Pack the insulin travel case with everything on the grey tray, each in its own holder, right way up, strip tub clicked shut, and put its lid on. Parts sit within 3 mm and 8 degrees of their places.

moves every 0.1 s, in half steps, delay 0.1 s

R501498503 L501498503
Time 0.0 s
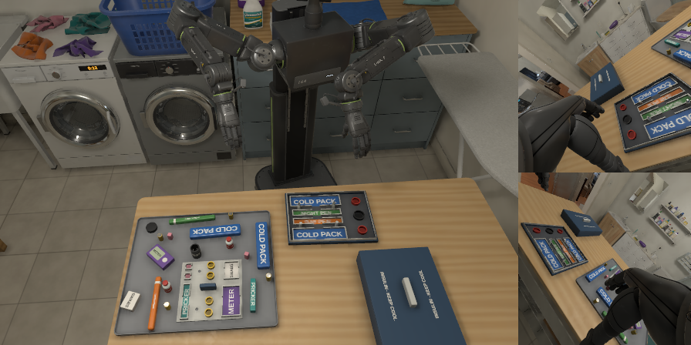C548 R474704479500600500531500405081t513490603i518589604m503590605r489590602l476588586e430644565 L568708469500600500468500595081t513510603i518411604m503410605r489410602l476412586e620645535

hold
Ri501500500r500491501l500498501
Rm501500500r500464495l502480506
Ri502500500m502500500r502446473l505455497
Rr502455456l506448474
Rl504465460
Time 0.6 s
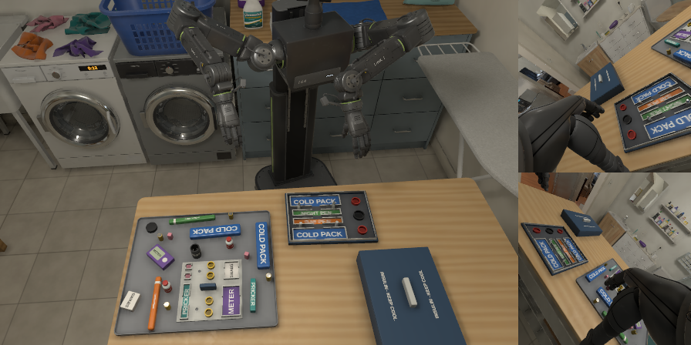C548 R474704479500600500531500405081t513490603i519589604m505590605r491537579l480545584e430644565 L568708469500600500468500595081t513510603i518411604m503410605r489410602l476412586e620645535

Rr501496480
Rl500499487
Rr500500498l501500498
Rr500501496l500501498 B500498500
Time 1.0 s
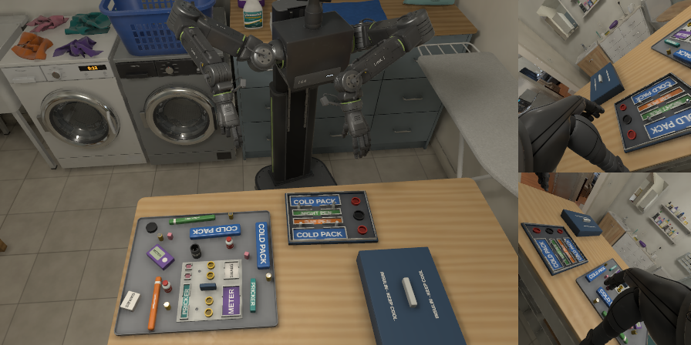C548 R474704479500600500531500405081t513489603i520589604m505590605r492533559l482532553e430644565 L568708469500600500468500595081t513510603i518411604m503410605r489410602l476412586e620645535

Rr500501497l500501497 B500493501
B501487502
Rr500500499 B501480503
L497500501 B501473504
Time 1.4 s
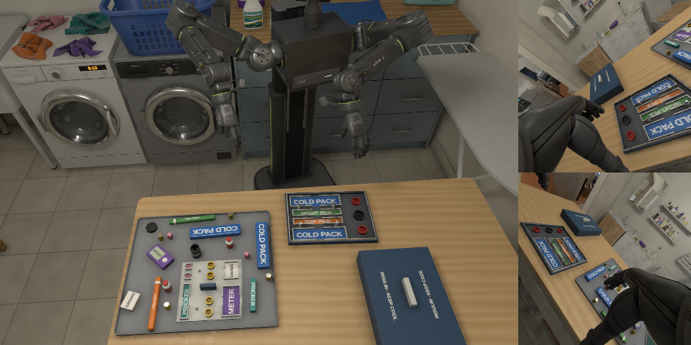C548 R472703478500600500532500405081t513489603i520589604m505590605r492534556l482533550e426644563 L565708468500600500468500595081t513510603i518411604m503410605r489410602l476412586e616645534

B501466505
B502460506
B502454507
B502450508
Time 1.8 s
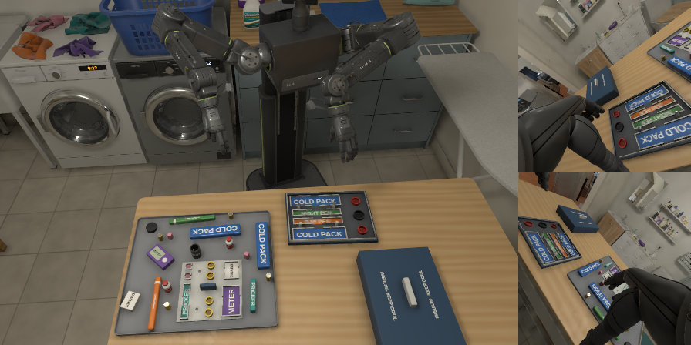C548 R457704471500600500533500406081t513489603i520589604m505590605r492534555l482533550e412644555 L551708462500600500466500594081t513510603i518411604m503410605r489410602l476412586e602645529

B502446509
B503442509
B503438509
B503436509
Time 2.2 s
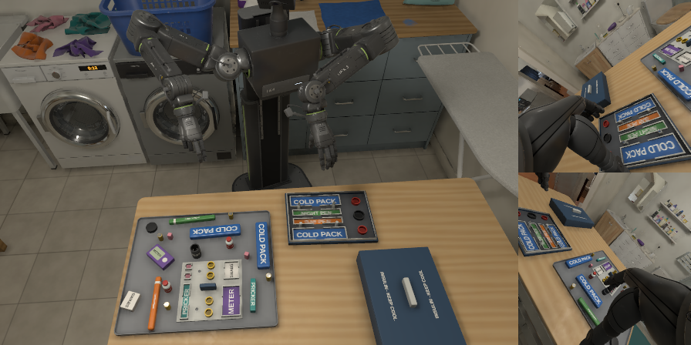C548 R438704460500600500536500407081t513489603i520589604m505590605r492534555l482533550e390644543 L532708454500600500464500593081t513510603i518411604m503410605r489410602l476412586e581645523

B503435510
B503434510
B503434510
B503434510
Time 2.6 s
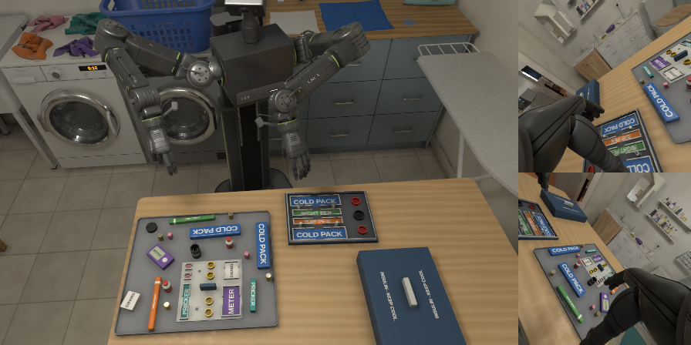C548 R416704447500600500538500408081t513489603i520589604m505590605r492534555l482533550e366644529 L511708444500600500461500592081t513510603i518411604m503410605r489410602l476412586e558645514

B503436510
B503438510
B503442509
B503445508
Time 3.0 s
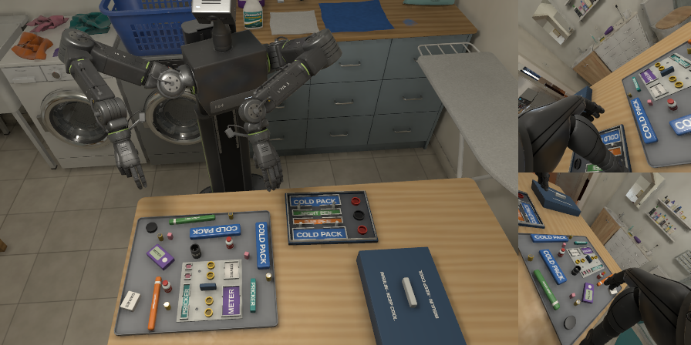C548 R399704435500600500541500409081t513489603i520589604m505590605r492534555l482533550e344644515 L493708435500600500459500591081t513510603i518411604m503410605r489410602l476412586e536645505

B502449507
B502454507
B502460507
B502466506
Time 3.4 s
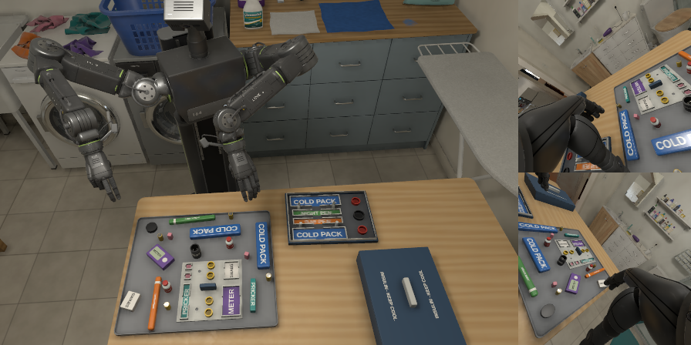C548 R383704425500600500543500410081t513489603i520589604m505590605r492534555l482533550e328644504 L477708426500600500457500590081t513510603i518411604m503410605r489410602l476412586e520645498

B501472504
B501478503
B500485502
B500493501
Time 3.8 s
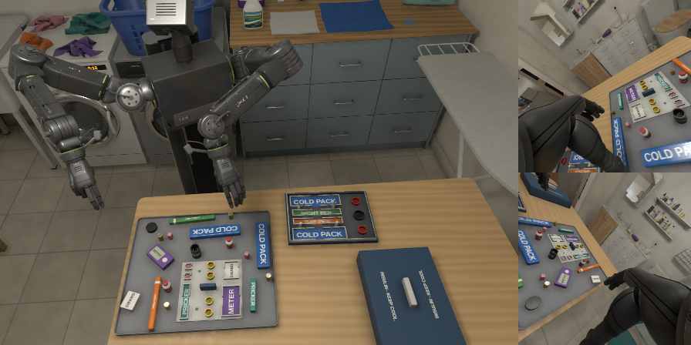C548 R374704419500600500544500410081t513489603i520589604m505590605r492534555l482533550e320644498 L469708421500600500456500590081t513510603i518411604m503410605r489410602l476412586e512645494

hold
hold
hold
hold
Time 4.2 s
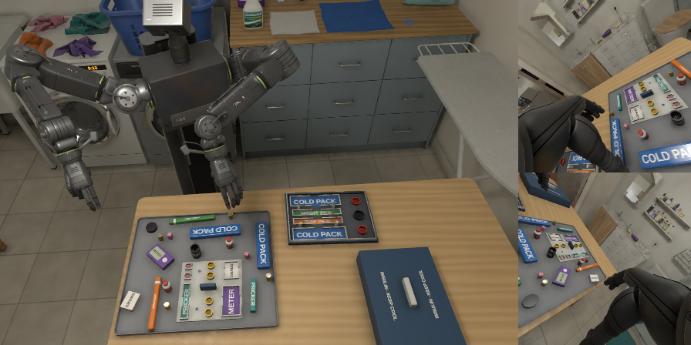C548 R375703419500600500544500410081t513489603i520589604m505590605r492534555l482533550e319644498 L469708422500600500456500590081t513510603i518411604m503410605r489410602l476412586e512645494

hold
hold
R502498504
hold
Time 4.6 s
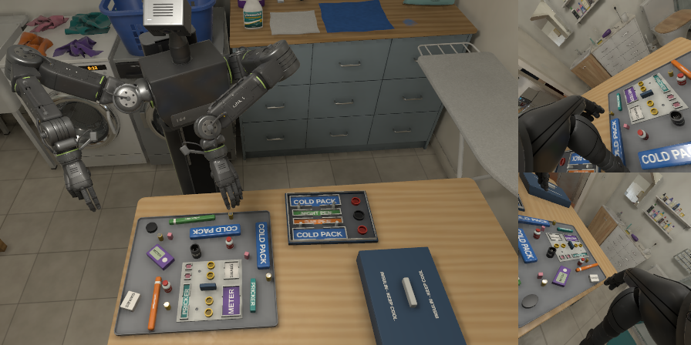C548 R374704419500600500544500410081t513489603i520589604m505590605r492534555l482533550e319644498 L468708421500600500456500590081t513510603i518411604m503410605r489410602l476412586e511645494

hold
hold
hold
R499498502
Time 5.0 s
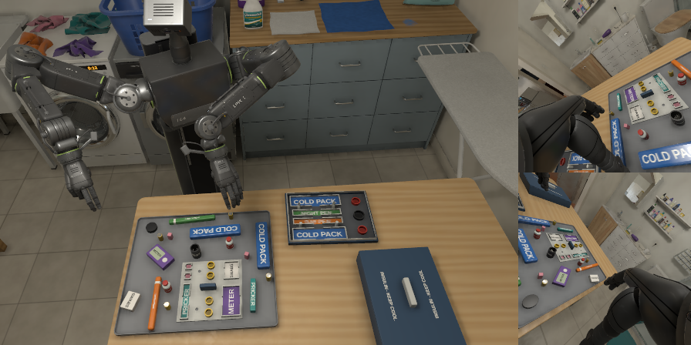C548 R374704419500600500544500410081t513489603i520589604m505590605r492534555l482533550e319644498 L468708421500600500456500590081t513510603i518411604m503410605r489410602l476412586e511645494

R492500493500500496500
R480506476502502489500e481538486
R465516458503502483500e466572475
R456532438505498477500e461598460
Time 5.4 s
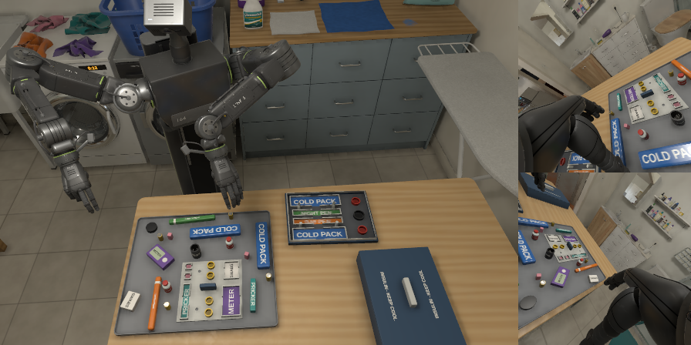C548 R371705414507600502543498410081t513489603i520589604m505590605r492534555l482533550e317649496 L469708422500600500456500590081t513510603i518411604m503410605r489410602l476412586e511645494

R458554423508492472500e465622439
R472576411510484471500e478636417
R498596403511474474500e499642390
R533608399511462478500e526630368
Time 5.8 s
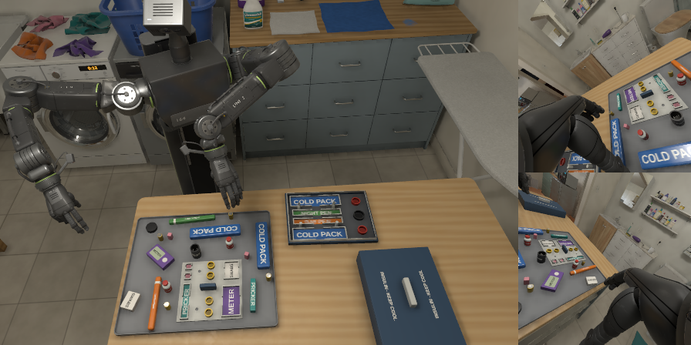C548 R366716401522597508549496413081t513489603i520589604m505590605r492534555l482533550e312671484 L468708421500600500456500590081t513510603i518411604m503410605r489410602l476412586e511645494

R570606395507450485500e558610350
R598588396499442495500e586578342 Le500502500
R615560399491438504500e607544347
R617520403483438513500e621504358
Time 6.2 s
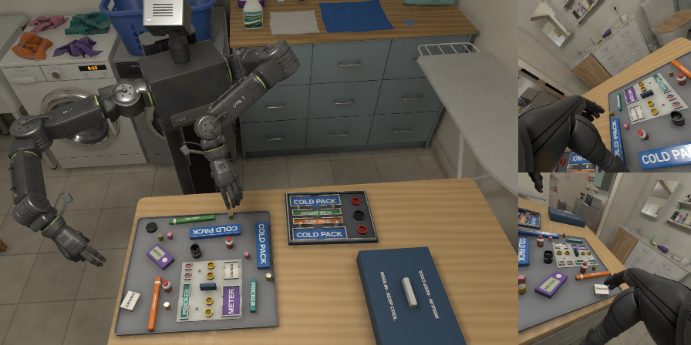C548 R380732384524595518574494432081t513489603i520589604m505590605r492534555l482533550e324686459 L468708421500600500456500590081t513510603i518411604m503410605r489410602l476412586e512645494

R608486411476440520500e628470377 Le497500498
R590456421472446523500e623448401 Le495502497
R569436432469456524500e607440427
R548430445471466520500e589442449
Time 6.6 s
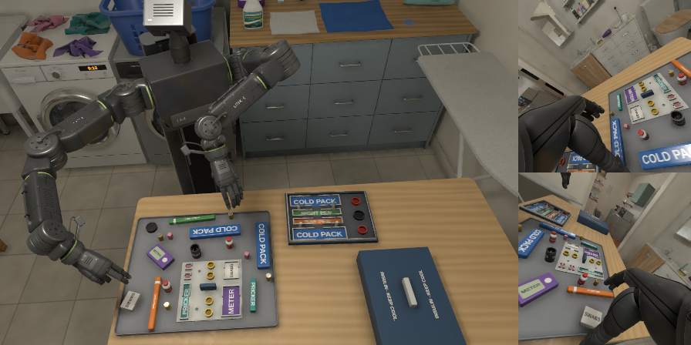C548 R396727367506599509593497463081t513489603i520589604m505590605r492534555l482533550e344680441 L469708421500600500456500590081t513510603i518411604m503410605r489410602l476412586e511644494

R531440460476476516500e566454468
R518458478484486511500e541470483
R508478491e521486492
R503490499e509496496
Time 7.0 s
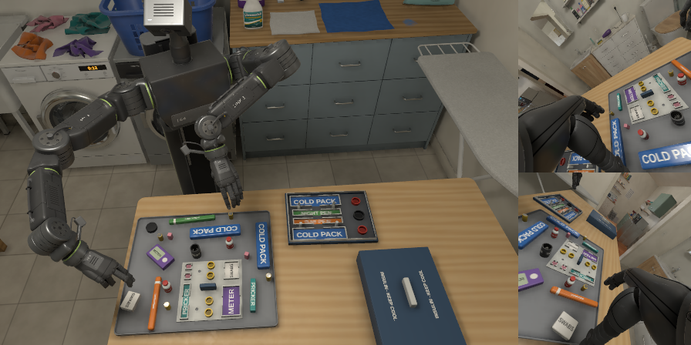C548 R399720363500600500596500471081t513489603i520589604m505590605r492534555l482533550e352674437 L468708421500600500456500590081t513510603i518411604m503410605r489410602l476412586e511644494

Re507502497
hold
hold
R502498504
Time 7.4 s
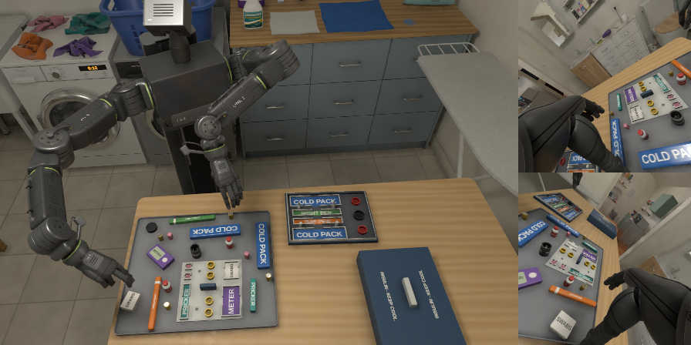C548 R399720363500600500596500471081t513489603i520589604m505590605r492534555l482533550e352674437 L468708421500600500456500590081t513510603i518411604m503410605r489410602l476412586e511644494

hold
hold
R503496507
hold
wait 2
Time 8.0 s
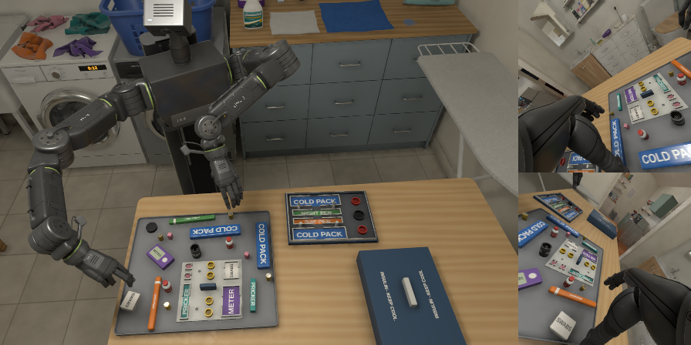C548 R399720363500600500596500471081t513489603i520589604m505590605r492534555l482533550e352674437 L468708421500600500456500590081t513510603i518411604m503410605r489410602l476412586e511644494

R501524505t500501500i500497501m500499500 L524498531500504500500
R500552504t500506501i500491501m500493500 L548496560500508500500
R500590507t500511501i500487501m500488500 L574496590500514500500
R500610507t500508501m500488500e507544492 L587494604500516500500e600490593
R500616507498500499500t500506500i500496500m500495500e511548493 L591496612500518500500e601496608
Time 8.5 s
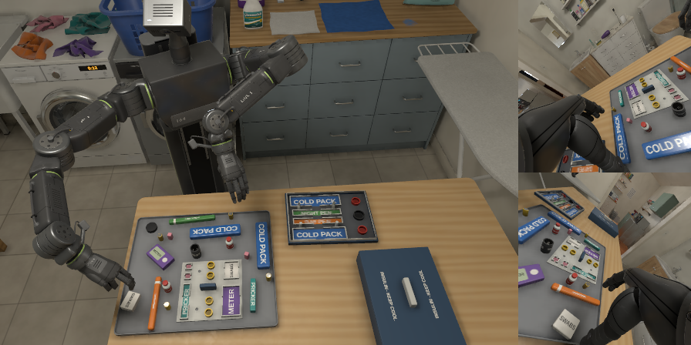C548 R399733363500600501596500471067t513499604i520577606m505579605r492534555l482533550e352679437 L478708433500600500462500592081t513510603i518411604m503410605r489410602l476412586e524643505

R497610505t500505500i500498500m500496500e514546492 L592494614502516501500e599504618
R497588505t500512501i500495500m500495500r500500499l500500499 L591496616502518501500e595518628
R500562504t500502500i500499500m500498500r499500500l501500500 L594496615503516499500e591530639
R500534504t500512500i500495500m500495500r500500499 L594496615501518498500e582544650
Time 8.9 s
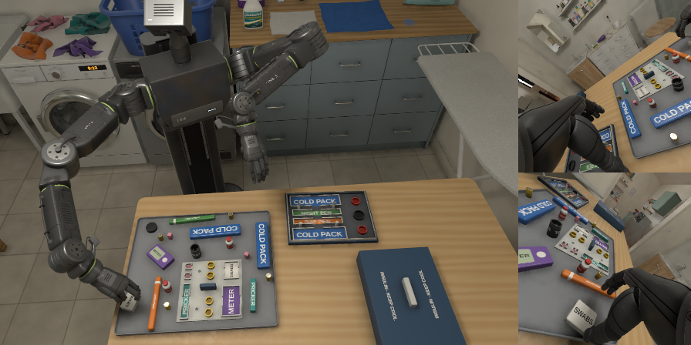C548 R399748364500600500596500471056t513506605i520573606m505574605r492534555l482533550e354685436 L492707449500600499470501595081t513510603i518411604m503410605r489410602l476412586e540644526

Rt500497500i500502500m500501500r500500501l500500501 L594496615503516499500
Rt500497500 L593494617503518499500
R501498503 L591496616503518499500
L592496614503518499500
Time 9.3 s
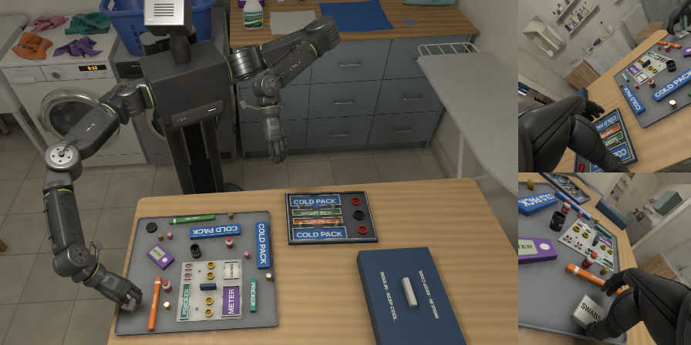C548 R399751364500600500596500471057t513505605i520574606m505575605r492534556l482533550e354687436 L509706470500600499481501598081t513510603i518411604m503410605r489410602l476412586e552657554

L593496613502518501500
L593496613502518501500
L590496613500518500500
L589498615501518498500
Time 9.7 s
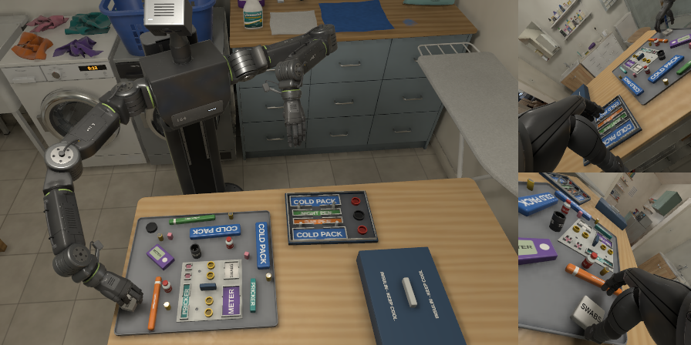C548 R399751364500600500596500471058t513504605i520575606m505575605r492534556l482533550e354687436 L523706487499600499490501599081t513510603i518411604m503410605r489410602l476412586e551681580

L589498612501518498500e443602601
L585496607503516499500e442566589
L578496599504514498500e445528575
L563496581504510498500e457508556
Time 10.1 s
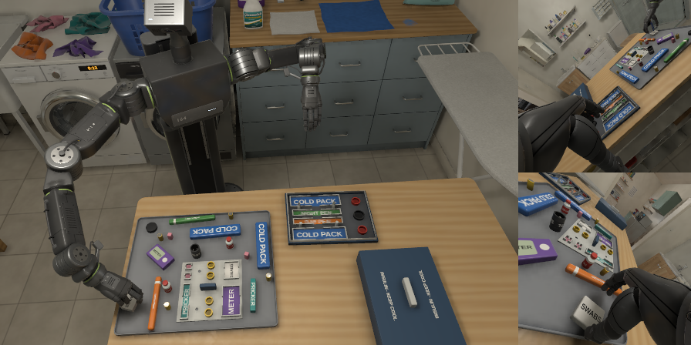C548 R399751364500600500596500471058t513504605i520575606m505575605r492534556l482533550e354687436 L537705505499600499499501600081t513510603i518411604m503410605r489410602l476412586e541696596

L546496559503508499500e470496538
L526498534e483496525
L511498516501502498500
hold
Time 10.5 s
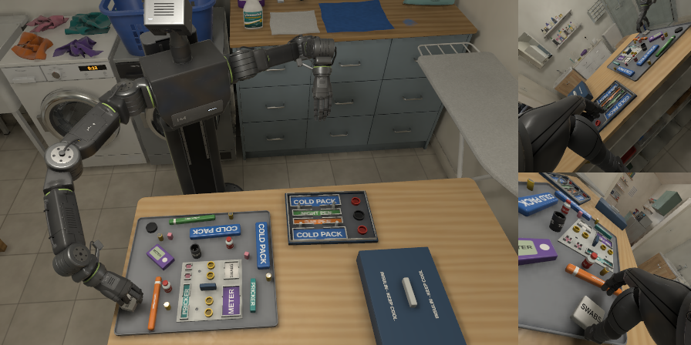C548 R399751364500600500596500471058t513504605i520575606m505575605r492534556l482533550e354687436 L545705514499600500504500600081t513510603i518411604m503410605r489410602l476412586e537696602

hold
hold
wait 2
R497498501
hold
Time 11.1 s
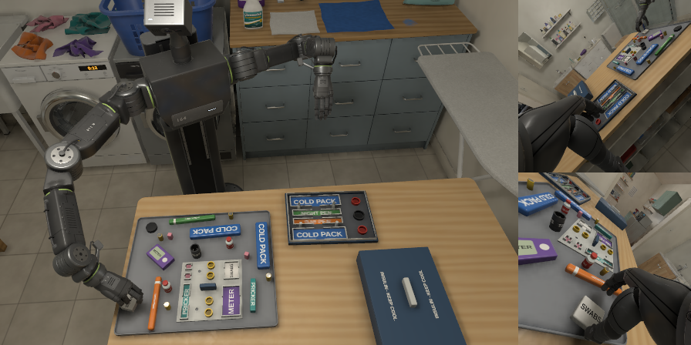C548 R399751364500600500596500471058t513504605i520575606m505575605r492534556l482533550e354687436 L545705514500600500504500600081t513510603i518411604m503410605r489410602l476412586e537696602

L498498503
hold
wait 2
R500516500500498500500t500501500i500498500m500497500
R501532498500496500500t500503500i500496500m500495500
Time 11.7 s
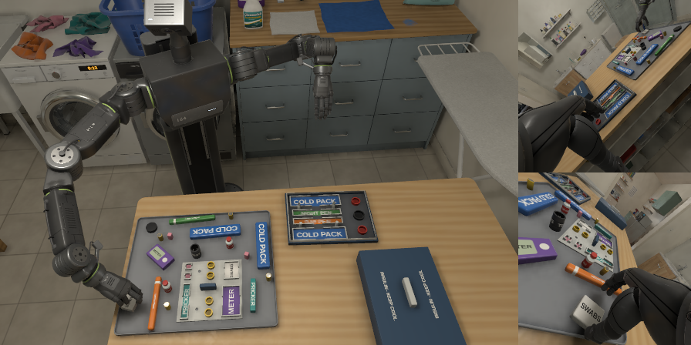C548 R399751364500600500596500471058t513504605i520575606m505575605r492534556l482533550e354687436 L545705514500600500504500600081t513510603i518411604m503410605r489410602l476412586e537696602

R503540499m500495500
R502538501t500503500i500496500m500495500
R499524502t500503500i500496500m500495500
R499512502i500495500m500495500
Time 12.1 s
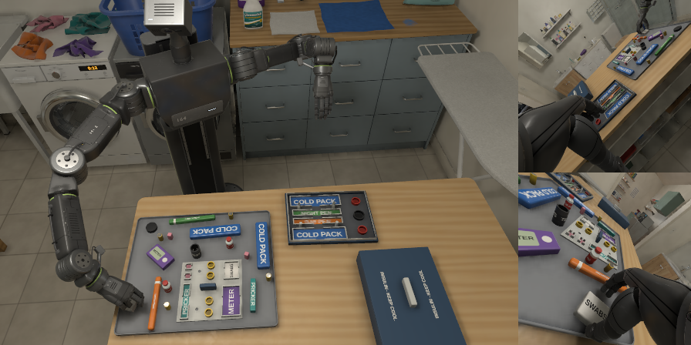C548 R399758363500600500596500473049t513507605i520570606m505568605r492534556l482533550e357691435 L545705514500600500504500600081t513510603i518411604m503410605r489410602l476412586e537696602

R499504502t500503500i500495500m500495500
Rt500503500i500495500m500495500
Rt500503500i500495500m500495500 L500500500
Rt500504500i500495500m500495500
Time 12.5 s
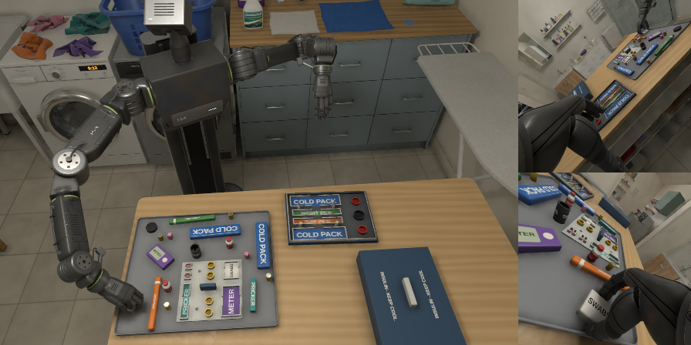C548 R399758363500600500596500473042t513508605i520564606m505562605r492534556l482533550e358691435 L545705514500600500504500600081t513510603i518411604m503410605r489410602l476412586e537696602

Ri500494500m500495500
Ri500494500m500495500
Rt500505500i500494500m500497500
Rt500501500i500499500m500499500
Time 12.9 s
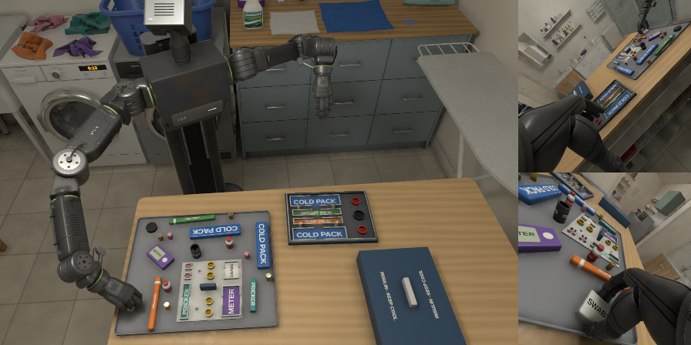C548 R399758363500600500596500473038t513507605i520558606m505558606r492534556l482533550e358691435 L545705514500600500504500600081t513510603i518411604m503410605r489410602l476412586e537696602

Rt500506500i500498499m500498499r500500499l501500499
Rt500512499i499496498m500496498r500500497l501500498
Rt501515499i499494499m500495498
R499496502l501500498
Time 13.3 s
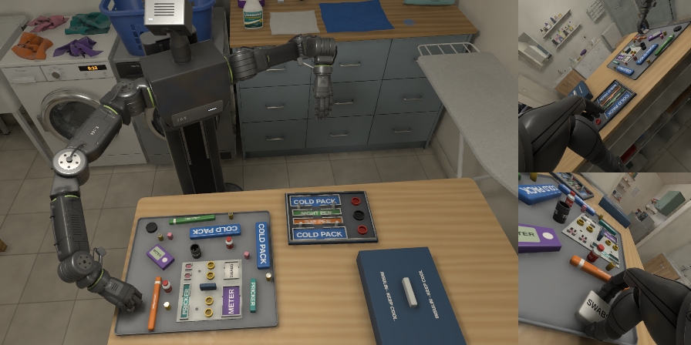C548 R399758363500600500596500473036t513508605i520557605m505557605r492534554l482533549e358691435 L545705514500600500504500600081t513510603i518411604m503410605r489410602l476412586e537696602

R501476503t501514498i500494499m500494498r500500498l501500498
R513452506500496500500t501514498i500493498m500493498r500500498
R540430515500492500500r500500498l500500498
R572422527500488500500r500500498l500500498
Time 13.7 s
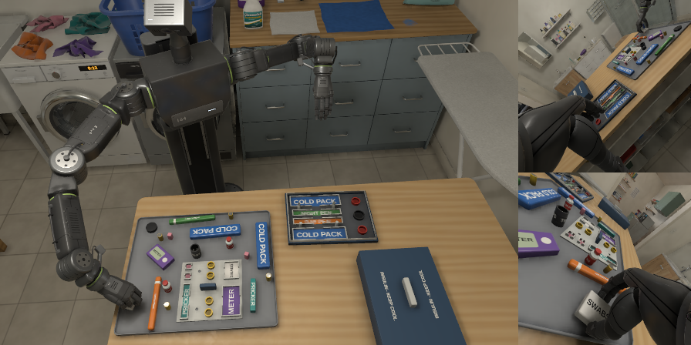C548 R401752364500600500597500475036t513509604i520557605m506557605r492534552l483533547e356688435 L545705514500600500504500600081t513510603i518411604m503410605r489410602l476412586e537696602

R603432539500486500500
R621448543500484500500r500500498l500500498e530468490
R631464547501484498500e543474486
R635476547501484498500e558480481
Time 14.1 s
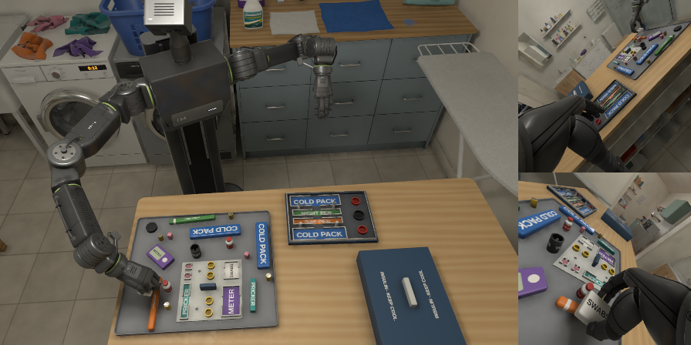C548 R423742371500600500599500484036t513509604i520557605m506557605r492533549l482533544e360682433 L545705514500600500504500600081t513510603i518411604m503410605r489410602l476412586e537696602

R636486550501484498500r500501498l500501499e564486483
R639490549500482500500e575490485
R638498551498482499500e582494484
R636506550498484499500
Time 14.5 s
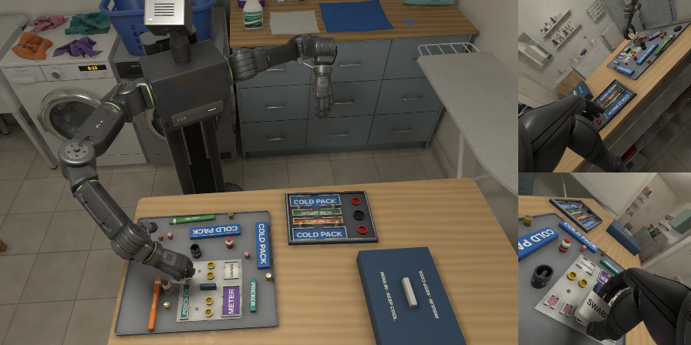C548 R444741378499600500600501493036t513509604i520557605m506557605r492534548l482534544e372680430 L545705514500600500504500600081t513510603i518411604m503410605r489410602l476412586e537696602

R634516549499484497500
R629526546501484498500
R615542542501486498500t502514499r500501499l500501499
R591554534498488499500e587538503
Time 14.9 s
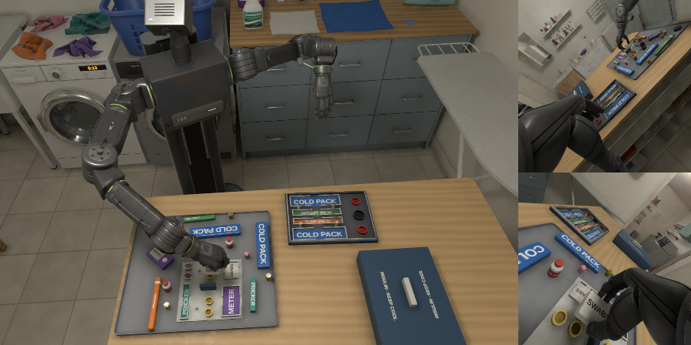C548 R466745386500600500600500502036t513509604i520557605m506557605r492534548l482534543e388683429 L545705514500600500504500600081t513510603i518411604m503410605r489410602l476412586e537696602

R555558522498492499500e559536507
R522550511
R502530504
hold
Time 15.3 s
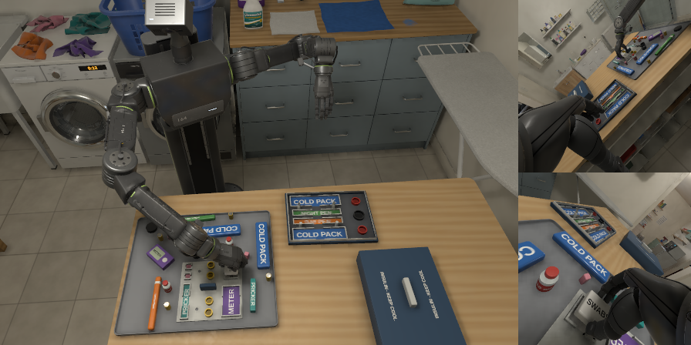C548 R473754388500600500600500506036t514509605i520557605m506557605r492535547l482535543e395689430 L545705514500600500504500600081t513510603i518411604m503410605r489410602l476412586e537696602

R497502501
hold
hold
hold
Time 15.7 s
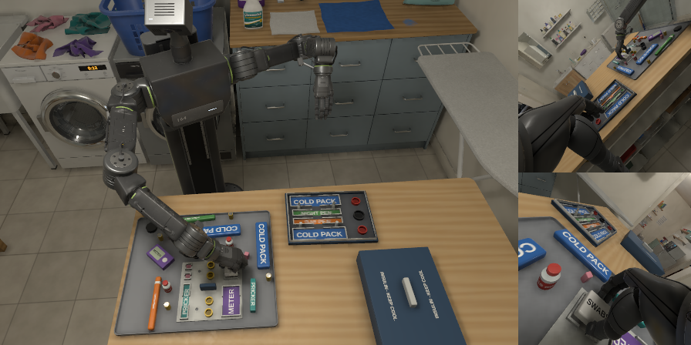C548 R473754388500600500600500505036t514509605i520557605m506557605r492535547l482535543e395689430 L545705514500600500504500600081t513510603i518411604m503410605r489410602l476412586e537696602

hold
hold
R496498500
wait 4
R495500501500498500500
R495504501
R495506501t500514498r499501500
R496508502
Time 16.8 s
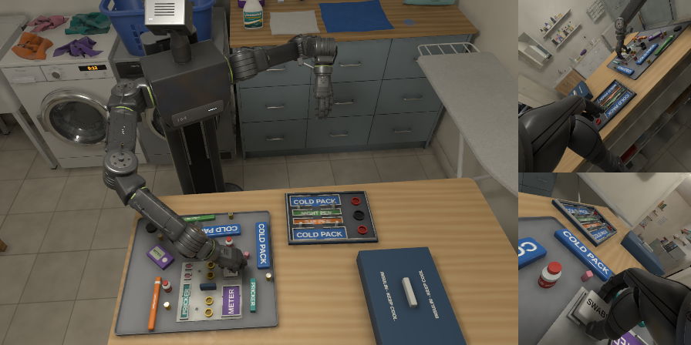C548 R472755388500600500600500506036t514509605i520557605m506557605r492535547l482535543e395690430 L545705514500600500504500600081t513510603i518411604m503410605r489410602l476412586e537696602

R496510502
R496510502
R497510501
R497510501
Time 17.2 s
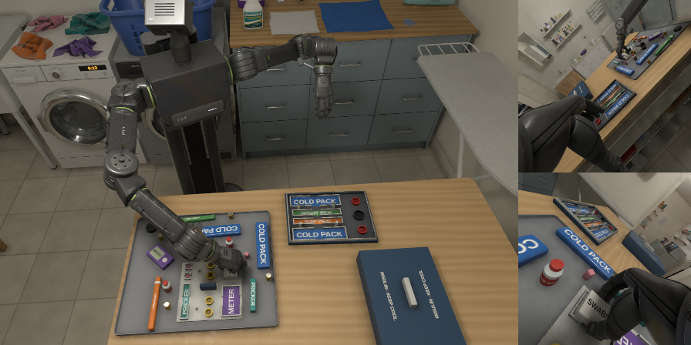C548 R472756388500600500600500506035t513509604i520557605m506557605r491536547l482535543e396691430 L545705514500600500504500600081t513510603i518411604m503410605r489410602l476412586e537696602

hold
hold
R496500502
hold
hold
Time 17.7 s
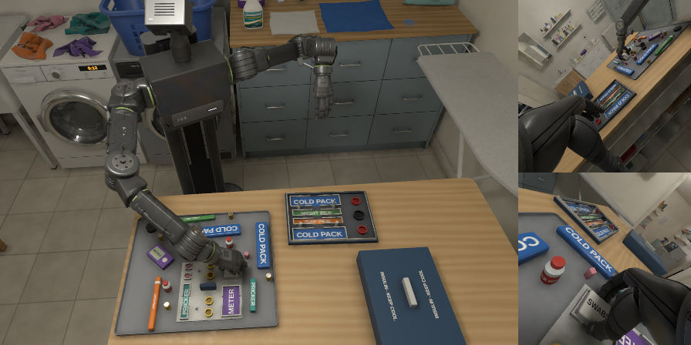C548 R472757388500600500600500506037t513508604i520558605m506557605r491536547l482535543e396691430 L545705514500600500504500600081t513510603i518411604m503410605r489410602l476412586e537696602

R497498501t501512499m499494498
Rt500506500i499497499m500497499
Rt500499500i500501500m501500500
Rt500499500m500501500
R497494501t500498500i500502500m500502500
R496490502t500498500i500502500m500502500
R496480502t500496500i500504500m500504500
R496476502t500493500i500514500m500514500r500500503l500499503
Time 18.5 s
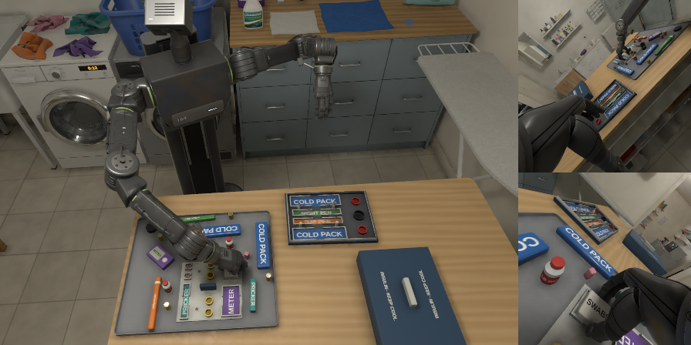C548 R472756388500600500600500506042t513505604i520560605m506560605r491536547l482535543e395690430 L545705514500600500504500600081t513510603i518411604m503410605r489410602l476412586e537696602

R499480502t500492500i500516500m500516500r500499503
Rt500496500r500498506l501498505
Rt499500500l500499502
Rt499504500r500500503
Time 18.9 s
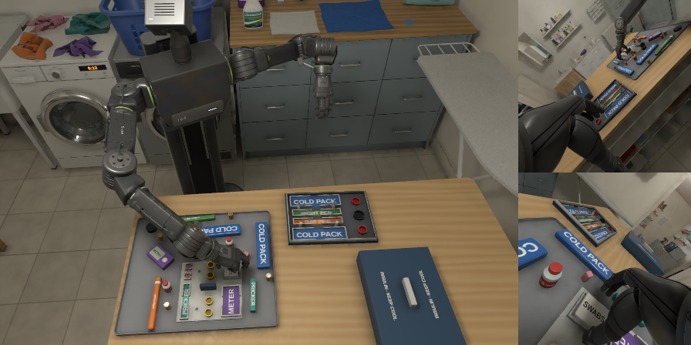C548 R472753388500600500600500506064t513499604i520576605m506575605r491534552l482533547e395689430 L545705514500600500504500600081t513510603i518411604m503410605r489410602l476412586e537696602

Rr500500502l500500501
Rr500500502l501499502
Ri499501500m499499500
Rt500497500i498504500m499489497l501500501
Rt500492500i495508500m498471485
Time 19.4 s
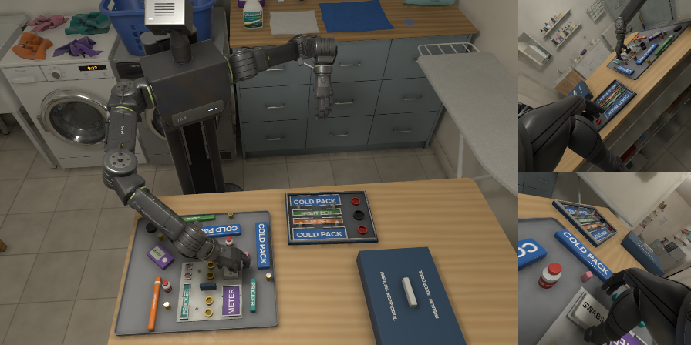C548 R472753388500600500600500506061t512502604i519577605m505573605r491534555l482532549e395689430 L545705514500600500504500600081t513510603i518411604m503410605r489410602l476412586e537696602

Rt500489499i494511499m499466469l500500501
Rt501490499i495509498m501473461l500500501
hold
hold
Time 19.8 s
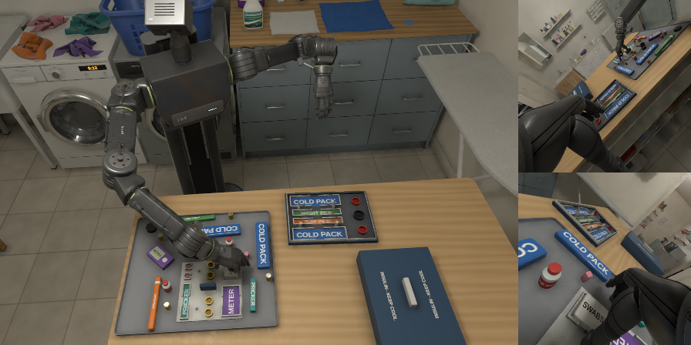C548 R472753388500600500600500506059t513490603i513586605m505537564r491534555l482532550e395689430 L545705514500600500504500600081t513510603i518411604m503410605r489410602l476412586e537696602

Rt500499500i499502499
hold
R501490505500508500500t499505501i499494500
R510476515500522500500t500511501i500488500
R523464528500538500500t500513501i500489500e489436498 Le502498497
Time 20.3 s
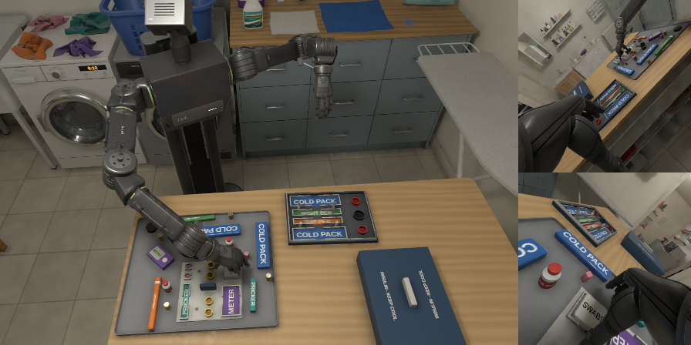C548 R473752389500600500600500502052t512493604i512580607m505537563r491534555l482532550e394687430 L545705514500600500504500600081t513510603i518411604m503410605r489410602l476412586e537696602

R533462541500552500500t500510500
R542468551500560500500t500509499i500494499e522402511
R546478556501562498500t500511500i500489500e547402519
R538492549499552497500t500512500e555424522
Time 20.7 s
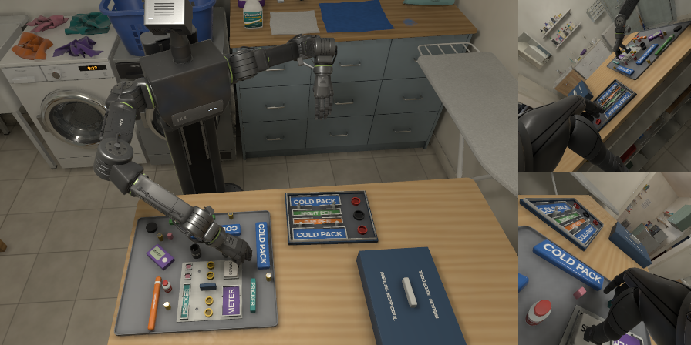C548 R480747396499600499596501470033t513507604i513569605m505536563r491534555l482532550e397672431 L545705514500600500504500600081t513510603i518411604m503410605r489410602l476412586e537696602

R524510531499534497500t500510500i500495500e543458517
R510518515501518498500t500503500i500497500
Rt500502500i500499500
R497506501i500496500
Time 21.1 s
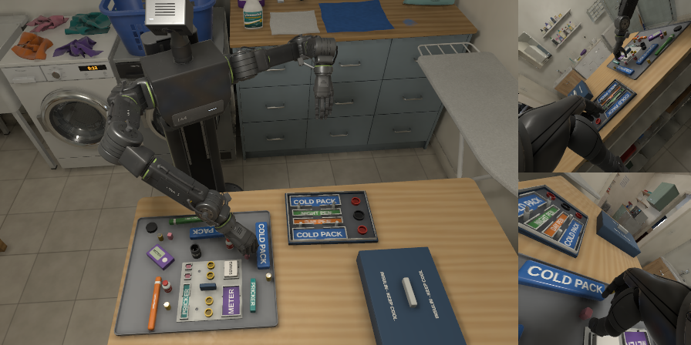C548 R483749400500600499590500456022t513515605i513563605m505536563r491534555l482532550e402667433 L545705514500600500504500600081t513510603i518411604m503410605r489410602l476412586e537696602

Rt501506499i501492499m500500498r500500499l500501499
Rt500501500i500501500m499500500r500500501l500501500
R498498503i500502500l500500501
Rm500500501r500500501
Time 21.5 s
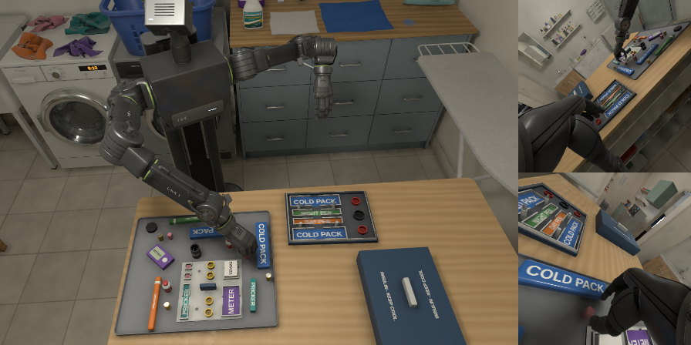C548 R483749400500600500590500456019t513517604i513561605m505536562r491534556l482533550e402667433 L545705514500600500504500600081t513510603i518411604m503410605r489410602l476412586e537696602

hold
R497502501t500503500i500497500
R497516501500498500500t500506500i500495500e496522495
R499532502500496500500e496542491
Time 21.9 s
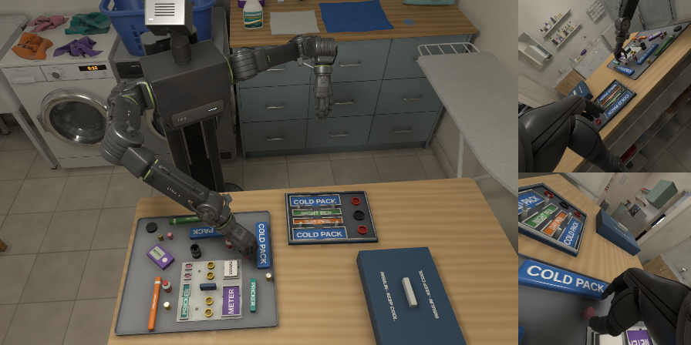C548 R483750400500600500590500456017t513519605i513559605m505536562r491534556l482532550e402668433 L545705514500600500504500600081t513510603i518411604m503410605r489410602l476412586e537696602

R497540501t500505500i500495500e496546491
R497536501t500504500i500495500e498544492
R497524501t500504500i500495500e494534494
R497512501t500504500i500495500
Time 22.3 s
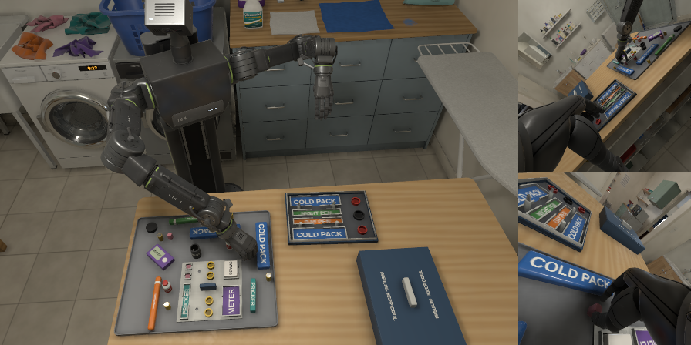C548 R483756400500600500591500457007t513525605i513553605m505536562r491534556l482532550e401674432 L545705514500600500504500600081t513510603i518411604m503410605r489410602l476412586e537696602

Rt499505500i500495500
Rt499505500i500495500
Rt500501499i500498499
Rt501506498i501494498m500500499r500500499l501500499
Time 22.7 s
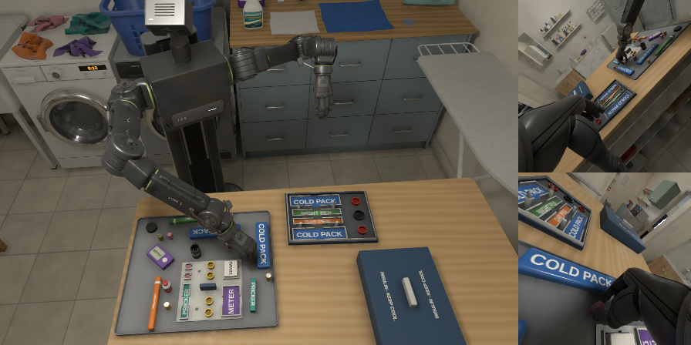C548 R483757400500600500591500457004t512527605i513551606m505536562r491534556l482532550e401676431 L545705514500600500504500600081t513510603i518411604m503410605r489410602l476412586e537696602

Rt502510496i502490496m500500497r500500497l501500498
Rt501513496i502488496
R496490502500498500500m500500497l501500498
R496474502500496500500m500500497r500500498l501500498e480502498
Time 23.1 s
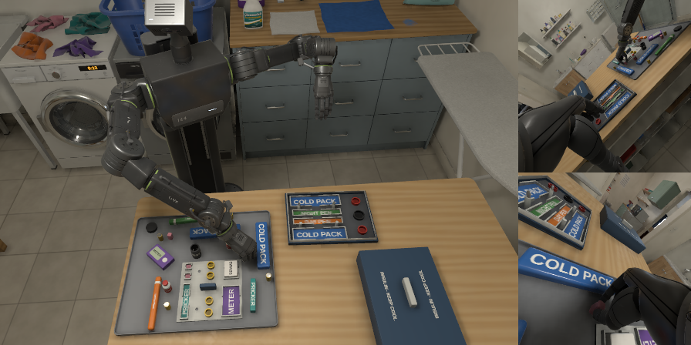C548 R483756400500600500591500458003t513528604i513549605m505537559r491534553l483532548e401676431 L545705514500600500504500600081t513510603i518411604m503410605r489410602l476412586e537696602

R478458498500490500500r500500498e460502492
R449448492500482500500m500500497r500500498l500500498e426500490
R417450487499474497500
R393458484499468497500m500500497r500500498l500500498
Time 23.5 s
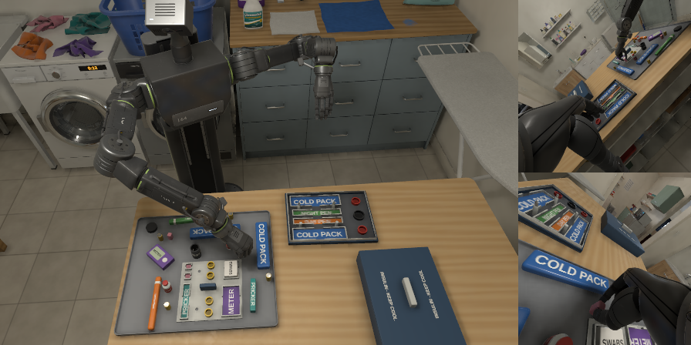C548 R477749398500600499594500466003t513528604i513549605m505537556r492534551l483533546e391675430 L545705514500600500504500600081t513510603i518411604m503410605r489410602l476412586e537696602

R380470481501466498500
R374482480501464498500
R374490480501464498500t502512496m500501498r500501498l500501499
R372500479500464500500e406536520
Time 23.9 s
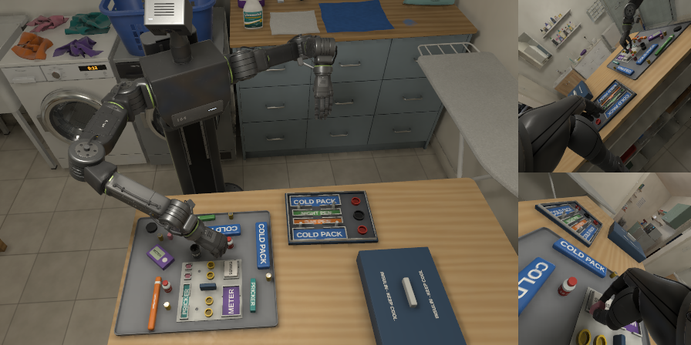C548 R457745395501600499599499485003t513528604i513549605m506537554r492534550l482533545e371681431 L545705514500600500504500600081t513510603i518411604m503410605r489410602l476412586e537696602

R380510481500466500500e426530518
R395522483502470501500e446530516
R423532488503476499500r500501499l500501499e468530511
R456538495 Le501492498
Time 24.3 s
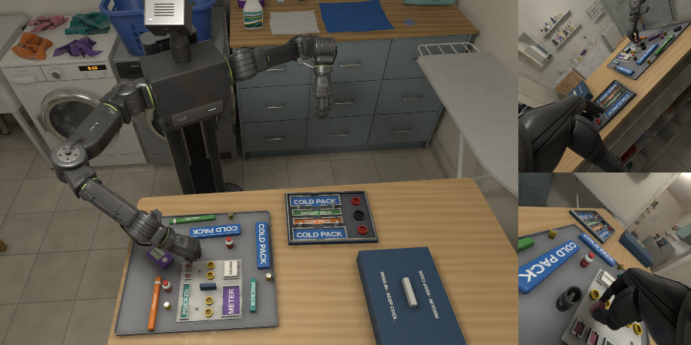C548 R439748392502600500600498503003t513528604i513550605m506538553r492535548l482534544e360686434 L545705514500600500504500600081t513510603i518411604m503410605r489410602l476412586e537697602

R482532499
hold
hold
hold
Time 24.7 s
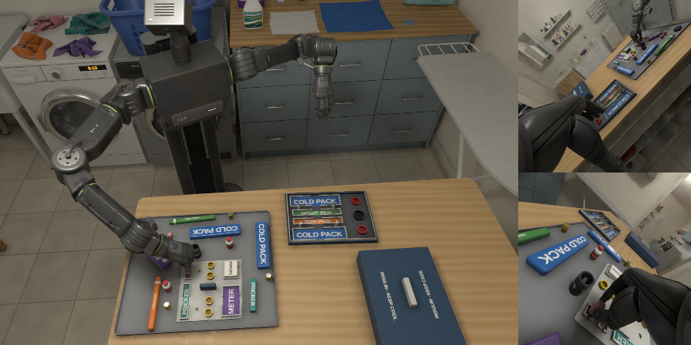C548 R437752392502600500600498505003t513528604i513550605m506538553r492535548l482534543e359688434 L545705514500600500504500600081t513510603i518411604m503410605r489410602l476412586e537696602

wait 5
R500500500
R500502500
R500506500
R500508500
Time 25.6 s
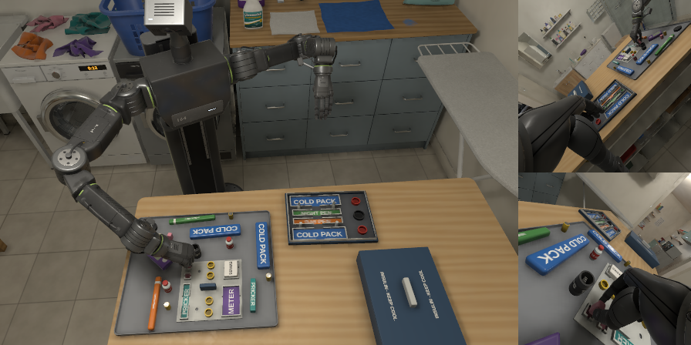C548 R437753391502600500600498505003t513528604i513550605m506538553r492535548l482534543e360688434 L545705514500600500504500600081t513510603i518411604m503410605r489410602l476412586e537696602

R500510500
R499510502
R499512502
R497512501
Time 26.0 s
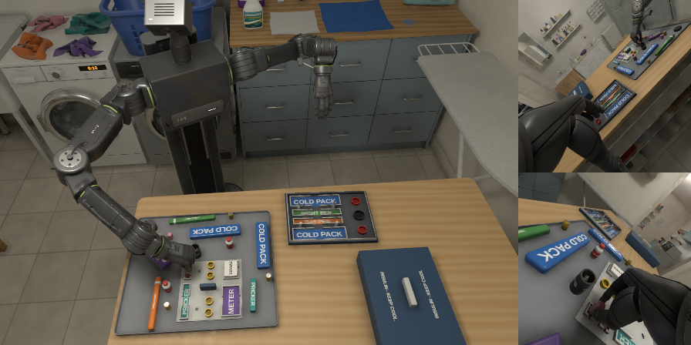C548 R438755391502600500600498505003t513528604i513550605m506538553r492535548l482534543e360689433 L545705514500600500504500600081t513510603i518411604m503410605r489410602l476412586e537696602

R497510501
hold
hold
R499500502t500508498i501491497r500501499
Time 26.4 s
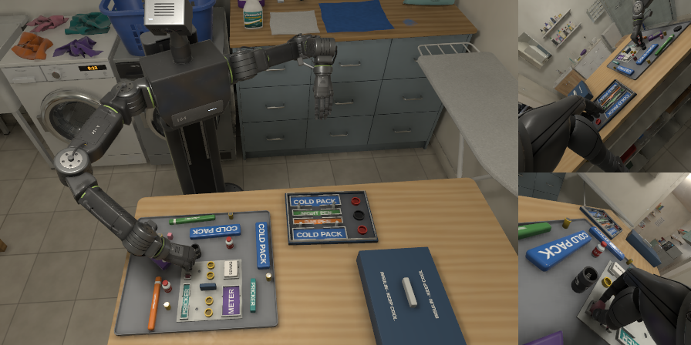C548 R438756391502600500600498505003t513528604i513550605m506538553r492535548l482534543e360690433 L545705514500600500504500600081t513510603i518411604m503410605r489410602l476412586e537696602

Rt500503499i500497499r500500499
Rt500499500i500501500r500499500
R499498502t500499500r500500501
R499496502t500499500i500502500
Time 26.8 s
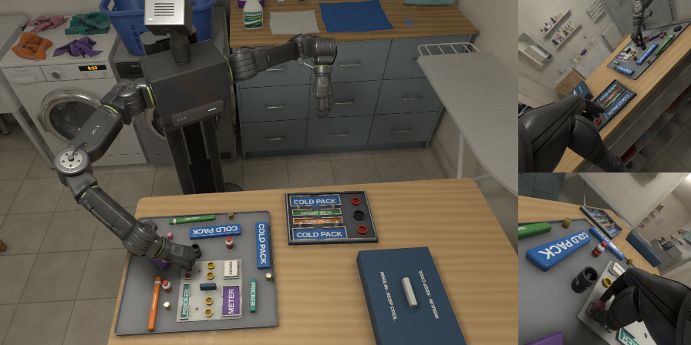C548 R438756391502600500600498505006t513526604i513551605m506538553r492535548l482534543e361690433 L545705514500600500504500600081t513510603i518411604m503410605r489410602l476412586e537696602

R496488502t500498500i500502500
R491472511500504500500t500494500i499507500m500500501r500499501l500500501
R483454525499508502500t500490500i500510500m500501503r500500502l501498502
R464448551499514502500t500492500m500500504r500497503l500499504
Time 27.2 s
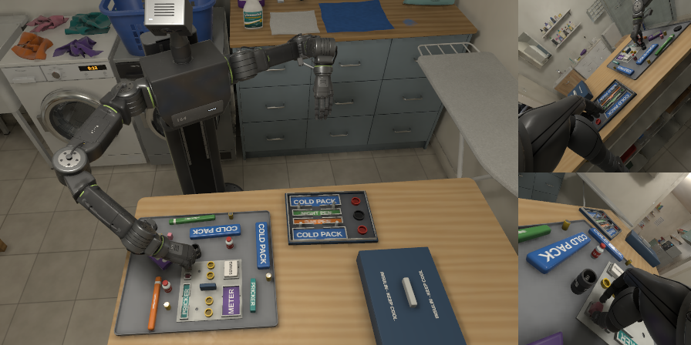C548 R437752393501600500600499503014t513521604i513557605m506538554r492535549l482534544e358687434 L545705514500600500504500600081t513510603i518411604m503410605r489410602l476412586e537696602

R446450577499520502500i500505500m500499507r500499505l500499503
R431462598500524500500e395466558
R429474606500526500500m500499505l500500501e394478567
R433492602502524501500r500500502l500500501e405490569
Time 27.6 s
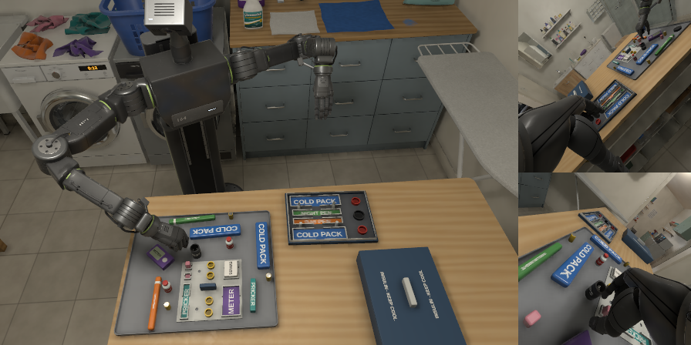C548 R427745407500600499600499491021t513516604i513562605m506537561r492534554l482533547e341681443 L545705514500600500504500600081t513510603i518411604m503410605r489410602l476412586e537695602

R442508589502520501500l500500501e426502560
R461522561502514501500l500500501
R478530533r500500501l501500502
R492526514
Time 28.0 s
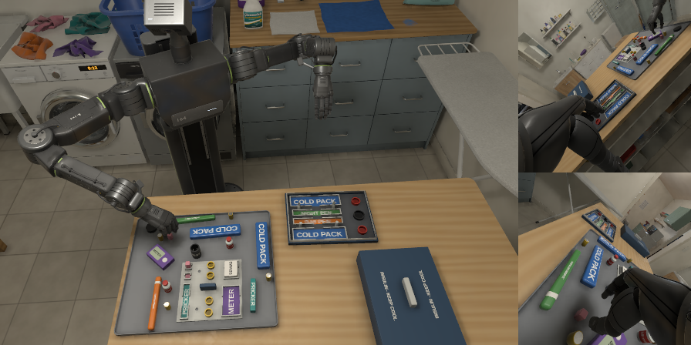C548 R419748418500600499598500481021t513516604i513562605m506537562r492534555l482533548e332682451 L545705514500600500504500600081t513510603i518411604m503410605r489410602l476412586e537696602

hold
Rl500500501
hold
hold
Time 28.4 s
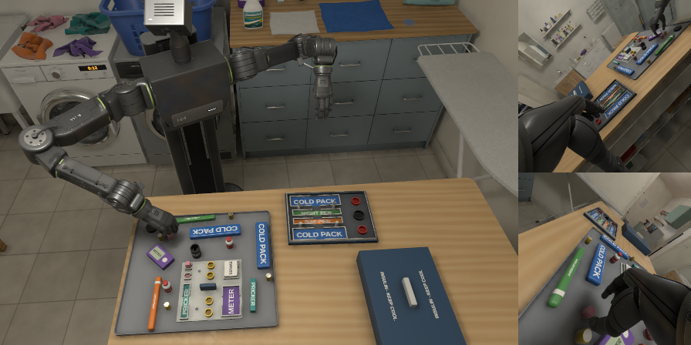C548 R419750419500600499598500481021t513516604i513562605m506537562r492534556l482533550e332683451 L545705514500600500504500600081t513510603i518411604m503410605r489410602l476412586e537696602

R502516501503506499500t500505500i500495500
R503530499503510499500
R503538499i500494500
R503534499t500504500i500494500
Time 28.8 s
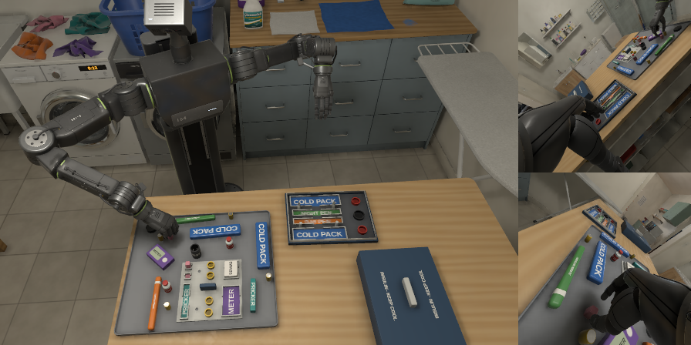C548 R419754418500600501597500477013t513521604i513557606m506537562r492534556l482533550e333684450 L545705514500600500504500600081t513510603i518411604m503410605r489410602l476412586e537696602

R501524503500502500500t499504500i500494500
R499514502i500494500
Rt500504500i501494500
Rt500504500i501494500
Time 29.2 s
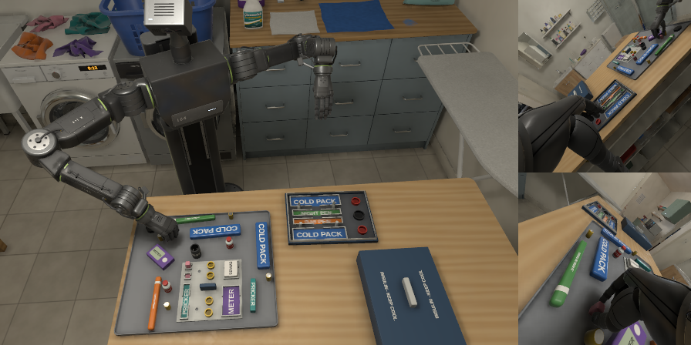C548 R419757418500600501597500476006t512525604i513550606m506537562r492534556l482533550e334684449 L545705514500600500504500600081t513510603i518411604m503410605r489410602l476412586e537696602

Rt500504500i501494500
Rt500502499i500496498
Rt501507498i501492497m500500499r500500499l500500499
Rt501512496i502489495m500500497r500500497l500500498
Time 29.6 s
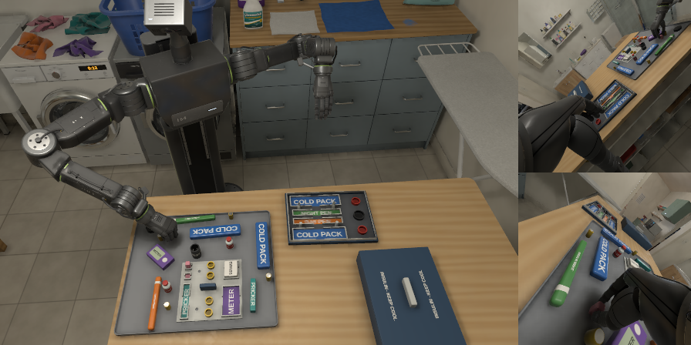C548 R419757418500600501597500476005t512525604i513547605m506537562r492534555l482533550e334684449 L545705514500600500504500600081t513510603i518411604m503410605r489410602l476412586e537696602

R502490497500498500500t502513496l501500498
R506476490500496500500t501513496i502488496m500500497l501500498
R516464470500490500500m500500497r500500498l501500498
R530458443500486500500r500500498
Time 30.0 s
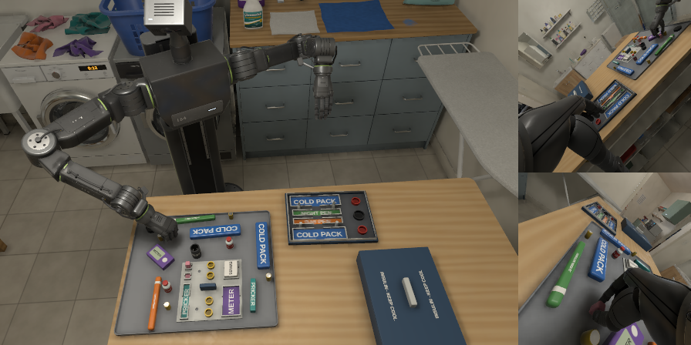C548 R421753415500600501598500479004t512526604i513547606m506537558r492534552l483533547e334684448 L545705514500600500504500600081t513510603i518411604m503410605r489410602l476412586e537696602

R545456418500480500500m500500497r500500498l500500498
R556460400499478502500e580488445
R560466394499476502500m500500497r500500498l500500498e597498440
R560474389497476501500e607504443
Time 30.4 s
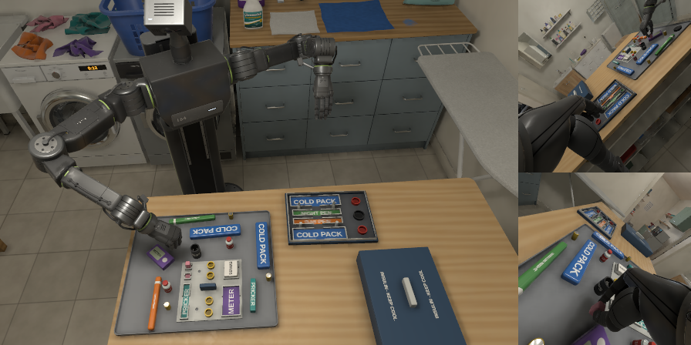C548 R429748401499600501600501490004t512526604i513547606m506537555r492533550l482533545e347682439 L545705514500600500504500600081t513510603i518411604m503410605r489410602l476412586e537696602

R558490397498476499500
R550510409498478499500t502512496m500501498r499501498l500501499
R537528436498484499500
R519538465
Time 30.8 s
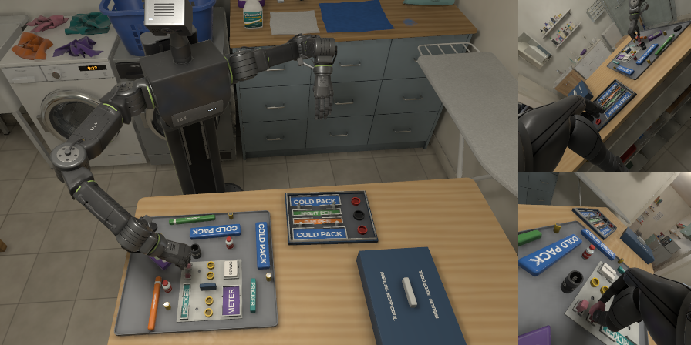C548 R438748385499600501600501504004t512526604i513547606m506538553r492534548l482534544e364686432 L545705514500600500504500600081t513510603i518411604m503410605r489410602l476412586e537696602

R506534487
R498522499t502512497i502488495r500501499l500501499
hold
hold
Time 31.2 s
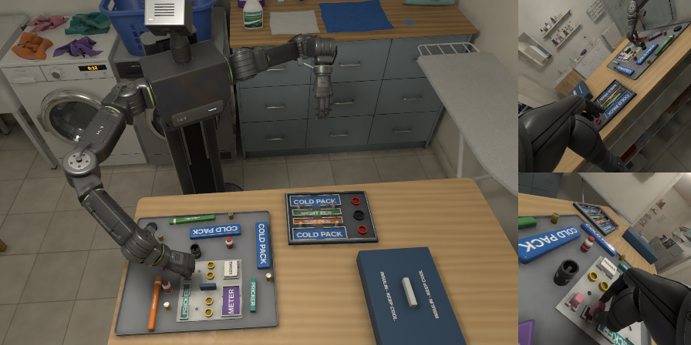C548 R439753383499600500600501505004t513526604i513547605m506538553r491535547l482535543e367689431 L545705514500600500504500600081t513510603i518411604m503410605r489410602l476412586e537696602

hold
hold
R497500501
R496502502500498500500
R496504502
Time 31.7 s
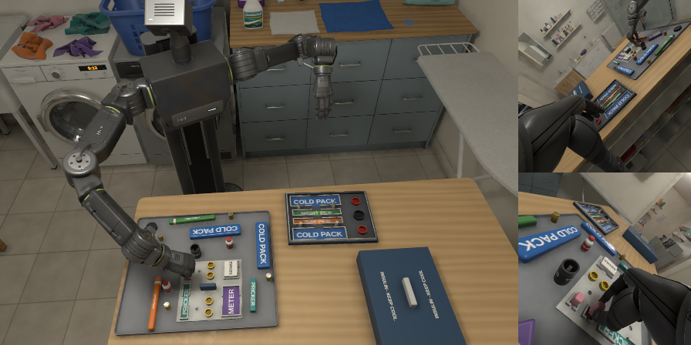C548 R439753383499600500600501505004t513526604i513547605m506538553r492535547l482535543e367690431 L545705514500600500504500600081t513510603i518411604m503410605r489410602l476412586e537696602

R496508502
R497510501
R497512501
R499512502
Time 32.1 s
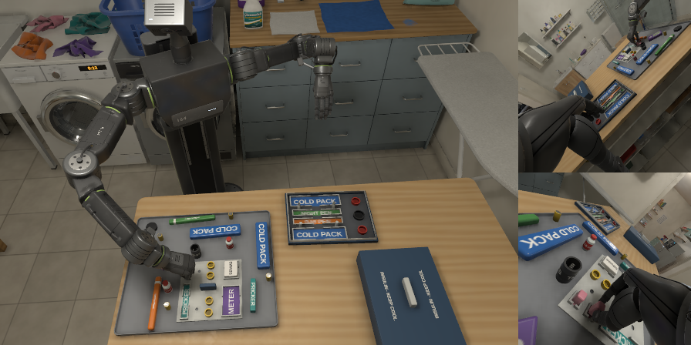C548 R438755383499600500600501506004t513526604i513547605m506538553r492535547l482535543e367691431 L545705514500600500504500600081t513510603i518411604m503410605r489410602l476412586e537696602

R499514502
R499510502
hold
hold
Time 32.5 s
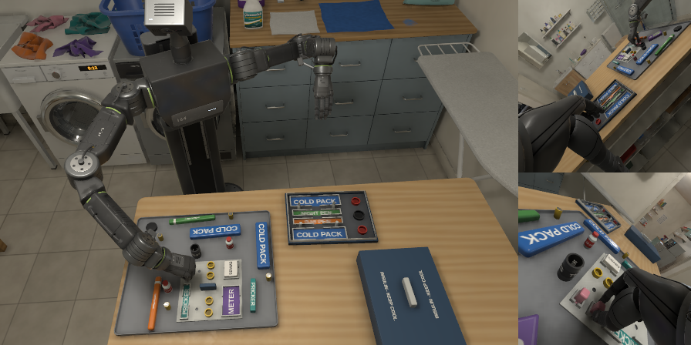C548 R439756383499600500600501506005t513525604i513547605m506538553r492535547l482535543e368692432 L545705514500600500504500600081t513510603i518411604m503410605r489410602l476412586e537696602

Rt501509497i501492497r500501500
Rt500503499i500497499
Rt500499500i500501500r500499500
R499498502t500499500i500501500r500499500
R499494502t500498500i500502500
R497488501t500498500i499502500
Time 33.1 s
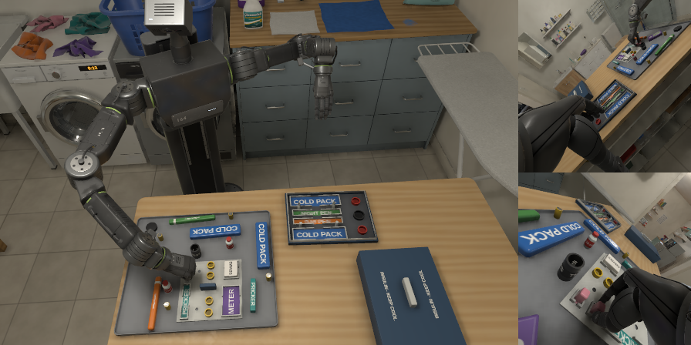C548 R439756383499600500600501506007t513523604i513549605m506538553r492535547l482535543e368692431 L545705514500600500504500600081t513510603i518411604m503410605r489410602l476412586e537696602

R497466501t500495500i499508500m500500501r500500501l500499501
R497442501t500494500i499510500m500500502e494464499
R499406502t500497500m500499506r500499505l500498504
R499388502m500497505r500499504
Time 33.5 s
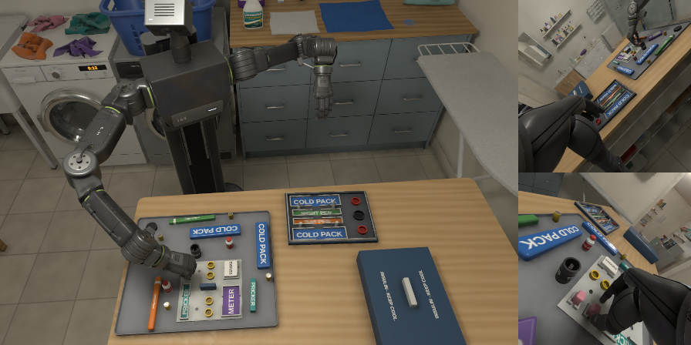C548 R438748383499600500600501505017t512518604i512558605m506538555r492534549l482534544e366687432 L545705514500600500504500600081t513510603i518411604m503410605r489410602l476412586e537696602

R499410502m500498505
R499450502m500499503r500500502
R499482502l501500501
Rm500500502r500500502l501500501
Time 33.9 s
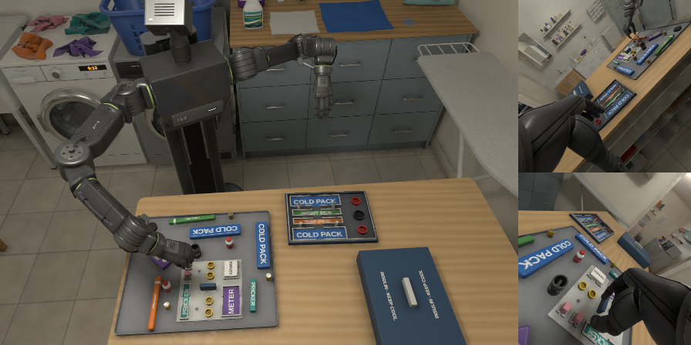C548 R439737383499600500600501505016t512519604i512559605m506535560r492534553l482533547e365682432 L545705514500600500504500600081t513510603i518411604m503410605r489410602l476412586e537696602

Rr500500502l501500501
Rl500500501
Rm499501501r500500502l500500502
Li501500500r500507501l500501501
Lm501500500r500532497l501517506
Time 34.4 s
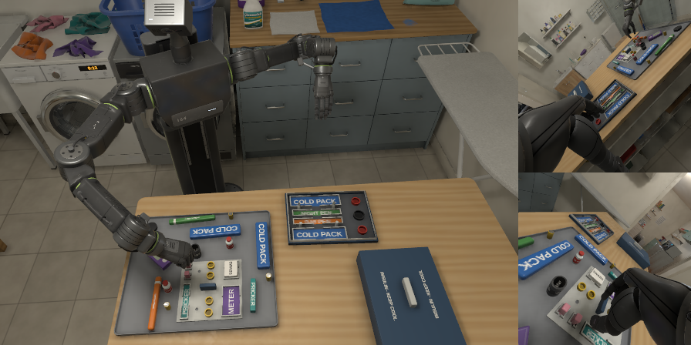C548 R439737383499600500600501506017t512519604i512560605m505536562r492533555l482533550e365682432 L545705514500600500504500600081t513510603i518411604m503410605r489414603l476413586e537696602

Rm500501501 Li502500500m502500500r501553476l505544499
Lr502548460l506553476
Lr502525458l504537460
Lr501505474
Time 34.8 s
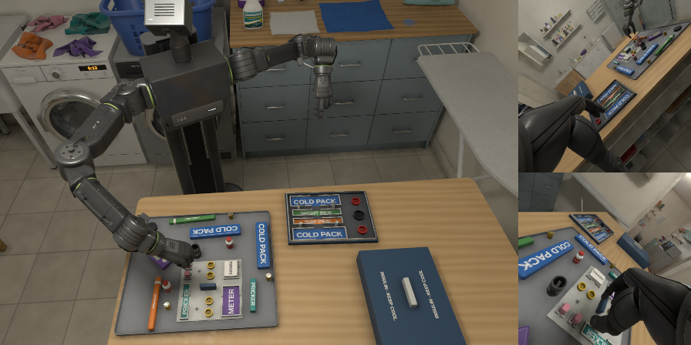C548 R439737383499600500600501506017t512519604i512560605m505537562r492534556l482533550e365682432 L545705514500600500504500600081t513510603i520411604m505410605r491467562l482468560e537696602

Lr500500492l500500485
Lr500500497l501499496
R490486508500502500500 Lr500500498
R475460518500504500500 Lr500500498l500500498
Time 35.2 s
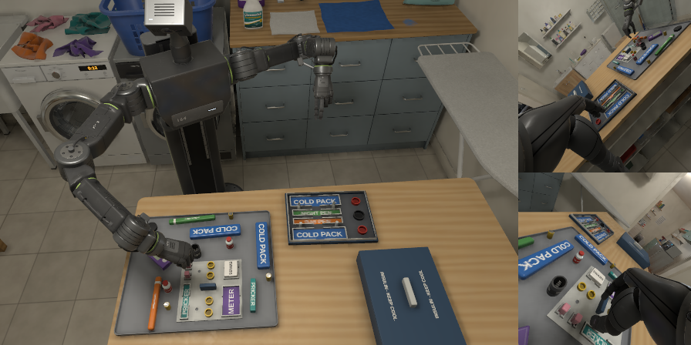C548 R438736383499600500600501505017t512519604i512560605m505537562r492534556l482533550e365682432 L545705514500600500504500600081t513511603i520411604m505410605r492466557l482467552e537696602

R454438533500508500500
R432428550498510499500 Ll500500499
R414432565501512498500e396472549
R404440573501512498500e387478563
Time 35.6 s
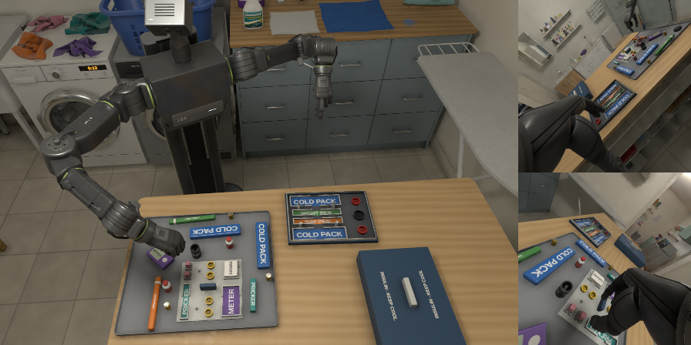C548 R427725392499600499600501499017t512519604i512560605m505537562r492534556l482533550e351677437 L545705514500600500504500600081t513511603i520411604m505410605r491467556l482467550e537696602

R399446574503512499500
R398452576502510501500
R397456578502510501500
R396460579502510501500
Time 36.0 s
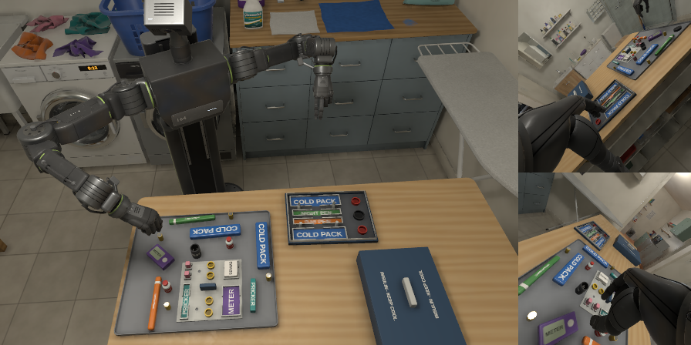C548 R412718403500600499600500493017t512519604i512560605m505537562r492534556l482533550e333676450 L545705514500600500504500600081t513511603i520411604m505410605r491467556l482467550e537696602

R396462579503512499500
R396462579503512499500
R394464578503512499500
R393466580502512501500
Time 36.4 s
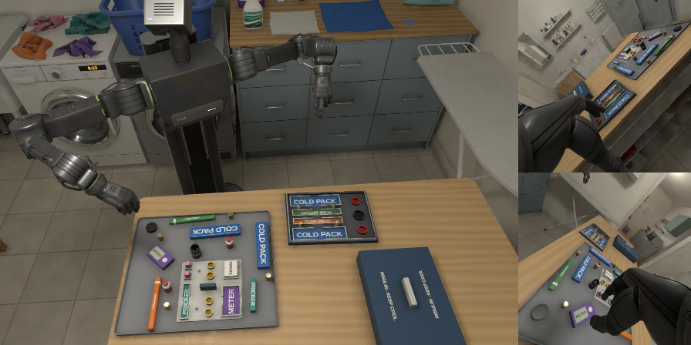C548 R393711417501600499599499485017t512519604i512560605m505537562r492534556l482533550e319682466 L545705514500600500504500600081t513511603i520411604m505410605r491467556l482467550e537696602

R398468576502510501500
R407472572502510501500
R423478558502508501500
R443484545e482512561
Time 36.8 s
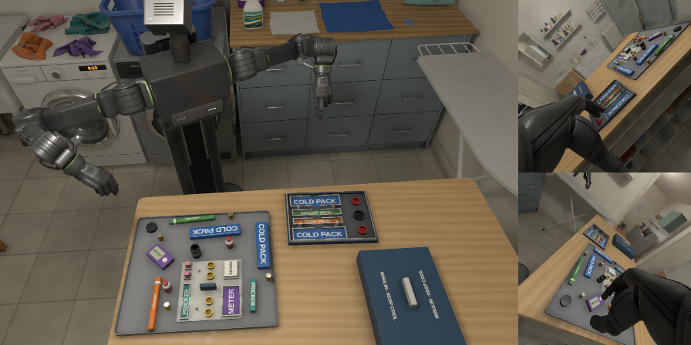C548 R378706428501600499598499479017t512519604i512560605m505537562r492534556l482533550e312689483 L545705514500600500504500600081t513511603i520411604m505410605r491467556l482467550e537695602

R462488528e487502541
R479494515502502501500e494496522
Re499500506
hold
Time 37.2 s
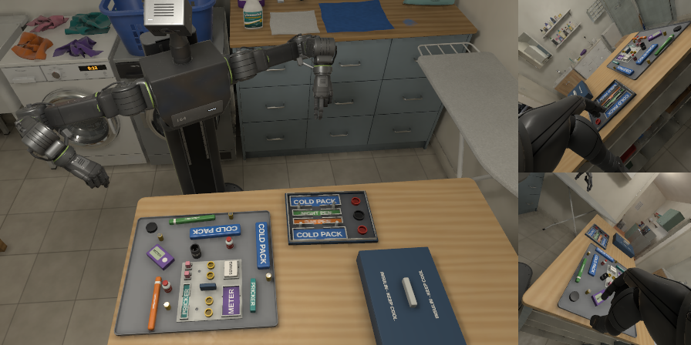C548 R374705431500600500598500478017t512519604i512560605m505537562r492534556l482533550e310689488 L545705514500600500504500600081t513511603i520411604m505410605r491467556l482467550e537696602

hold
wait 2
L499498497
L499496490502500501500
L500492477504498500500
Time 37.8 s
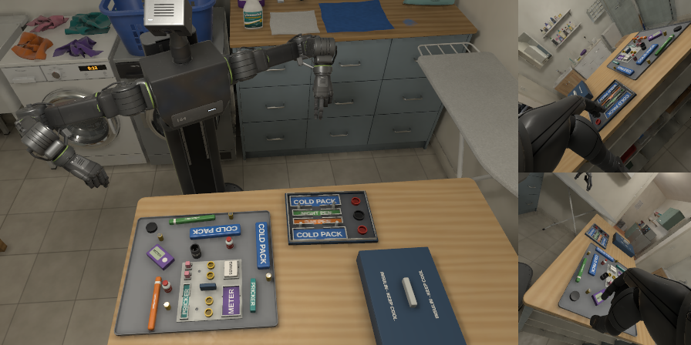C548 R374705431500600500598500478017t512519604i512560605m505537562r492534556l482533550e310689488 L545705514500600500504500600081t513511603i520411604m505410605r491467556l482467550e538696601

L498490461505496499500
L496486444508494498500
L490482428508494498500
L483480412511492497500
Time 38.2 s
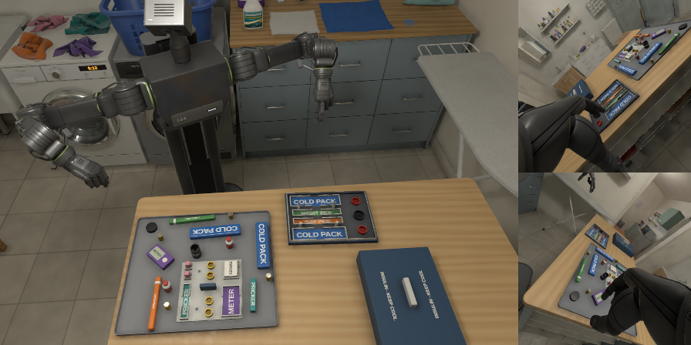C548 R374705431500600500598500478017t512519604i512560605m505537562r492534556l482533550e310689488 L544703505501600505501495600081t513511603i520411604m505410605r491467556l482467550e544689593

L473480397509490496500
L459480382510490495500
L444482368508490495500e541420359
L424488358506490494500e528416342
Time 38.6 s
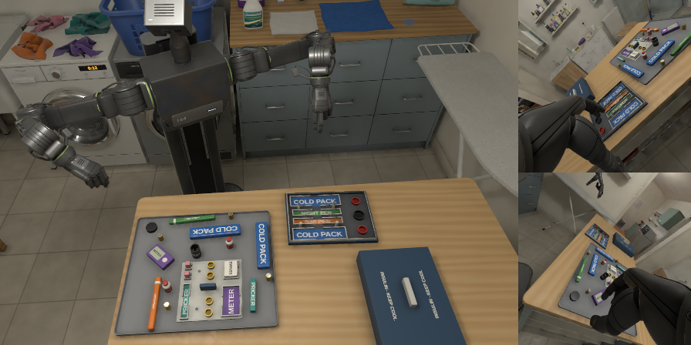C548 R374705431500600500598500478017t512519604i512560605m505537562r492534556l482533550e310689488 L539700487502599512496488599081t513511603i520411604m505410605r491467556l482467550e553678573

L406492354502488492500e512420330
L384500355501490491500e493428318
L362508358498490492500e472436310
L343518365494492494500e451442311
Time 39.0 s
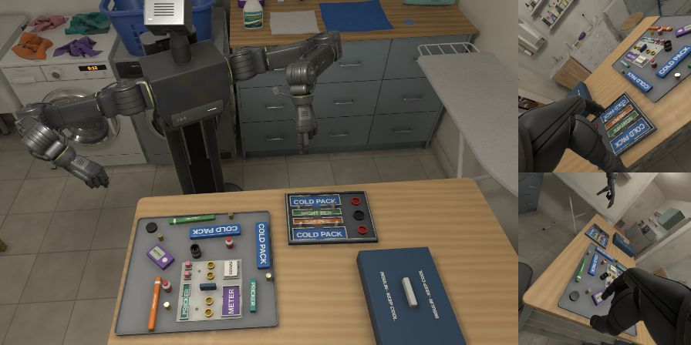C548 R374705431500600500598500478017t512519604i512560605m505537562r492534556l482533550e310689488 L522699462506599515489486598081t513511603i520411604m505410605r491467556l482467550e553665544

L325526375491494495500e431454313
L313534391489496498500e413464323
L305542410488498500500e397476335
L302546429487500502500e386484352
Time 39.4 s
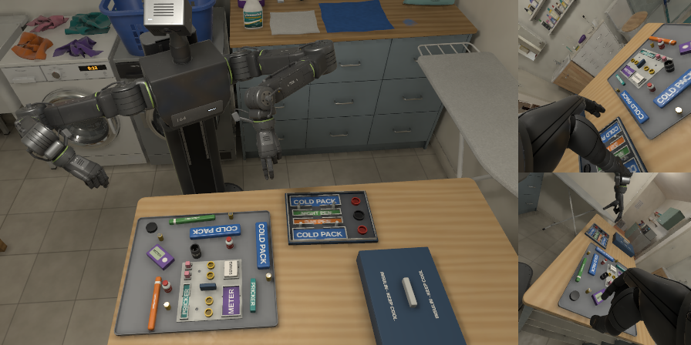C548 R374705431500600500598500478017t512519604i512560605m505537562r492534556l482533550e310689489 L488705440508599511485490598081t513511603i520411604m505410605r491467556l482467550e540657513

L304548449488502504500e381494369
L311548468487502506500e380500390
L324548485488504509500e383506408
L341546497488504509500e390510426
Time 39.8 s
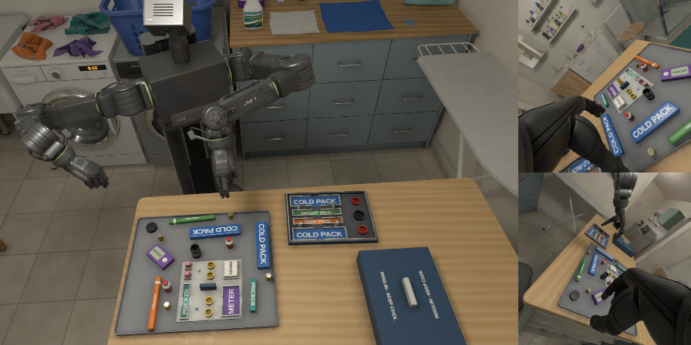C548 R374706431500600500598500478017t512519604i512560605m505537562r492534556l482533550e310689489 L460713434506600506486495599081t513511603i520411604m505410605r491467556l482467550e520656493

L362540508490504508500e404512442
R502498504 L385534512492504509500e418512457
L412526514
L439518512496502507500
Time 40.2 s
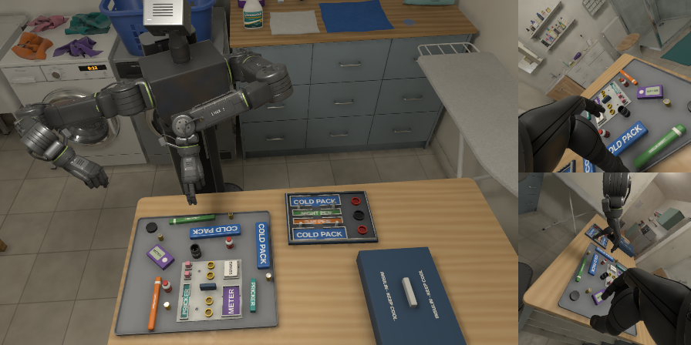C548 R374705431500600500598500478017t512519604i512560605m505537562r492534556l482533550e310689488 L437720435501600501488499599081t513511603i520411604m505410605r491467556l482467550e505658484

L467508508
hold
hold
hold
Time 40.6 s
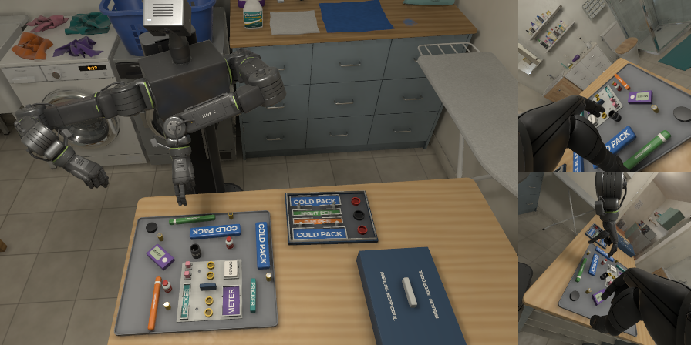C548 R374705431500600500598500478017t512519604i512560605m505537562r492534556l482533550e310689488 L434720435500600500489500599081t513511603i520411604m505410605r491467556l482467550e502659483

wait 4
L502498504
hold
hold
hold
L503526502t500495501i500508501m500506500e503532490
L503554502t500489501i500514501m500511500e508562484
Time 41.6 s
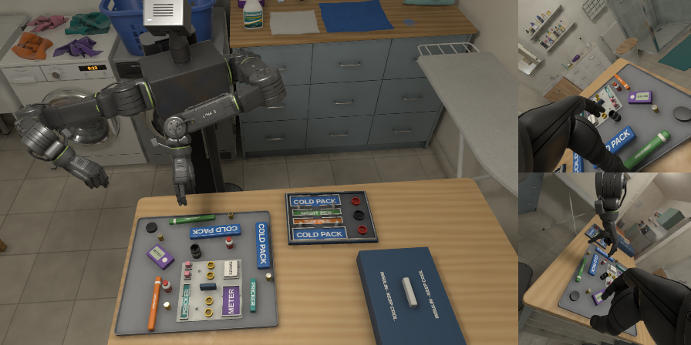C548 R374705431500600500598500478017t512519604i512560605m505537562r492534556l482533550e310689488 L434722435500600500489500599081t513508604i520416605m505413605r491467556l482467550e503660483

L503590502t500489501i500514501m500512500e505596477
L503612502t500487500i500511500m500512500e505616480
L501618503t500488500i500511500m500512500e502628485
L501612503t500488500i500510500m500512500e501626494
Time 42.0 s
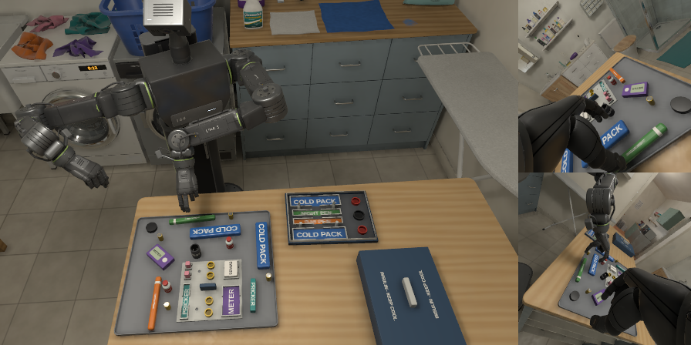C548 R374705431500600500598500478017t512519604i512560605m505537562r492534556l482533550e310689488 L435740435500600501489499599050t513493605i520431606m505429605r491467556l482467550e504677480

L500588504498502499500t500493500i500502500m500503500e500600500
L502562504t501479497i499509499m500509498r500499498l500500498e498576503
L502534504t500498500i500502500m500503500r500499500l500500499
Lt500491499i500508499m500507499r500500499
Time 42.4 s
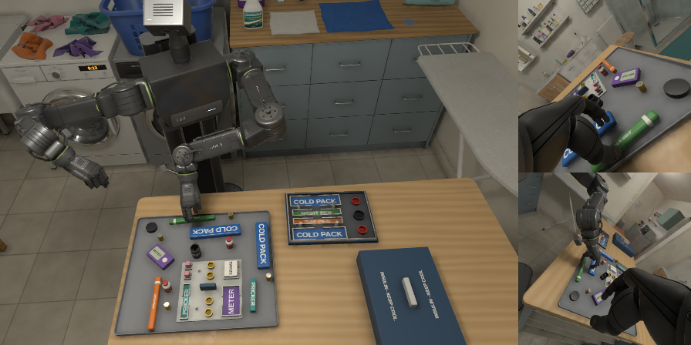C548 R374705431500600500598500478017t512519604i512560605m505537562r492534556l482533550e310689489 L435750435501600500490500599029t513479604i519438605m505436604r491466554l482467549e504692480

L501504503t499507501i501498500m500499501r500500501l500500501
hold
hold
hold
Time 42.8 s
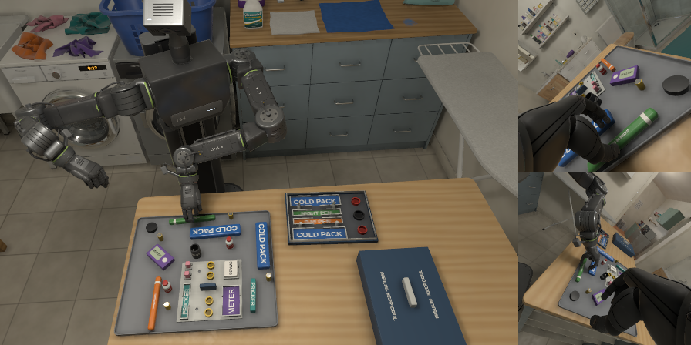C548 R374705431500600500598500478017t512519604i512560605m505537562r492534556l482533550e310689489 L435751435501600500490500599036t512485604i520437605m505436605r491466555l482467550e504693480

L499514502499498502500t500495500i500505500m500505500e496526502
L500530500i500505500e494548506
L500538500t500494500m500505500
L502536501500498500500t500495500i500505500m500505500
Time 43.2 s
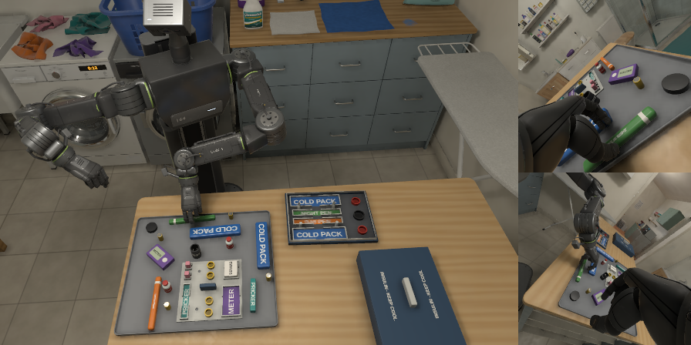C548 R374705431500600500598500478017t512519604i512560605m505537562r492534556l482533550e310689489 L435756435500600500489500599026t512480604i520441605m505441605r491466555l482467550e504698481

L501524503t500496500m500505500
Lt500496500i500504500m500505500
Lt500501500i500505500m500505500
L502500501i500505500m500505500
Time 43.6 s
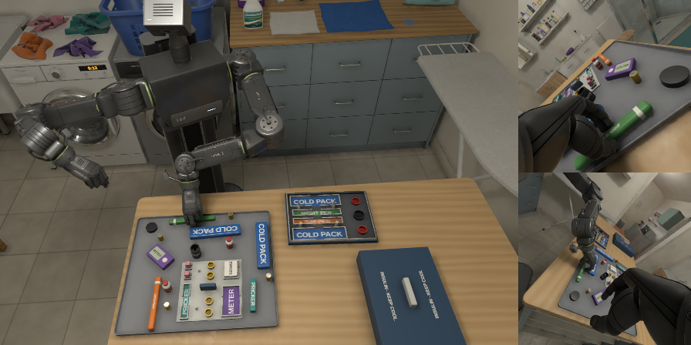C548 R374705431500600500598500478017t512519604i512560605m505537562r492534556l482533550e310689489 L434758435500600500488500599018t512477605i520447605m505447605r491466555l482467550e504700481

Li500505500m500505500
Li500505500m500505500
Li500505500
Lt500498500i500502500m500501500
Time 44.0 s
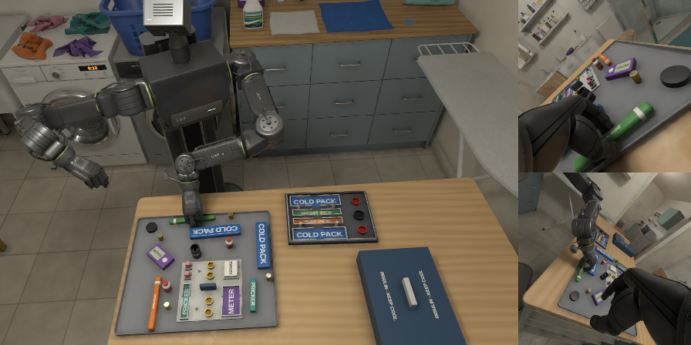C548 R374705431500600500598500478017t512519604i512560605m505537562r492534556l482533550e310689489 L435758435500600500488500599016t512480605i521452606m505451606r491466555l482467550e504700481

Lt501492499i499501499m500502499l501500499
Lt501487497i499503498m500504498r500500497l501500498
Lt501487497i499504498m500505497
Lt501487497i499506498m500506497l501500498
Lt501488497r500500498l500500498
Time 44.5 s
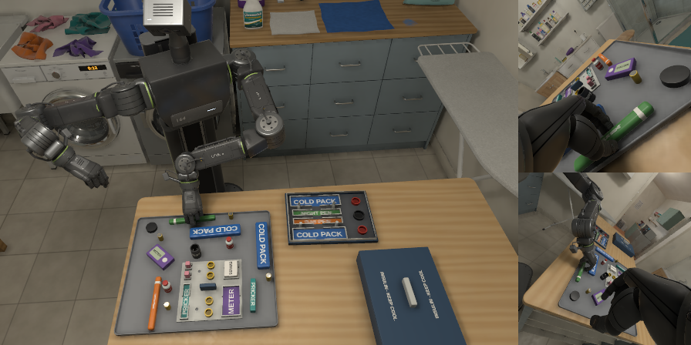C548 R374705431500600500598500478017t512519604i512560605m505537562r492534556l482533550e310689489 L435758435500600500488500599014t512477605i520451605m506451605r492466553l482467548e504700481

L502490504r500500498
L507470504r500500498l500500498e508464495
L527452505e521436496
L562442505499502502500r500500498l501499498e557422511
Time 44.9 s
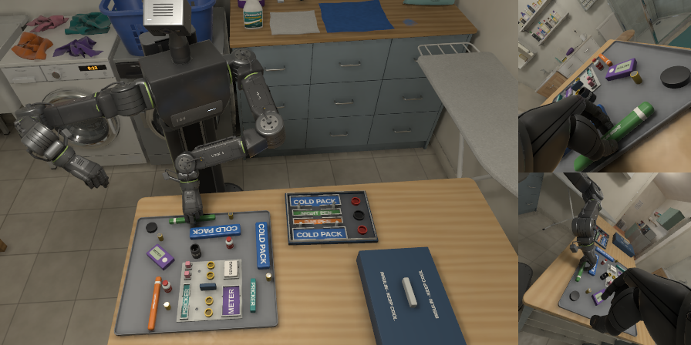C548 R374705431500600500598500478017t512519604i512560605m505537562r492534556l482533550e310689489 L435756435500600500488500599014t512477605i520451605m506451605r492466551l482467546e505696481

L601444507e586434531
L628454509501504503500e611450553
L641466511r500499498l500500498
L645476511502504501500
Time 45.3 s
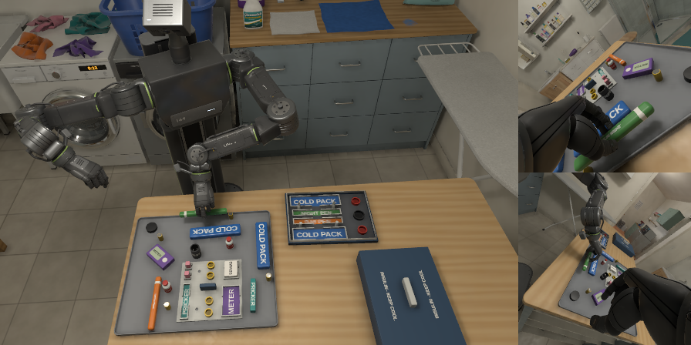C548 R374705431500600500598500478017t512519604i512560605m505537562r492534556l482533550e310689489 L451747436499600499490501599014t512477605i520451605m506451605r492466549l483466545e522686488

L647482512
L647488512500502500500e597482591
L647492512500502500500e585480596
L647496512r500499499l500499500
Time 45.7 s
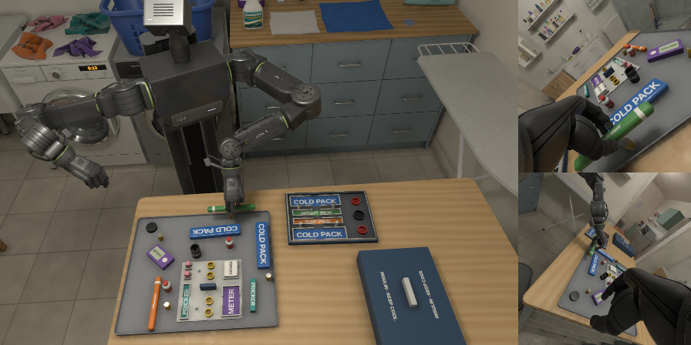C548 R374705431500600500598500478017t512519604i512560605m505537562r492534556l482533550e310689489 L476745437498600500492500600014t512477605i520451605m506451605r492465548l482466543e539683503

L648498510500502500500
L648502510500504500500
L648504510
L645506511e536492583
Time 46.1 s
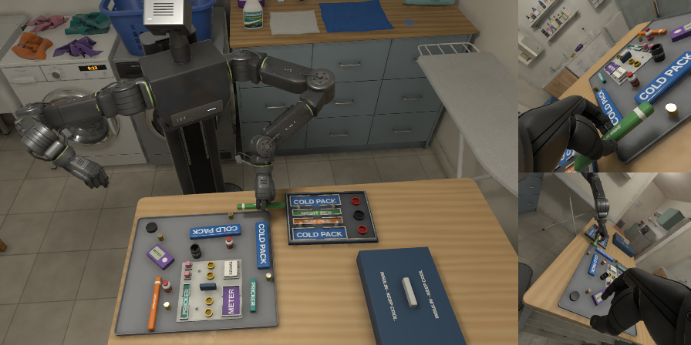C548 R374705431500600500598500478017t512519604i512560605m505537562r492534556l482533550e310689489 L503745439498600500494500600014t512477605i520451605m506451605r492464547l482465543e549682520

L645508511500502500500e528492573
L645512511499502502500e522494565
L641518511
L632526510499502502500
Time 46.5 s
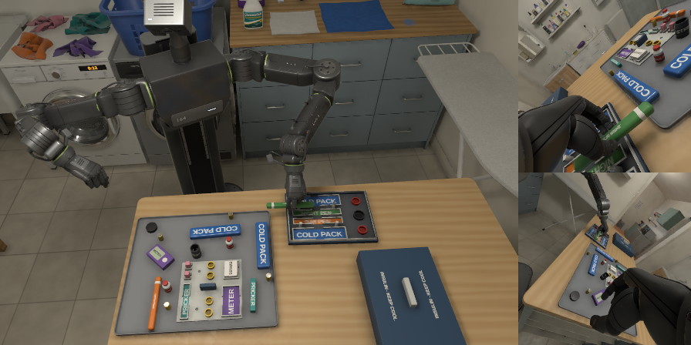C548 R374705431500600500598500478017t512519604i512560605m505537562r492534556l482533550e310689489 L525747440497600500495500600014t512477605i520451605m506451605r492464547l482465543e553682531

L605532508500502500500
L567540505
L530536504
L508524502
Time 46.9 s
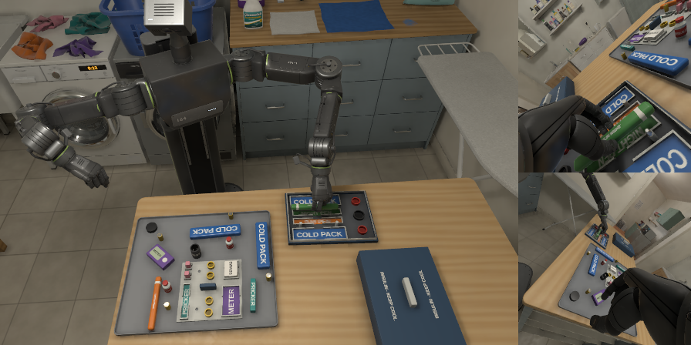C548 R374705431500600500598500478017t512519604i512560605m505537562r492534556l482533550e310689489 L542753441496600500496500600014t512477605i520451605m506451605r492464547l482465543e554684534

hold
hold
hold
hold
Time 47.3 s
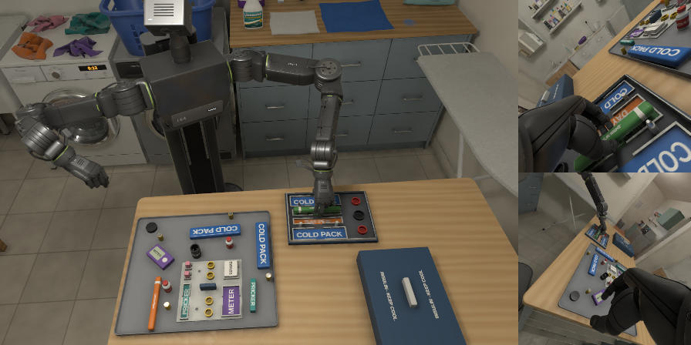C548 R374705431500600500598500478017t512519604i512560605m505537562r492534556l482533550e310689489 L542755441497600500496500600014t512477605i520451605m506451605r492464547l482465543e554685534

hold
hold
hold
L499498502
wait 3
L499500502500502500500
L498502503
L500506504
L501508503
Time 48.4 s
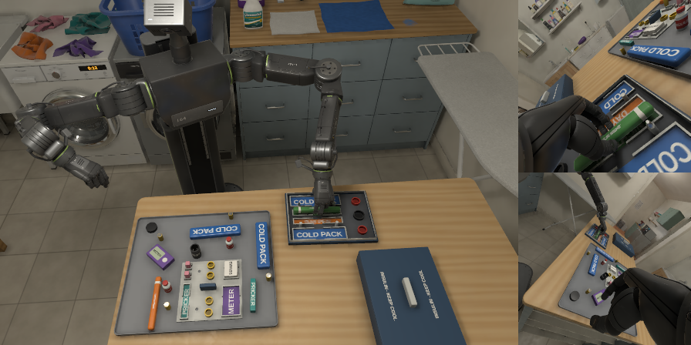C548 R374705431500600500598500478017t512519604i512560605m505537562r492534556l482533550e310689489 L541755441497600500497500600014t512477605i520451605m506451605r492464547l482465543e554685534

L503506502
L503506502
L501506503499500497500
L499510502499500495500
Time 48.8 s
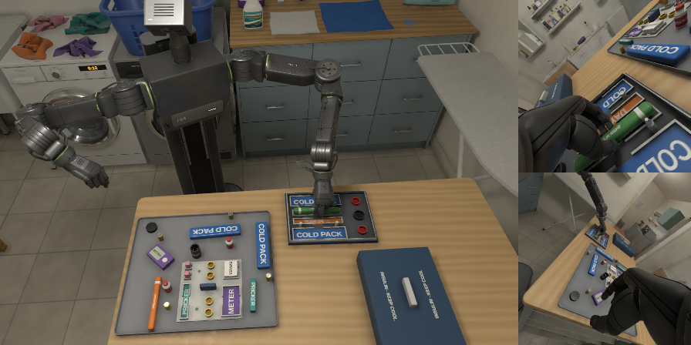C548 R374705431500600500598500478017t512519604i512560605m505537562r492534556l482533550e310689489 L542756441497600500497500600014t512477605i520451605m506451605r492464547l482465543e554686534

L496512502
L499512502500500496500
L499506502
L499502502
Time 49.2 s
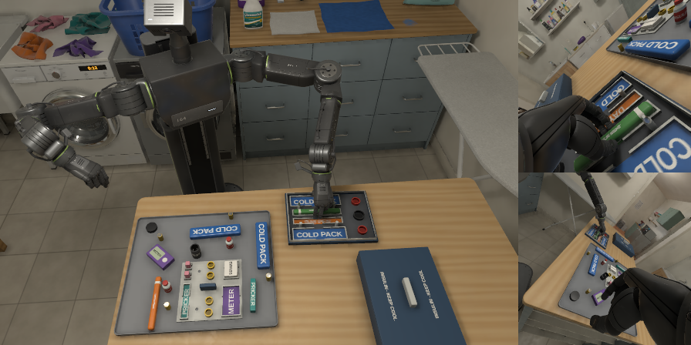C548 R374705431500600500598500478017t512519604i512560605m505537562r492534556l482533550e310689489 L542758441500600500497500600014t513477605i520451605m506451605r492464547l482465543e554686533

Li499505499m499506498r499499500
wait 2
Lt501493499i500503499m500503499
L501500503t500499500i500500499m500500499r501500500
Lt500501500i500499500m500499500
L501498503t500501500i500498500m500498500
L499496502t500502500i500498500m500498500
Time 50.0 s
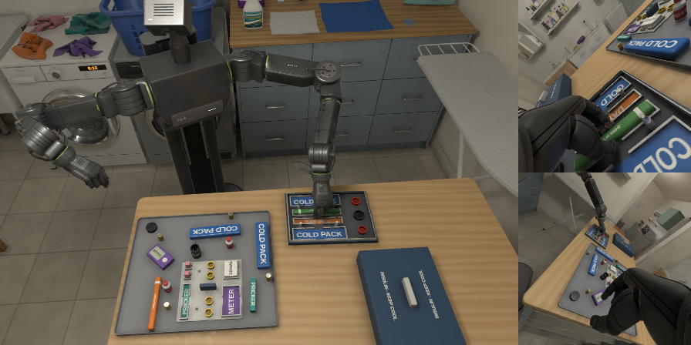C548 R374705431500600500598500478017t512519604i512560605m505537562r492534556l482533550e310689489 L542758441500600500497500600017t512479605i520450606m506450605r492464547l482465543e554686533

L497488501t500503500i500497500m500497500
L488472497t500507500i500490500m500490500r499501501l500501502
L473456491t500511500i500485500m500485500r500502505l500501503e499480490
L444450477t500508500l501502503e493478473
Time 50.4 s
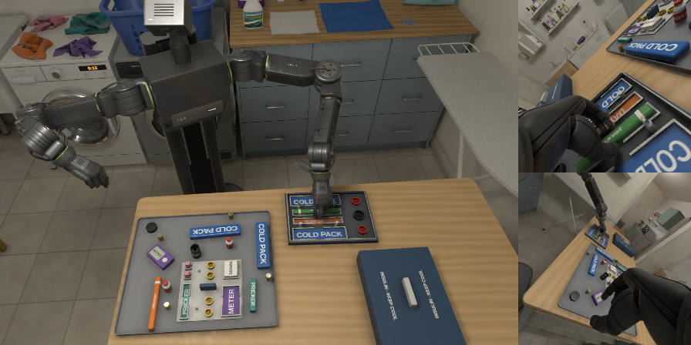C548 R374705431500600500598500478017t512519604i512560605m505537562r492534556l482533550e310689489 L540755441500600500497500600032t512485605i520441606m506441606r492465549l482466544e554685533

L412450463t500503500r500501503l500501504e486476454
L390458454500498500500r500500502e478484435
L381462449l500500503e469486420
L378468450r500500502e464490417
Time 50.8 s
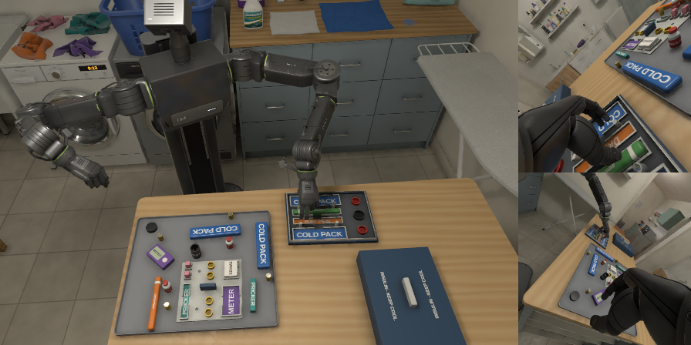C548 R374705431500600500598500478017t512519604i512560605m505537562r492534556l482533550e310689489 L521747432500600500496500600042t512488605i520434605m506433605r492466553l482467549e551682523

L378472450e458488416
L378474450r500500502l500500501e451492414
L377478449499498502500e442490411
L377480449
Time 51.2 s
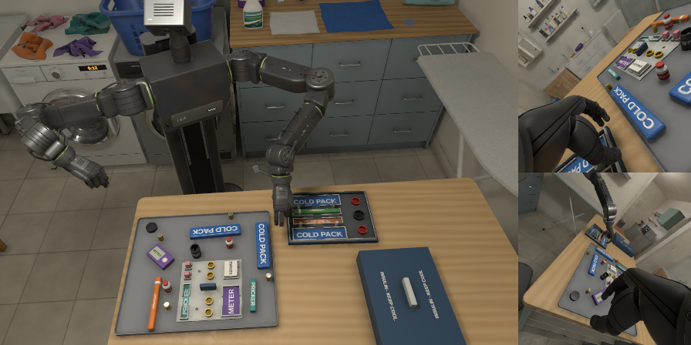C548 R374705431500600500598500478017t512519604i512560605m505537562r492534556l482533550e310689489 L503743424500600501495499600042t512488605i520434605m506433605r492466555l482467550e543680509

L377482449
L377484449
L377490451
L385496454e416504430
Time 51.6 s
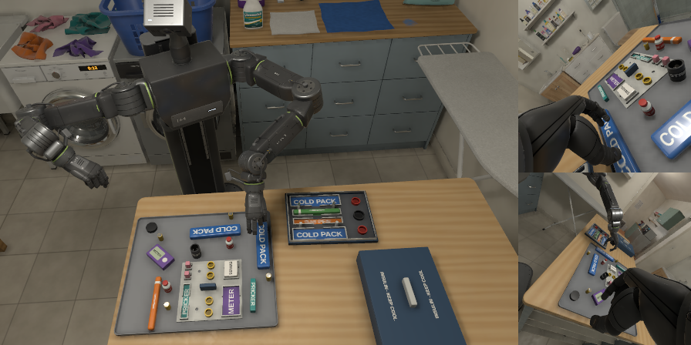C548 R374705431500600500598500478017t512519604i512560605m505537562r492534556l482533550e310689489 L480741414500600501495499600042t512488605i520434605m506433605r492466555l482467550e530680495

L400506460
L432518473
L463526487
L489522498
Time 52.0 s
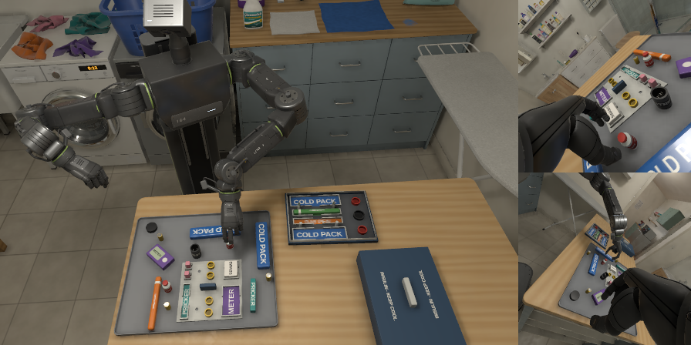C548 R374705431500600500598500478017t512519604i512560605m505537562r492534556l482533550e310690488 L468744409500600501495499600042t512488605i520434605m506433605r492466555l482467550e519682487

hold
hold
L501500503500498500500
hold
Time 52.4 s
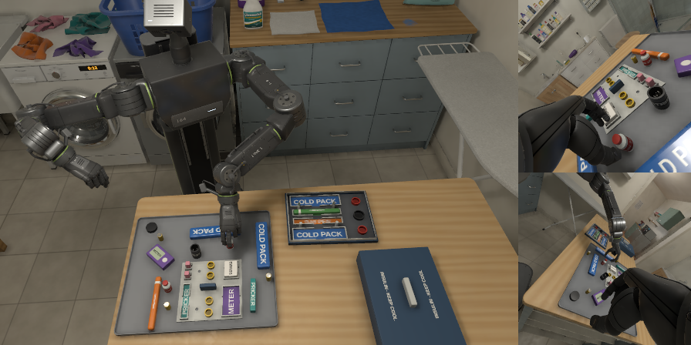C548 R374705431500600500598500478017t512519604i512560605m505537562r492534556l482533550e310690488 L468745409500600500494500600042t512488605i520434605m506433605r492466555l482467550e519683486

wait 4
L502498504
hold
hold
L502498504
hold
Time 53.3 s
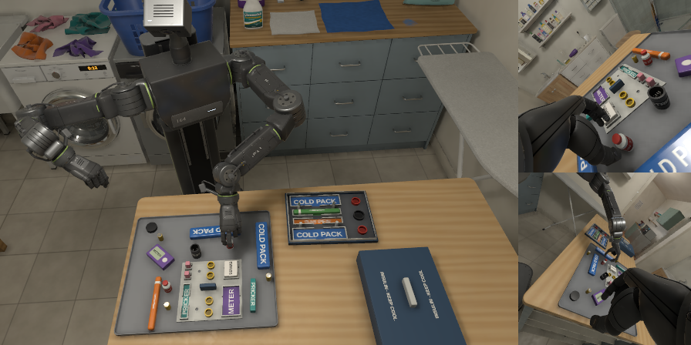C548 R374705431500600500598500478017t512519604i512560605m505537562r492534556l482533550e310690488 L469745409500600501494499600042t512488605i520434605m506433605r492466555l482467550e519683486

hold
L501524503t501495500i499505500m500505500
L501548503498500499500
L501564503t500495500i500505500m500505500
L501558503t500494500i500505500m500505500e490530497
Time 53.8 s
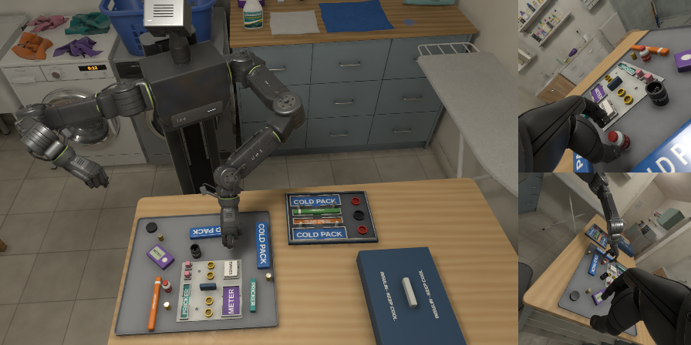C548 R374705431500600500598500478017t512519604i512560605m505537562r492534556l482533550e310690488 L469752409500600500494500600032t513483605i520439605m506438605r492466555l482467550e518687486

L501538503i500505500m500505500
L501520503t500494500i500505500m500505500
Lt500494500i500505500m500506500
Lt500494500i500505500m500505500
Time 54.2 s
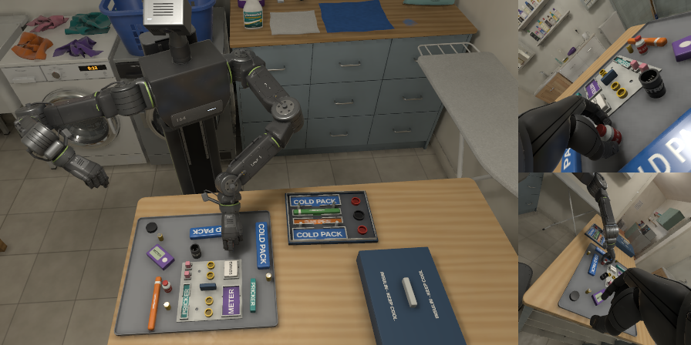C548 R374705431500600500598500478017t512519604i512560605m505537562r492534556l482533550e310689489 L469756409500600500494500600020t513477605i520445606m506445606r492466555l482467550e518689486

Lt500494500i500505500m500506500
Lt500497499i500501500m500501500
Lt501492498i500502499m499503499
Lt501487496i499504499m499504498r500500498l501500498
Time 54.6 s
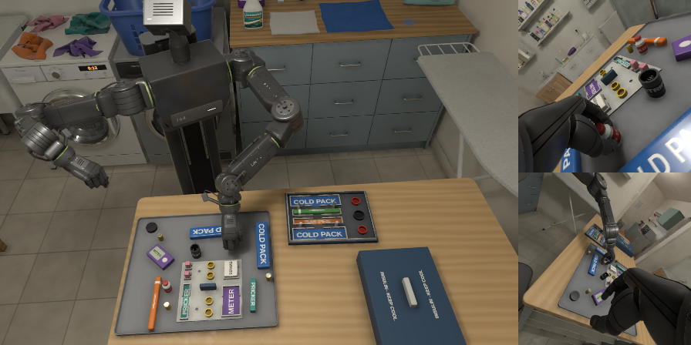C548 R374705431500600500598500478017t512519604i512560605m505537562r492534556l482533550e310689489 L469756409500600500494500600018t513476605i520446606m505446606r492466555l482467550e518689486

L506490506t501485495i499506498m499506497
L517476510r500500498
L542464519t501487496i499508498m500508497r500500498l501500498
L575460531497500501500r500500498
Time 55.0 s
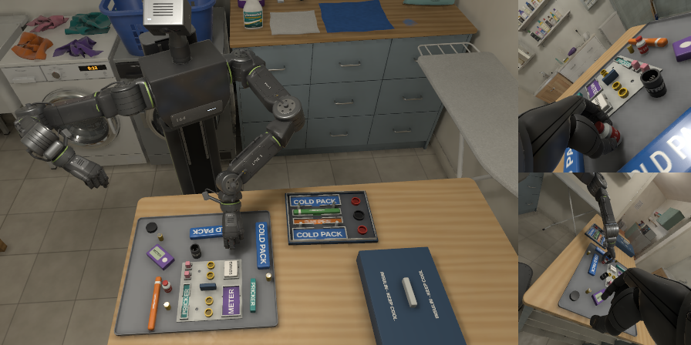C548 R374705431500600500598500478017t512519604i512560605m505537562r492534556l482533550e310689489 L473752411500600500494500600016t513475604i520446606m505446605r492466553l483467547e520687487

L601464542r500500498l500500498e581472559
L619470551497502501500e588472574
L627474553m500507497r499500498l500500498e586472582
L630478555498500499500e582480589
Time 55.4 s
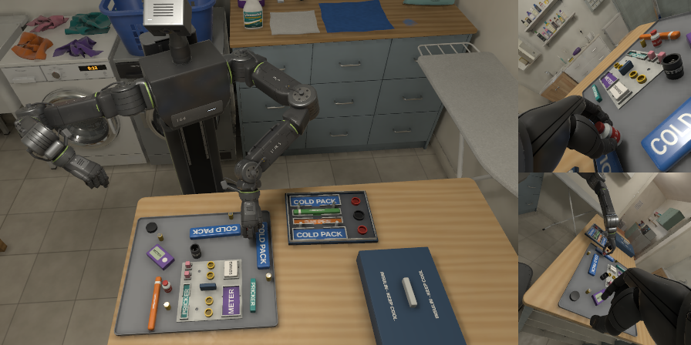C548 R374705431500600500598500478017t512519604i512560605m505537562r492534556l482533550e310689489 L489748418500600498495502600016t513475605i520446606m505446606r492466551l483467546e534683499

L632482557e573486591
L632484557498500499500r500499498l500499498e565486593
L632486557e559490596
L632488557e549490593
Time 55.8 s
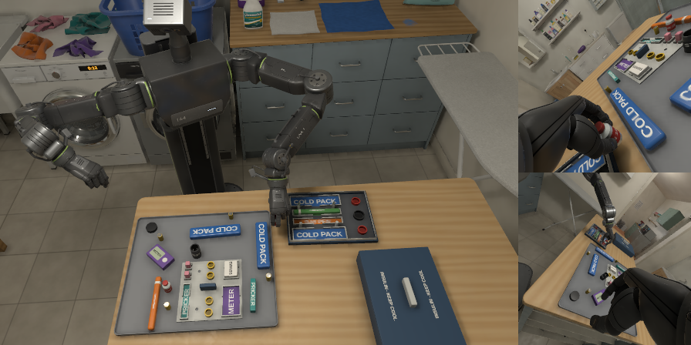C548 R374705431500600500598500478017t512519604i512560605m505537562r492534556l482533550e310689489 L514745428500600496495504600016t513475605i520446606m505446605r492465548l482466544e546681514

L632488557498500499500e541492590
L632490557t500487496r500499499l500499499e535494589
L630492555e528496585
L630494555497500501500e523500582
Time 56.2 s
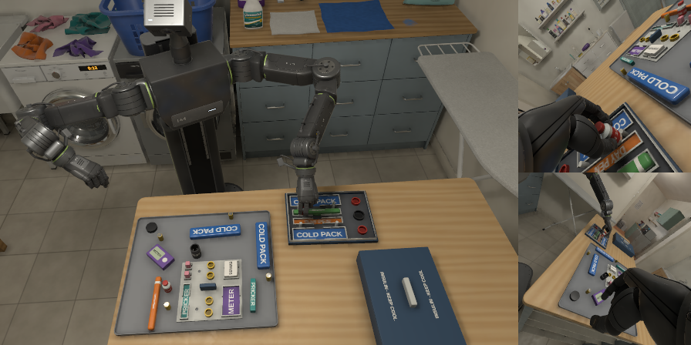C548 R374705431500600500598500478017t512519604i512560605m505537562r492534556l482533550e310689489 L533743436501600496495504600016t512475605i520447606m505446605r492464548l482465543e553679530

L632498557e518504571
L632498557
L632502557
L630506555498498499500
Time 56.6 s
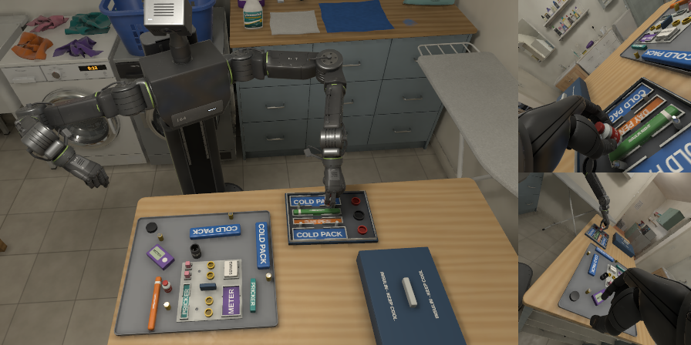C548 R374705431500600500598500478017t512519604i512560605m505537562r492534556l482533550e310689489 L555743445500600495495505600016t512475605i520447606m505446605r492464547l482465543e556681542

L623514551
L612524547497500498500
L585536537
L549542523
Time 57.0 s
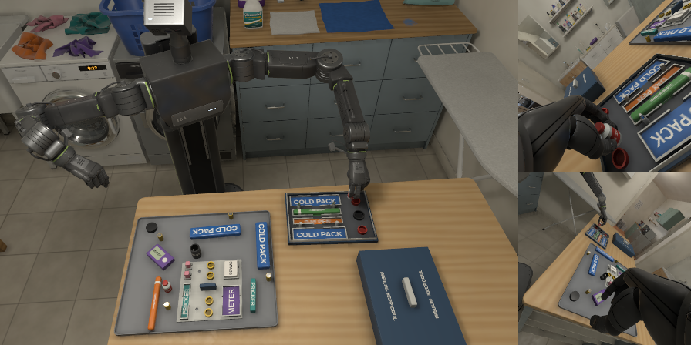C548 R374705431500600500598500478017t512519604i512560605m505537562r492534556l482533550e310689489 L576748453500600493495507600016t512475605i520447606m505446605r492464547l482465543e556685548

L522536511
L505522503
hold
Lt502486497
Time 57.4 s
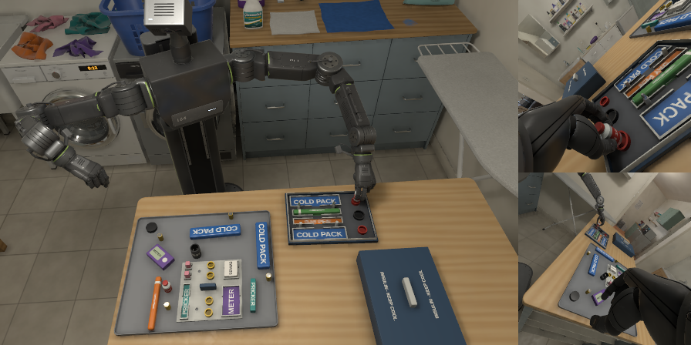C548 R374705431500600500598500478017t512519604i512560605m505537562r492534556l482533550e310689489 L577752454500600493495507600016t512475605i520447606m505446605r492464547l482465543e556687547

hold
hold
hold
hold
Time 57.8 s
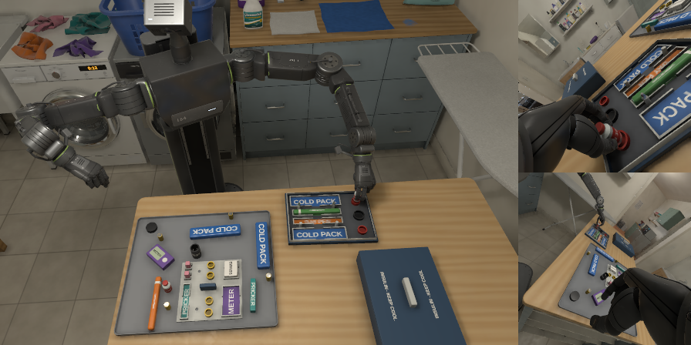C548 R374705431500600500598500478017t512519604i512560605m505537562r492534556l482533550e310689489 L577752454501600493495507600016t513476605i520447606m505447605r492464547l482465543e556687547

L496498500
hold
hold
hold
hold
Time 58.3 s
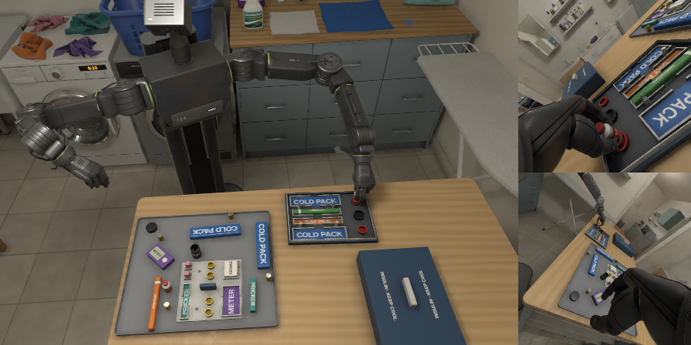C548 R374705431500600500598500478017t512519604i512560605m505537562r492534556l482533550e310689489 L577752453501600493495507600016t513476605i520447606m505447605r492464547l482465543e556687547

hold
L498502503
L498504503
L498508503
L499508502
L499510502e500496493
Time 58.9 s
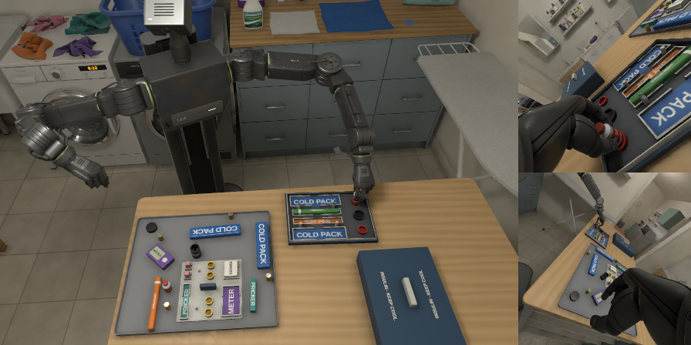C548 R374705431500600500598500478017t512519604i512560605m505537562r492534556l482533550e310689489 L577753453501600493495507600016t513476605i520447606m505447605r492464547l482465543e556687547

L499510502e500498493
L499510502
L499510502
L499510502
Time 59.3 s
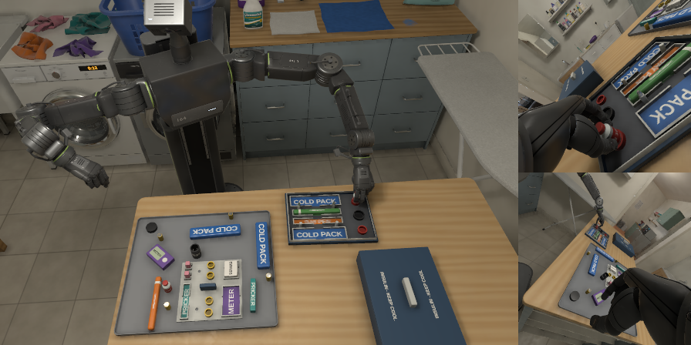C548 R374705431500600500598500478017t512519604i512560605m505537562r492534556l482533550e310689489 L577755454501600493495507600016t513476605i520447606m505447605r492464547l482465543e556687546

hold
L499504502
hold
hold
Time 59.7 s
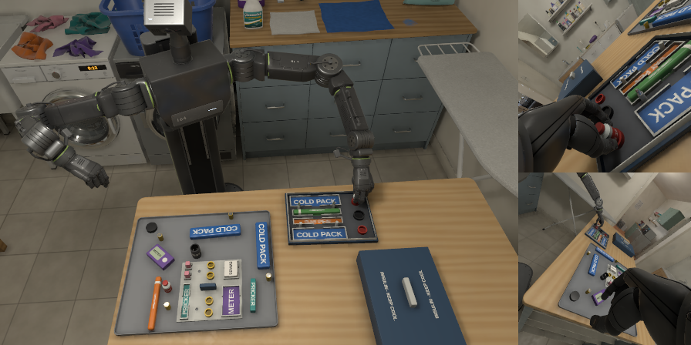C548 R374705431500600500598500478017t512519604i512560605m505537562r492534556l482533550e310689489 L577756453501600493495507600016t512476605i520447606m505447605r492464547l482465543e556688546

L499500502t501489497i499506498m500504499
L499498502t500496499i499502499m500502499
Lt500501500i500499500m500499500
L499496502t500501500i500498500m500499500
L499494502t500502500i500498500m500498500
L499486502t500502500i500497500m500498500
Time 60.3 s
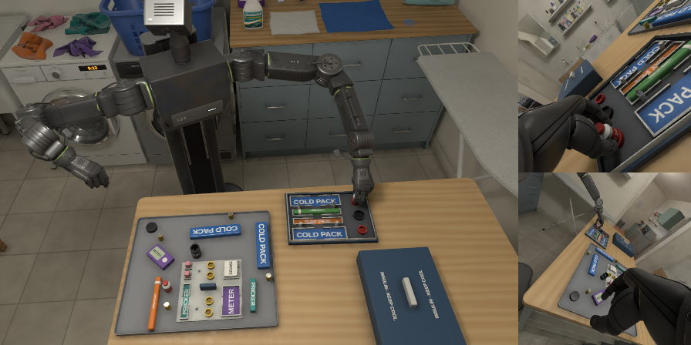C548 R374705431500600500598500478017t512519604i512560605m505537562r492534556l482533550e310689489 L577756453501600493495507600021t512478605i520445605m505444606r492464547l482465543e556688546

L499466502t500506500i500495500m500494500r500500501l500500501
L499446502t500506499i500494500m500493500r500501504l501502502
L499444502t500504499i500496500m500496500r500501503l500501504
L499456502r500501506l500501503
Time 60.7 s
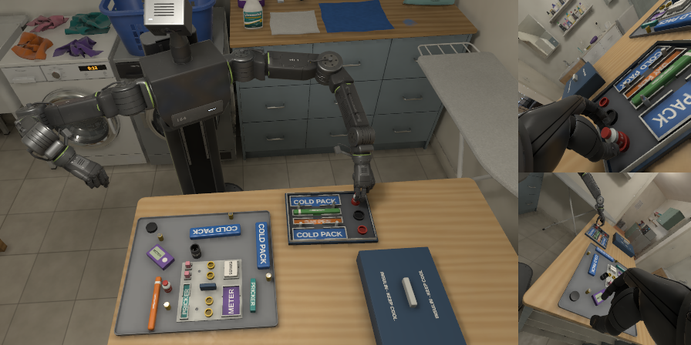C548 R374705431500600500598500478017t512519604i512560605m505537562r492534556l482533550e310689489 L577749453501600493495507600032t512483605i520439606m505438606r492465550l482467545e556685548

L501474503t501499500r500501504
L501488503r500501504l500501504
Lr500500502
hold
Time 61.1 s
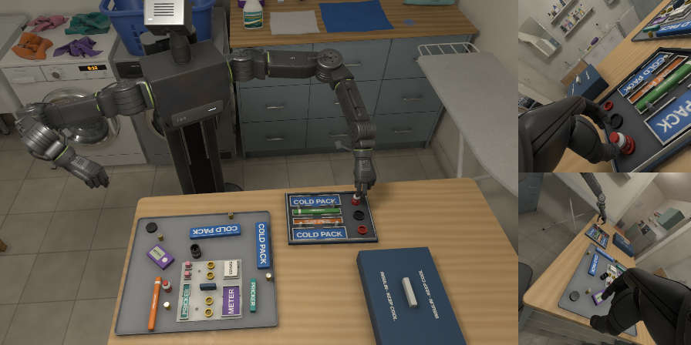C548 R374705431500600500598500478017t512519604i512560605m505537562r492534556l482533550e310689489 L577746454501600493495507600031t513482605i520439606m505439605r492466555l482467549e556685549

hold
L477488495t500505500i500495500m500495500
L451476489t500511500i500489500m500489500
L412472479502500501500t500514500i500487500m500487500e499476495
L386478473502498501500e498472487
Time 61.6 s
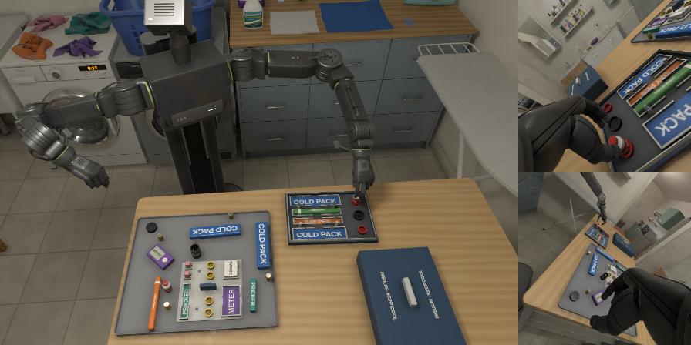C548 R374705431500600500598500478017t512519604i512560605m505537562r492534556l482533550e310689489 L572744452501600493495507600044t513489605i520432606m505432606r492466555l482468550e556683549

L367484469e497474470
L361490467502498501500
L359492466
L361494467502500501500
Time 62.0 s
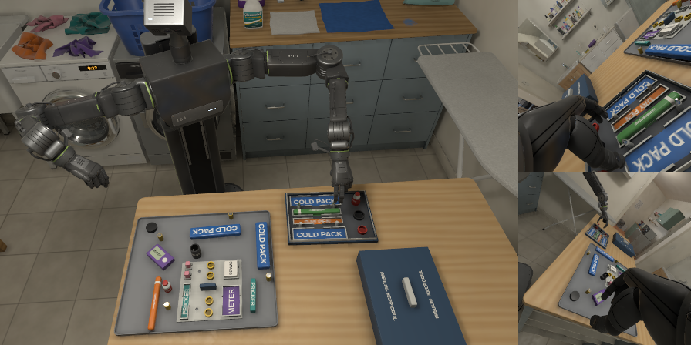C548 R374705431500600500598500478017t512519604i512560605m505537562r492534556l482533550e310689488 L548741446501600495494505600059t513497605i520425606m505425606r492466555l482468550e556679543

L361496467502500501500
L359498466502500501500e482494419
L359500466503498502500e477494414
L359500466e470494407
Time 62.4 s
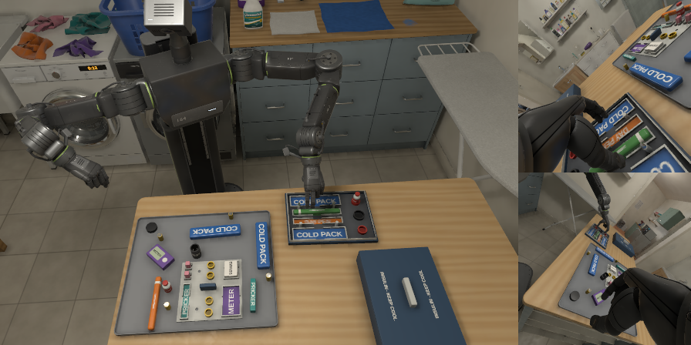C548 R374705431500600500598500478017t512519604i512560605m505537562r492534556l482533550e310689489 L527741441501600496493504600059t513497605i520425606m505425606r492466555l482468550e553678531

L361502467
L360502469502500501500
L361502467
L360504469502500501500e438506397
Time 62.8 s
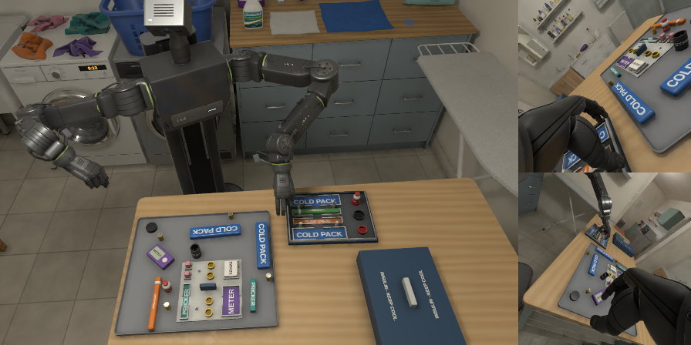C548 R374705431500600500598500478017t512519604i512560605m505537562r492534556l482533550e310689488 L504741435500600497493503600059t513497605i520425606m505425606r492466555l482468550e546679515

L361506467502498501500e428502398
L363508468
L363510468502498501500
L364512469
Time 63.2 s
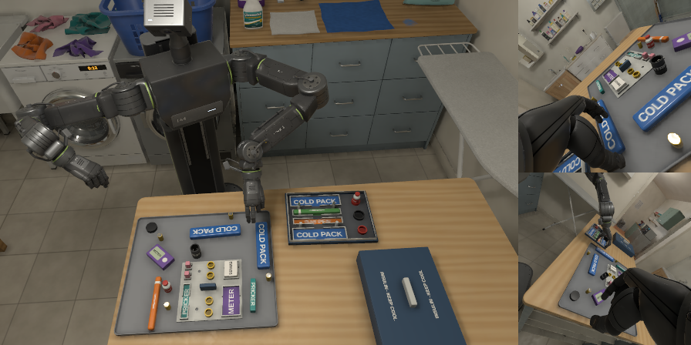C548 R374705431500600500598500478017t512519604i512560605m505537562r492534556l482533550e310690488 L477743428500600499491501600059t513497605i520425606m505425606r492466555l482468550e533680498

L372518472502500501500e402522419
L386522475e409522433
L422528483e432518454
L456534492e459522475
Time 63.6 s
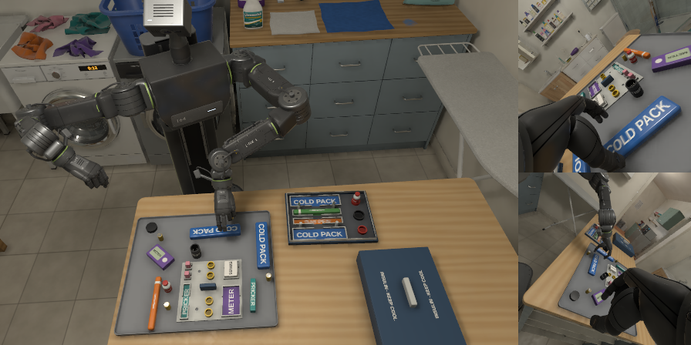C548 R374705431500600500598500478017t512519604i512560605m505537562r492534556l482533550e310689489 L459746424500600501491499600059t513497605i520425606m505425606r492466555l482468550e518683486

Re503508495 L485526498e483518490
hold
hold
hold
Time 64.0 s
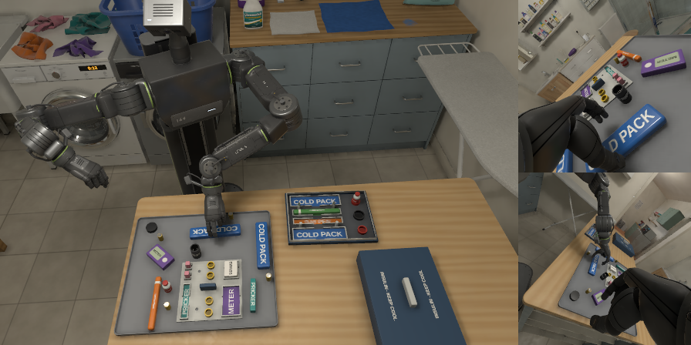C548 R374705431500600500598500478017t512519604i512560605m505537562r492534556l482533550e310690488 L455750423500600500491500600059t513497605i520425606m505425606r492466555l482468550e516685485

hold
hold
hold
hold
L504498505
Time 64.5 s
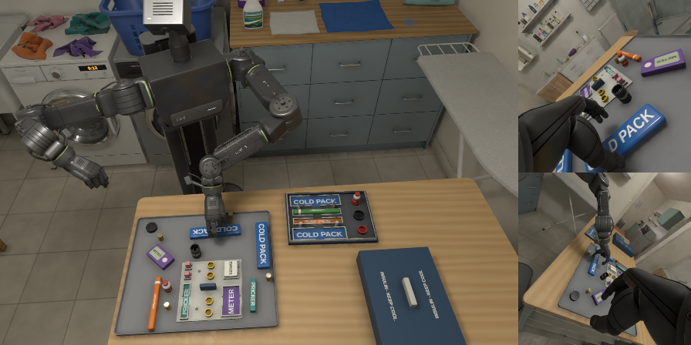C548 R374705431500600500598500478017t512519604i512560605m505537562r492534556l482533550e310690488 L455750423500600500491500600059t513497605i520425606m505425606r492466555l482468550e516685485

hold
hold
hold
hold
L501516503500498500500t500496500i500504500m500505500
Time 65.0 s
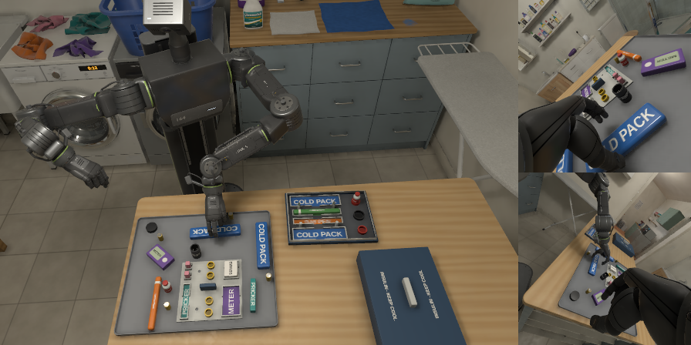C548 R374705431500600500598500478017t512519604i512560605m505537562r492534556l482533550e310690488 L456750423500600500491500600059t513497605i520425606m505425606r492466555l482468550e517685485

L501532503
L500540504t500496500i500504500m500505500
L501536503t500496500i500504500m500505500
L501524503t500496500i500504500m500505500
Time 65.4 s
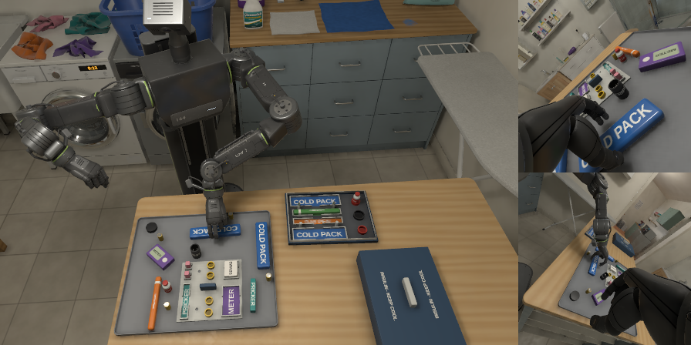C548 R374705431500600500598500478017t512519604i512560605m505537562r492534556l482533550e310690488 L456756423500600500491500600050t513493605i520430606m505431606r492466555l482468550e516689485

Lt500496500i500505500m500505500
Lt500496500i500505500m500506500
L501500503t500496500i500505500m500506500
Lt500496500i500506500m500506500
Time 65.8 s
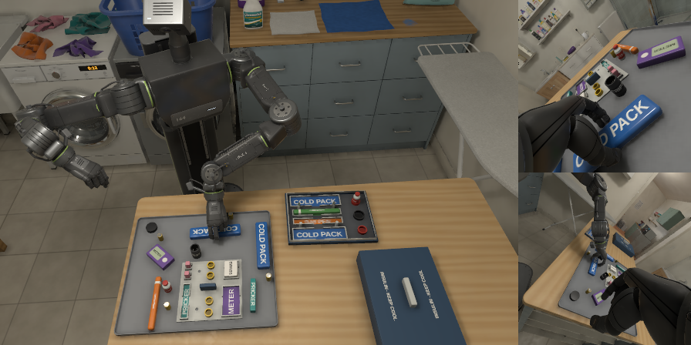C548 R374705431500600500598500478017t512519604i512560605m505537562r492534556l482533550e310690488 L456757423500600500491500600039t513488605i520436606m505437606r492466555l482468550e516690485

Lt500496500i500506500m500500499
Lt500499500i500501500m500502499
Lt500494499i499502499m500504498
Lt500490499i499504499m500507499r500500498l501499498
L502496504t500487498i499507499m500508498
L512482507r500500497
L527468514t501487498l501500498
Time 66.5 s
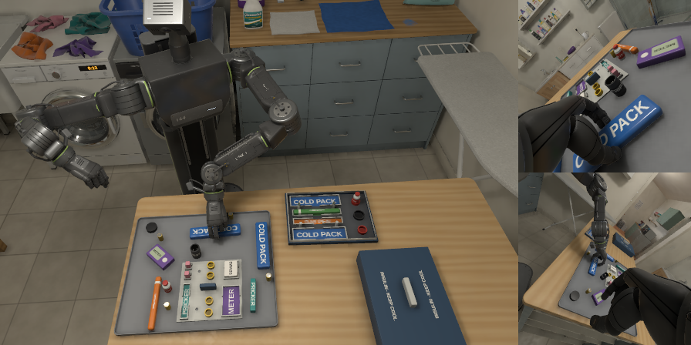C548 R374705431500600500598500478017t512519604i512560605m505537562r492534556l482533550e310690488 L456757423500600500491500600036t513487605i520439606m506439605r492466553l482467548e516690485

L558456524r500500498e554466530
L589452535502502501500r500500498l500500498e578460549
Re498496499 L615454542e594458569
L625458548501504503500r500500498l500500498e600464586
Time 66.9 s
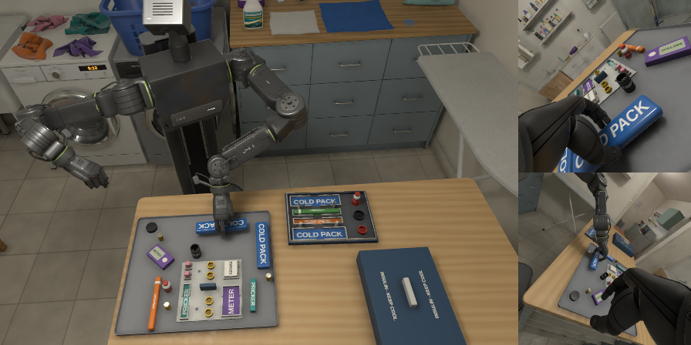C548 R374705431500600500598500478017t512519604i512560605m505537562r492534556l482533550e310690488 L466751427500600500491500600036t513487605i520438606m506439605r492466551l483467546e527684492

L631466549e595468595
L633470550502504501500r500500498l500500498e588472602
L635476551e581478610
L635478551502504501500e570482612
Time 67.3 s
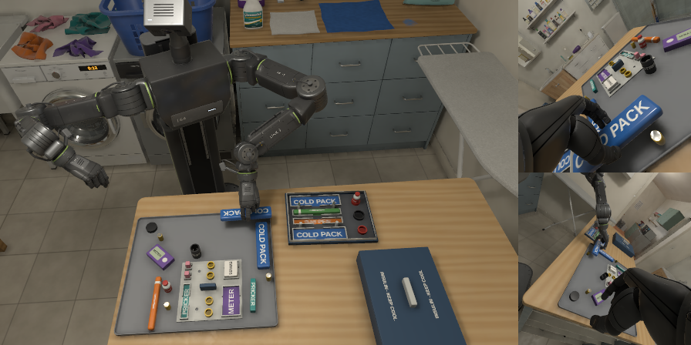C548 R374705431500600500598500478017t512519604i512560605m505537562r492534556l482533550e310689489 L487745435499600500493500600036t513487605i520438606m506439605r492466549l482467544e543679509

L637480552r500499499l500499499e562488617
L637484552499504502500e550488614
L637488552
L637494552
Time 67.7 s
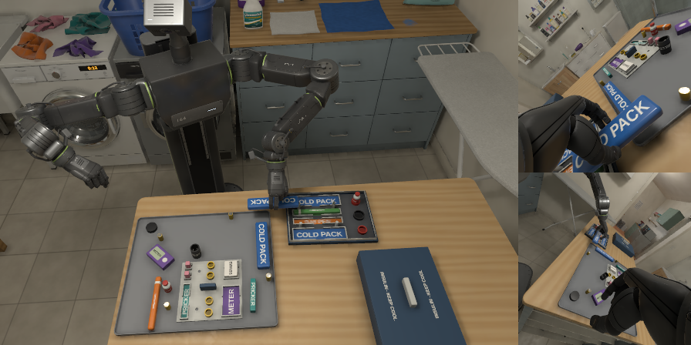C548 R374705431500600500598500478017t512519604i512560605m505537562r492534556l482533550e310689489 L510742443498600500495500600036t513487605i520438606m506439605r492465548l482466543e552677529

L635502551502502501500r499499499l500499500
L631512549502502501500
L614532543502504501500
L589552535e505516538
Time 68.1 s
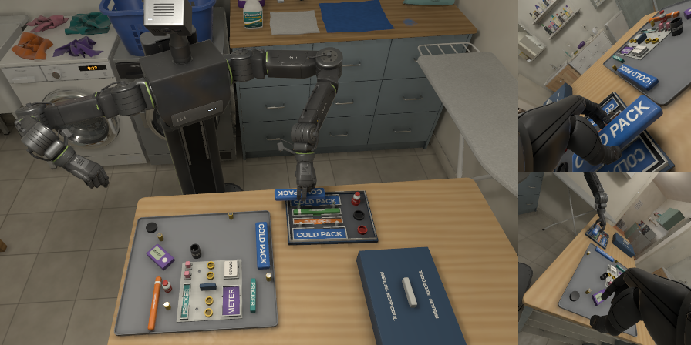C548 R374705431500600500598500478017t512519604i512560605m505537562r492534556l482533550e310689489 L535744452497600501497499600036t513487605i520438606m506439605r491464547l482465543e556679544

L555558522
L526552511
L507534504
L501516503
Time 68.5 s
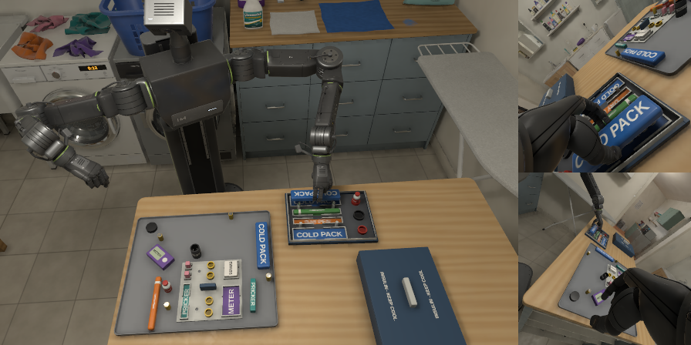C548 R374705431500600500598500478017t512519604i512560605m505537562r492534556l482533550e310689489 L542753455497600501498499600036t513487605i520438606m506439605r491464547l482465543e556682546

hold
hold
hold
hold
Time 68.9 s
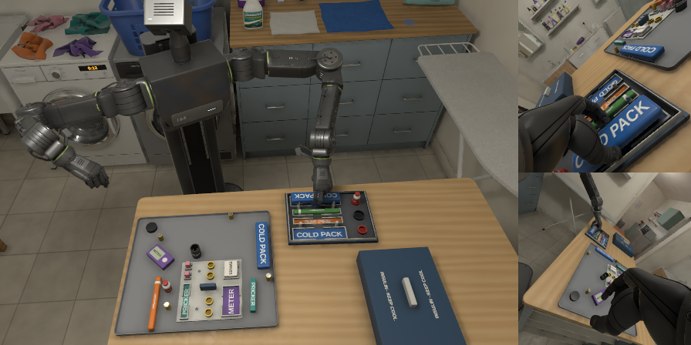C548 R374705431500600500598500478017t512519604i512560605m505537562r492534556l482533550e310689489 L542754455497600501498499600036t513487605i520438606m506439605r491464547l482465543e556682546

hold
hold
L497498501
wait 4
L499498502499500502500
L497498501498502503500
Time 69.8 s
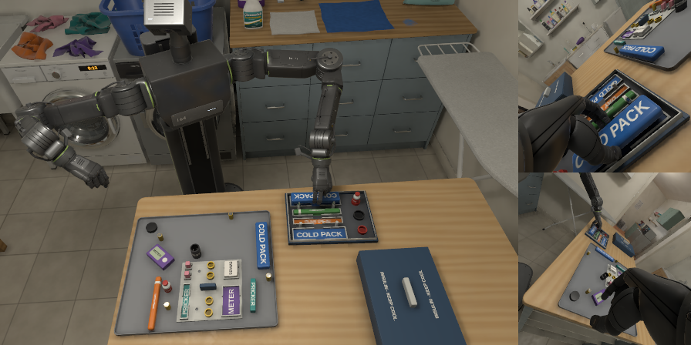C548 R374705431500600500598500478017t512519604i512560605m505537562r492534556l482533550e310689489 L541754455497600501498499600036t513487605i520438606m506439605r491464547l482465543e556682546

L500502500
L500506500
L502506501
L503506502
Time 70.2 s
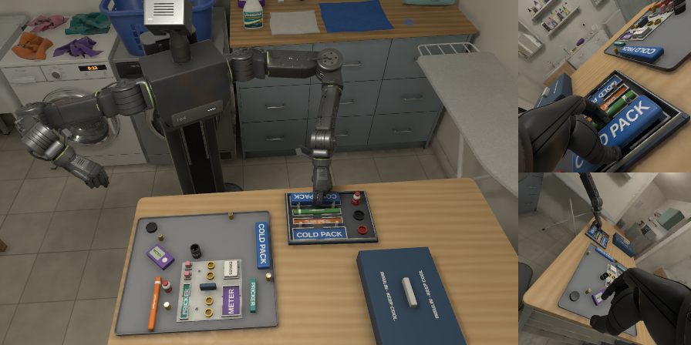C548 R374705431500600500598500478017t512519604i512560605m505537562r492534556l482533550e310689489 L541755454495600500499500600036t513487605i520438606m506439605r491464547l482465543e556683546

L501506503501500498500
L499508502501500494500
L496510502
L496512502
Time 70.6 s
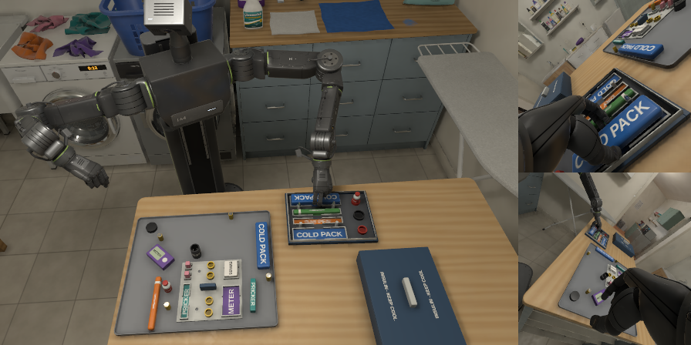C548 R374705431500600500598500478017t512519604i512560605m505537562r492534556l482533550e310689489 L542756454498600501499499600036t513487605i520439606m506439605r491464547l482465543e556683545

hold
hold
L501498503
hold
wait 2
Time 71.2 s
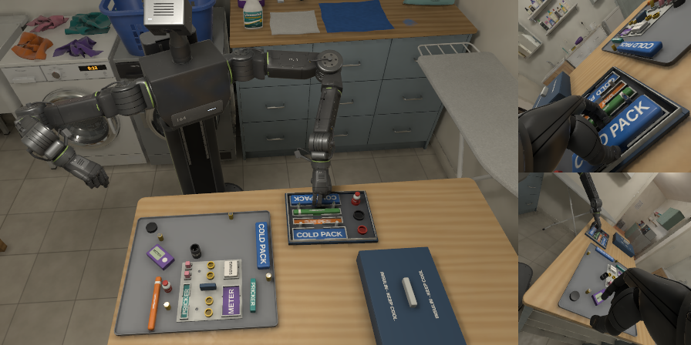C548 R374705431500600500598500478017t512519604i512560605m505537562r492534556l482533550e310689489 L542757454498600501499499600035t513486605i520438606m506439605r491464547l482465543e556683545

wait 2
Lt500492499i500504499m499504499
Lt500499500i500501500m500501500
L499496502t500501500i500499500m500499500
Lt500502500i500498500m500499500
L499494502t500503500i500498500m500498500
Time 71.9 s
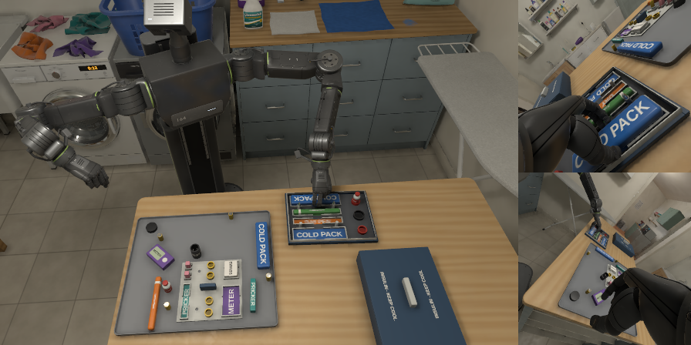C548 R374705431500600500598500478017t512519604i512560605m505537562r492534556l482533550e310689489 L541757454498600501499499600038t513487605i520437606m505437606r491464547l482465543e556683545

L501488503t500503500i500497500m500498500
L501468503t500506500i500494500m500494500r500500501l500501502
L501442503t500506500r500503503
L499408502t500502500r500501505l501502505
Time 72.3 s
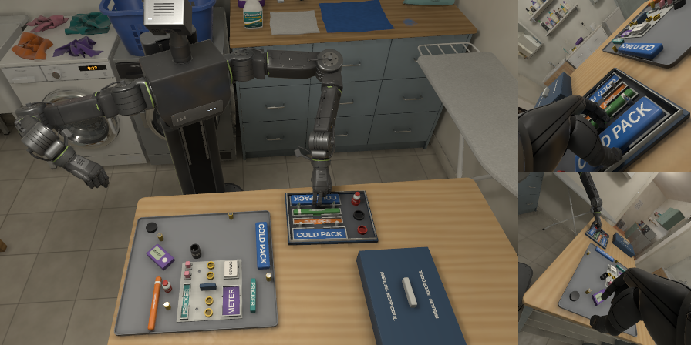C548 R374705431500600500598500478017t512519604i512560605m505537562r492534556l482533550e310689489 L542752454498600501499499600048t513492605i520431606m505432606r491465548l481466544e556682546

L499386502t500499500i500499500r500501503l500500503
L499404502r500500502l500500503
L501442503r500500502l500500501
L499476502l500500501
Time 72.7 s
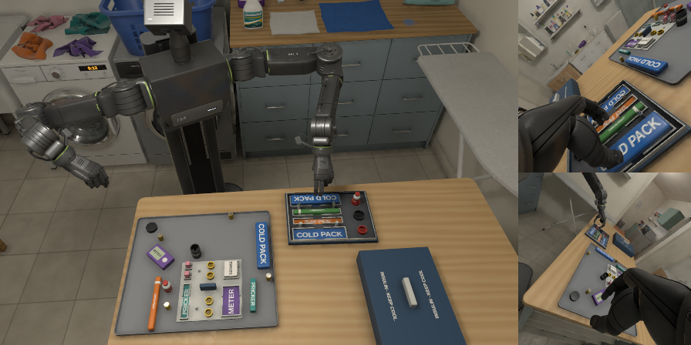C548 R374705431500600500598500478017t512519604i512560605m505537562r492534556l482533550e310689489 L542738454498600501499499600049t513492605i520430606m505431606r491466552l481466548e556678549

Ll500500501
Lr500500502
hold
Ll501500501
Lr500500501
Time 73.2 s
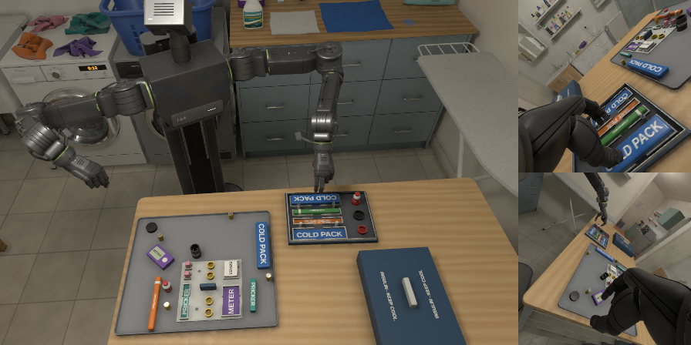C548 R374705431500600500598500478017t512519604i512560605m505537562r492534556l482533550e310689489 L541736454498600501499499600048t513491605i520430606m505431606r491466555l482466549e556678549

B500499496
Ll500501500 B501498485
B501495468
Ll500501500 B501492452
B501490440
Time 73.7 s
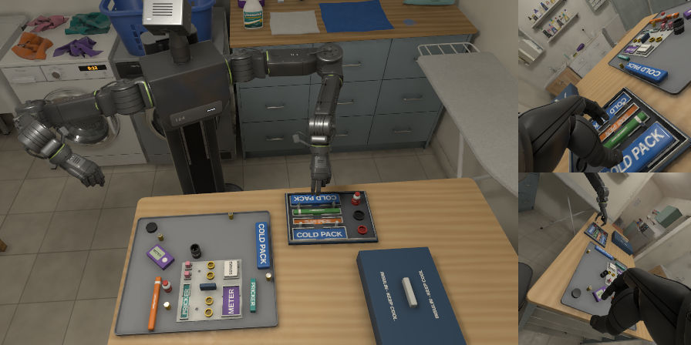C548 R367705434500600500596500472017t512519604i512560605m505537562r492534556l482533550e304689497 L535736447498600501505499600048t513491605i520430606m505431606r491466555l482467549e554678538

B502489432
B502489429
B502489430
B502490436
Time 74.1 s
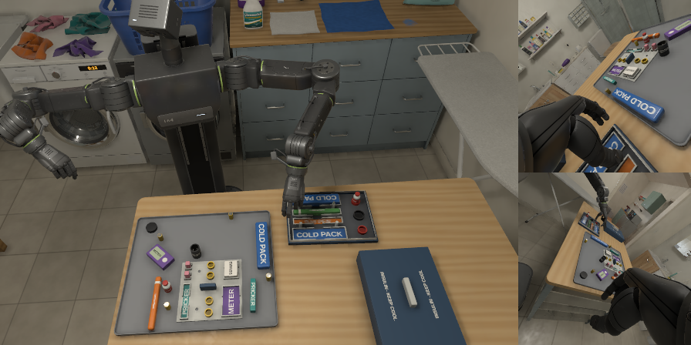C548 R342705444500600500589500454017t512519604i512560605m505537562r492534556l482533550e293689519 L509736424499600501524499597048t513491605i520430606m505431606r491466555l482467550e547678509

B502491447
B501494462
B500496479
hold
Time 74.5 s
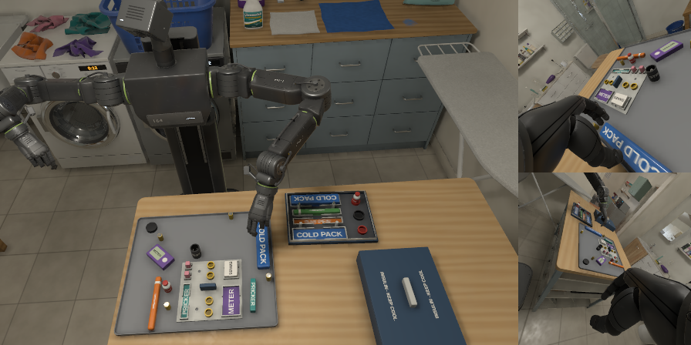C548 R325706455500600500581500442017t512519604i512560605m505537562r492534556l482533550e289689534 L488736412499600502538499593048t513491605i520430606m505431606r491466555l482467550e539678494

hold
hold
hold
hold
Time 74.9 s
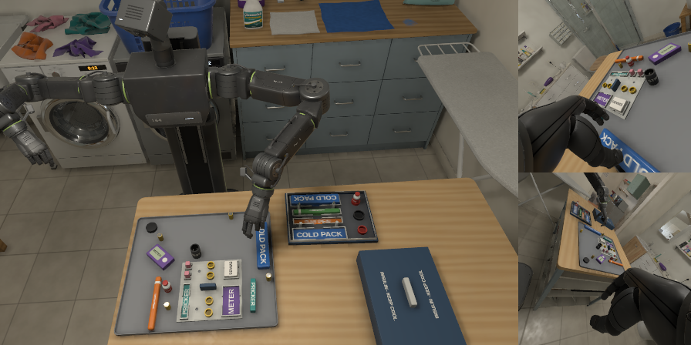C548 R325705455500600500581500442017t512519604i512560605m505537562r492534556l482533550e289689534 L489736412499600502538499593048t513491605i520430606m505431606r491466555l482467550e539678494

hold
hold
hold
L478496498500498500500
L453494493500494500500
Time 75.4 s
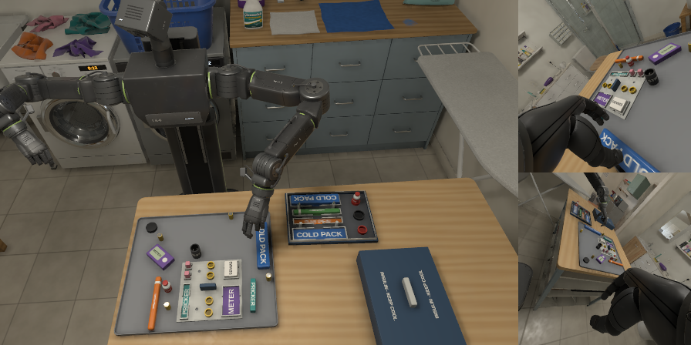C548 R325705455500600500581500442017t512519604i512560605m505537562r492534556l482533550e289689534 L488736412499600502538499593048t513491605i520430606m505431606r491466555l482467550e539677493

L417496487498492499500
L392500481498488499500
L375506478498486499500e439486412
L369508477498486499500
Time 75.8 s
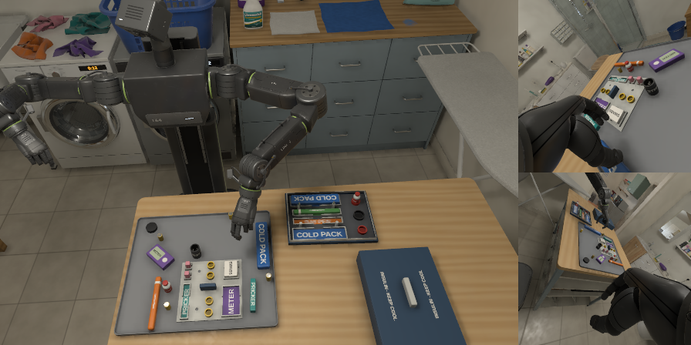C548 R325705455500600500581500442017t512519604i512560605m505537562r492534556l482533550e289689533 L475736409499600501533499594048t513491605i520430606m505431606r491466555l482467550e532676482

L369512477498486499500
L371518478498486499500
L383528481497486501500
L402536485497488501500
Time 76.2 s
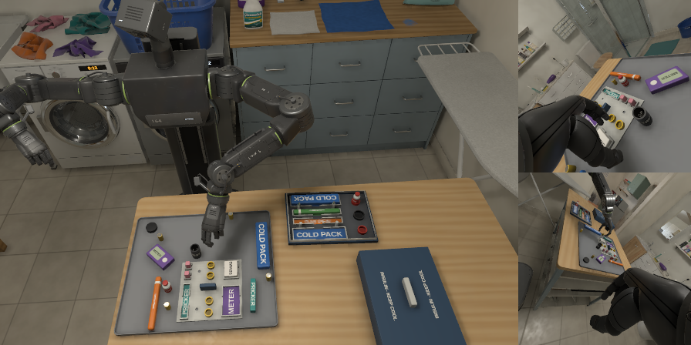C548 R325705455500600500581500442017t512519604i512560605m505537562r492534556l482533550e289689533 L453738405500600501525499597048t513491605i520430606m505431606r491466555l482467550e518676467

L438542490e446524458
L470540496e470520477
Re500496500 L493528500
L501514503
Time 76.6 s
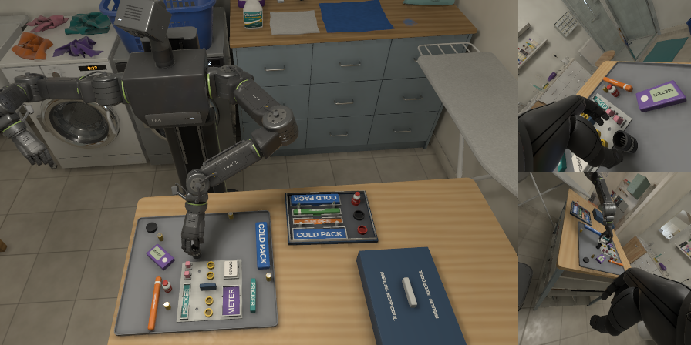C548 R325705455500600500581500442017t512519604i512560605m505537562r492534556l482533550e289688534 L442746403500600500521500598048t513491605i520430606m505431606r491466555l482467550e511680461

hold
hold
hold
hold
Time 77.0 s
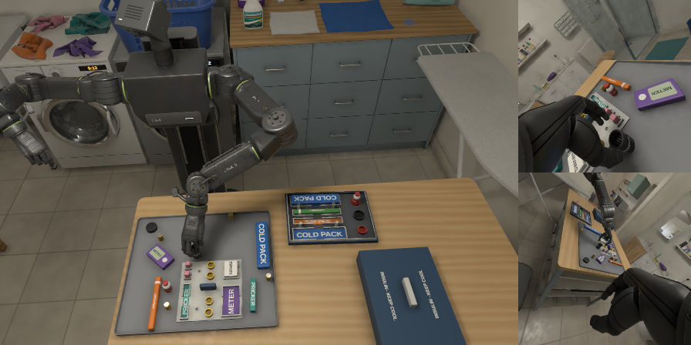C548 R325705455500600500581500442017t512519604i512560605m505537562r492534556l482533550e289688534 L442746403500600500521500598048t513491605i520430606m505431606r491466555l482467550e511680461

hold
hold
L503500502
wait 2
L505520503500498500500t499495500i500504500m500506500
L505542503
L503554502i500504500e491524492
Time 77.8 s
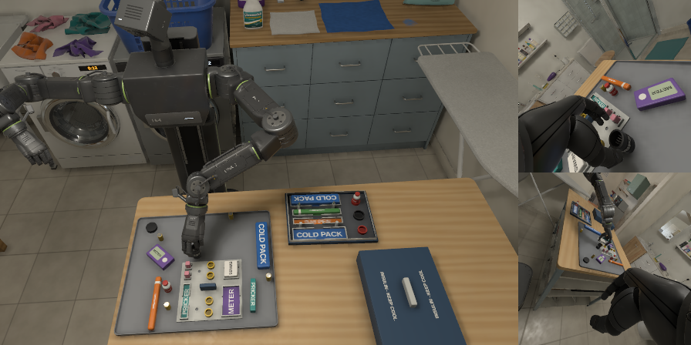C548 R325705455500600500581500442017t512519604i512560605m505537562r492534556l482533550e289688534 L442748403500600500520500598044t513489605i520432606m505433606r491466555l482467550e511682461

L502550501t500496500i500506500m500506500
L502534501t500496500i500506500m500506500
Lt500496500i500507500m500506500
Lt500496500i500507500m500506500
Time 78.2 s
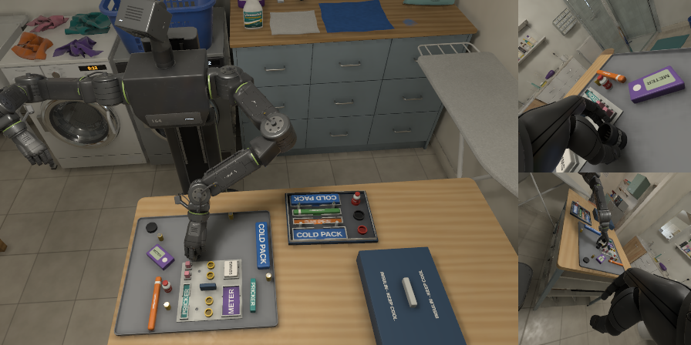C548 R325705455500600500581500442017t512519604i512560605m505537562r492534556l482533550e289689533 L442756402500600500520500598032t512484605i520439606m505440606r491466555l482467550e509685460

L502500504t500495500i500507500m500506500
Lt500495500i500507500m500506500
Lt500498499i500503499m500502499
Lt501490498i499505498m500505498r500500499
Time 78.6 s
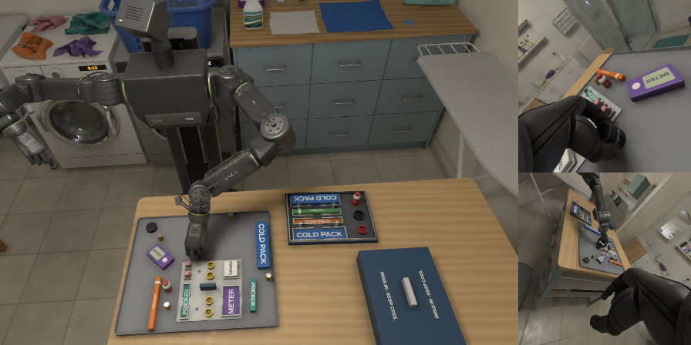C548 R325705455500600500581500442017t512519604i512560605m505537562r492534556l482533550e289689533 L442756403500600500520500598025t512482605i521445606m505445606r491466555l482467550e510685460

Lt502482495i498508497m499508496r500500497l501500498
L510494503t502477493i498510496m499510495
L522484506498500499500
L548476513t502478494i498512497m500510496r500500498l501500498
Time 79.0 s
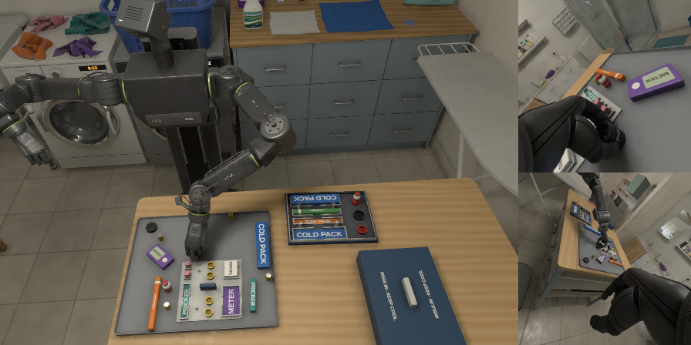C548 R325705455500600500581500442017t512519604i512560605m505537562r492534556l482533550e289689533 L443756403500600500520500598022t512481604i520445605m505446605r491466553l482467548e511685461

L580474523499500497500t502479494i498512497r500500498
L608476530r500500498l500500498
L624480535499500497500e582480573
Re500496500 L631482535499500497500r500500498l500500498
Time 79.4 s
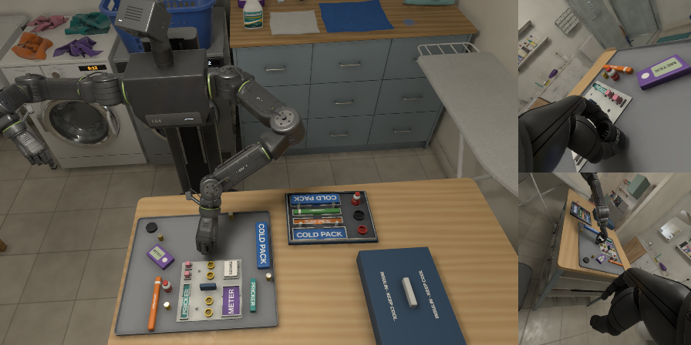C548 R325705455500600500581500442017t512519604i512560605m505537562r492534556l482533550e289689534 L456752406501600499520500598022t512481604i520445606m505446605r492467551l482467546e523682470

L633484536500500496500
L634488537
L633488536502500497500r500499498l500499499
L634490537500500496500
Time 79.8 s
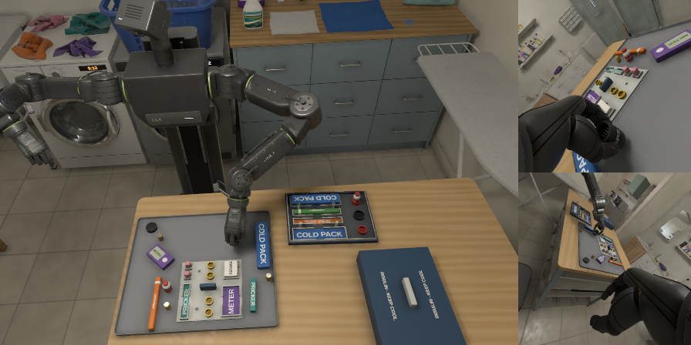C548 R325705455500600500581500442017t512519604i512560605m505537562r492534556l482533550e289689534 L478749412503600499520500598022t512481604i520445606m505446605r492467549l482467544e535681487

L634490537
L633490539500500496500
L633490536
L633492536500500496500
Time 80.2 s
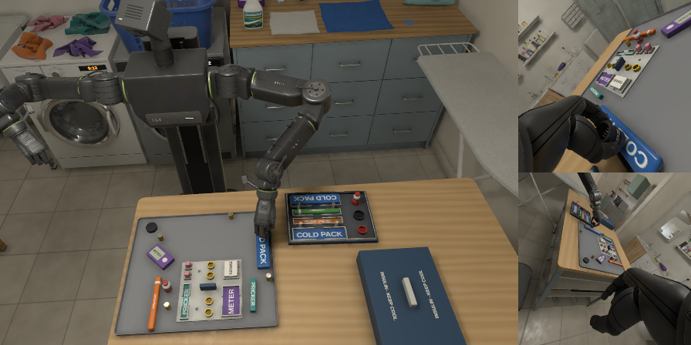C548 R325705455500600500581500442017t512519604i512560605m505537562r492534556l482533550e289689534 L504747419505600499520500598022t512481604i520445606m505446605r492466548l482466544e543682504

L633494536
L633494536500500496500
L634494537
L634496537500500496500
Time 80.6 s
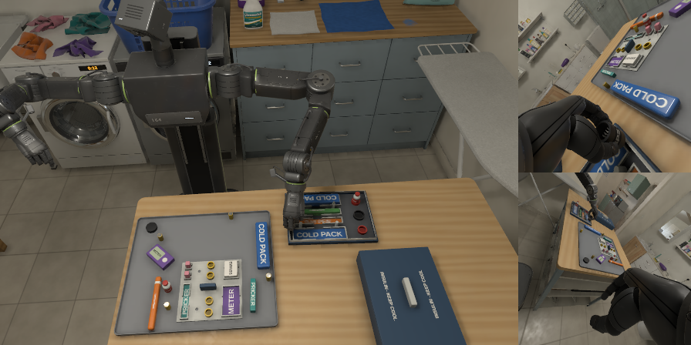C548 R325705455500600500581500442017t512519604i512560605m505537562r492534556l482533550e289689533 L523747424507600499520499598022t512481604i520445606m505446605r492466548l482466544e546684517

L633496536
L633498536499500495500
L633498536
L633500536499500495500e498508522
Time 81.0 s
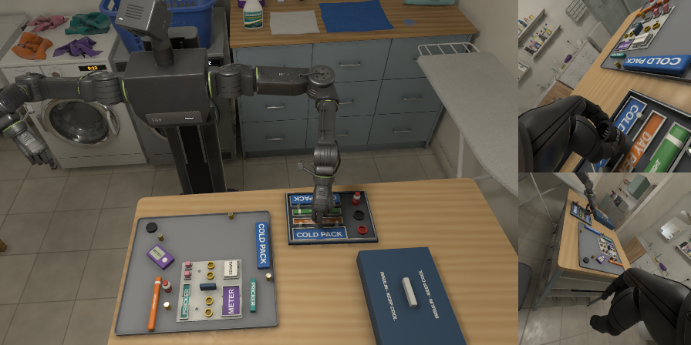C548 R325705455500600500581500442017t512519604i512560605m505537562r492534556l482533550e289689533 L549746430509600499520499598022t512481604i520445606m505446605r492466548l482466544e546685525

L632502538e498508511
L625506536500500496500
L617510534500500496500
L592518525
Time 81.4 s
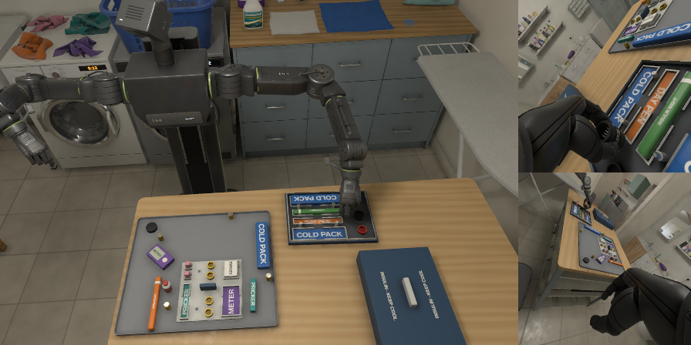C548 R325705455500600500581500442017t512519604i512560605m505537562r492534556l482533550e289689533 L568747435510599499520499598022t512481604i520445606m505446605r492466548l482466544e546686526

L556528515
L525528508
L507520504499498497500
hold
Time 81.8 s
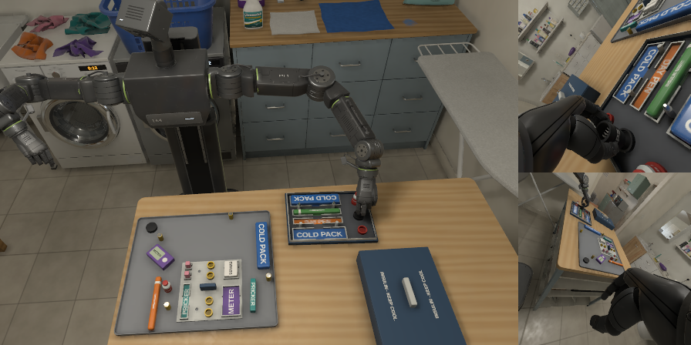C548 R326705455500600500581500442017t512519604i512560605m505537562r492534556l482533550e289689533 L578752438511599499520499598022t512481604i520445606m505446605r492466548l482466544e546686523

hold
hold
hold
hold
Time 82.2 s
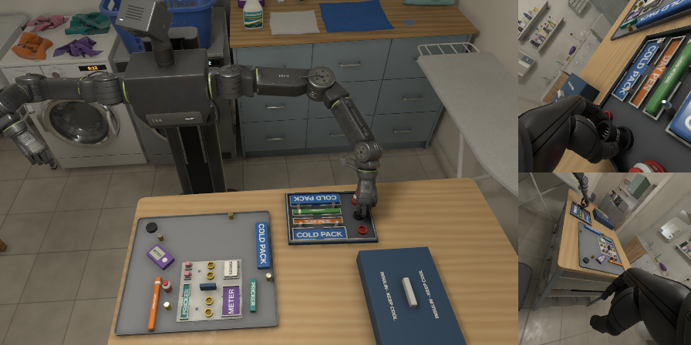C548 R326705455500600500581500442017t512519604i512560605m505537562r492534556l482533550e289689533 L578752438512599499519499598022t512481604i520445606m505446605r492466548l482466544e546686523

L497498501
L495498501
hold
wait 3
L496498502
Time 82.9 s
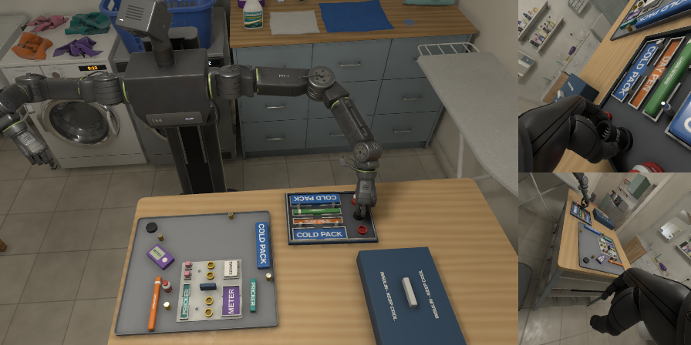C548 R325705455500600500581500442017t512519604i512560605m505537562r492534556l482533550e289689533 L577752438512599499519499598022t512481604i520445606m505446605r492466548l482466544e546686523

L496500502
L496502502
L496506502
hold
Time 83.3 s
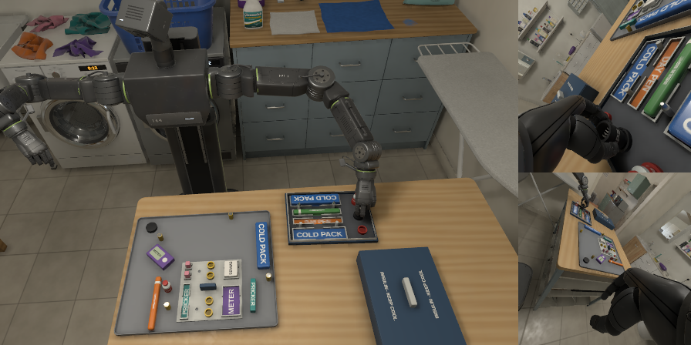C548 R325705455500600500581500442017t512519604i512560605m505537562r492534556l482533550e289689533 L577753438512599499519499598022t512481604i520445606m505446605r492466548l482466544e546686523

L493502503
L493500503
L492500505
L495502504
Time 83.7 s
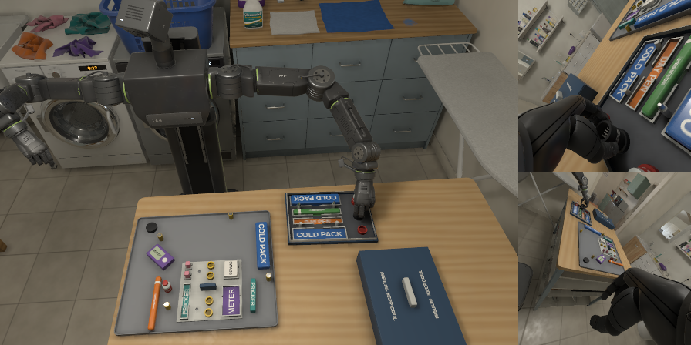C548 R326705455500600500581500442017t512519604i512560605m505537562r492534556l482533550e289689533 L576753438512599499519499598022t512481604i520445606m505446605r492466548l482466544e546686524

L498504503
L502508501503500507500
L506508501503500514500
L507510500505500519500
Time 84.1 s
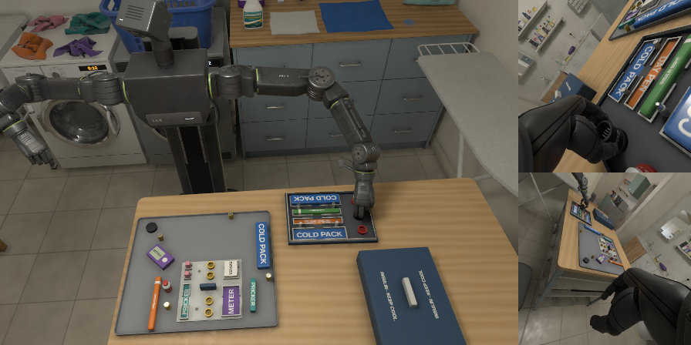C548 R326705455500600500581500442017t512519604i512560605m505537562r492534556l482533550e289689533 L576755438507600500519499598022t512481604i520446606m505446605r492466548l482466544e546686522

L509508501503500518500
L504506500502502513500
L502502501
hold
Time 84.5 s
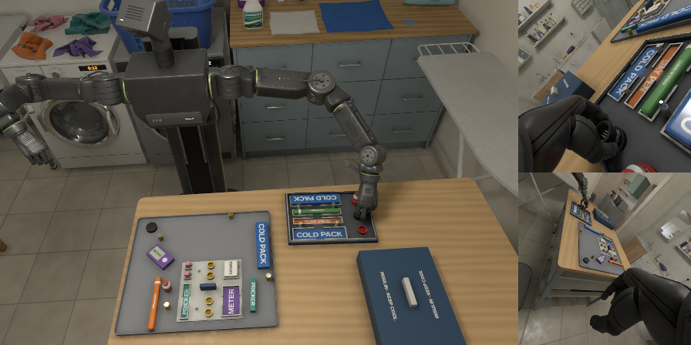C548 R326705455500600500581500442017t512519604i512560605m505537562r492534556l482533550e289689533 L577756438500600501520499598022t511481604i520446606m505446605r492466548l482466544e546686518

hold
hold
Lt502484496i499509497m500507498r500499499l500499499
L499496502t500494499i500503499m500502499r500499500l500499500
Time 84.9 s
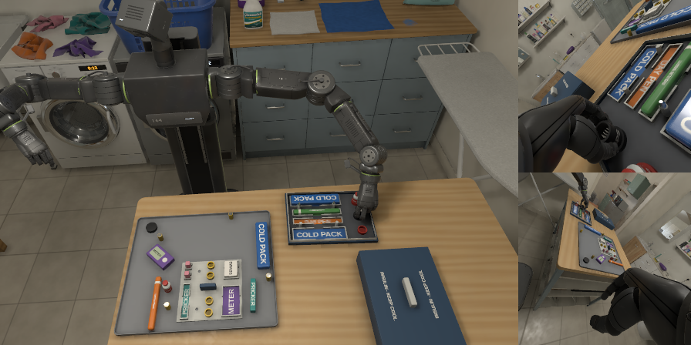C548 R325705455500600500581500442017t512519604i512560605m505537562r492534556l482533550e289689533 L577756438500600501520499598022t511481604i520446606m505446605r492466548l482466543e546687518

Lt500501500i500499500m500499500r500501500l500500501
Lt500501500i500498500m500499500r500501500l500501501
L499494502t501502500i499498500m500498500l500501500
L499486502t501502500i499498500m500498500
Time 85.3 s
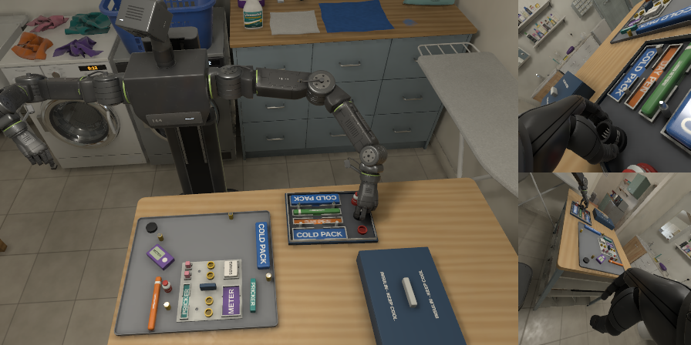C548 R325705455500600500581500442017t512519604i512560605m505537562r492534556l482533550e289689533 L577755438500600501520499598027t511483604i520443606m505444606r492466548l481466544e546686518

L499462502t501505500i500493500m500493500r500500501l500500501
L489438503500502500500t501507500i500490500m500490500r500500503l501501502
L452432502500510500500t501505500r500501503l501501504
L409440503500520500500t500502500r500500505
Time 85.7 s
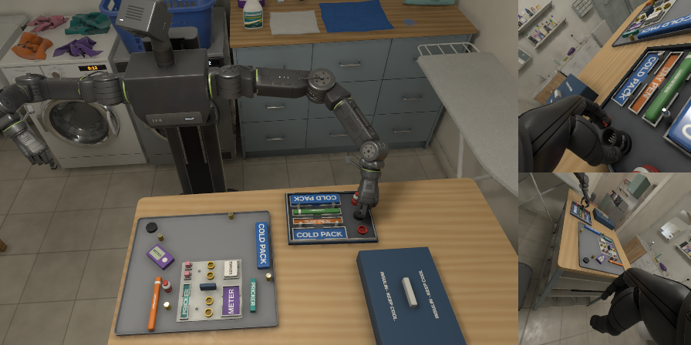C548 R326705455500600500581500442017t512519604i512560605m505537562r492534556l482533550e289689533 L575748438500600501522499598042t512489604i520435606m505435606r492467550l482467546e546686522

L374458503500526500500t500499500
L358470503500530500500l500500501
L352482501499530502500r500500502l500500501
L351488503499530502500l500500501
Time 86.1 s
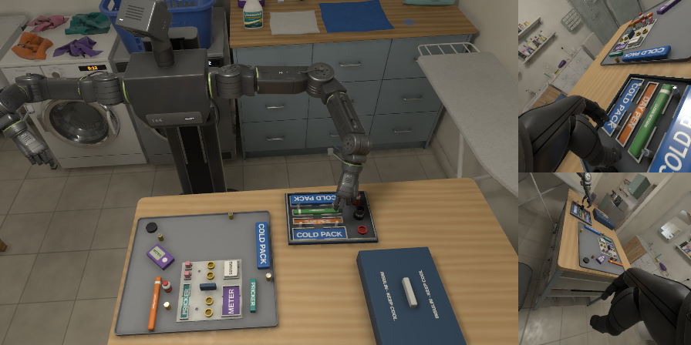C548 R325705455500600500581500442017t512519604i512560605m505537562r492534556l482533550e289689533 L550742438502600501539499592042t512488604i520433606m505433606r492467554l482467548e546686529

L349494502501530503500l500500502
L349494502501530503500r500500501
L349498502501532503500
L349500502501532503500
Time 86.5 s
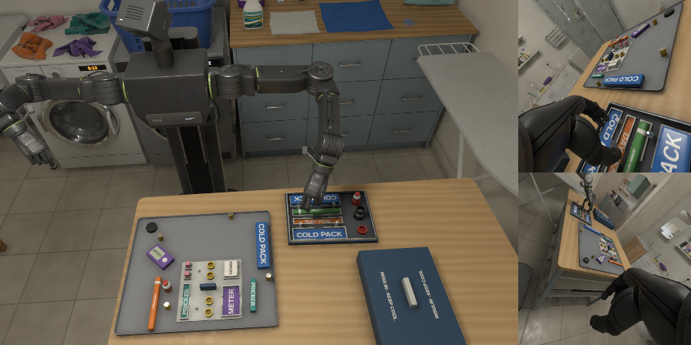C548 R325705455500600500581500442017t512519604i512560605m505537562r492534556l482533550e289689533 L525741438502600501554499584042t512488604i520433606m505433606r492467555l482467550e546685529

L351502503501532503500
L350504505501530503500
L350504505500530504500
Re498500499 L350506505500530504500e494492429
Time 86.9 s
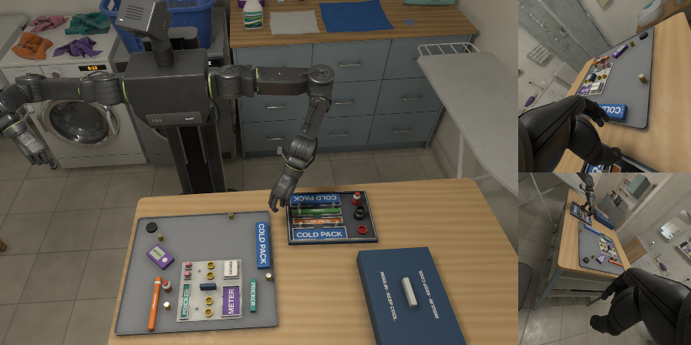C548 R325705455500600500581500442017t512519604i512560605m505537562r492534556l482533550e289689533 L500742438501600501568499574042t512488604i520433606m505433606r492467555l482467550e546685522

L351508503501530503500e491490415
L352512504499530502500e484488404
L360518504499530502500e476492401
L376522504501526503500e470494402
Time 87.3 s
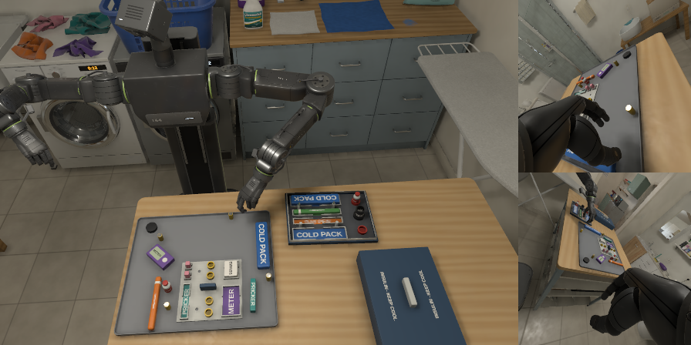C548 R325705455500600500581500442017t512519604i512560605m505537562r492534556l482533550e289689533 L479743438501600500578499563042t512488604i520433606m505433606r492467555l482467550e544683507

L411530504501520503500e476502424
L449534504e482504452
L479528504499506502500
hold
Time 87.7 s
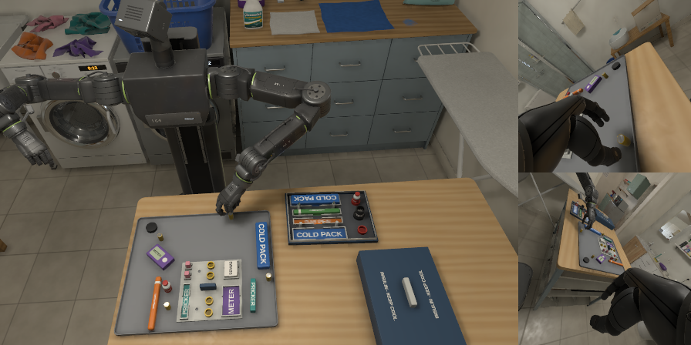C548 R325705455500600500581500442017t512519604i512560605m505537562r492534556l482533550e289690533 L467748438500600501583499555042t512488604i520433606m505433606r492467555l482467550e541683497

hold
hold
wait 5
L503504502t500495500i500505500m500506500
L503510502
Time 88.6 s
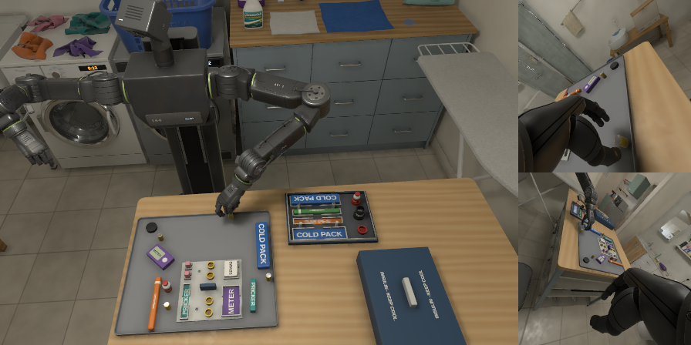C548 R325705455500600500581500442017t512519604i512560605m505537562r492534556l482533550e289689533 L467749438500600500584500555041t512487604i520434606m505434606r492467555l482467550e541684497

L502520504t500495500i500505500
L501530503t500496500i500506500m500506500
L501534503t500496500i500507500m500506500
L501534503t500496500i500507500m500506500
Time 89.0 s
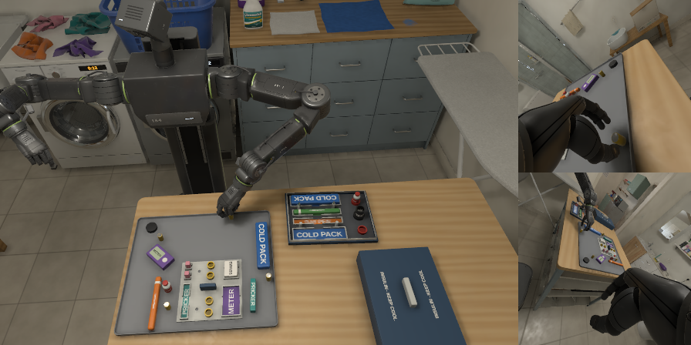C548 R325705455500600500581500442017t512519604i512560605m505537562r492534556l482533550e289689533 L468753438500600500584500555029t513482604i520440606m505441606r492467555l482467550e540685496

L501524503t500496500i500507500m500506500
Lt500496500i500507500m501506500
L502504501t500495500i500507500m501506500
Lt500495500i500507499m500506499
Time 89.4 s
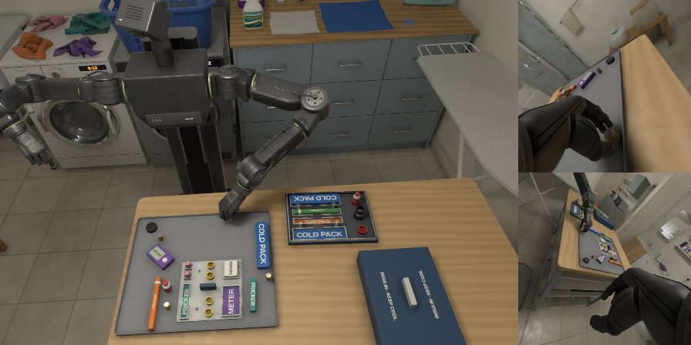C548 R325705455500600500581500442017t512519604i512560605m505537562r492534556l482533550e289689533 L468757438500600500584500555015t513477605i520450606m506449606r492467555l482467550e540686495

Lt500495500i500507499m500506499
Lt500500499i500503500m500506500
Lt500495498i499502499m500502499
Lt501489497i499504498m499503498r500499498l500500498
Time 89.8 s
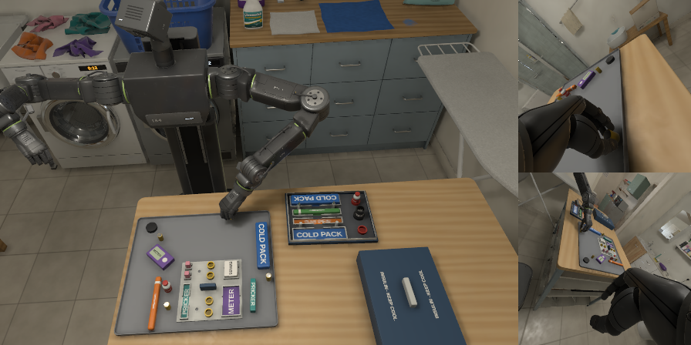C548 R325705455500600500581500442017t512519604i512560605m505537562r492534556l482533550e289689533 L468757438500600500584500555011t513477605i520453606m506454606r492467555l482467550e540686495

L499492495t501486497i499504498r500500497l501500498
L494478482t501488497i499505498m500504498
L485466456i499506498m500505497r500500498l501499498
L477460423501500498500m500506497r500500498
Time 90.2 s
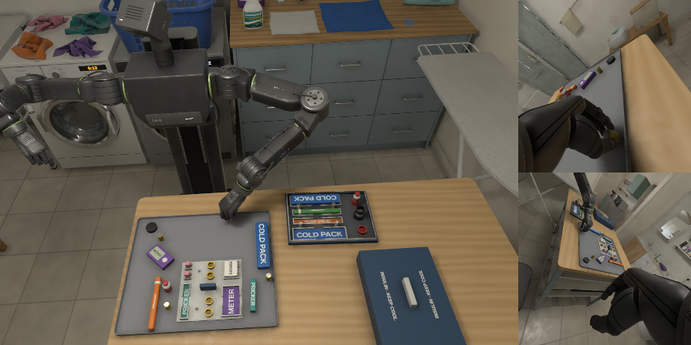C548 R325705455500600500581500442017t512519604i512560605m505537562r492534556l482533550e289689533 L467754435500600500584500555009t513474604i520453606m505452606r492466553l483467548e539685493

L468462394502500497500i498507498r500500498l500500498e451482412
L462468377t501488496r500500498l500500498e434482401
L460472368502500497500r500500498
L460478366500500496500i499507497r500500498l500500498
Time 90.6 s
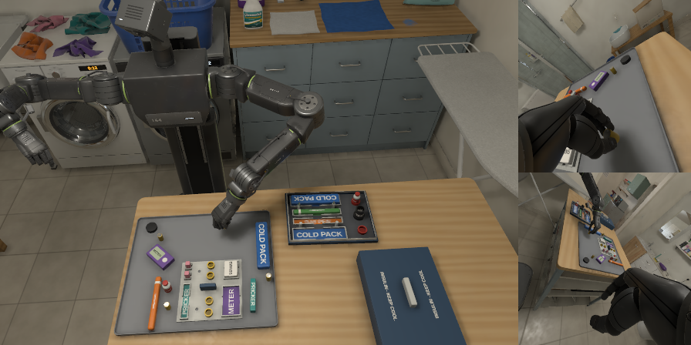C548 R325705455500600500581500442017t512519604i512560605m505537562r492534556l482533550e289689533 L461749416502600503584497555009t513474604i520453606m505452605r492466550l482467545e530683478

L460486368t501489497r500500498l500499498
L464498378499498497500
L472514403499498497500
L484528441t501488497r499499499l500499499
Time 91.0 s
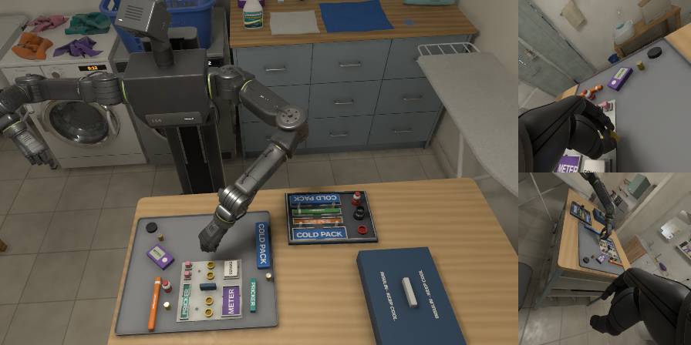C548 R325705455500600500581500442017t512519604i512560605m505537562r492534556l482533550e289690533 L456747397504600504584495555009t513474604i521454605m505453605r492466548l482466544e515686464

L494530475
L500522496
hold
Lr500499499
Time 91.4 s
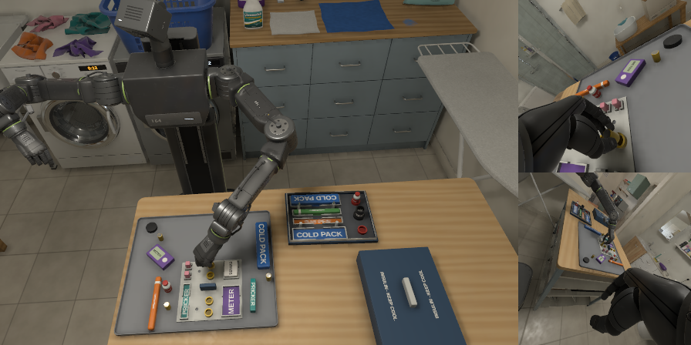C548 R325705455500600500581500442017t512519604i512560605m505537562r492534556l482533550e289690533 L454752392504600504583494555009t513474604i521454605m505453605r491466548l482465543e512689462

hold
L502500501
hold
L503500502
L503502502
L503506502
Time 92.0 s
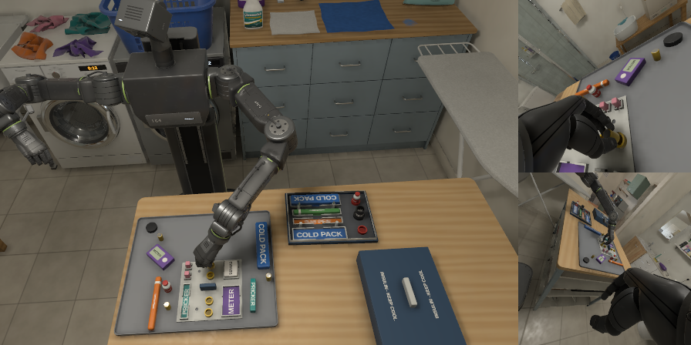C548 R325705455500600500581500442017t512519604i512560605m505537562r492534556l482533550e289690533 L454752392504600503583494555009t513474604i521454605m505453605r491465547l482465543e512689462

L502510501e495500497
L501510503
L501510503
L501510503
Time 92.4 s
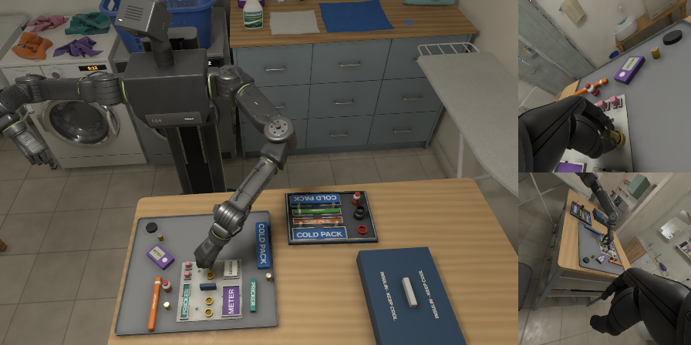C548 R325705455500600500581500442017t512519604i512560605m505537562r492534556l482533550e289690533 L454754392505600503583494555009t513474604i521454605m505453605r491465547l482465543e511689462

L502510504
L503510502
L502510501
hold
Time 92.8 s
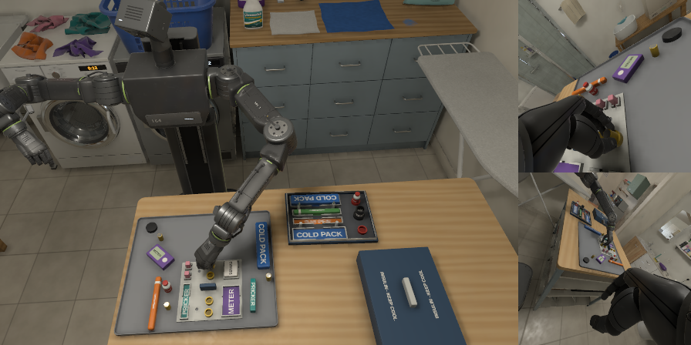C548 R325705455500600500581500442017t512519604i512560605m505537562r492534556l482533550e289690533 L454756392505600503583494555009t513474604i521454605m505453605r491465547l482465543e511690462

hold
hold
hold
Lt501494498i499503499m500503499
L501498503t500499500i500499500m500500501
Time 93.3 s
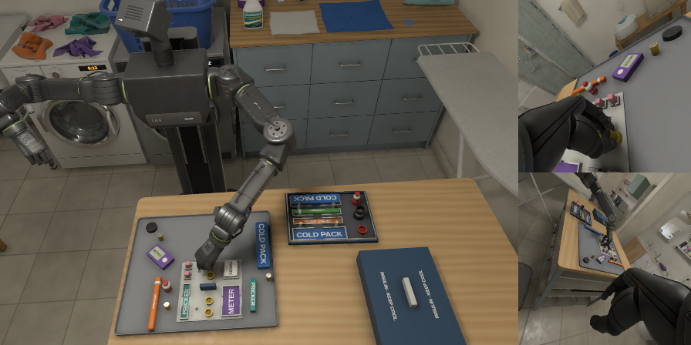C548 R325705455500600500581500442017t512519604i512560605m505537562r492534556l482533550e289690533 L454756392504600503583495555009t513475605i520454605m505453605r491465547l482465543e511690461

Lt500501500m500499500
Lt500501500i500498500m500498500
L502496501t500502500i500498500m500497500
L502488501t500502500i500497500m500497500
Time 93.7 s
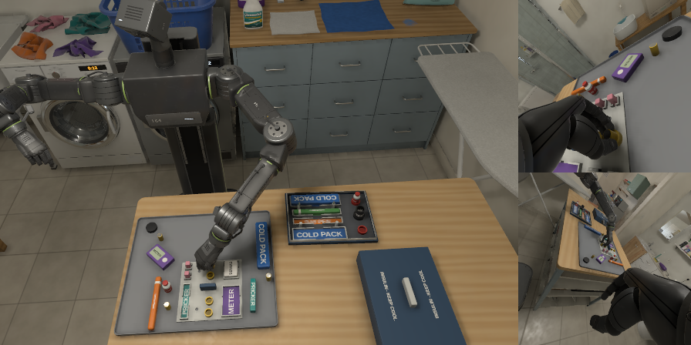C548 R325705455500600500581500442017t512519604i512560605m505537562r492534556l482533550e289690533 L454756392505600503583494555013t512477605i521452605m505451605r491465547l482465543e511690461

L498470499500496500500t500507500i500489500m500490500r500500502l500501503
L490452497499492502500t500512500i500484500m500485500r500501503
L468442483499480502500i500485500m500486500r500501506l500502505
L444442466498468503500t500506500i499491500m500491500
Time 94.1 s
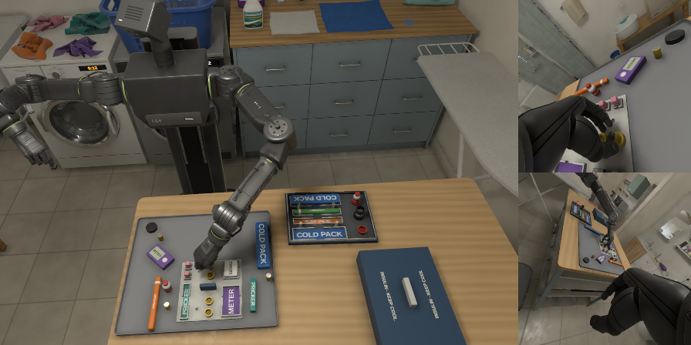C548 R325705455500600500581500442017t512519604i512560605m505537562r492534556l482533550e289690533 L453751391504600503582495558033t512485605i521440605m505440605r492465549l482466545e511687461

L423450453496460502500l500500503e432460461
L413460447496458502500r500500502l501500501e415460458
L408468444495458504500i500499500r500500502l501500501e406464462
L408476444495458504500l501500501
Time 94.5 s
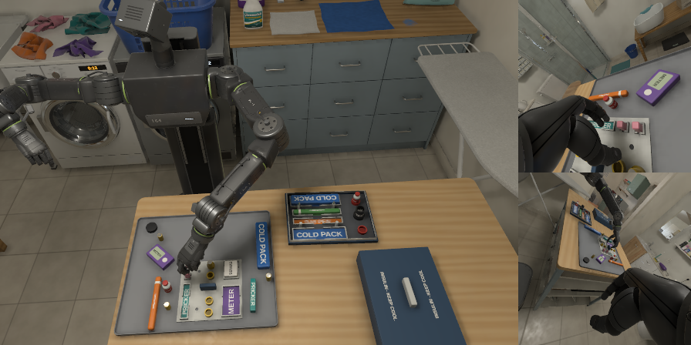C548 R325705455500600500581500442017t512519604i512560605m505537562r492534556l482533550e289689533 L439743382502600503565497576042t512489605i520434605m505434605r492466554l482467549e498680455

L413486447493460503500r500500502l500500501
L423498453495464501500l500500501
L448514471496474500500
L473526486
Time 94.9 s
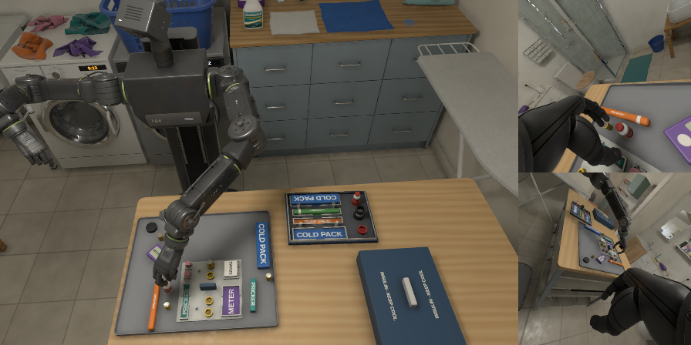C548 R325705455500600500581500442017t512519604i512560605m505537562r492534556l482533550e289690533 L426741374500600501549499587043t512489605i520433605m505434605r492466555l482467550e482679450

L493522496497494501500
hold
hold
hold
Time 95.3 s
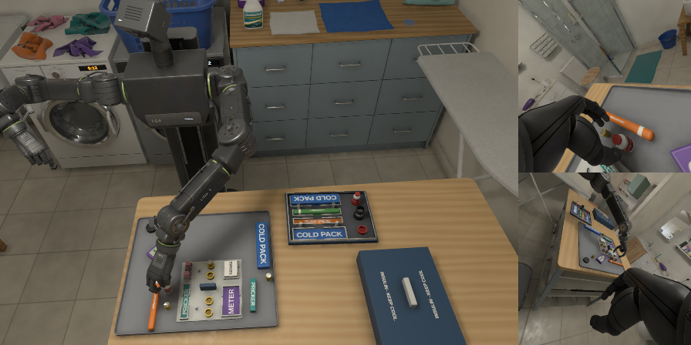C548 R325705455500600500581500442017t512519604i512560605m505537562r492534556l482533550e289690533 L424745373500600500545500589043t512489605i520433605m505434605r492466556l482467550e480681450

hold
L502524504t500495500i500505500m500505500
L505550503
L505564503t500495500i500505500m500505500
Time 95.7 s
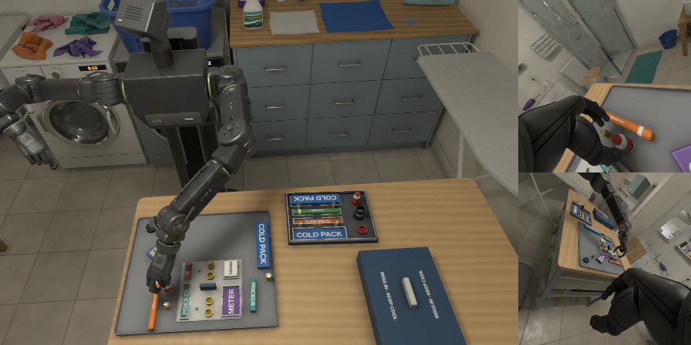C548 R325705455500600500581500442017t512519604i512560605m505537562r492534556l482533550e289690533 L424747373500600500545500589039t512487605i520435605m505436605r492466556l482467550e480683450

L505558503t500495500i500505500m500505500
L502538504t500495500i500505500m500505500
L501520505t500495500i500505500m500505500
L501506503t500495500i500505500m500505500
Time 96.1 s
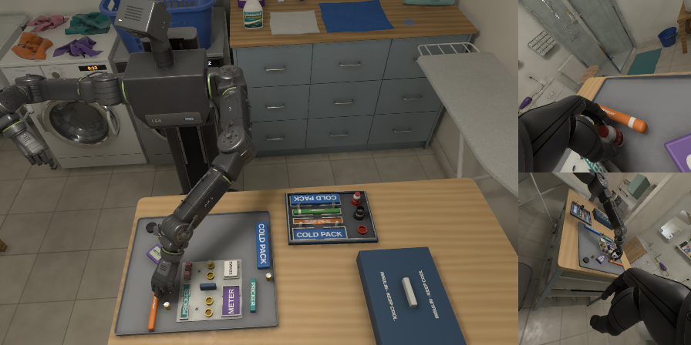C548 R325705455500600500581500442017t512519604i512560605m505537562r492534556l482533550e289690533 L424756373500600500545500589027t512481605i520442605m505442605r492466556l482467550e479688450

Lt500494500i500505500m500505500
Lt500495500i500505500m500505500
Lt500499500i500506500m500506500
Lt501495498i500502499m500502499
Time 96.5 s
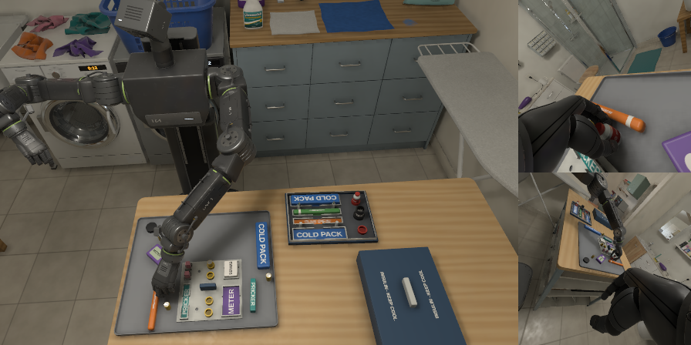C548 R325705455500600500581500442017t512519604i512560605m505537562r492534556l482533550e289690533 L424756373500600500545500589019t512478605i520446606m505447606r492466556l482467550e479688450

Lt501489497i499503499m500503498r500500498l500500499
L505488503500498500500t502483495i499503498m500503497l500500498
L509470505t501485496i499505498m499505498r500500497l501500498e507476500
Re499500497 L530452511499496502500i499507498m499506498l501500498e533456504
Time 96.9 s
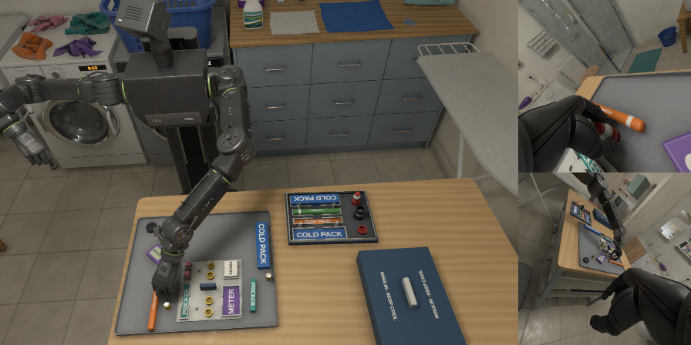C548 R325705455500600500581500442017t512519604i512560605m505537562r492534556l482533550e289690533 L425755373500600500545500590017t513475604i520446605m505446605r492466554l482467548e479687450

L561446523497494501500t501488497r500500498l501499498
L596450535499490502500r500500498
L620458542500488500500r500500498l500500498
L629468546500486500500
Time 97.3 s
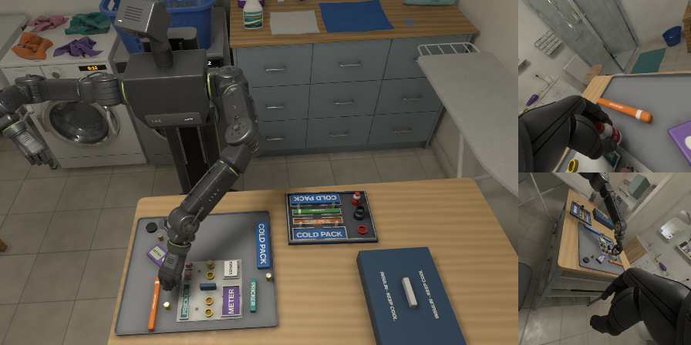C548 R325705455500600500581500442017t512519604i512560605m505537562r492534556l482533550e289690533 L437747377500600499540501592016t512476605i520446605m505447605r492466551l482466546e493678453

L634476546500486500500r500500498l500500498e607464551
L634482546502488501500e601470557
L635486547502488501500
L636490550502488501500r500499498l500499498
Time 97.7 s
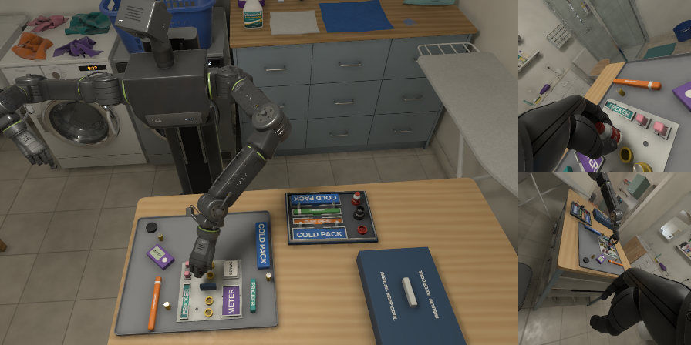C548 R325705455500600500581500442017t512519604i512560605m505537562r492534556l482533550e289690533 L457744383499600498534502594016t512476605i520446605m505447605r492466550l482466545e511672462

L637492548500486500500
L637492548500486500500
L635494547501486498500e581518579
L635496547501488498500r500499499e574520582
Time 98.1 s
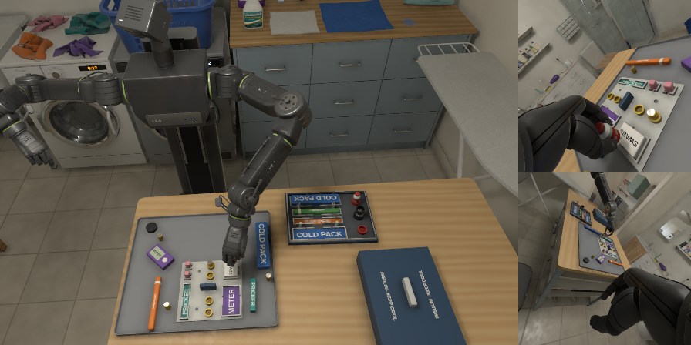C548 R325705455500600500581500442017t512519604i512560605m505537562r492534556l482533550e289690533 L482742392499600498526502597016t512476605i520446605m505447605r492465548l482465543e526673475

L635498547500488500500e565518582
L637500548500488500500
L635500547500486500500
L635500547500486500500
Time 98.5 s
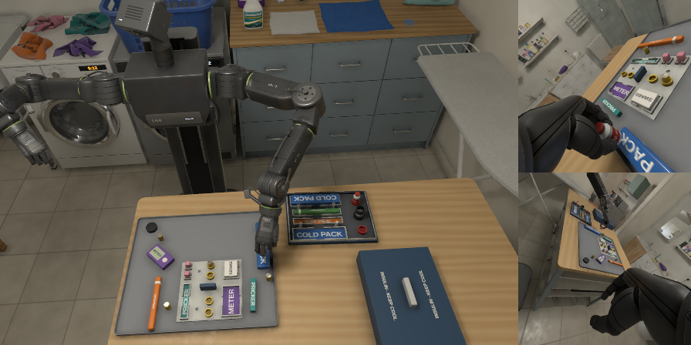C548 R325705455500600500581500442017t512519604i512560605m505537562r492534556l482533550e289689533 L502742398499600497520503598016t512476605i520446605m505447605r492464547l482465543e537676489

L634500546500486500500
L634502546500488500500
L634502546500488500500
L634504546500488500500
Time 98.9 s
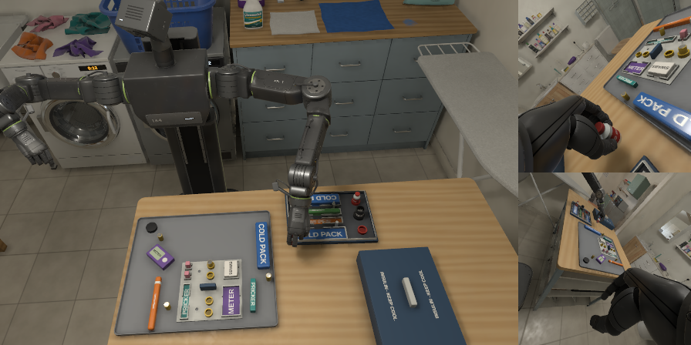C548 R325705455500600500581500442017t512519604i512560605m505537562r492534556l482533550e289689533 L527742407499600497511503599016t512476605i520446605m505447605r492464547l482465543e543680502

L634506546500486500500
L634508546499486497500
L634508546499486497500
L632510545498486499500
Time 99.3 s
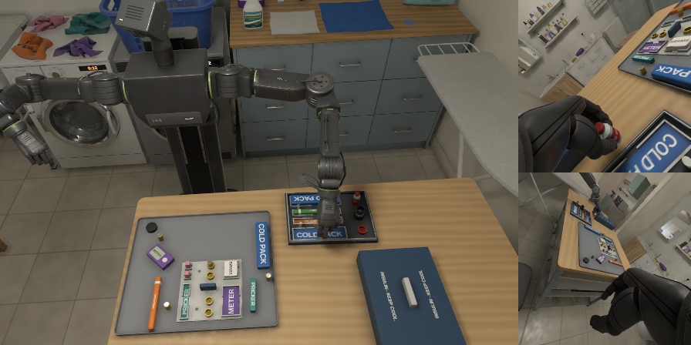C548 R325705455500600500581500442017t512519604i512560605m505537562r492534556l482533550e289689533 L547744413499600497505503600016t512476605i520446605m505447605r492464547l482465543e545683510

L631512547500488500500
L626516543500488500500
L616522540500488500500e500504493
L591528532498490499500e498506487
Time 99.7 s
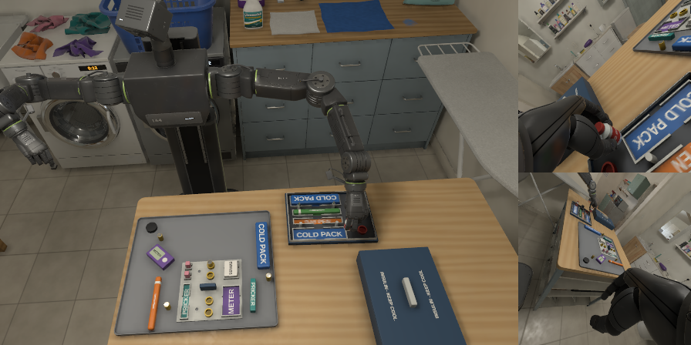C548 R325705455500600500581500442017t512519604i512560605m505537562r492534556l482533550e289689533 L569746421499600497498503600016t512476605i520446605m505447605r492464547l482465543e545684512

L554534519e498504485
L524532510
hold
L501508503
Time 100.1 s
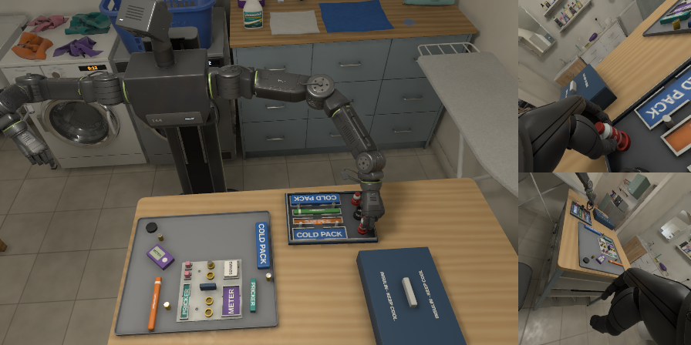C548 R326705455500600500581500442017t512519604i512560605m505537562r492534556l482533550e289690533 L578752424499600496494504600016t512476605i520446605m505447605r492464547l482465543e545685510

hold
hold
hold
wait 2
L497496501
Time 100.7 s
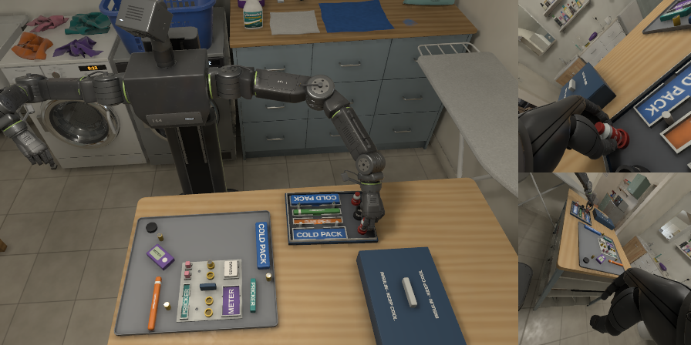C548 R325705455500600500581500442017t512519604i512560605m505537562r492534556l482533550e289689533 L578752424500600496494504600016t512476605i520446605m505447605r492464547l482465543e545685510

hold
hold
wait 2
L497500501t500488497i499508498m501506498r499499500
L496502500
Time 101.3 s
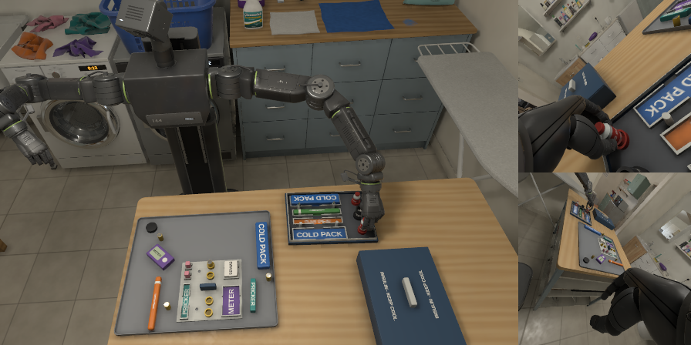C548 R325705455500600500581500442017t512519604i512560605m505537562r492534556l482533550e289689533 L578752424500600496494504600016t512476605i520447606m505447605r492464547l482465543e545685510

L496506500
L497508501
L499510502
L499508502t502487496
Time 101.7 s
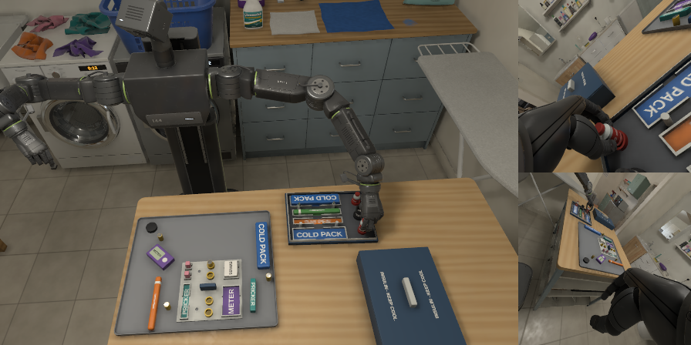C548 R325705455500600500581500442017t512519604i512560605m505537562r492534556l482533550e289689533 L577754423500600496494504600016t511476605i520448605m506447605r491464547l482465543e545686509

L499508502
L499510502
L499510502
L499510502
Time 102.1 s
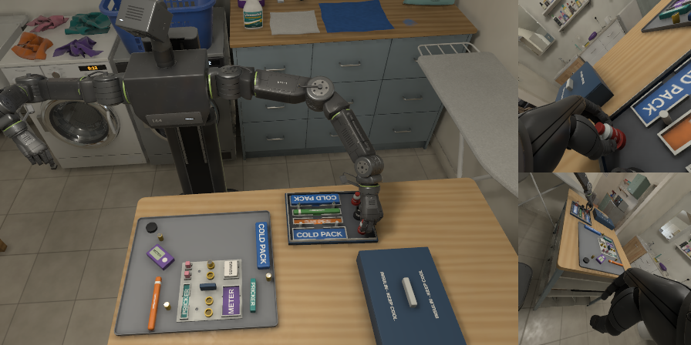C548 R325705455500600500581500442017t512519604i512560605m505537562r492534556l482533550e289689533 L577755423500600496494504600016t511476604i520448606m506447606r491464547l482465543e544686509

Lt503487497
hold
hold
Lt503490497i499505498m499504498
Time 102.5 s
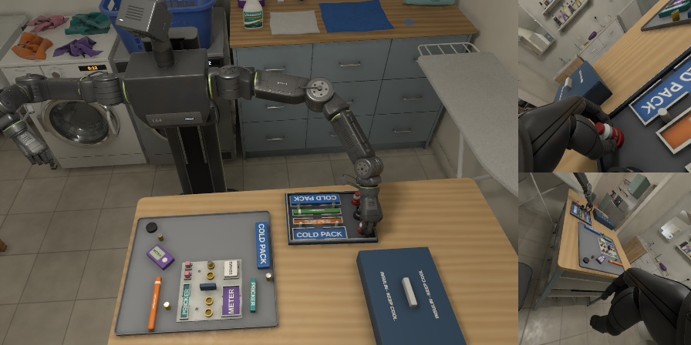C548 R325705455500600500581500442017t512519604i512560605m505537562r492534556l482533550e289689533 L577756423500600496494504600016t512476605i520448606m506447605r491464547l482465543e544687508

L499498502t501497499i499502499m500501499
Lt500501500i500499500m500499500
Lt500501500i500499500
L499494502t500502500i500498500m500498500
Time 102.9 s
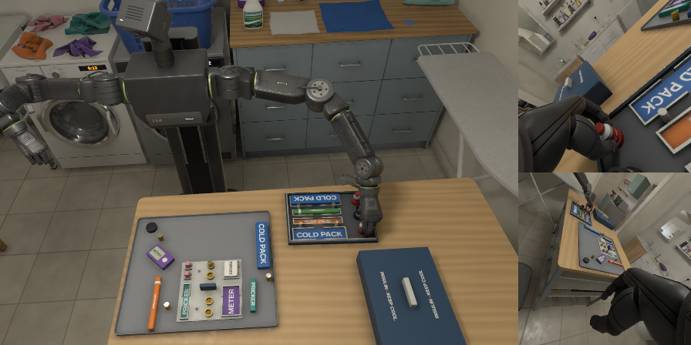C548 R325705455500600500581500442017t512519604i512560605m505537562r492534556l482533550e289689533 L577756423500600496494504600019t511478605i520446605m506446605r491464547l482465543e544687508

L496490502t500502500i500497500m500497500
L475480503t500505500i500494500m500493500r500501501l500500501
L449472504500502500500t501509500i500489500m500489500r500500503l501502502
L411470504500504500500t501514500i500485500m500486500r500501504l500501504
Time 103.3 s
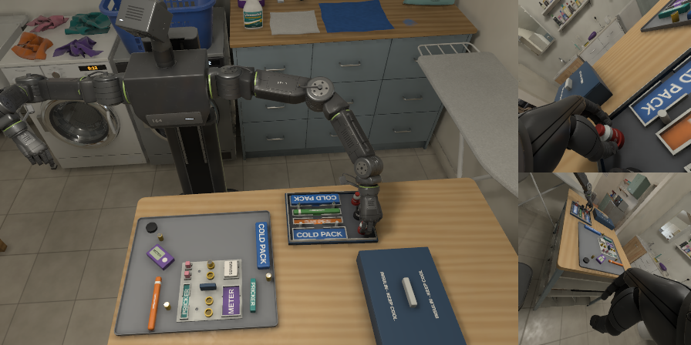C548 R326705455500600500581500442017t512519604i512560605m505537562r492534556l482533550e289689533 L574754423500600496494504600030t512483605i520440605m506440605r491464548l482466544e545685511

L382474506t501513500i500486500m500486500r501503504l500501503
L360480507500506500500r500502504
L354484505500506500500m499495500r500501504l500500503
L351486506502508501500
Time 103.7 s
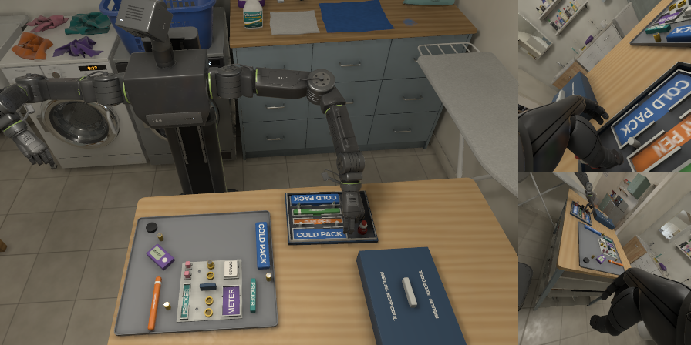C548 R325705455500600500581500442017t512519604i512560605m505537562r492534556l482533550e289689533 L553750424501600497497503600056t512495605i520427605m506426606r492466553l482467547e546685519

L351488506502508501500
L353490507r500500501
L353492507502506501500l501500501
L353492507502506501500e499490467
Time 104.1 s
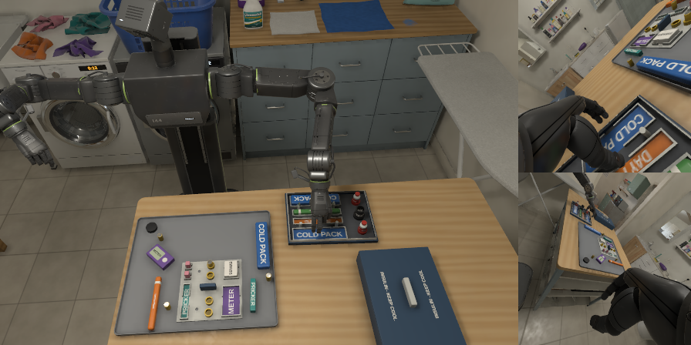C548 R325705455500600500581500442017t512519604i512560605m505537562r492534556l482533550e289689533 L529749425501600497501503600057t512496605i520426605m505426606r491466555l482467549e546685519

L351492506502508501500e494484452
Re499494502 L353494507501508503500e490480440
L352494509501508503500
L355494508502506501500
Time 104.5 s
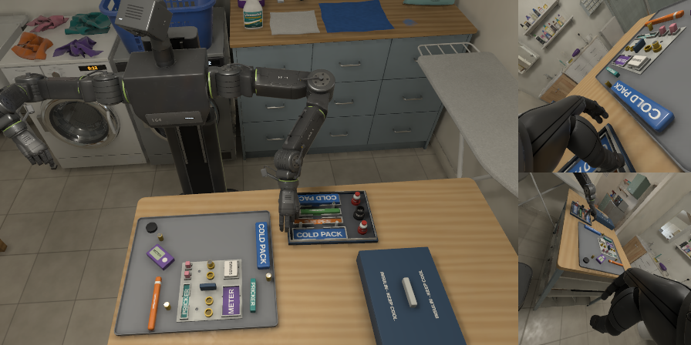C548 R325705455500600500581500442017t512519604i512560605m505537562r492534556l482533550e289689533 L504748425500600498505502600057t512496605i520426605m505426606r491466555l482467550e545682510

L355494508502506501500
L353496507502506501500
L353496507502508501500e449482387
L353496507
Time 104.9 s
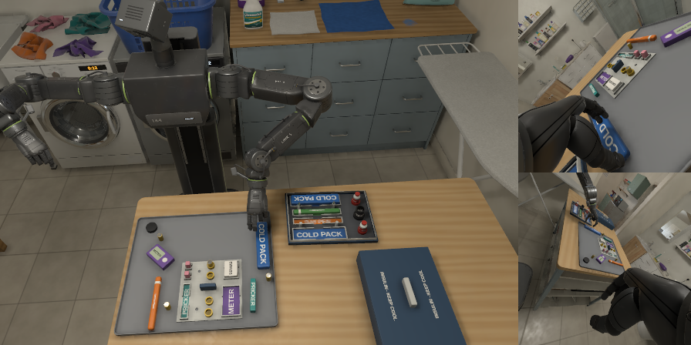C548 R325705455500600500581500442017t512519604i512560605m505537562r492534556l482533550e289689533 L479747426501600499508501600057t512496605i520426605m505426606r491466555l482467550e539680493

L353496507500506500500
L353498507499506502500e415496385
L356498506499508502500e407498392
L356500506502508501500e396500397
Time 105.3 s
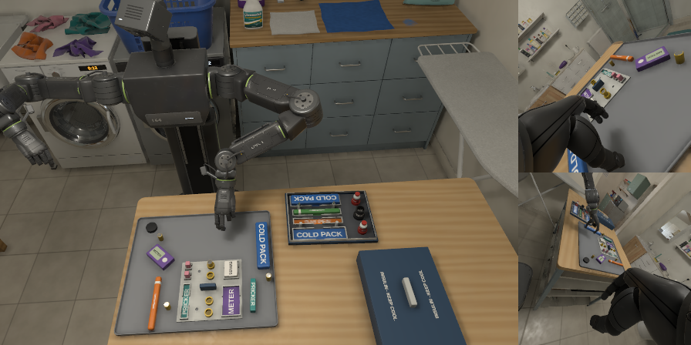C548 R325705455500600500581500442017t512519604i512560605m505537562r492534556l482533550e289689533 L454747427501600499512501599057t512496605i520426605m505426606r491466555l482467550e525678474

L355498508502508501500e385504404
L355500508e375504413
L355500508499506502500e366488424
L355502508499506502500e357482435
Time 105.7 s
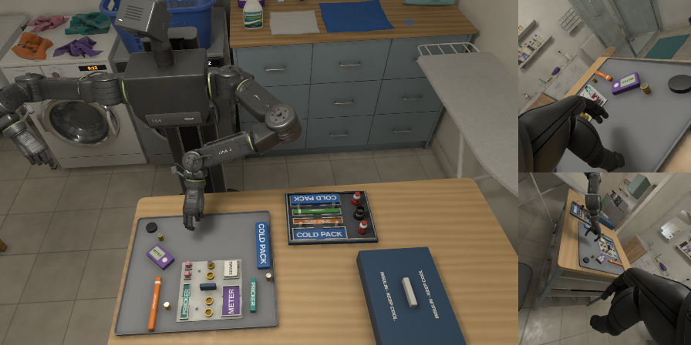C548 R325705455500600500581500442017t512519604i512560605m505537562r492534556l482533550e289689533 L430747428501600500515500599057t512496605i520426605m505426606r491466555l482467550e505678458

L358504507500508500500e349470448
L365508507e360484462
L381514507500506500500e377500475
L415522505e418516485
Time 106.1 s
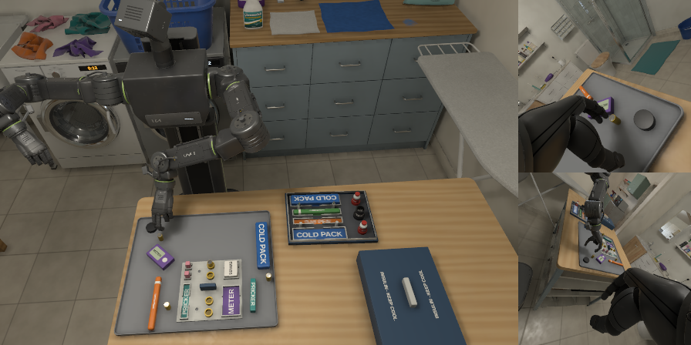C548 R325705455500600500581500442017t512519604i512560605m505537562r492534556l482533550e289689533 L406749429502600501519499598057t512496605i520426605m505426606r491466555l482467550e481675450

L451528503e449524492
L483522501e479520496
Le494512499
hold
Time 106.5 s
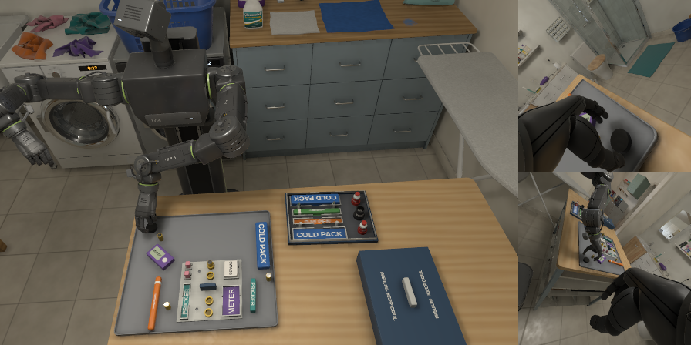C548 R325705455500600500581500442017t512519604i512560605m505537562r492534556l482533550e289689533 L400752429501600500520499598057t512496605i520426605m505426606r491466555l482467550e474678449

hold
hold
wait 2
L505500503
hold
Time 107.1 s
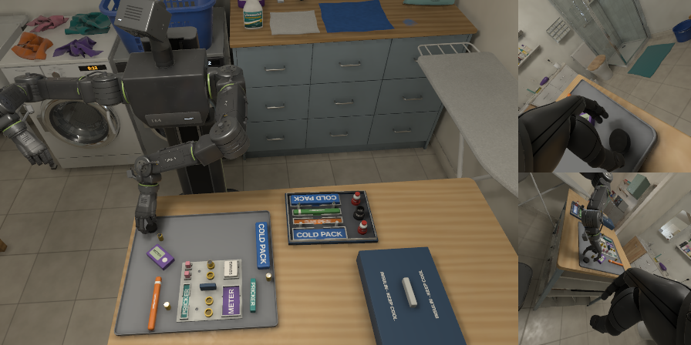C548 R325705455500600500581500442017t512519604i512560605m505537562r492534556l482533550e289689534 L400752429501600500520500598057t512496605i520426605m505426606r491466555l482467550e475678449

hold
hold
hold
L503516502501502503500t500496500i499504500m500505500
L503530502
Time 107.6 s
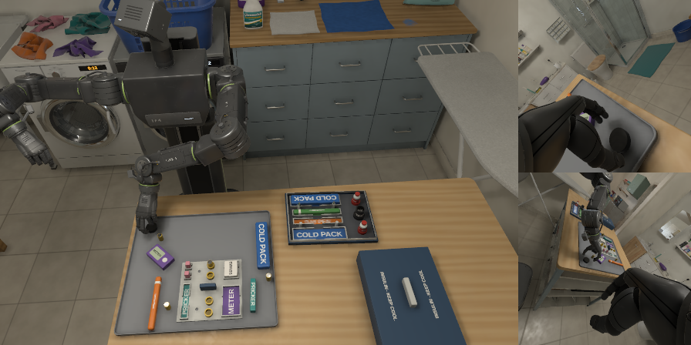C548 R325705455500600500581500442017t512519604i512560605m505537562r492534556l482533550e289689534 L400753429501600500520499598056t513495605i520427605m505426606r491466555l482467550e475679449

L506540501t500496500i500504500m500505500
L503534502499500502500t500496500i500505500m500505500
L503524502t500496500m500505500e496510500
L502512501t500496500i500505500m500505500e496504500
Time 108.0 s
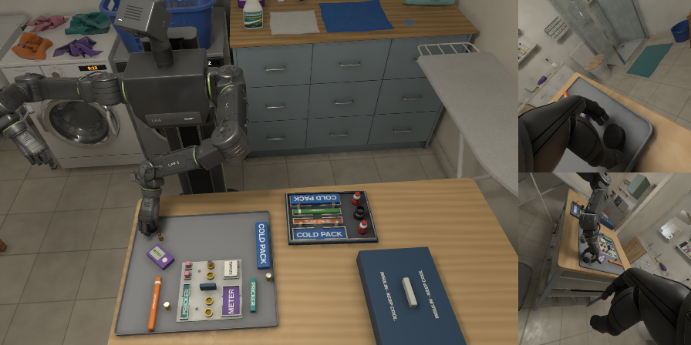C548 R325705455500600500581500442017t512519604i512560605m505537562r492534556l482533550e289689534 L401759429500600501521499598046t513491605i520432606m505432606r491466555l482467550e475683449

L502504501t500496500i500505500m500506500
Lt500496500i500505500m500506500
Lt500496500i500505500m500506500
Lt500496500i500506500m500506500
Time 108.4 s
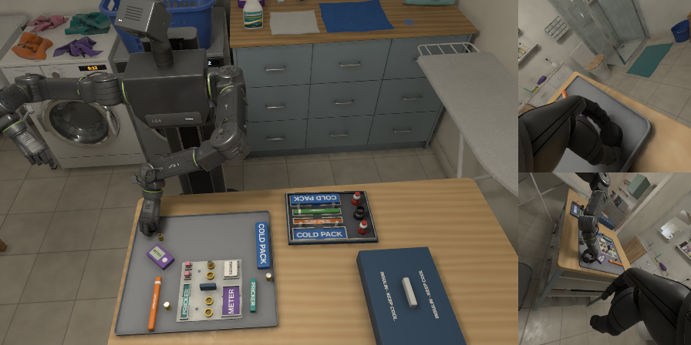C548 R325705455500600500581500442017t512519604i512560605m505537562r492534556l482533550e289689533 L401760429500600500520500598035t513486605i520438606m505439606r491466555l482467550e475683449

Lt500500499i500506500m500501500
Lt500495499i500502499m500503499
L506490501t501485497i499505498m500506497r500500498l500500499
L517474503t502476495i499508498m500510496l500500498
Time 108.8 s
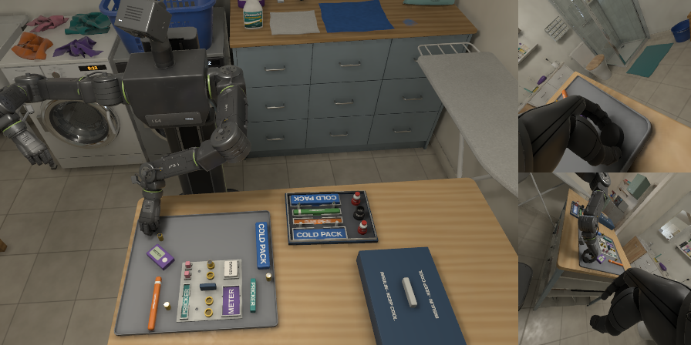C548 R325705455500600500581500442017t512519604i512560605m505537562r492534556l482533550e289689533 L401760429500600500520500598032t513486604i520441605m505442605r491466555l482467550e475683449

L542462504497500501500t501482496i499508498m500508497r500500497
L577458507t501482496i499509498m500508497l501500498e574460512
L609462510495500501500t501482496i499510498m500509497r500500498l501500498e603464523
L629466511495500501500t502479495i498511497m500510496r500500498e624464535
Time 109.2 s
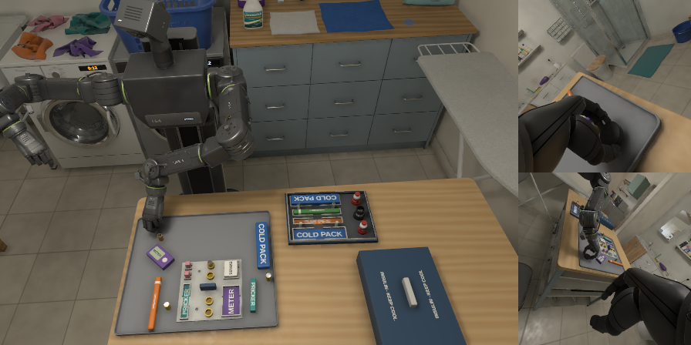C548 R325705455500600500581500442017t512519604i512560605m505537562r492534556l482533550e289689533 L411753429499600498521502598030t513484604i520440605m505442605r492466552l483467547e486678451

L638472511495500501500t502477494i498512497m500511496r500500498l500500498e628470547
L641476511496500500500t502476494i498513497r500500498l500500498e634474560
L642480513496500500500r500500498e633478574
L643482512496500500500i499512497r500500498l500500498e629486588
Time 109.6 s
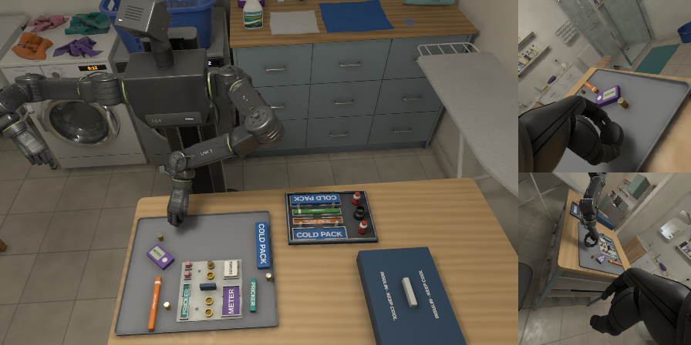C548 R325705455500600500581500442017t512519604i512560605m505537562r492534556l482533550e289689534 L431749430498600495521505598030t513484604i520441605m505443605r492467550l482467545e508673460

L642484513496500500500e635502605
L643486512495498501500e633530625
L644486513r500499499l500499499e627538642
Re500506496 L644488513495500501500e608544657
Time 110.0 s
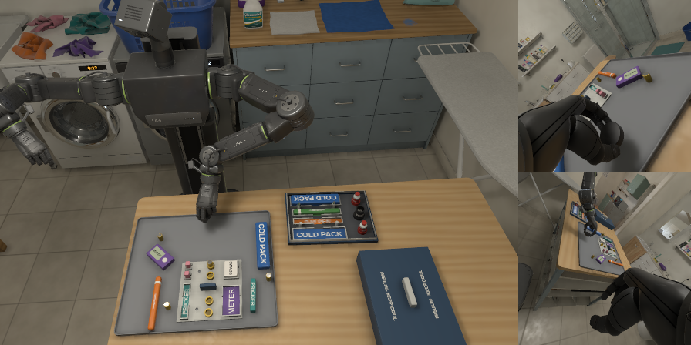C548 R325705455500600500581500442017t512519604i512560605m505537562r492534556l482533550e289689534 L458746432497600492520509598030t513484604i521441605m505443605r492466549l482466543e531676480

L644488513496500500500e591540663
L643490512496500500500e569536661
L641488511496498500500r500499499l500499500e549532654
L641488511495500501500
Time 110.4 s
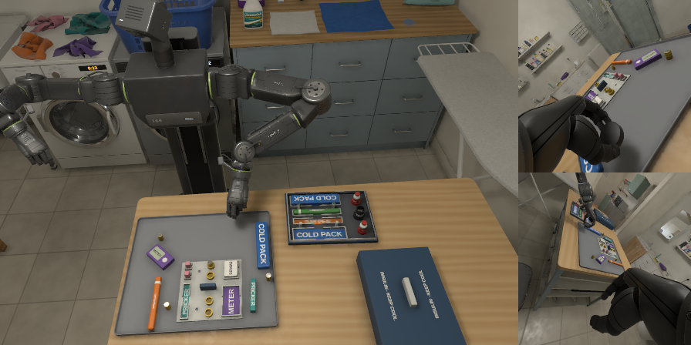C548 R325705455500600500581500442017t512519604i512560605m505537562r492534556l482533550e289689533 L479745434497599490520511597030t513484604i521441605m505443605r492466548l482466543e544682507

L641490511493500500500
L643490512493500500500
L643492512
L643492512496498500500
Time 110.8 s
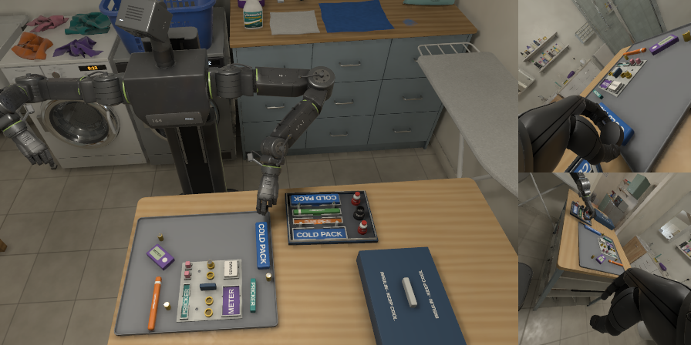C548 R325705455500600500581500442017t512519604i512560605m505537562r492534556l482533550e289689533 L505743435496599486520515597030t513484604i521441605m505443605r492465547l482465543e546687529

L641492511493500500500
L643494512
L644494510493500500500
L643494512
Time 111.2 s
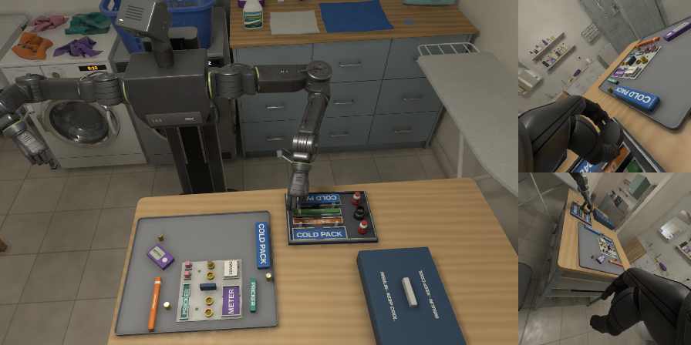C548 R325705455500600500581500442017t512519604i512560605m505537562r492534556l482533550e289689533 L529742437495598483520518596030t513484604i521441605m505443605r492465547l482465543e545689539

L641494511494500499500t503476493i498513496r499499500e496510514
L641496511494500499500e498512503
L641498511493500500500e501514487
L641502511
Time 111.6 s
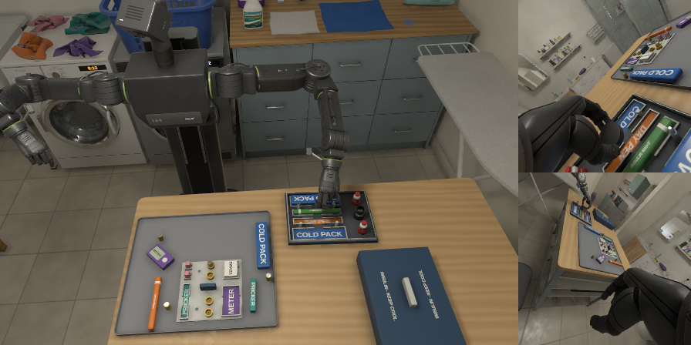C548 R325705455500600500581500442017t512519604i512560605m505537562r492534556l482533550e289689533 L550741438495598480520521596030t513484604i521441605m505443605r491464547l482465543e545691540

L635504509494500499500
L626510508494500499500
L598516508
L562526505
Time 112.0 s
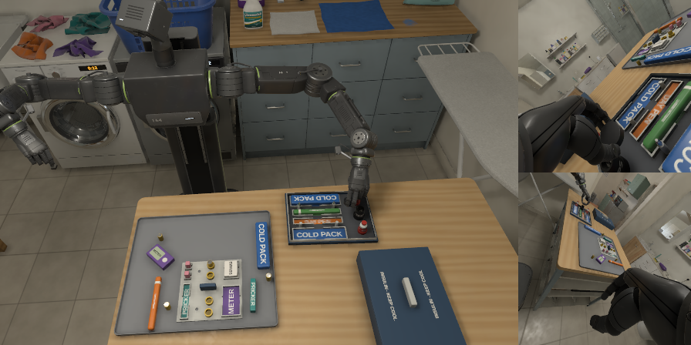C548 R326705455500600500581500442017t512519604i512560605m505537562r492534556l482533550e289689533 L575743440494597476520524595030t513484604i521441605m505443605r491464547l482465543e546690532

L528528503499498497500
hold
hold
L499502502
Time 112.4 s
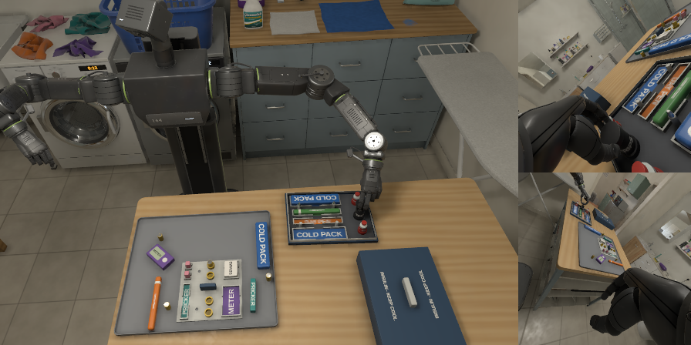C548 R326705455500600500581500442017t512519604i512560605m505537562r492534556l482533550e289689533 L578747440495597476519525595030t513484604i521441605m505443605r491464547l482465543e546689529

hold
hold
hold
L496500502
L495502501
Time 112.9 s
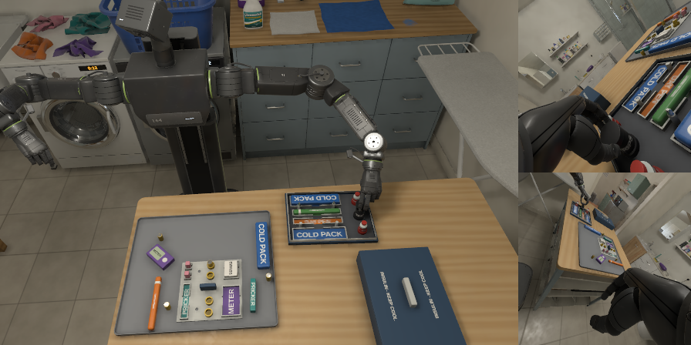C548 R326705455500600500581500442017t512519604i512560605m505537562r492534556l482533550e289689533 L578747440495597476519524595030t513484604i521441605m505443605r491464547l482465543e546689529

L495506501
L496508500
L497506498
L499502495m500510497
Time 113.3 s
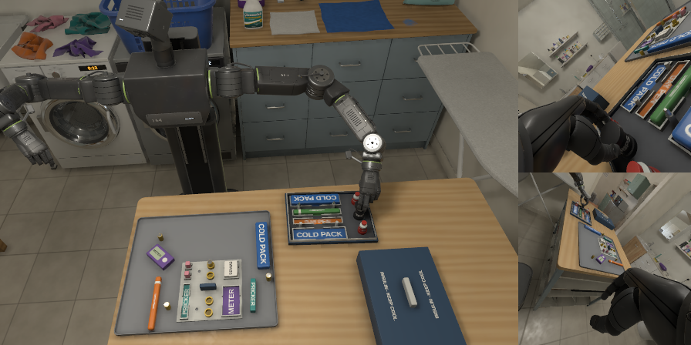C548 R326705455500600500581500442017t512519604i512560605m505537562r492534556l482533550e289689533 L578748440495597476519524595030t513484604i521441605m505443605r491464547l482465543e546689529

L497500493
L497500493
L496500495
L498500496502500501500
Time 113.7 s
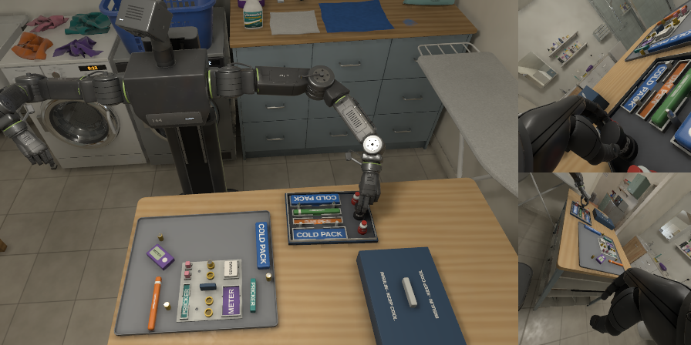C548 R326705455500600500581500442017t512519604i512560605m505537562r492534556l482533550e289689533 L577749438495597476519524595030t513484604i521441605m505442605r491464547l482465543e546688527

L499500497510500499500
L498502496521500496500
L498504496527500493500
L499506497527500493500
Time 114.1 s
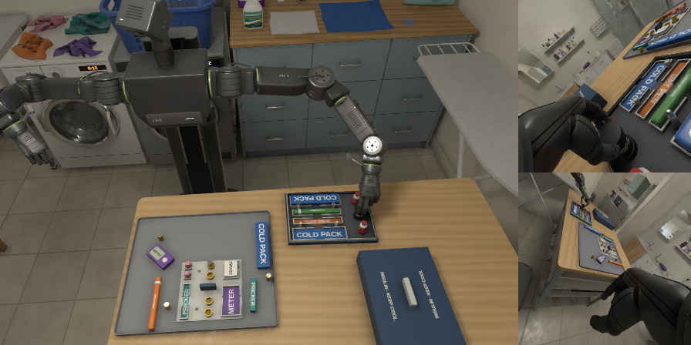C548 R326705455500600500581500442017t512519604i512560605m505537562r492534556l482533550e289689533 L577749438496599485520515597030t513484604i521441605m505442605r491464547l482465543e546687524

L500506500522500495500
L500504500516500496500
L499498502500500500500
L499498502
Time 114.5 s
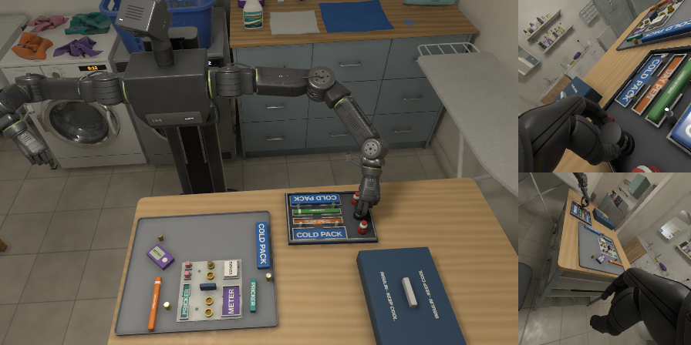C548 R325705455500600500581500442017t512519604i512560605m505537562r492534556l482533550e289689533 L577750438499600495520505598030t513484604i521441605m505442605r491464547l482465543e546685521

L499498502495500501500
L499500502
hold
hold
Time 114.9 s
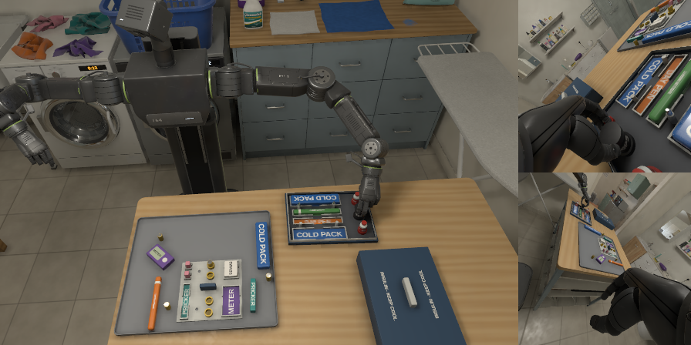C548 R325705455500600500581500442017t512519604i512560605m505537562r492534556l482533550e289689533 L577750438498600493520507598030t513484604i521441605m505442605r491464547l482465543e546686522

hold
L499494502492500502500
L498488503484500504500
L498486511475500506500
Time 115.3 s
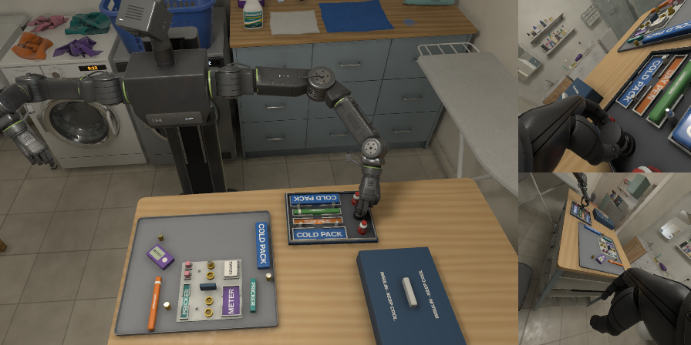C548 R325705455500600500581500442017t512519604i512560605m505537562r492534556l482533550e289689533 L577749438497599488520512597030t513484604i521441605m505442605r491464547l482465543e546686523

L500486519473500507500
L500490519479500504500
L500494512487500502500
hold
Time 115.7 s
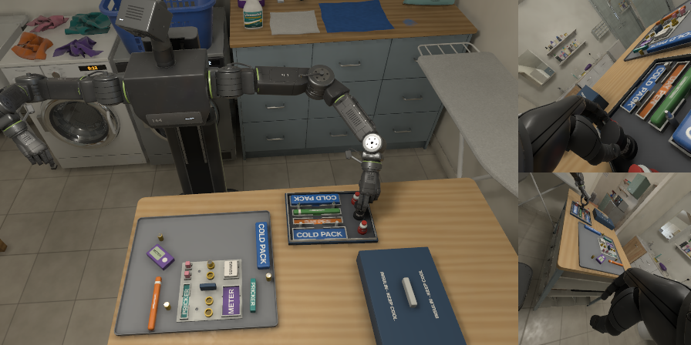C548 R326705455500600500581500442017t512519604i512560605m505537562r492534556l482533550e289689533 L577747440495597477519523595030t513484604i521441605m505442605r491464547l482465543e546688529

hold
hold
hold
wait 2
L496498502
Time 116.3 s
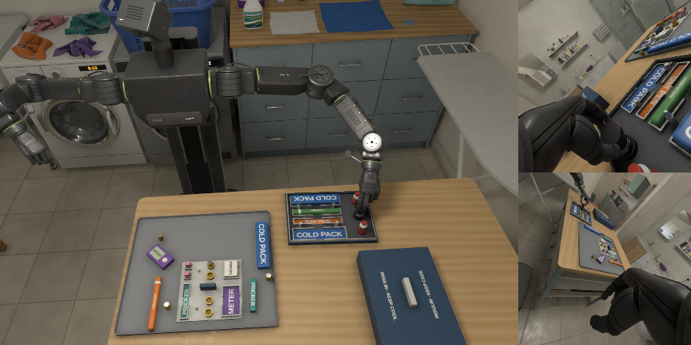C548 R326705455500600500581500442017t512519604i512560605m505537562r492534556l482533550e289689533 L577747440495597477519524595030t513484604i521441605m505442605r491464547l482465543e546689529

hold
hold
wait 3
L499500502
L501504503
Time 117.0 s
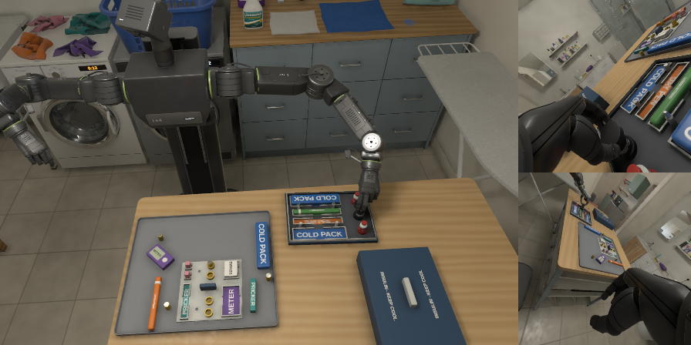C548 R326705455500600500581500442017t512519604i512560605m505537562r492534556l482533550e289689533 L577747440495597477519524595030t513484604i521441605m505442605r491464547l482465543e546689530

L499506502
L498506499
L497502493
L497500493
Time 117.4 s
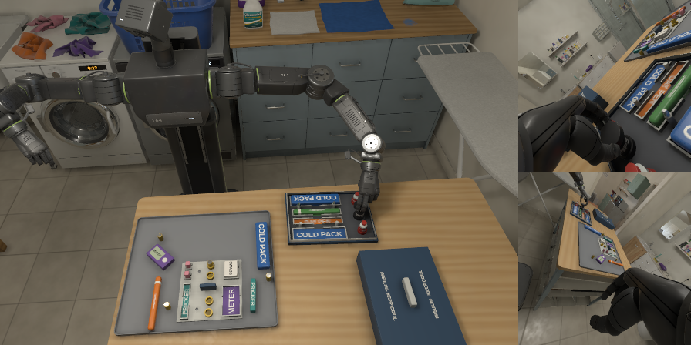C548 R326705455500600500581500442017t512519604i512560605m505537562r492534556l482533550e289689533 L577748439495597476519524595030t513484604i521441605m505442605r491464547l482465543e546688529

L497500493
hold
L499500497502500501500
L499498502500500500500
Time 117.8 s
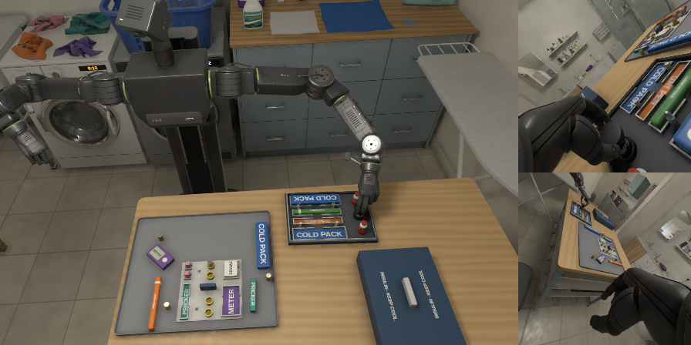C548 R325705455500600500581500442017t512519604i512560605m505537562r492534556l482533550e289689533 L577748439495597477519524595030t513484604i521441605m505443605r491464547l482465543e546688528

hold
hold
hold
hold
hold
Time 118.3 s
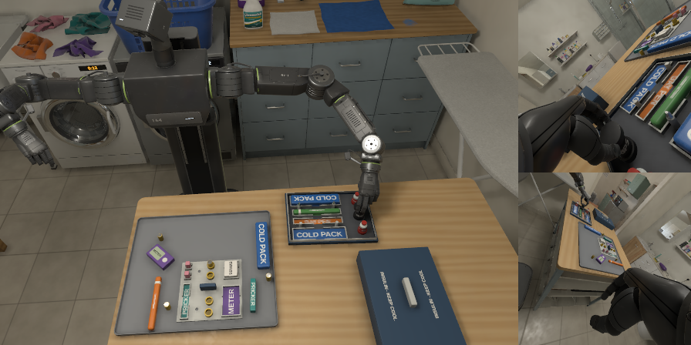C548 R325705455500600500581500442017t512519604i512560605m505537562r492534556l482533550e289689533 L577748439495597477519524595030t513484604i521441605m505443605r491464547l482465543e546688528

L498492499
L500488500499500502500
L504488505
L509494508
L508498510
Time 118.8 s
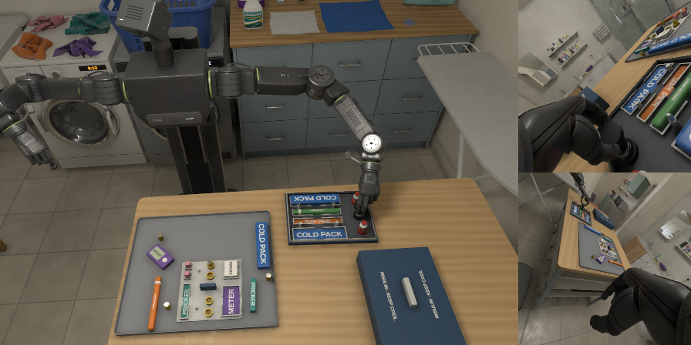C548 R325705455500600500581500442017t512519604i512560605m505537562r492534556l482533550e289689533 L577747439495597476519524595030t513484604i521441605m505443605r491464547l482465543e546688529

L506500506
hold
hold
hold
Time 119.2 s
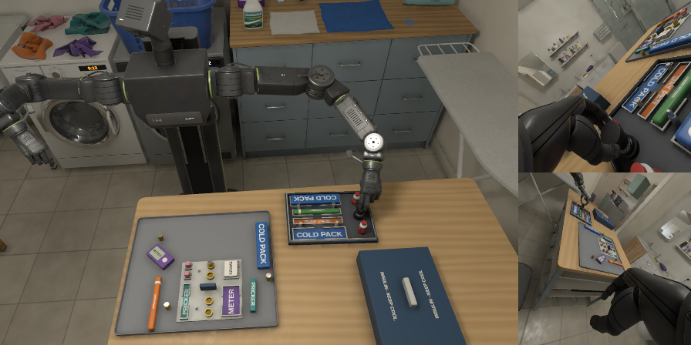C548 R325705455500600500581500442017t512519604i512560605m505537562r492534556l482533550e289689533 L578747439495597476519524595030t513484604i521441605m505443605r491464547l482465543e546688528

hold
L500500504
L500504504
L500506504
L499506502
L498504496
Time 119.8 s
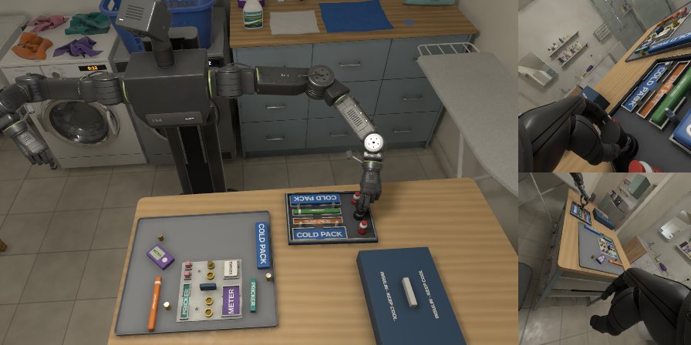C548 R326705455500600500581500442017t512519604i512560605m505537562r492534556l482533550e289689533 L578748440495597476519524595030t513484604i521441605m505443605r491464547l482465543e546688528

L497502493
L496500491
hold
L499500497
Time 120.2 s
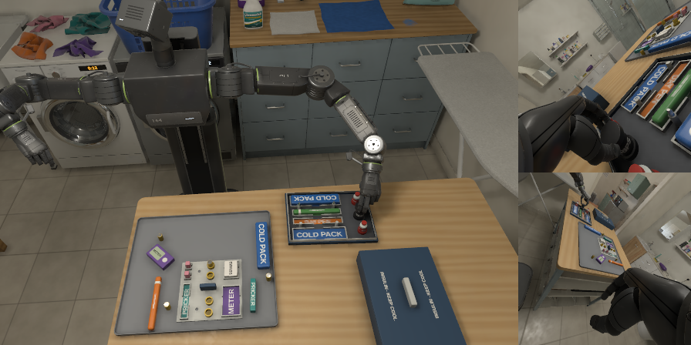C548 R326705455500600500581500442017t512519604i512560605m505537562r492534556l482533550e289689533 L578748438494597476519524595030t513484604i521441605m505443605r491464547l482465543e546688527

L498500499505500499500
L499502497514500497500
L498502496522500495500
L498504496527500493500
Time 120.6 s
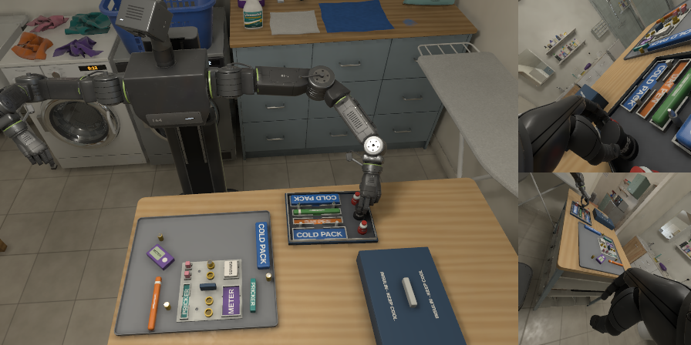C548 R326705455500600500581500442017t512519604i512560605m505537562r492534556l482533550e289689533 L578749438496598482520518596030t513484604i521441605m505443605r491464547l482465543e546687524

L498504499526500495500
L500504500522500495500
L502502501514500497500
L499500502
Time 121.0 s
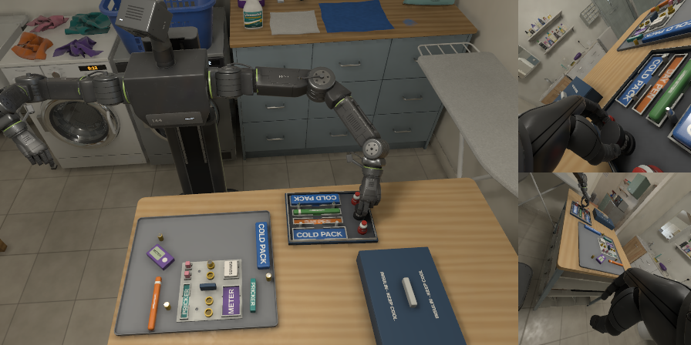C548 R325705455500600500581500442017t512519604i512560605m505537562r492534556l482533550e289689533 L578750438499600496520504598030t513484604i521441605m505443605r491464547l482465543e546685520

hold
hold
Lt503476493i497514496m500509497
hold
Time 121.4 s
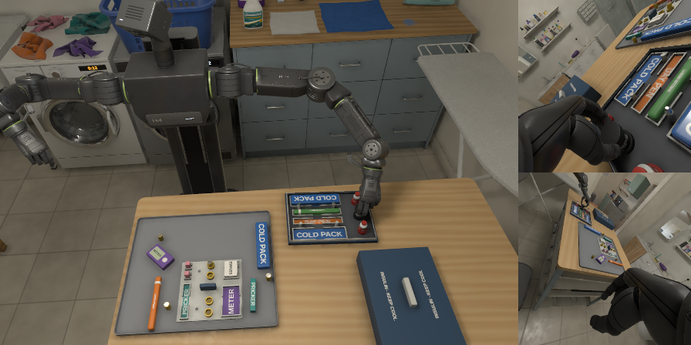C548 R325705455500600500581500442017t512519604i512560605m505537562r492534556l482533550e289689533 L578750438499600497520503598030t514484604i520441605m505442605r491464547l482465543e546685520

hold
L499498502503500499500
L497500501505500499500
L497504501505500499500
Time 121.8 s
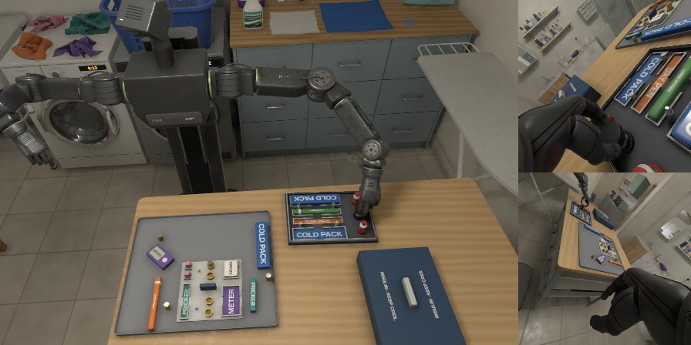C548 R326705455500600500581500442017t512519604i512560605m505537562r492534556l482533550e289689533 L578750438499600498520502598030t515484604i519440605m506442605r491464547l482465543e546685520

L497508501
L499510502t501476493i499514496
L498512503
L500514504
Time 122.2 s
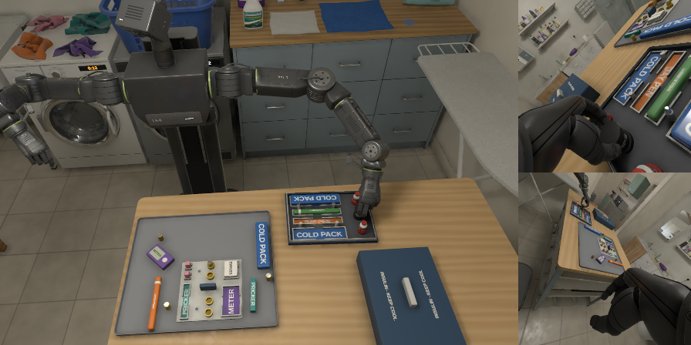C548 R325705455500600500581500442017t512519604i512560605m505537562r492534556l482533550e289689533 L578751438500600499520501598030t514484604i520441605m505442605r491464547l482465543e546685519

L501514503
L501514503
hold
hold
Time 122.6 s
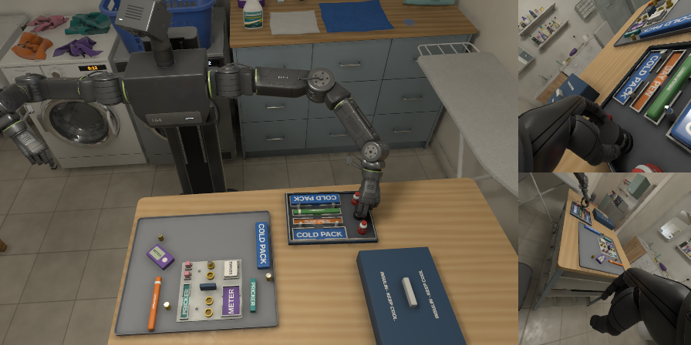C548 R325705456500600500581500442017t512519604i512560605m505537562r492534556l482533550e289689533 L578752438500600499520501598030t513484604i520441605m505443605r491464547l482465543e546685518

hold
L500504504t501487498i499507499m500504499
L500498504t501500500i500501500m500501500
Lt500501500i500499500m500499500
L501498503t500501500i500498500m500499500
L501496503t500501500i500498500m500498500
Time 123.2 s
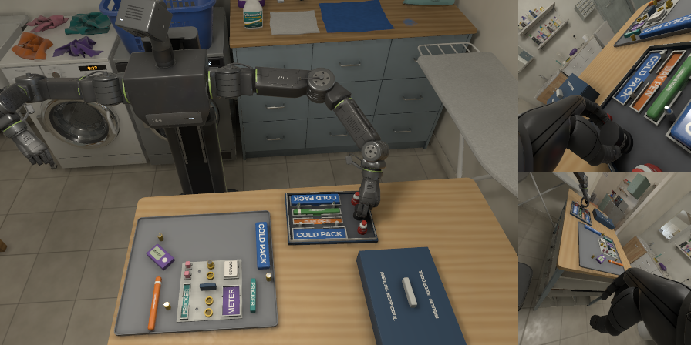C548 R325705455500600500581500442017t512519604i512560605m505537562r492534556l482533550e289689533 L578751438500600499520501598033t513486604i520440605m505441605r491464547l482465543e546685519

L498488503t500502500i500498500m500497500
L498466503t500507500i500492500m500489500r500500501l500502502
L499444502i500491500m500489500r501503503l500501502
L499422502t500504500i500493500r500502505l501502505
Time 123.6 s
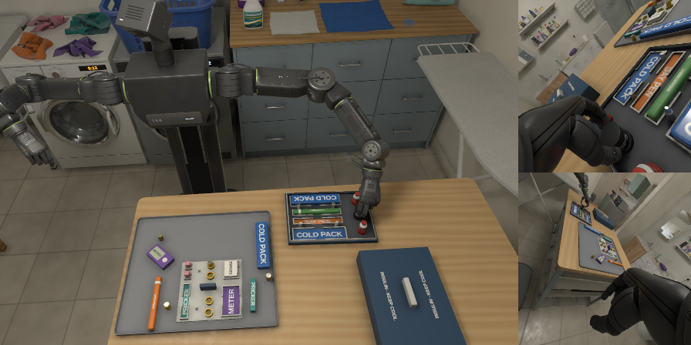C548 R326705455500600500581500442017t512519604i512560605m505537562r492534556l482533550e289689533 L578748438500600499520501598043t513490604i520434605m505435605r491464548l481466544e546685521

L499418502m500497500r500501503l501501503
L499438502r500500502
Lr500500502l500500501
Ll500500501
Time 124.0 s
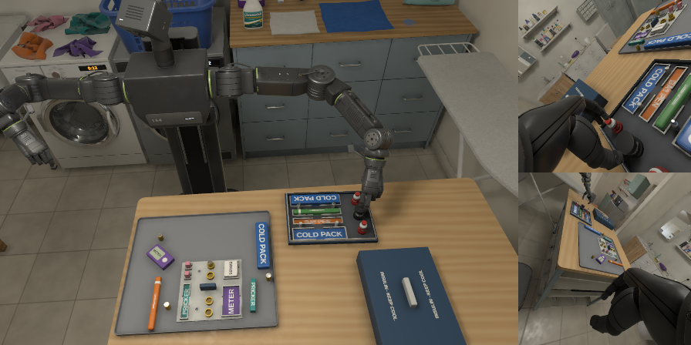C548 R325705455500600500581500442017t512519604i512560605m505537562r492534556l482533550e289689533 L578736438500600499520501598051t513493604i520430605m505429605r492466552l482467547e546684523

hold
Lr500500502l500500501
Ll500500501
Ll500500501 B499501498
Lr500500501l501500501 B498503491
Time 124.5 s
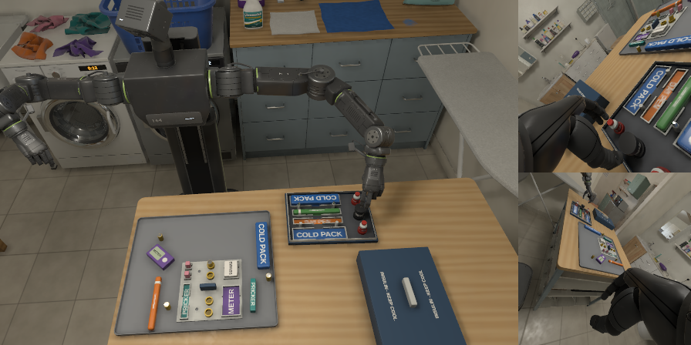C548 R325705455500600500581500442017t512519604i512560605m505537562r492534556l482533550e289689533 L578736438500600500520501598051t513493604i520430605m505429605r492466555l482467549e547684523

B496506481
B494510471
B491513461
B489517452
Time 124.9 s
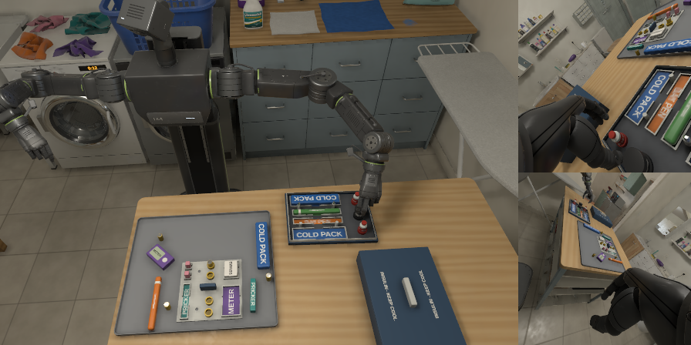C548 R322705465500600500577500436017t512519604i512560605m505537562r492534556l482533550e292689546 L573736428500600500528501596051t513493604i520430605m505429605r492466555l482467550e548684515

B487519443
B486522436
B485524430
B484527425
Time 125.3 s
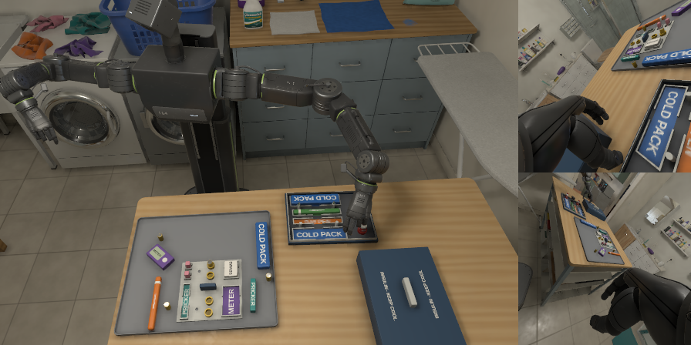C548 R319705489500600500564500423017t512519604i512560605m505537562r492534556l482533550e304689574 L559736408499600500544501590051t513493604i520430605m505429605r492466555l482467550e550684498

B483528420
B482529417
B482529416
L501498503 B482529416
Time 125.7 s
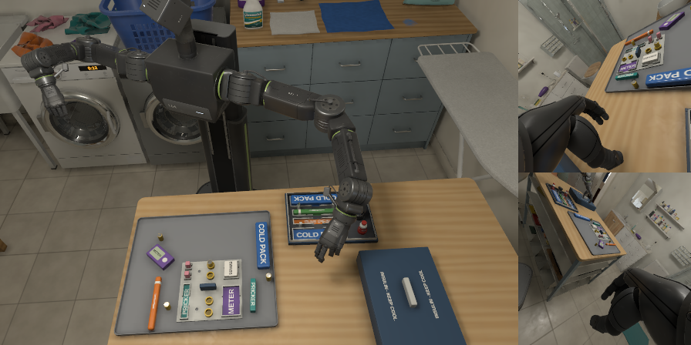C548 R322705521500600500544500410017t512519604i512560605m505537562r492534556l482533550e327689607 L535736385499600500564501577051t513493604i520430605m505429605r492466555l482467550e548684475

B483529417
B483528419
B484527423
B485525428
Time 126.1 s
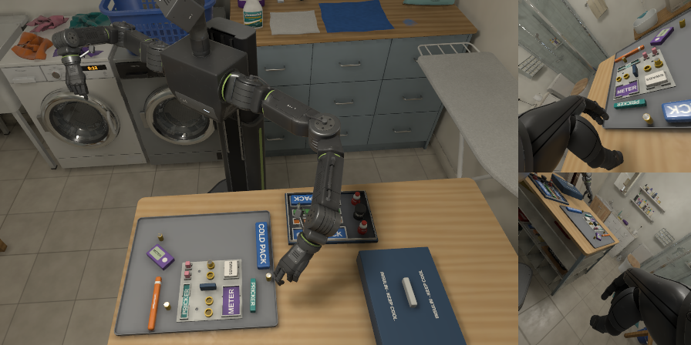C548 R333705554500600500519500402017t512519604i512560605m505537562r492534556l482533550e356689633 L504736368499600500582501557051t513493604i520430605m505429605r492466555l482467550e541684453

B486523434
B487520441
B488517449
B490514457
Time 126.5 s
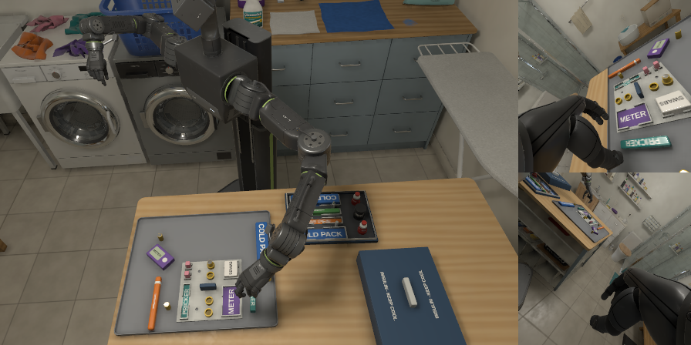C548 R344705573500600500503500400017t512519604i512560605m505537562r492534556l482533550e382689648 L483736361499600500590501543051t513493604i520430605m505429605r492466555l482467550e532684438

B493511467
B495508477
B497504488
hold
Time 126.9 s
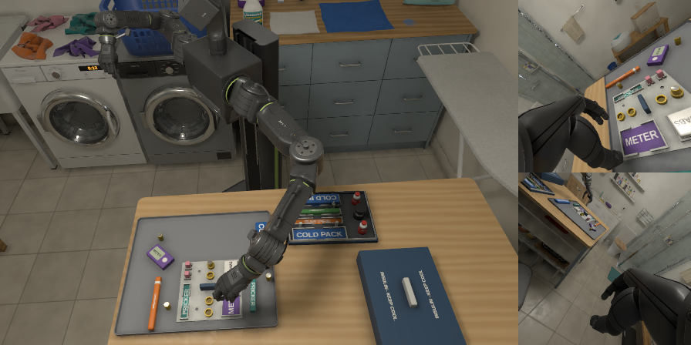C548 R349705579500600500497500400017t512519604i512560605m505537562r492534556l482533550e393689653 L475736359499600500593501538051t513493604i520430605m505429605r492466555l482467550e528684433

hold
hold
hold
hold
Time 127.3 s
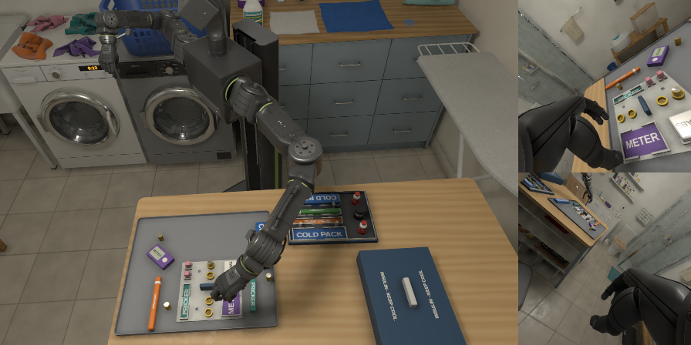C548 R349705579500600500497500400017t512519604i512560605m505537562r492534556l482533550e393689653 L474736360499600500593501538051t513493604i520430605m505429605r492466555l482467550e528684433

L482496515500496500500t500502500i500497500m500497500
L458496531500490500500t500508500i500491500m500492500
L426498553500484500500m500492500
L405502569500480500500
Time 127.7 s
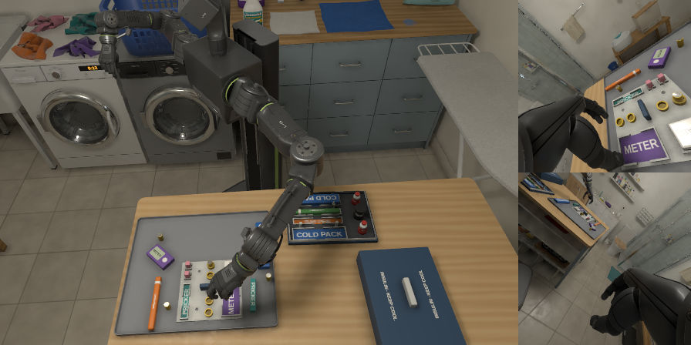C548 R349705579500600500497500400017t512519604i512560605m505537562r492534556l482533550e393689653 L467736365500600500590500544065t513499604i520422605m505422605r492466555l482467550e529685434

L391504576500476500500
L384506579499476502500
L384508579499474502500
L386512580501474503500
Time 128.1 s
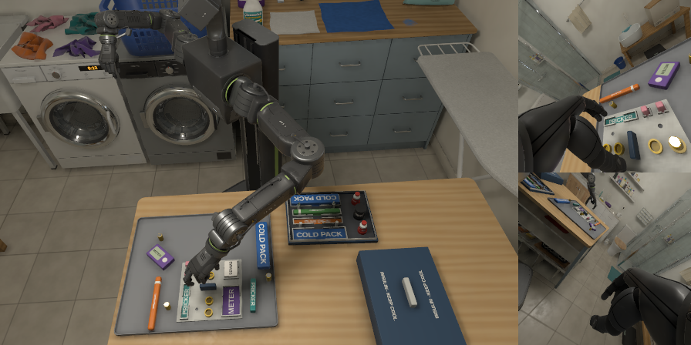C548 R349705579500600500497500400017t512519604i512560605m505537562r492534556l482533550e393689653 L450737376500600499584500554067t513501604i520421605m505421605r492466555l482467550e528685433

L386516580501474503500
L384518579501476503500
L384522579502476501500
L388526577502476501500
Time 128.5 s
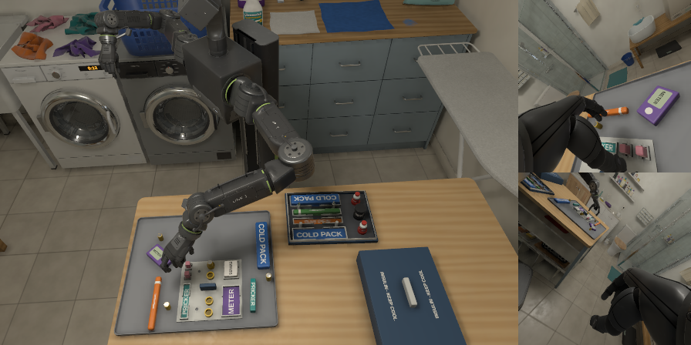C548 R349705579500600500497500400017t512519604i512560605m505537562r492534556l482533550e393689653 L430741389500600500575500566067t513501604i520421605m505421605r492466555l482467550e518681428

L398534572500476500500e402480469
L413540562499478502500e405486475
L442544542499484502500
L470542522
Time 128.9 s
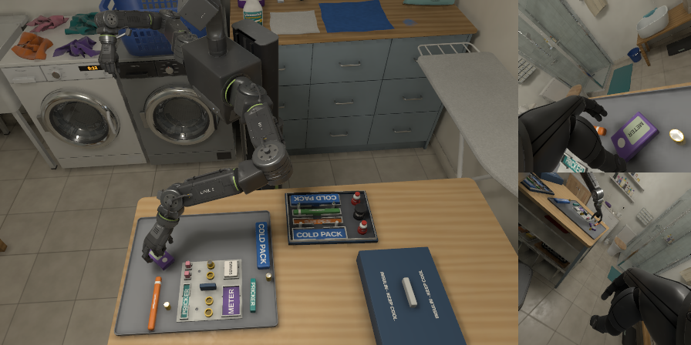C548 R349705579500600500497500400017t512519604i512560605m505537562r492534556l482533550e393689653 L414747399500600500566500575067t513501604i520421605m505421605r492466555l482467550e502679423

L493530508
hold
hold
L502500501
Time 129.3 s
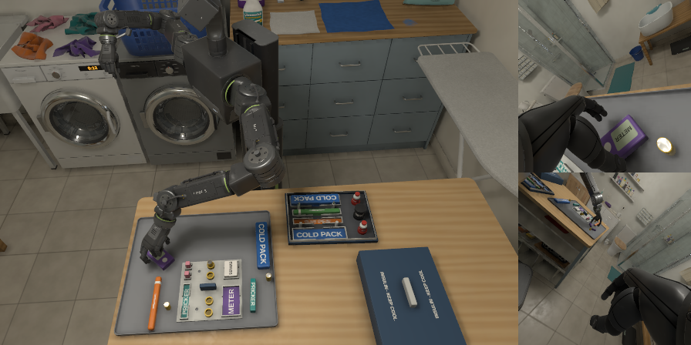C548 R349705579500600500497500400017t512519604i512560605m505537562r492534556l482533550e393690653 L413751400500600500565500576067t513501604i520421605m505421605r492466555l482467550e500680422

hold
hold
L502498501500498500500
L503500499t500497500i500503500m500503500
L503516499t500494500i500505500m500505500
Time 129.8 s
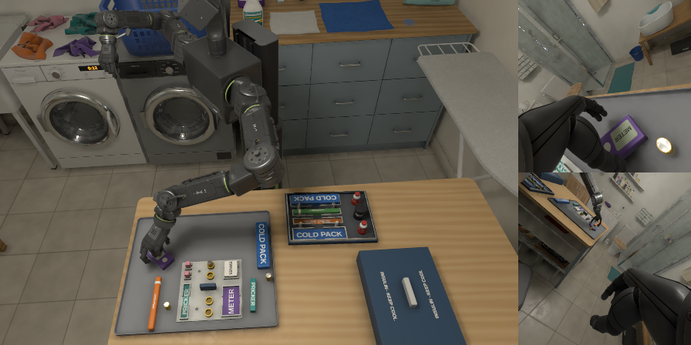C548 R349705579500600500497500400017t512519604i512560605m505537562r492534556l482533550e393689653 L413751400500600500565500576067t513501604i520421605m505421605r492466555l482467550e499680422

L503532499i500505500
L503540499t500494500i500505500m500505500
L503536499t500495500i500505500m500505500
L503524499502500501500t500495500i500505500m500505500
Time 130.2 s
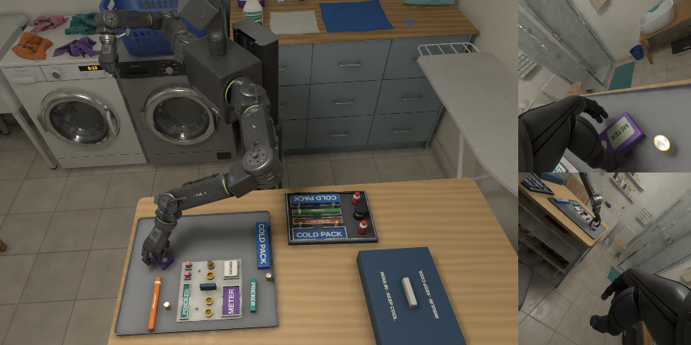C548 R349705579500600500497500400017t512519604i512560605m505537562r492534556l482533550e393689653 L413756400500600500564500576055t513494604i520427605m505427605r492466555l482467550e498682422

Lt500495500i500505500m500505500
L502504501t500495500i500505500m500505500
Lt500501500i500505500m500505500
Lt500499500i500501500m500501500
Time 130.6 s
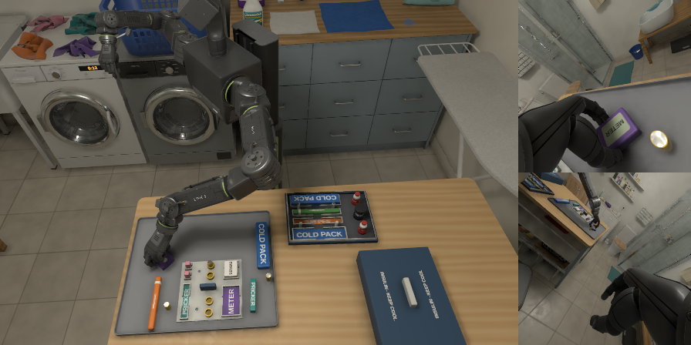C548 R349705579500600500497500400017t512519604i512560605m505537562r492534556l482533550e393689653 L413758400500600500564500576045t512490605i520433605m505433605r492466555l482467549e498683422

Lt500494500i500502500m500502500r500500499
Lt501487499i500503500m500503499r500500498l500500498
Lt501486499i499505500m500505499
Lr500500497
L501500498t501487498i499507499m500507498l501500498
Lr500500498
Lr500500498l501500498
L501500498
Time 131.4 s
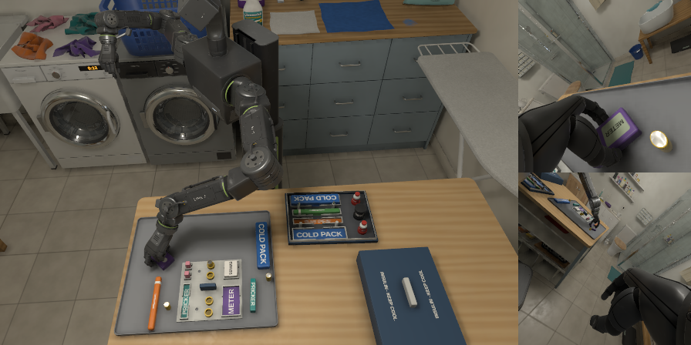C548 R349705579500600500497500400017t512519604i512560605m505537562r492534556l482533550e393689653 L413759400500600501564500576044t513490604i520434605m506433605r492467551l483467546e497683422

Lm499506499r500500498l500500498
hold
Lr500500498
L502500501
L504490500500502500500
L508470498500506500500r500499499l500499499
L528450484500514500500
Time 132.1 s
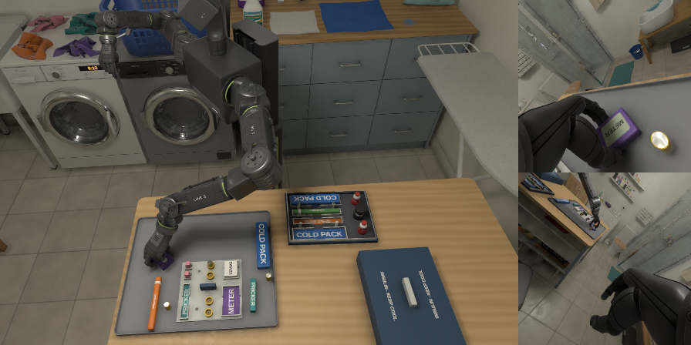C548 R349705579500600500497500400017t512519604i512560605m505537562r492534556l482533550e393689653 L413758400500600501565499576044t513489604i520433605m505433605r492467549l482467544e498682422

L556438466500526500500
L588442448500536500500
L609454435499542502500r500499499l500499499
L620468430499546502500
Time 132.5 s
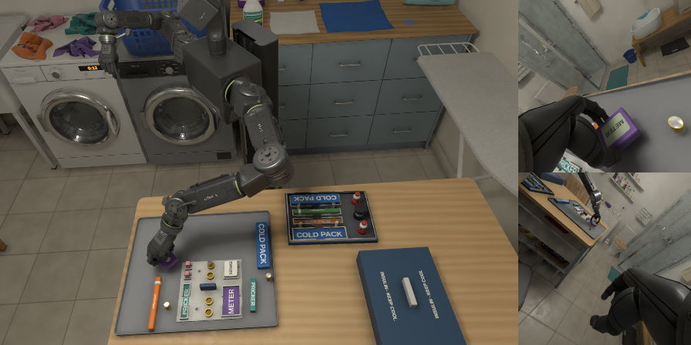C548 R349705579500600500497500400017t512519604i512560605m505537562r492534556l482533550e393690653 L425748392500600501578499563044t513489604i520433605m505433605r492466548l482466543e513682426

L623478425499546502500
L623486425500546500500
L624492423500546500500t500487498r499499499
L625500426500546500500
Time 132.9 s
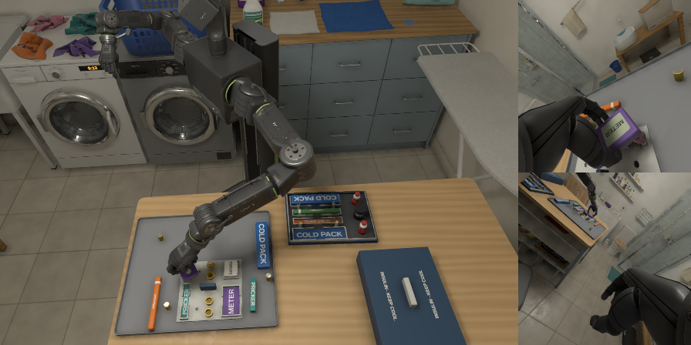C548 R349705579500600500497500400017t512519604i512560605m505537562r492534556l482533550e393689653 L446745380500600501591500541044t513489604i520433605m505433605r492465547l482465543e525685431

L625506426498548499500
L617514431498546499500
L606526438498544499500
L580536453499534502500
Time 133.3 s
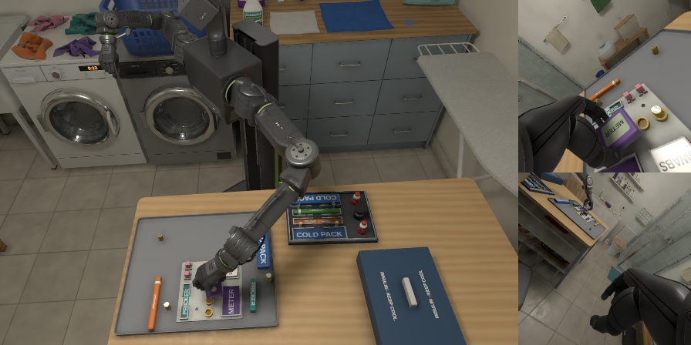C548 R349705579500600500497500400017t512519604i512560605m505537562r492534556l482533550e393689653 L466748368500600501599499515044t512489604i520433605m505433605r491464547l482465542e524685430

L547542472499522502500
L519536488
L505522499
hold
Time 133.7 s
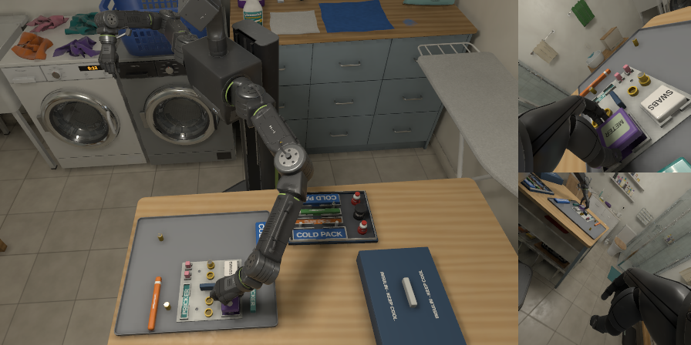C548 R349705579500600500497500400017t512519604i512560605m505537562r492534556l482533550e393689653 L472754364499600501600501506044t512489604i520433605m505433605r491464547l482465542e518687428

hold
L502500501498500499500
hold
hold
L501500503
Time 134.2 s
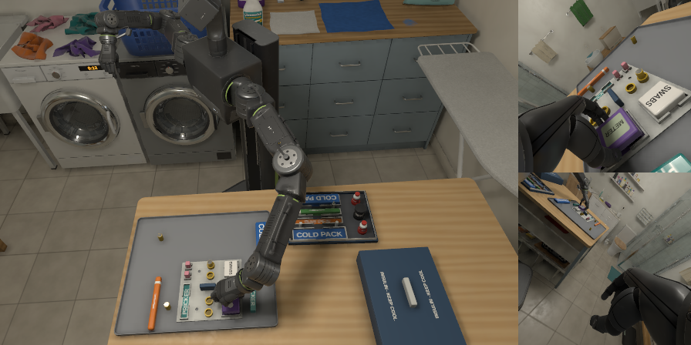C548 R349705579500600500497500400017t512519604i512560605m505537562r492534556l482533550e393689653 L472755364500600500600500506044t512489604i520433605m505433605r491464547l482465542e518687428

L500502504
L500504504
L501508503
L501510503
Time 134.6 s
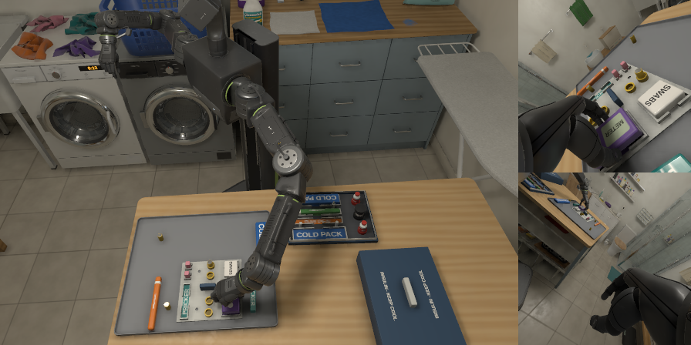C548 R349705579500600500497500400017t512519604i512560605m505537562r492534556l482533550e393689653 L472756364500600500600500506044t512489604i520433605m505433605r491464547l482465542e518687428

L502510501
L500510500
L500510500
hold
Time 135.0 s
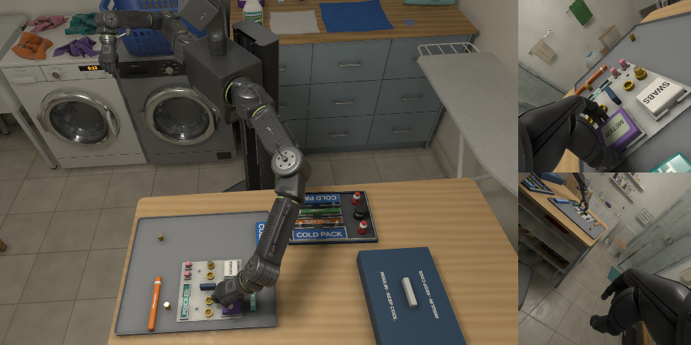C548 R349705579500600500497500400017t512519604i512560605m505537562r492534556l482533550e393689653 L472758364500600500600500506044t512489604i520433605m505433605r491464547l482465542e517687427

L501502503
L501498503
hold
hold
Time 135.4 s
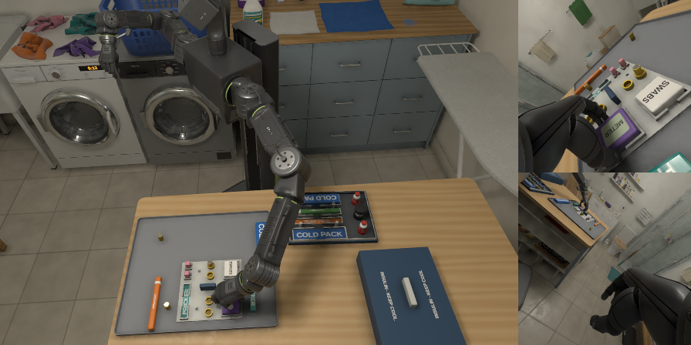C548 R349705579500600500497500400017t512519604i512560605m505537562r492534556l482533550e393689653 L472758364500600500600500506044t512489604i519433605m505433605r491464547l482465542e517687427

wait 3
Lt500492500i500504500m500503500
L502496501t500499500i500501500m500501500
Lt500501500i500499500m500499500
Lt500501500i500498500m500499500
L501494503t500502500i500498500m500498500
L503488502t500502500i500497500m500497500
L513466506500502500500t500505500i500495500m500495500r500500501l500501502
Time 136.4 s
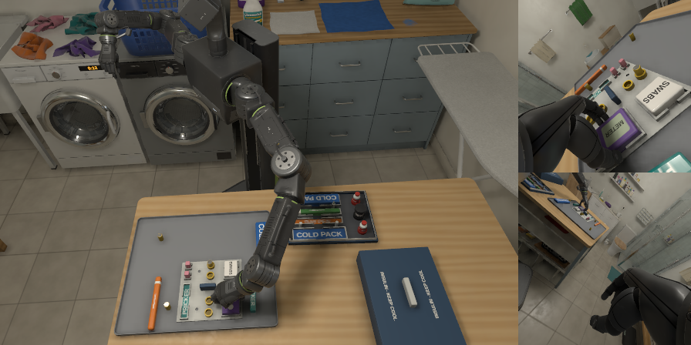C548 R349705579500600500497500400017t512519604i512560605m505537562r492534556l482533550e393689653 L472757364500600500600500506048t512492604i520431605m505431605r491464547l482465542e518687428

L532448510t501503500r500501503
L564446518500506500500i500497500r500502506l500502505
L591460523500508500500
L585490521l500500502
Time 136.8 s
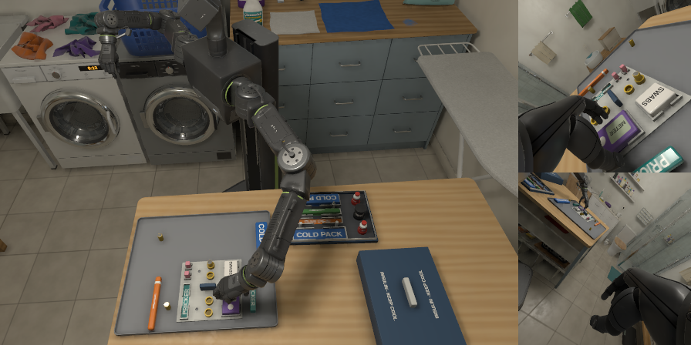C548 R349705579500600500497500400017t512519604i512560605m505537562r492534556l482533550e393689653 L480749366500600500600500503056t513495604i520427605m505427605r491466552l482467547e526686432

L559512515r500500502l501500501
L527518509l501500501
L510512503r500500502
L503504502500502500500l500500501
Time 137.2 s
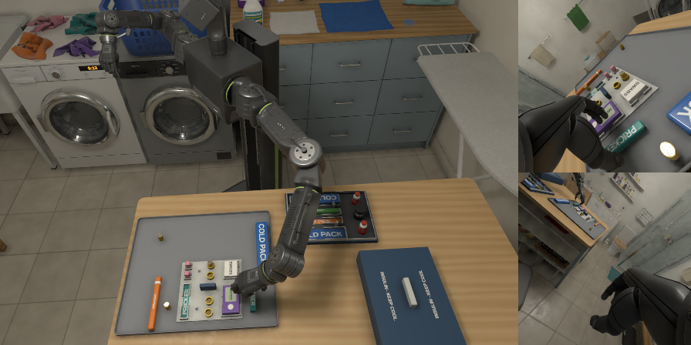C548 R349705579500600500497500400017t512519604i512560605m505537562r492534556l482533550e393689653 L488751368500600500600500502056t513495604i520426605m505427605r491466553l482467548e529687434

Lr500500502l500500501
L501498503l500500502
hold
Lt500494500i500505500m501505500
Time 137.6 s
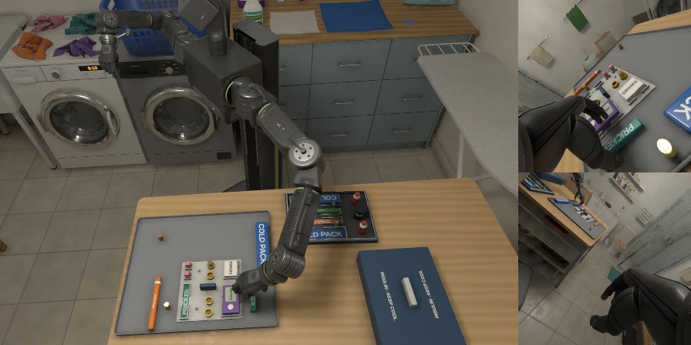C548 R349705579500600500497500400017t512519604i512560605m505537562r492534556l482533550e393689653 L488751368500600500600500501056t513495604i520426605m505427605r491466556l482467550e529687433

hold
L502500501t500494500i500505500m500505500
L502502501t500495500i500505500m500505500
L500506500t500496500i500505500m500505500
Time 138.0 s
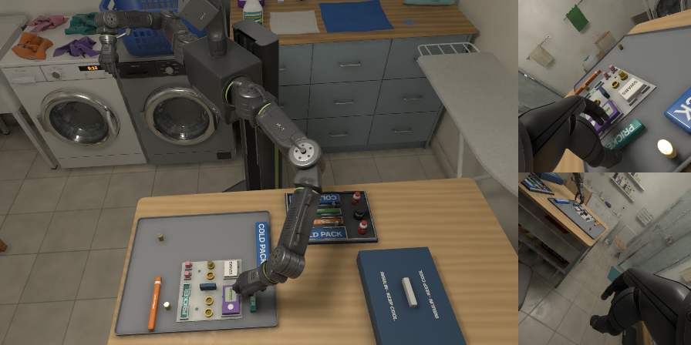C548 R349705579500600500497500400017t512519604i512560605m505537562r492534556l482533550e393689653 L488751368500600500600500501043t513488604i520433605m505433605r491466556l482467550e529687433

L499508502t500496500i500505500m500505500
L499510502t500496500i500505500m500505500
L501510503t500496500i500505500m500505500
L502512501t500496500i500505500m500505500
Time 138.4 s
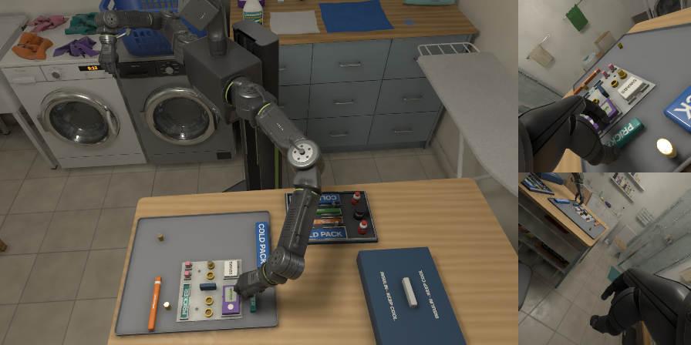C548 R349705579500600500497500400017t512519604i512560605m505537562r492534556l482533550e393689653 L488753368500600500600500501032t513484604i520439605m505439605r491466556l482467550e528687433

L502514501t500496500i500505500m500505500
L502518501t500496500i500505500m500505500
L502524501t500496500i500505500m500505500
L500522500t500496500i500505500m500505500
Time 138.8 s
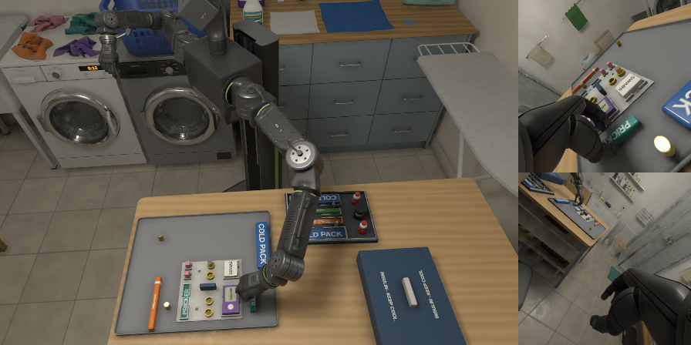C548 R349705579500600500497500400017t512519604i512560605m505537562r492534556l482533550e393689653 L488757368500600500600500501022t513479604i520445605m505445605r491466556l482467550e527687432

L499516502t500496500i500505500m500505500
L501508503t500496500i500505500m500505500
Lt500496500i500505500m500505500
Lt500498500i500505500m500505500
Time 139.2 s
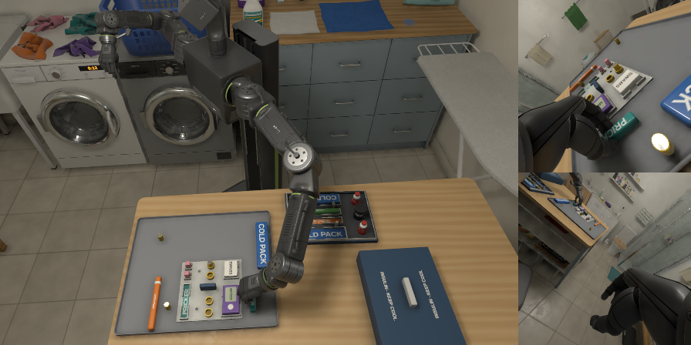C548 R349705579500600500497500400017t512519604i512560605m505537562r492534556l482533550e393689653 L488758368500600500600500501014t513477605i520450606m505450606r491466556l482467550e526688432

Lt500499500i500501500m500501500
Lt500494498i500503498m500503498r500500499l500500499
L502500501t501489497i499504498m499504497r500500497l501500498
L500496500t501487496i499505498m499505497
L497480501t501488497l501500498
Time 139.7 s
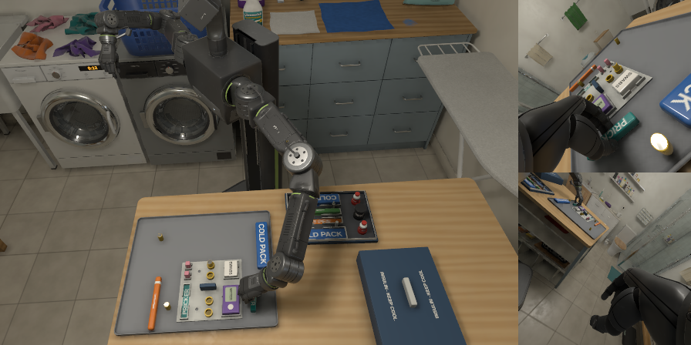C548 R349705579500600500497500400017t512519604i512560605m505537562r492534556l482533550e393689653 L488759368500600500600500501012t513476604i520451605m505451605r491466554l482467549e526688432

L488462500i499506498m500505498r500500498l501500498
L461450499r500500498
L429444497497498501500r500500498l500500498
L401452494496498500500
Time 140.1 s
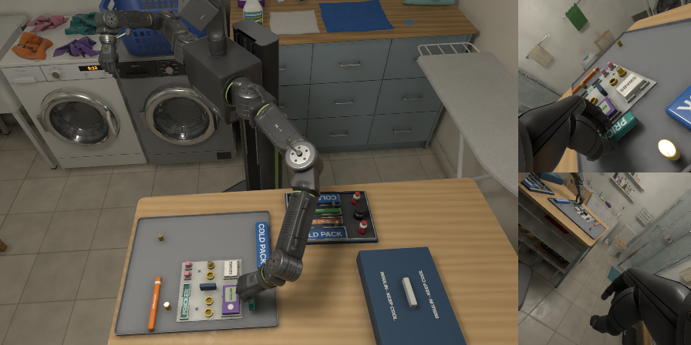C548 R349705579500600500497500400017t512519604i512560605m505537562r492534556l482533550e393689653 L482752367500600500600500501012t513475604i520451605m505451605r492466552l483467546e526686432

L383462492r500500498l500500498
L374474492496498500500
L369484493497498501500e434488470
L369494493496496502500r500499498l500499499e425490469
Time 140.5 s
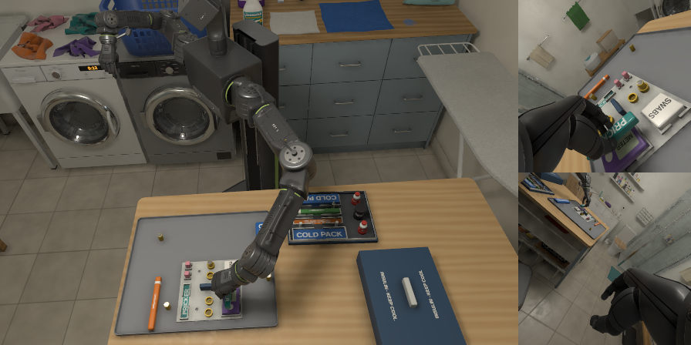C548 R349705579500600500497500400017t512519604i512560605m505537562r492534556l482533550e393689653 L465747366501600498600499502012t513475604i520451605m505451605r492467550l482467545e518685428

L373502493495496501500e418492469
L386516494e420500477
L405528494e423506484
L438536498497498501500r500499499l500499499
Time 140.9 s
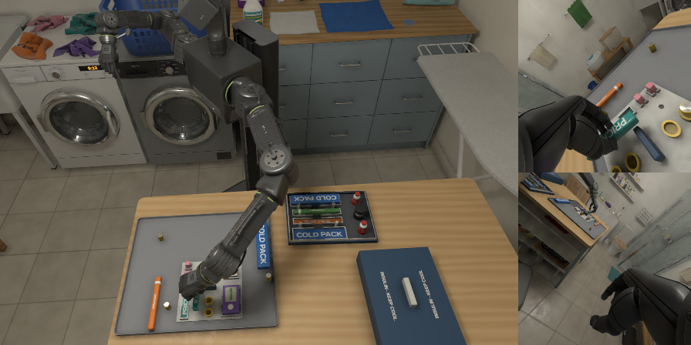C548 R349705579500600500497500400017t512519604i512560605m505537562r492534556l482533550e393689653 L444748364500600496600500504012t513475604i520451605m505451605r492466548l482466544e504685423

L471538498
L493528500
L502514501
hold
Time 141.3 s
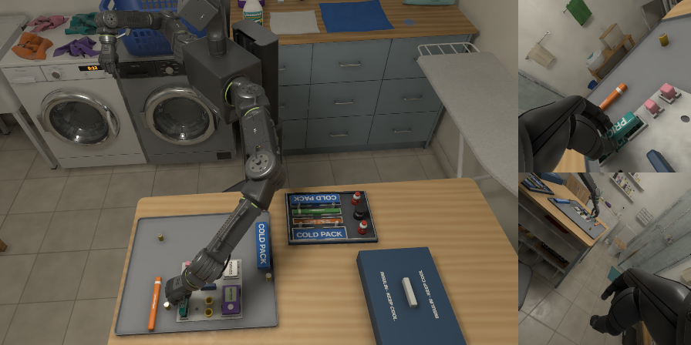C548 R349705579500600500497500400017t512519604i512560605m505537562r492534556l482533550e393689653 L438754364500600495600500504012t513475604i520451605m505451605r492465547l482465543e500687422

hold
hold
L503500502
L504500500
L506504501
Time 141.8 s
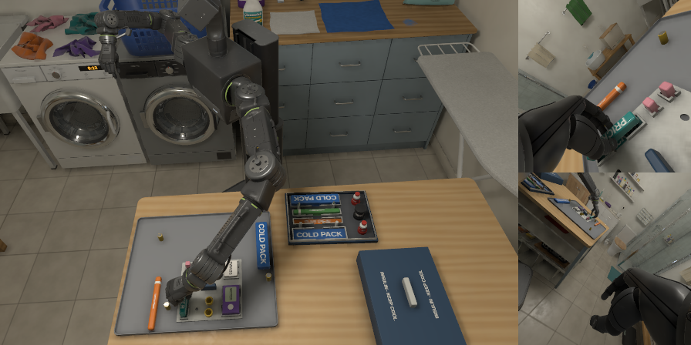C548 R349705579500600500497500400017t512519604i512560605m505537562r492534556l482533550e393689653 L438754364500600495600500504012t513475604i520451605m505451605r492465547l482465543e500687422

L504506500
L502508504
hold
L500504504502500501500
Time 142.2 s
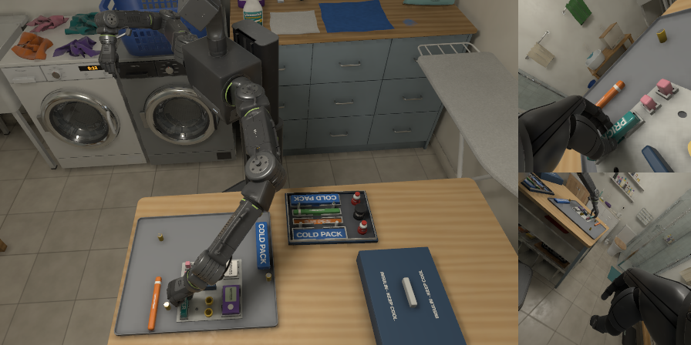C548 R349705579500600500497500400017t512519604i512560605m505537562r492534556l482533550e393689653 L438756364500600495600500504012t513475604i520451605m505451605r492465547l482465543e500687422

L502506501507500500500
L501508498509500501500
L501512498509500501500
L503512499
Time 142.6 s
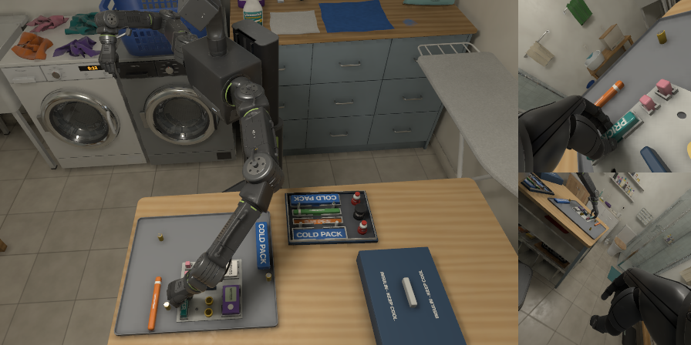C548 R349705579500600500497500400017t512519604i512560605m505537562r492534556l482533550e393689653 L438757364500600499600500505012t513475604i520451605m505451605r492465547l482465543e497689422

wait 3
L502502501
hold
Lt500492498i499505499m500504499r500499499
L502500501t500497499i500502499m500501499r500499500
L502498501t500501500i500499500m500499500r500501500
Lt500501500m500499500r500501500
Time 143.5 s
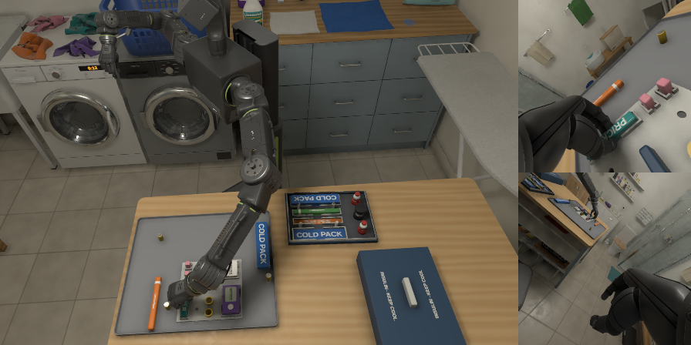C548 R349705579500600500497500400017t512519604i512560605m505537562r492534556l482533550e393689653 L438758364500600500600500505014t513476604i520450605m505450605r492465547l482465543e497690422

Lt500502500i500498500m500498500
L502494501t500502500i500497500m500497500
L501486503t500506500i500492500m500493500r500500501l500500501
L495466511500496500500t500509500i500488500m500489500r500501503
L490448524500492500500t500506500r500499504l500502504
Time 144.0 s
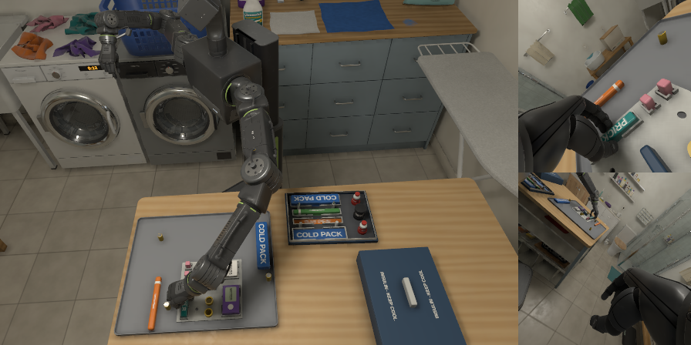C548 R349705579500600500497500400017t512519604i512560605m505537562r492534556l482533550e393689653 L438755364500600500600500506030t513483604i520440605m505441605r492466549l481465544e498688422

L473444556500482500500i500495500m500494500r500501505l500501503
L458448589500474500500l501501505
L444460616500468500500r500501504
L437468628499468502500l501501503
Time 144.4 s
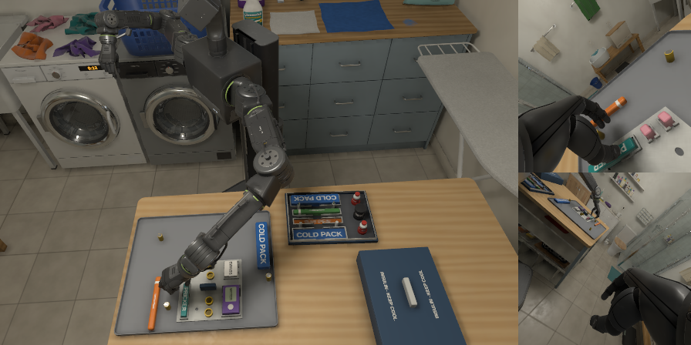C548 R349705579500600500497500400017t512519604i512560605m505537562r492534556l482533550e393689653 L431747378501600499598499521035t513485604i520437605m505437605r492466554l482467549e509682424

L433476630501466503500l500500501e528492508
L433482630501466503500l500500501
L433488630502466501500
L434494628502466501500
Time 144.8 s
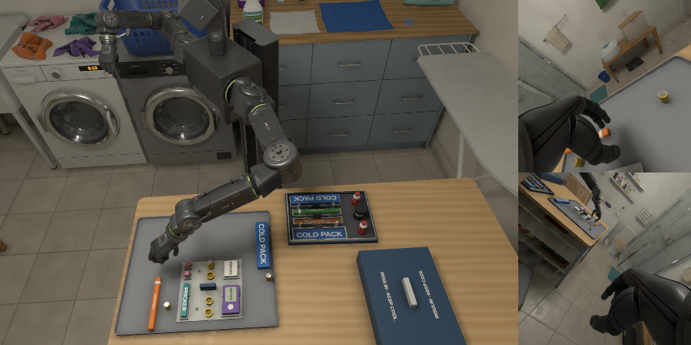C548 R349705579500600500497500400017t512519604i512560605m505537562r492534556l482533550e393689653 L419744400501600499592499539035t513485604i520437605m505437605r492466555l482467550e512681425

L439502620502468501500
L447512606501470503500
L463524573501478503500e451496489
L479532543502486501500
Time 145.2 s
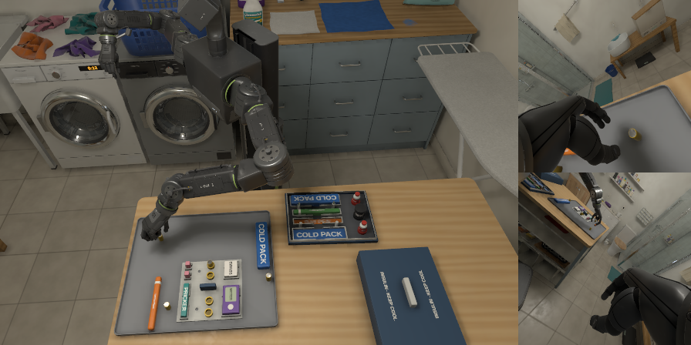C548 R349705579500600500497500400017t512519604i512560605m505537562r492534556l482533550e393689653 L411746416500600500585500552035t513485604i520437605m505437605r492466555l482467550e503680423

L494526517
L501514505500498500500
hold
hold
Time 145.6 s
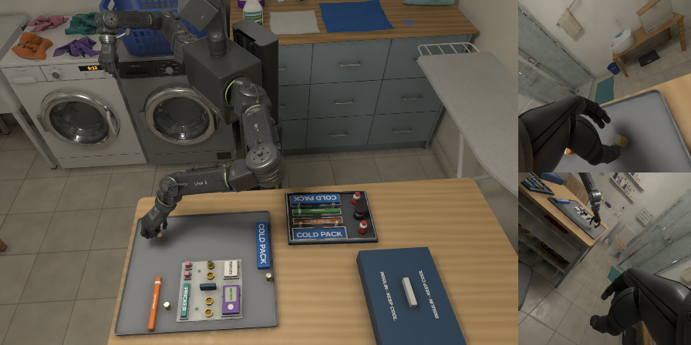C548 R349705579500600500497500400017t512519604i512560605m505537562r492534556l482533550e393690653 L410749418500600500584500555035t513485604i520437605m505437605r492466555l482467550e501680423

hold
L503516499t500497500i500503500m500503500
L503532499t500495500i500505500m500505500
L503540499i500505500m500505500
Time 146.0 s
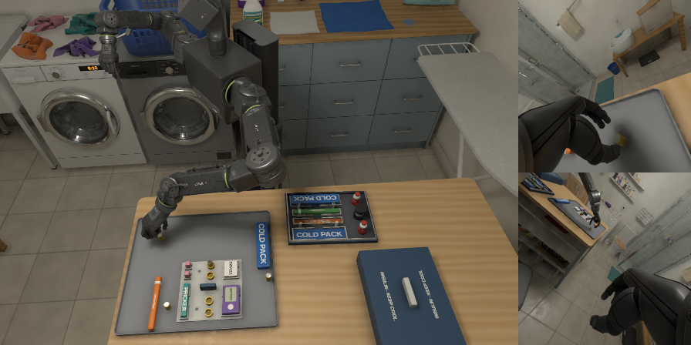C548 R349705579500600500497500400017t512519604i512560605m505537562r492534556l482533550e393690653 L410752418501600500584500555031t513483604i520440605m505439605r492466555l482467550e500681423

L502536501t500496500i500505500m500505500
L502524501t500496500i500505500m500505500
L502514501t500496500i500506500m500505500
Lt500496500i500506500m500506500
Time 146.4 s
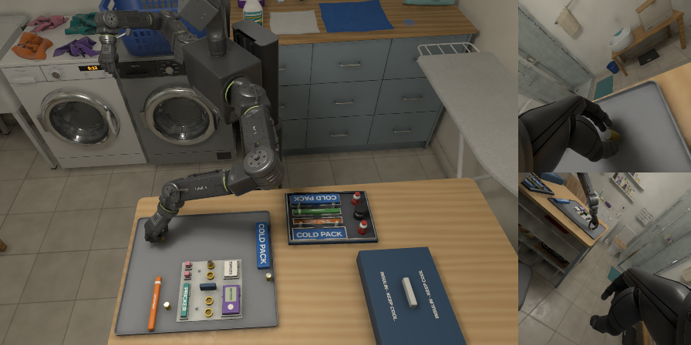C548 R349705579500600500497500400017t512519604i512560605m505537562r492534556l482533550e393690653 L410757418501600500584500555020t513478604i520446606m505446605r492466555l482467550e499683422

Lt500496500i500506500m500506500
Lt500496500i500506500m500506500
Lt500496500i500506500m500506500
Lt500501500i500504500m500504500
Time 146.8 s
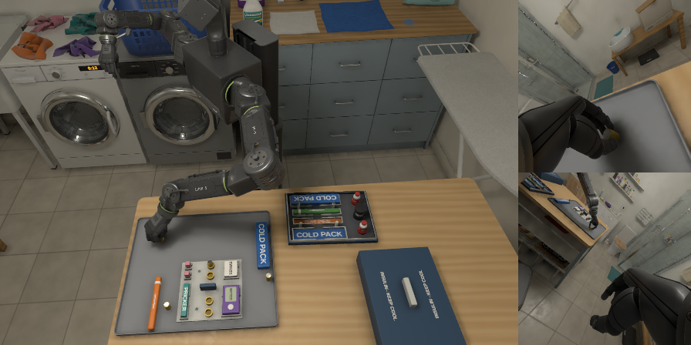C548 R349705579500600500497500400017t512519604i512560605m505537562r492534556l482533550e393690653 L410757418500600500584500555011t513475605i521452606m506451606r492466555l482467550e499683422

Lt500495499i499503499m500502499
L505492496t501489497i498504498m499503497r500500498l500500498
L513480487t501485496i498504498m499504497
L527468467i499505498r500500497l501500498
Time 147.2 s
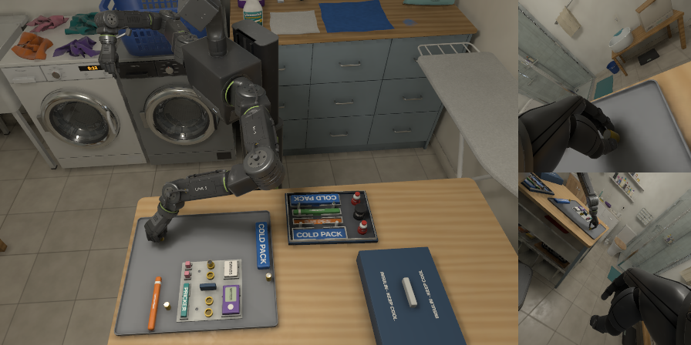C548 R349705579500600500497500400017t512519604i512560605m505537562r492534556l482533550e393690653 L411756417501600500584500555009t513474605i520452606m505452605r492466554l482467549e500683422

L545462441t501487496i499508497m500507497l501500498
L562464416r500500498
L574468402r500500498l500500498
L579474396
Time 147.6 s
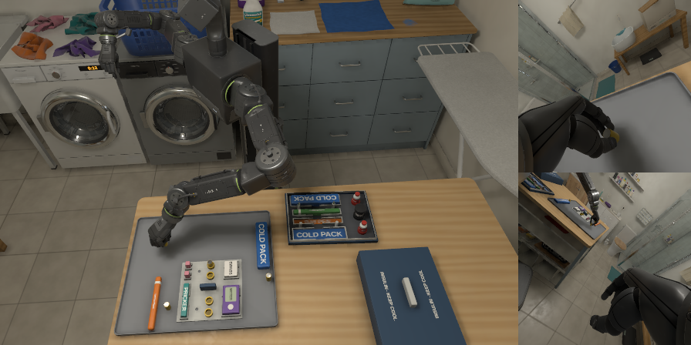C548 R349705579500600500497500400017t512519604i512560605m505537562r492534556l482533550e393690653 L421749403500600500584500555009t513474604i521453606m505452605r492466551l483467546e510682425

L581478393500498500500r500500498l500500498e553504520
L582482391e545504518
L582484391r500500498l500500498e531502514
L582488391e522504511
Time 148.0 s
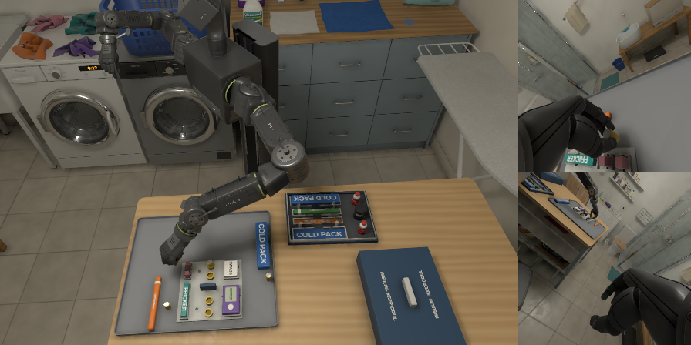C548 R349705579500600500497500400017t512519604i512560605m505537562r492534556l482533550e393689653 L433747387500600501583500555009t513474604i521453606m505452605r492467549l482467545e519683428

L581490393e510502506
L581494393r499499499l500499499
L580498392
L577504397497500501500
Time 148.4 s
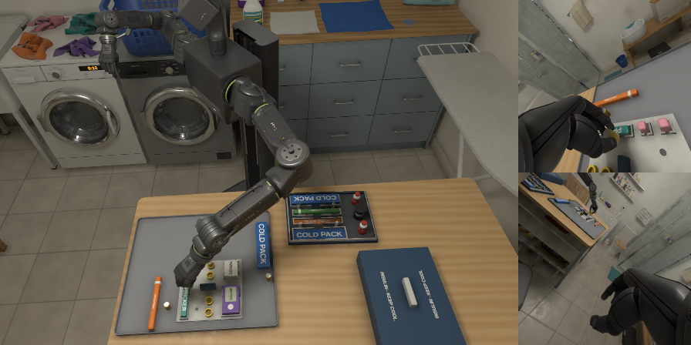C548 R349705579500600500497500400017t512519604i512560605m505537562r492534556l482533550e393689653 L448746366500600501583499555008t513474604i521453606m505452605r491466548l482466543e519683428

L570514407
L554524430r500499499l500499499
L532534459
L515532483
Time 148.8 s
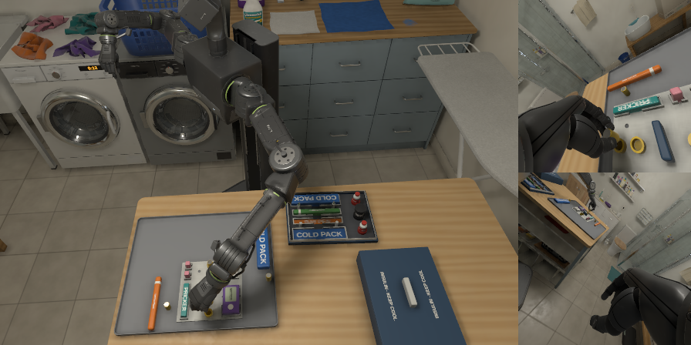C548 R349705579500600500497500400017t512519604i512560605m505537562r492534556l482533550e393689653 L456750355500600500584500555009t513474604i521453606m505452605r491465547l482465543e515685426

L505520496
L502508501
hold
hold
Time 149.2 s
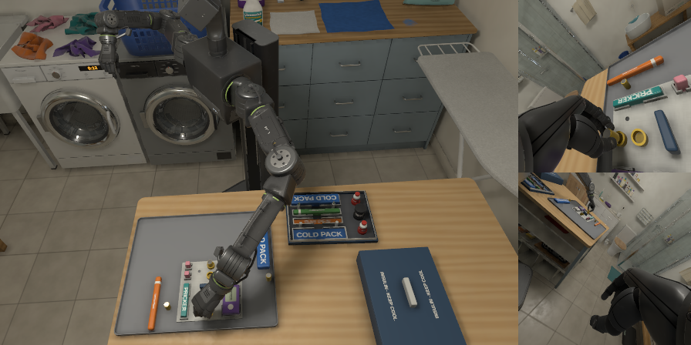C548 R349705579500600500497500400017t512519604i512560605m505537562r492534556l482533550e393689653 L457752354500600500583500555009t513474604i521453606m505452605r491465547l482465543e514685426

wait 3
L501496503
Lm500506498r500499500
hold
L501498503
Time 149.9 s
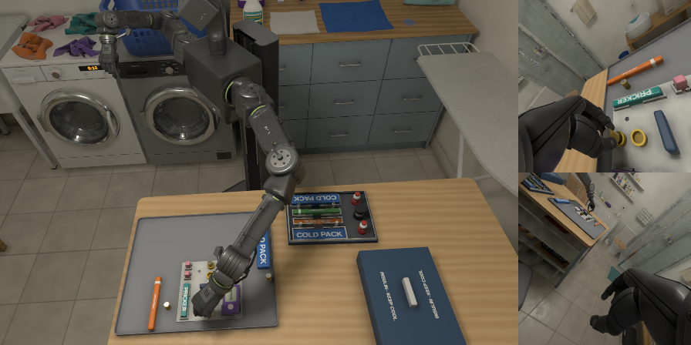C548 R349705579500600500497500400017t512519604i512560605m505537562r492534556l482533550e393689653 L457752355500600500583500555009t513474604i521453606m506452606r492464547l482465542e514685426

hold
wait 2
L499500502
L499502502
L499506502
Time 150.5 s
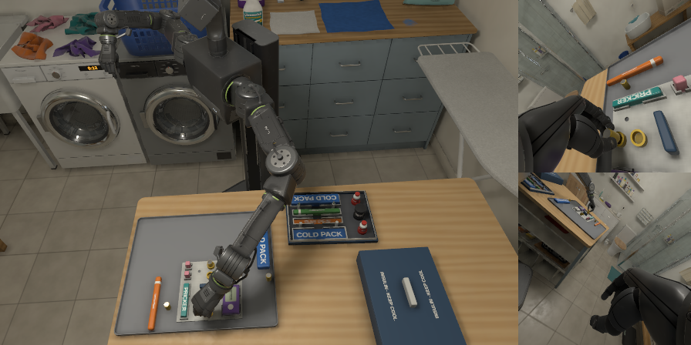C548 R349705579500600500497500400017t512519604i512560605m505537562r492534556l482533550e393689653 L456752355500600500583500555009t513474604i521453606m506452606r492464547l482465542e514685426

L501508503
L501510503
L502510501
L502510501
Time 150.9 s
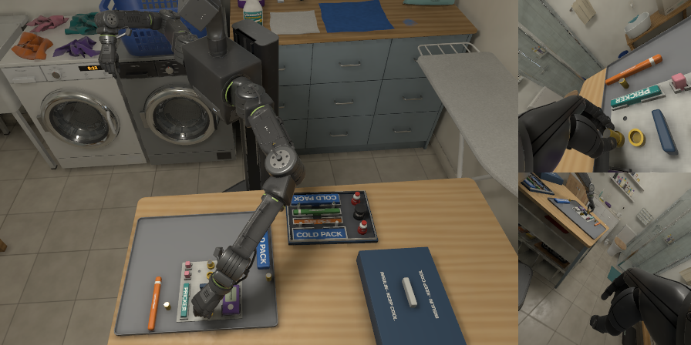C548 R349705579500600500497500400017t512519604i512560605m505537562r492534556l482533550e393689653 L456754355500600500583500555009t513474604i521453606m506452606r492464547l482465542e513686426

L502510501
L502510501
L501508503
L501506503
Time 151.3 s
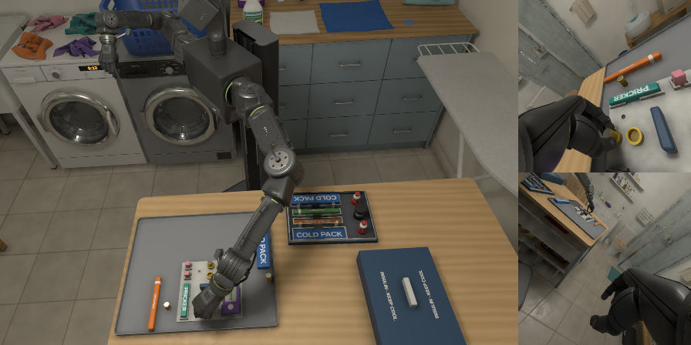C548 R349705579500600500497500400017t512519604i512560605m505537562r492534556l482533550e393689653 L456756355500600500583500555009t513474604i521453606m506452606r492464547l482465542e513687426

hold
hold
hold
L502500501t502490497i498506498m499505498
L502498501t501497499i499502499m500502499
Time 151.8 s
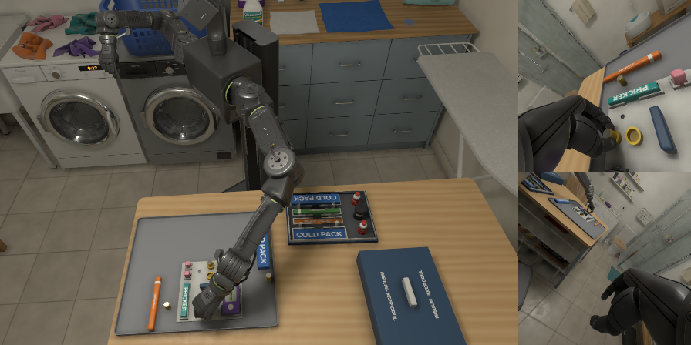C548 R349705579500600500497500400017t512519604i512560605m505537562r492534556l482533550e393689653 L456756355500600500583500555009t513474604i520453606m506452606r492464547l482465542e512687426

Lt500501500i500499500m500499500
L502498501t500501500i500499500m500498500
L502494501t500501500i500498500m500498500
L501488503t500502500i500497500m500497500
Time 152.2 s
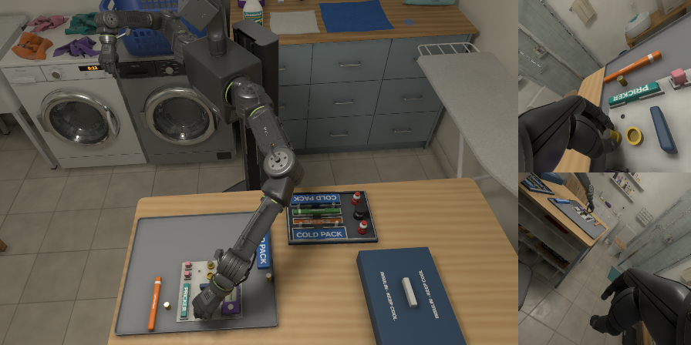C548 R349705579500600500497500400017t512519604i512560605m505537562r492534556l482533550e393689653 L456756355500600500583500555013t513476605i521451606m506450606r492464547l482465542e513687426

L496468502t500505500i500492500m500493500r500501501l500501501e504486500
Re501496503 L488450504t500510500i500487500m500488500r500502503e504478500
L455444508i500488500m500488500r500501505l500502504
L419452514t500505500r500501504
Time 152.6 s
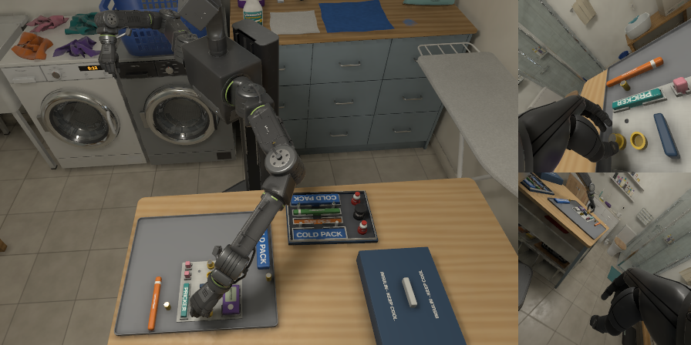C548 R349705579500600500497500400017t512519604i512560605m505537562r492534556l482533550e393689653 L454750355500600499583500555031t513484605i520440606m506440606r492466550l481466544e513684426

L389466517t500501500m500497500l501501505
L378480520r500500502
L384494518502500501500i499500500r500500502l501500503
L401504517
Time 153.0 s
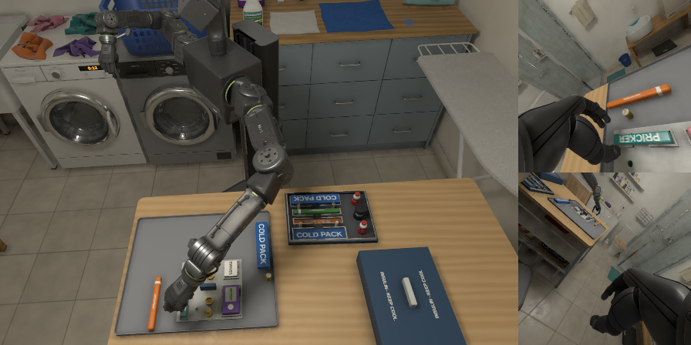C548 R349705579500600500497500400017t512519604i512560605m505537562r492534556l482533550e393689653 L433746358500600500583500555036t513485605i520437606m506437606r492466553l482467549e502681423

L434516512r500500502
L465526507500500500500
L489522503
Lr500500501
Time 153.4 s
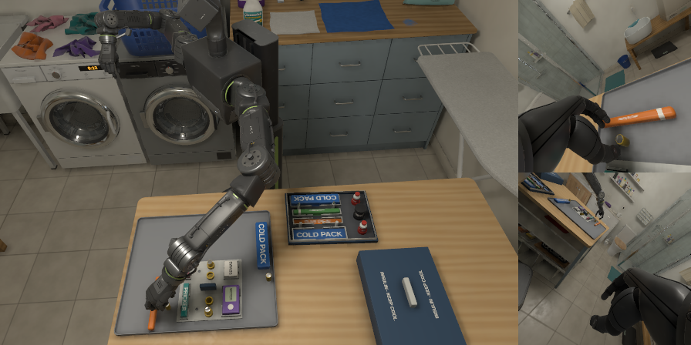C548 R349705579500600500497500400017t512519604i512560605m505537562r492534556l482533550e393689653 L426749359500600501583499555036t513485605i520437606m506437606r492466555l482467550e495682422

L501502503
hold
hold
hold
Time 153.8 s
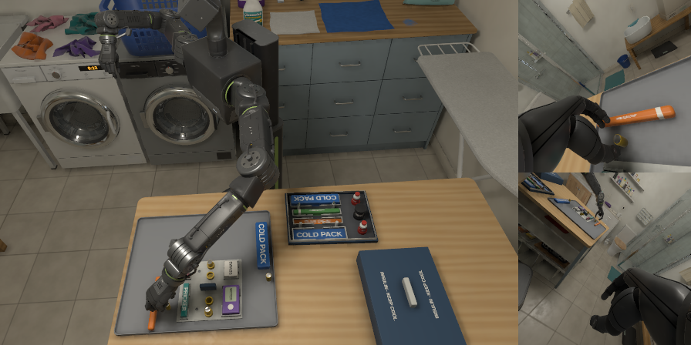C548 R349705579500600500497500400017t512519604i512560605m505537562r492534556l482533550e393689653 L426749359500600501583500555036t513485605i520437606m506437606r492466555l482467550e495683422

L502516501t500495500i500506500m499506500
L502530501497502501500
L502540501t500495500i500506500m500506500
L502536501t500495500i500507500m500506500
L502524501500500500500t500495500i500506500m500506500
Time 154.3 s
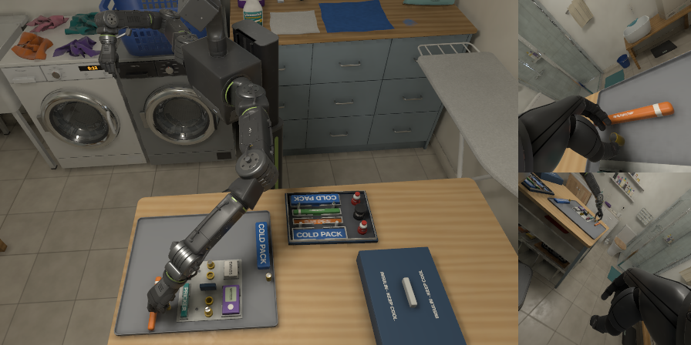C548 R349705579500600500497500400017t512519604i512560605m505537562r492534556l482533550e393689653 L426754359500600500584500554025t513480605i520443606m505443606r492466555l482467550e494685422

Lt500495500i500507500m500506500
Lt500495499i500507499m500507499
Lt500495499i500507499m500506499
L502500501t500497500i500506500m500506500
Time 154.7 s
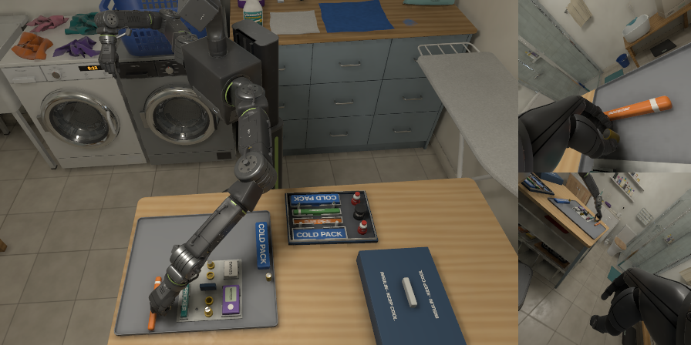C548 R349705579500600500497500400017t512519604i512560605m505537562r492534556l482533550e393689653 L426757359500600500584500554012t513475604i520451606m505450606r492466555l482467550e493686422

Lt500497499i500501499m500501499
Lt500492498i499502499m500503498r500500499l500500499
Lt501486496i499503498m500504497r500500497l500500498
Li499504498
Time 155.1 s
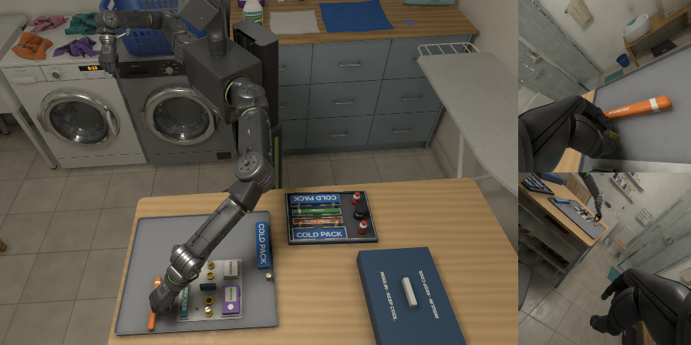C548 R349705579500600500497500400017t512519604i512560605m505537562r492534556l482533550e393689653 L426757359500600500584500554010t513474604i520452605m505451605r492466554l482467549e493686422

L503496502i499506498m499506497l501500498
L508480502500502500500m499507497r500500498l501500498e507486500
L517462503500506500500r500500498e521480501
L544446508500514500500r500500498l500500498e550478507
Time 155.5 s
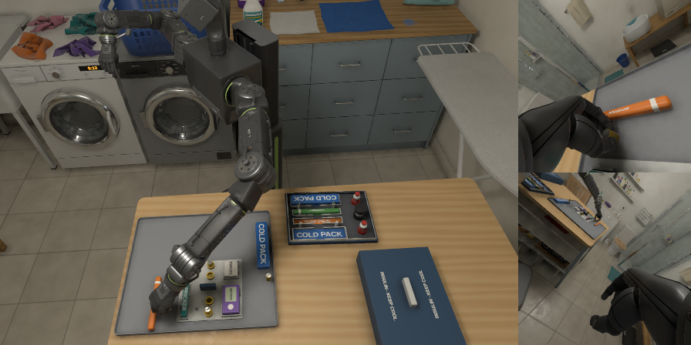C548 R349705579500600500497500400017t512519604i512560605m505537562r492534556l482533550e393689653 L427755359500600500584500554009t513473604i520453605m505451605r492466552l483467547e494685422

L578444514500520500500e577482512
L608452519499526502500r500500498l500500498
L623468521499528502500
L621492520500528500500
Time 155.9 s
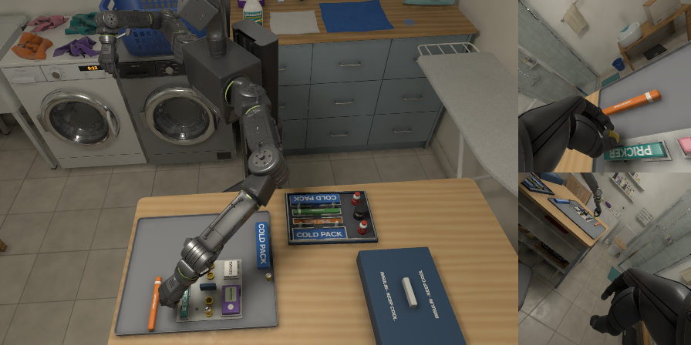C548 R349705579500600500497500400017t512519604i512560605m505537562r492534556l482533550e393689653 L439747361500600499590501544009t513473604i520453605m505452605r492466550l482467545e510683425

L605512517502524501500r500499498l500499499
L570528512503518499500
L536536506
L512528503
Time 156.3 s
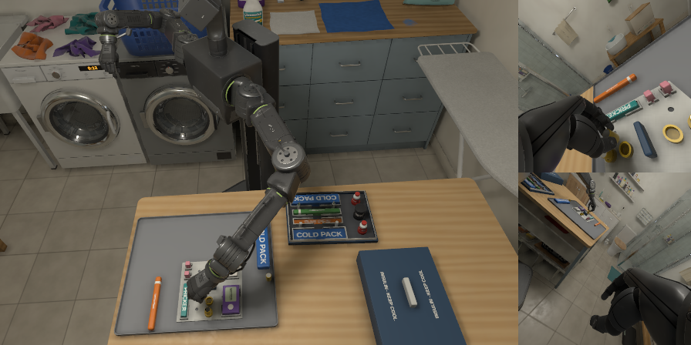C548 R349705579500600500497500400017t512519604i512560605m505537562r492534556l482533550e393689653 L455750364499600500595501532009t513473604i520453605m505452605r492465548l482466544e518685428

hold
Lr499499499l500499499
hold
hold
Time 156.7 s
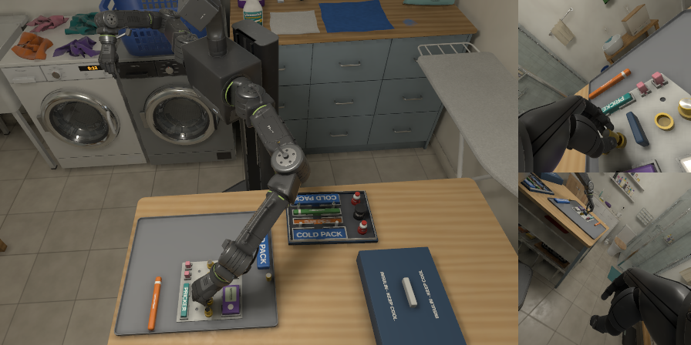C548 R349705579500600500497500400017t512519604i512560605m505537562r492534556l482533550e393689653 L456752364500600500595500531009t513473604i520453605m505452605r491465547l482465543e517686427

hold
L501500503
hold
L502504504
L503508502
L502512501
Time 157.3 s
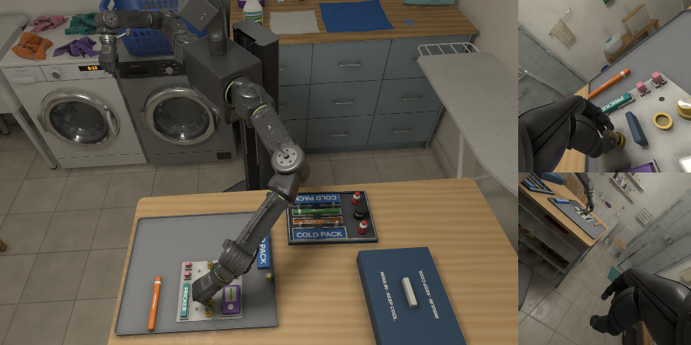C548 R349705579500600500497500400017t512519604i512560605m505537562r492534556l482533550e393689653 L456753364500600500595500531009t513473604i520453605m505452605r491465547l482465543e517686427

L502514501
L502514501
L501512503
L501510503
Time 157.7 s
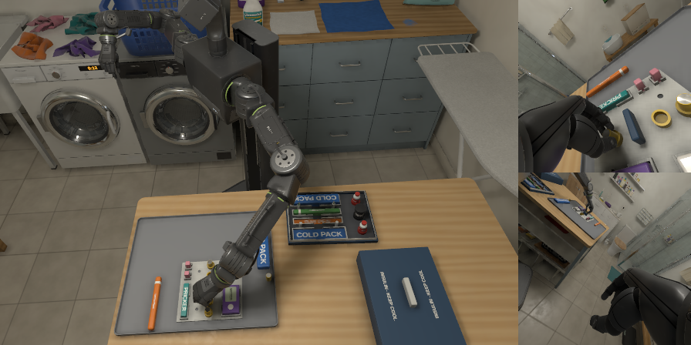C548 R349705579500600500497500400017t512519604i512560605m505537562r492534556l482533550e393689653 L456756364500600500595500531009t513473604i520453605m505452605r491465547l482465543e517686427

hold
L502502501
hold
hold
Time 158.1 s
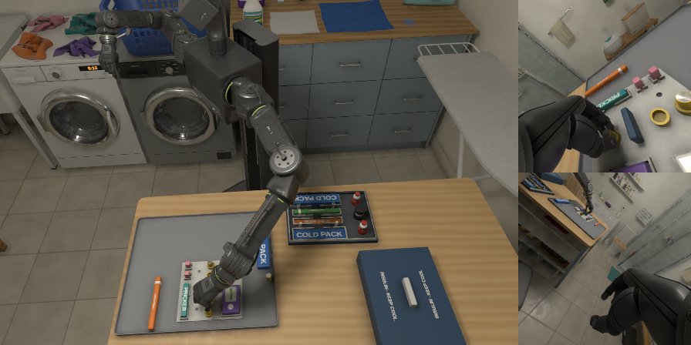C548 R349705579500600500497500400017t512519604i512560605m505537562r492534556l482533550e393689653 L456756364500600500595500531009t513473604i520453605m505452605r491465547l482465543e516687427

Lt500491497i499504498m500504498r500499500
L502498501t500497499i500501499m500501499r500499500
Lt500501500i500499500m500499500r500501500
Lt500501500i500499500m500499500r500501500
L501494503t500502500i500498500m500498500
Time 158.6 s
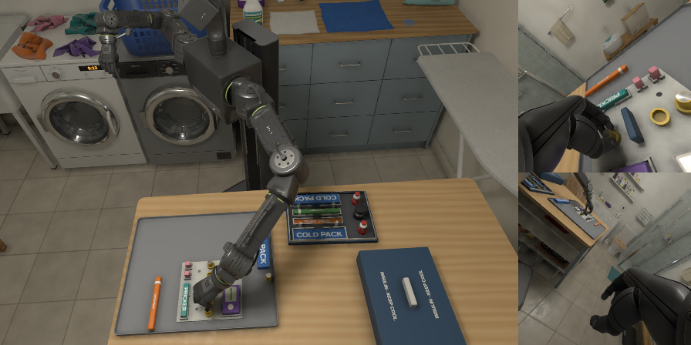C548 R349705579500600500497500400017t512519604i512560605m505537562r492534556l482533550e393689653 L456756364500600500595500531012t513475605i520452605m505450605r491465547l482465543e516687427

L501486503t500502500i500497500m500497500
L502466501t500505500i500492500m500493500r500500501l500500501
L502442501t500506500i500490500m500491500r500501503l500501501
L500408500t500504500m500493500l500502504
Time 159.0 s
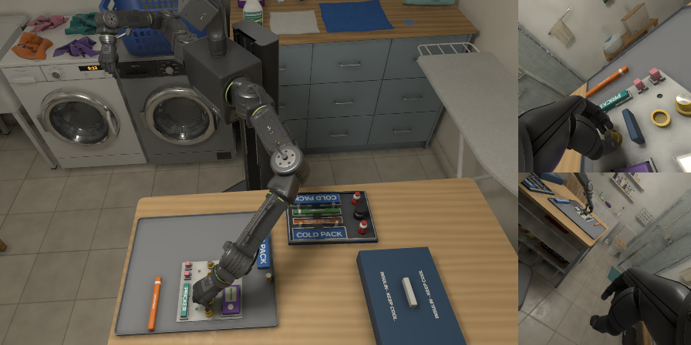C548 R349705579500600500497500400017t512519604i512560605m505537562r492534556l482533550e393689653 L456753364500600500595500531019t513478605i520447605m505446605r491465548l482465543e518686428

L501388503r500501506l500501503
L502408501
Ll501500504
L502482501500500500500r500500502
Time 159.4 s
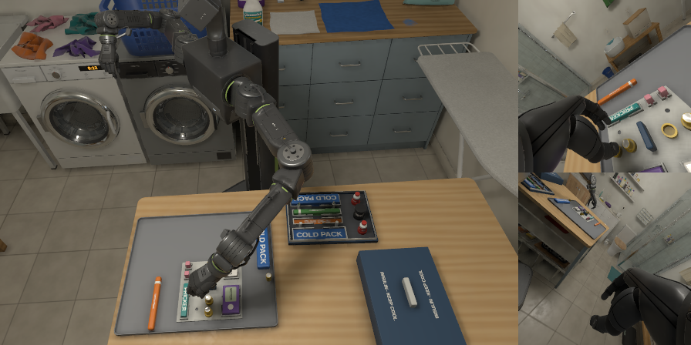C548 R349705579500600500497500400017t512519604i512560605m505537562r492534556l482533550e393689653 L456737364500600500595500531028t513481604i520441605m505440605r492466554l482466547e521683429

Lr500500502l501501502
Ll500500501
hold
Ll500500501 B502499495
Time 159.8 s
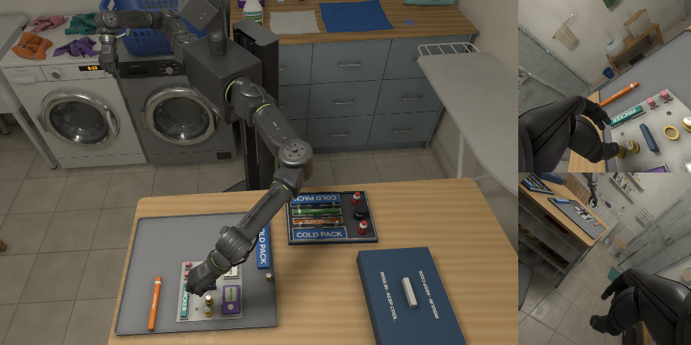C548 R349705579500600500497500400017t512519604i512560605m505537562r492534556l482533550e393689653 L456736364500600500595500531028t513481604i520441605m505440605r492467555l482467550e521683429

B507498481
B513495463
B517493450
B518493449
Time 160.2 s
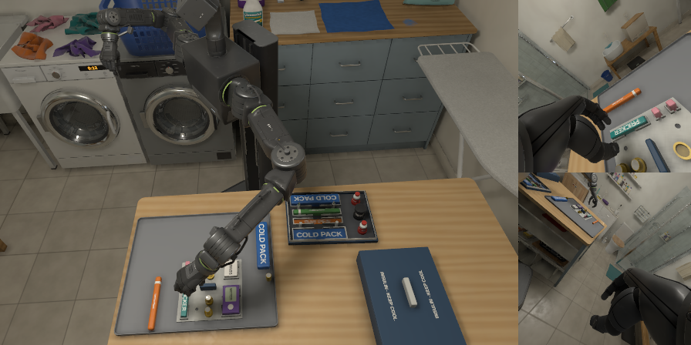C548 R348705588500600500488500401017t512519604i512560605m505537562r492534556l482533550e398689658 L435736364499600500597501523028t513481604i520441605m505440605r492466556l482467550e505683424

B514495459
B508497477
hold
hold
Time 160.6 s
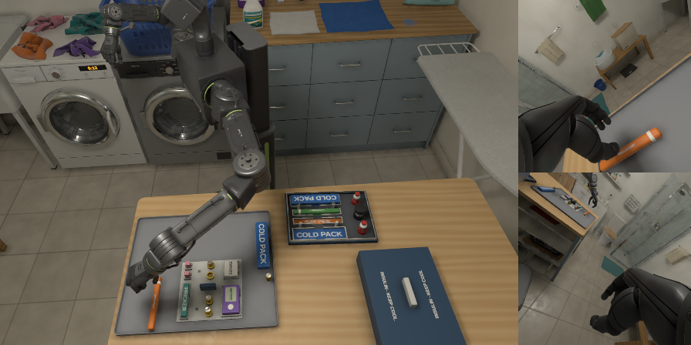C548 R346706597500600500480500402017t512519604i512560605m505537562r492534556l482533550e403689662 L415736367500600500599500515028t513481604i520441605m505440605r492466556l482467550e491683420

hold
hold
hold
hold
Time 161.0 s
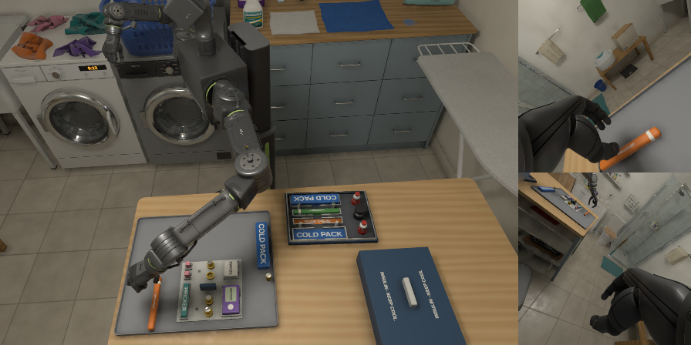C548 R346705597500600500480500402017t512519604i512560605m505537562r492534556l482533550e403689662 L416736367500600500599500515028t513481604i520441605m505440605r492466556l482467550e491683420

hold
hold
hold
hold
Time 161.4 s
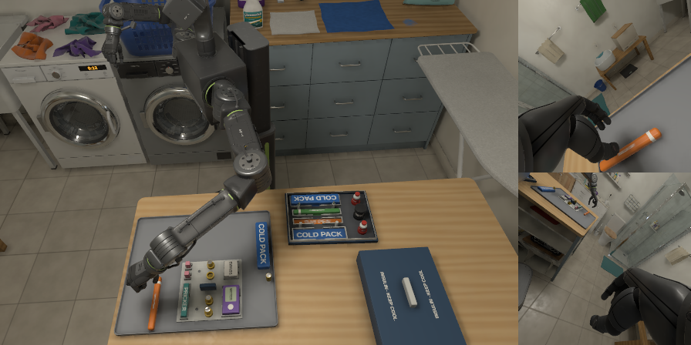C548 R346705597500600500480500402017t512519604i512560605m505537562r492534556l482533550e403689662 L416736367500600500599500515028t513481604i520441605m505440605r492466556l482467550e491683420

L500514496500504500500t500501500i500498500m500499500
L502534489500510500500t500504500i500495500m500495500
L502556480500514500500
L502570478500518500500
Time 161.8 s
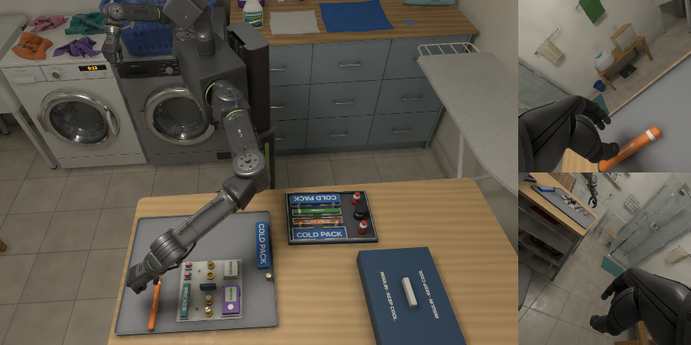C548 R346705597500600500480500402017t512519604i512560605m505537562r492534556l482533550e403689662 L416741365500600500599500511035t513484604i520437605m505437605r492466556l482467550e488684419

L503566483
L503552490498508499500t500501500
L504530498
hold
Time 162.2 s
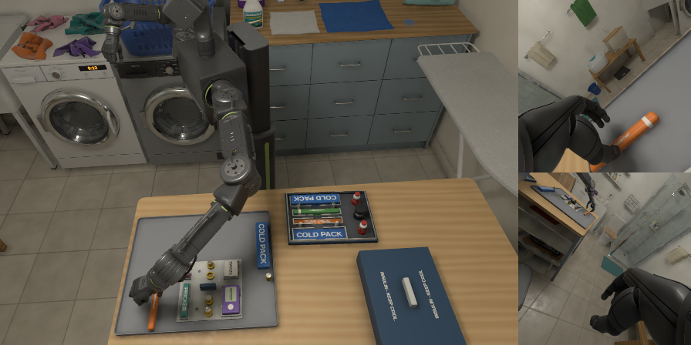C548 R346705597500600500480500402017t512519604i512560605m505537562r492534556l482533550e403689662 L416751363500600500600500505037t513485604i520436605m505435605r492466556l482467550e482687418

hold
hold
L500516500t500497500i500502500m500503500
L499532502t500495500i500504500m500505500
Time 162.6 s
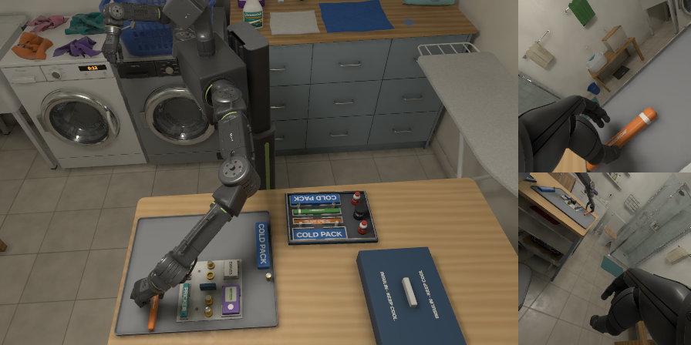C548 R346705597500600500480500402017t512519604i512560605m505537562r492534556l482533550e403689662 L416752363500600500600500505037t513485604i520436605m505436605r492466556l482467550e482687418

L501540503t500495500i500504500
L501536503t500495500i500504500m500505500
L502524501t500496500i500504500m500505500
L502512501t500496500i500504500m500505500
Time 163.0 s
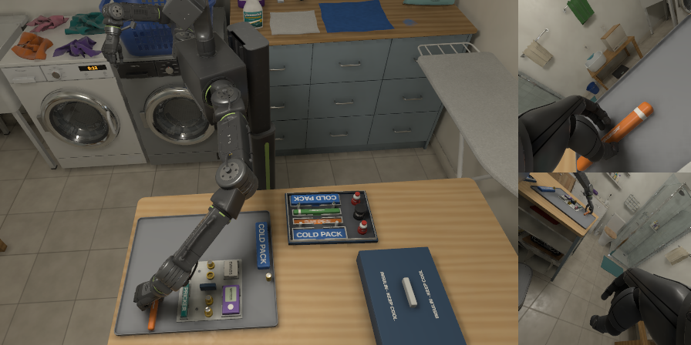C548 R346705597500600500480500402017t512519604i512560605m505537562r492534556l482533550e403689662 L416758363500600500600500505025t513479605i520441605m505442605r492466556l482467550e480689418

Lt500496500i500504500m500505500
Lt500496500i500504500m500505500
Lt500496500i500504500m500505500
Lt500495500i500504500m500505500
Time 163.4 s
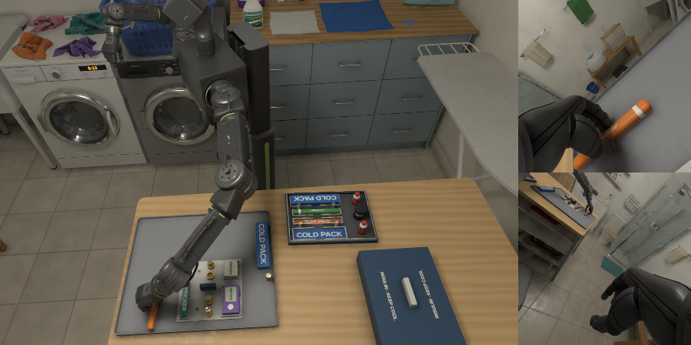C548 R346705597500600500480500402017t512519604i512560605m505537562r492534556l482533550e403689662 L416759363500600500600500505017t513476605i520446605m505447606r492466556l482467550e480690418

Lt500501500i500504501m501500500
Li500505500
L502500501502502501500t500495499i499501500m500503499
Lt501488497i499502498m499506498r500500498l500500499
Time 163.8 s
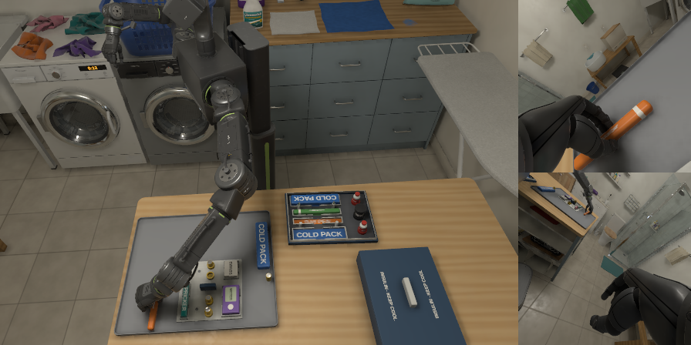C548 R346705597500600500480500402017t512519604i512560605m505537562r492534556l482533550e403689662 L416759363500600500600500504015t513476605i520448606m505448606r492466556l482467550e479690418

Lt501484496i499503498m499507497l501500498
Lt501486496r500500497
Lt501488496l501500498
L502490501i499505499r500500498l500500498
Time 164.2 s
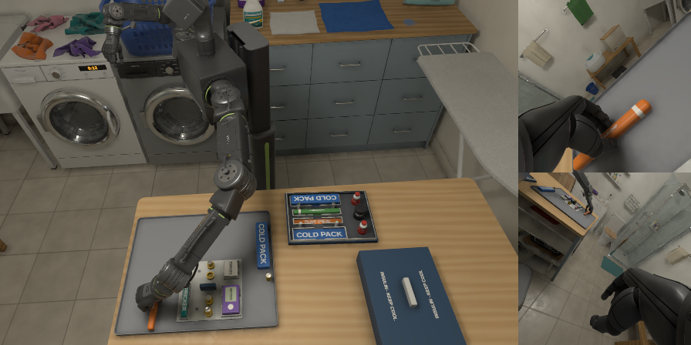C548 R346705597500600500480500402017t512519604i512560605m505537562r492534556l482533550e403689662 L416759363500600500600500504014t513474605i520448605m505448606r492467553l483467548e479690418

L502474501r500500498l500500498
L502446501
L502414501t500489497r500500498l500500498
L501392503
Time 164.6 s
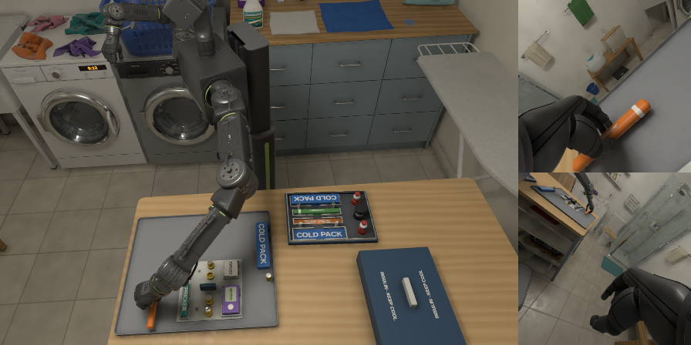C548 R346705597500600500480500402017t512519604i512560605m505537562r492534556l482533550e403689662 L416752363500600500600500504014t513474604i520448606m505448605r492467551l482467546e482688418

L502386501r500500498l500499498
Re499500502 L502404501e515472502
L502440501
L501474503500500500500r500499499l500499499
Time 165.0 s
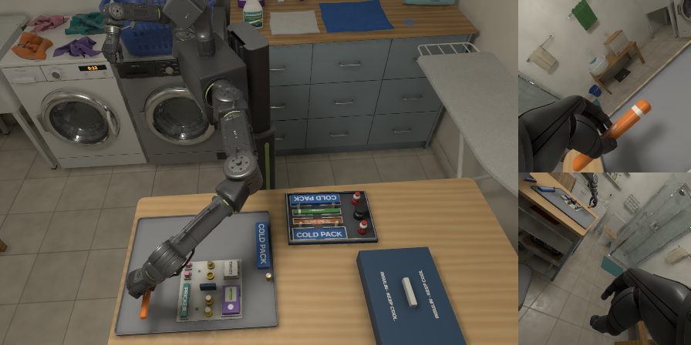C548 R346705597500600500480500402017t512519604i512560605m505537562r492534556l482533550e403689662 L416735363500600500600500504014t513474604i520448605m505448605r492467549l482466544e485683419

hold
hold
L502498501
Lr500499499l500499499
B500500506
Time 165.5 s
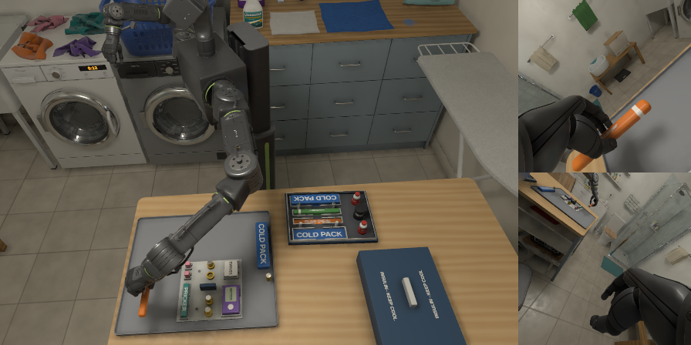C548 R346705597500600500480500402017t512519604i512560605m505537562r492534556l482533550e403689662 L416735363500600500600500504014t513474604i520448605m505448605r492465548l482465543e485683419

B500500518
B500500533
Lr499499499 B500500546
B499500558
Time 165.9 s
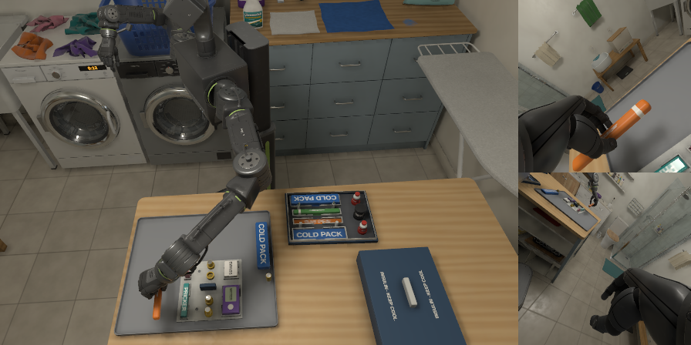C548 R342705584500600500491500400017t512519604i512560605m505537562r492534556l482533550e393689657 L436735359500600500599500514014t513474604i520448605m505448605r491465547l481464543e496683421

B499499567
B499499574
B500500577
B500500577
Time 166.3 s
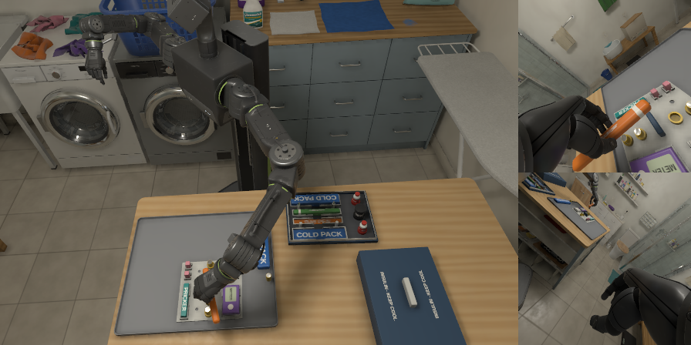C548 R338705562500600500509500400017t512519604i512560605m505537562r492534556l482533550e373689641 L472735358500600500595500532014t513474604i520448605m505448605r491464547l481464543e522683431

B499500575
B499499570
B499500561
B500500550
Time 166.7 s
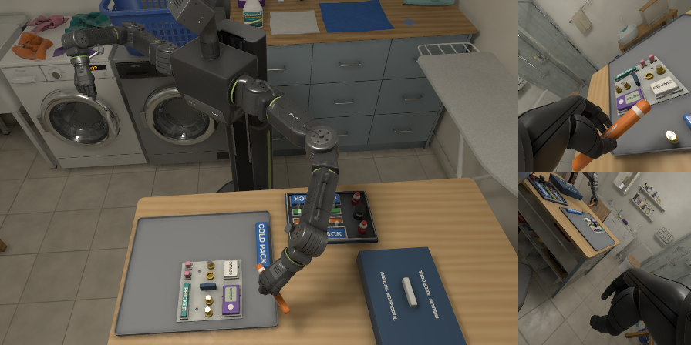C548 R338705535500600500531500405017t512519604i512560605m505537562r492534556l482533550e356689621 L514735365500600500585500552014t513474604i520448605m505448605r491464547l481464543e544683446

B500500538
B500499524
B500500511
B501501510
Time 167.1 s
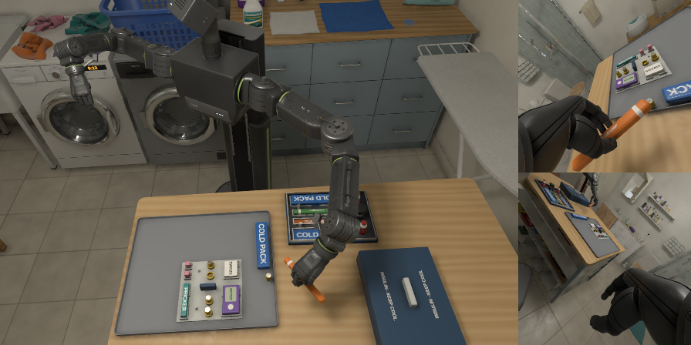C548 R339705527500600500537500407017t512519604i512560605m505537562r492534556l482533550e351689613 L525735369500600500582500558014t513474604i520448605m505448605r491464547l481464543e552683453

B503501520
B505501535
Lt499489497i499505498 B506502548
B508503559
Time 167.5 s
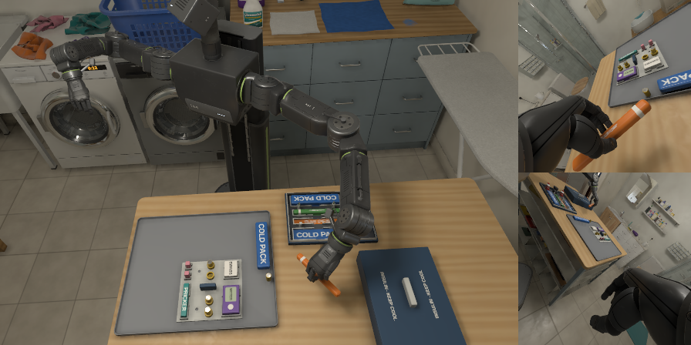C548 R341705514500600500545500411017t512519604i512560605m505537562r492534556l482533550e345689601 L540735373500600500576500565014t512474604i519448605m505448605r491464547l481464543e560683460

B509504568
B510504574
B510504577
B511504577
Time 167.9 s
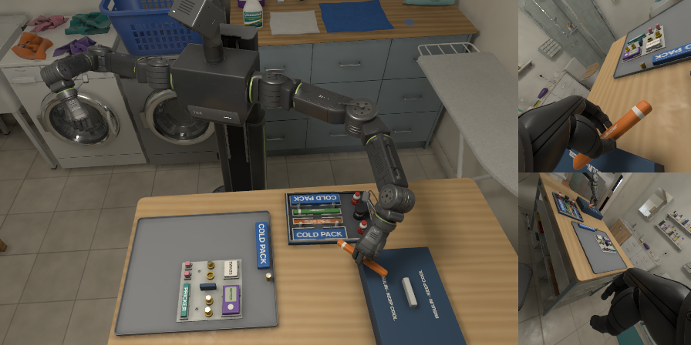C548 R351705486500600500562500422017t512519604i512560605m505537562r492534556l482533550e337689571 L575735389500600500561500579014t511475604i519448605m505448605r491464547l481464543e576683478

B510504575
B509504569
B508503561
B507503550
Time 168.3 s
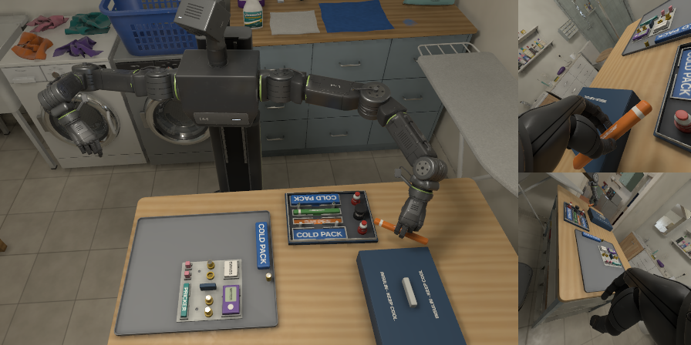C548 R365705461500600500577500436017t512519604i512560605m505537562r492534556l482533550e334689542 L604735411500600500544500590014t511475604i519448605m505448605r491464547l481464543e588683498

B505502538
B503501524
hold
hold
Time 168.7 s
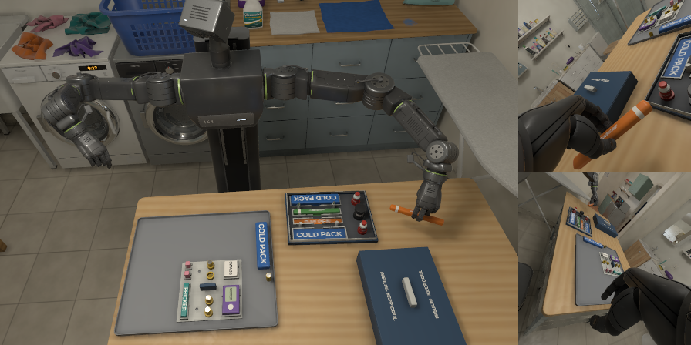C548 R372705452500600500582500442017t512519604i512560605m505537562r492534556l482533550e335689530 L615735421500600500537500593014t511475604i519448605m505448605r491464547l481464543e591683507

hold
hold
hold
L496500502
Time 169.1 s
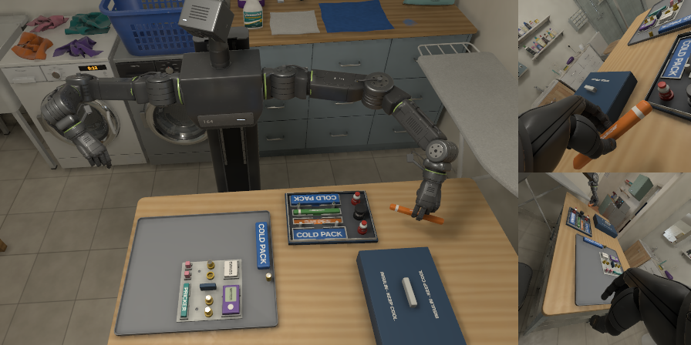C548 R372705452500600500581500442017t512519604i512560605m505537562r492534556l482533550e335689530 L614735421500600500537500593014t511475604i519448605m505448605r491464547l481464543e591683506

L478500505500496500500
L454502510500492500500
L420504517500488500500
L389508521499484502500
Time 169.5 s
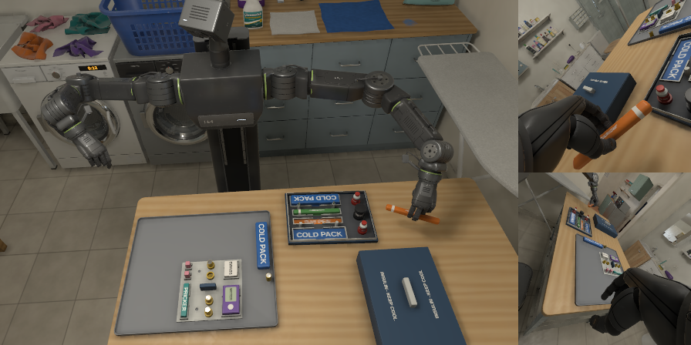C548 R372705452500600500581500442017t512519604i512560605m505537562r492534556l482533550e335689530 L608735422500600500534500594014t511475604i519448605m505448605r491464547l481464543e592683512

L369512523501480503500t501489497
L359514524500478504500
L356516525500478504500
L355520527500478504500
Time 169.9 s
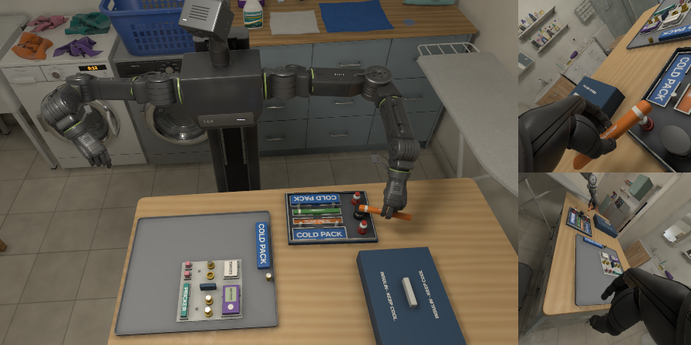C548 R372705452500600500581500442017t512519604i512560605m505537562r492534556l482533550e335689530 L582738426499600500520500598014t512475604i519448605m505448605r491464547l481464543e593685521

L355522527500478504500
L357526528500478504500
L358530526500478504500
L361536525500478504500
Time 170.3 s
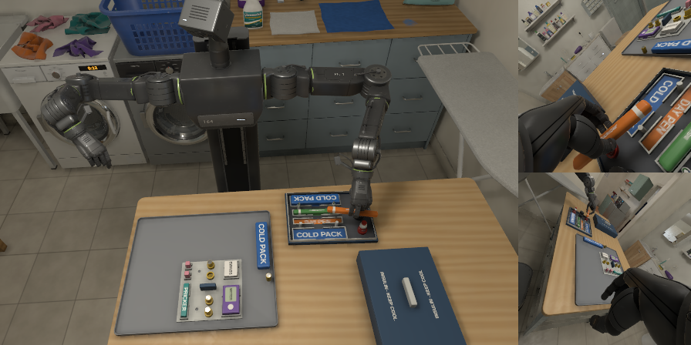C548 R372705452500600500581500442017t512519604i512560605m505537562r492534556l482533550e335689530 L558743430498600500507500600014t512475604i519448605m505448605r491464547l481464543e593685521

L374544522501480503500
Re498500499 L393552519501482503500e492500432
L429554513501486503500e491502441
L464550509e495502462
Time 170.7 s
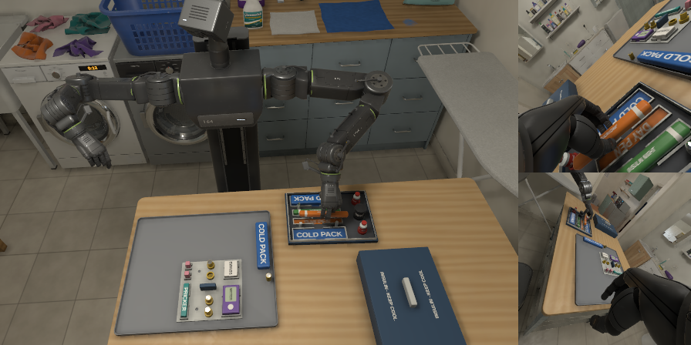C548 R372705452500600500581500442017t512519604i512560605m505537562r492534556l482533550e335689530 L542752433497600500498500600014t512475604i519448605m505448605r491464547l481464543e592686511

L488534504499496502500
hold
hold
hold
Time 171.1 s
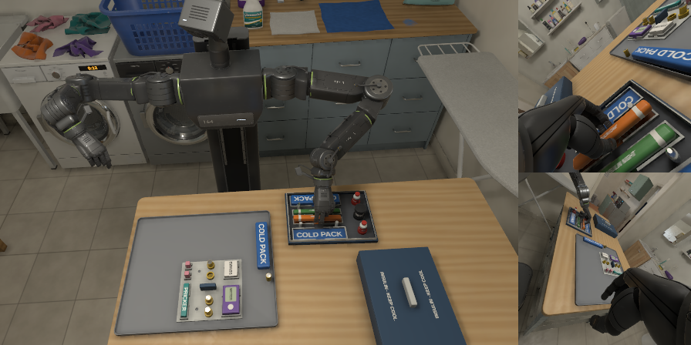C548 R372705452500600500581500442017t512519604i512560605m505537562r492534556l482533550e335689530 L541755433496600500497500600014t512475604i519448605m505448605r491464547l481464543e591686508

hold
hold
hold
L503498502
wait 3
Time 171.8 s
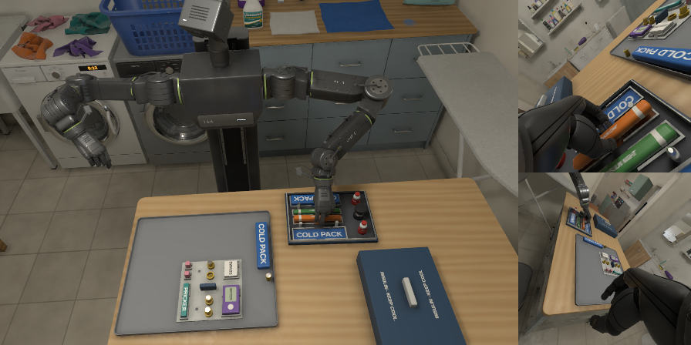C548 R372705452500600500581500442017t512519604i512560605m505537562r492534556l482533550e335689530 L541755433496600500497500600014t512475604i519448605m505448605r491464547l481464543e591686509

L502500501
L503500502
L505500503
L505504503
L502506504
L503508502
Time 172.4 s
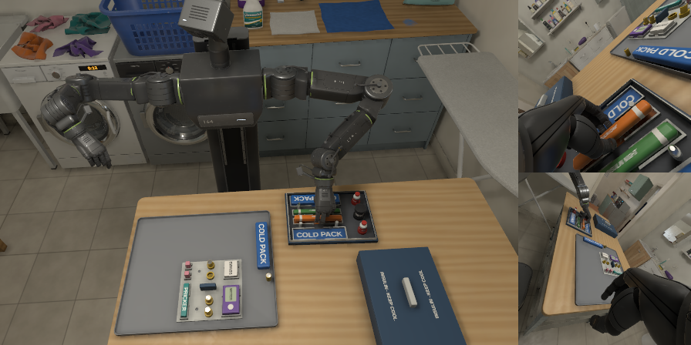C548 R372705452500600500581500442017t512519604i512560605m505537562r492534556l482533550e335689530 L542756433496600500497500600014t512475604i519448605m505448605r491464547l481464543e592686509

L503506502t502489497
L503506502499500497500
L501508503499500495500
L499512502500500493500
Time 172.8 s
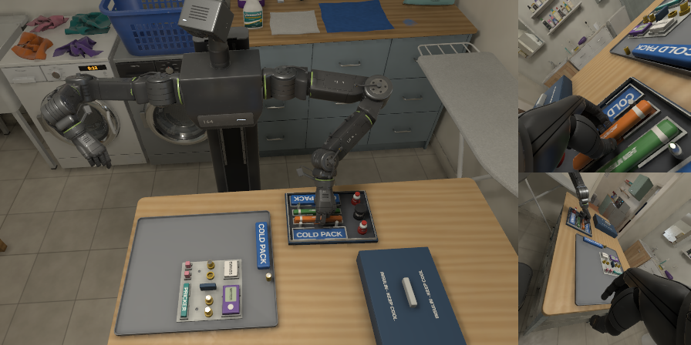C548 R372705452500600500581500442017t512519604i512560605m505537562r492534556l482533550e335689530 L542757433498600499497501600014t513475605i519448605m505448605r491464547l481464543e591687509

L499512502
hold
L501504503
hold
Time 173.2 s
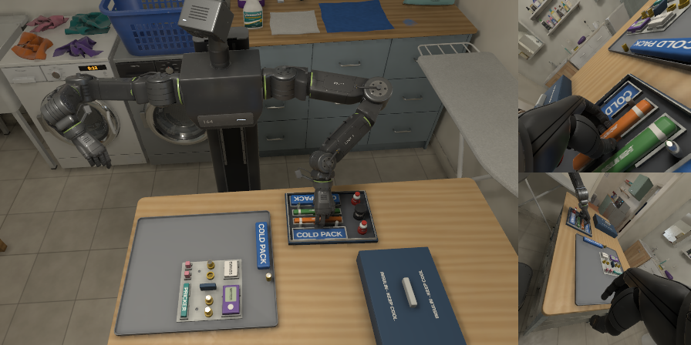C548 R372705452500600500581500442017t512519604i512560605m505537562r492534556l482533550e335689530 L542759433500600499497501600014t512475605i519448605m505448605r491464547l481464543e591687507

hold
L502500501t500492498i500504499m500505498
Lt500497500i500501500m500502500
Lt500501500i500499500m500499500
L501498503t500501500i500499500
L501496503t500502500i500498500m500498500
L501490503t500502500i500497500m500497500
L501478503t500504500i500496500m500496500
L500470500m500496500r500500501l500500501
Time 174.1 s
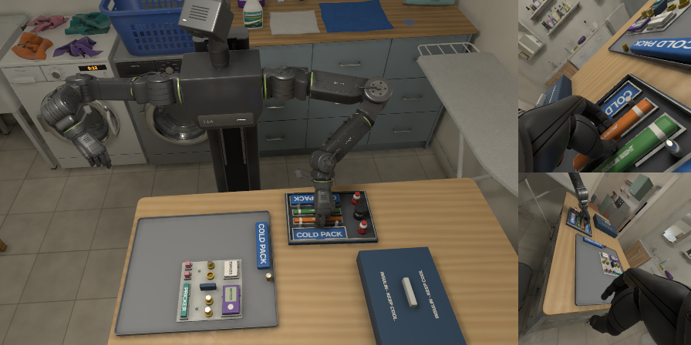C548 R372705452500600500581500442017t512519604i512560605m505537562r492534556l482533550e335689530 L542758433500600500497500600020t512477605i520445605m505445606r491464547l481464543e591687508

L500474500t500502500r500502505l501502504
Li500499500r500501504l500501503
Li500499500r501502504l501502504
L501498503r500500504
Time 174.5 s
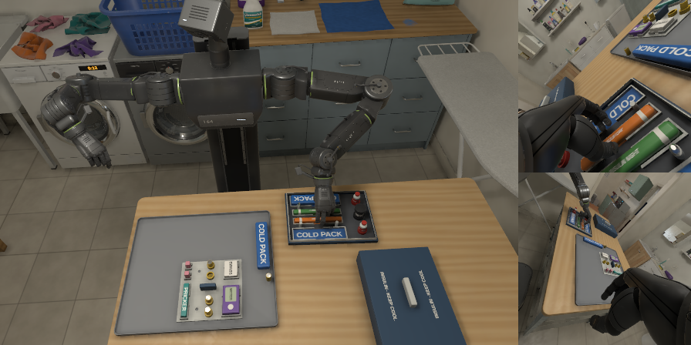C548 R372705452500600500581500442017t512519604i512560605m505537562r492534556l482533550e335689530 L542754433500600500497500600025t512480605i520443605m505442606r491466551l482466546e591686508

Ll500500501
Ll500500501
Lr500500502l500500501
L497496501500502500500t500501499i500498500m500498499
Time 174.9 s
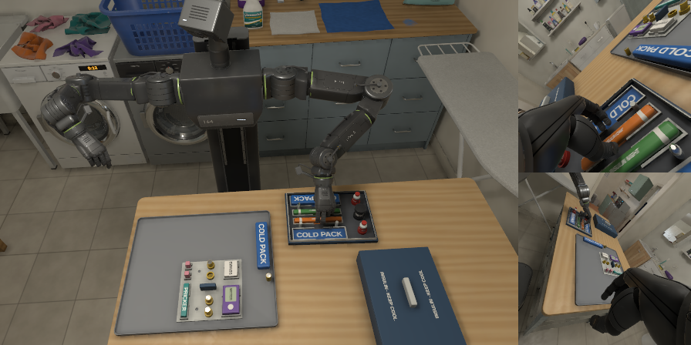C548 R372705452500600500581500442017t512519604i512560605m505537562r492534556l482533550e335689530 L542754433500600500497500600026t512480605i520442605m505442606r491466555l482467548e591686509

L485484493500518500500t500507499i500492500m500492499l500500501
L469468486500536500500t500513500i500487500m500487500l500500501
L447464475500556500500t500515500i500485500m500485500
L433466468500568500500
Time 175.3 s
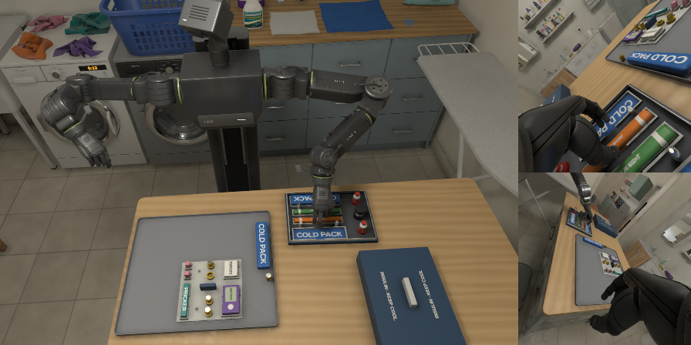C548 R372705452500600500581500442017t512519604i512560605m505537562r492534556l482533550e335689530 L538750431500600500513500599048t512491605i520430605m505430605r491466555l482467549e591685507

Re500498500 L421472464500574500500e481476435
L418478462499576502500m500498500
L416482461499578502500
L416484461499578502500
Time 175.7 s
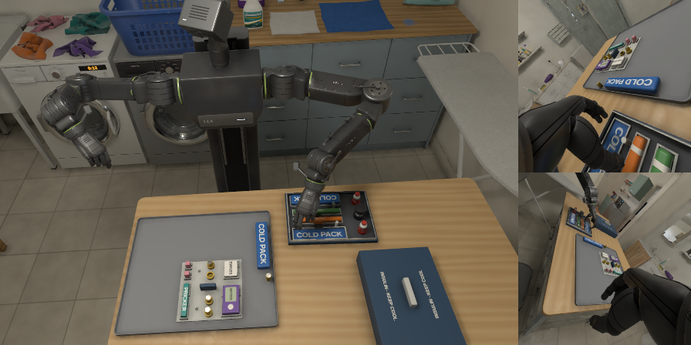C548 R372705452500600500581500442017t512519604i512560605m505537562r492534556l482533550e335689530 L522746424500600500559500581059t512496604i520425605m505425605r491466555l482467549e587682495

L414486460499578502500
L414490460500576500500
L414494460500576500500
L414498460500578500500
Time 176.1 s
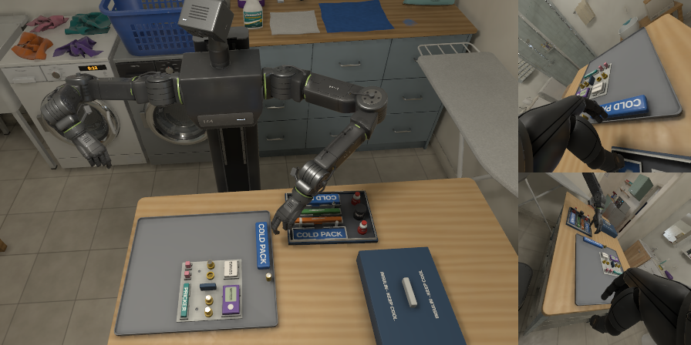C548 R372705452500600500581500442017t512519604i512560605m505537562r492534556l482533550e335689530 L508745416501600501588499547059t512496604i520425605m505425605r491466555l482467549e579680480

L415502463499578502500
L420510466499574502500e421532417
L440522475498556503500e433530436
L466530486499536502500
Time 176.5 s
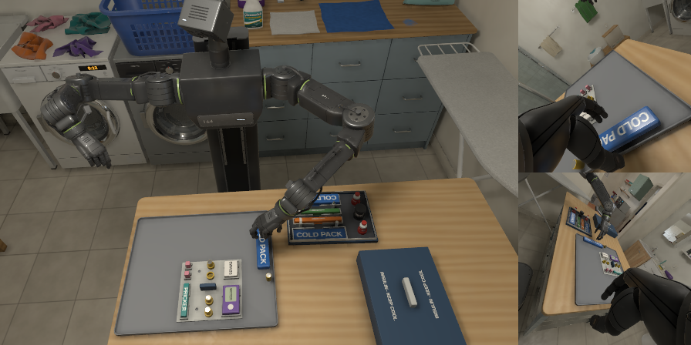C548 R372705452500600500581500442017t512519604i512560605m505537562r492534556l482533550e335689530 L496747411501600501599499512059t512496604i520425605m505425605r491466555l482467549e567685465

L488526497
hold
hold
hold
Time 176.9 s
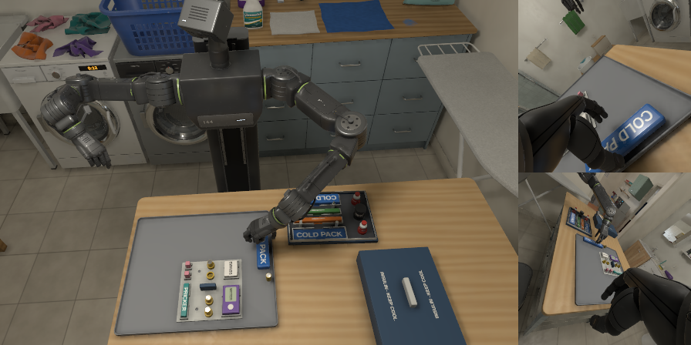C548 R372705452500600500581500442017t512519604i512560605m505537562r492534556l482533550e335689530 L495750411500600501600500505059t512496604i520425605m505425605r491466555l482467549e564687463

hold
L502516501499502502500t501494500i500505500m500505500l501501501
L502532501
L502542501t500494500i500505500m500505500
L502538501497500501500t500495500i500505500m500505500
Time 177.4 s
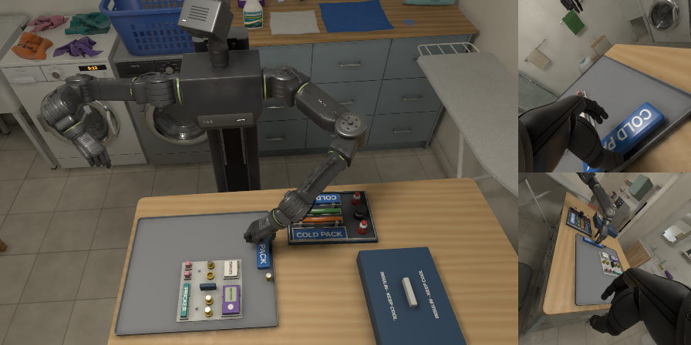C548 R372705452500600500581500442017t512519604i512560605m505537562r492534556l482533550e335689530 L495754410500600501600500504049t513491604i520430605m505429605r491466556l482467550e564690463

L502526501t500495500i500505500m500505500
L502514501i500505500m500505500
Lt500496500i500505500m500505500
Lt500496500i500505500m500505500
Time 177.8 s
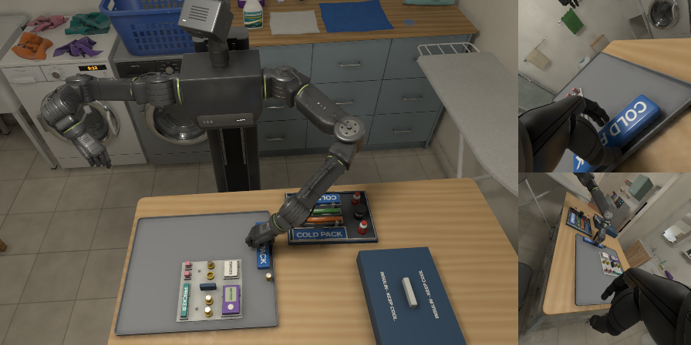C548 R372705452500600500581500442017t512519604i512560605m505537562r492534556l482533550e335689530 L495758410500600500600500504040t513487604i520435605m505434605r491466556l482467550e563692463

Lt500501500i500505500m500505500
Lt500499500i500501500m500501500
Lt500493499i500502499m500502499r500500499l500500499
Lt501487498i500503499m500503498r500500497l500500498
Lt501486498i500504499m500504498l501500498
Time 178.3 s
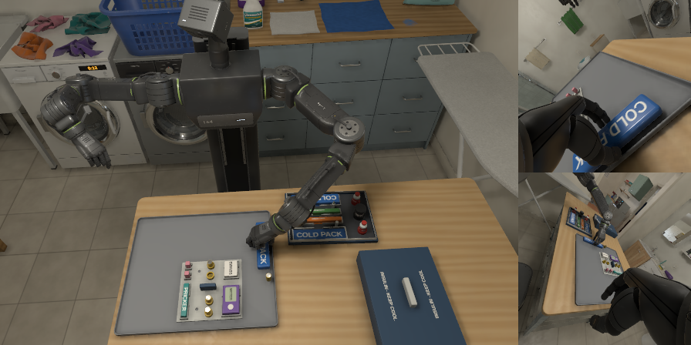C548 R372705452500600500581500442017t512519604i512560605m505537562r492534556l482533550e335689530 L495758410500600500600500504036t513486604i520437605m505437605r492466554l482467549e563692463

L502496504500498500500i499506499m500506499l501500498
L507482504500492500500r500500498l501500498
L515468507500480500500r500500498
L535460507500462500500r500500498l500500498
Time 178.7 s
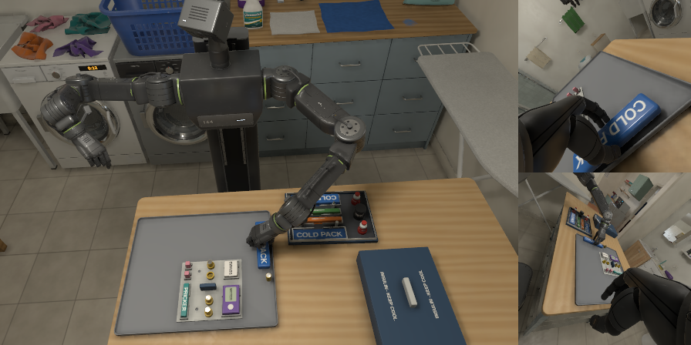C548 R372705452500600500581500442017t512519604i512560605m505537562r492534556l482533550e335689530 L496755410500600500599500511036t513485604i519437605m505437605r492466552l483467547e565690464

L556460513503446499500e554454547
L572468516503434499500r500500498l500500498e558450559
L577474519502430501500e558454563
L579482520502430501500e554464565
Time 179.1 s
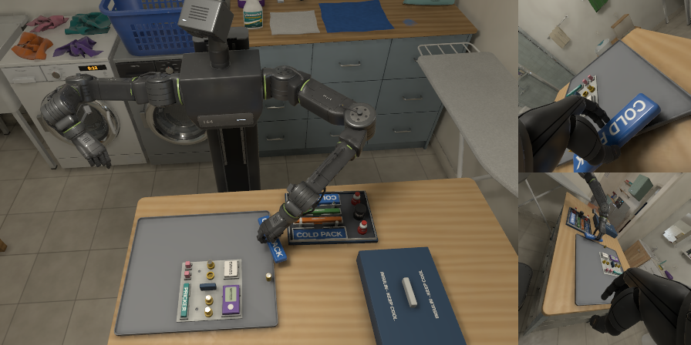C548 R372705452500600500581500442017t512519604i512560605m505537562r492534556l482533550e335689531 L506750412501600500591499542036t513485604i519437605m505437605r492467550l482467545e574683473

L579484520502430501500r500499498l500499499e546468563
L579488520502430501500
L580490518502430501500
L580492518502430501500
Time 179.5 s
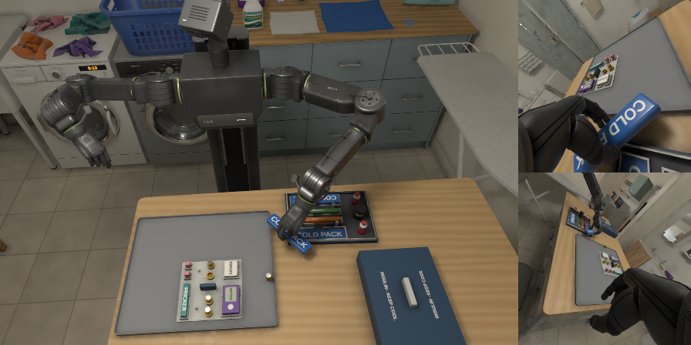C548 R372705452500600500581500442017t512519604i512560605m505537562r492534556l482533550e335689530 L521748416499600501563500578036t513485604i519437605m505437605r492466548l482466544e582679484

L580494518502428501500
L580498518502428501500
L580502518502428501500
L578512517502430501500
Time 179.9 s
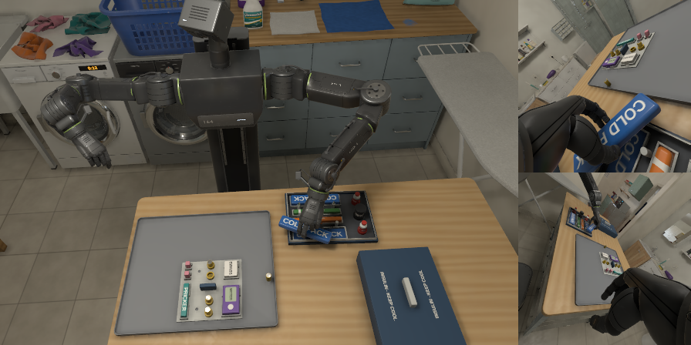C548 R372705452500600500581500442017t512519604i512560605m505537562r492534556l482533550e335689530 L533748418498600501531499595036t513485604i519437605m505437605r492466548l482466544e587681494

L571520517502434501500
L549530511500450500500
L526534507
L510526503501488498500
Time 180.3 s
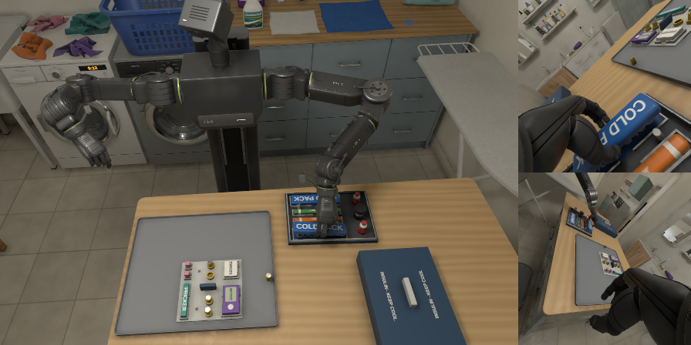C548 R372705452500600500581500442017t512519604i512560605m505537562r492534556l482533550e335689530 L542752420497600501500499600036t513485604i519437605m505437605r492466548l482466544e589683499

hold
hold
hold
hold
L499498502
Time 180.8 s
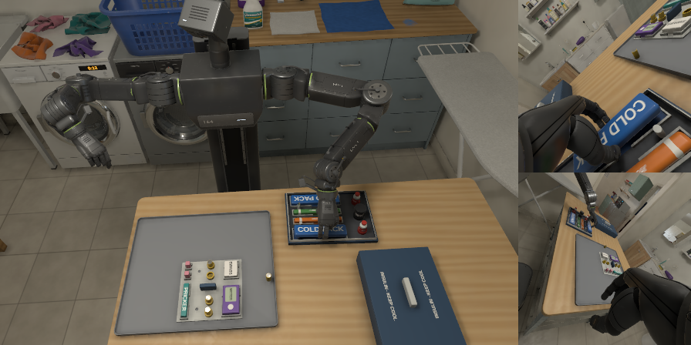C548 R372705452500600500581500442017t512519604i512560605m505537562r492534556l482533550e335689530 L543754420497600501498499600036t513485604i519437605m505437605r492466548l482466544e589684498

L496500502499502497500
L495502504e497496493
L495506504499502497500e497496493
L498506503e498498496
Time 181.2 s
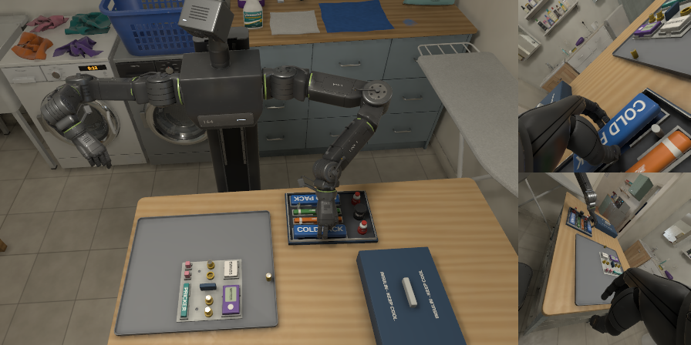C548 R372705452500600500581500442017t512519604i512560605m505537562r492534556l482533550e335689530 L542755420499600501499499600036t513485604i519437605m505437605r492466548l482466544e588684497

L503506502e498502499
L503506502499500497500e497500498
L502506501499500495500
L499508502
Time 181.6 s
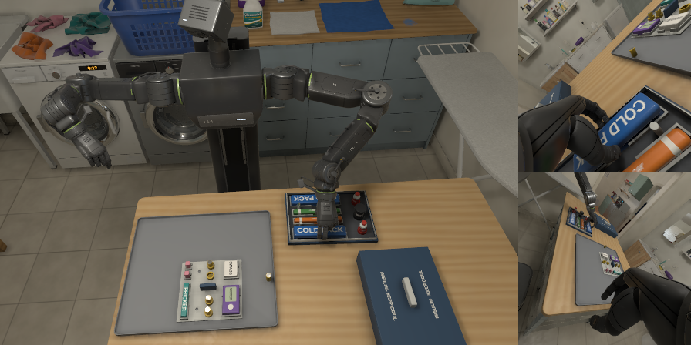C548 R372705452500600500581500442017t512519604i512560605m505537562r492534556l482533550e335689530 L542756420501600501500499600036t513485604i519437605m505437605r492466548l482466544e588684497

L499510502500500496500
L499510502
L502498501500500500500
hold
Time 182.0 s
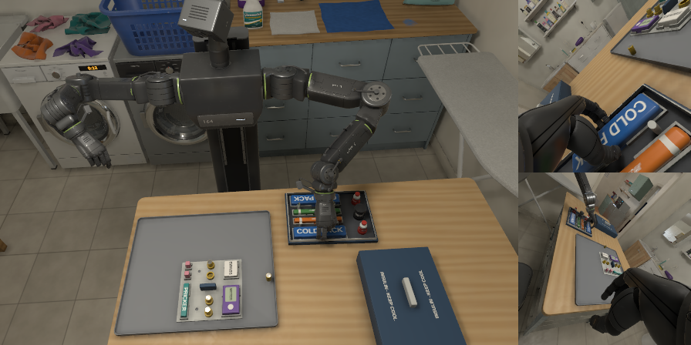C548 R372705452500600500581500442017t512519604i512560605m505537562r492534556l482533550e335689530 L542757420502600501499499600036t513486604i519437605m505438605r492466548l482466544e588684496

hold
Lt499487498i500505500r500499499l500499499
hold
L501498503
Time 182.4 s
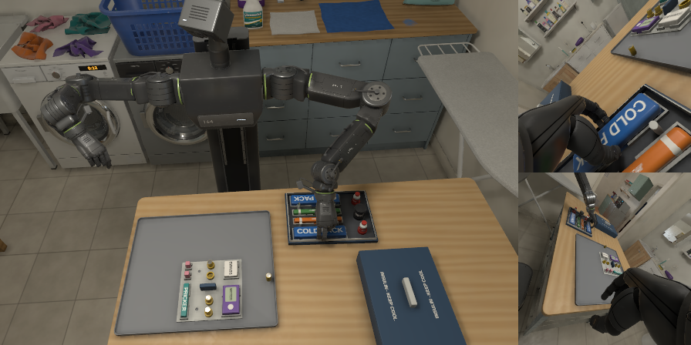C548 R372705452500600500581500442017t512519604i512560605m505537562r492534556l482533550e335689530 L542757420502600501500499600036t512486604i520437605m505438605r492465547l482465543e588684496

Lt500490499i500504500m500504499
L501498503t500497500i500501500m500501500
L501496503t500501500i500499500m500499500
Lt500501500i500498500
Lt500502500i500498500m500498500
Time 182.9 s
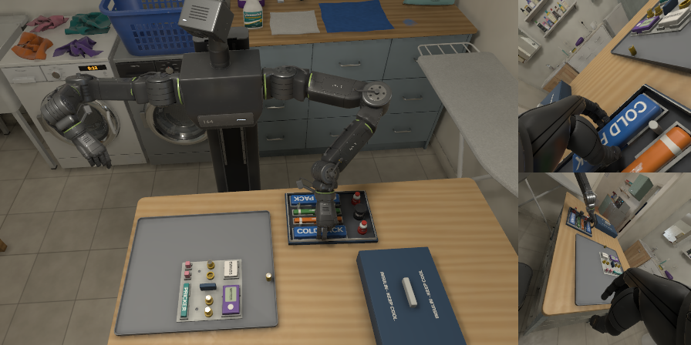C548 R372705452500600500581500442017t512519604i512560605m505537562r492534556l482533550e335689530 L542756420502600501499499600038t513487605i520437606m505437605r492465547l482465543e588684496

L501494503t500502500i500497500m500497500
L498490499t500505500i500495500m500494500r500500501l500500501
L489476491500506500500t500503500i500495500l500501503
L474462477500510500500r500501505
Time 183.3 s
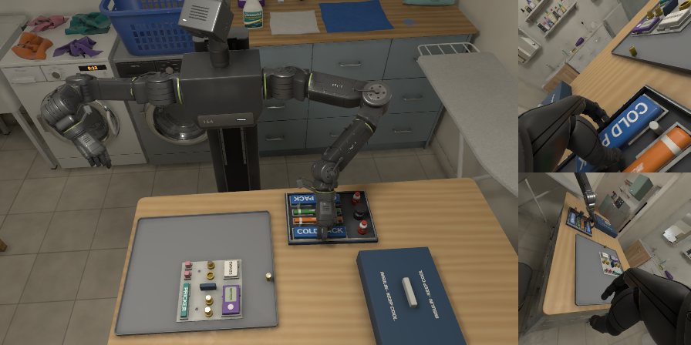C548 R372705452500600500581500442017t512519604i512560605m505537562r492534556l482533550e335689530 L542755420501600501500499600045t513490605i520433606m505433605r492465548l482465543e588683496

L450456456500518500500r500501504l501501504
L427456435500524500500l500500503
L410464420500528500500r500500502
L404470411500530500500e436476398
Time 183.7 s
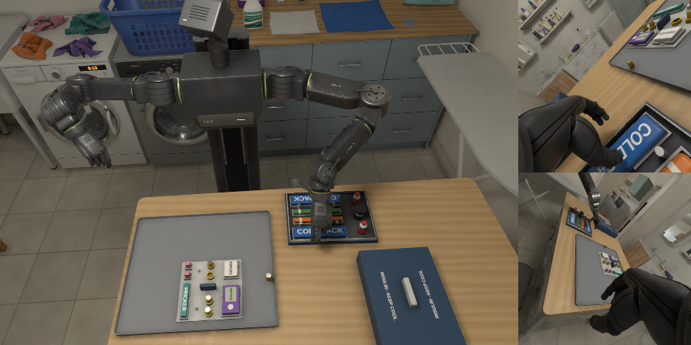C548 R372705452500600500581500442017t512519604i512560605m505537562r492534556l482533550e335689530 L534749412502600501510499599048t512491605i520430606m505430605r492466552l482466548e583680486

L402476410499530502500r500500502l500500501e427476400
L401480409499530502500r500500503l501501502
L401486412498530503500
L401492412499530502500
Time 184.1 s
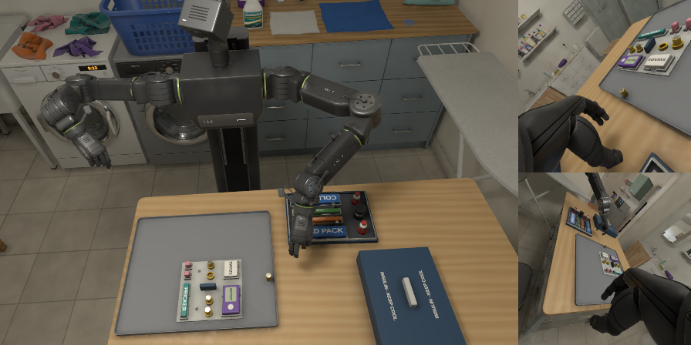C548 R372705452500600500581500442017t512519604i512560605m505537562r492534556l482533550e335689530 L515745395501600502530498596048t513491605i520430606m505430605r492466555l482467550e570677469

L409500419497528501500
L421510429497524501500
L447522452496518502500
L473530474e463520475
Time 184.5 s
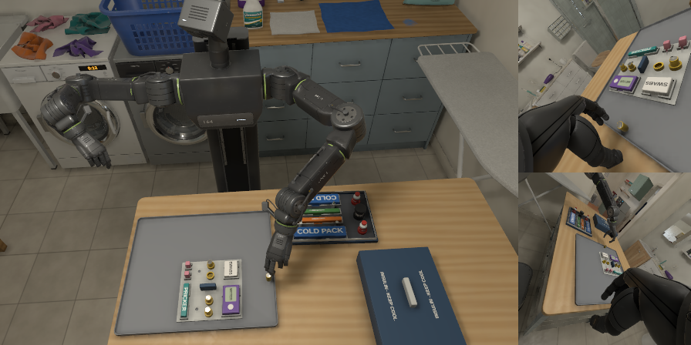C548 R372705452500600500581500442017t512519604i512560605m505537562r492534556l482533550e335689531 L501746382501600501543498590049t513491605i520430606m505430605r492466556l482467550e557680458

L492524493
hold
hold
L502500501500500500500
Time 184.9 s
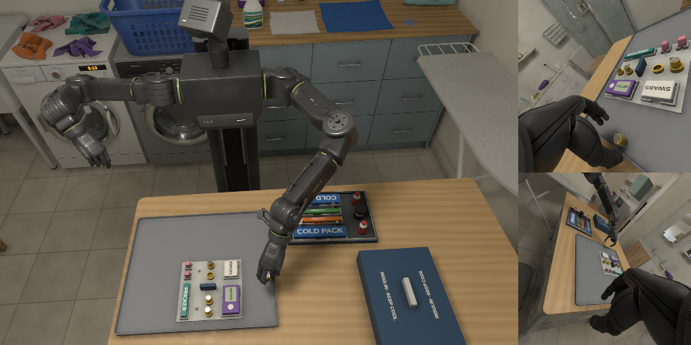C548 R372705452500600500581500442017t512519604i512560605m505537562r492534556l482533550e335689530 L500749381500600500545499589049t513491605i520430606m505430605r492466556l482467550e555681457

L502500501
hold
hold
L503500502t500495500i500504500m500505500
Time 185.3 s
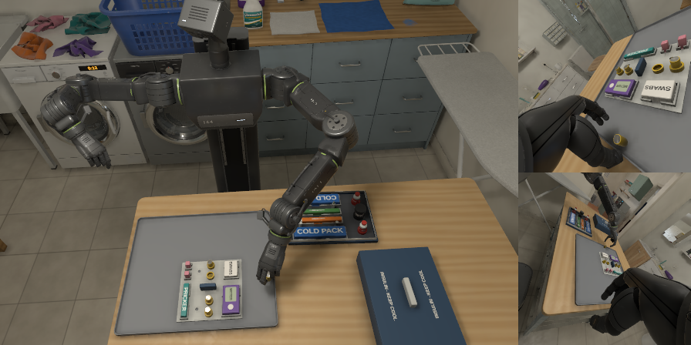C548 R372705452500600500581500442017t512519604i512560605m505537562r492534556l482533550e335689530 L499749381501600501545499589049t513491605i520430606m505430605r492466556l482467550e555681457

L502504501
L502508501i500504500m500505500
L502512501t500496500i500505500m500505500
L502518501t500496500i500506500m500505500
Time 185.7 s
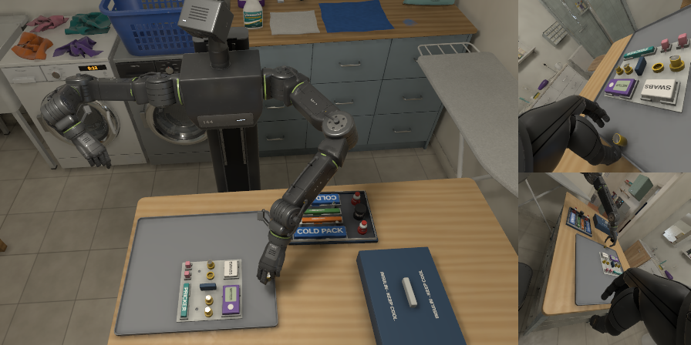C548 R372705452500600500581500442017t512519604i512560605m505537562r492534556l482533550e335689530 L500750381501600501545499589038t513487605i520435606m505436605r492466556l482467550e554682457

L502524501t500496500i500506500m500505500
L502530501499500502500t500496500i500507500m500505500
L502530501t500495500i500507500m500505500
L502522501t500495500i500507500m500505500
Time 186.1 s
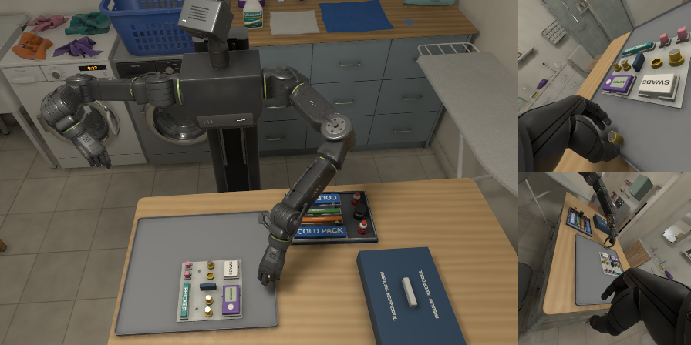C548 R372705452500600500581500442017t512519604i512560605m505537562r492534556l482533550e335689530 L500756380500600500545500589025t513481605i520444606m505443605r492466556l482467550e554684456

L502512504t500495500i500507500m500505500
Lt500495500i500507500m500506500
L501500503t500495500i500507500m500506500
Lt500495500i500507500m500506500
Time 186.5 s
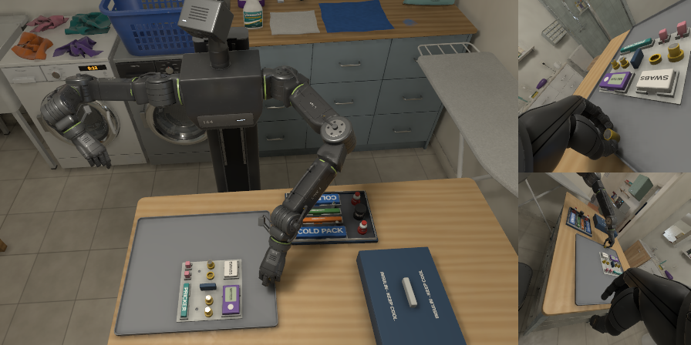C548 R372705452500600500581500442017t512519604i512560605m505537562r492534556l482533550e335689530 L500757381500600500545500589014t513476605i520451606m505449606r492466556l482467550e554685456

Lm500506500
Lt500499500i500502499m500506500
Lt500495499i499505498m500502499
Lt501489497i499507498m500502498r500500499l500500499
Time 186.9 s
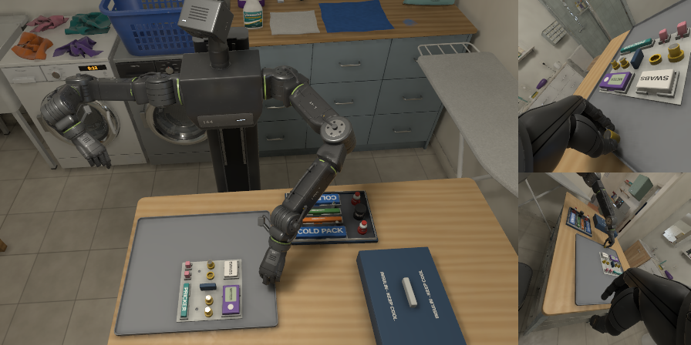C548 R372705452500600500581500442017t512519604i512560605m505537562r492534556l482533550e335689530 L500757380500600500545500589011t512477605i520454606m505454606r492466556l482467550e553685456

Lt501486496m500502497r500500497l500500498
Lt501488497i498507498m500503498
Lt502489497m499505498l501500498
Lr500500498l501500498
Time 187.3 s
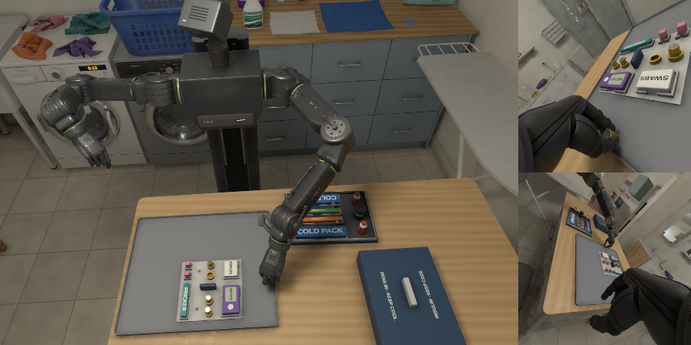C548 R372705452500600500581500442017t512519604i512560605m505537562r492534556l482533550e335689530 L499757381500600500545500589009t512474605i521454607m505452605r492466553l482467548e553686456

L496492502
L486480503
L462468505t503489497i498508497r499500498l500500498
L430462507
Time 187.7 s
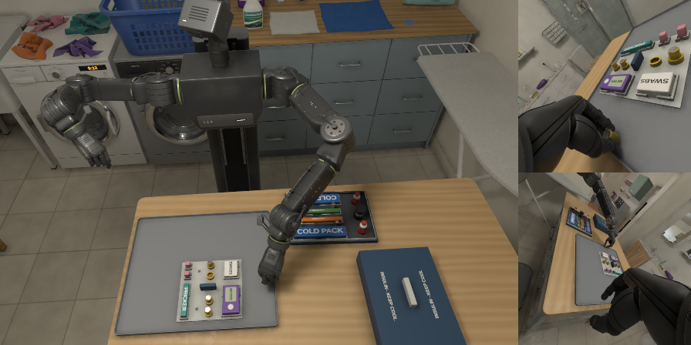C548 R372705452500600500581500442017t512519604i512560605m505537562r492534556l482533550e335689530 L496754381500600500545500589008t512474605i521455606m505453605r492466551l483467546e553684456

L400464507501500498500t503488497r500500498l500500498e439476473
L381468507m500505497r500499498e420478466
L371472508r500499498l500499499
L368478509t502487496l500499499
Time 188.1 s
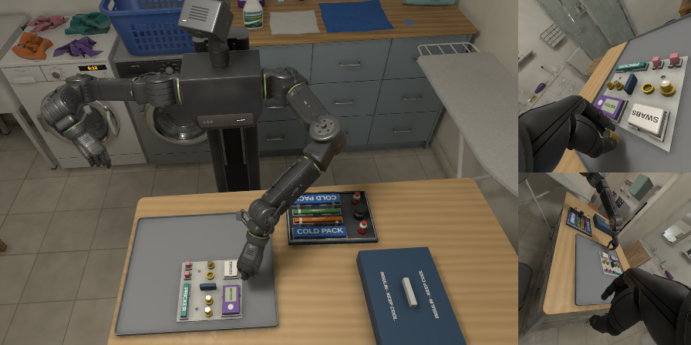C548 R372705452500600500581500442017t512519604i512560605m505537562r492534556l482533550e335689531 L476749382501600501545499589008t513475605i521455606m505453605r492465549l482467544e541681451

L372486511502500501500r500499498
L382498510l500499499
L406512508t502486496i497509497e415510486
L443524505r500499499e442516491
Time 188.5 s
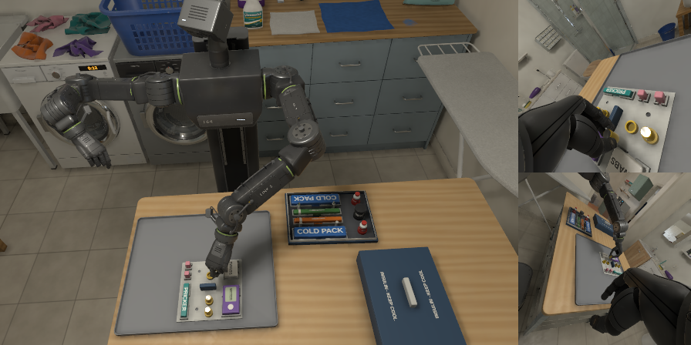C548 R372705452500600500581500442017t512519604i512560605m505537562r492534556l482533550e335689530 L458748383501600502545498589008t512474605i521454606m505453605r492465547l482466543e526682447

L476526502l500499500
Li498510496
L501508503
L502502504
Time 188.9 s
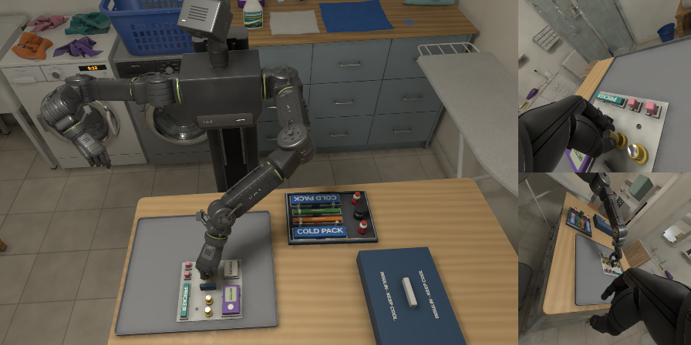C548 R372705452500600500581500442017t512519604i512560605m505537562r492534556l482533550e335689530 L455752383500600502545498589008t512474605i521455606m505453605r492464547l482465543e522684447

hold
hold
hold
L502500504
L501502505
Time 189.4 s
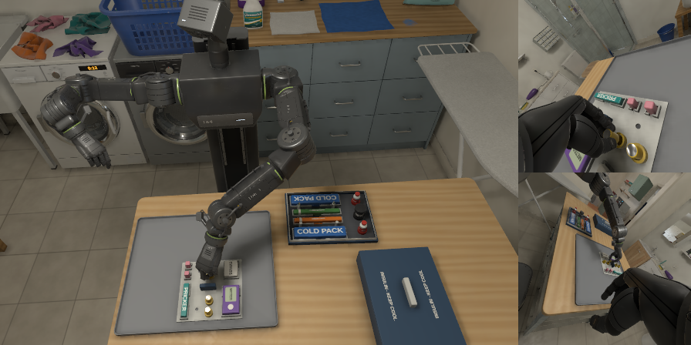C548 R372705452500600500581500442017t512519604i512560605m505537562r492534556l482533550e335689530 L455752383500600502545498589008t512474605i521455606m505453605r492464547l482465543e523684447

L501506505
L500508504
L501510503
L501510503
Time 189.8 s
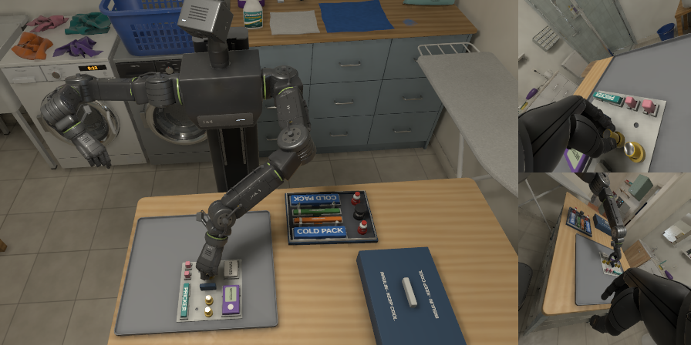C548 R372705452500600500581500442017t512519604i512560605m505537562r492534556l482533550e335689530 L455754383500600502545498589008t512474605i521455606m505453605r492464547l482465543e522685447

L503510502
L503508502
L503508502
L501508503
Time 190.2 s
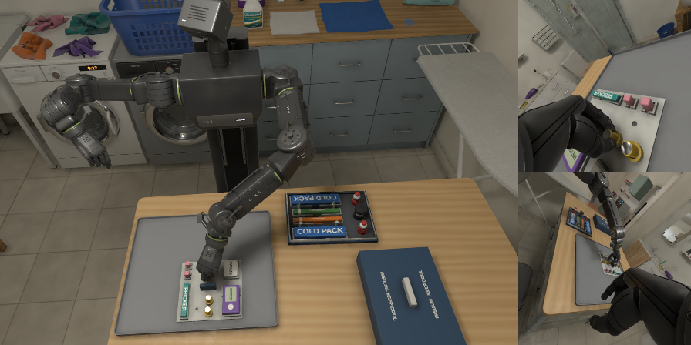C548 R372705452500600500581500442017t512519604i512560605m505537562r492534556l482533550e335689530 L455755383500600502545498589008t512474605i521455606m505453605r492464547l482465543e522686447

L501508503
hold
hold
Lt504486496
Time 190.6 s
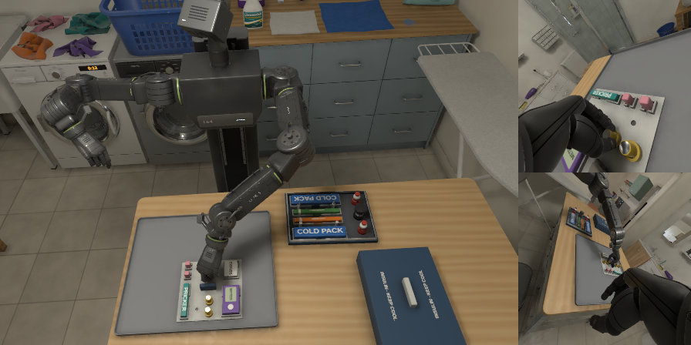C548 R372705452500600500581500442017t512519604i512560605m505537562r492534556l482533550e335689530 L455756383500600502545498589008t512474605i521456606m505453605r492464547l482465543e522687447

L502498501
hold
hold
hold
hold
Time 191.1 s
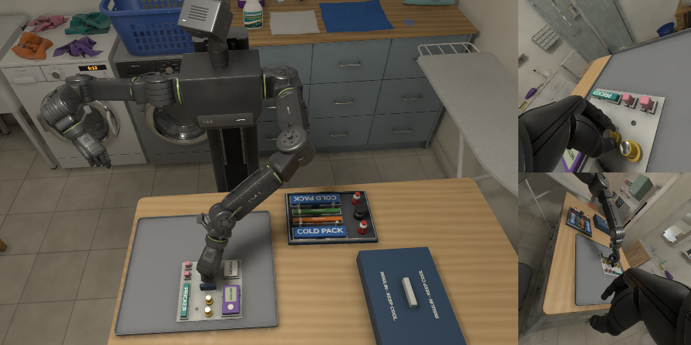C548 R372705452500600500581500442017t512519604i512560605m505537562r492534556l482533550e335689530 L455756383500600502545498589008t512474605i521455606m505453605r492464547l482465543e522686447

hold
Lt503488497i497508497m500504499
L502498504t501496499i499503499m500502500
Lt500501500i500499500m500499500
Lt500501500i500499500
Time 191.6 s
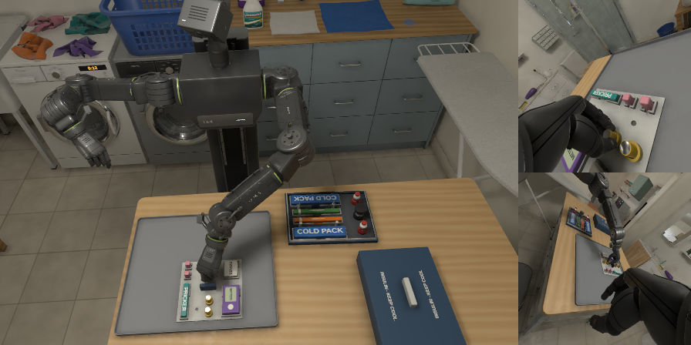C548 R372705452500600500581500442017t512519604i512560605m505537562r492534556l482533550e335689530 L455756383500600502545498589010t512476605i521454606m505452605r492464547l482465543e522686447

L502494501t500502500i500498500m500498500
L502488501t500502500i500498500m500497500
L502470501500494500500t500505500i500494500m500494500r500500501l500500501
L504456498500484500500t500508499i500486499m500490499r500501503l500502502
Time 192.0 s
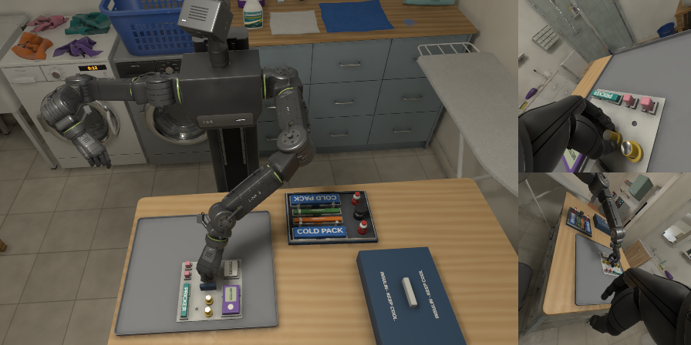C548 R372705452500600500581500442017t512519604i512560605m505537562r492534556l482533550e335689530 L455753383500600502543498590018t512479605i521450606m505447605r492464547l481465543e522685447

L508450484498464499500t500505500i499488499m500491500l501503503
L513456471497446501500t500501500r500502506l500501503
L517468457497434501500r500500504l500500502
L516480454497434501500r500500503l500500502e442498500
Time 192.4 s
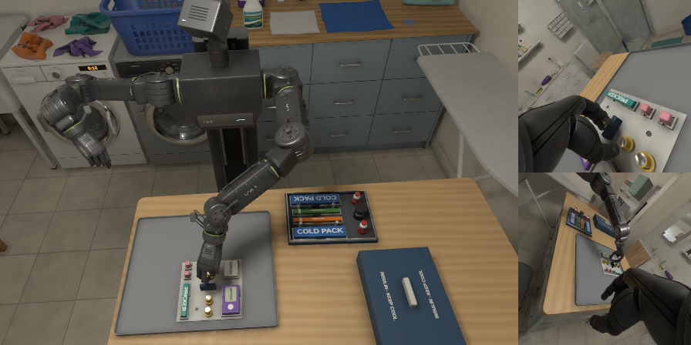C548 R372705452500600500581500442017t512519604i512560605m505537562r492534556l482533550e335689530 L456747379500600501520499598030t512482605i520440605m505440605r492466552l482467546e519682446

L515500464498448499500m501500500r500500502
L511516478497466498500
L505518491l500500501
L504510498498494499500r500500501l500500501
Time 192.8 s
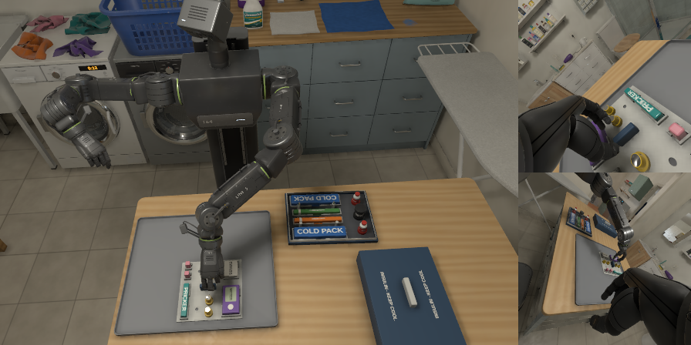C548 R372705452500600500581500442017t512519604i512560605m505537562r492534556l482533550e335689530 L458748374500600500496500600029t512481605i520440605m506440605r492466554l482467548e512683446

Ll500500501
Ll501500502
Lr500501501
hold
L501508503t500494500i500505500m500505500e497516501
L501524503e499536502
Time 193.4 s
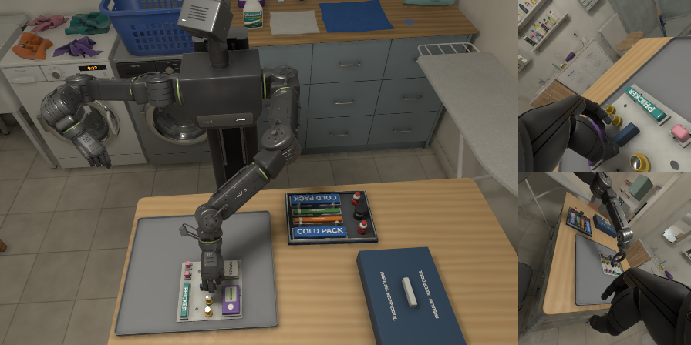C548 R372705452500600500581500442017t512519604i512560605m505537562r492534556l482533550e335689531 L458749373500600500495500600029t512481605i520440605m506440605r492466556l482467550e511684446

L502536504t500494500i500505500m500505500e499548502
L502538504t500494500i500505500m500505500
L502530504t500495500i500505500m500505500
L502518504t500494500i500505500m500505500e496522502
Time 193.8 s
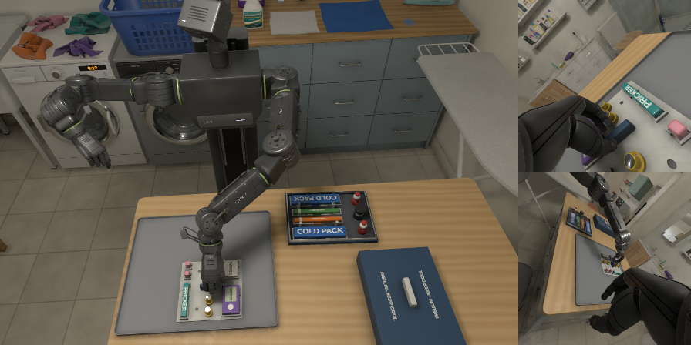C548 R372705452500600500581500442017t512519604i512560605m505537562r492534556l482533550e335689530 L458755374500600500495500600013t512473605i520447605m506448605r492467556l482467550e511691447

L501508503t500494500i499505500m500505500e498518503
L502502501t500499500i499505500m500501500
Lt501495498i499502499m499502499
Lt501490496i499503498m499504498r500500498l500500498
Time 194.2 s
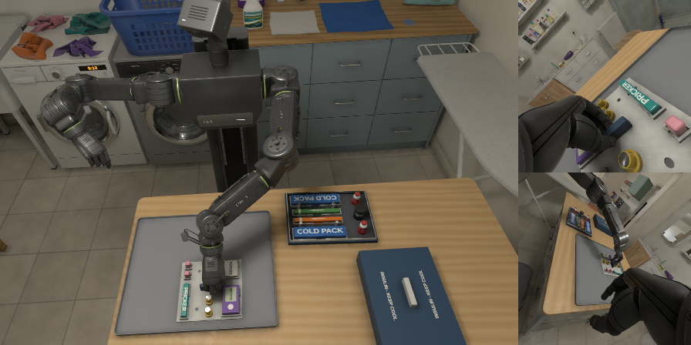C548 R372705452500600500581500442017t512519604i512560605m505537562r492534556l482533550e335689531 L458756374500600500495500600009t512472605i520450606m506450606r492467556l482467550e511693447

Lt502485494i499505497m499506497
Lt502486495i499505498r500500497
L503496502l500500498
L507486504499502502500t501487496r500500498
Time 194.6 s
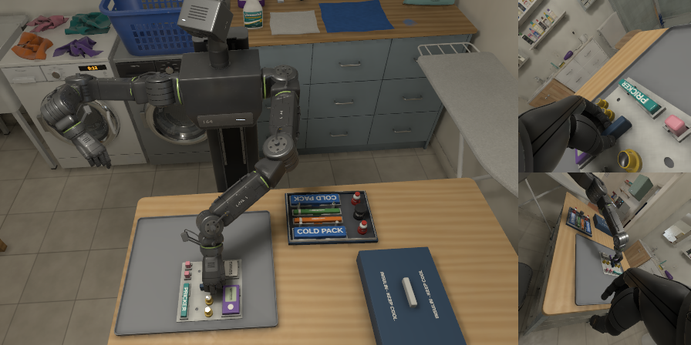C548 R372705452500600500581500442017t512519604i512560605m505537562r492534556l482533550e335689531 L458756374500600500495500600008t512470604i520450605m505450605r492467553l482467548e511693447

L513474510499506502500r500500498l501500498
L530464523499518502500
L552460541500530500500t501488496r500500498l500500498
L572458555500540500500
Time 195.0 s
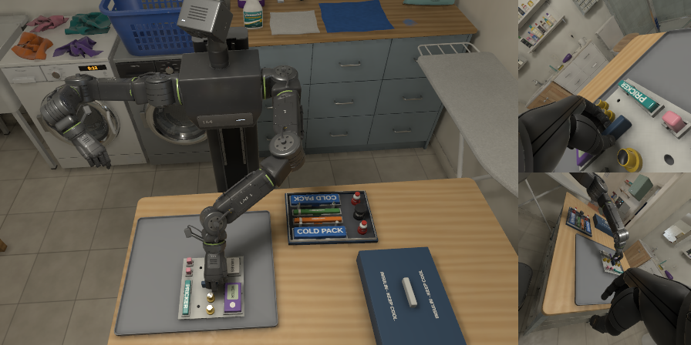C548 R372705452500600500581500442017t512519604i512560605m505537562r492534556l482533550e335689531 L462752376500600499504501600008t512470604i519449605m505450605r492467551l483467546e521690447

L584462565500546500500r500500498l500500498
L590464568502548501500e636466534
Re499496497 L593468570502550501500e630468544
L593470570502550501500r499499499l500499499e622468553
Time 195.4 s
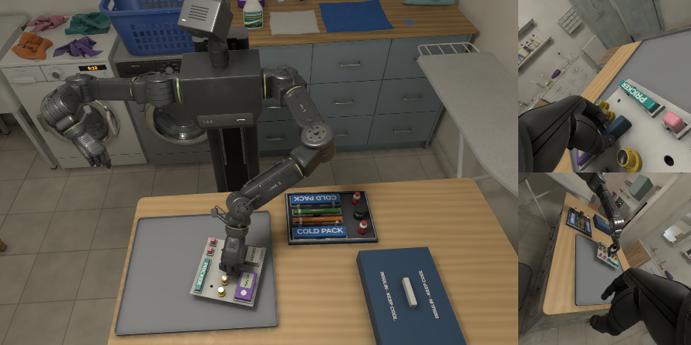C548 R372705452500600500581500442017t512519604i512560605m505537562r492534556l482533550e335689531 L478746388500600499533501594008t512470604i519449605m505450605r492467549l483467544e544684452

L593472570502550501500
L593474570503550499500
L595474571503550499500
L595476571502552501500t500488496r500499499l500499499
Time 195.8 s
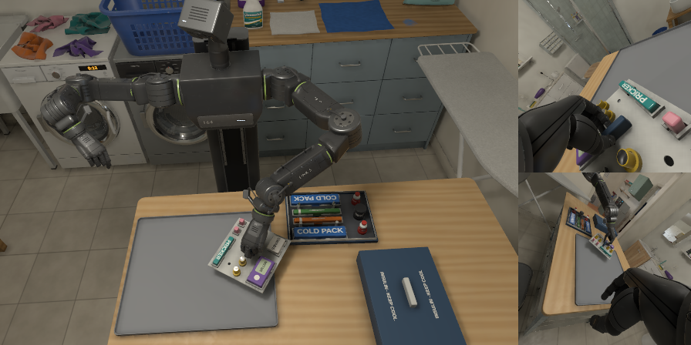C548 R372705452500600500581500442017t512519604i512560605m505537562r492534556l482533550e335689531 L491743398500600500556500583008t512470604i519449605m505450605r491466548l482466543e563681462

L593476570502552501500
L593478570500552500500
L593478570500550500500
L593480570502550501500e561506581
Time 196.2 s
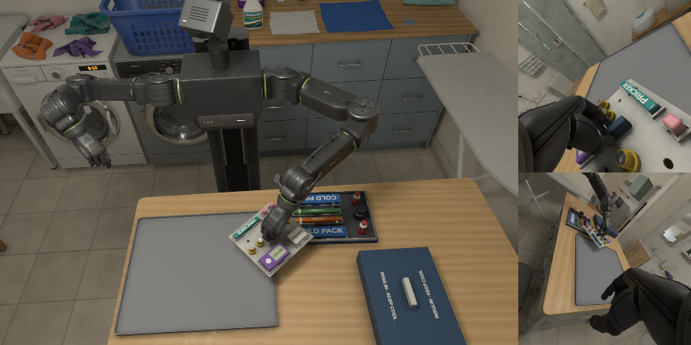C548 R372705452500600500581500442017t512519604i512560605m505537562r492534556l482533550e335689531 L507739410500600499578500563008t511470604i519449605m505449605r492465547l482465543e577681476

L593480570502550501500
L593482570502550501500
L593484570502550501500
L595484571502552501500
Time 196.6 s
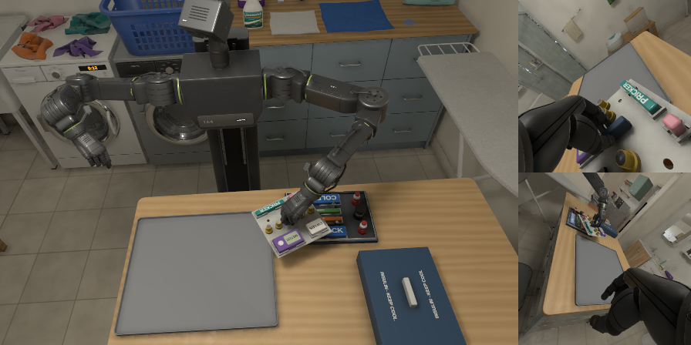C548 R372705452500600500581500442017t512519604i512560605m505537562r492534556l482533550e335689531 L522737421500600500592500539008t511470604i519449605m505449605r492465547l482465543e585683490

L593486570502552501500
L591492569500550500500
L584500565500546500500
L563516547501534498500
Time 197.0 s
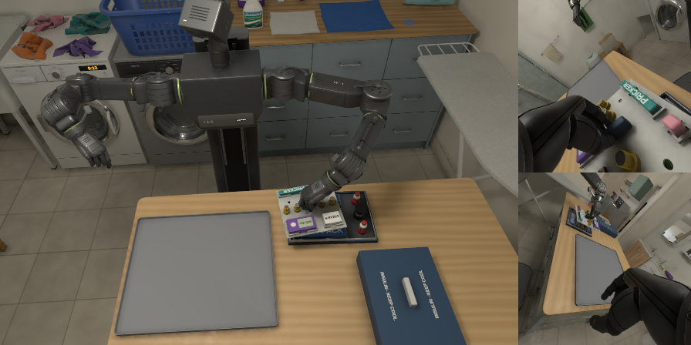C548 R372705452500600500581500442017t512519604i512560605m505537562r492534556l482533550e335689531 L539736434499600499600501508008t511470604i519449605m505449605r492465547l482465543e589684501

L536526529503522499500
L514524511
hold
hold
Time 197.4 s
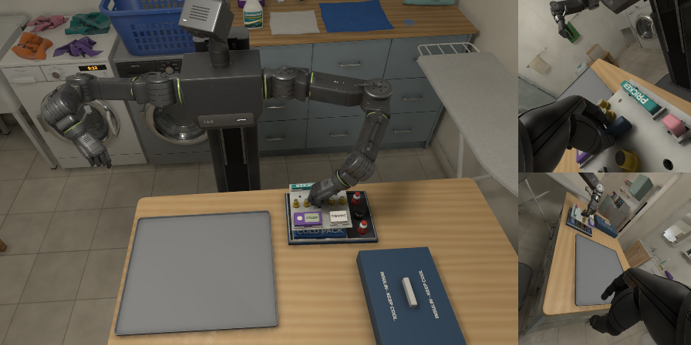C548 R372705452500600500581500442017t512519604i512560605m505537562r492534556l482533550e335688530 L542739436500600500600500501008t511470604i519450605m505449605r492465547l482465543e590685502

hold
hold
hold
L501512503498498503500
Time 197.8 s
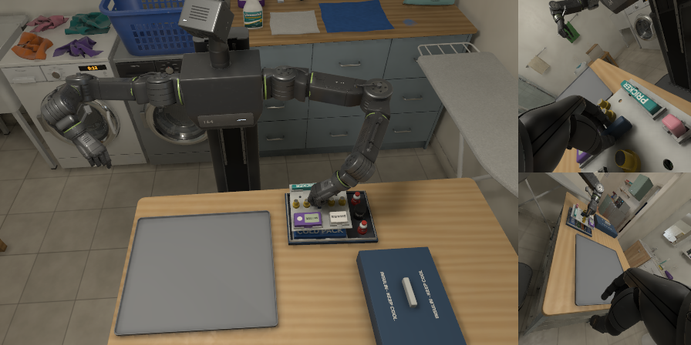C548 R372705452500600500581500442017t512519604i512560605m505537562r492534556l482533550e335689531 L542739436500600501600500501008t511470604i519449605m505449605r492465547l482465543e590685502

L501524503497496510500
L502532504497496512500
L502528504497496512500
L502518504
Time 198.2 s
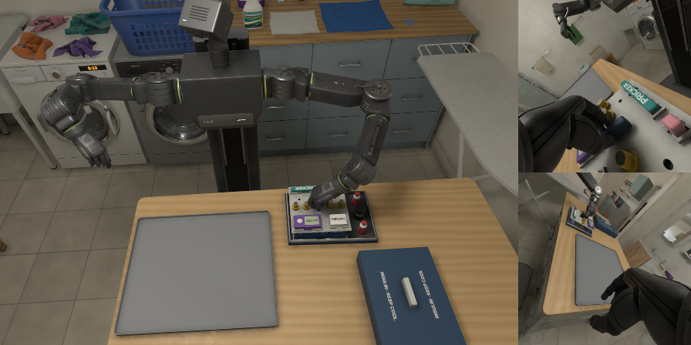C548 R372705452500600500581500442017t512519604i512560605m505537562r492534556l482533550e335689530 L542744436494600499600506503008t511470604i519449605m505449605r492465547l482465543e590687503

hold
Lt501489496m500507496r500499499
hold
hold
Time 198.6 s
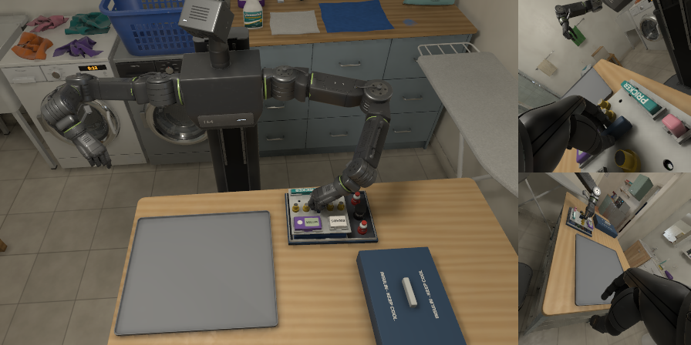C548 R372705452500600500581500442017t512519604i512560605m505537562r492534556l482533550e335689530 L542745436493600499600507504008t511470604i519450605m505450605r492464547l482465543e590687504

hold
hold
L499496502
hold
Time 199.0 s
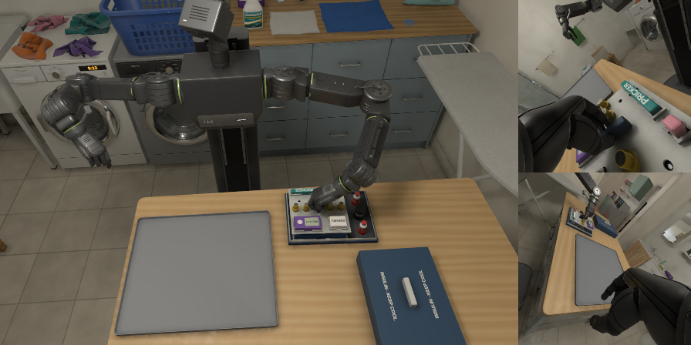C548 R372705452500600500581500442017t512519604i512560605m505537562r492534556l482533550e335689530 L542745436493600499600507504008t511470604i519450605m505450605r492464547l482465542e590687504

hold
L498498503
L498500503
L501504503
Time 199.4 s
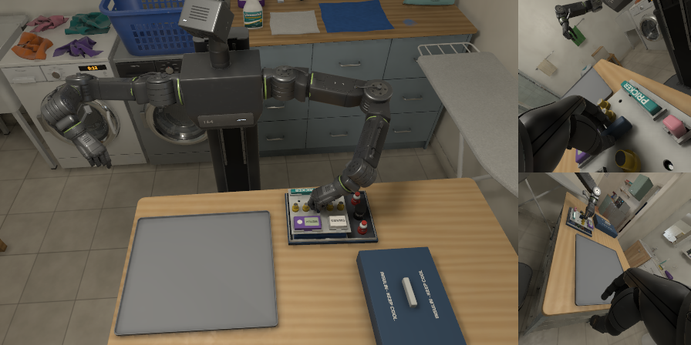C548 R372705452500600500581500442017t512519604i512560605m505537562r492534556l482533550e335688530 L542745436493600499600507504008t511470604i519450605m505450605r492464547l482465542e590687504

L501508503e500492493
L501510503e499494495
L499510502
L501510503
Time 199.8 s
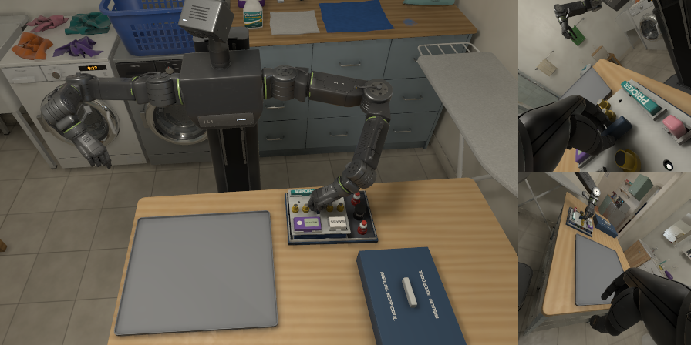C548 R372705452500600500581500442017t512519604i512560605m505537562r492534556l482533550e335688531 L542747436493600499600507504008t511470604i519450605m505450605r492464547l482465542e590687503

L501510503
L501512503
L499512502
L499510502
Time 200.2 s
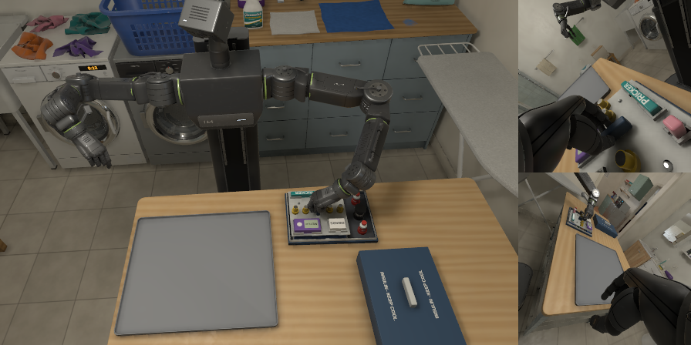C548 R372705452500600500581500442017t512519604i512560605m505537562r492534556l482533550e335689530 L542750436493600499600507504008t511470604i519450605m505450605r492464547l482465542e590687503

hold
hold
L501502503500502500500
hold
hold
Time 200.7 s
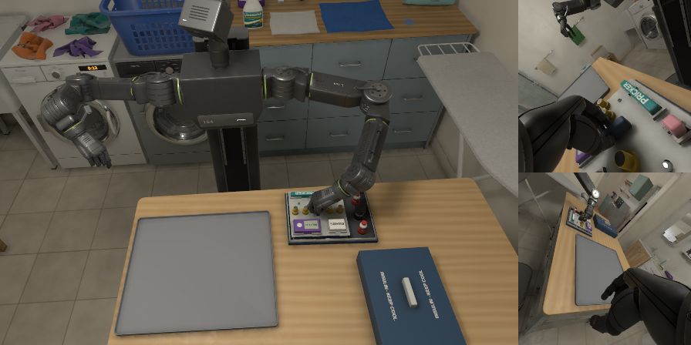C548 R372705452500600500581500442017t512519604i512560605m505537562r492534556l482533550e335688530 L542750436493600499600507503008t511470604i519450605m505450605r492464547l482465542e590687502

L499500502t501492498i500504499m500505498
L499498502t500497499i500501499m500502499
Lt500501500i500499500m500499500
L501498503t500501500
L501494503t500502500i500498500m500498500
L501488503t500502500i500497500m500497500
L501466503t500503500i500496500m500497500
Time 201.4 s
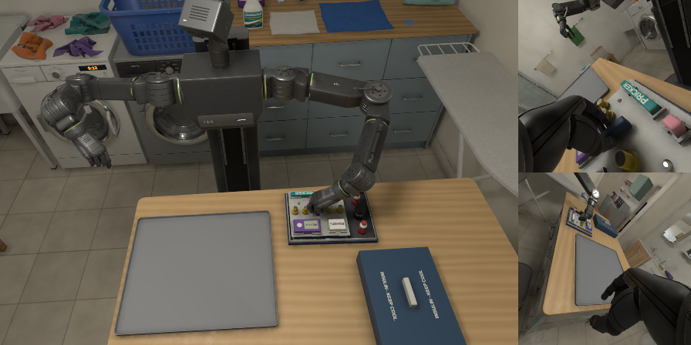C548 R372705452500600500581500442017t512519604i512560605m505537562r492534556l482533550e335689530 L542749437493600499600507503013t511473604i520448605m505447605r492464547l482465542e590687502

L501446503t500504500i500498500r500500501l500500501
L500430500t501503500i500499500r500501505l500502504
L500428500r500501504l500501503
L499448502l500501505
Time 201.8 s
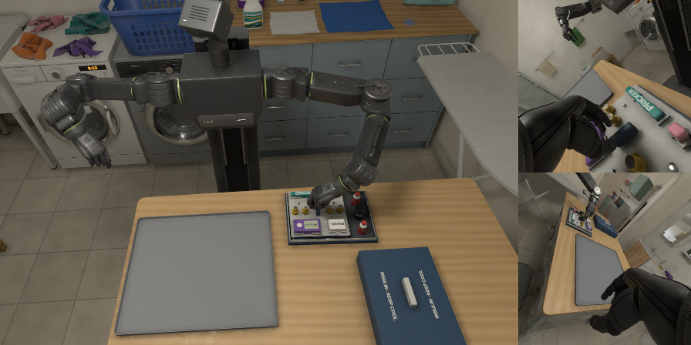C548 R372705452500600500581500442017t512519604i512560605m505537562r492534556l482533550e335689530 L542739436493600498600507503018t512476604i520445605m505445605r492465550l482467545e590685504

Li500499500m500499500r500502503
Lr500502503l501501503
Ll501501502
Lr500500502l500500501
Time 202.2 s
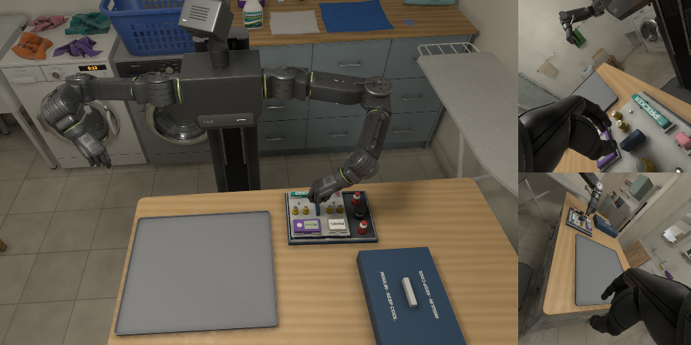C548 R372705452500600500581500442017t512519604i512560605m505537562r492534556l482533550e335688530 L542736437493600499600507503019t512476604i520444605m505444605r492467554l482467550e591685505

Ll500500501
Ri500501500
Rt500493501i501509501m500501509 Lr500499501
Rt500483501i503518501m499508526
Rt500475499i505525499m498531540
Rt500477498i506519498m500550533
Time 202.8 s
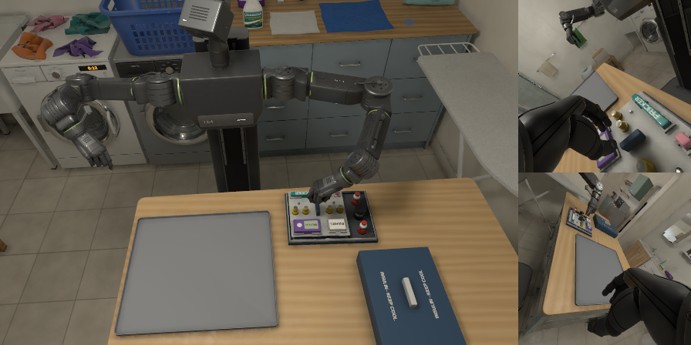C548 R372705452500600500581500442043t512504606i515577607m504543588r492534556l482533550e335688530 L542736437493600499600507503019t512476604i520444605m505444605r492466555l482467550e591685505

Ri505513498m501541518
Rm502526503
Rm501511499
hold
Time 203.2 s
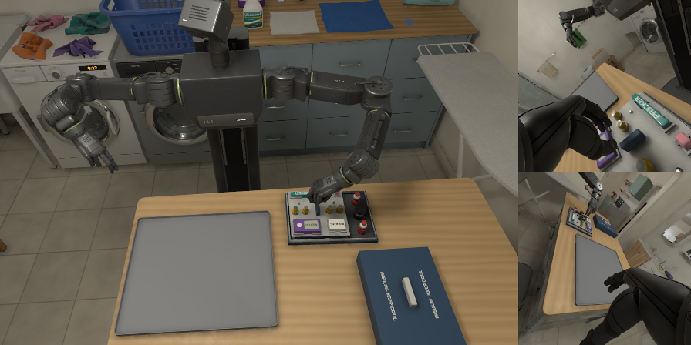C548 R372705452500600500581500442081t512490603i520589604m505587606r492534556l482533550e335688530 L542736437493600499600507503019t512476604i520444605m505444605r492466555l482467550e591685505

B500501503
B499506511
B498513525
B497521539
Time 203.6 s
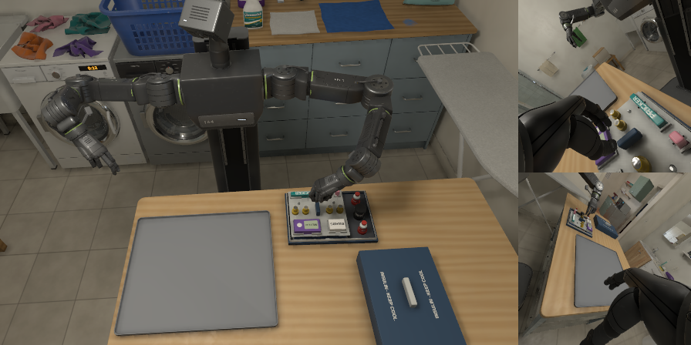C548 R378706449501600500584500446081t512490603i520589604m505590605r492534556l482533550e338689527 L549736441493600498599507508019t512476604i520444605m505444605r492466555l482467550e594685509

B495528552
B494533562
B493537570
B492540575
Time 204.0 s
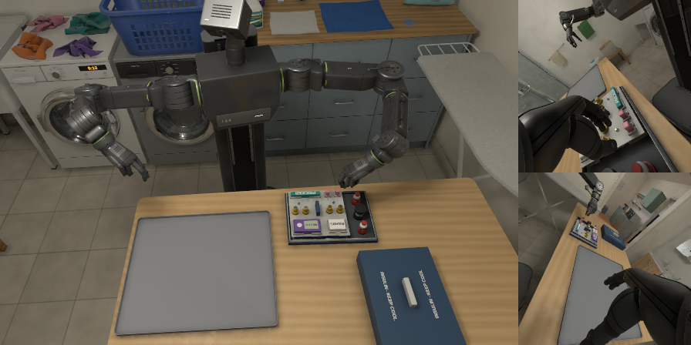C548 R406705440500600500592500460081t512490603i520589604m505590605r492534556l482533550e354689509 L576736459493600497597507523019t512476604i520444605m505444605r492466555l482467550e610685536

B492541577
B492541577
B492539574
L499498502 B493536568
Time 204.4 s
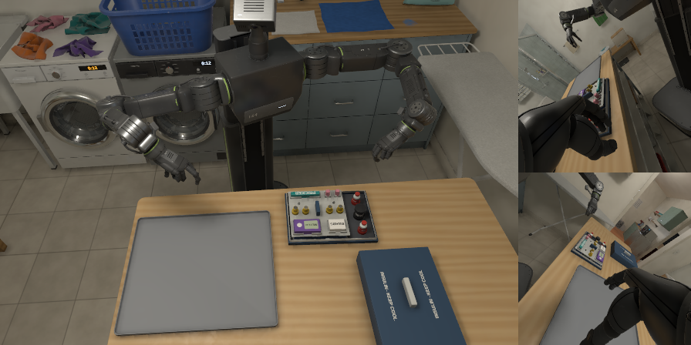C548 R446705435500600500598500481081t512490603i520589604m505590605r492534556l482533550e380689491 L607736491494600496589508544019t512476604i520444605m505444605r492466555l482467550e623685573

B494531560
B496526549
B497519536
B498512522
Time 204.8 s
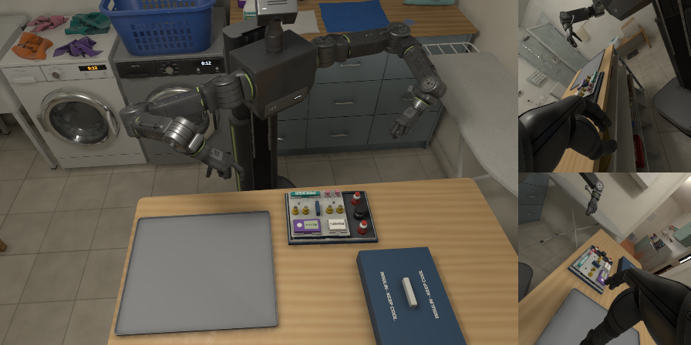C548 R472705437500600500600500496081t512490603i520589604m505590605r492534556l482533550e399688482 L624736516494600495582508557019t512476604i520444605m505444605r492466555l482467550e627685599

B500505510
B504503510
B510506521
B517510537
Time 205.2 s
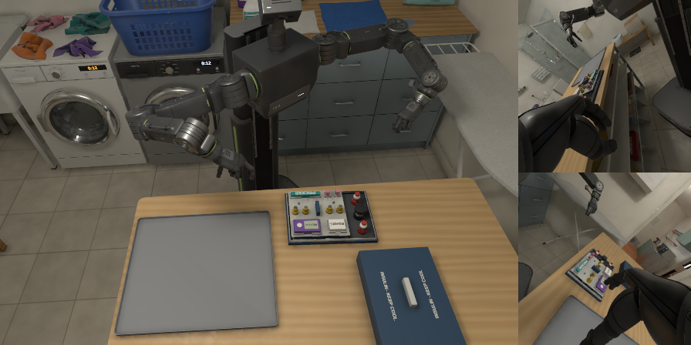C548 R481706435501600500600499501081t512490603i520589604m505590605r492534556l482533550e405688478 L628735522495600495579507561019t512476604i520444605m505444605r492466555l482467550e628685605

B522514550
B527518561
B530521569
B532523574
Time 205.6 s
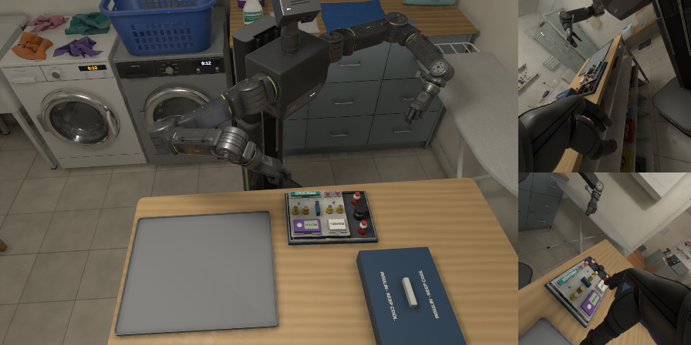C548 R518705429500600500598500519081t512490603i520589604m505590605r492534556l482533550e432688459 L647736542496600494566507575019t512476604i520444605m505444605r492466555l482467550e631685621

B533523577
B533523576
B532522573
B529520566
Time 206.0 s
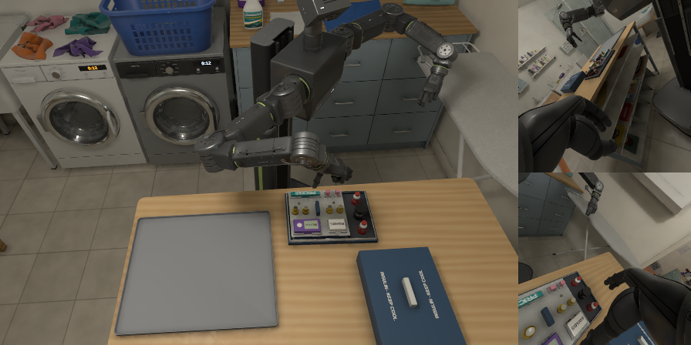C548 R562705431500600500592500540081t512490603i520589604m505590605r492534556l482533550e471689441 L663736569497600493549507587019t512476604i520444605m505444605r492466555l482467550e630685643

B525517557
B520513546
B514509533
B508505518
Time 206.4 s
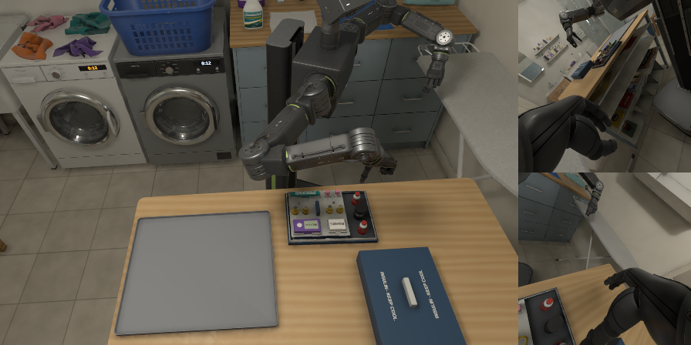C548 R586705437500600500586500551081t512490603i520589604m505590605r492534556l482533550e497689435 L669736586498600492538508592019t512476604i520444605m505444605r492466555l482467550e627685657

hold
hold
hold
hold
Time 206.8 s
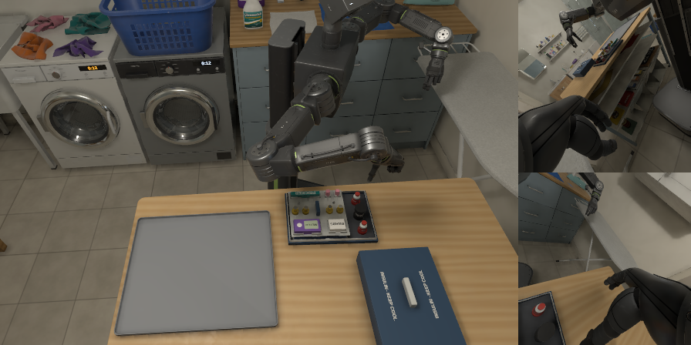C548 R586705437500600500586500551081t512490603i520589604m505590605r492534556l482533550e499689435 L669736586498600493537507592019t512476604i520444605m505444605r492466555l482467550e627685658

hold
hold
hold
hold
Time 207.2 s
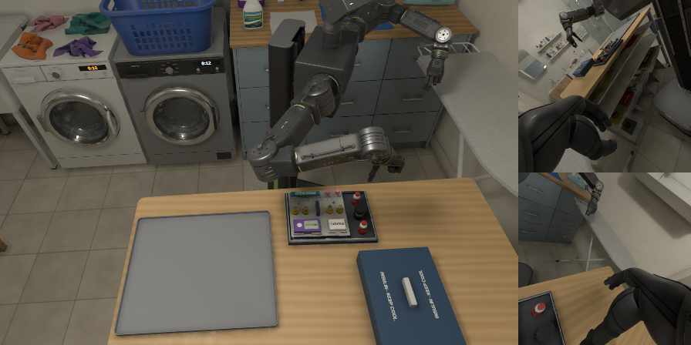C548 R586705437500600500586500551081t512490603i520589604m505590605r492534556l482533550e500688435 L669736586498600493537507592019t512476604i520444605m505444605r492466555l482467550e627685658

hold
R500500496
R509500482503502499500
R519502460508504498500
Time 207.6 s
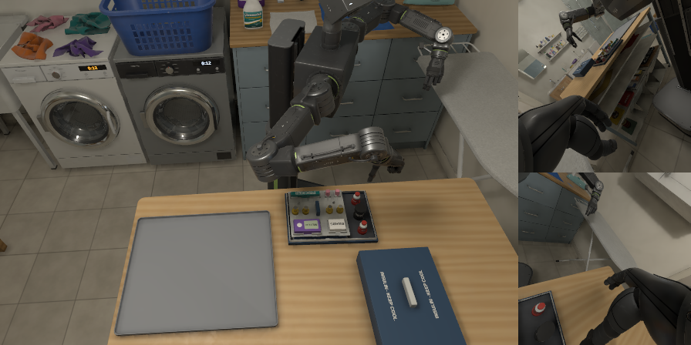C548 R587705435500600501586499551081t512490603i520589604m505590605r492534556l482533550e500688434 L669736586498600493537507592019t512476604i520444605m505444605r492466555l482467550e627685658

R532504435511508497500
R542510411514512497500
R549518389514516497500
R551526370514520497500
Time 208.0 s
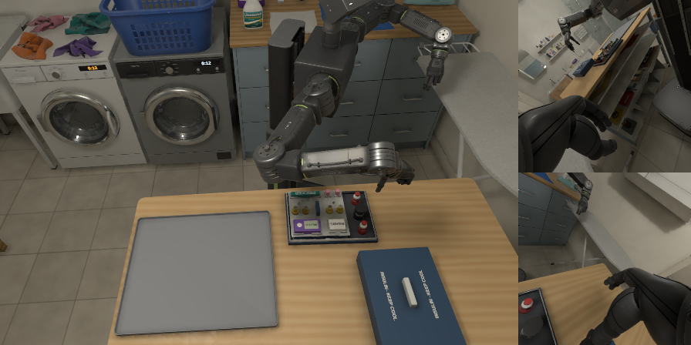C548 R593707423502600509589494546081t512490603i520589604m505590605r492534556l482533550e506686430 L669736586498600493537507592019t512476604i520444605m505444605r492466555l482467550e627685658

R548536356511526497500
R540544344507530500500
R528548342501532503500
R515546343495532504500
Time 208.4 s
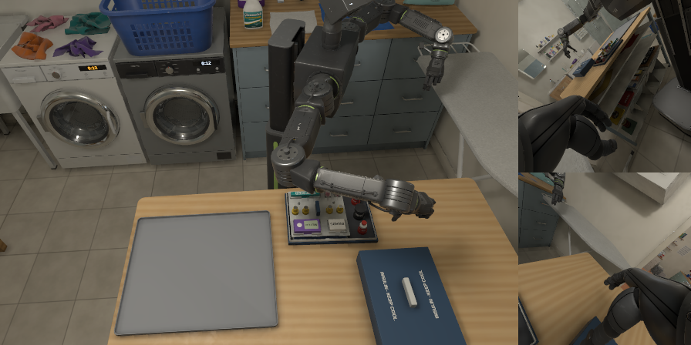C548 R601715394504599515595492529081t512490603i520589604m505590605r492534556l482533550e519683425 L669736586498600493537507592019t512476604i520444605m505444605r492466555l482467550e627685658

R501540351488532504500
R490530363484530507500
R482520379481528507500
R478510400481524507500
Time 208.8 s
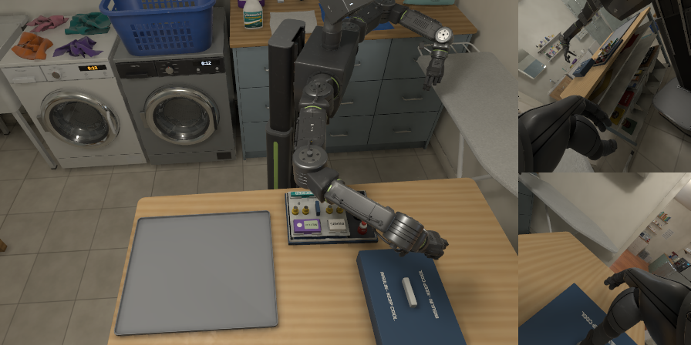C548 R600720371502600508599497513081t512490603i520589604m505590605r492534556l482533550e532682422 L669736586498600493537507592019t512476604i520444605m505444605r492466555l482467550e627685658

R478504421482520506500
R481498446485514505500
R488496469
hold
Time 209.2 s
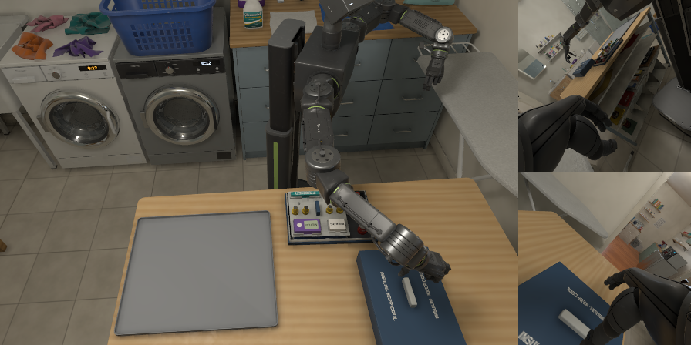C548 R597720362500600501600500506081t512490603i520589604m505590605r492534556l482533550e538682422 L669736586498600493537507592019t512476604i520444605m505444605r492466555l482467550e627685658

Re500484500
Re497486501
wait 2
Re497486501
Re497486501
R498498503
Re495486501
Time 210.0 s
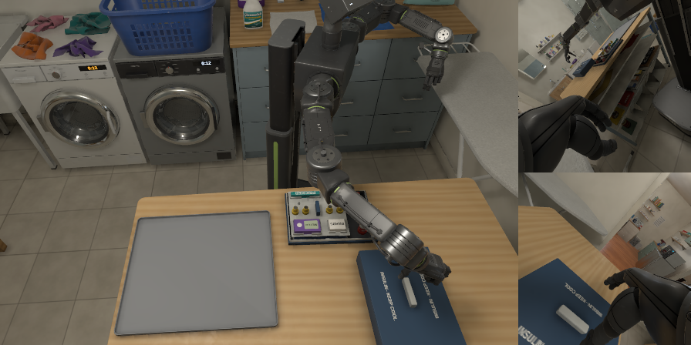C548 R597720362500600500600500505081t512490603i520589604m505590605r492534556l482533550e538682422 L669736586498600493537507592019t512476604i520444605m505444605r492466555l482467550e627685658

Re495486501
R498498503
hold
hold
Re497484501
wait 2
R498522503t500505501i500491501m500494500 L494472510500488500500
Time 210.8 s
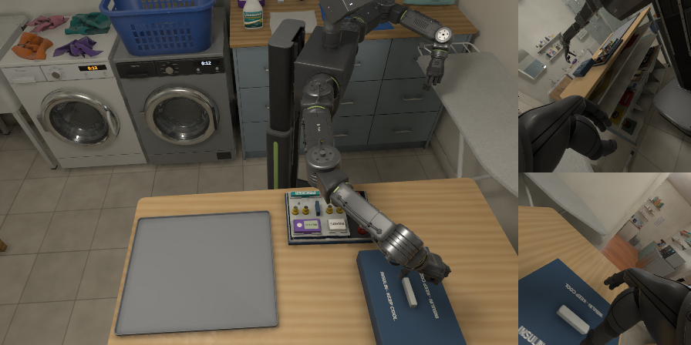C548 R597720362500600500600500505081t512490603i520589604m505590605r492534556l482533550e538682422 L669736586498600493537507592019t512476604i520444605m505444605r492466555l482467550e627685658

R498548503t500511501i500486501m500488500 L489444519503474499500
R498574503t500513501i500486501m500487500 L478422536503462499500
R496582502498502499500t500513500i500488500m500487500 L470416550504456500500
R496574502t500511500i500488500m500488500 L463420562504454500500
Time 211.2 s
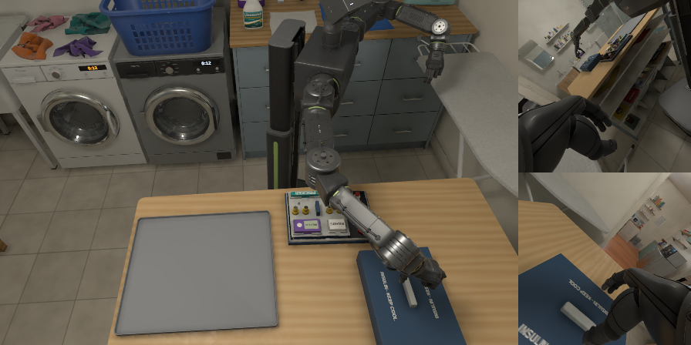C548 R597730362500600500600500505060t513503605i520574606m505576605r492534556l482533550e537685422 L667725590500600494520506598020t512476604i520444605m505444605r492466555l482467550e618684664

R498556503t500512500i500489500m500488500 L461426568504454500500
R499530502t500504500i500500499m500499500 L458434573506454501500
R501512503t500508500i500499500m500498500r500500499l500500499 L458438577506456501500
R499502502t500502500i500498500m500496500r500501500l500500501 L458442577505456503500
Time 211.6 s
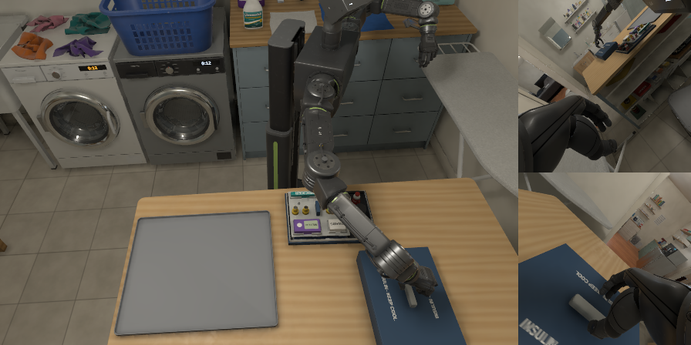C548 R597738362500600500600500505043t512512605i520567605m505569605r492534556l482533550e537687422 L660713602501600498493503600020t512476604i520444605m505444605r492466555l482467550e603685670

Rt500504500m500495500r500501500 L457448575503458502500
Rt500499500i500499500m500498500r500500501l500500501 L464460563503466502500e432502515
Rt500505500i500498500m500499500r500500499l500500499 L474472547503476502500e449494511
Rt500501500i500499500m500499500r500499500l500500499 L485484528503486502500e471488506
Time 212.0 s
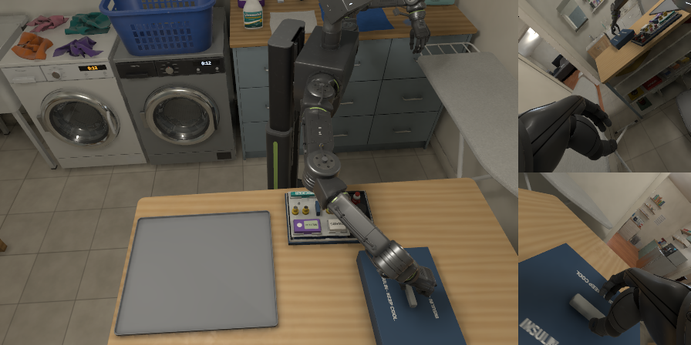C548 R597738362500600500600500504035t512516605i520563605m505564605r492534555l482533550e537687422 L654706613501600500471500596020t512476604i520444605m505444605r492466555l482467550e590685673

Rt500504500i500498500m500498500
Rt500499500i500499500m500499500
Ri500501500
Ri500501500
hold
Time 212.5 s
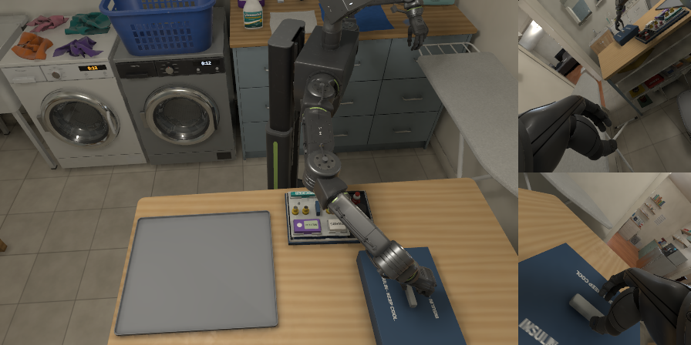C548 R597738362500600500600500505035t512516605i520563605m505563605r492533556l482533550e537687422 L653705614500600501469500595020t512476604i520444605m505444605r492466555l482467550e589684674

hold
hold
L499500502
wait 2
R500516500500498500500t500506500i500495500m500495500
R500532500
R500540500i500495500
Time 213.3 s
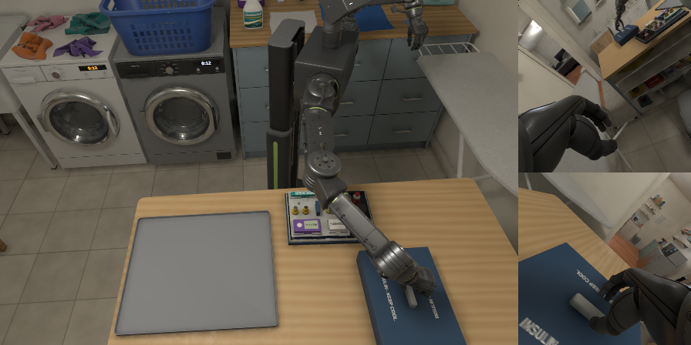C548 R597740362500600500600500505027t512520605i520560605m505559605r492533556l482533550e538688422 L653705614500600501469500595020t512476604i520444605m505444605r492466555l482467550e589684674

R497536501t500505500i500495500m500495500 L499500502
R497524501t500505500i500495500
Ri500495500m500495500
R499504502t500505500i500495500m500495500
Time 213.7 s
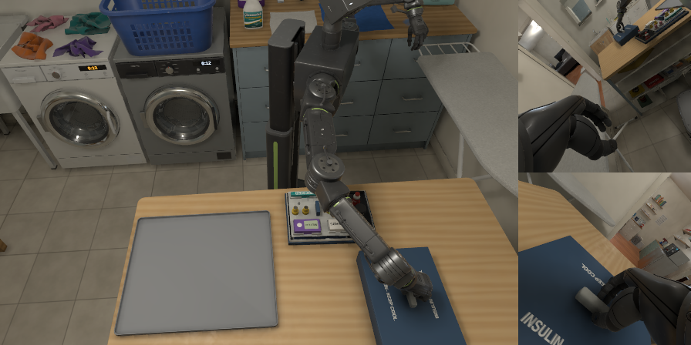C548 R597745362500600500600500505017t513524605i520554605m505554605r492533556l482533550e539690422 L653705614500600501469500595020t512476604i520444605m505444605r492466555l482467550e589684674

Rt500500499i500495500m500495500
Rt500499500i500495500m500495500
Rt500502500i500499500m500499500
Rt501508498i500498499m500499499r500501499
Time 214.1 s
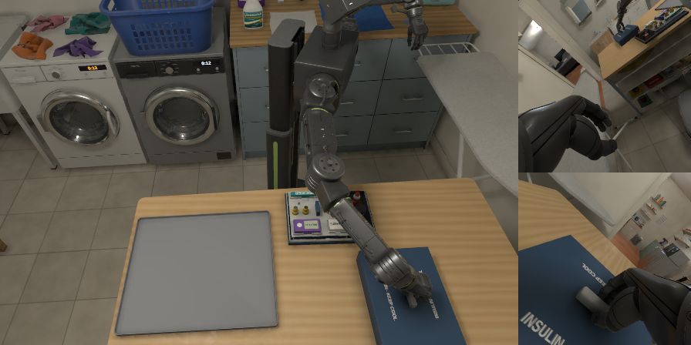C548 R597745362500600500600500505014t512524605i520550606m505550605r492533556l482533550e539690422 L653705614500600501469500595020t512476604i520444605m505444605r492466555l482467550e589684674

Rt501514496i499497498m500498498r500500498l501501498
R497494501t501514496i499496498m500497498r500500497
R499486502t501512497i499495498m500496498
R499468502t501511497i499494498m500495498r500500498l500500498
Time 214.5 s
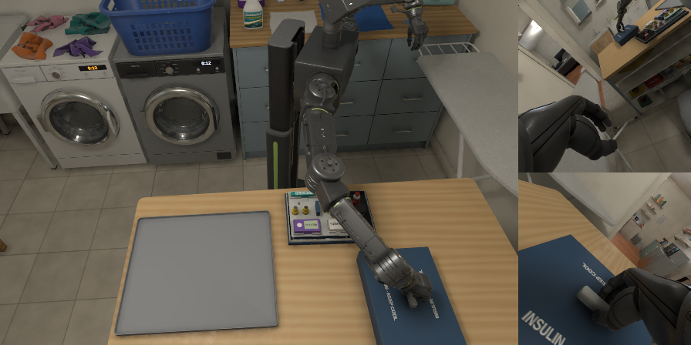C548 R597745362500600500600500505012t513527604i520551605m505551605r492534553l483534548e539690422 L653705614500600501469499595020t512476604i520444605m505444605r492466555l482467550e589684674

R498444503r500500498l500500498
R498422503r500500498
R500400504
R501388503r500500498l500500498
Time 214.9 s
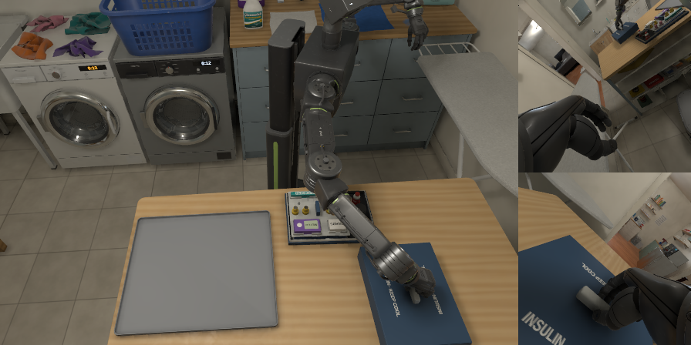C548 R597734362500600500600500505012t513527604i520551605m506551605r492533551l482534546e537686422 L653705614500600501469499595020t512476604i520444605m505444605r492466555l482467550e589684674

R499382502
R499400502
R498432503r500501498l500501498
R498464503
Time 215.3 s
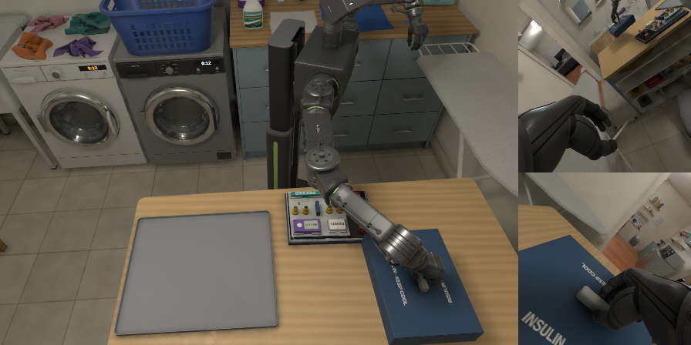C548 R597717362500600500600500505012t513527604i520551605m506551605r492534549l482534544e538682422 L653705614500600501469499595020t512476604i520444605m505444605r492466555l482467550e589684674

hold
hold
Rr499501499
hold
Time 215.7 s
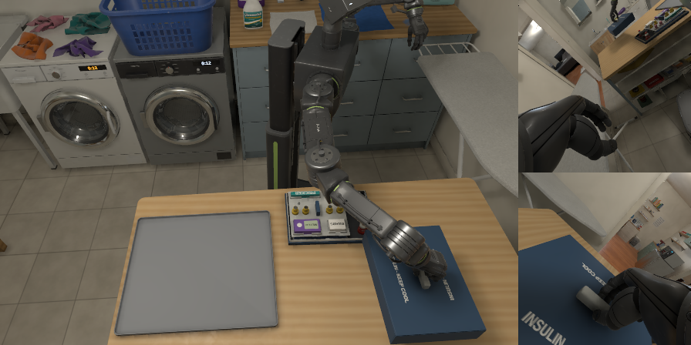C548 R597717362500600500600500505012t513527604i520551605m506551605r492534548l482535543e538682422 L653705614500600501469499595020t512476604i520444605m505444605r492466555l482467550e589684674

hold
B499501497
B496503487
B492506473
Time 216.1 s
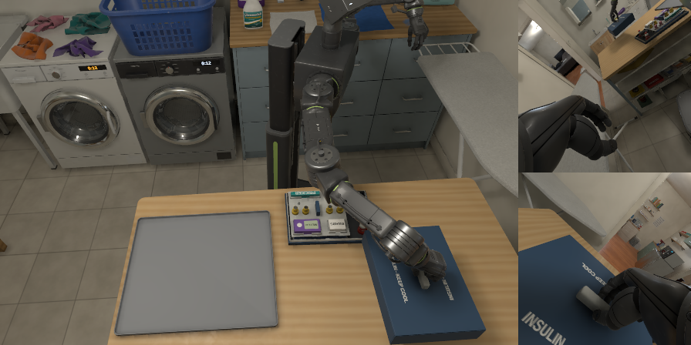C548 R594717362500600500600500504012t513527604i520551605m506551605r491535547l482535543e536682423 L654705613500600501471499596020t512476604i520444605m505444605r492466555l482467550e590684674

B488509459
B484513447
B480515437
B478517430
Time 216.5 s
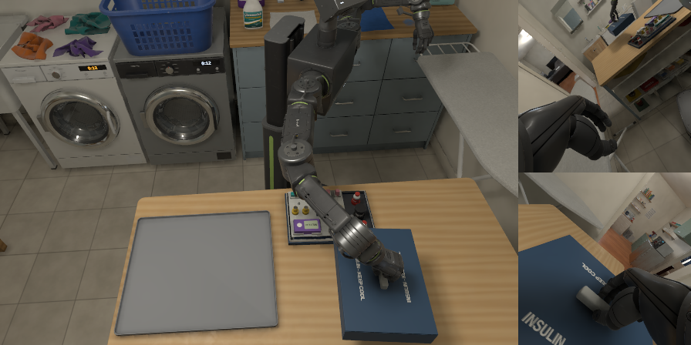C548 R562717363500600500599500490012t513527604i520551605m506551605r491535547l482535543e513682432 L657705604500600501485499599020t512476604i520444605m505444605r492466555l482467550e602685673

B478518425
B477519423
B477519424
B479518428
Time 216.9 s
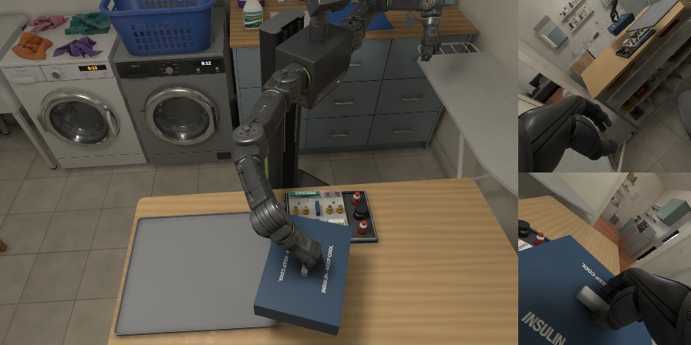C548 R508717377500600500594500466012t513527604i520551605m506551605r491535547l482535543e482682453 L660705587500600501509499600020t512476604i520444605m505444605r492466555l482467550e621684668

B481516434
B483513444
B486510456
B491507470
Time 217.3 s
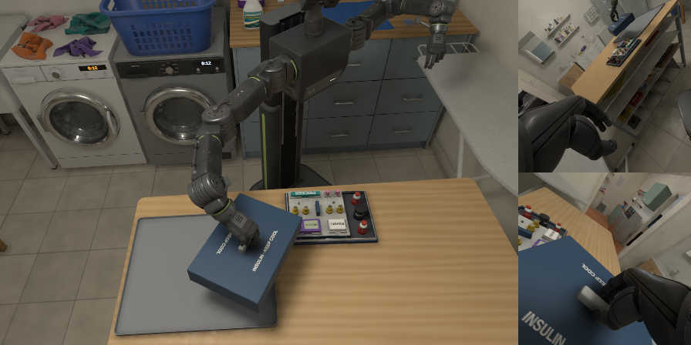C548 R480716391500600500588500453012t513527604i520551605m506551605r491535547l482535543e461682472 L659705578501600500523500597020t512476604i520444605m505444605r492466555l482467550e635684661

B495503484
L502500501499500502500
hold
hold
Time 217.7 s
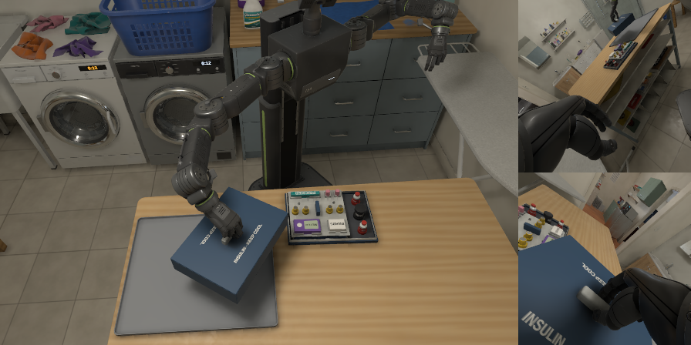C548 R475717393500600500587500450012t513527604i520551605m506551605r491535547l482535543e458682476 L659705575500600500526500597020t512476604i520444605m505444605r492466555l482467550e637684660

hold
hold
hold
hold
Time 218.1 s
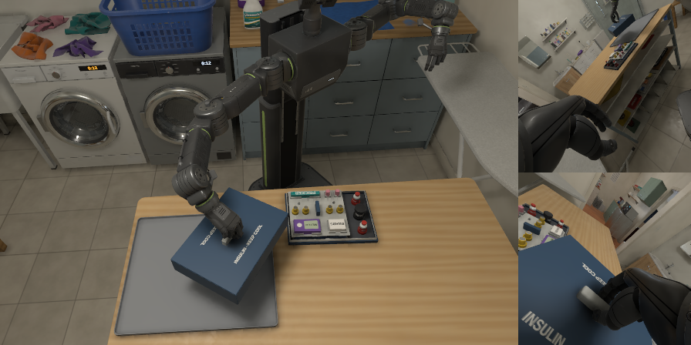C548 R475717394500600500587500450012t513527604i520551605m506551605r491535547l482535543e458682476 L659705575500600500526500597020t512476604i520444605m505444605r492466555l482467550e637685660

R501494503
R504484505500502500500
R509472508500504500500
R528468519500512500500
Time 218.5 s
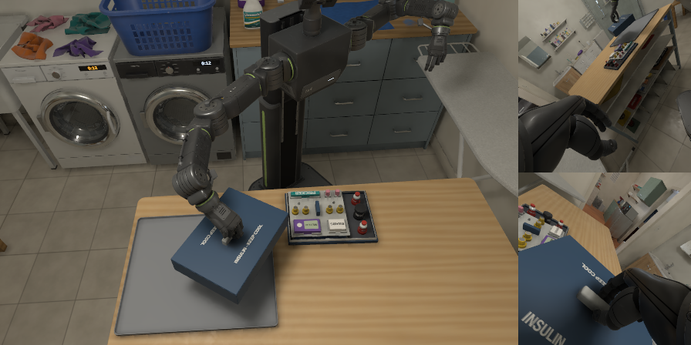C548 R475715394500600500586500450012t513527604i520551605m506551605r491535547l482535543e457681476 L659705575500600500526500597020t512476604i520444605m505444605r492466555l482467550e637684660

R550472533498520499500
R573480546498528499500
R585486556499532497500
R595492560499534497500
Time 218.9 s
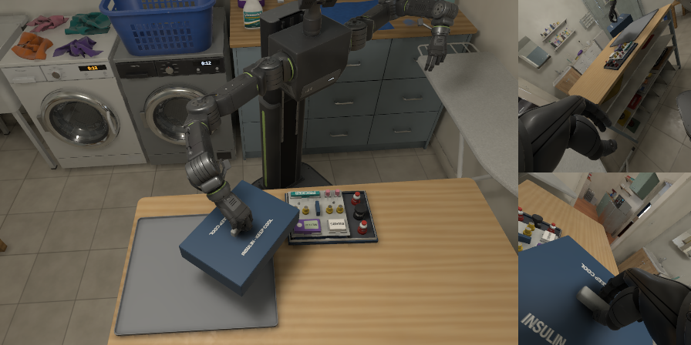C548 R485712400499600499578500438012t512527604i520551605m506551605r491535547l482535543e449682483 L659705575500600500526500597020t512476604i520444605m505444605r492466555l482467550e637684660

R596496561499536497500t502510497m499494497r500501500
R596498561499536497500
R596498561498536496500
R597500559498536496500
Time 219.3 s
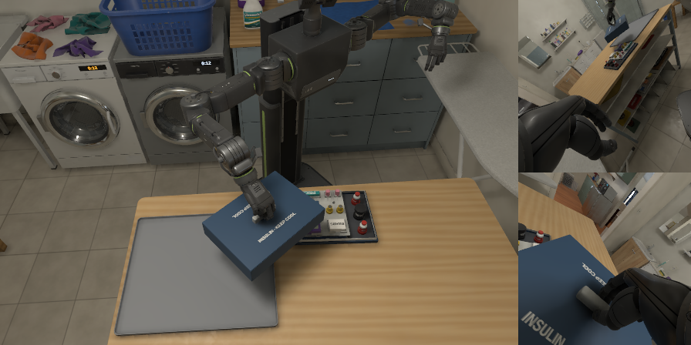C548 R504712411500600498562499421012t513526605i520551605m505551605r491536547l482535543e445683488 L659705575500600500526500597020t512476604i520444605m505444605r492466555l482467550e637684660

R596502558499536497500
R596504558499536497500
R596504558499534497500
R596506558499534497500
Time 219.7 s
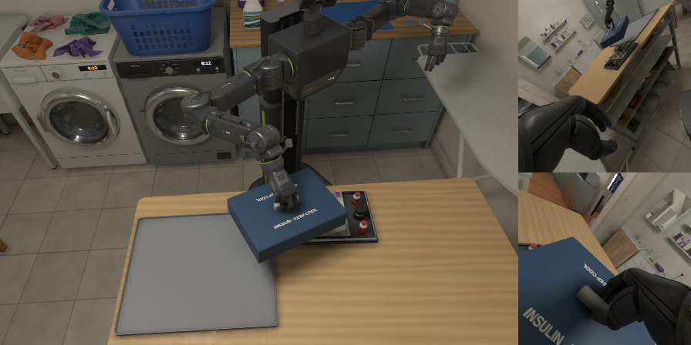C548 R518713419500600498546498411012t513526605i520551605m505551604r491536547l482535543e447683485 L659705575500600500526500597020t512476604i520444605m505444605r492466555l482467550e637684660

R593506559499534497500
R593510559499536497500e555494452 Le502500501
R594512557499536497500t500511497m500496499e566482449 Le502500501
R591514555499534497500e572454450 Le502500501
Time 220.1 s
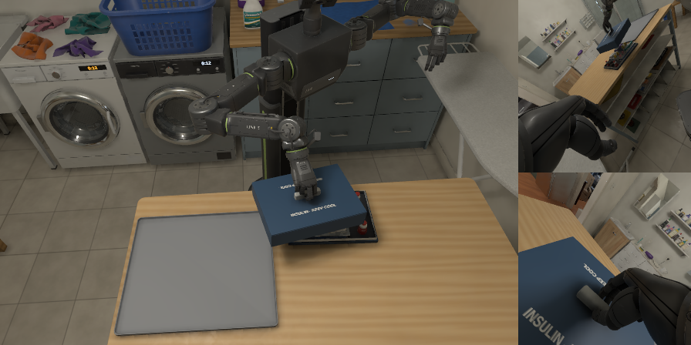C548 R536716429501600497525497403012t513526605i520551605m505551605r491536547l482535543e456682478 L659705575500600500526500597020t512476604i520444605m505444605r492466555l482467550e637684660

R584514551500530500500e578426456
R574516547500530500500e586410463
R569524544499532502500e597406468
R554532538498528499500e593420477
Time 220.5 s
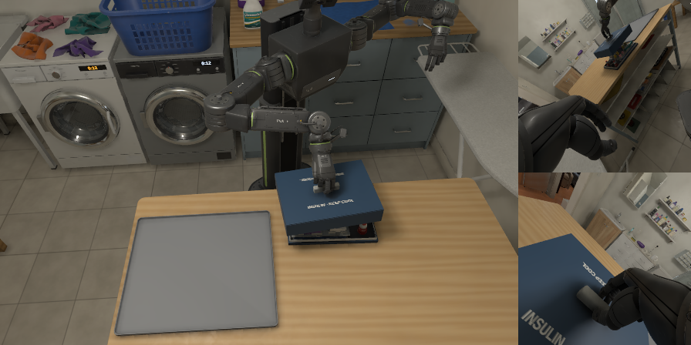C548 R549720437500600497507497400012t512527605i520551605m505551605r491536547l482535543e469669471 L659705575500600500526500597020t512476604i520444605m505444605r492466555l482467550e637685660

R535536523498518499500e571442487
R514530511m499494497e538468495
hold
R496506502
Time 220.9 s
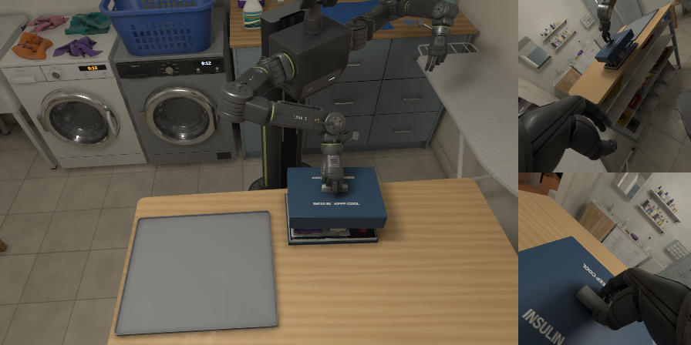C548 R553725439501600496501496400012t513526605i520551605m505551605r491536547l482535543e478662469 L659705575500600500526500597020t512476604i520444605m505444605r492466555l482467550e637685660

R496500502500500500500
hold
R499496502
hold
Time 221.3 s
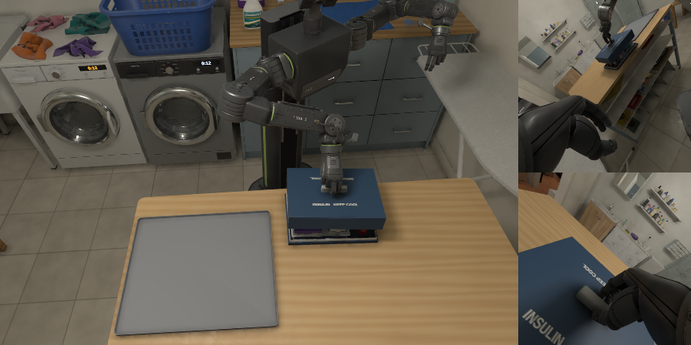C548 R552725439500600496501496400012t513526605i520551605m505550605r491536547l482535543e478662469 L659705575500600500526500597020t512476604i520444605m505444605r492466555l482467550e637685660

R496500500
R494504499500498500500
R495514497
R495524497500496500500
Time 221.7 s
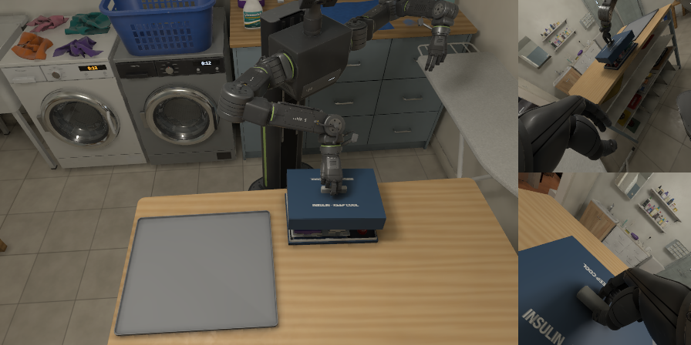C548 R552726439500600496502496400012t513526605i520551605m505550605r491536547l482535543e478662469 L659705576500600500526500597020t512476604i520444605m505444605r492466555l482467550e637685660

R496542500
R496554500
R496552502
R497540501m500496498
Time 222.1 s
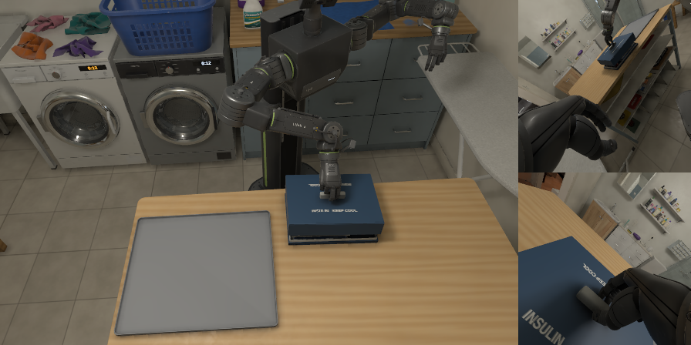C548 R552735438500600496503496400012t513526605i520551605m505551605r491536547l482535543e479666468 L659705575500600500526500597020t512476604i520444605m505444605r492466555l482467550e637685660

R498522503
R499508502
hold
hold
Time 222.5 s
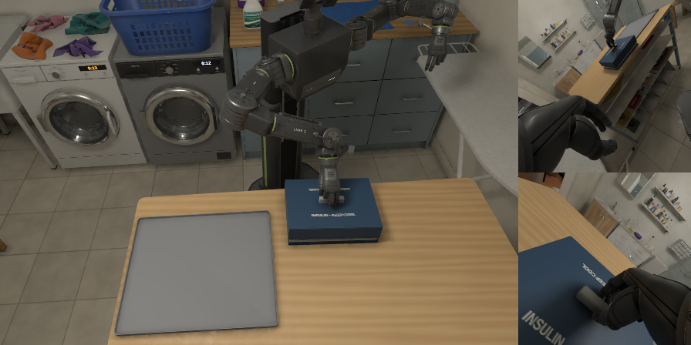C548 R552738438500600496503496400012t513526605i520551605m505551605r491536547l482535543e479667467 L659705575500600500526500597020t512476604i520444605m505444605r492466555l482467550e637685660

hold
hold
hold
R497496501
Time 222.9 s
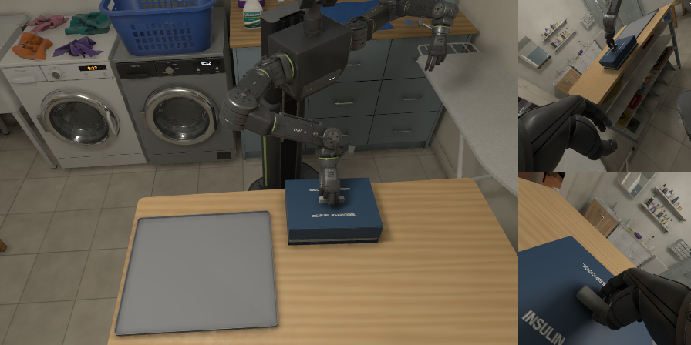C548 R552738438500600496503496400012t513526605i520551605m505551605r491536547l482535543e479667467 L659705575500600500526500597020t512476604i520444605m505444605r492466555l482467550e637685660

hold
hold
R498498503
R498500508
R498502508
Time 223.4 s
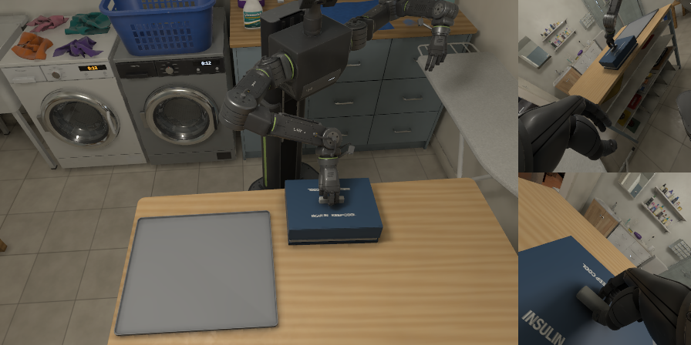C548 R551738438500600496503496400012t513526605i520551605m505551605r491536547l482535543e479668467 L659705575500600500526500597020t512476604i520444605m505444605r492466555l482467550e637685660

R499504506
R499504502
R498502499t500511497
R499500495e507496500
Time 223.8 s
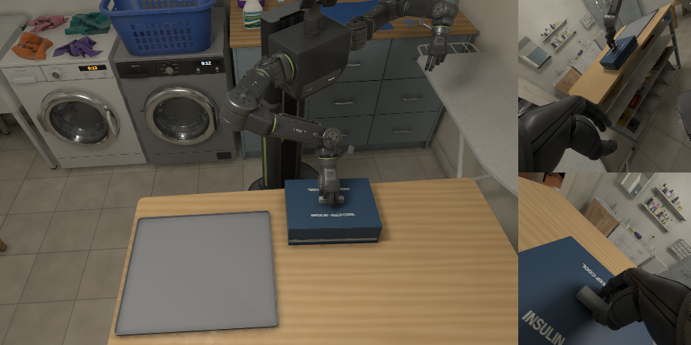C548 R552739439500600496503496400012t513526605i520551605m505551605r491536547l482535543e479668467 L659705575500600500526500597020t512476604i520444605m505444605r492466555l482467550e637685660

R497500493e504494500
R497500493
R498502496
R498504499
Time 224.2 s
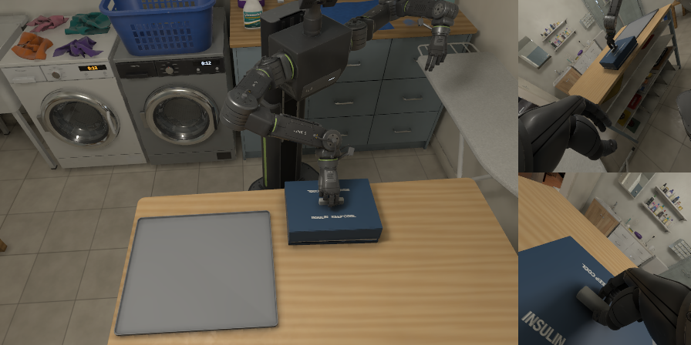C548 R551740438500600496503496400012t512526605i520551605m505551605r491536547l482535543e480667467 L659705576500600500526500597020t512476604i520444605m505444605r492466555l482467550e637685660

R499506502503502499500
R499506502
R497504501504500500500
R497506501504500500500
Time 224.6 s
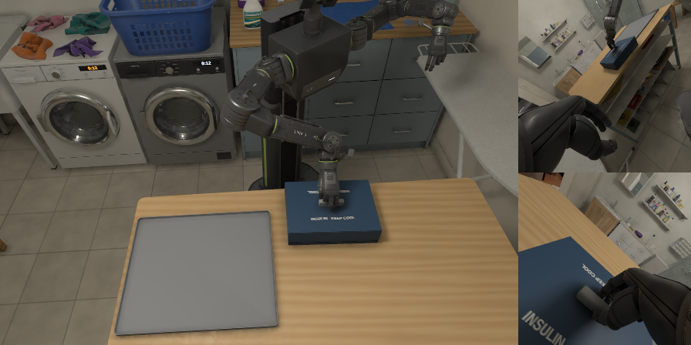C548 R551741438500600498503498400012t512526605i520551605m505551605r491536547l482535543e480668467 L659705575500600500526500597020t512476604i520444605m505444605r492466555l482467550e637685660

R497506501
R499506502
hold
hold
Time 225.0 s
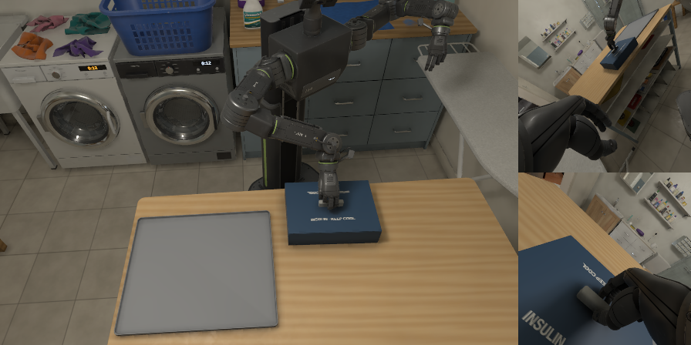C548 R551742438500600499502499400012t512527605i520551605m505551605r491536547l482535543e481668466 L659705576500600500526500597020t512476604i520444605m505444605r492466555l482467550e637685660

hold
R497502501t500505498i500497499m500498499
R497498501t500501500i500500501m500500501
Rt500499500i500501500m500501500
Rt500498500i500502500m500502500
R497496501t500498500i500502499m500502499
R498488503t500497500i500503500m500503500
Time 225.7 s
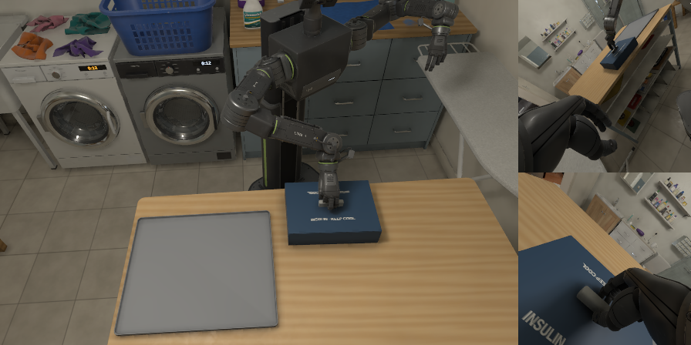C548 R551742438500600499503499400016t512524605i520553605m505553605r491536547l482535543e480668466 L659705576500600500526500597020t512476604i520444605m505444605r492466555l482467550e637685660

R499470513t500492500i500508500m500509500r500500501l500500502
R499450525t501488500i500513500m500514501r500498505l500499503
R500428547t501489500i500512500r500499504l500498505
R501412564i500508500e491460515
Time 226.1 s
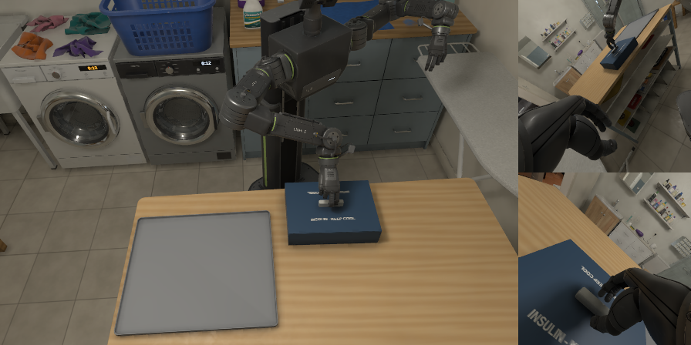C548 R552733442501600499502499400041t512513605i520566605m505566605r491534551l482533547e478666468 L659705576500600500526500597020t512476604i520444605m505444605r492466555l482467550e637685660

R503402579r500500502l500500503e496436521
R505402585502500501500l501500501e506414529
R501410583r500500502l501500501e509406536
R499422574r500500502l501500501e512410538
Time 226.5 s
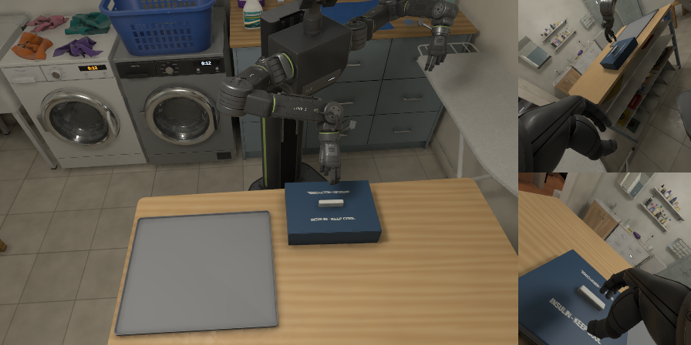C548 R552719454501600499503499400044t513511605i520568605m505568605r492534553l482533548e478654472 L659705576500600500526500597020t512476604i520444605m505444605r492466555l482467550e637685660

R499442560l500500502e511430532
R501462545e512452523
R501482526r500500501e509474512
Re503488507
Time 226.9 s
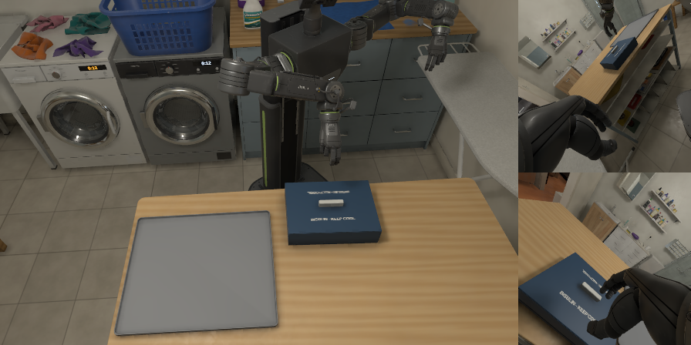C548 R553711463500600499502499400044t513511605i520568605m505568605r492534555l482533550e480645476 L659705576500600500526500597020t512476604i520444605m505444605r492466555l482467550e637685660

R498498503r500499501
hold
hold
hold
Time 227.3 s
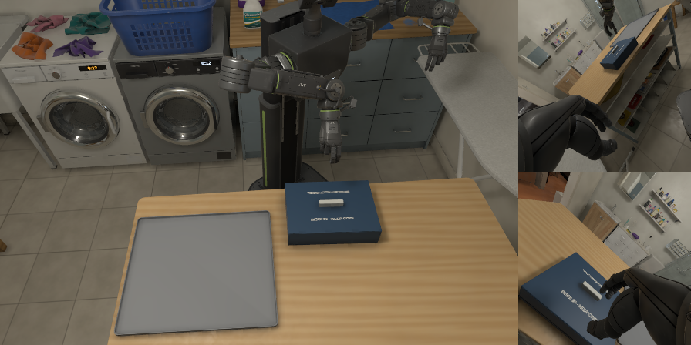C548 R553711463500600500503500400044t513511605i520568605m505568605r492533556l482533550e480644477 L659705576500600500526500597020t512476604i520444605m505444605r492466555l482467550e637685660

hold
hold
hold
hold
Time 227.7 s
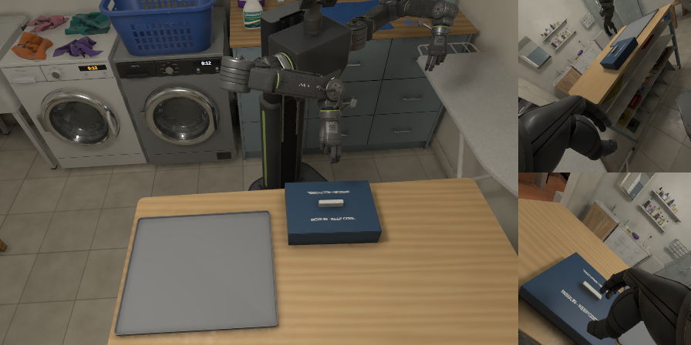C548 R553711463500600500503500400044t513511605i520568605m505568605r492533556l482533550e480644477 L659705576500600500526500597020t512476604i520444605m505444605r492466555l482467550e637685660

hold
hold
hold
hold
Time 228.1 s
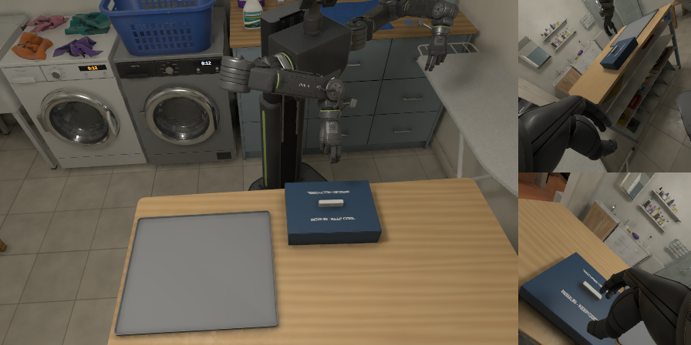C548 R553711463500600500503500400044t513511605i520568605m505568605r492533556l482533550e480644477 L659705576500600500526500597020t512476604i520444605m505444605r492466555l482467550e637685660

done
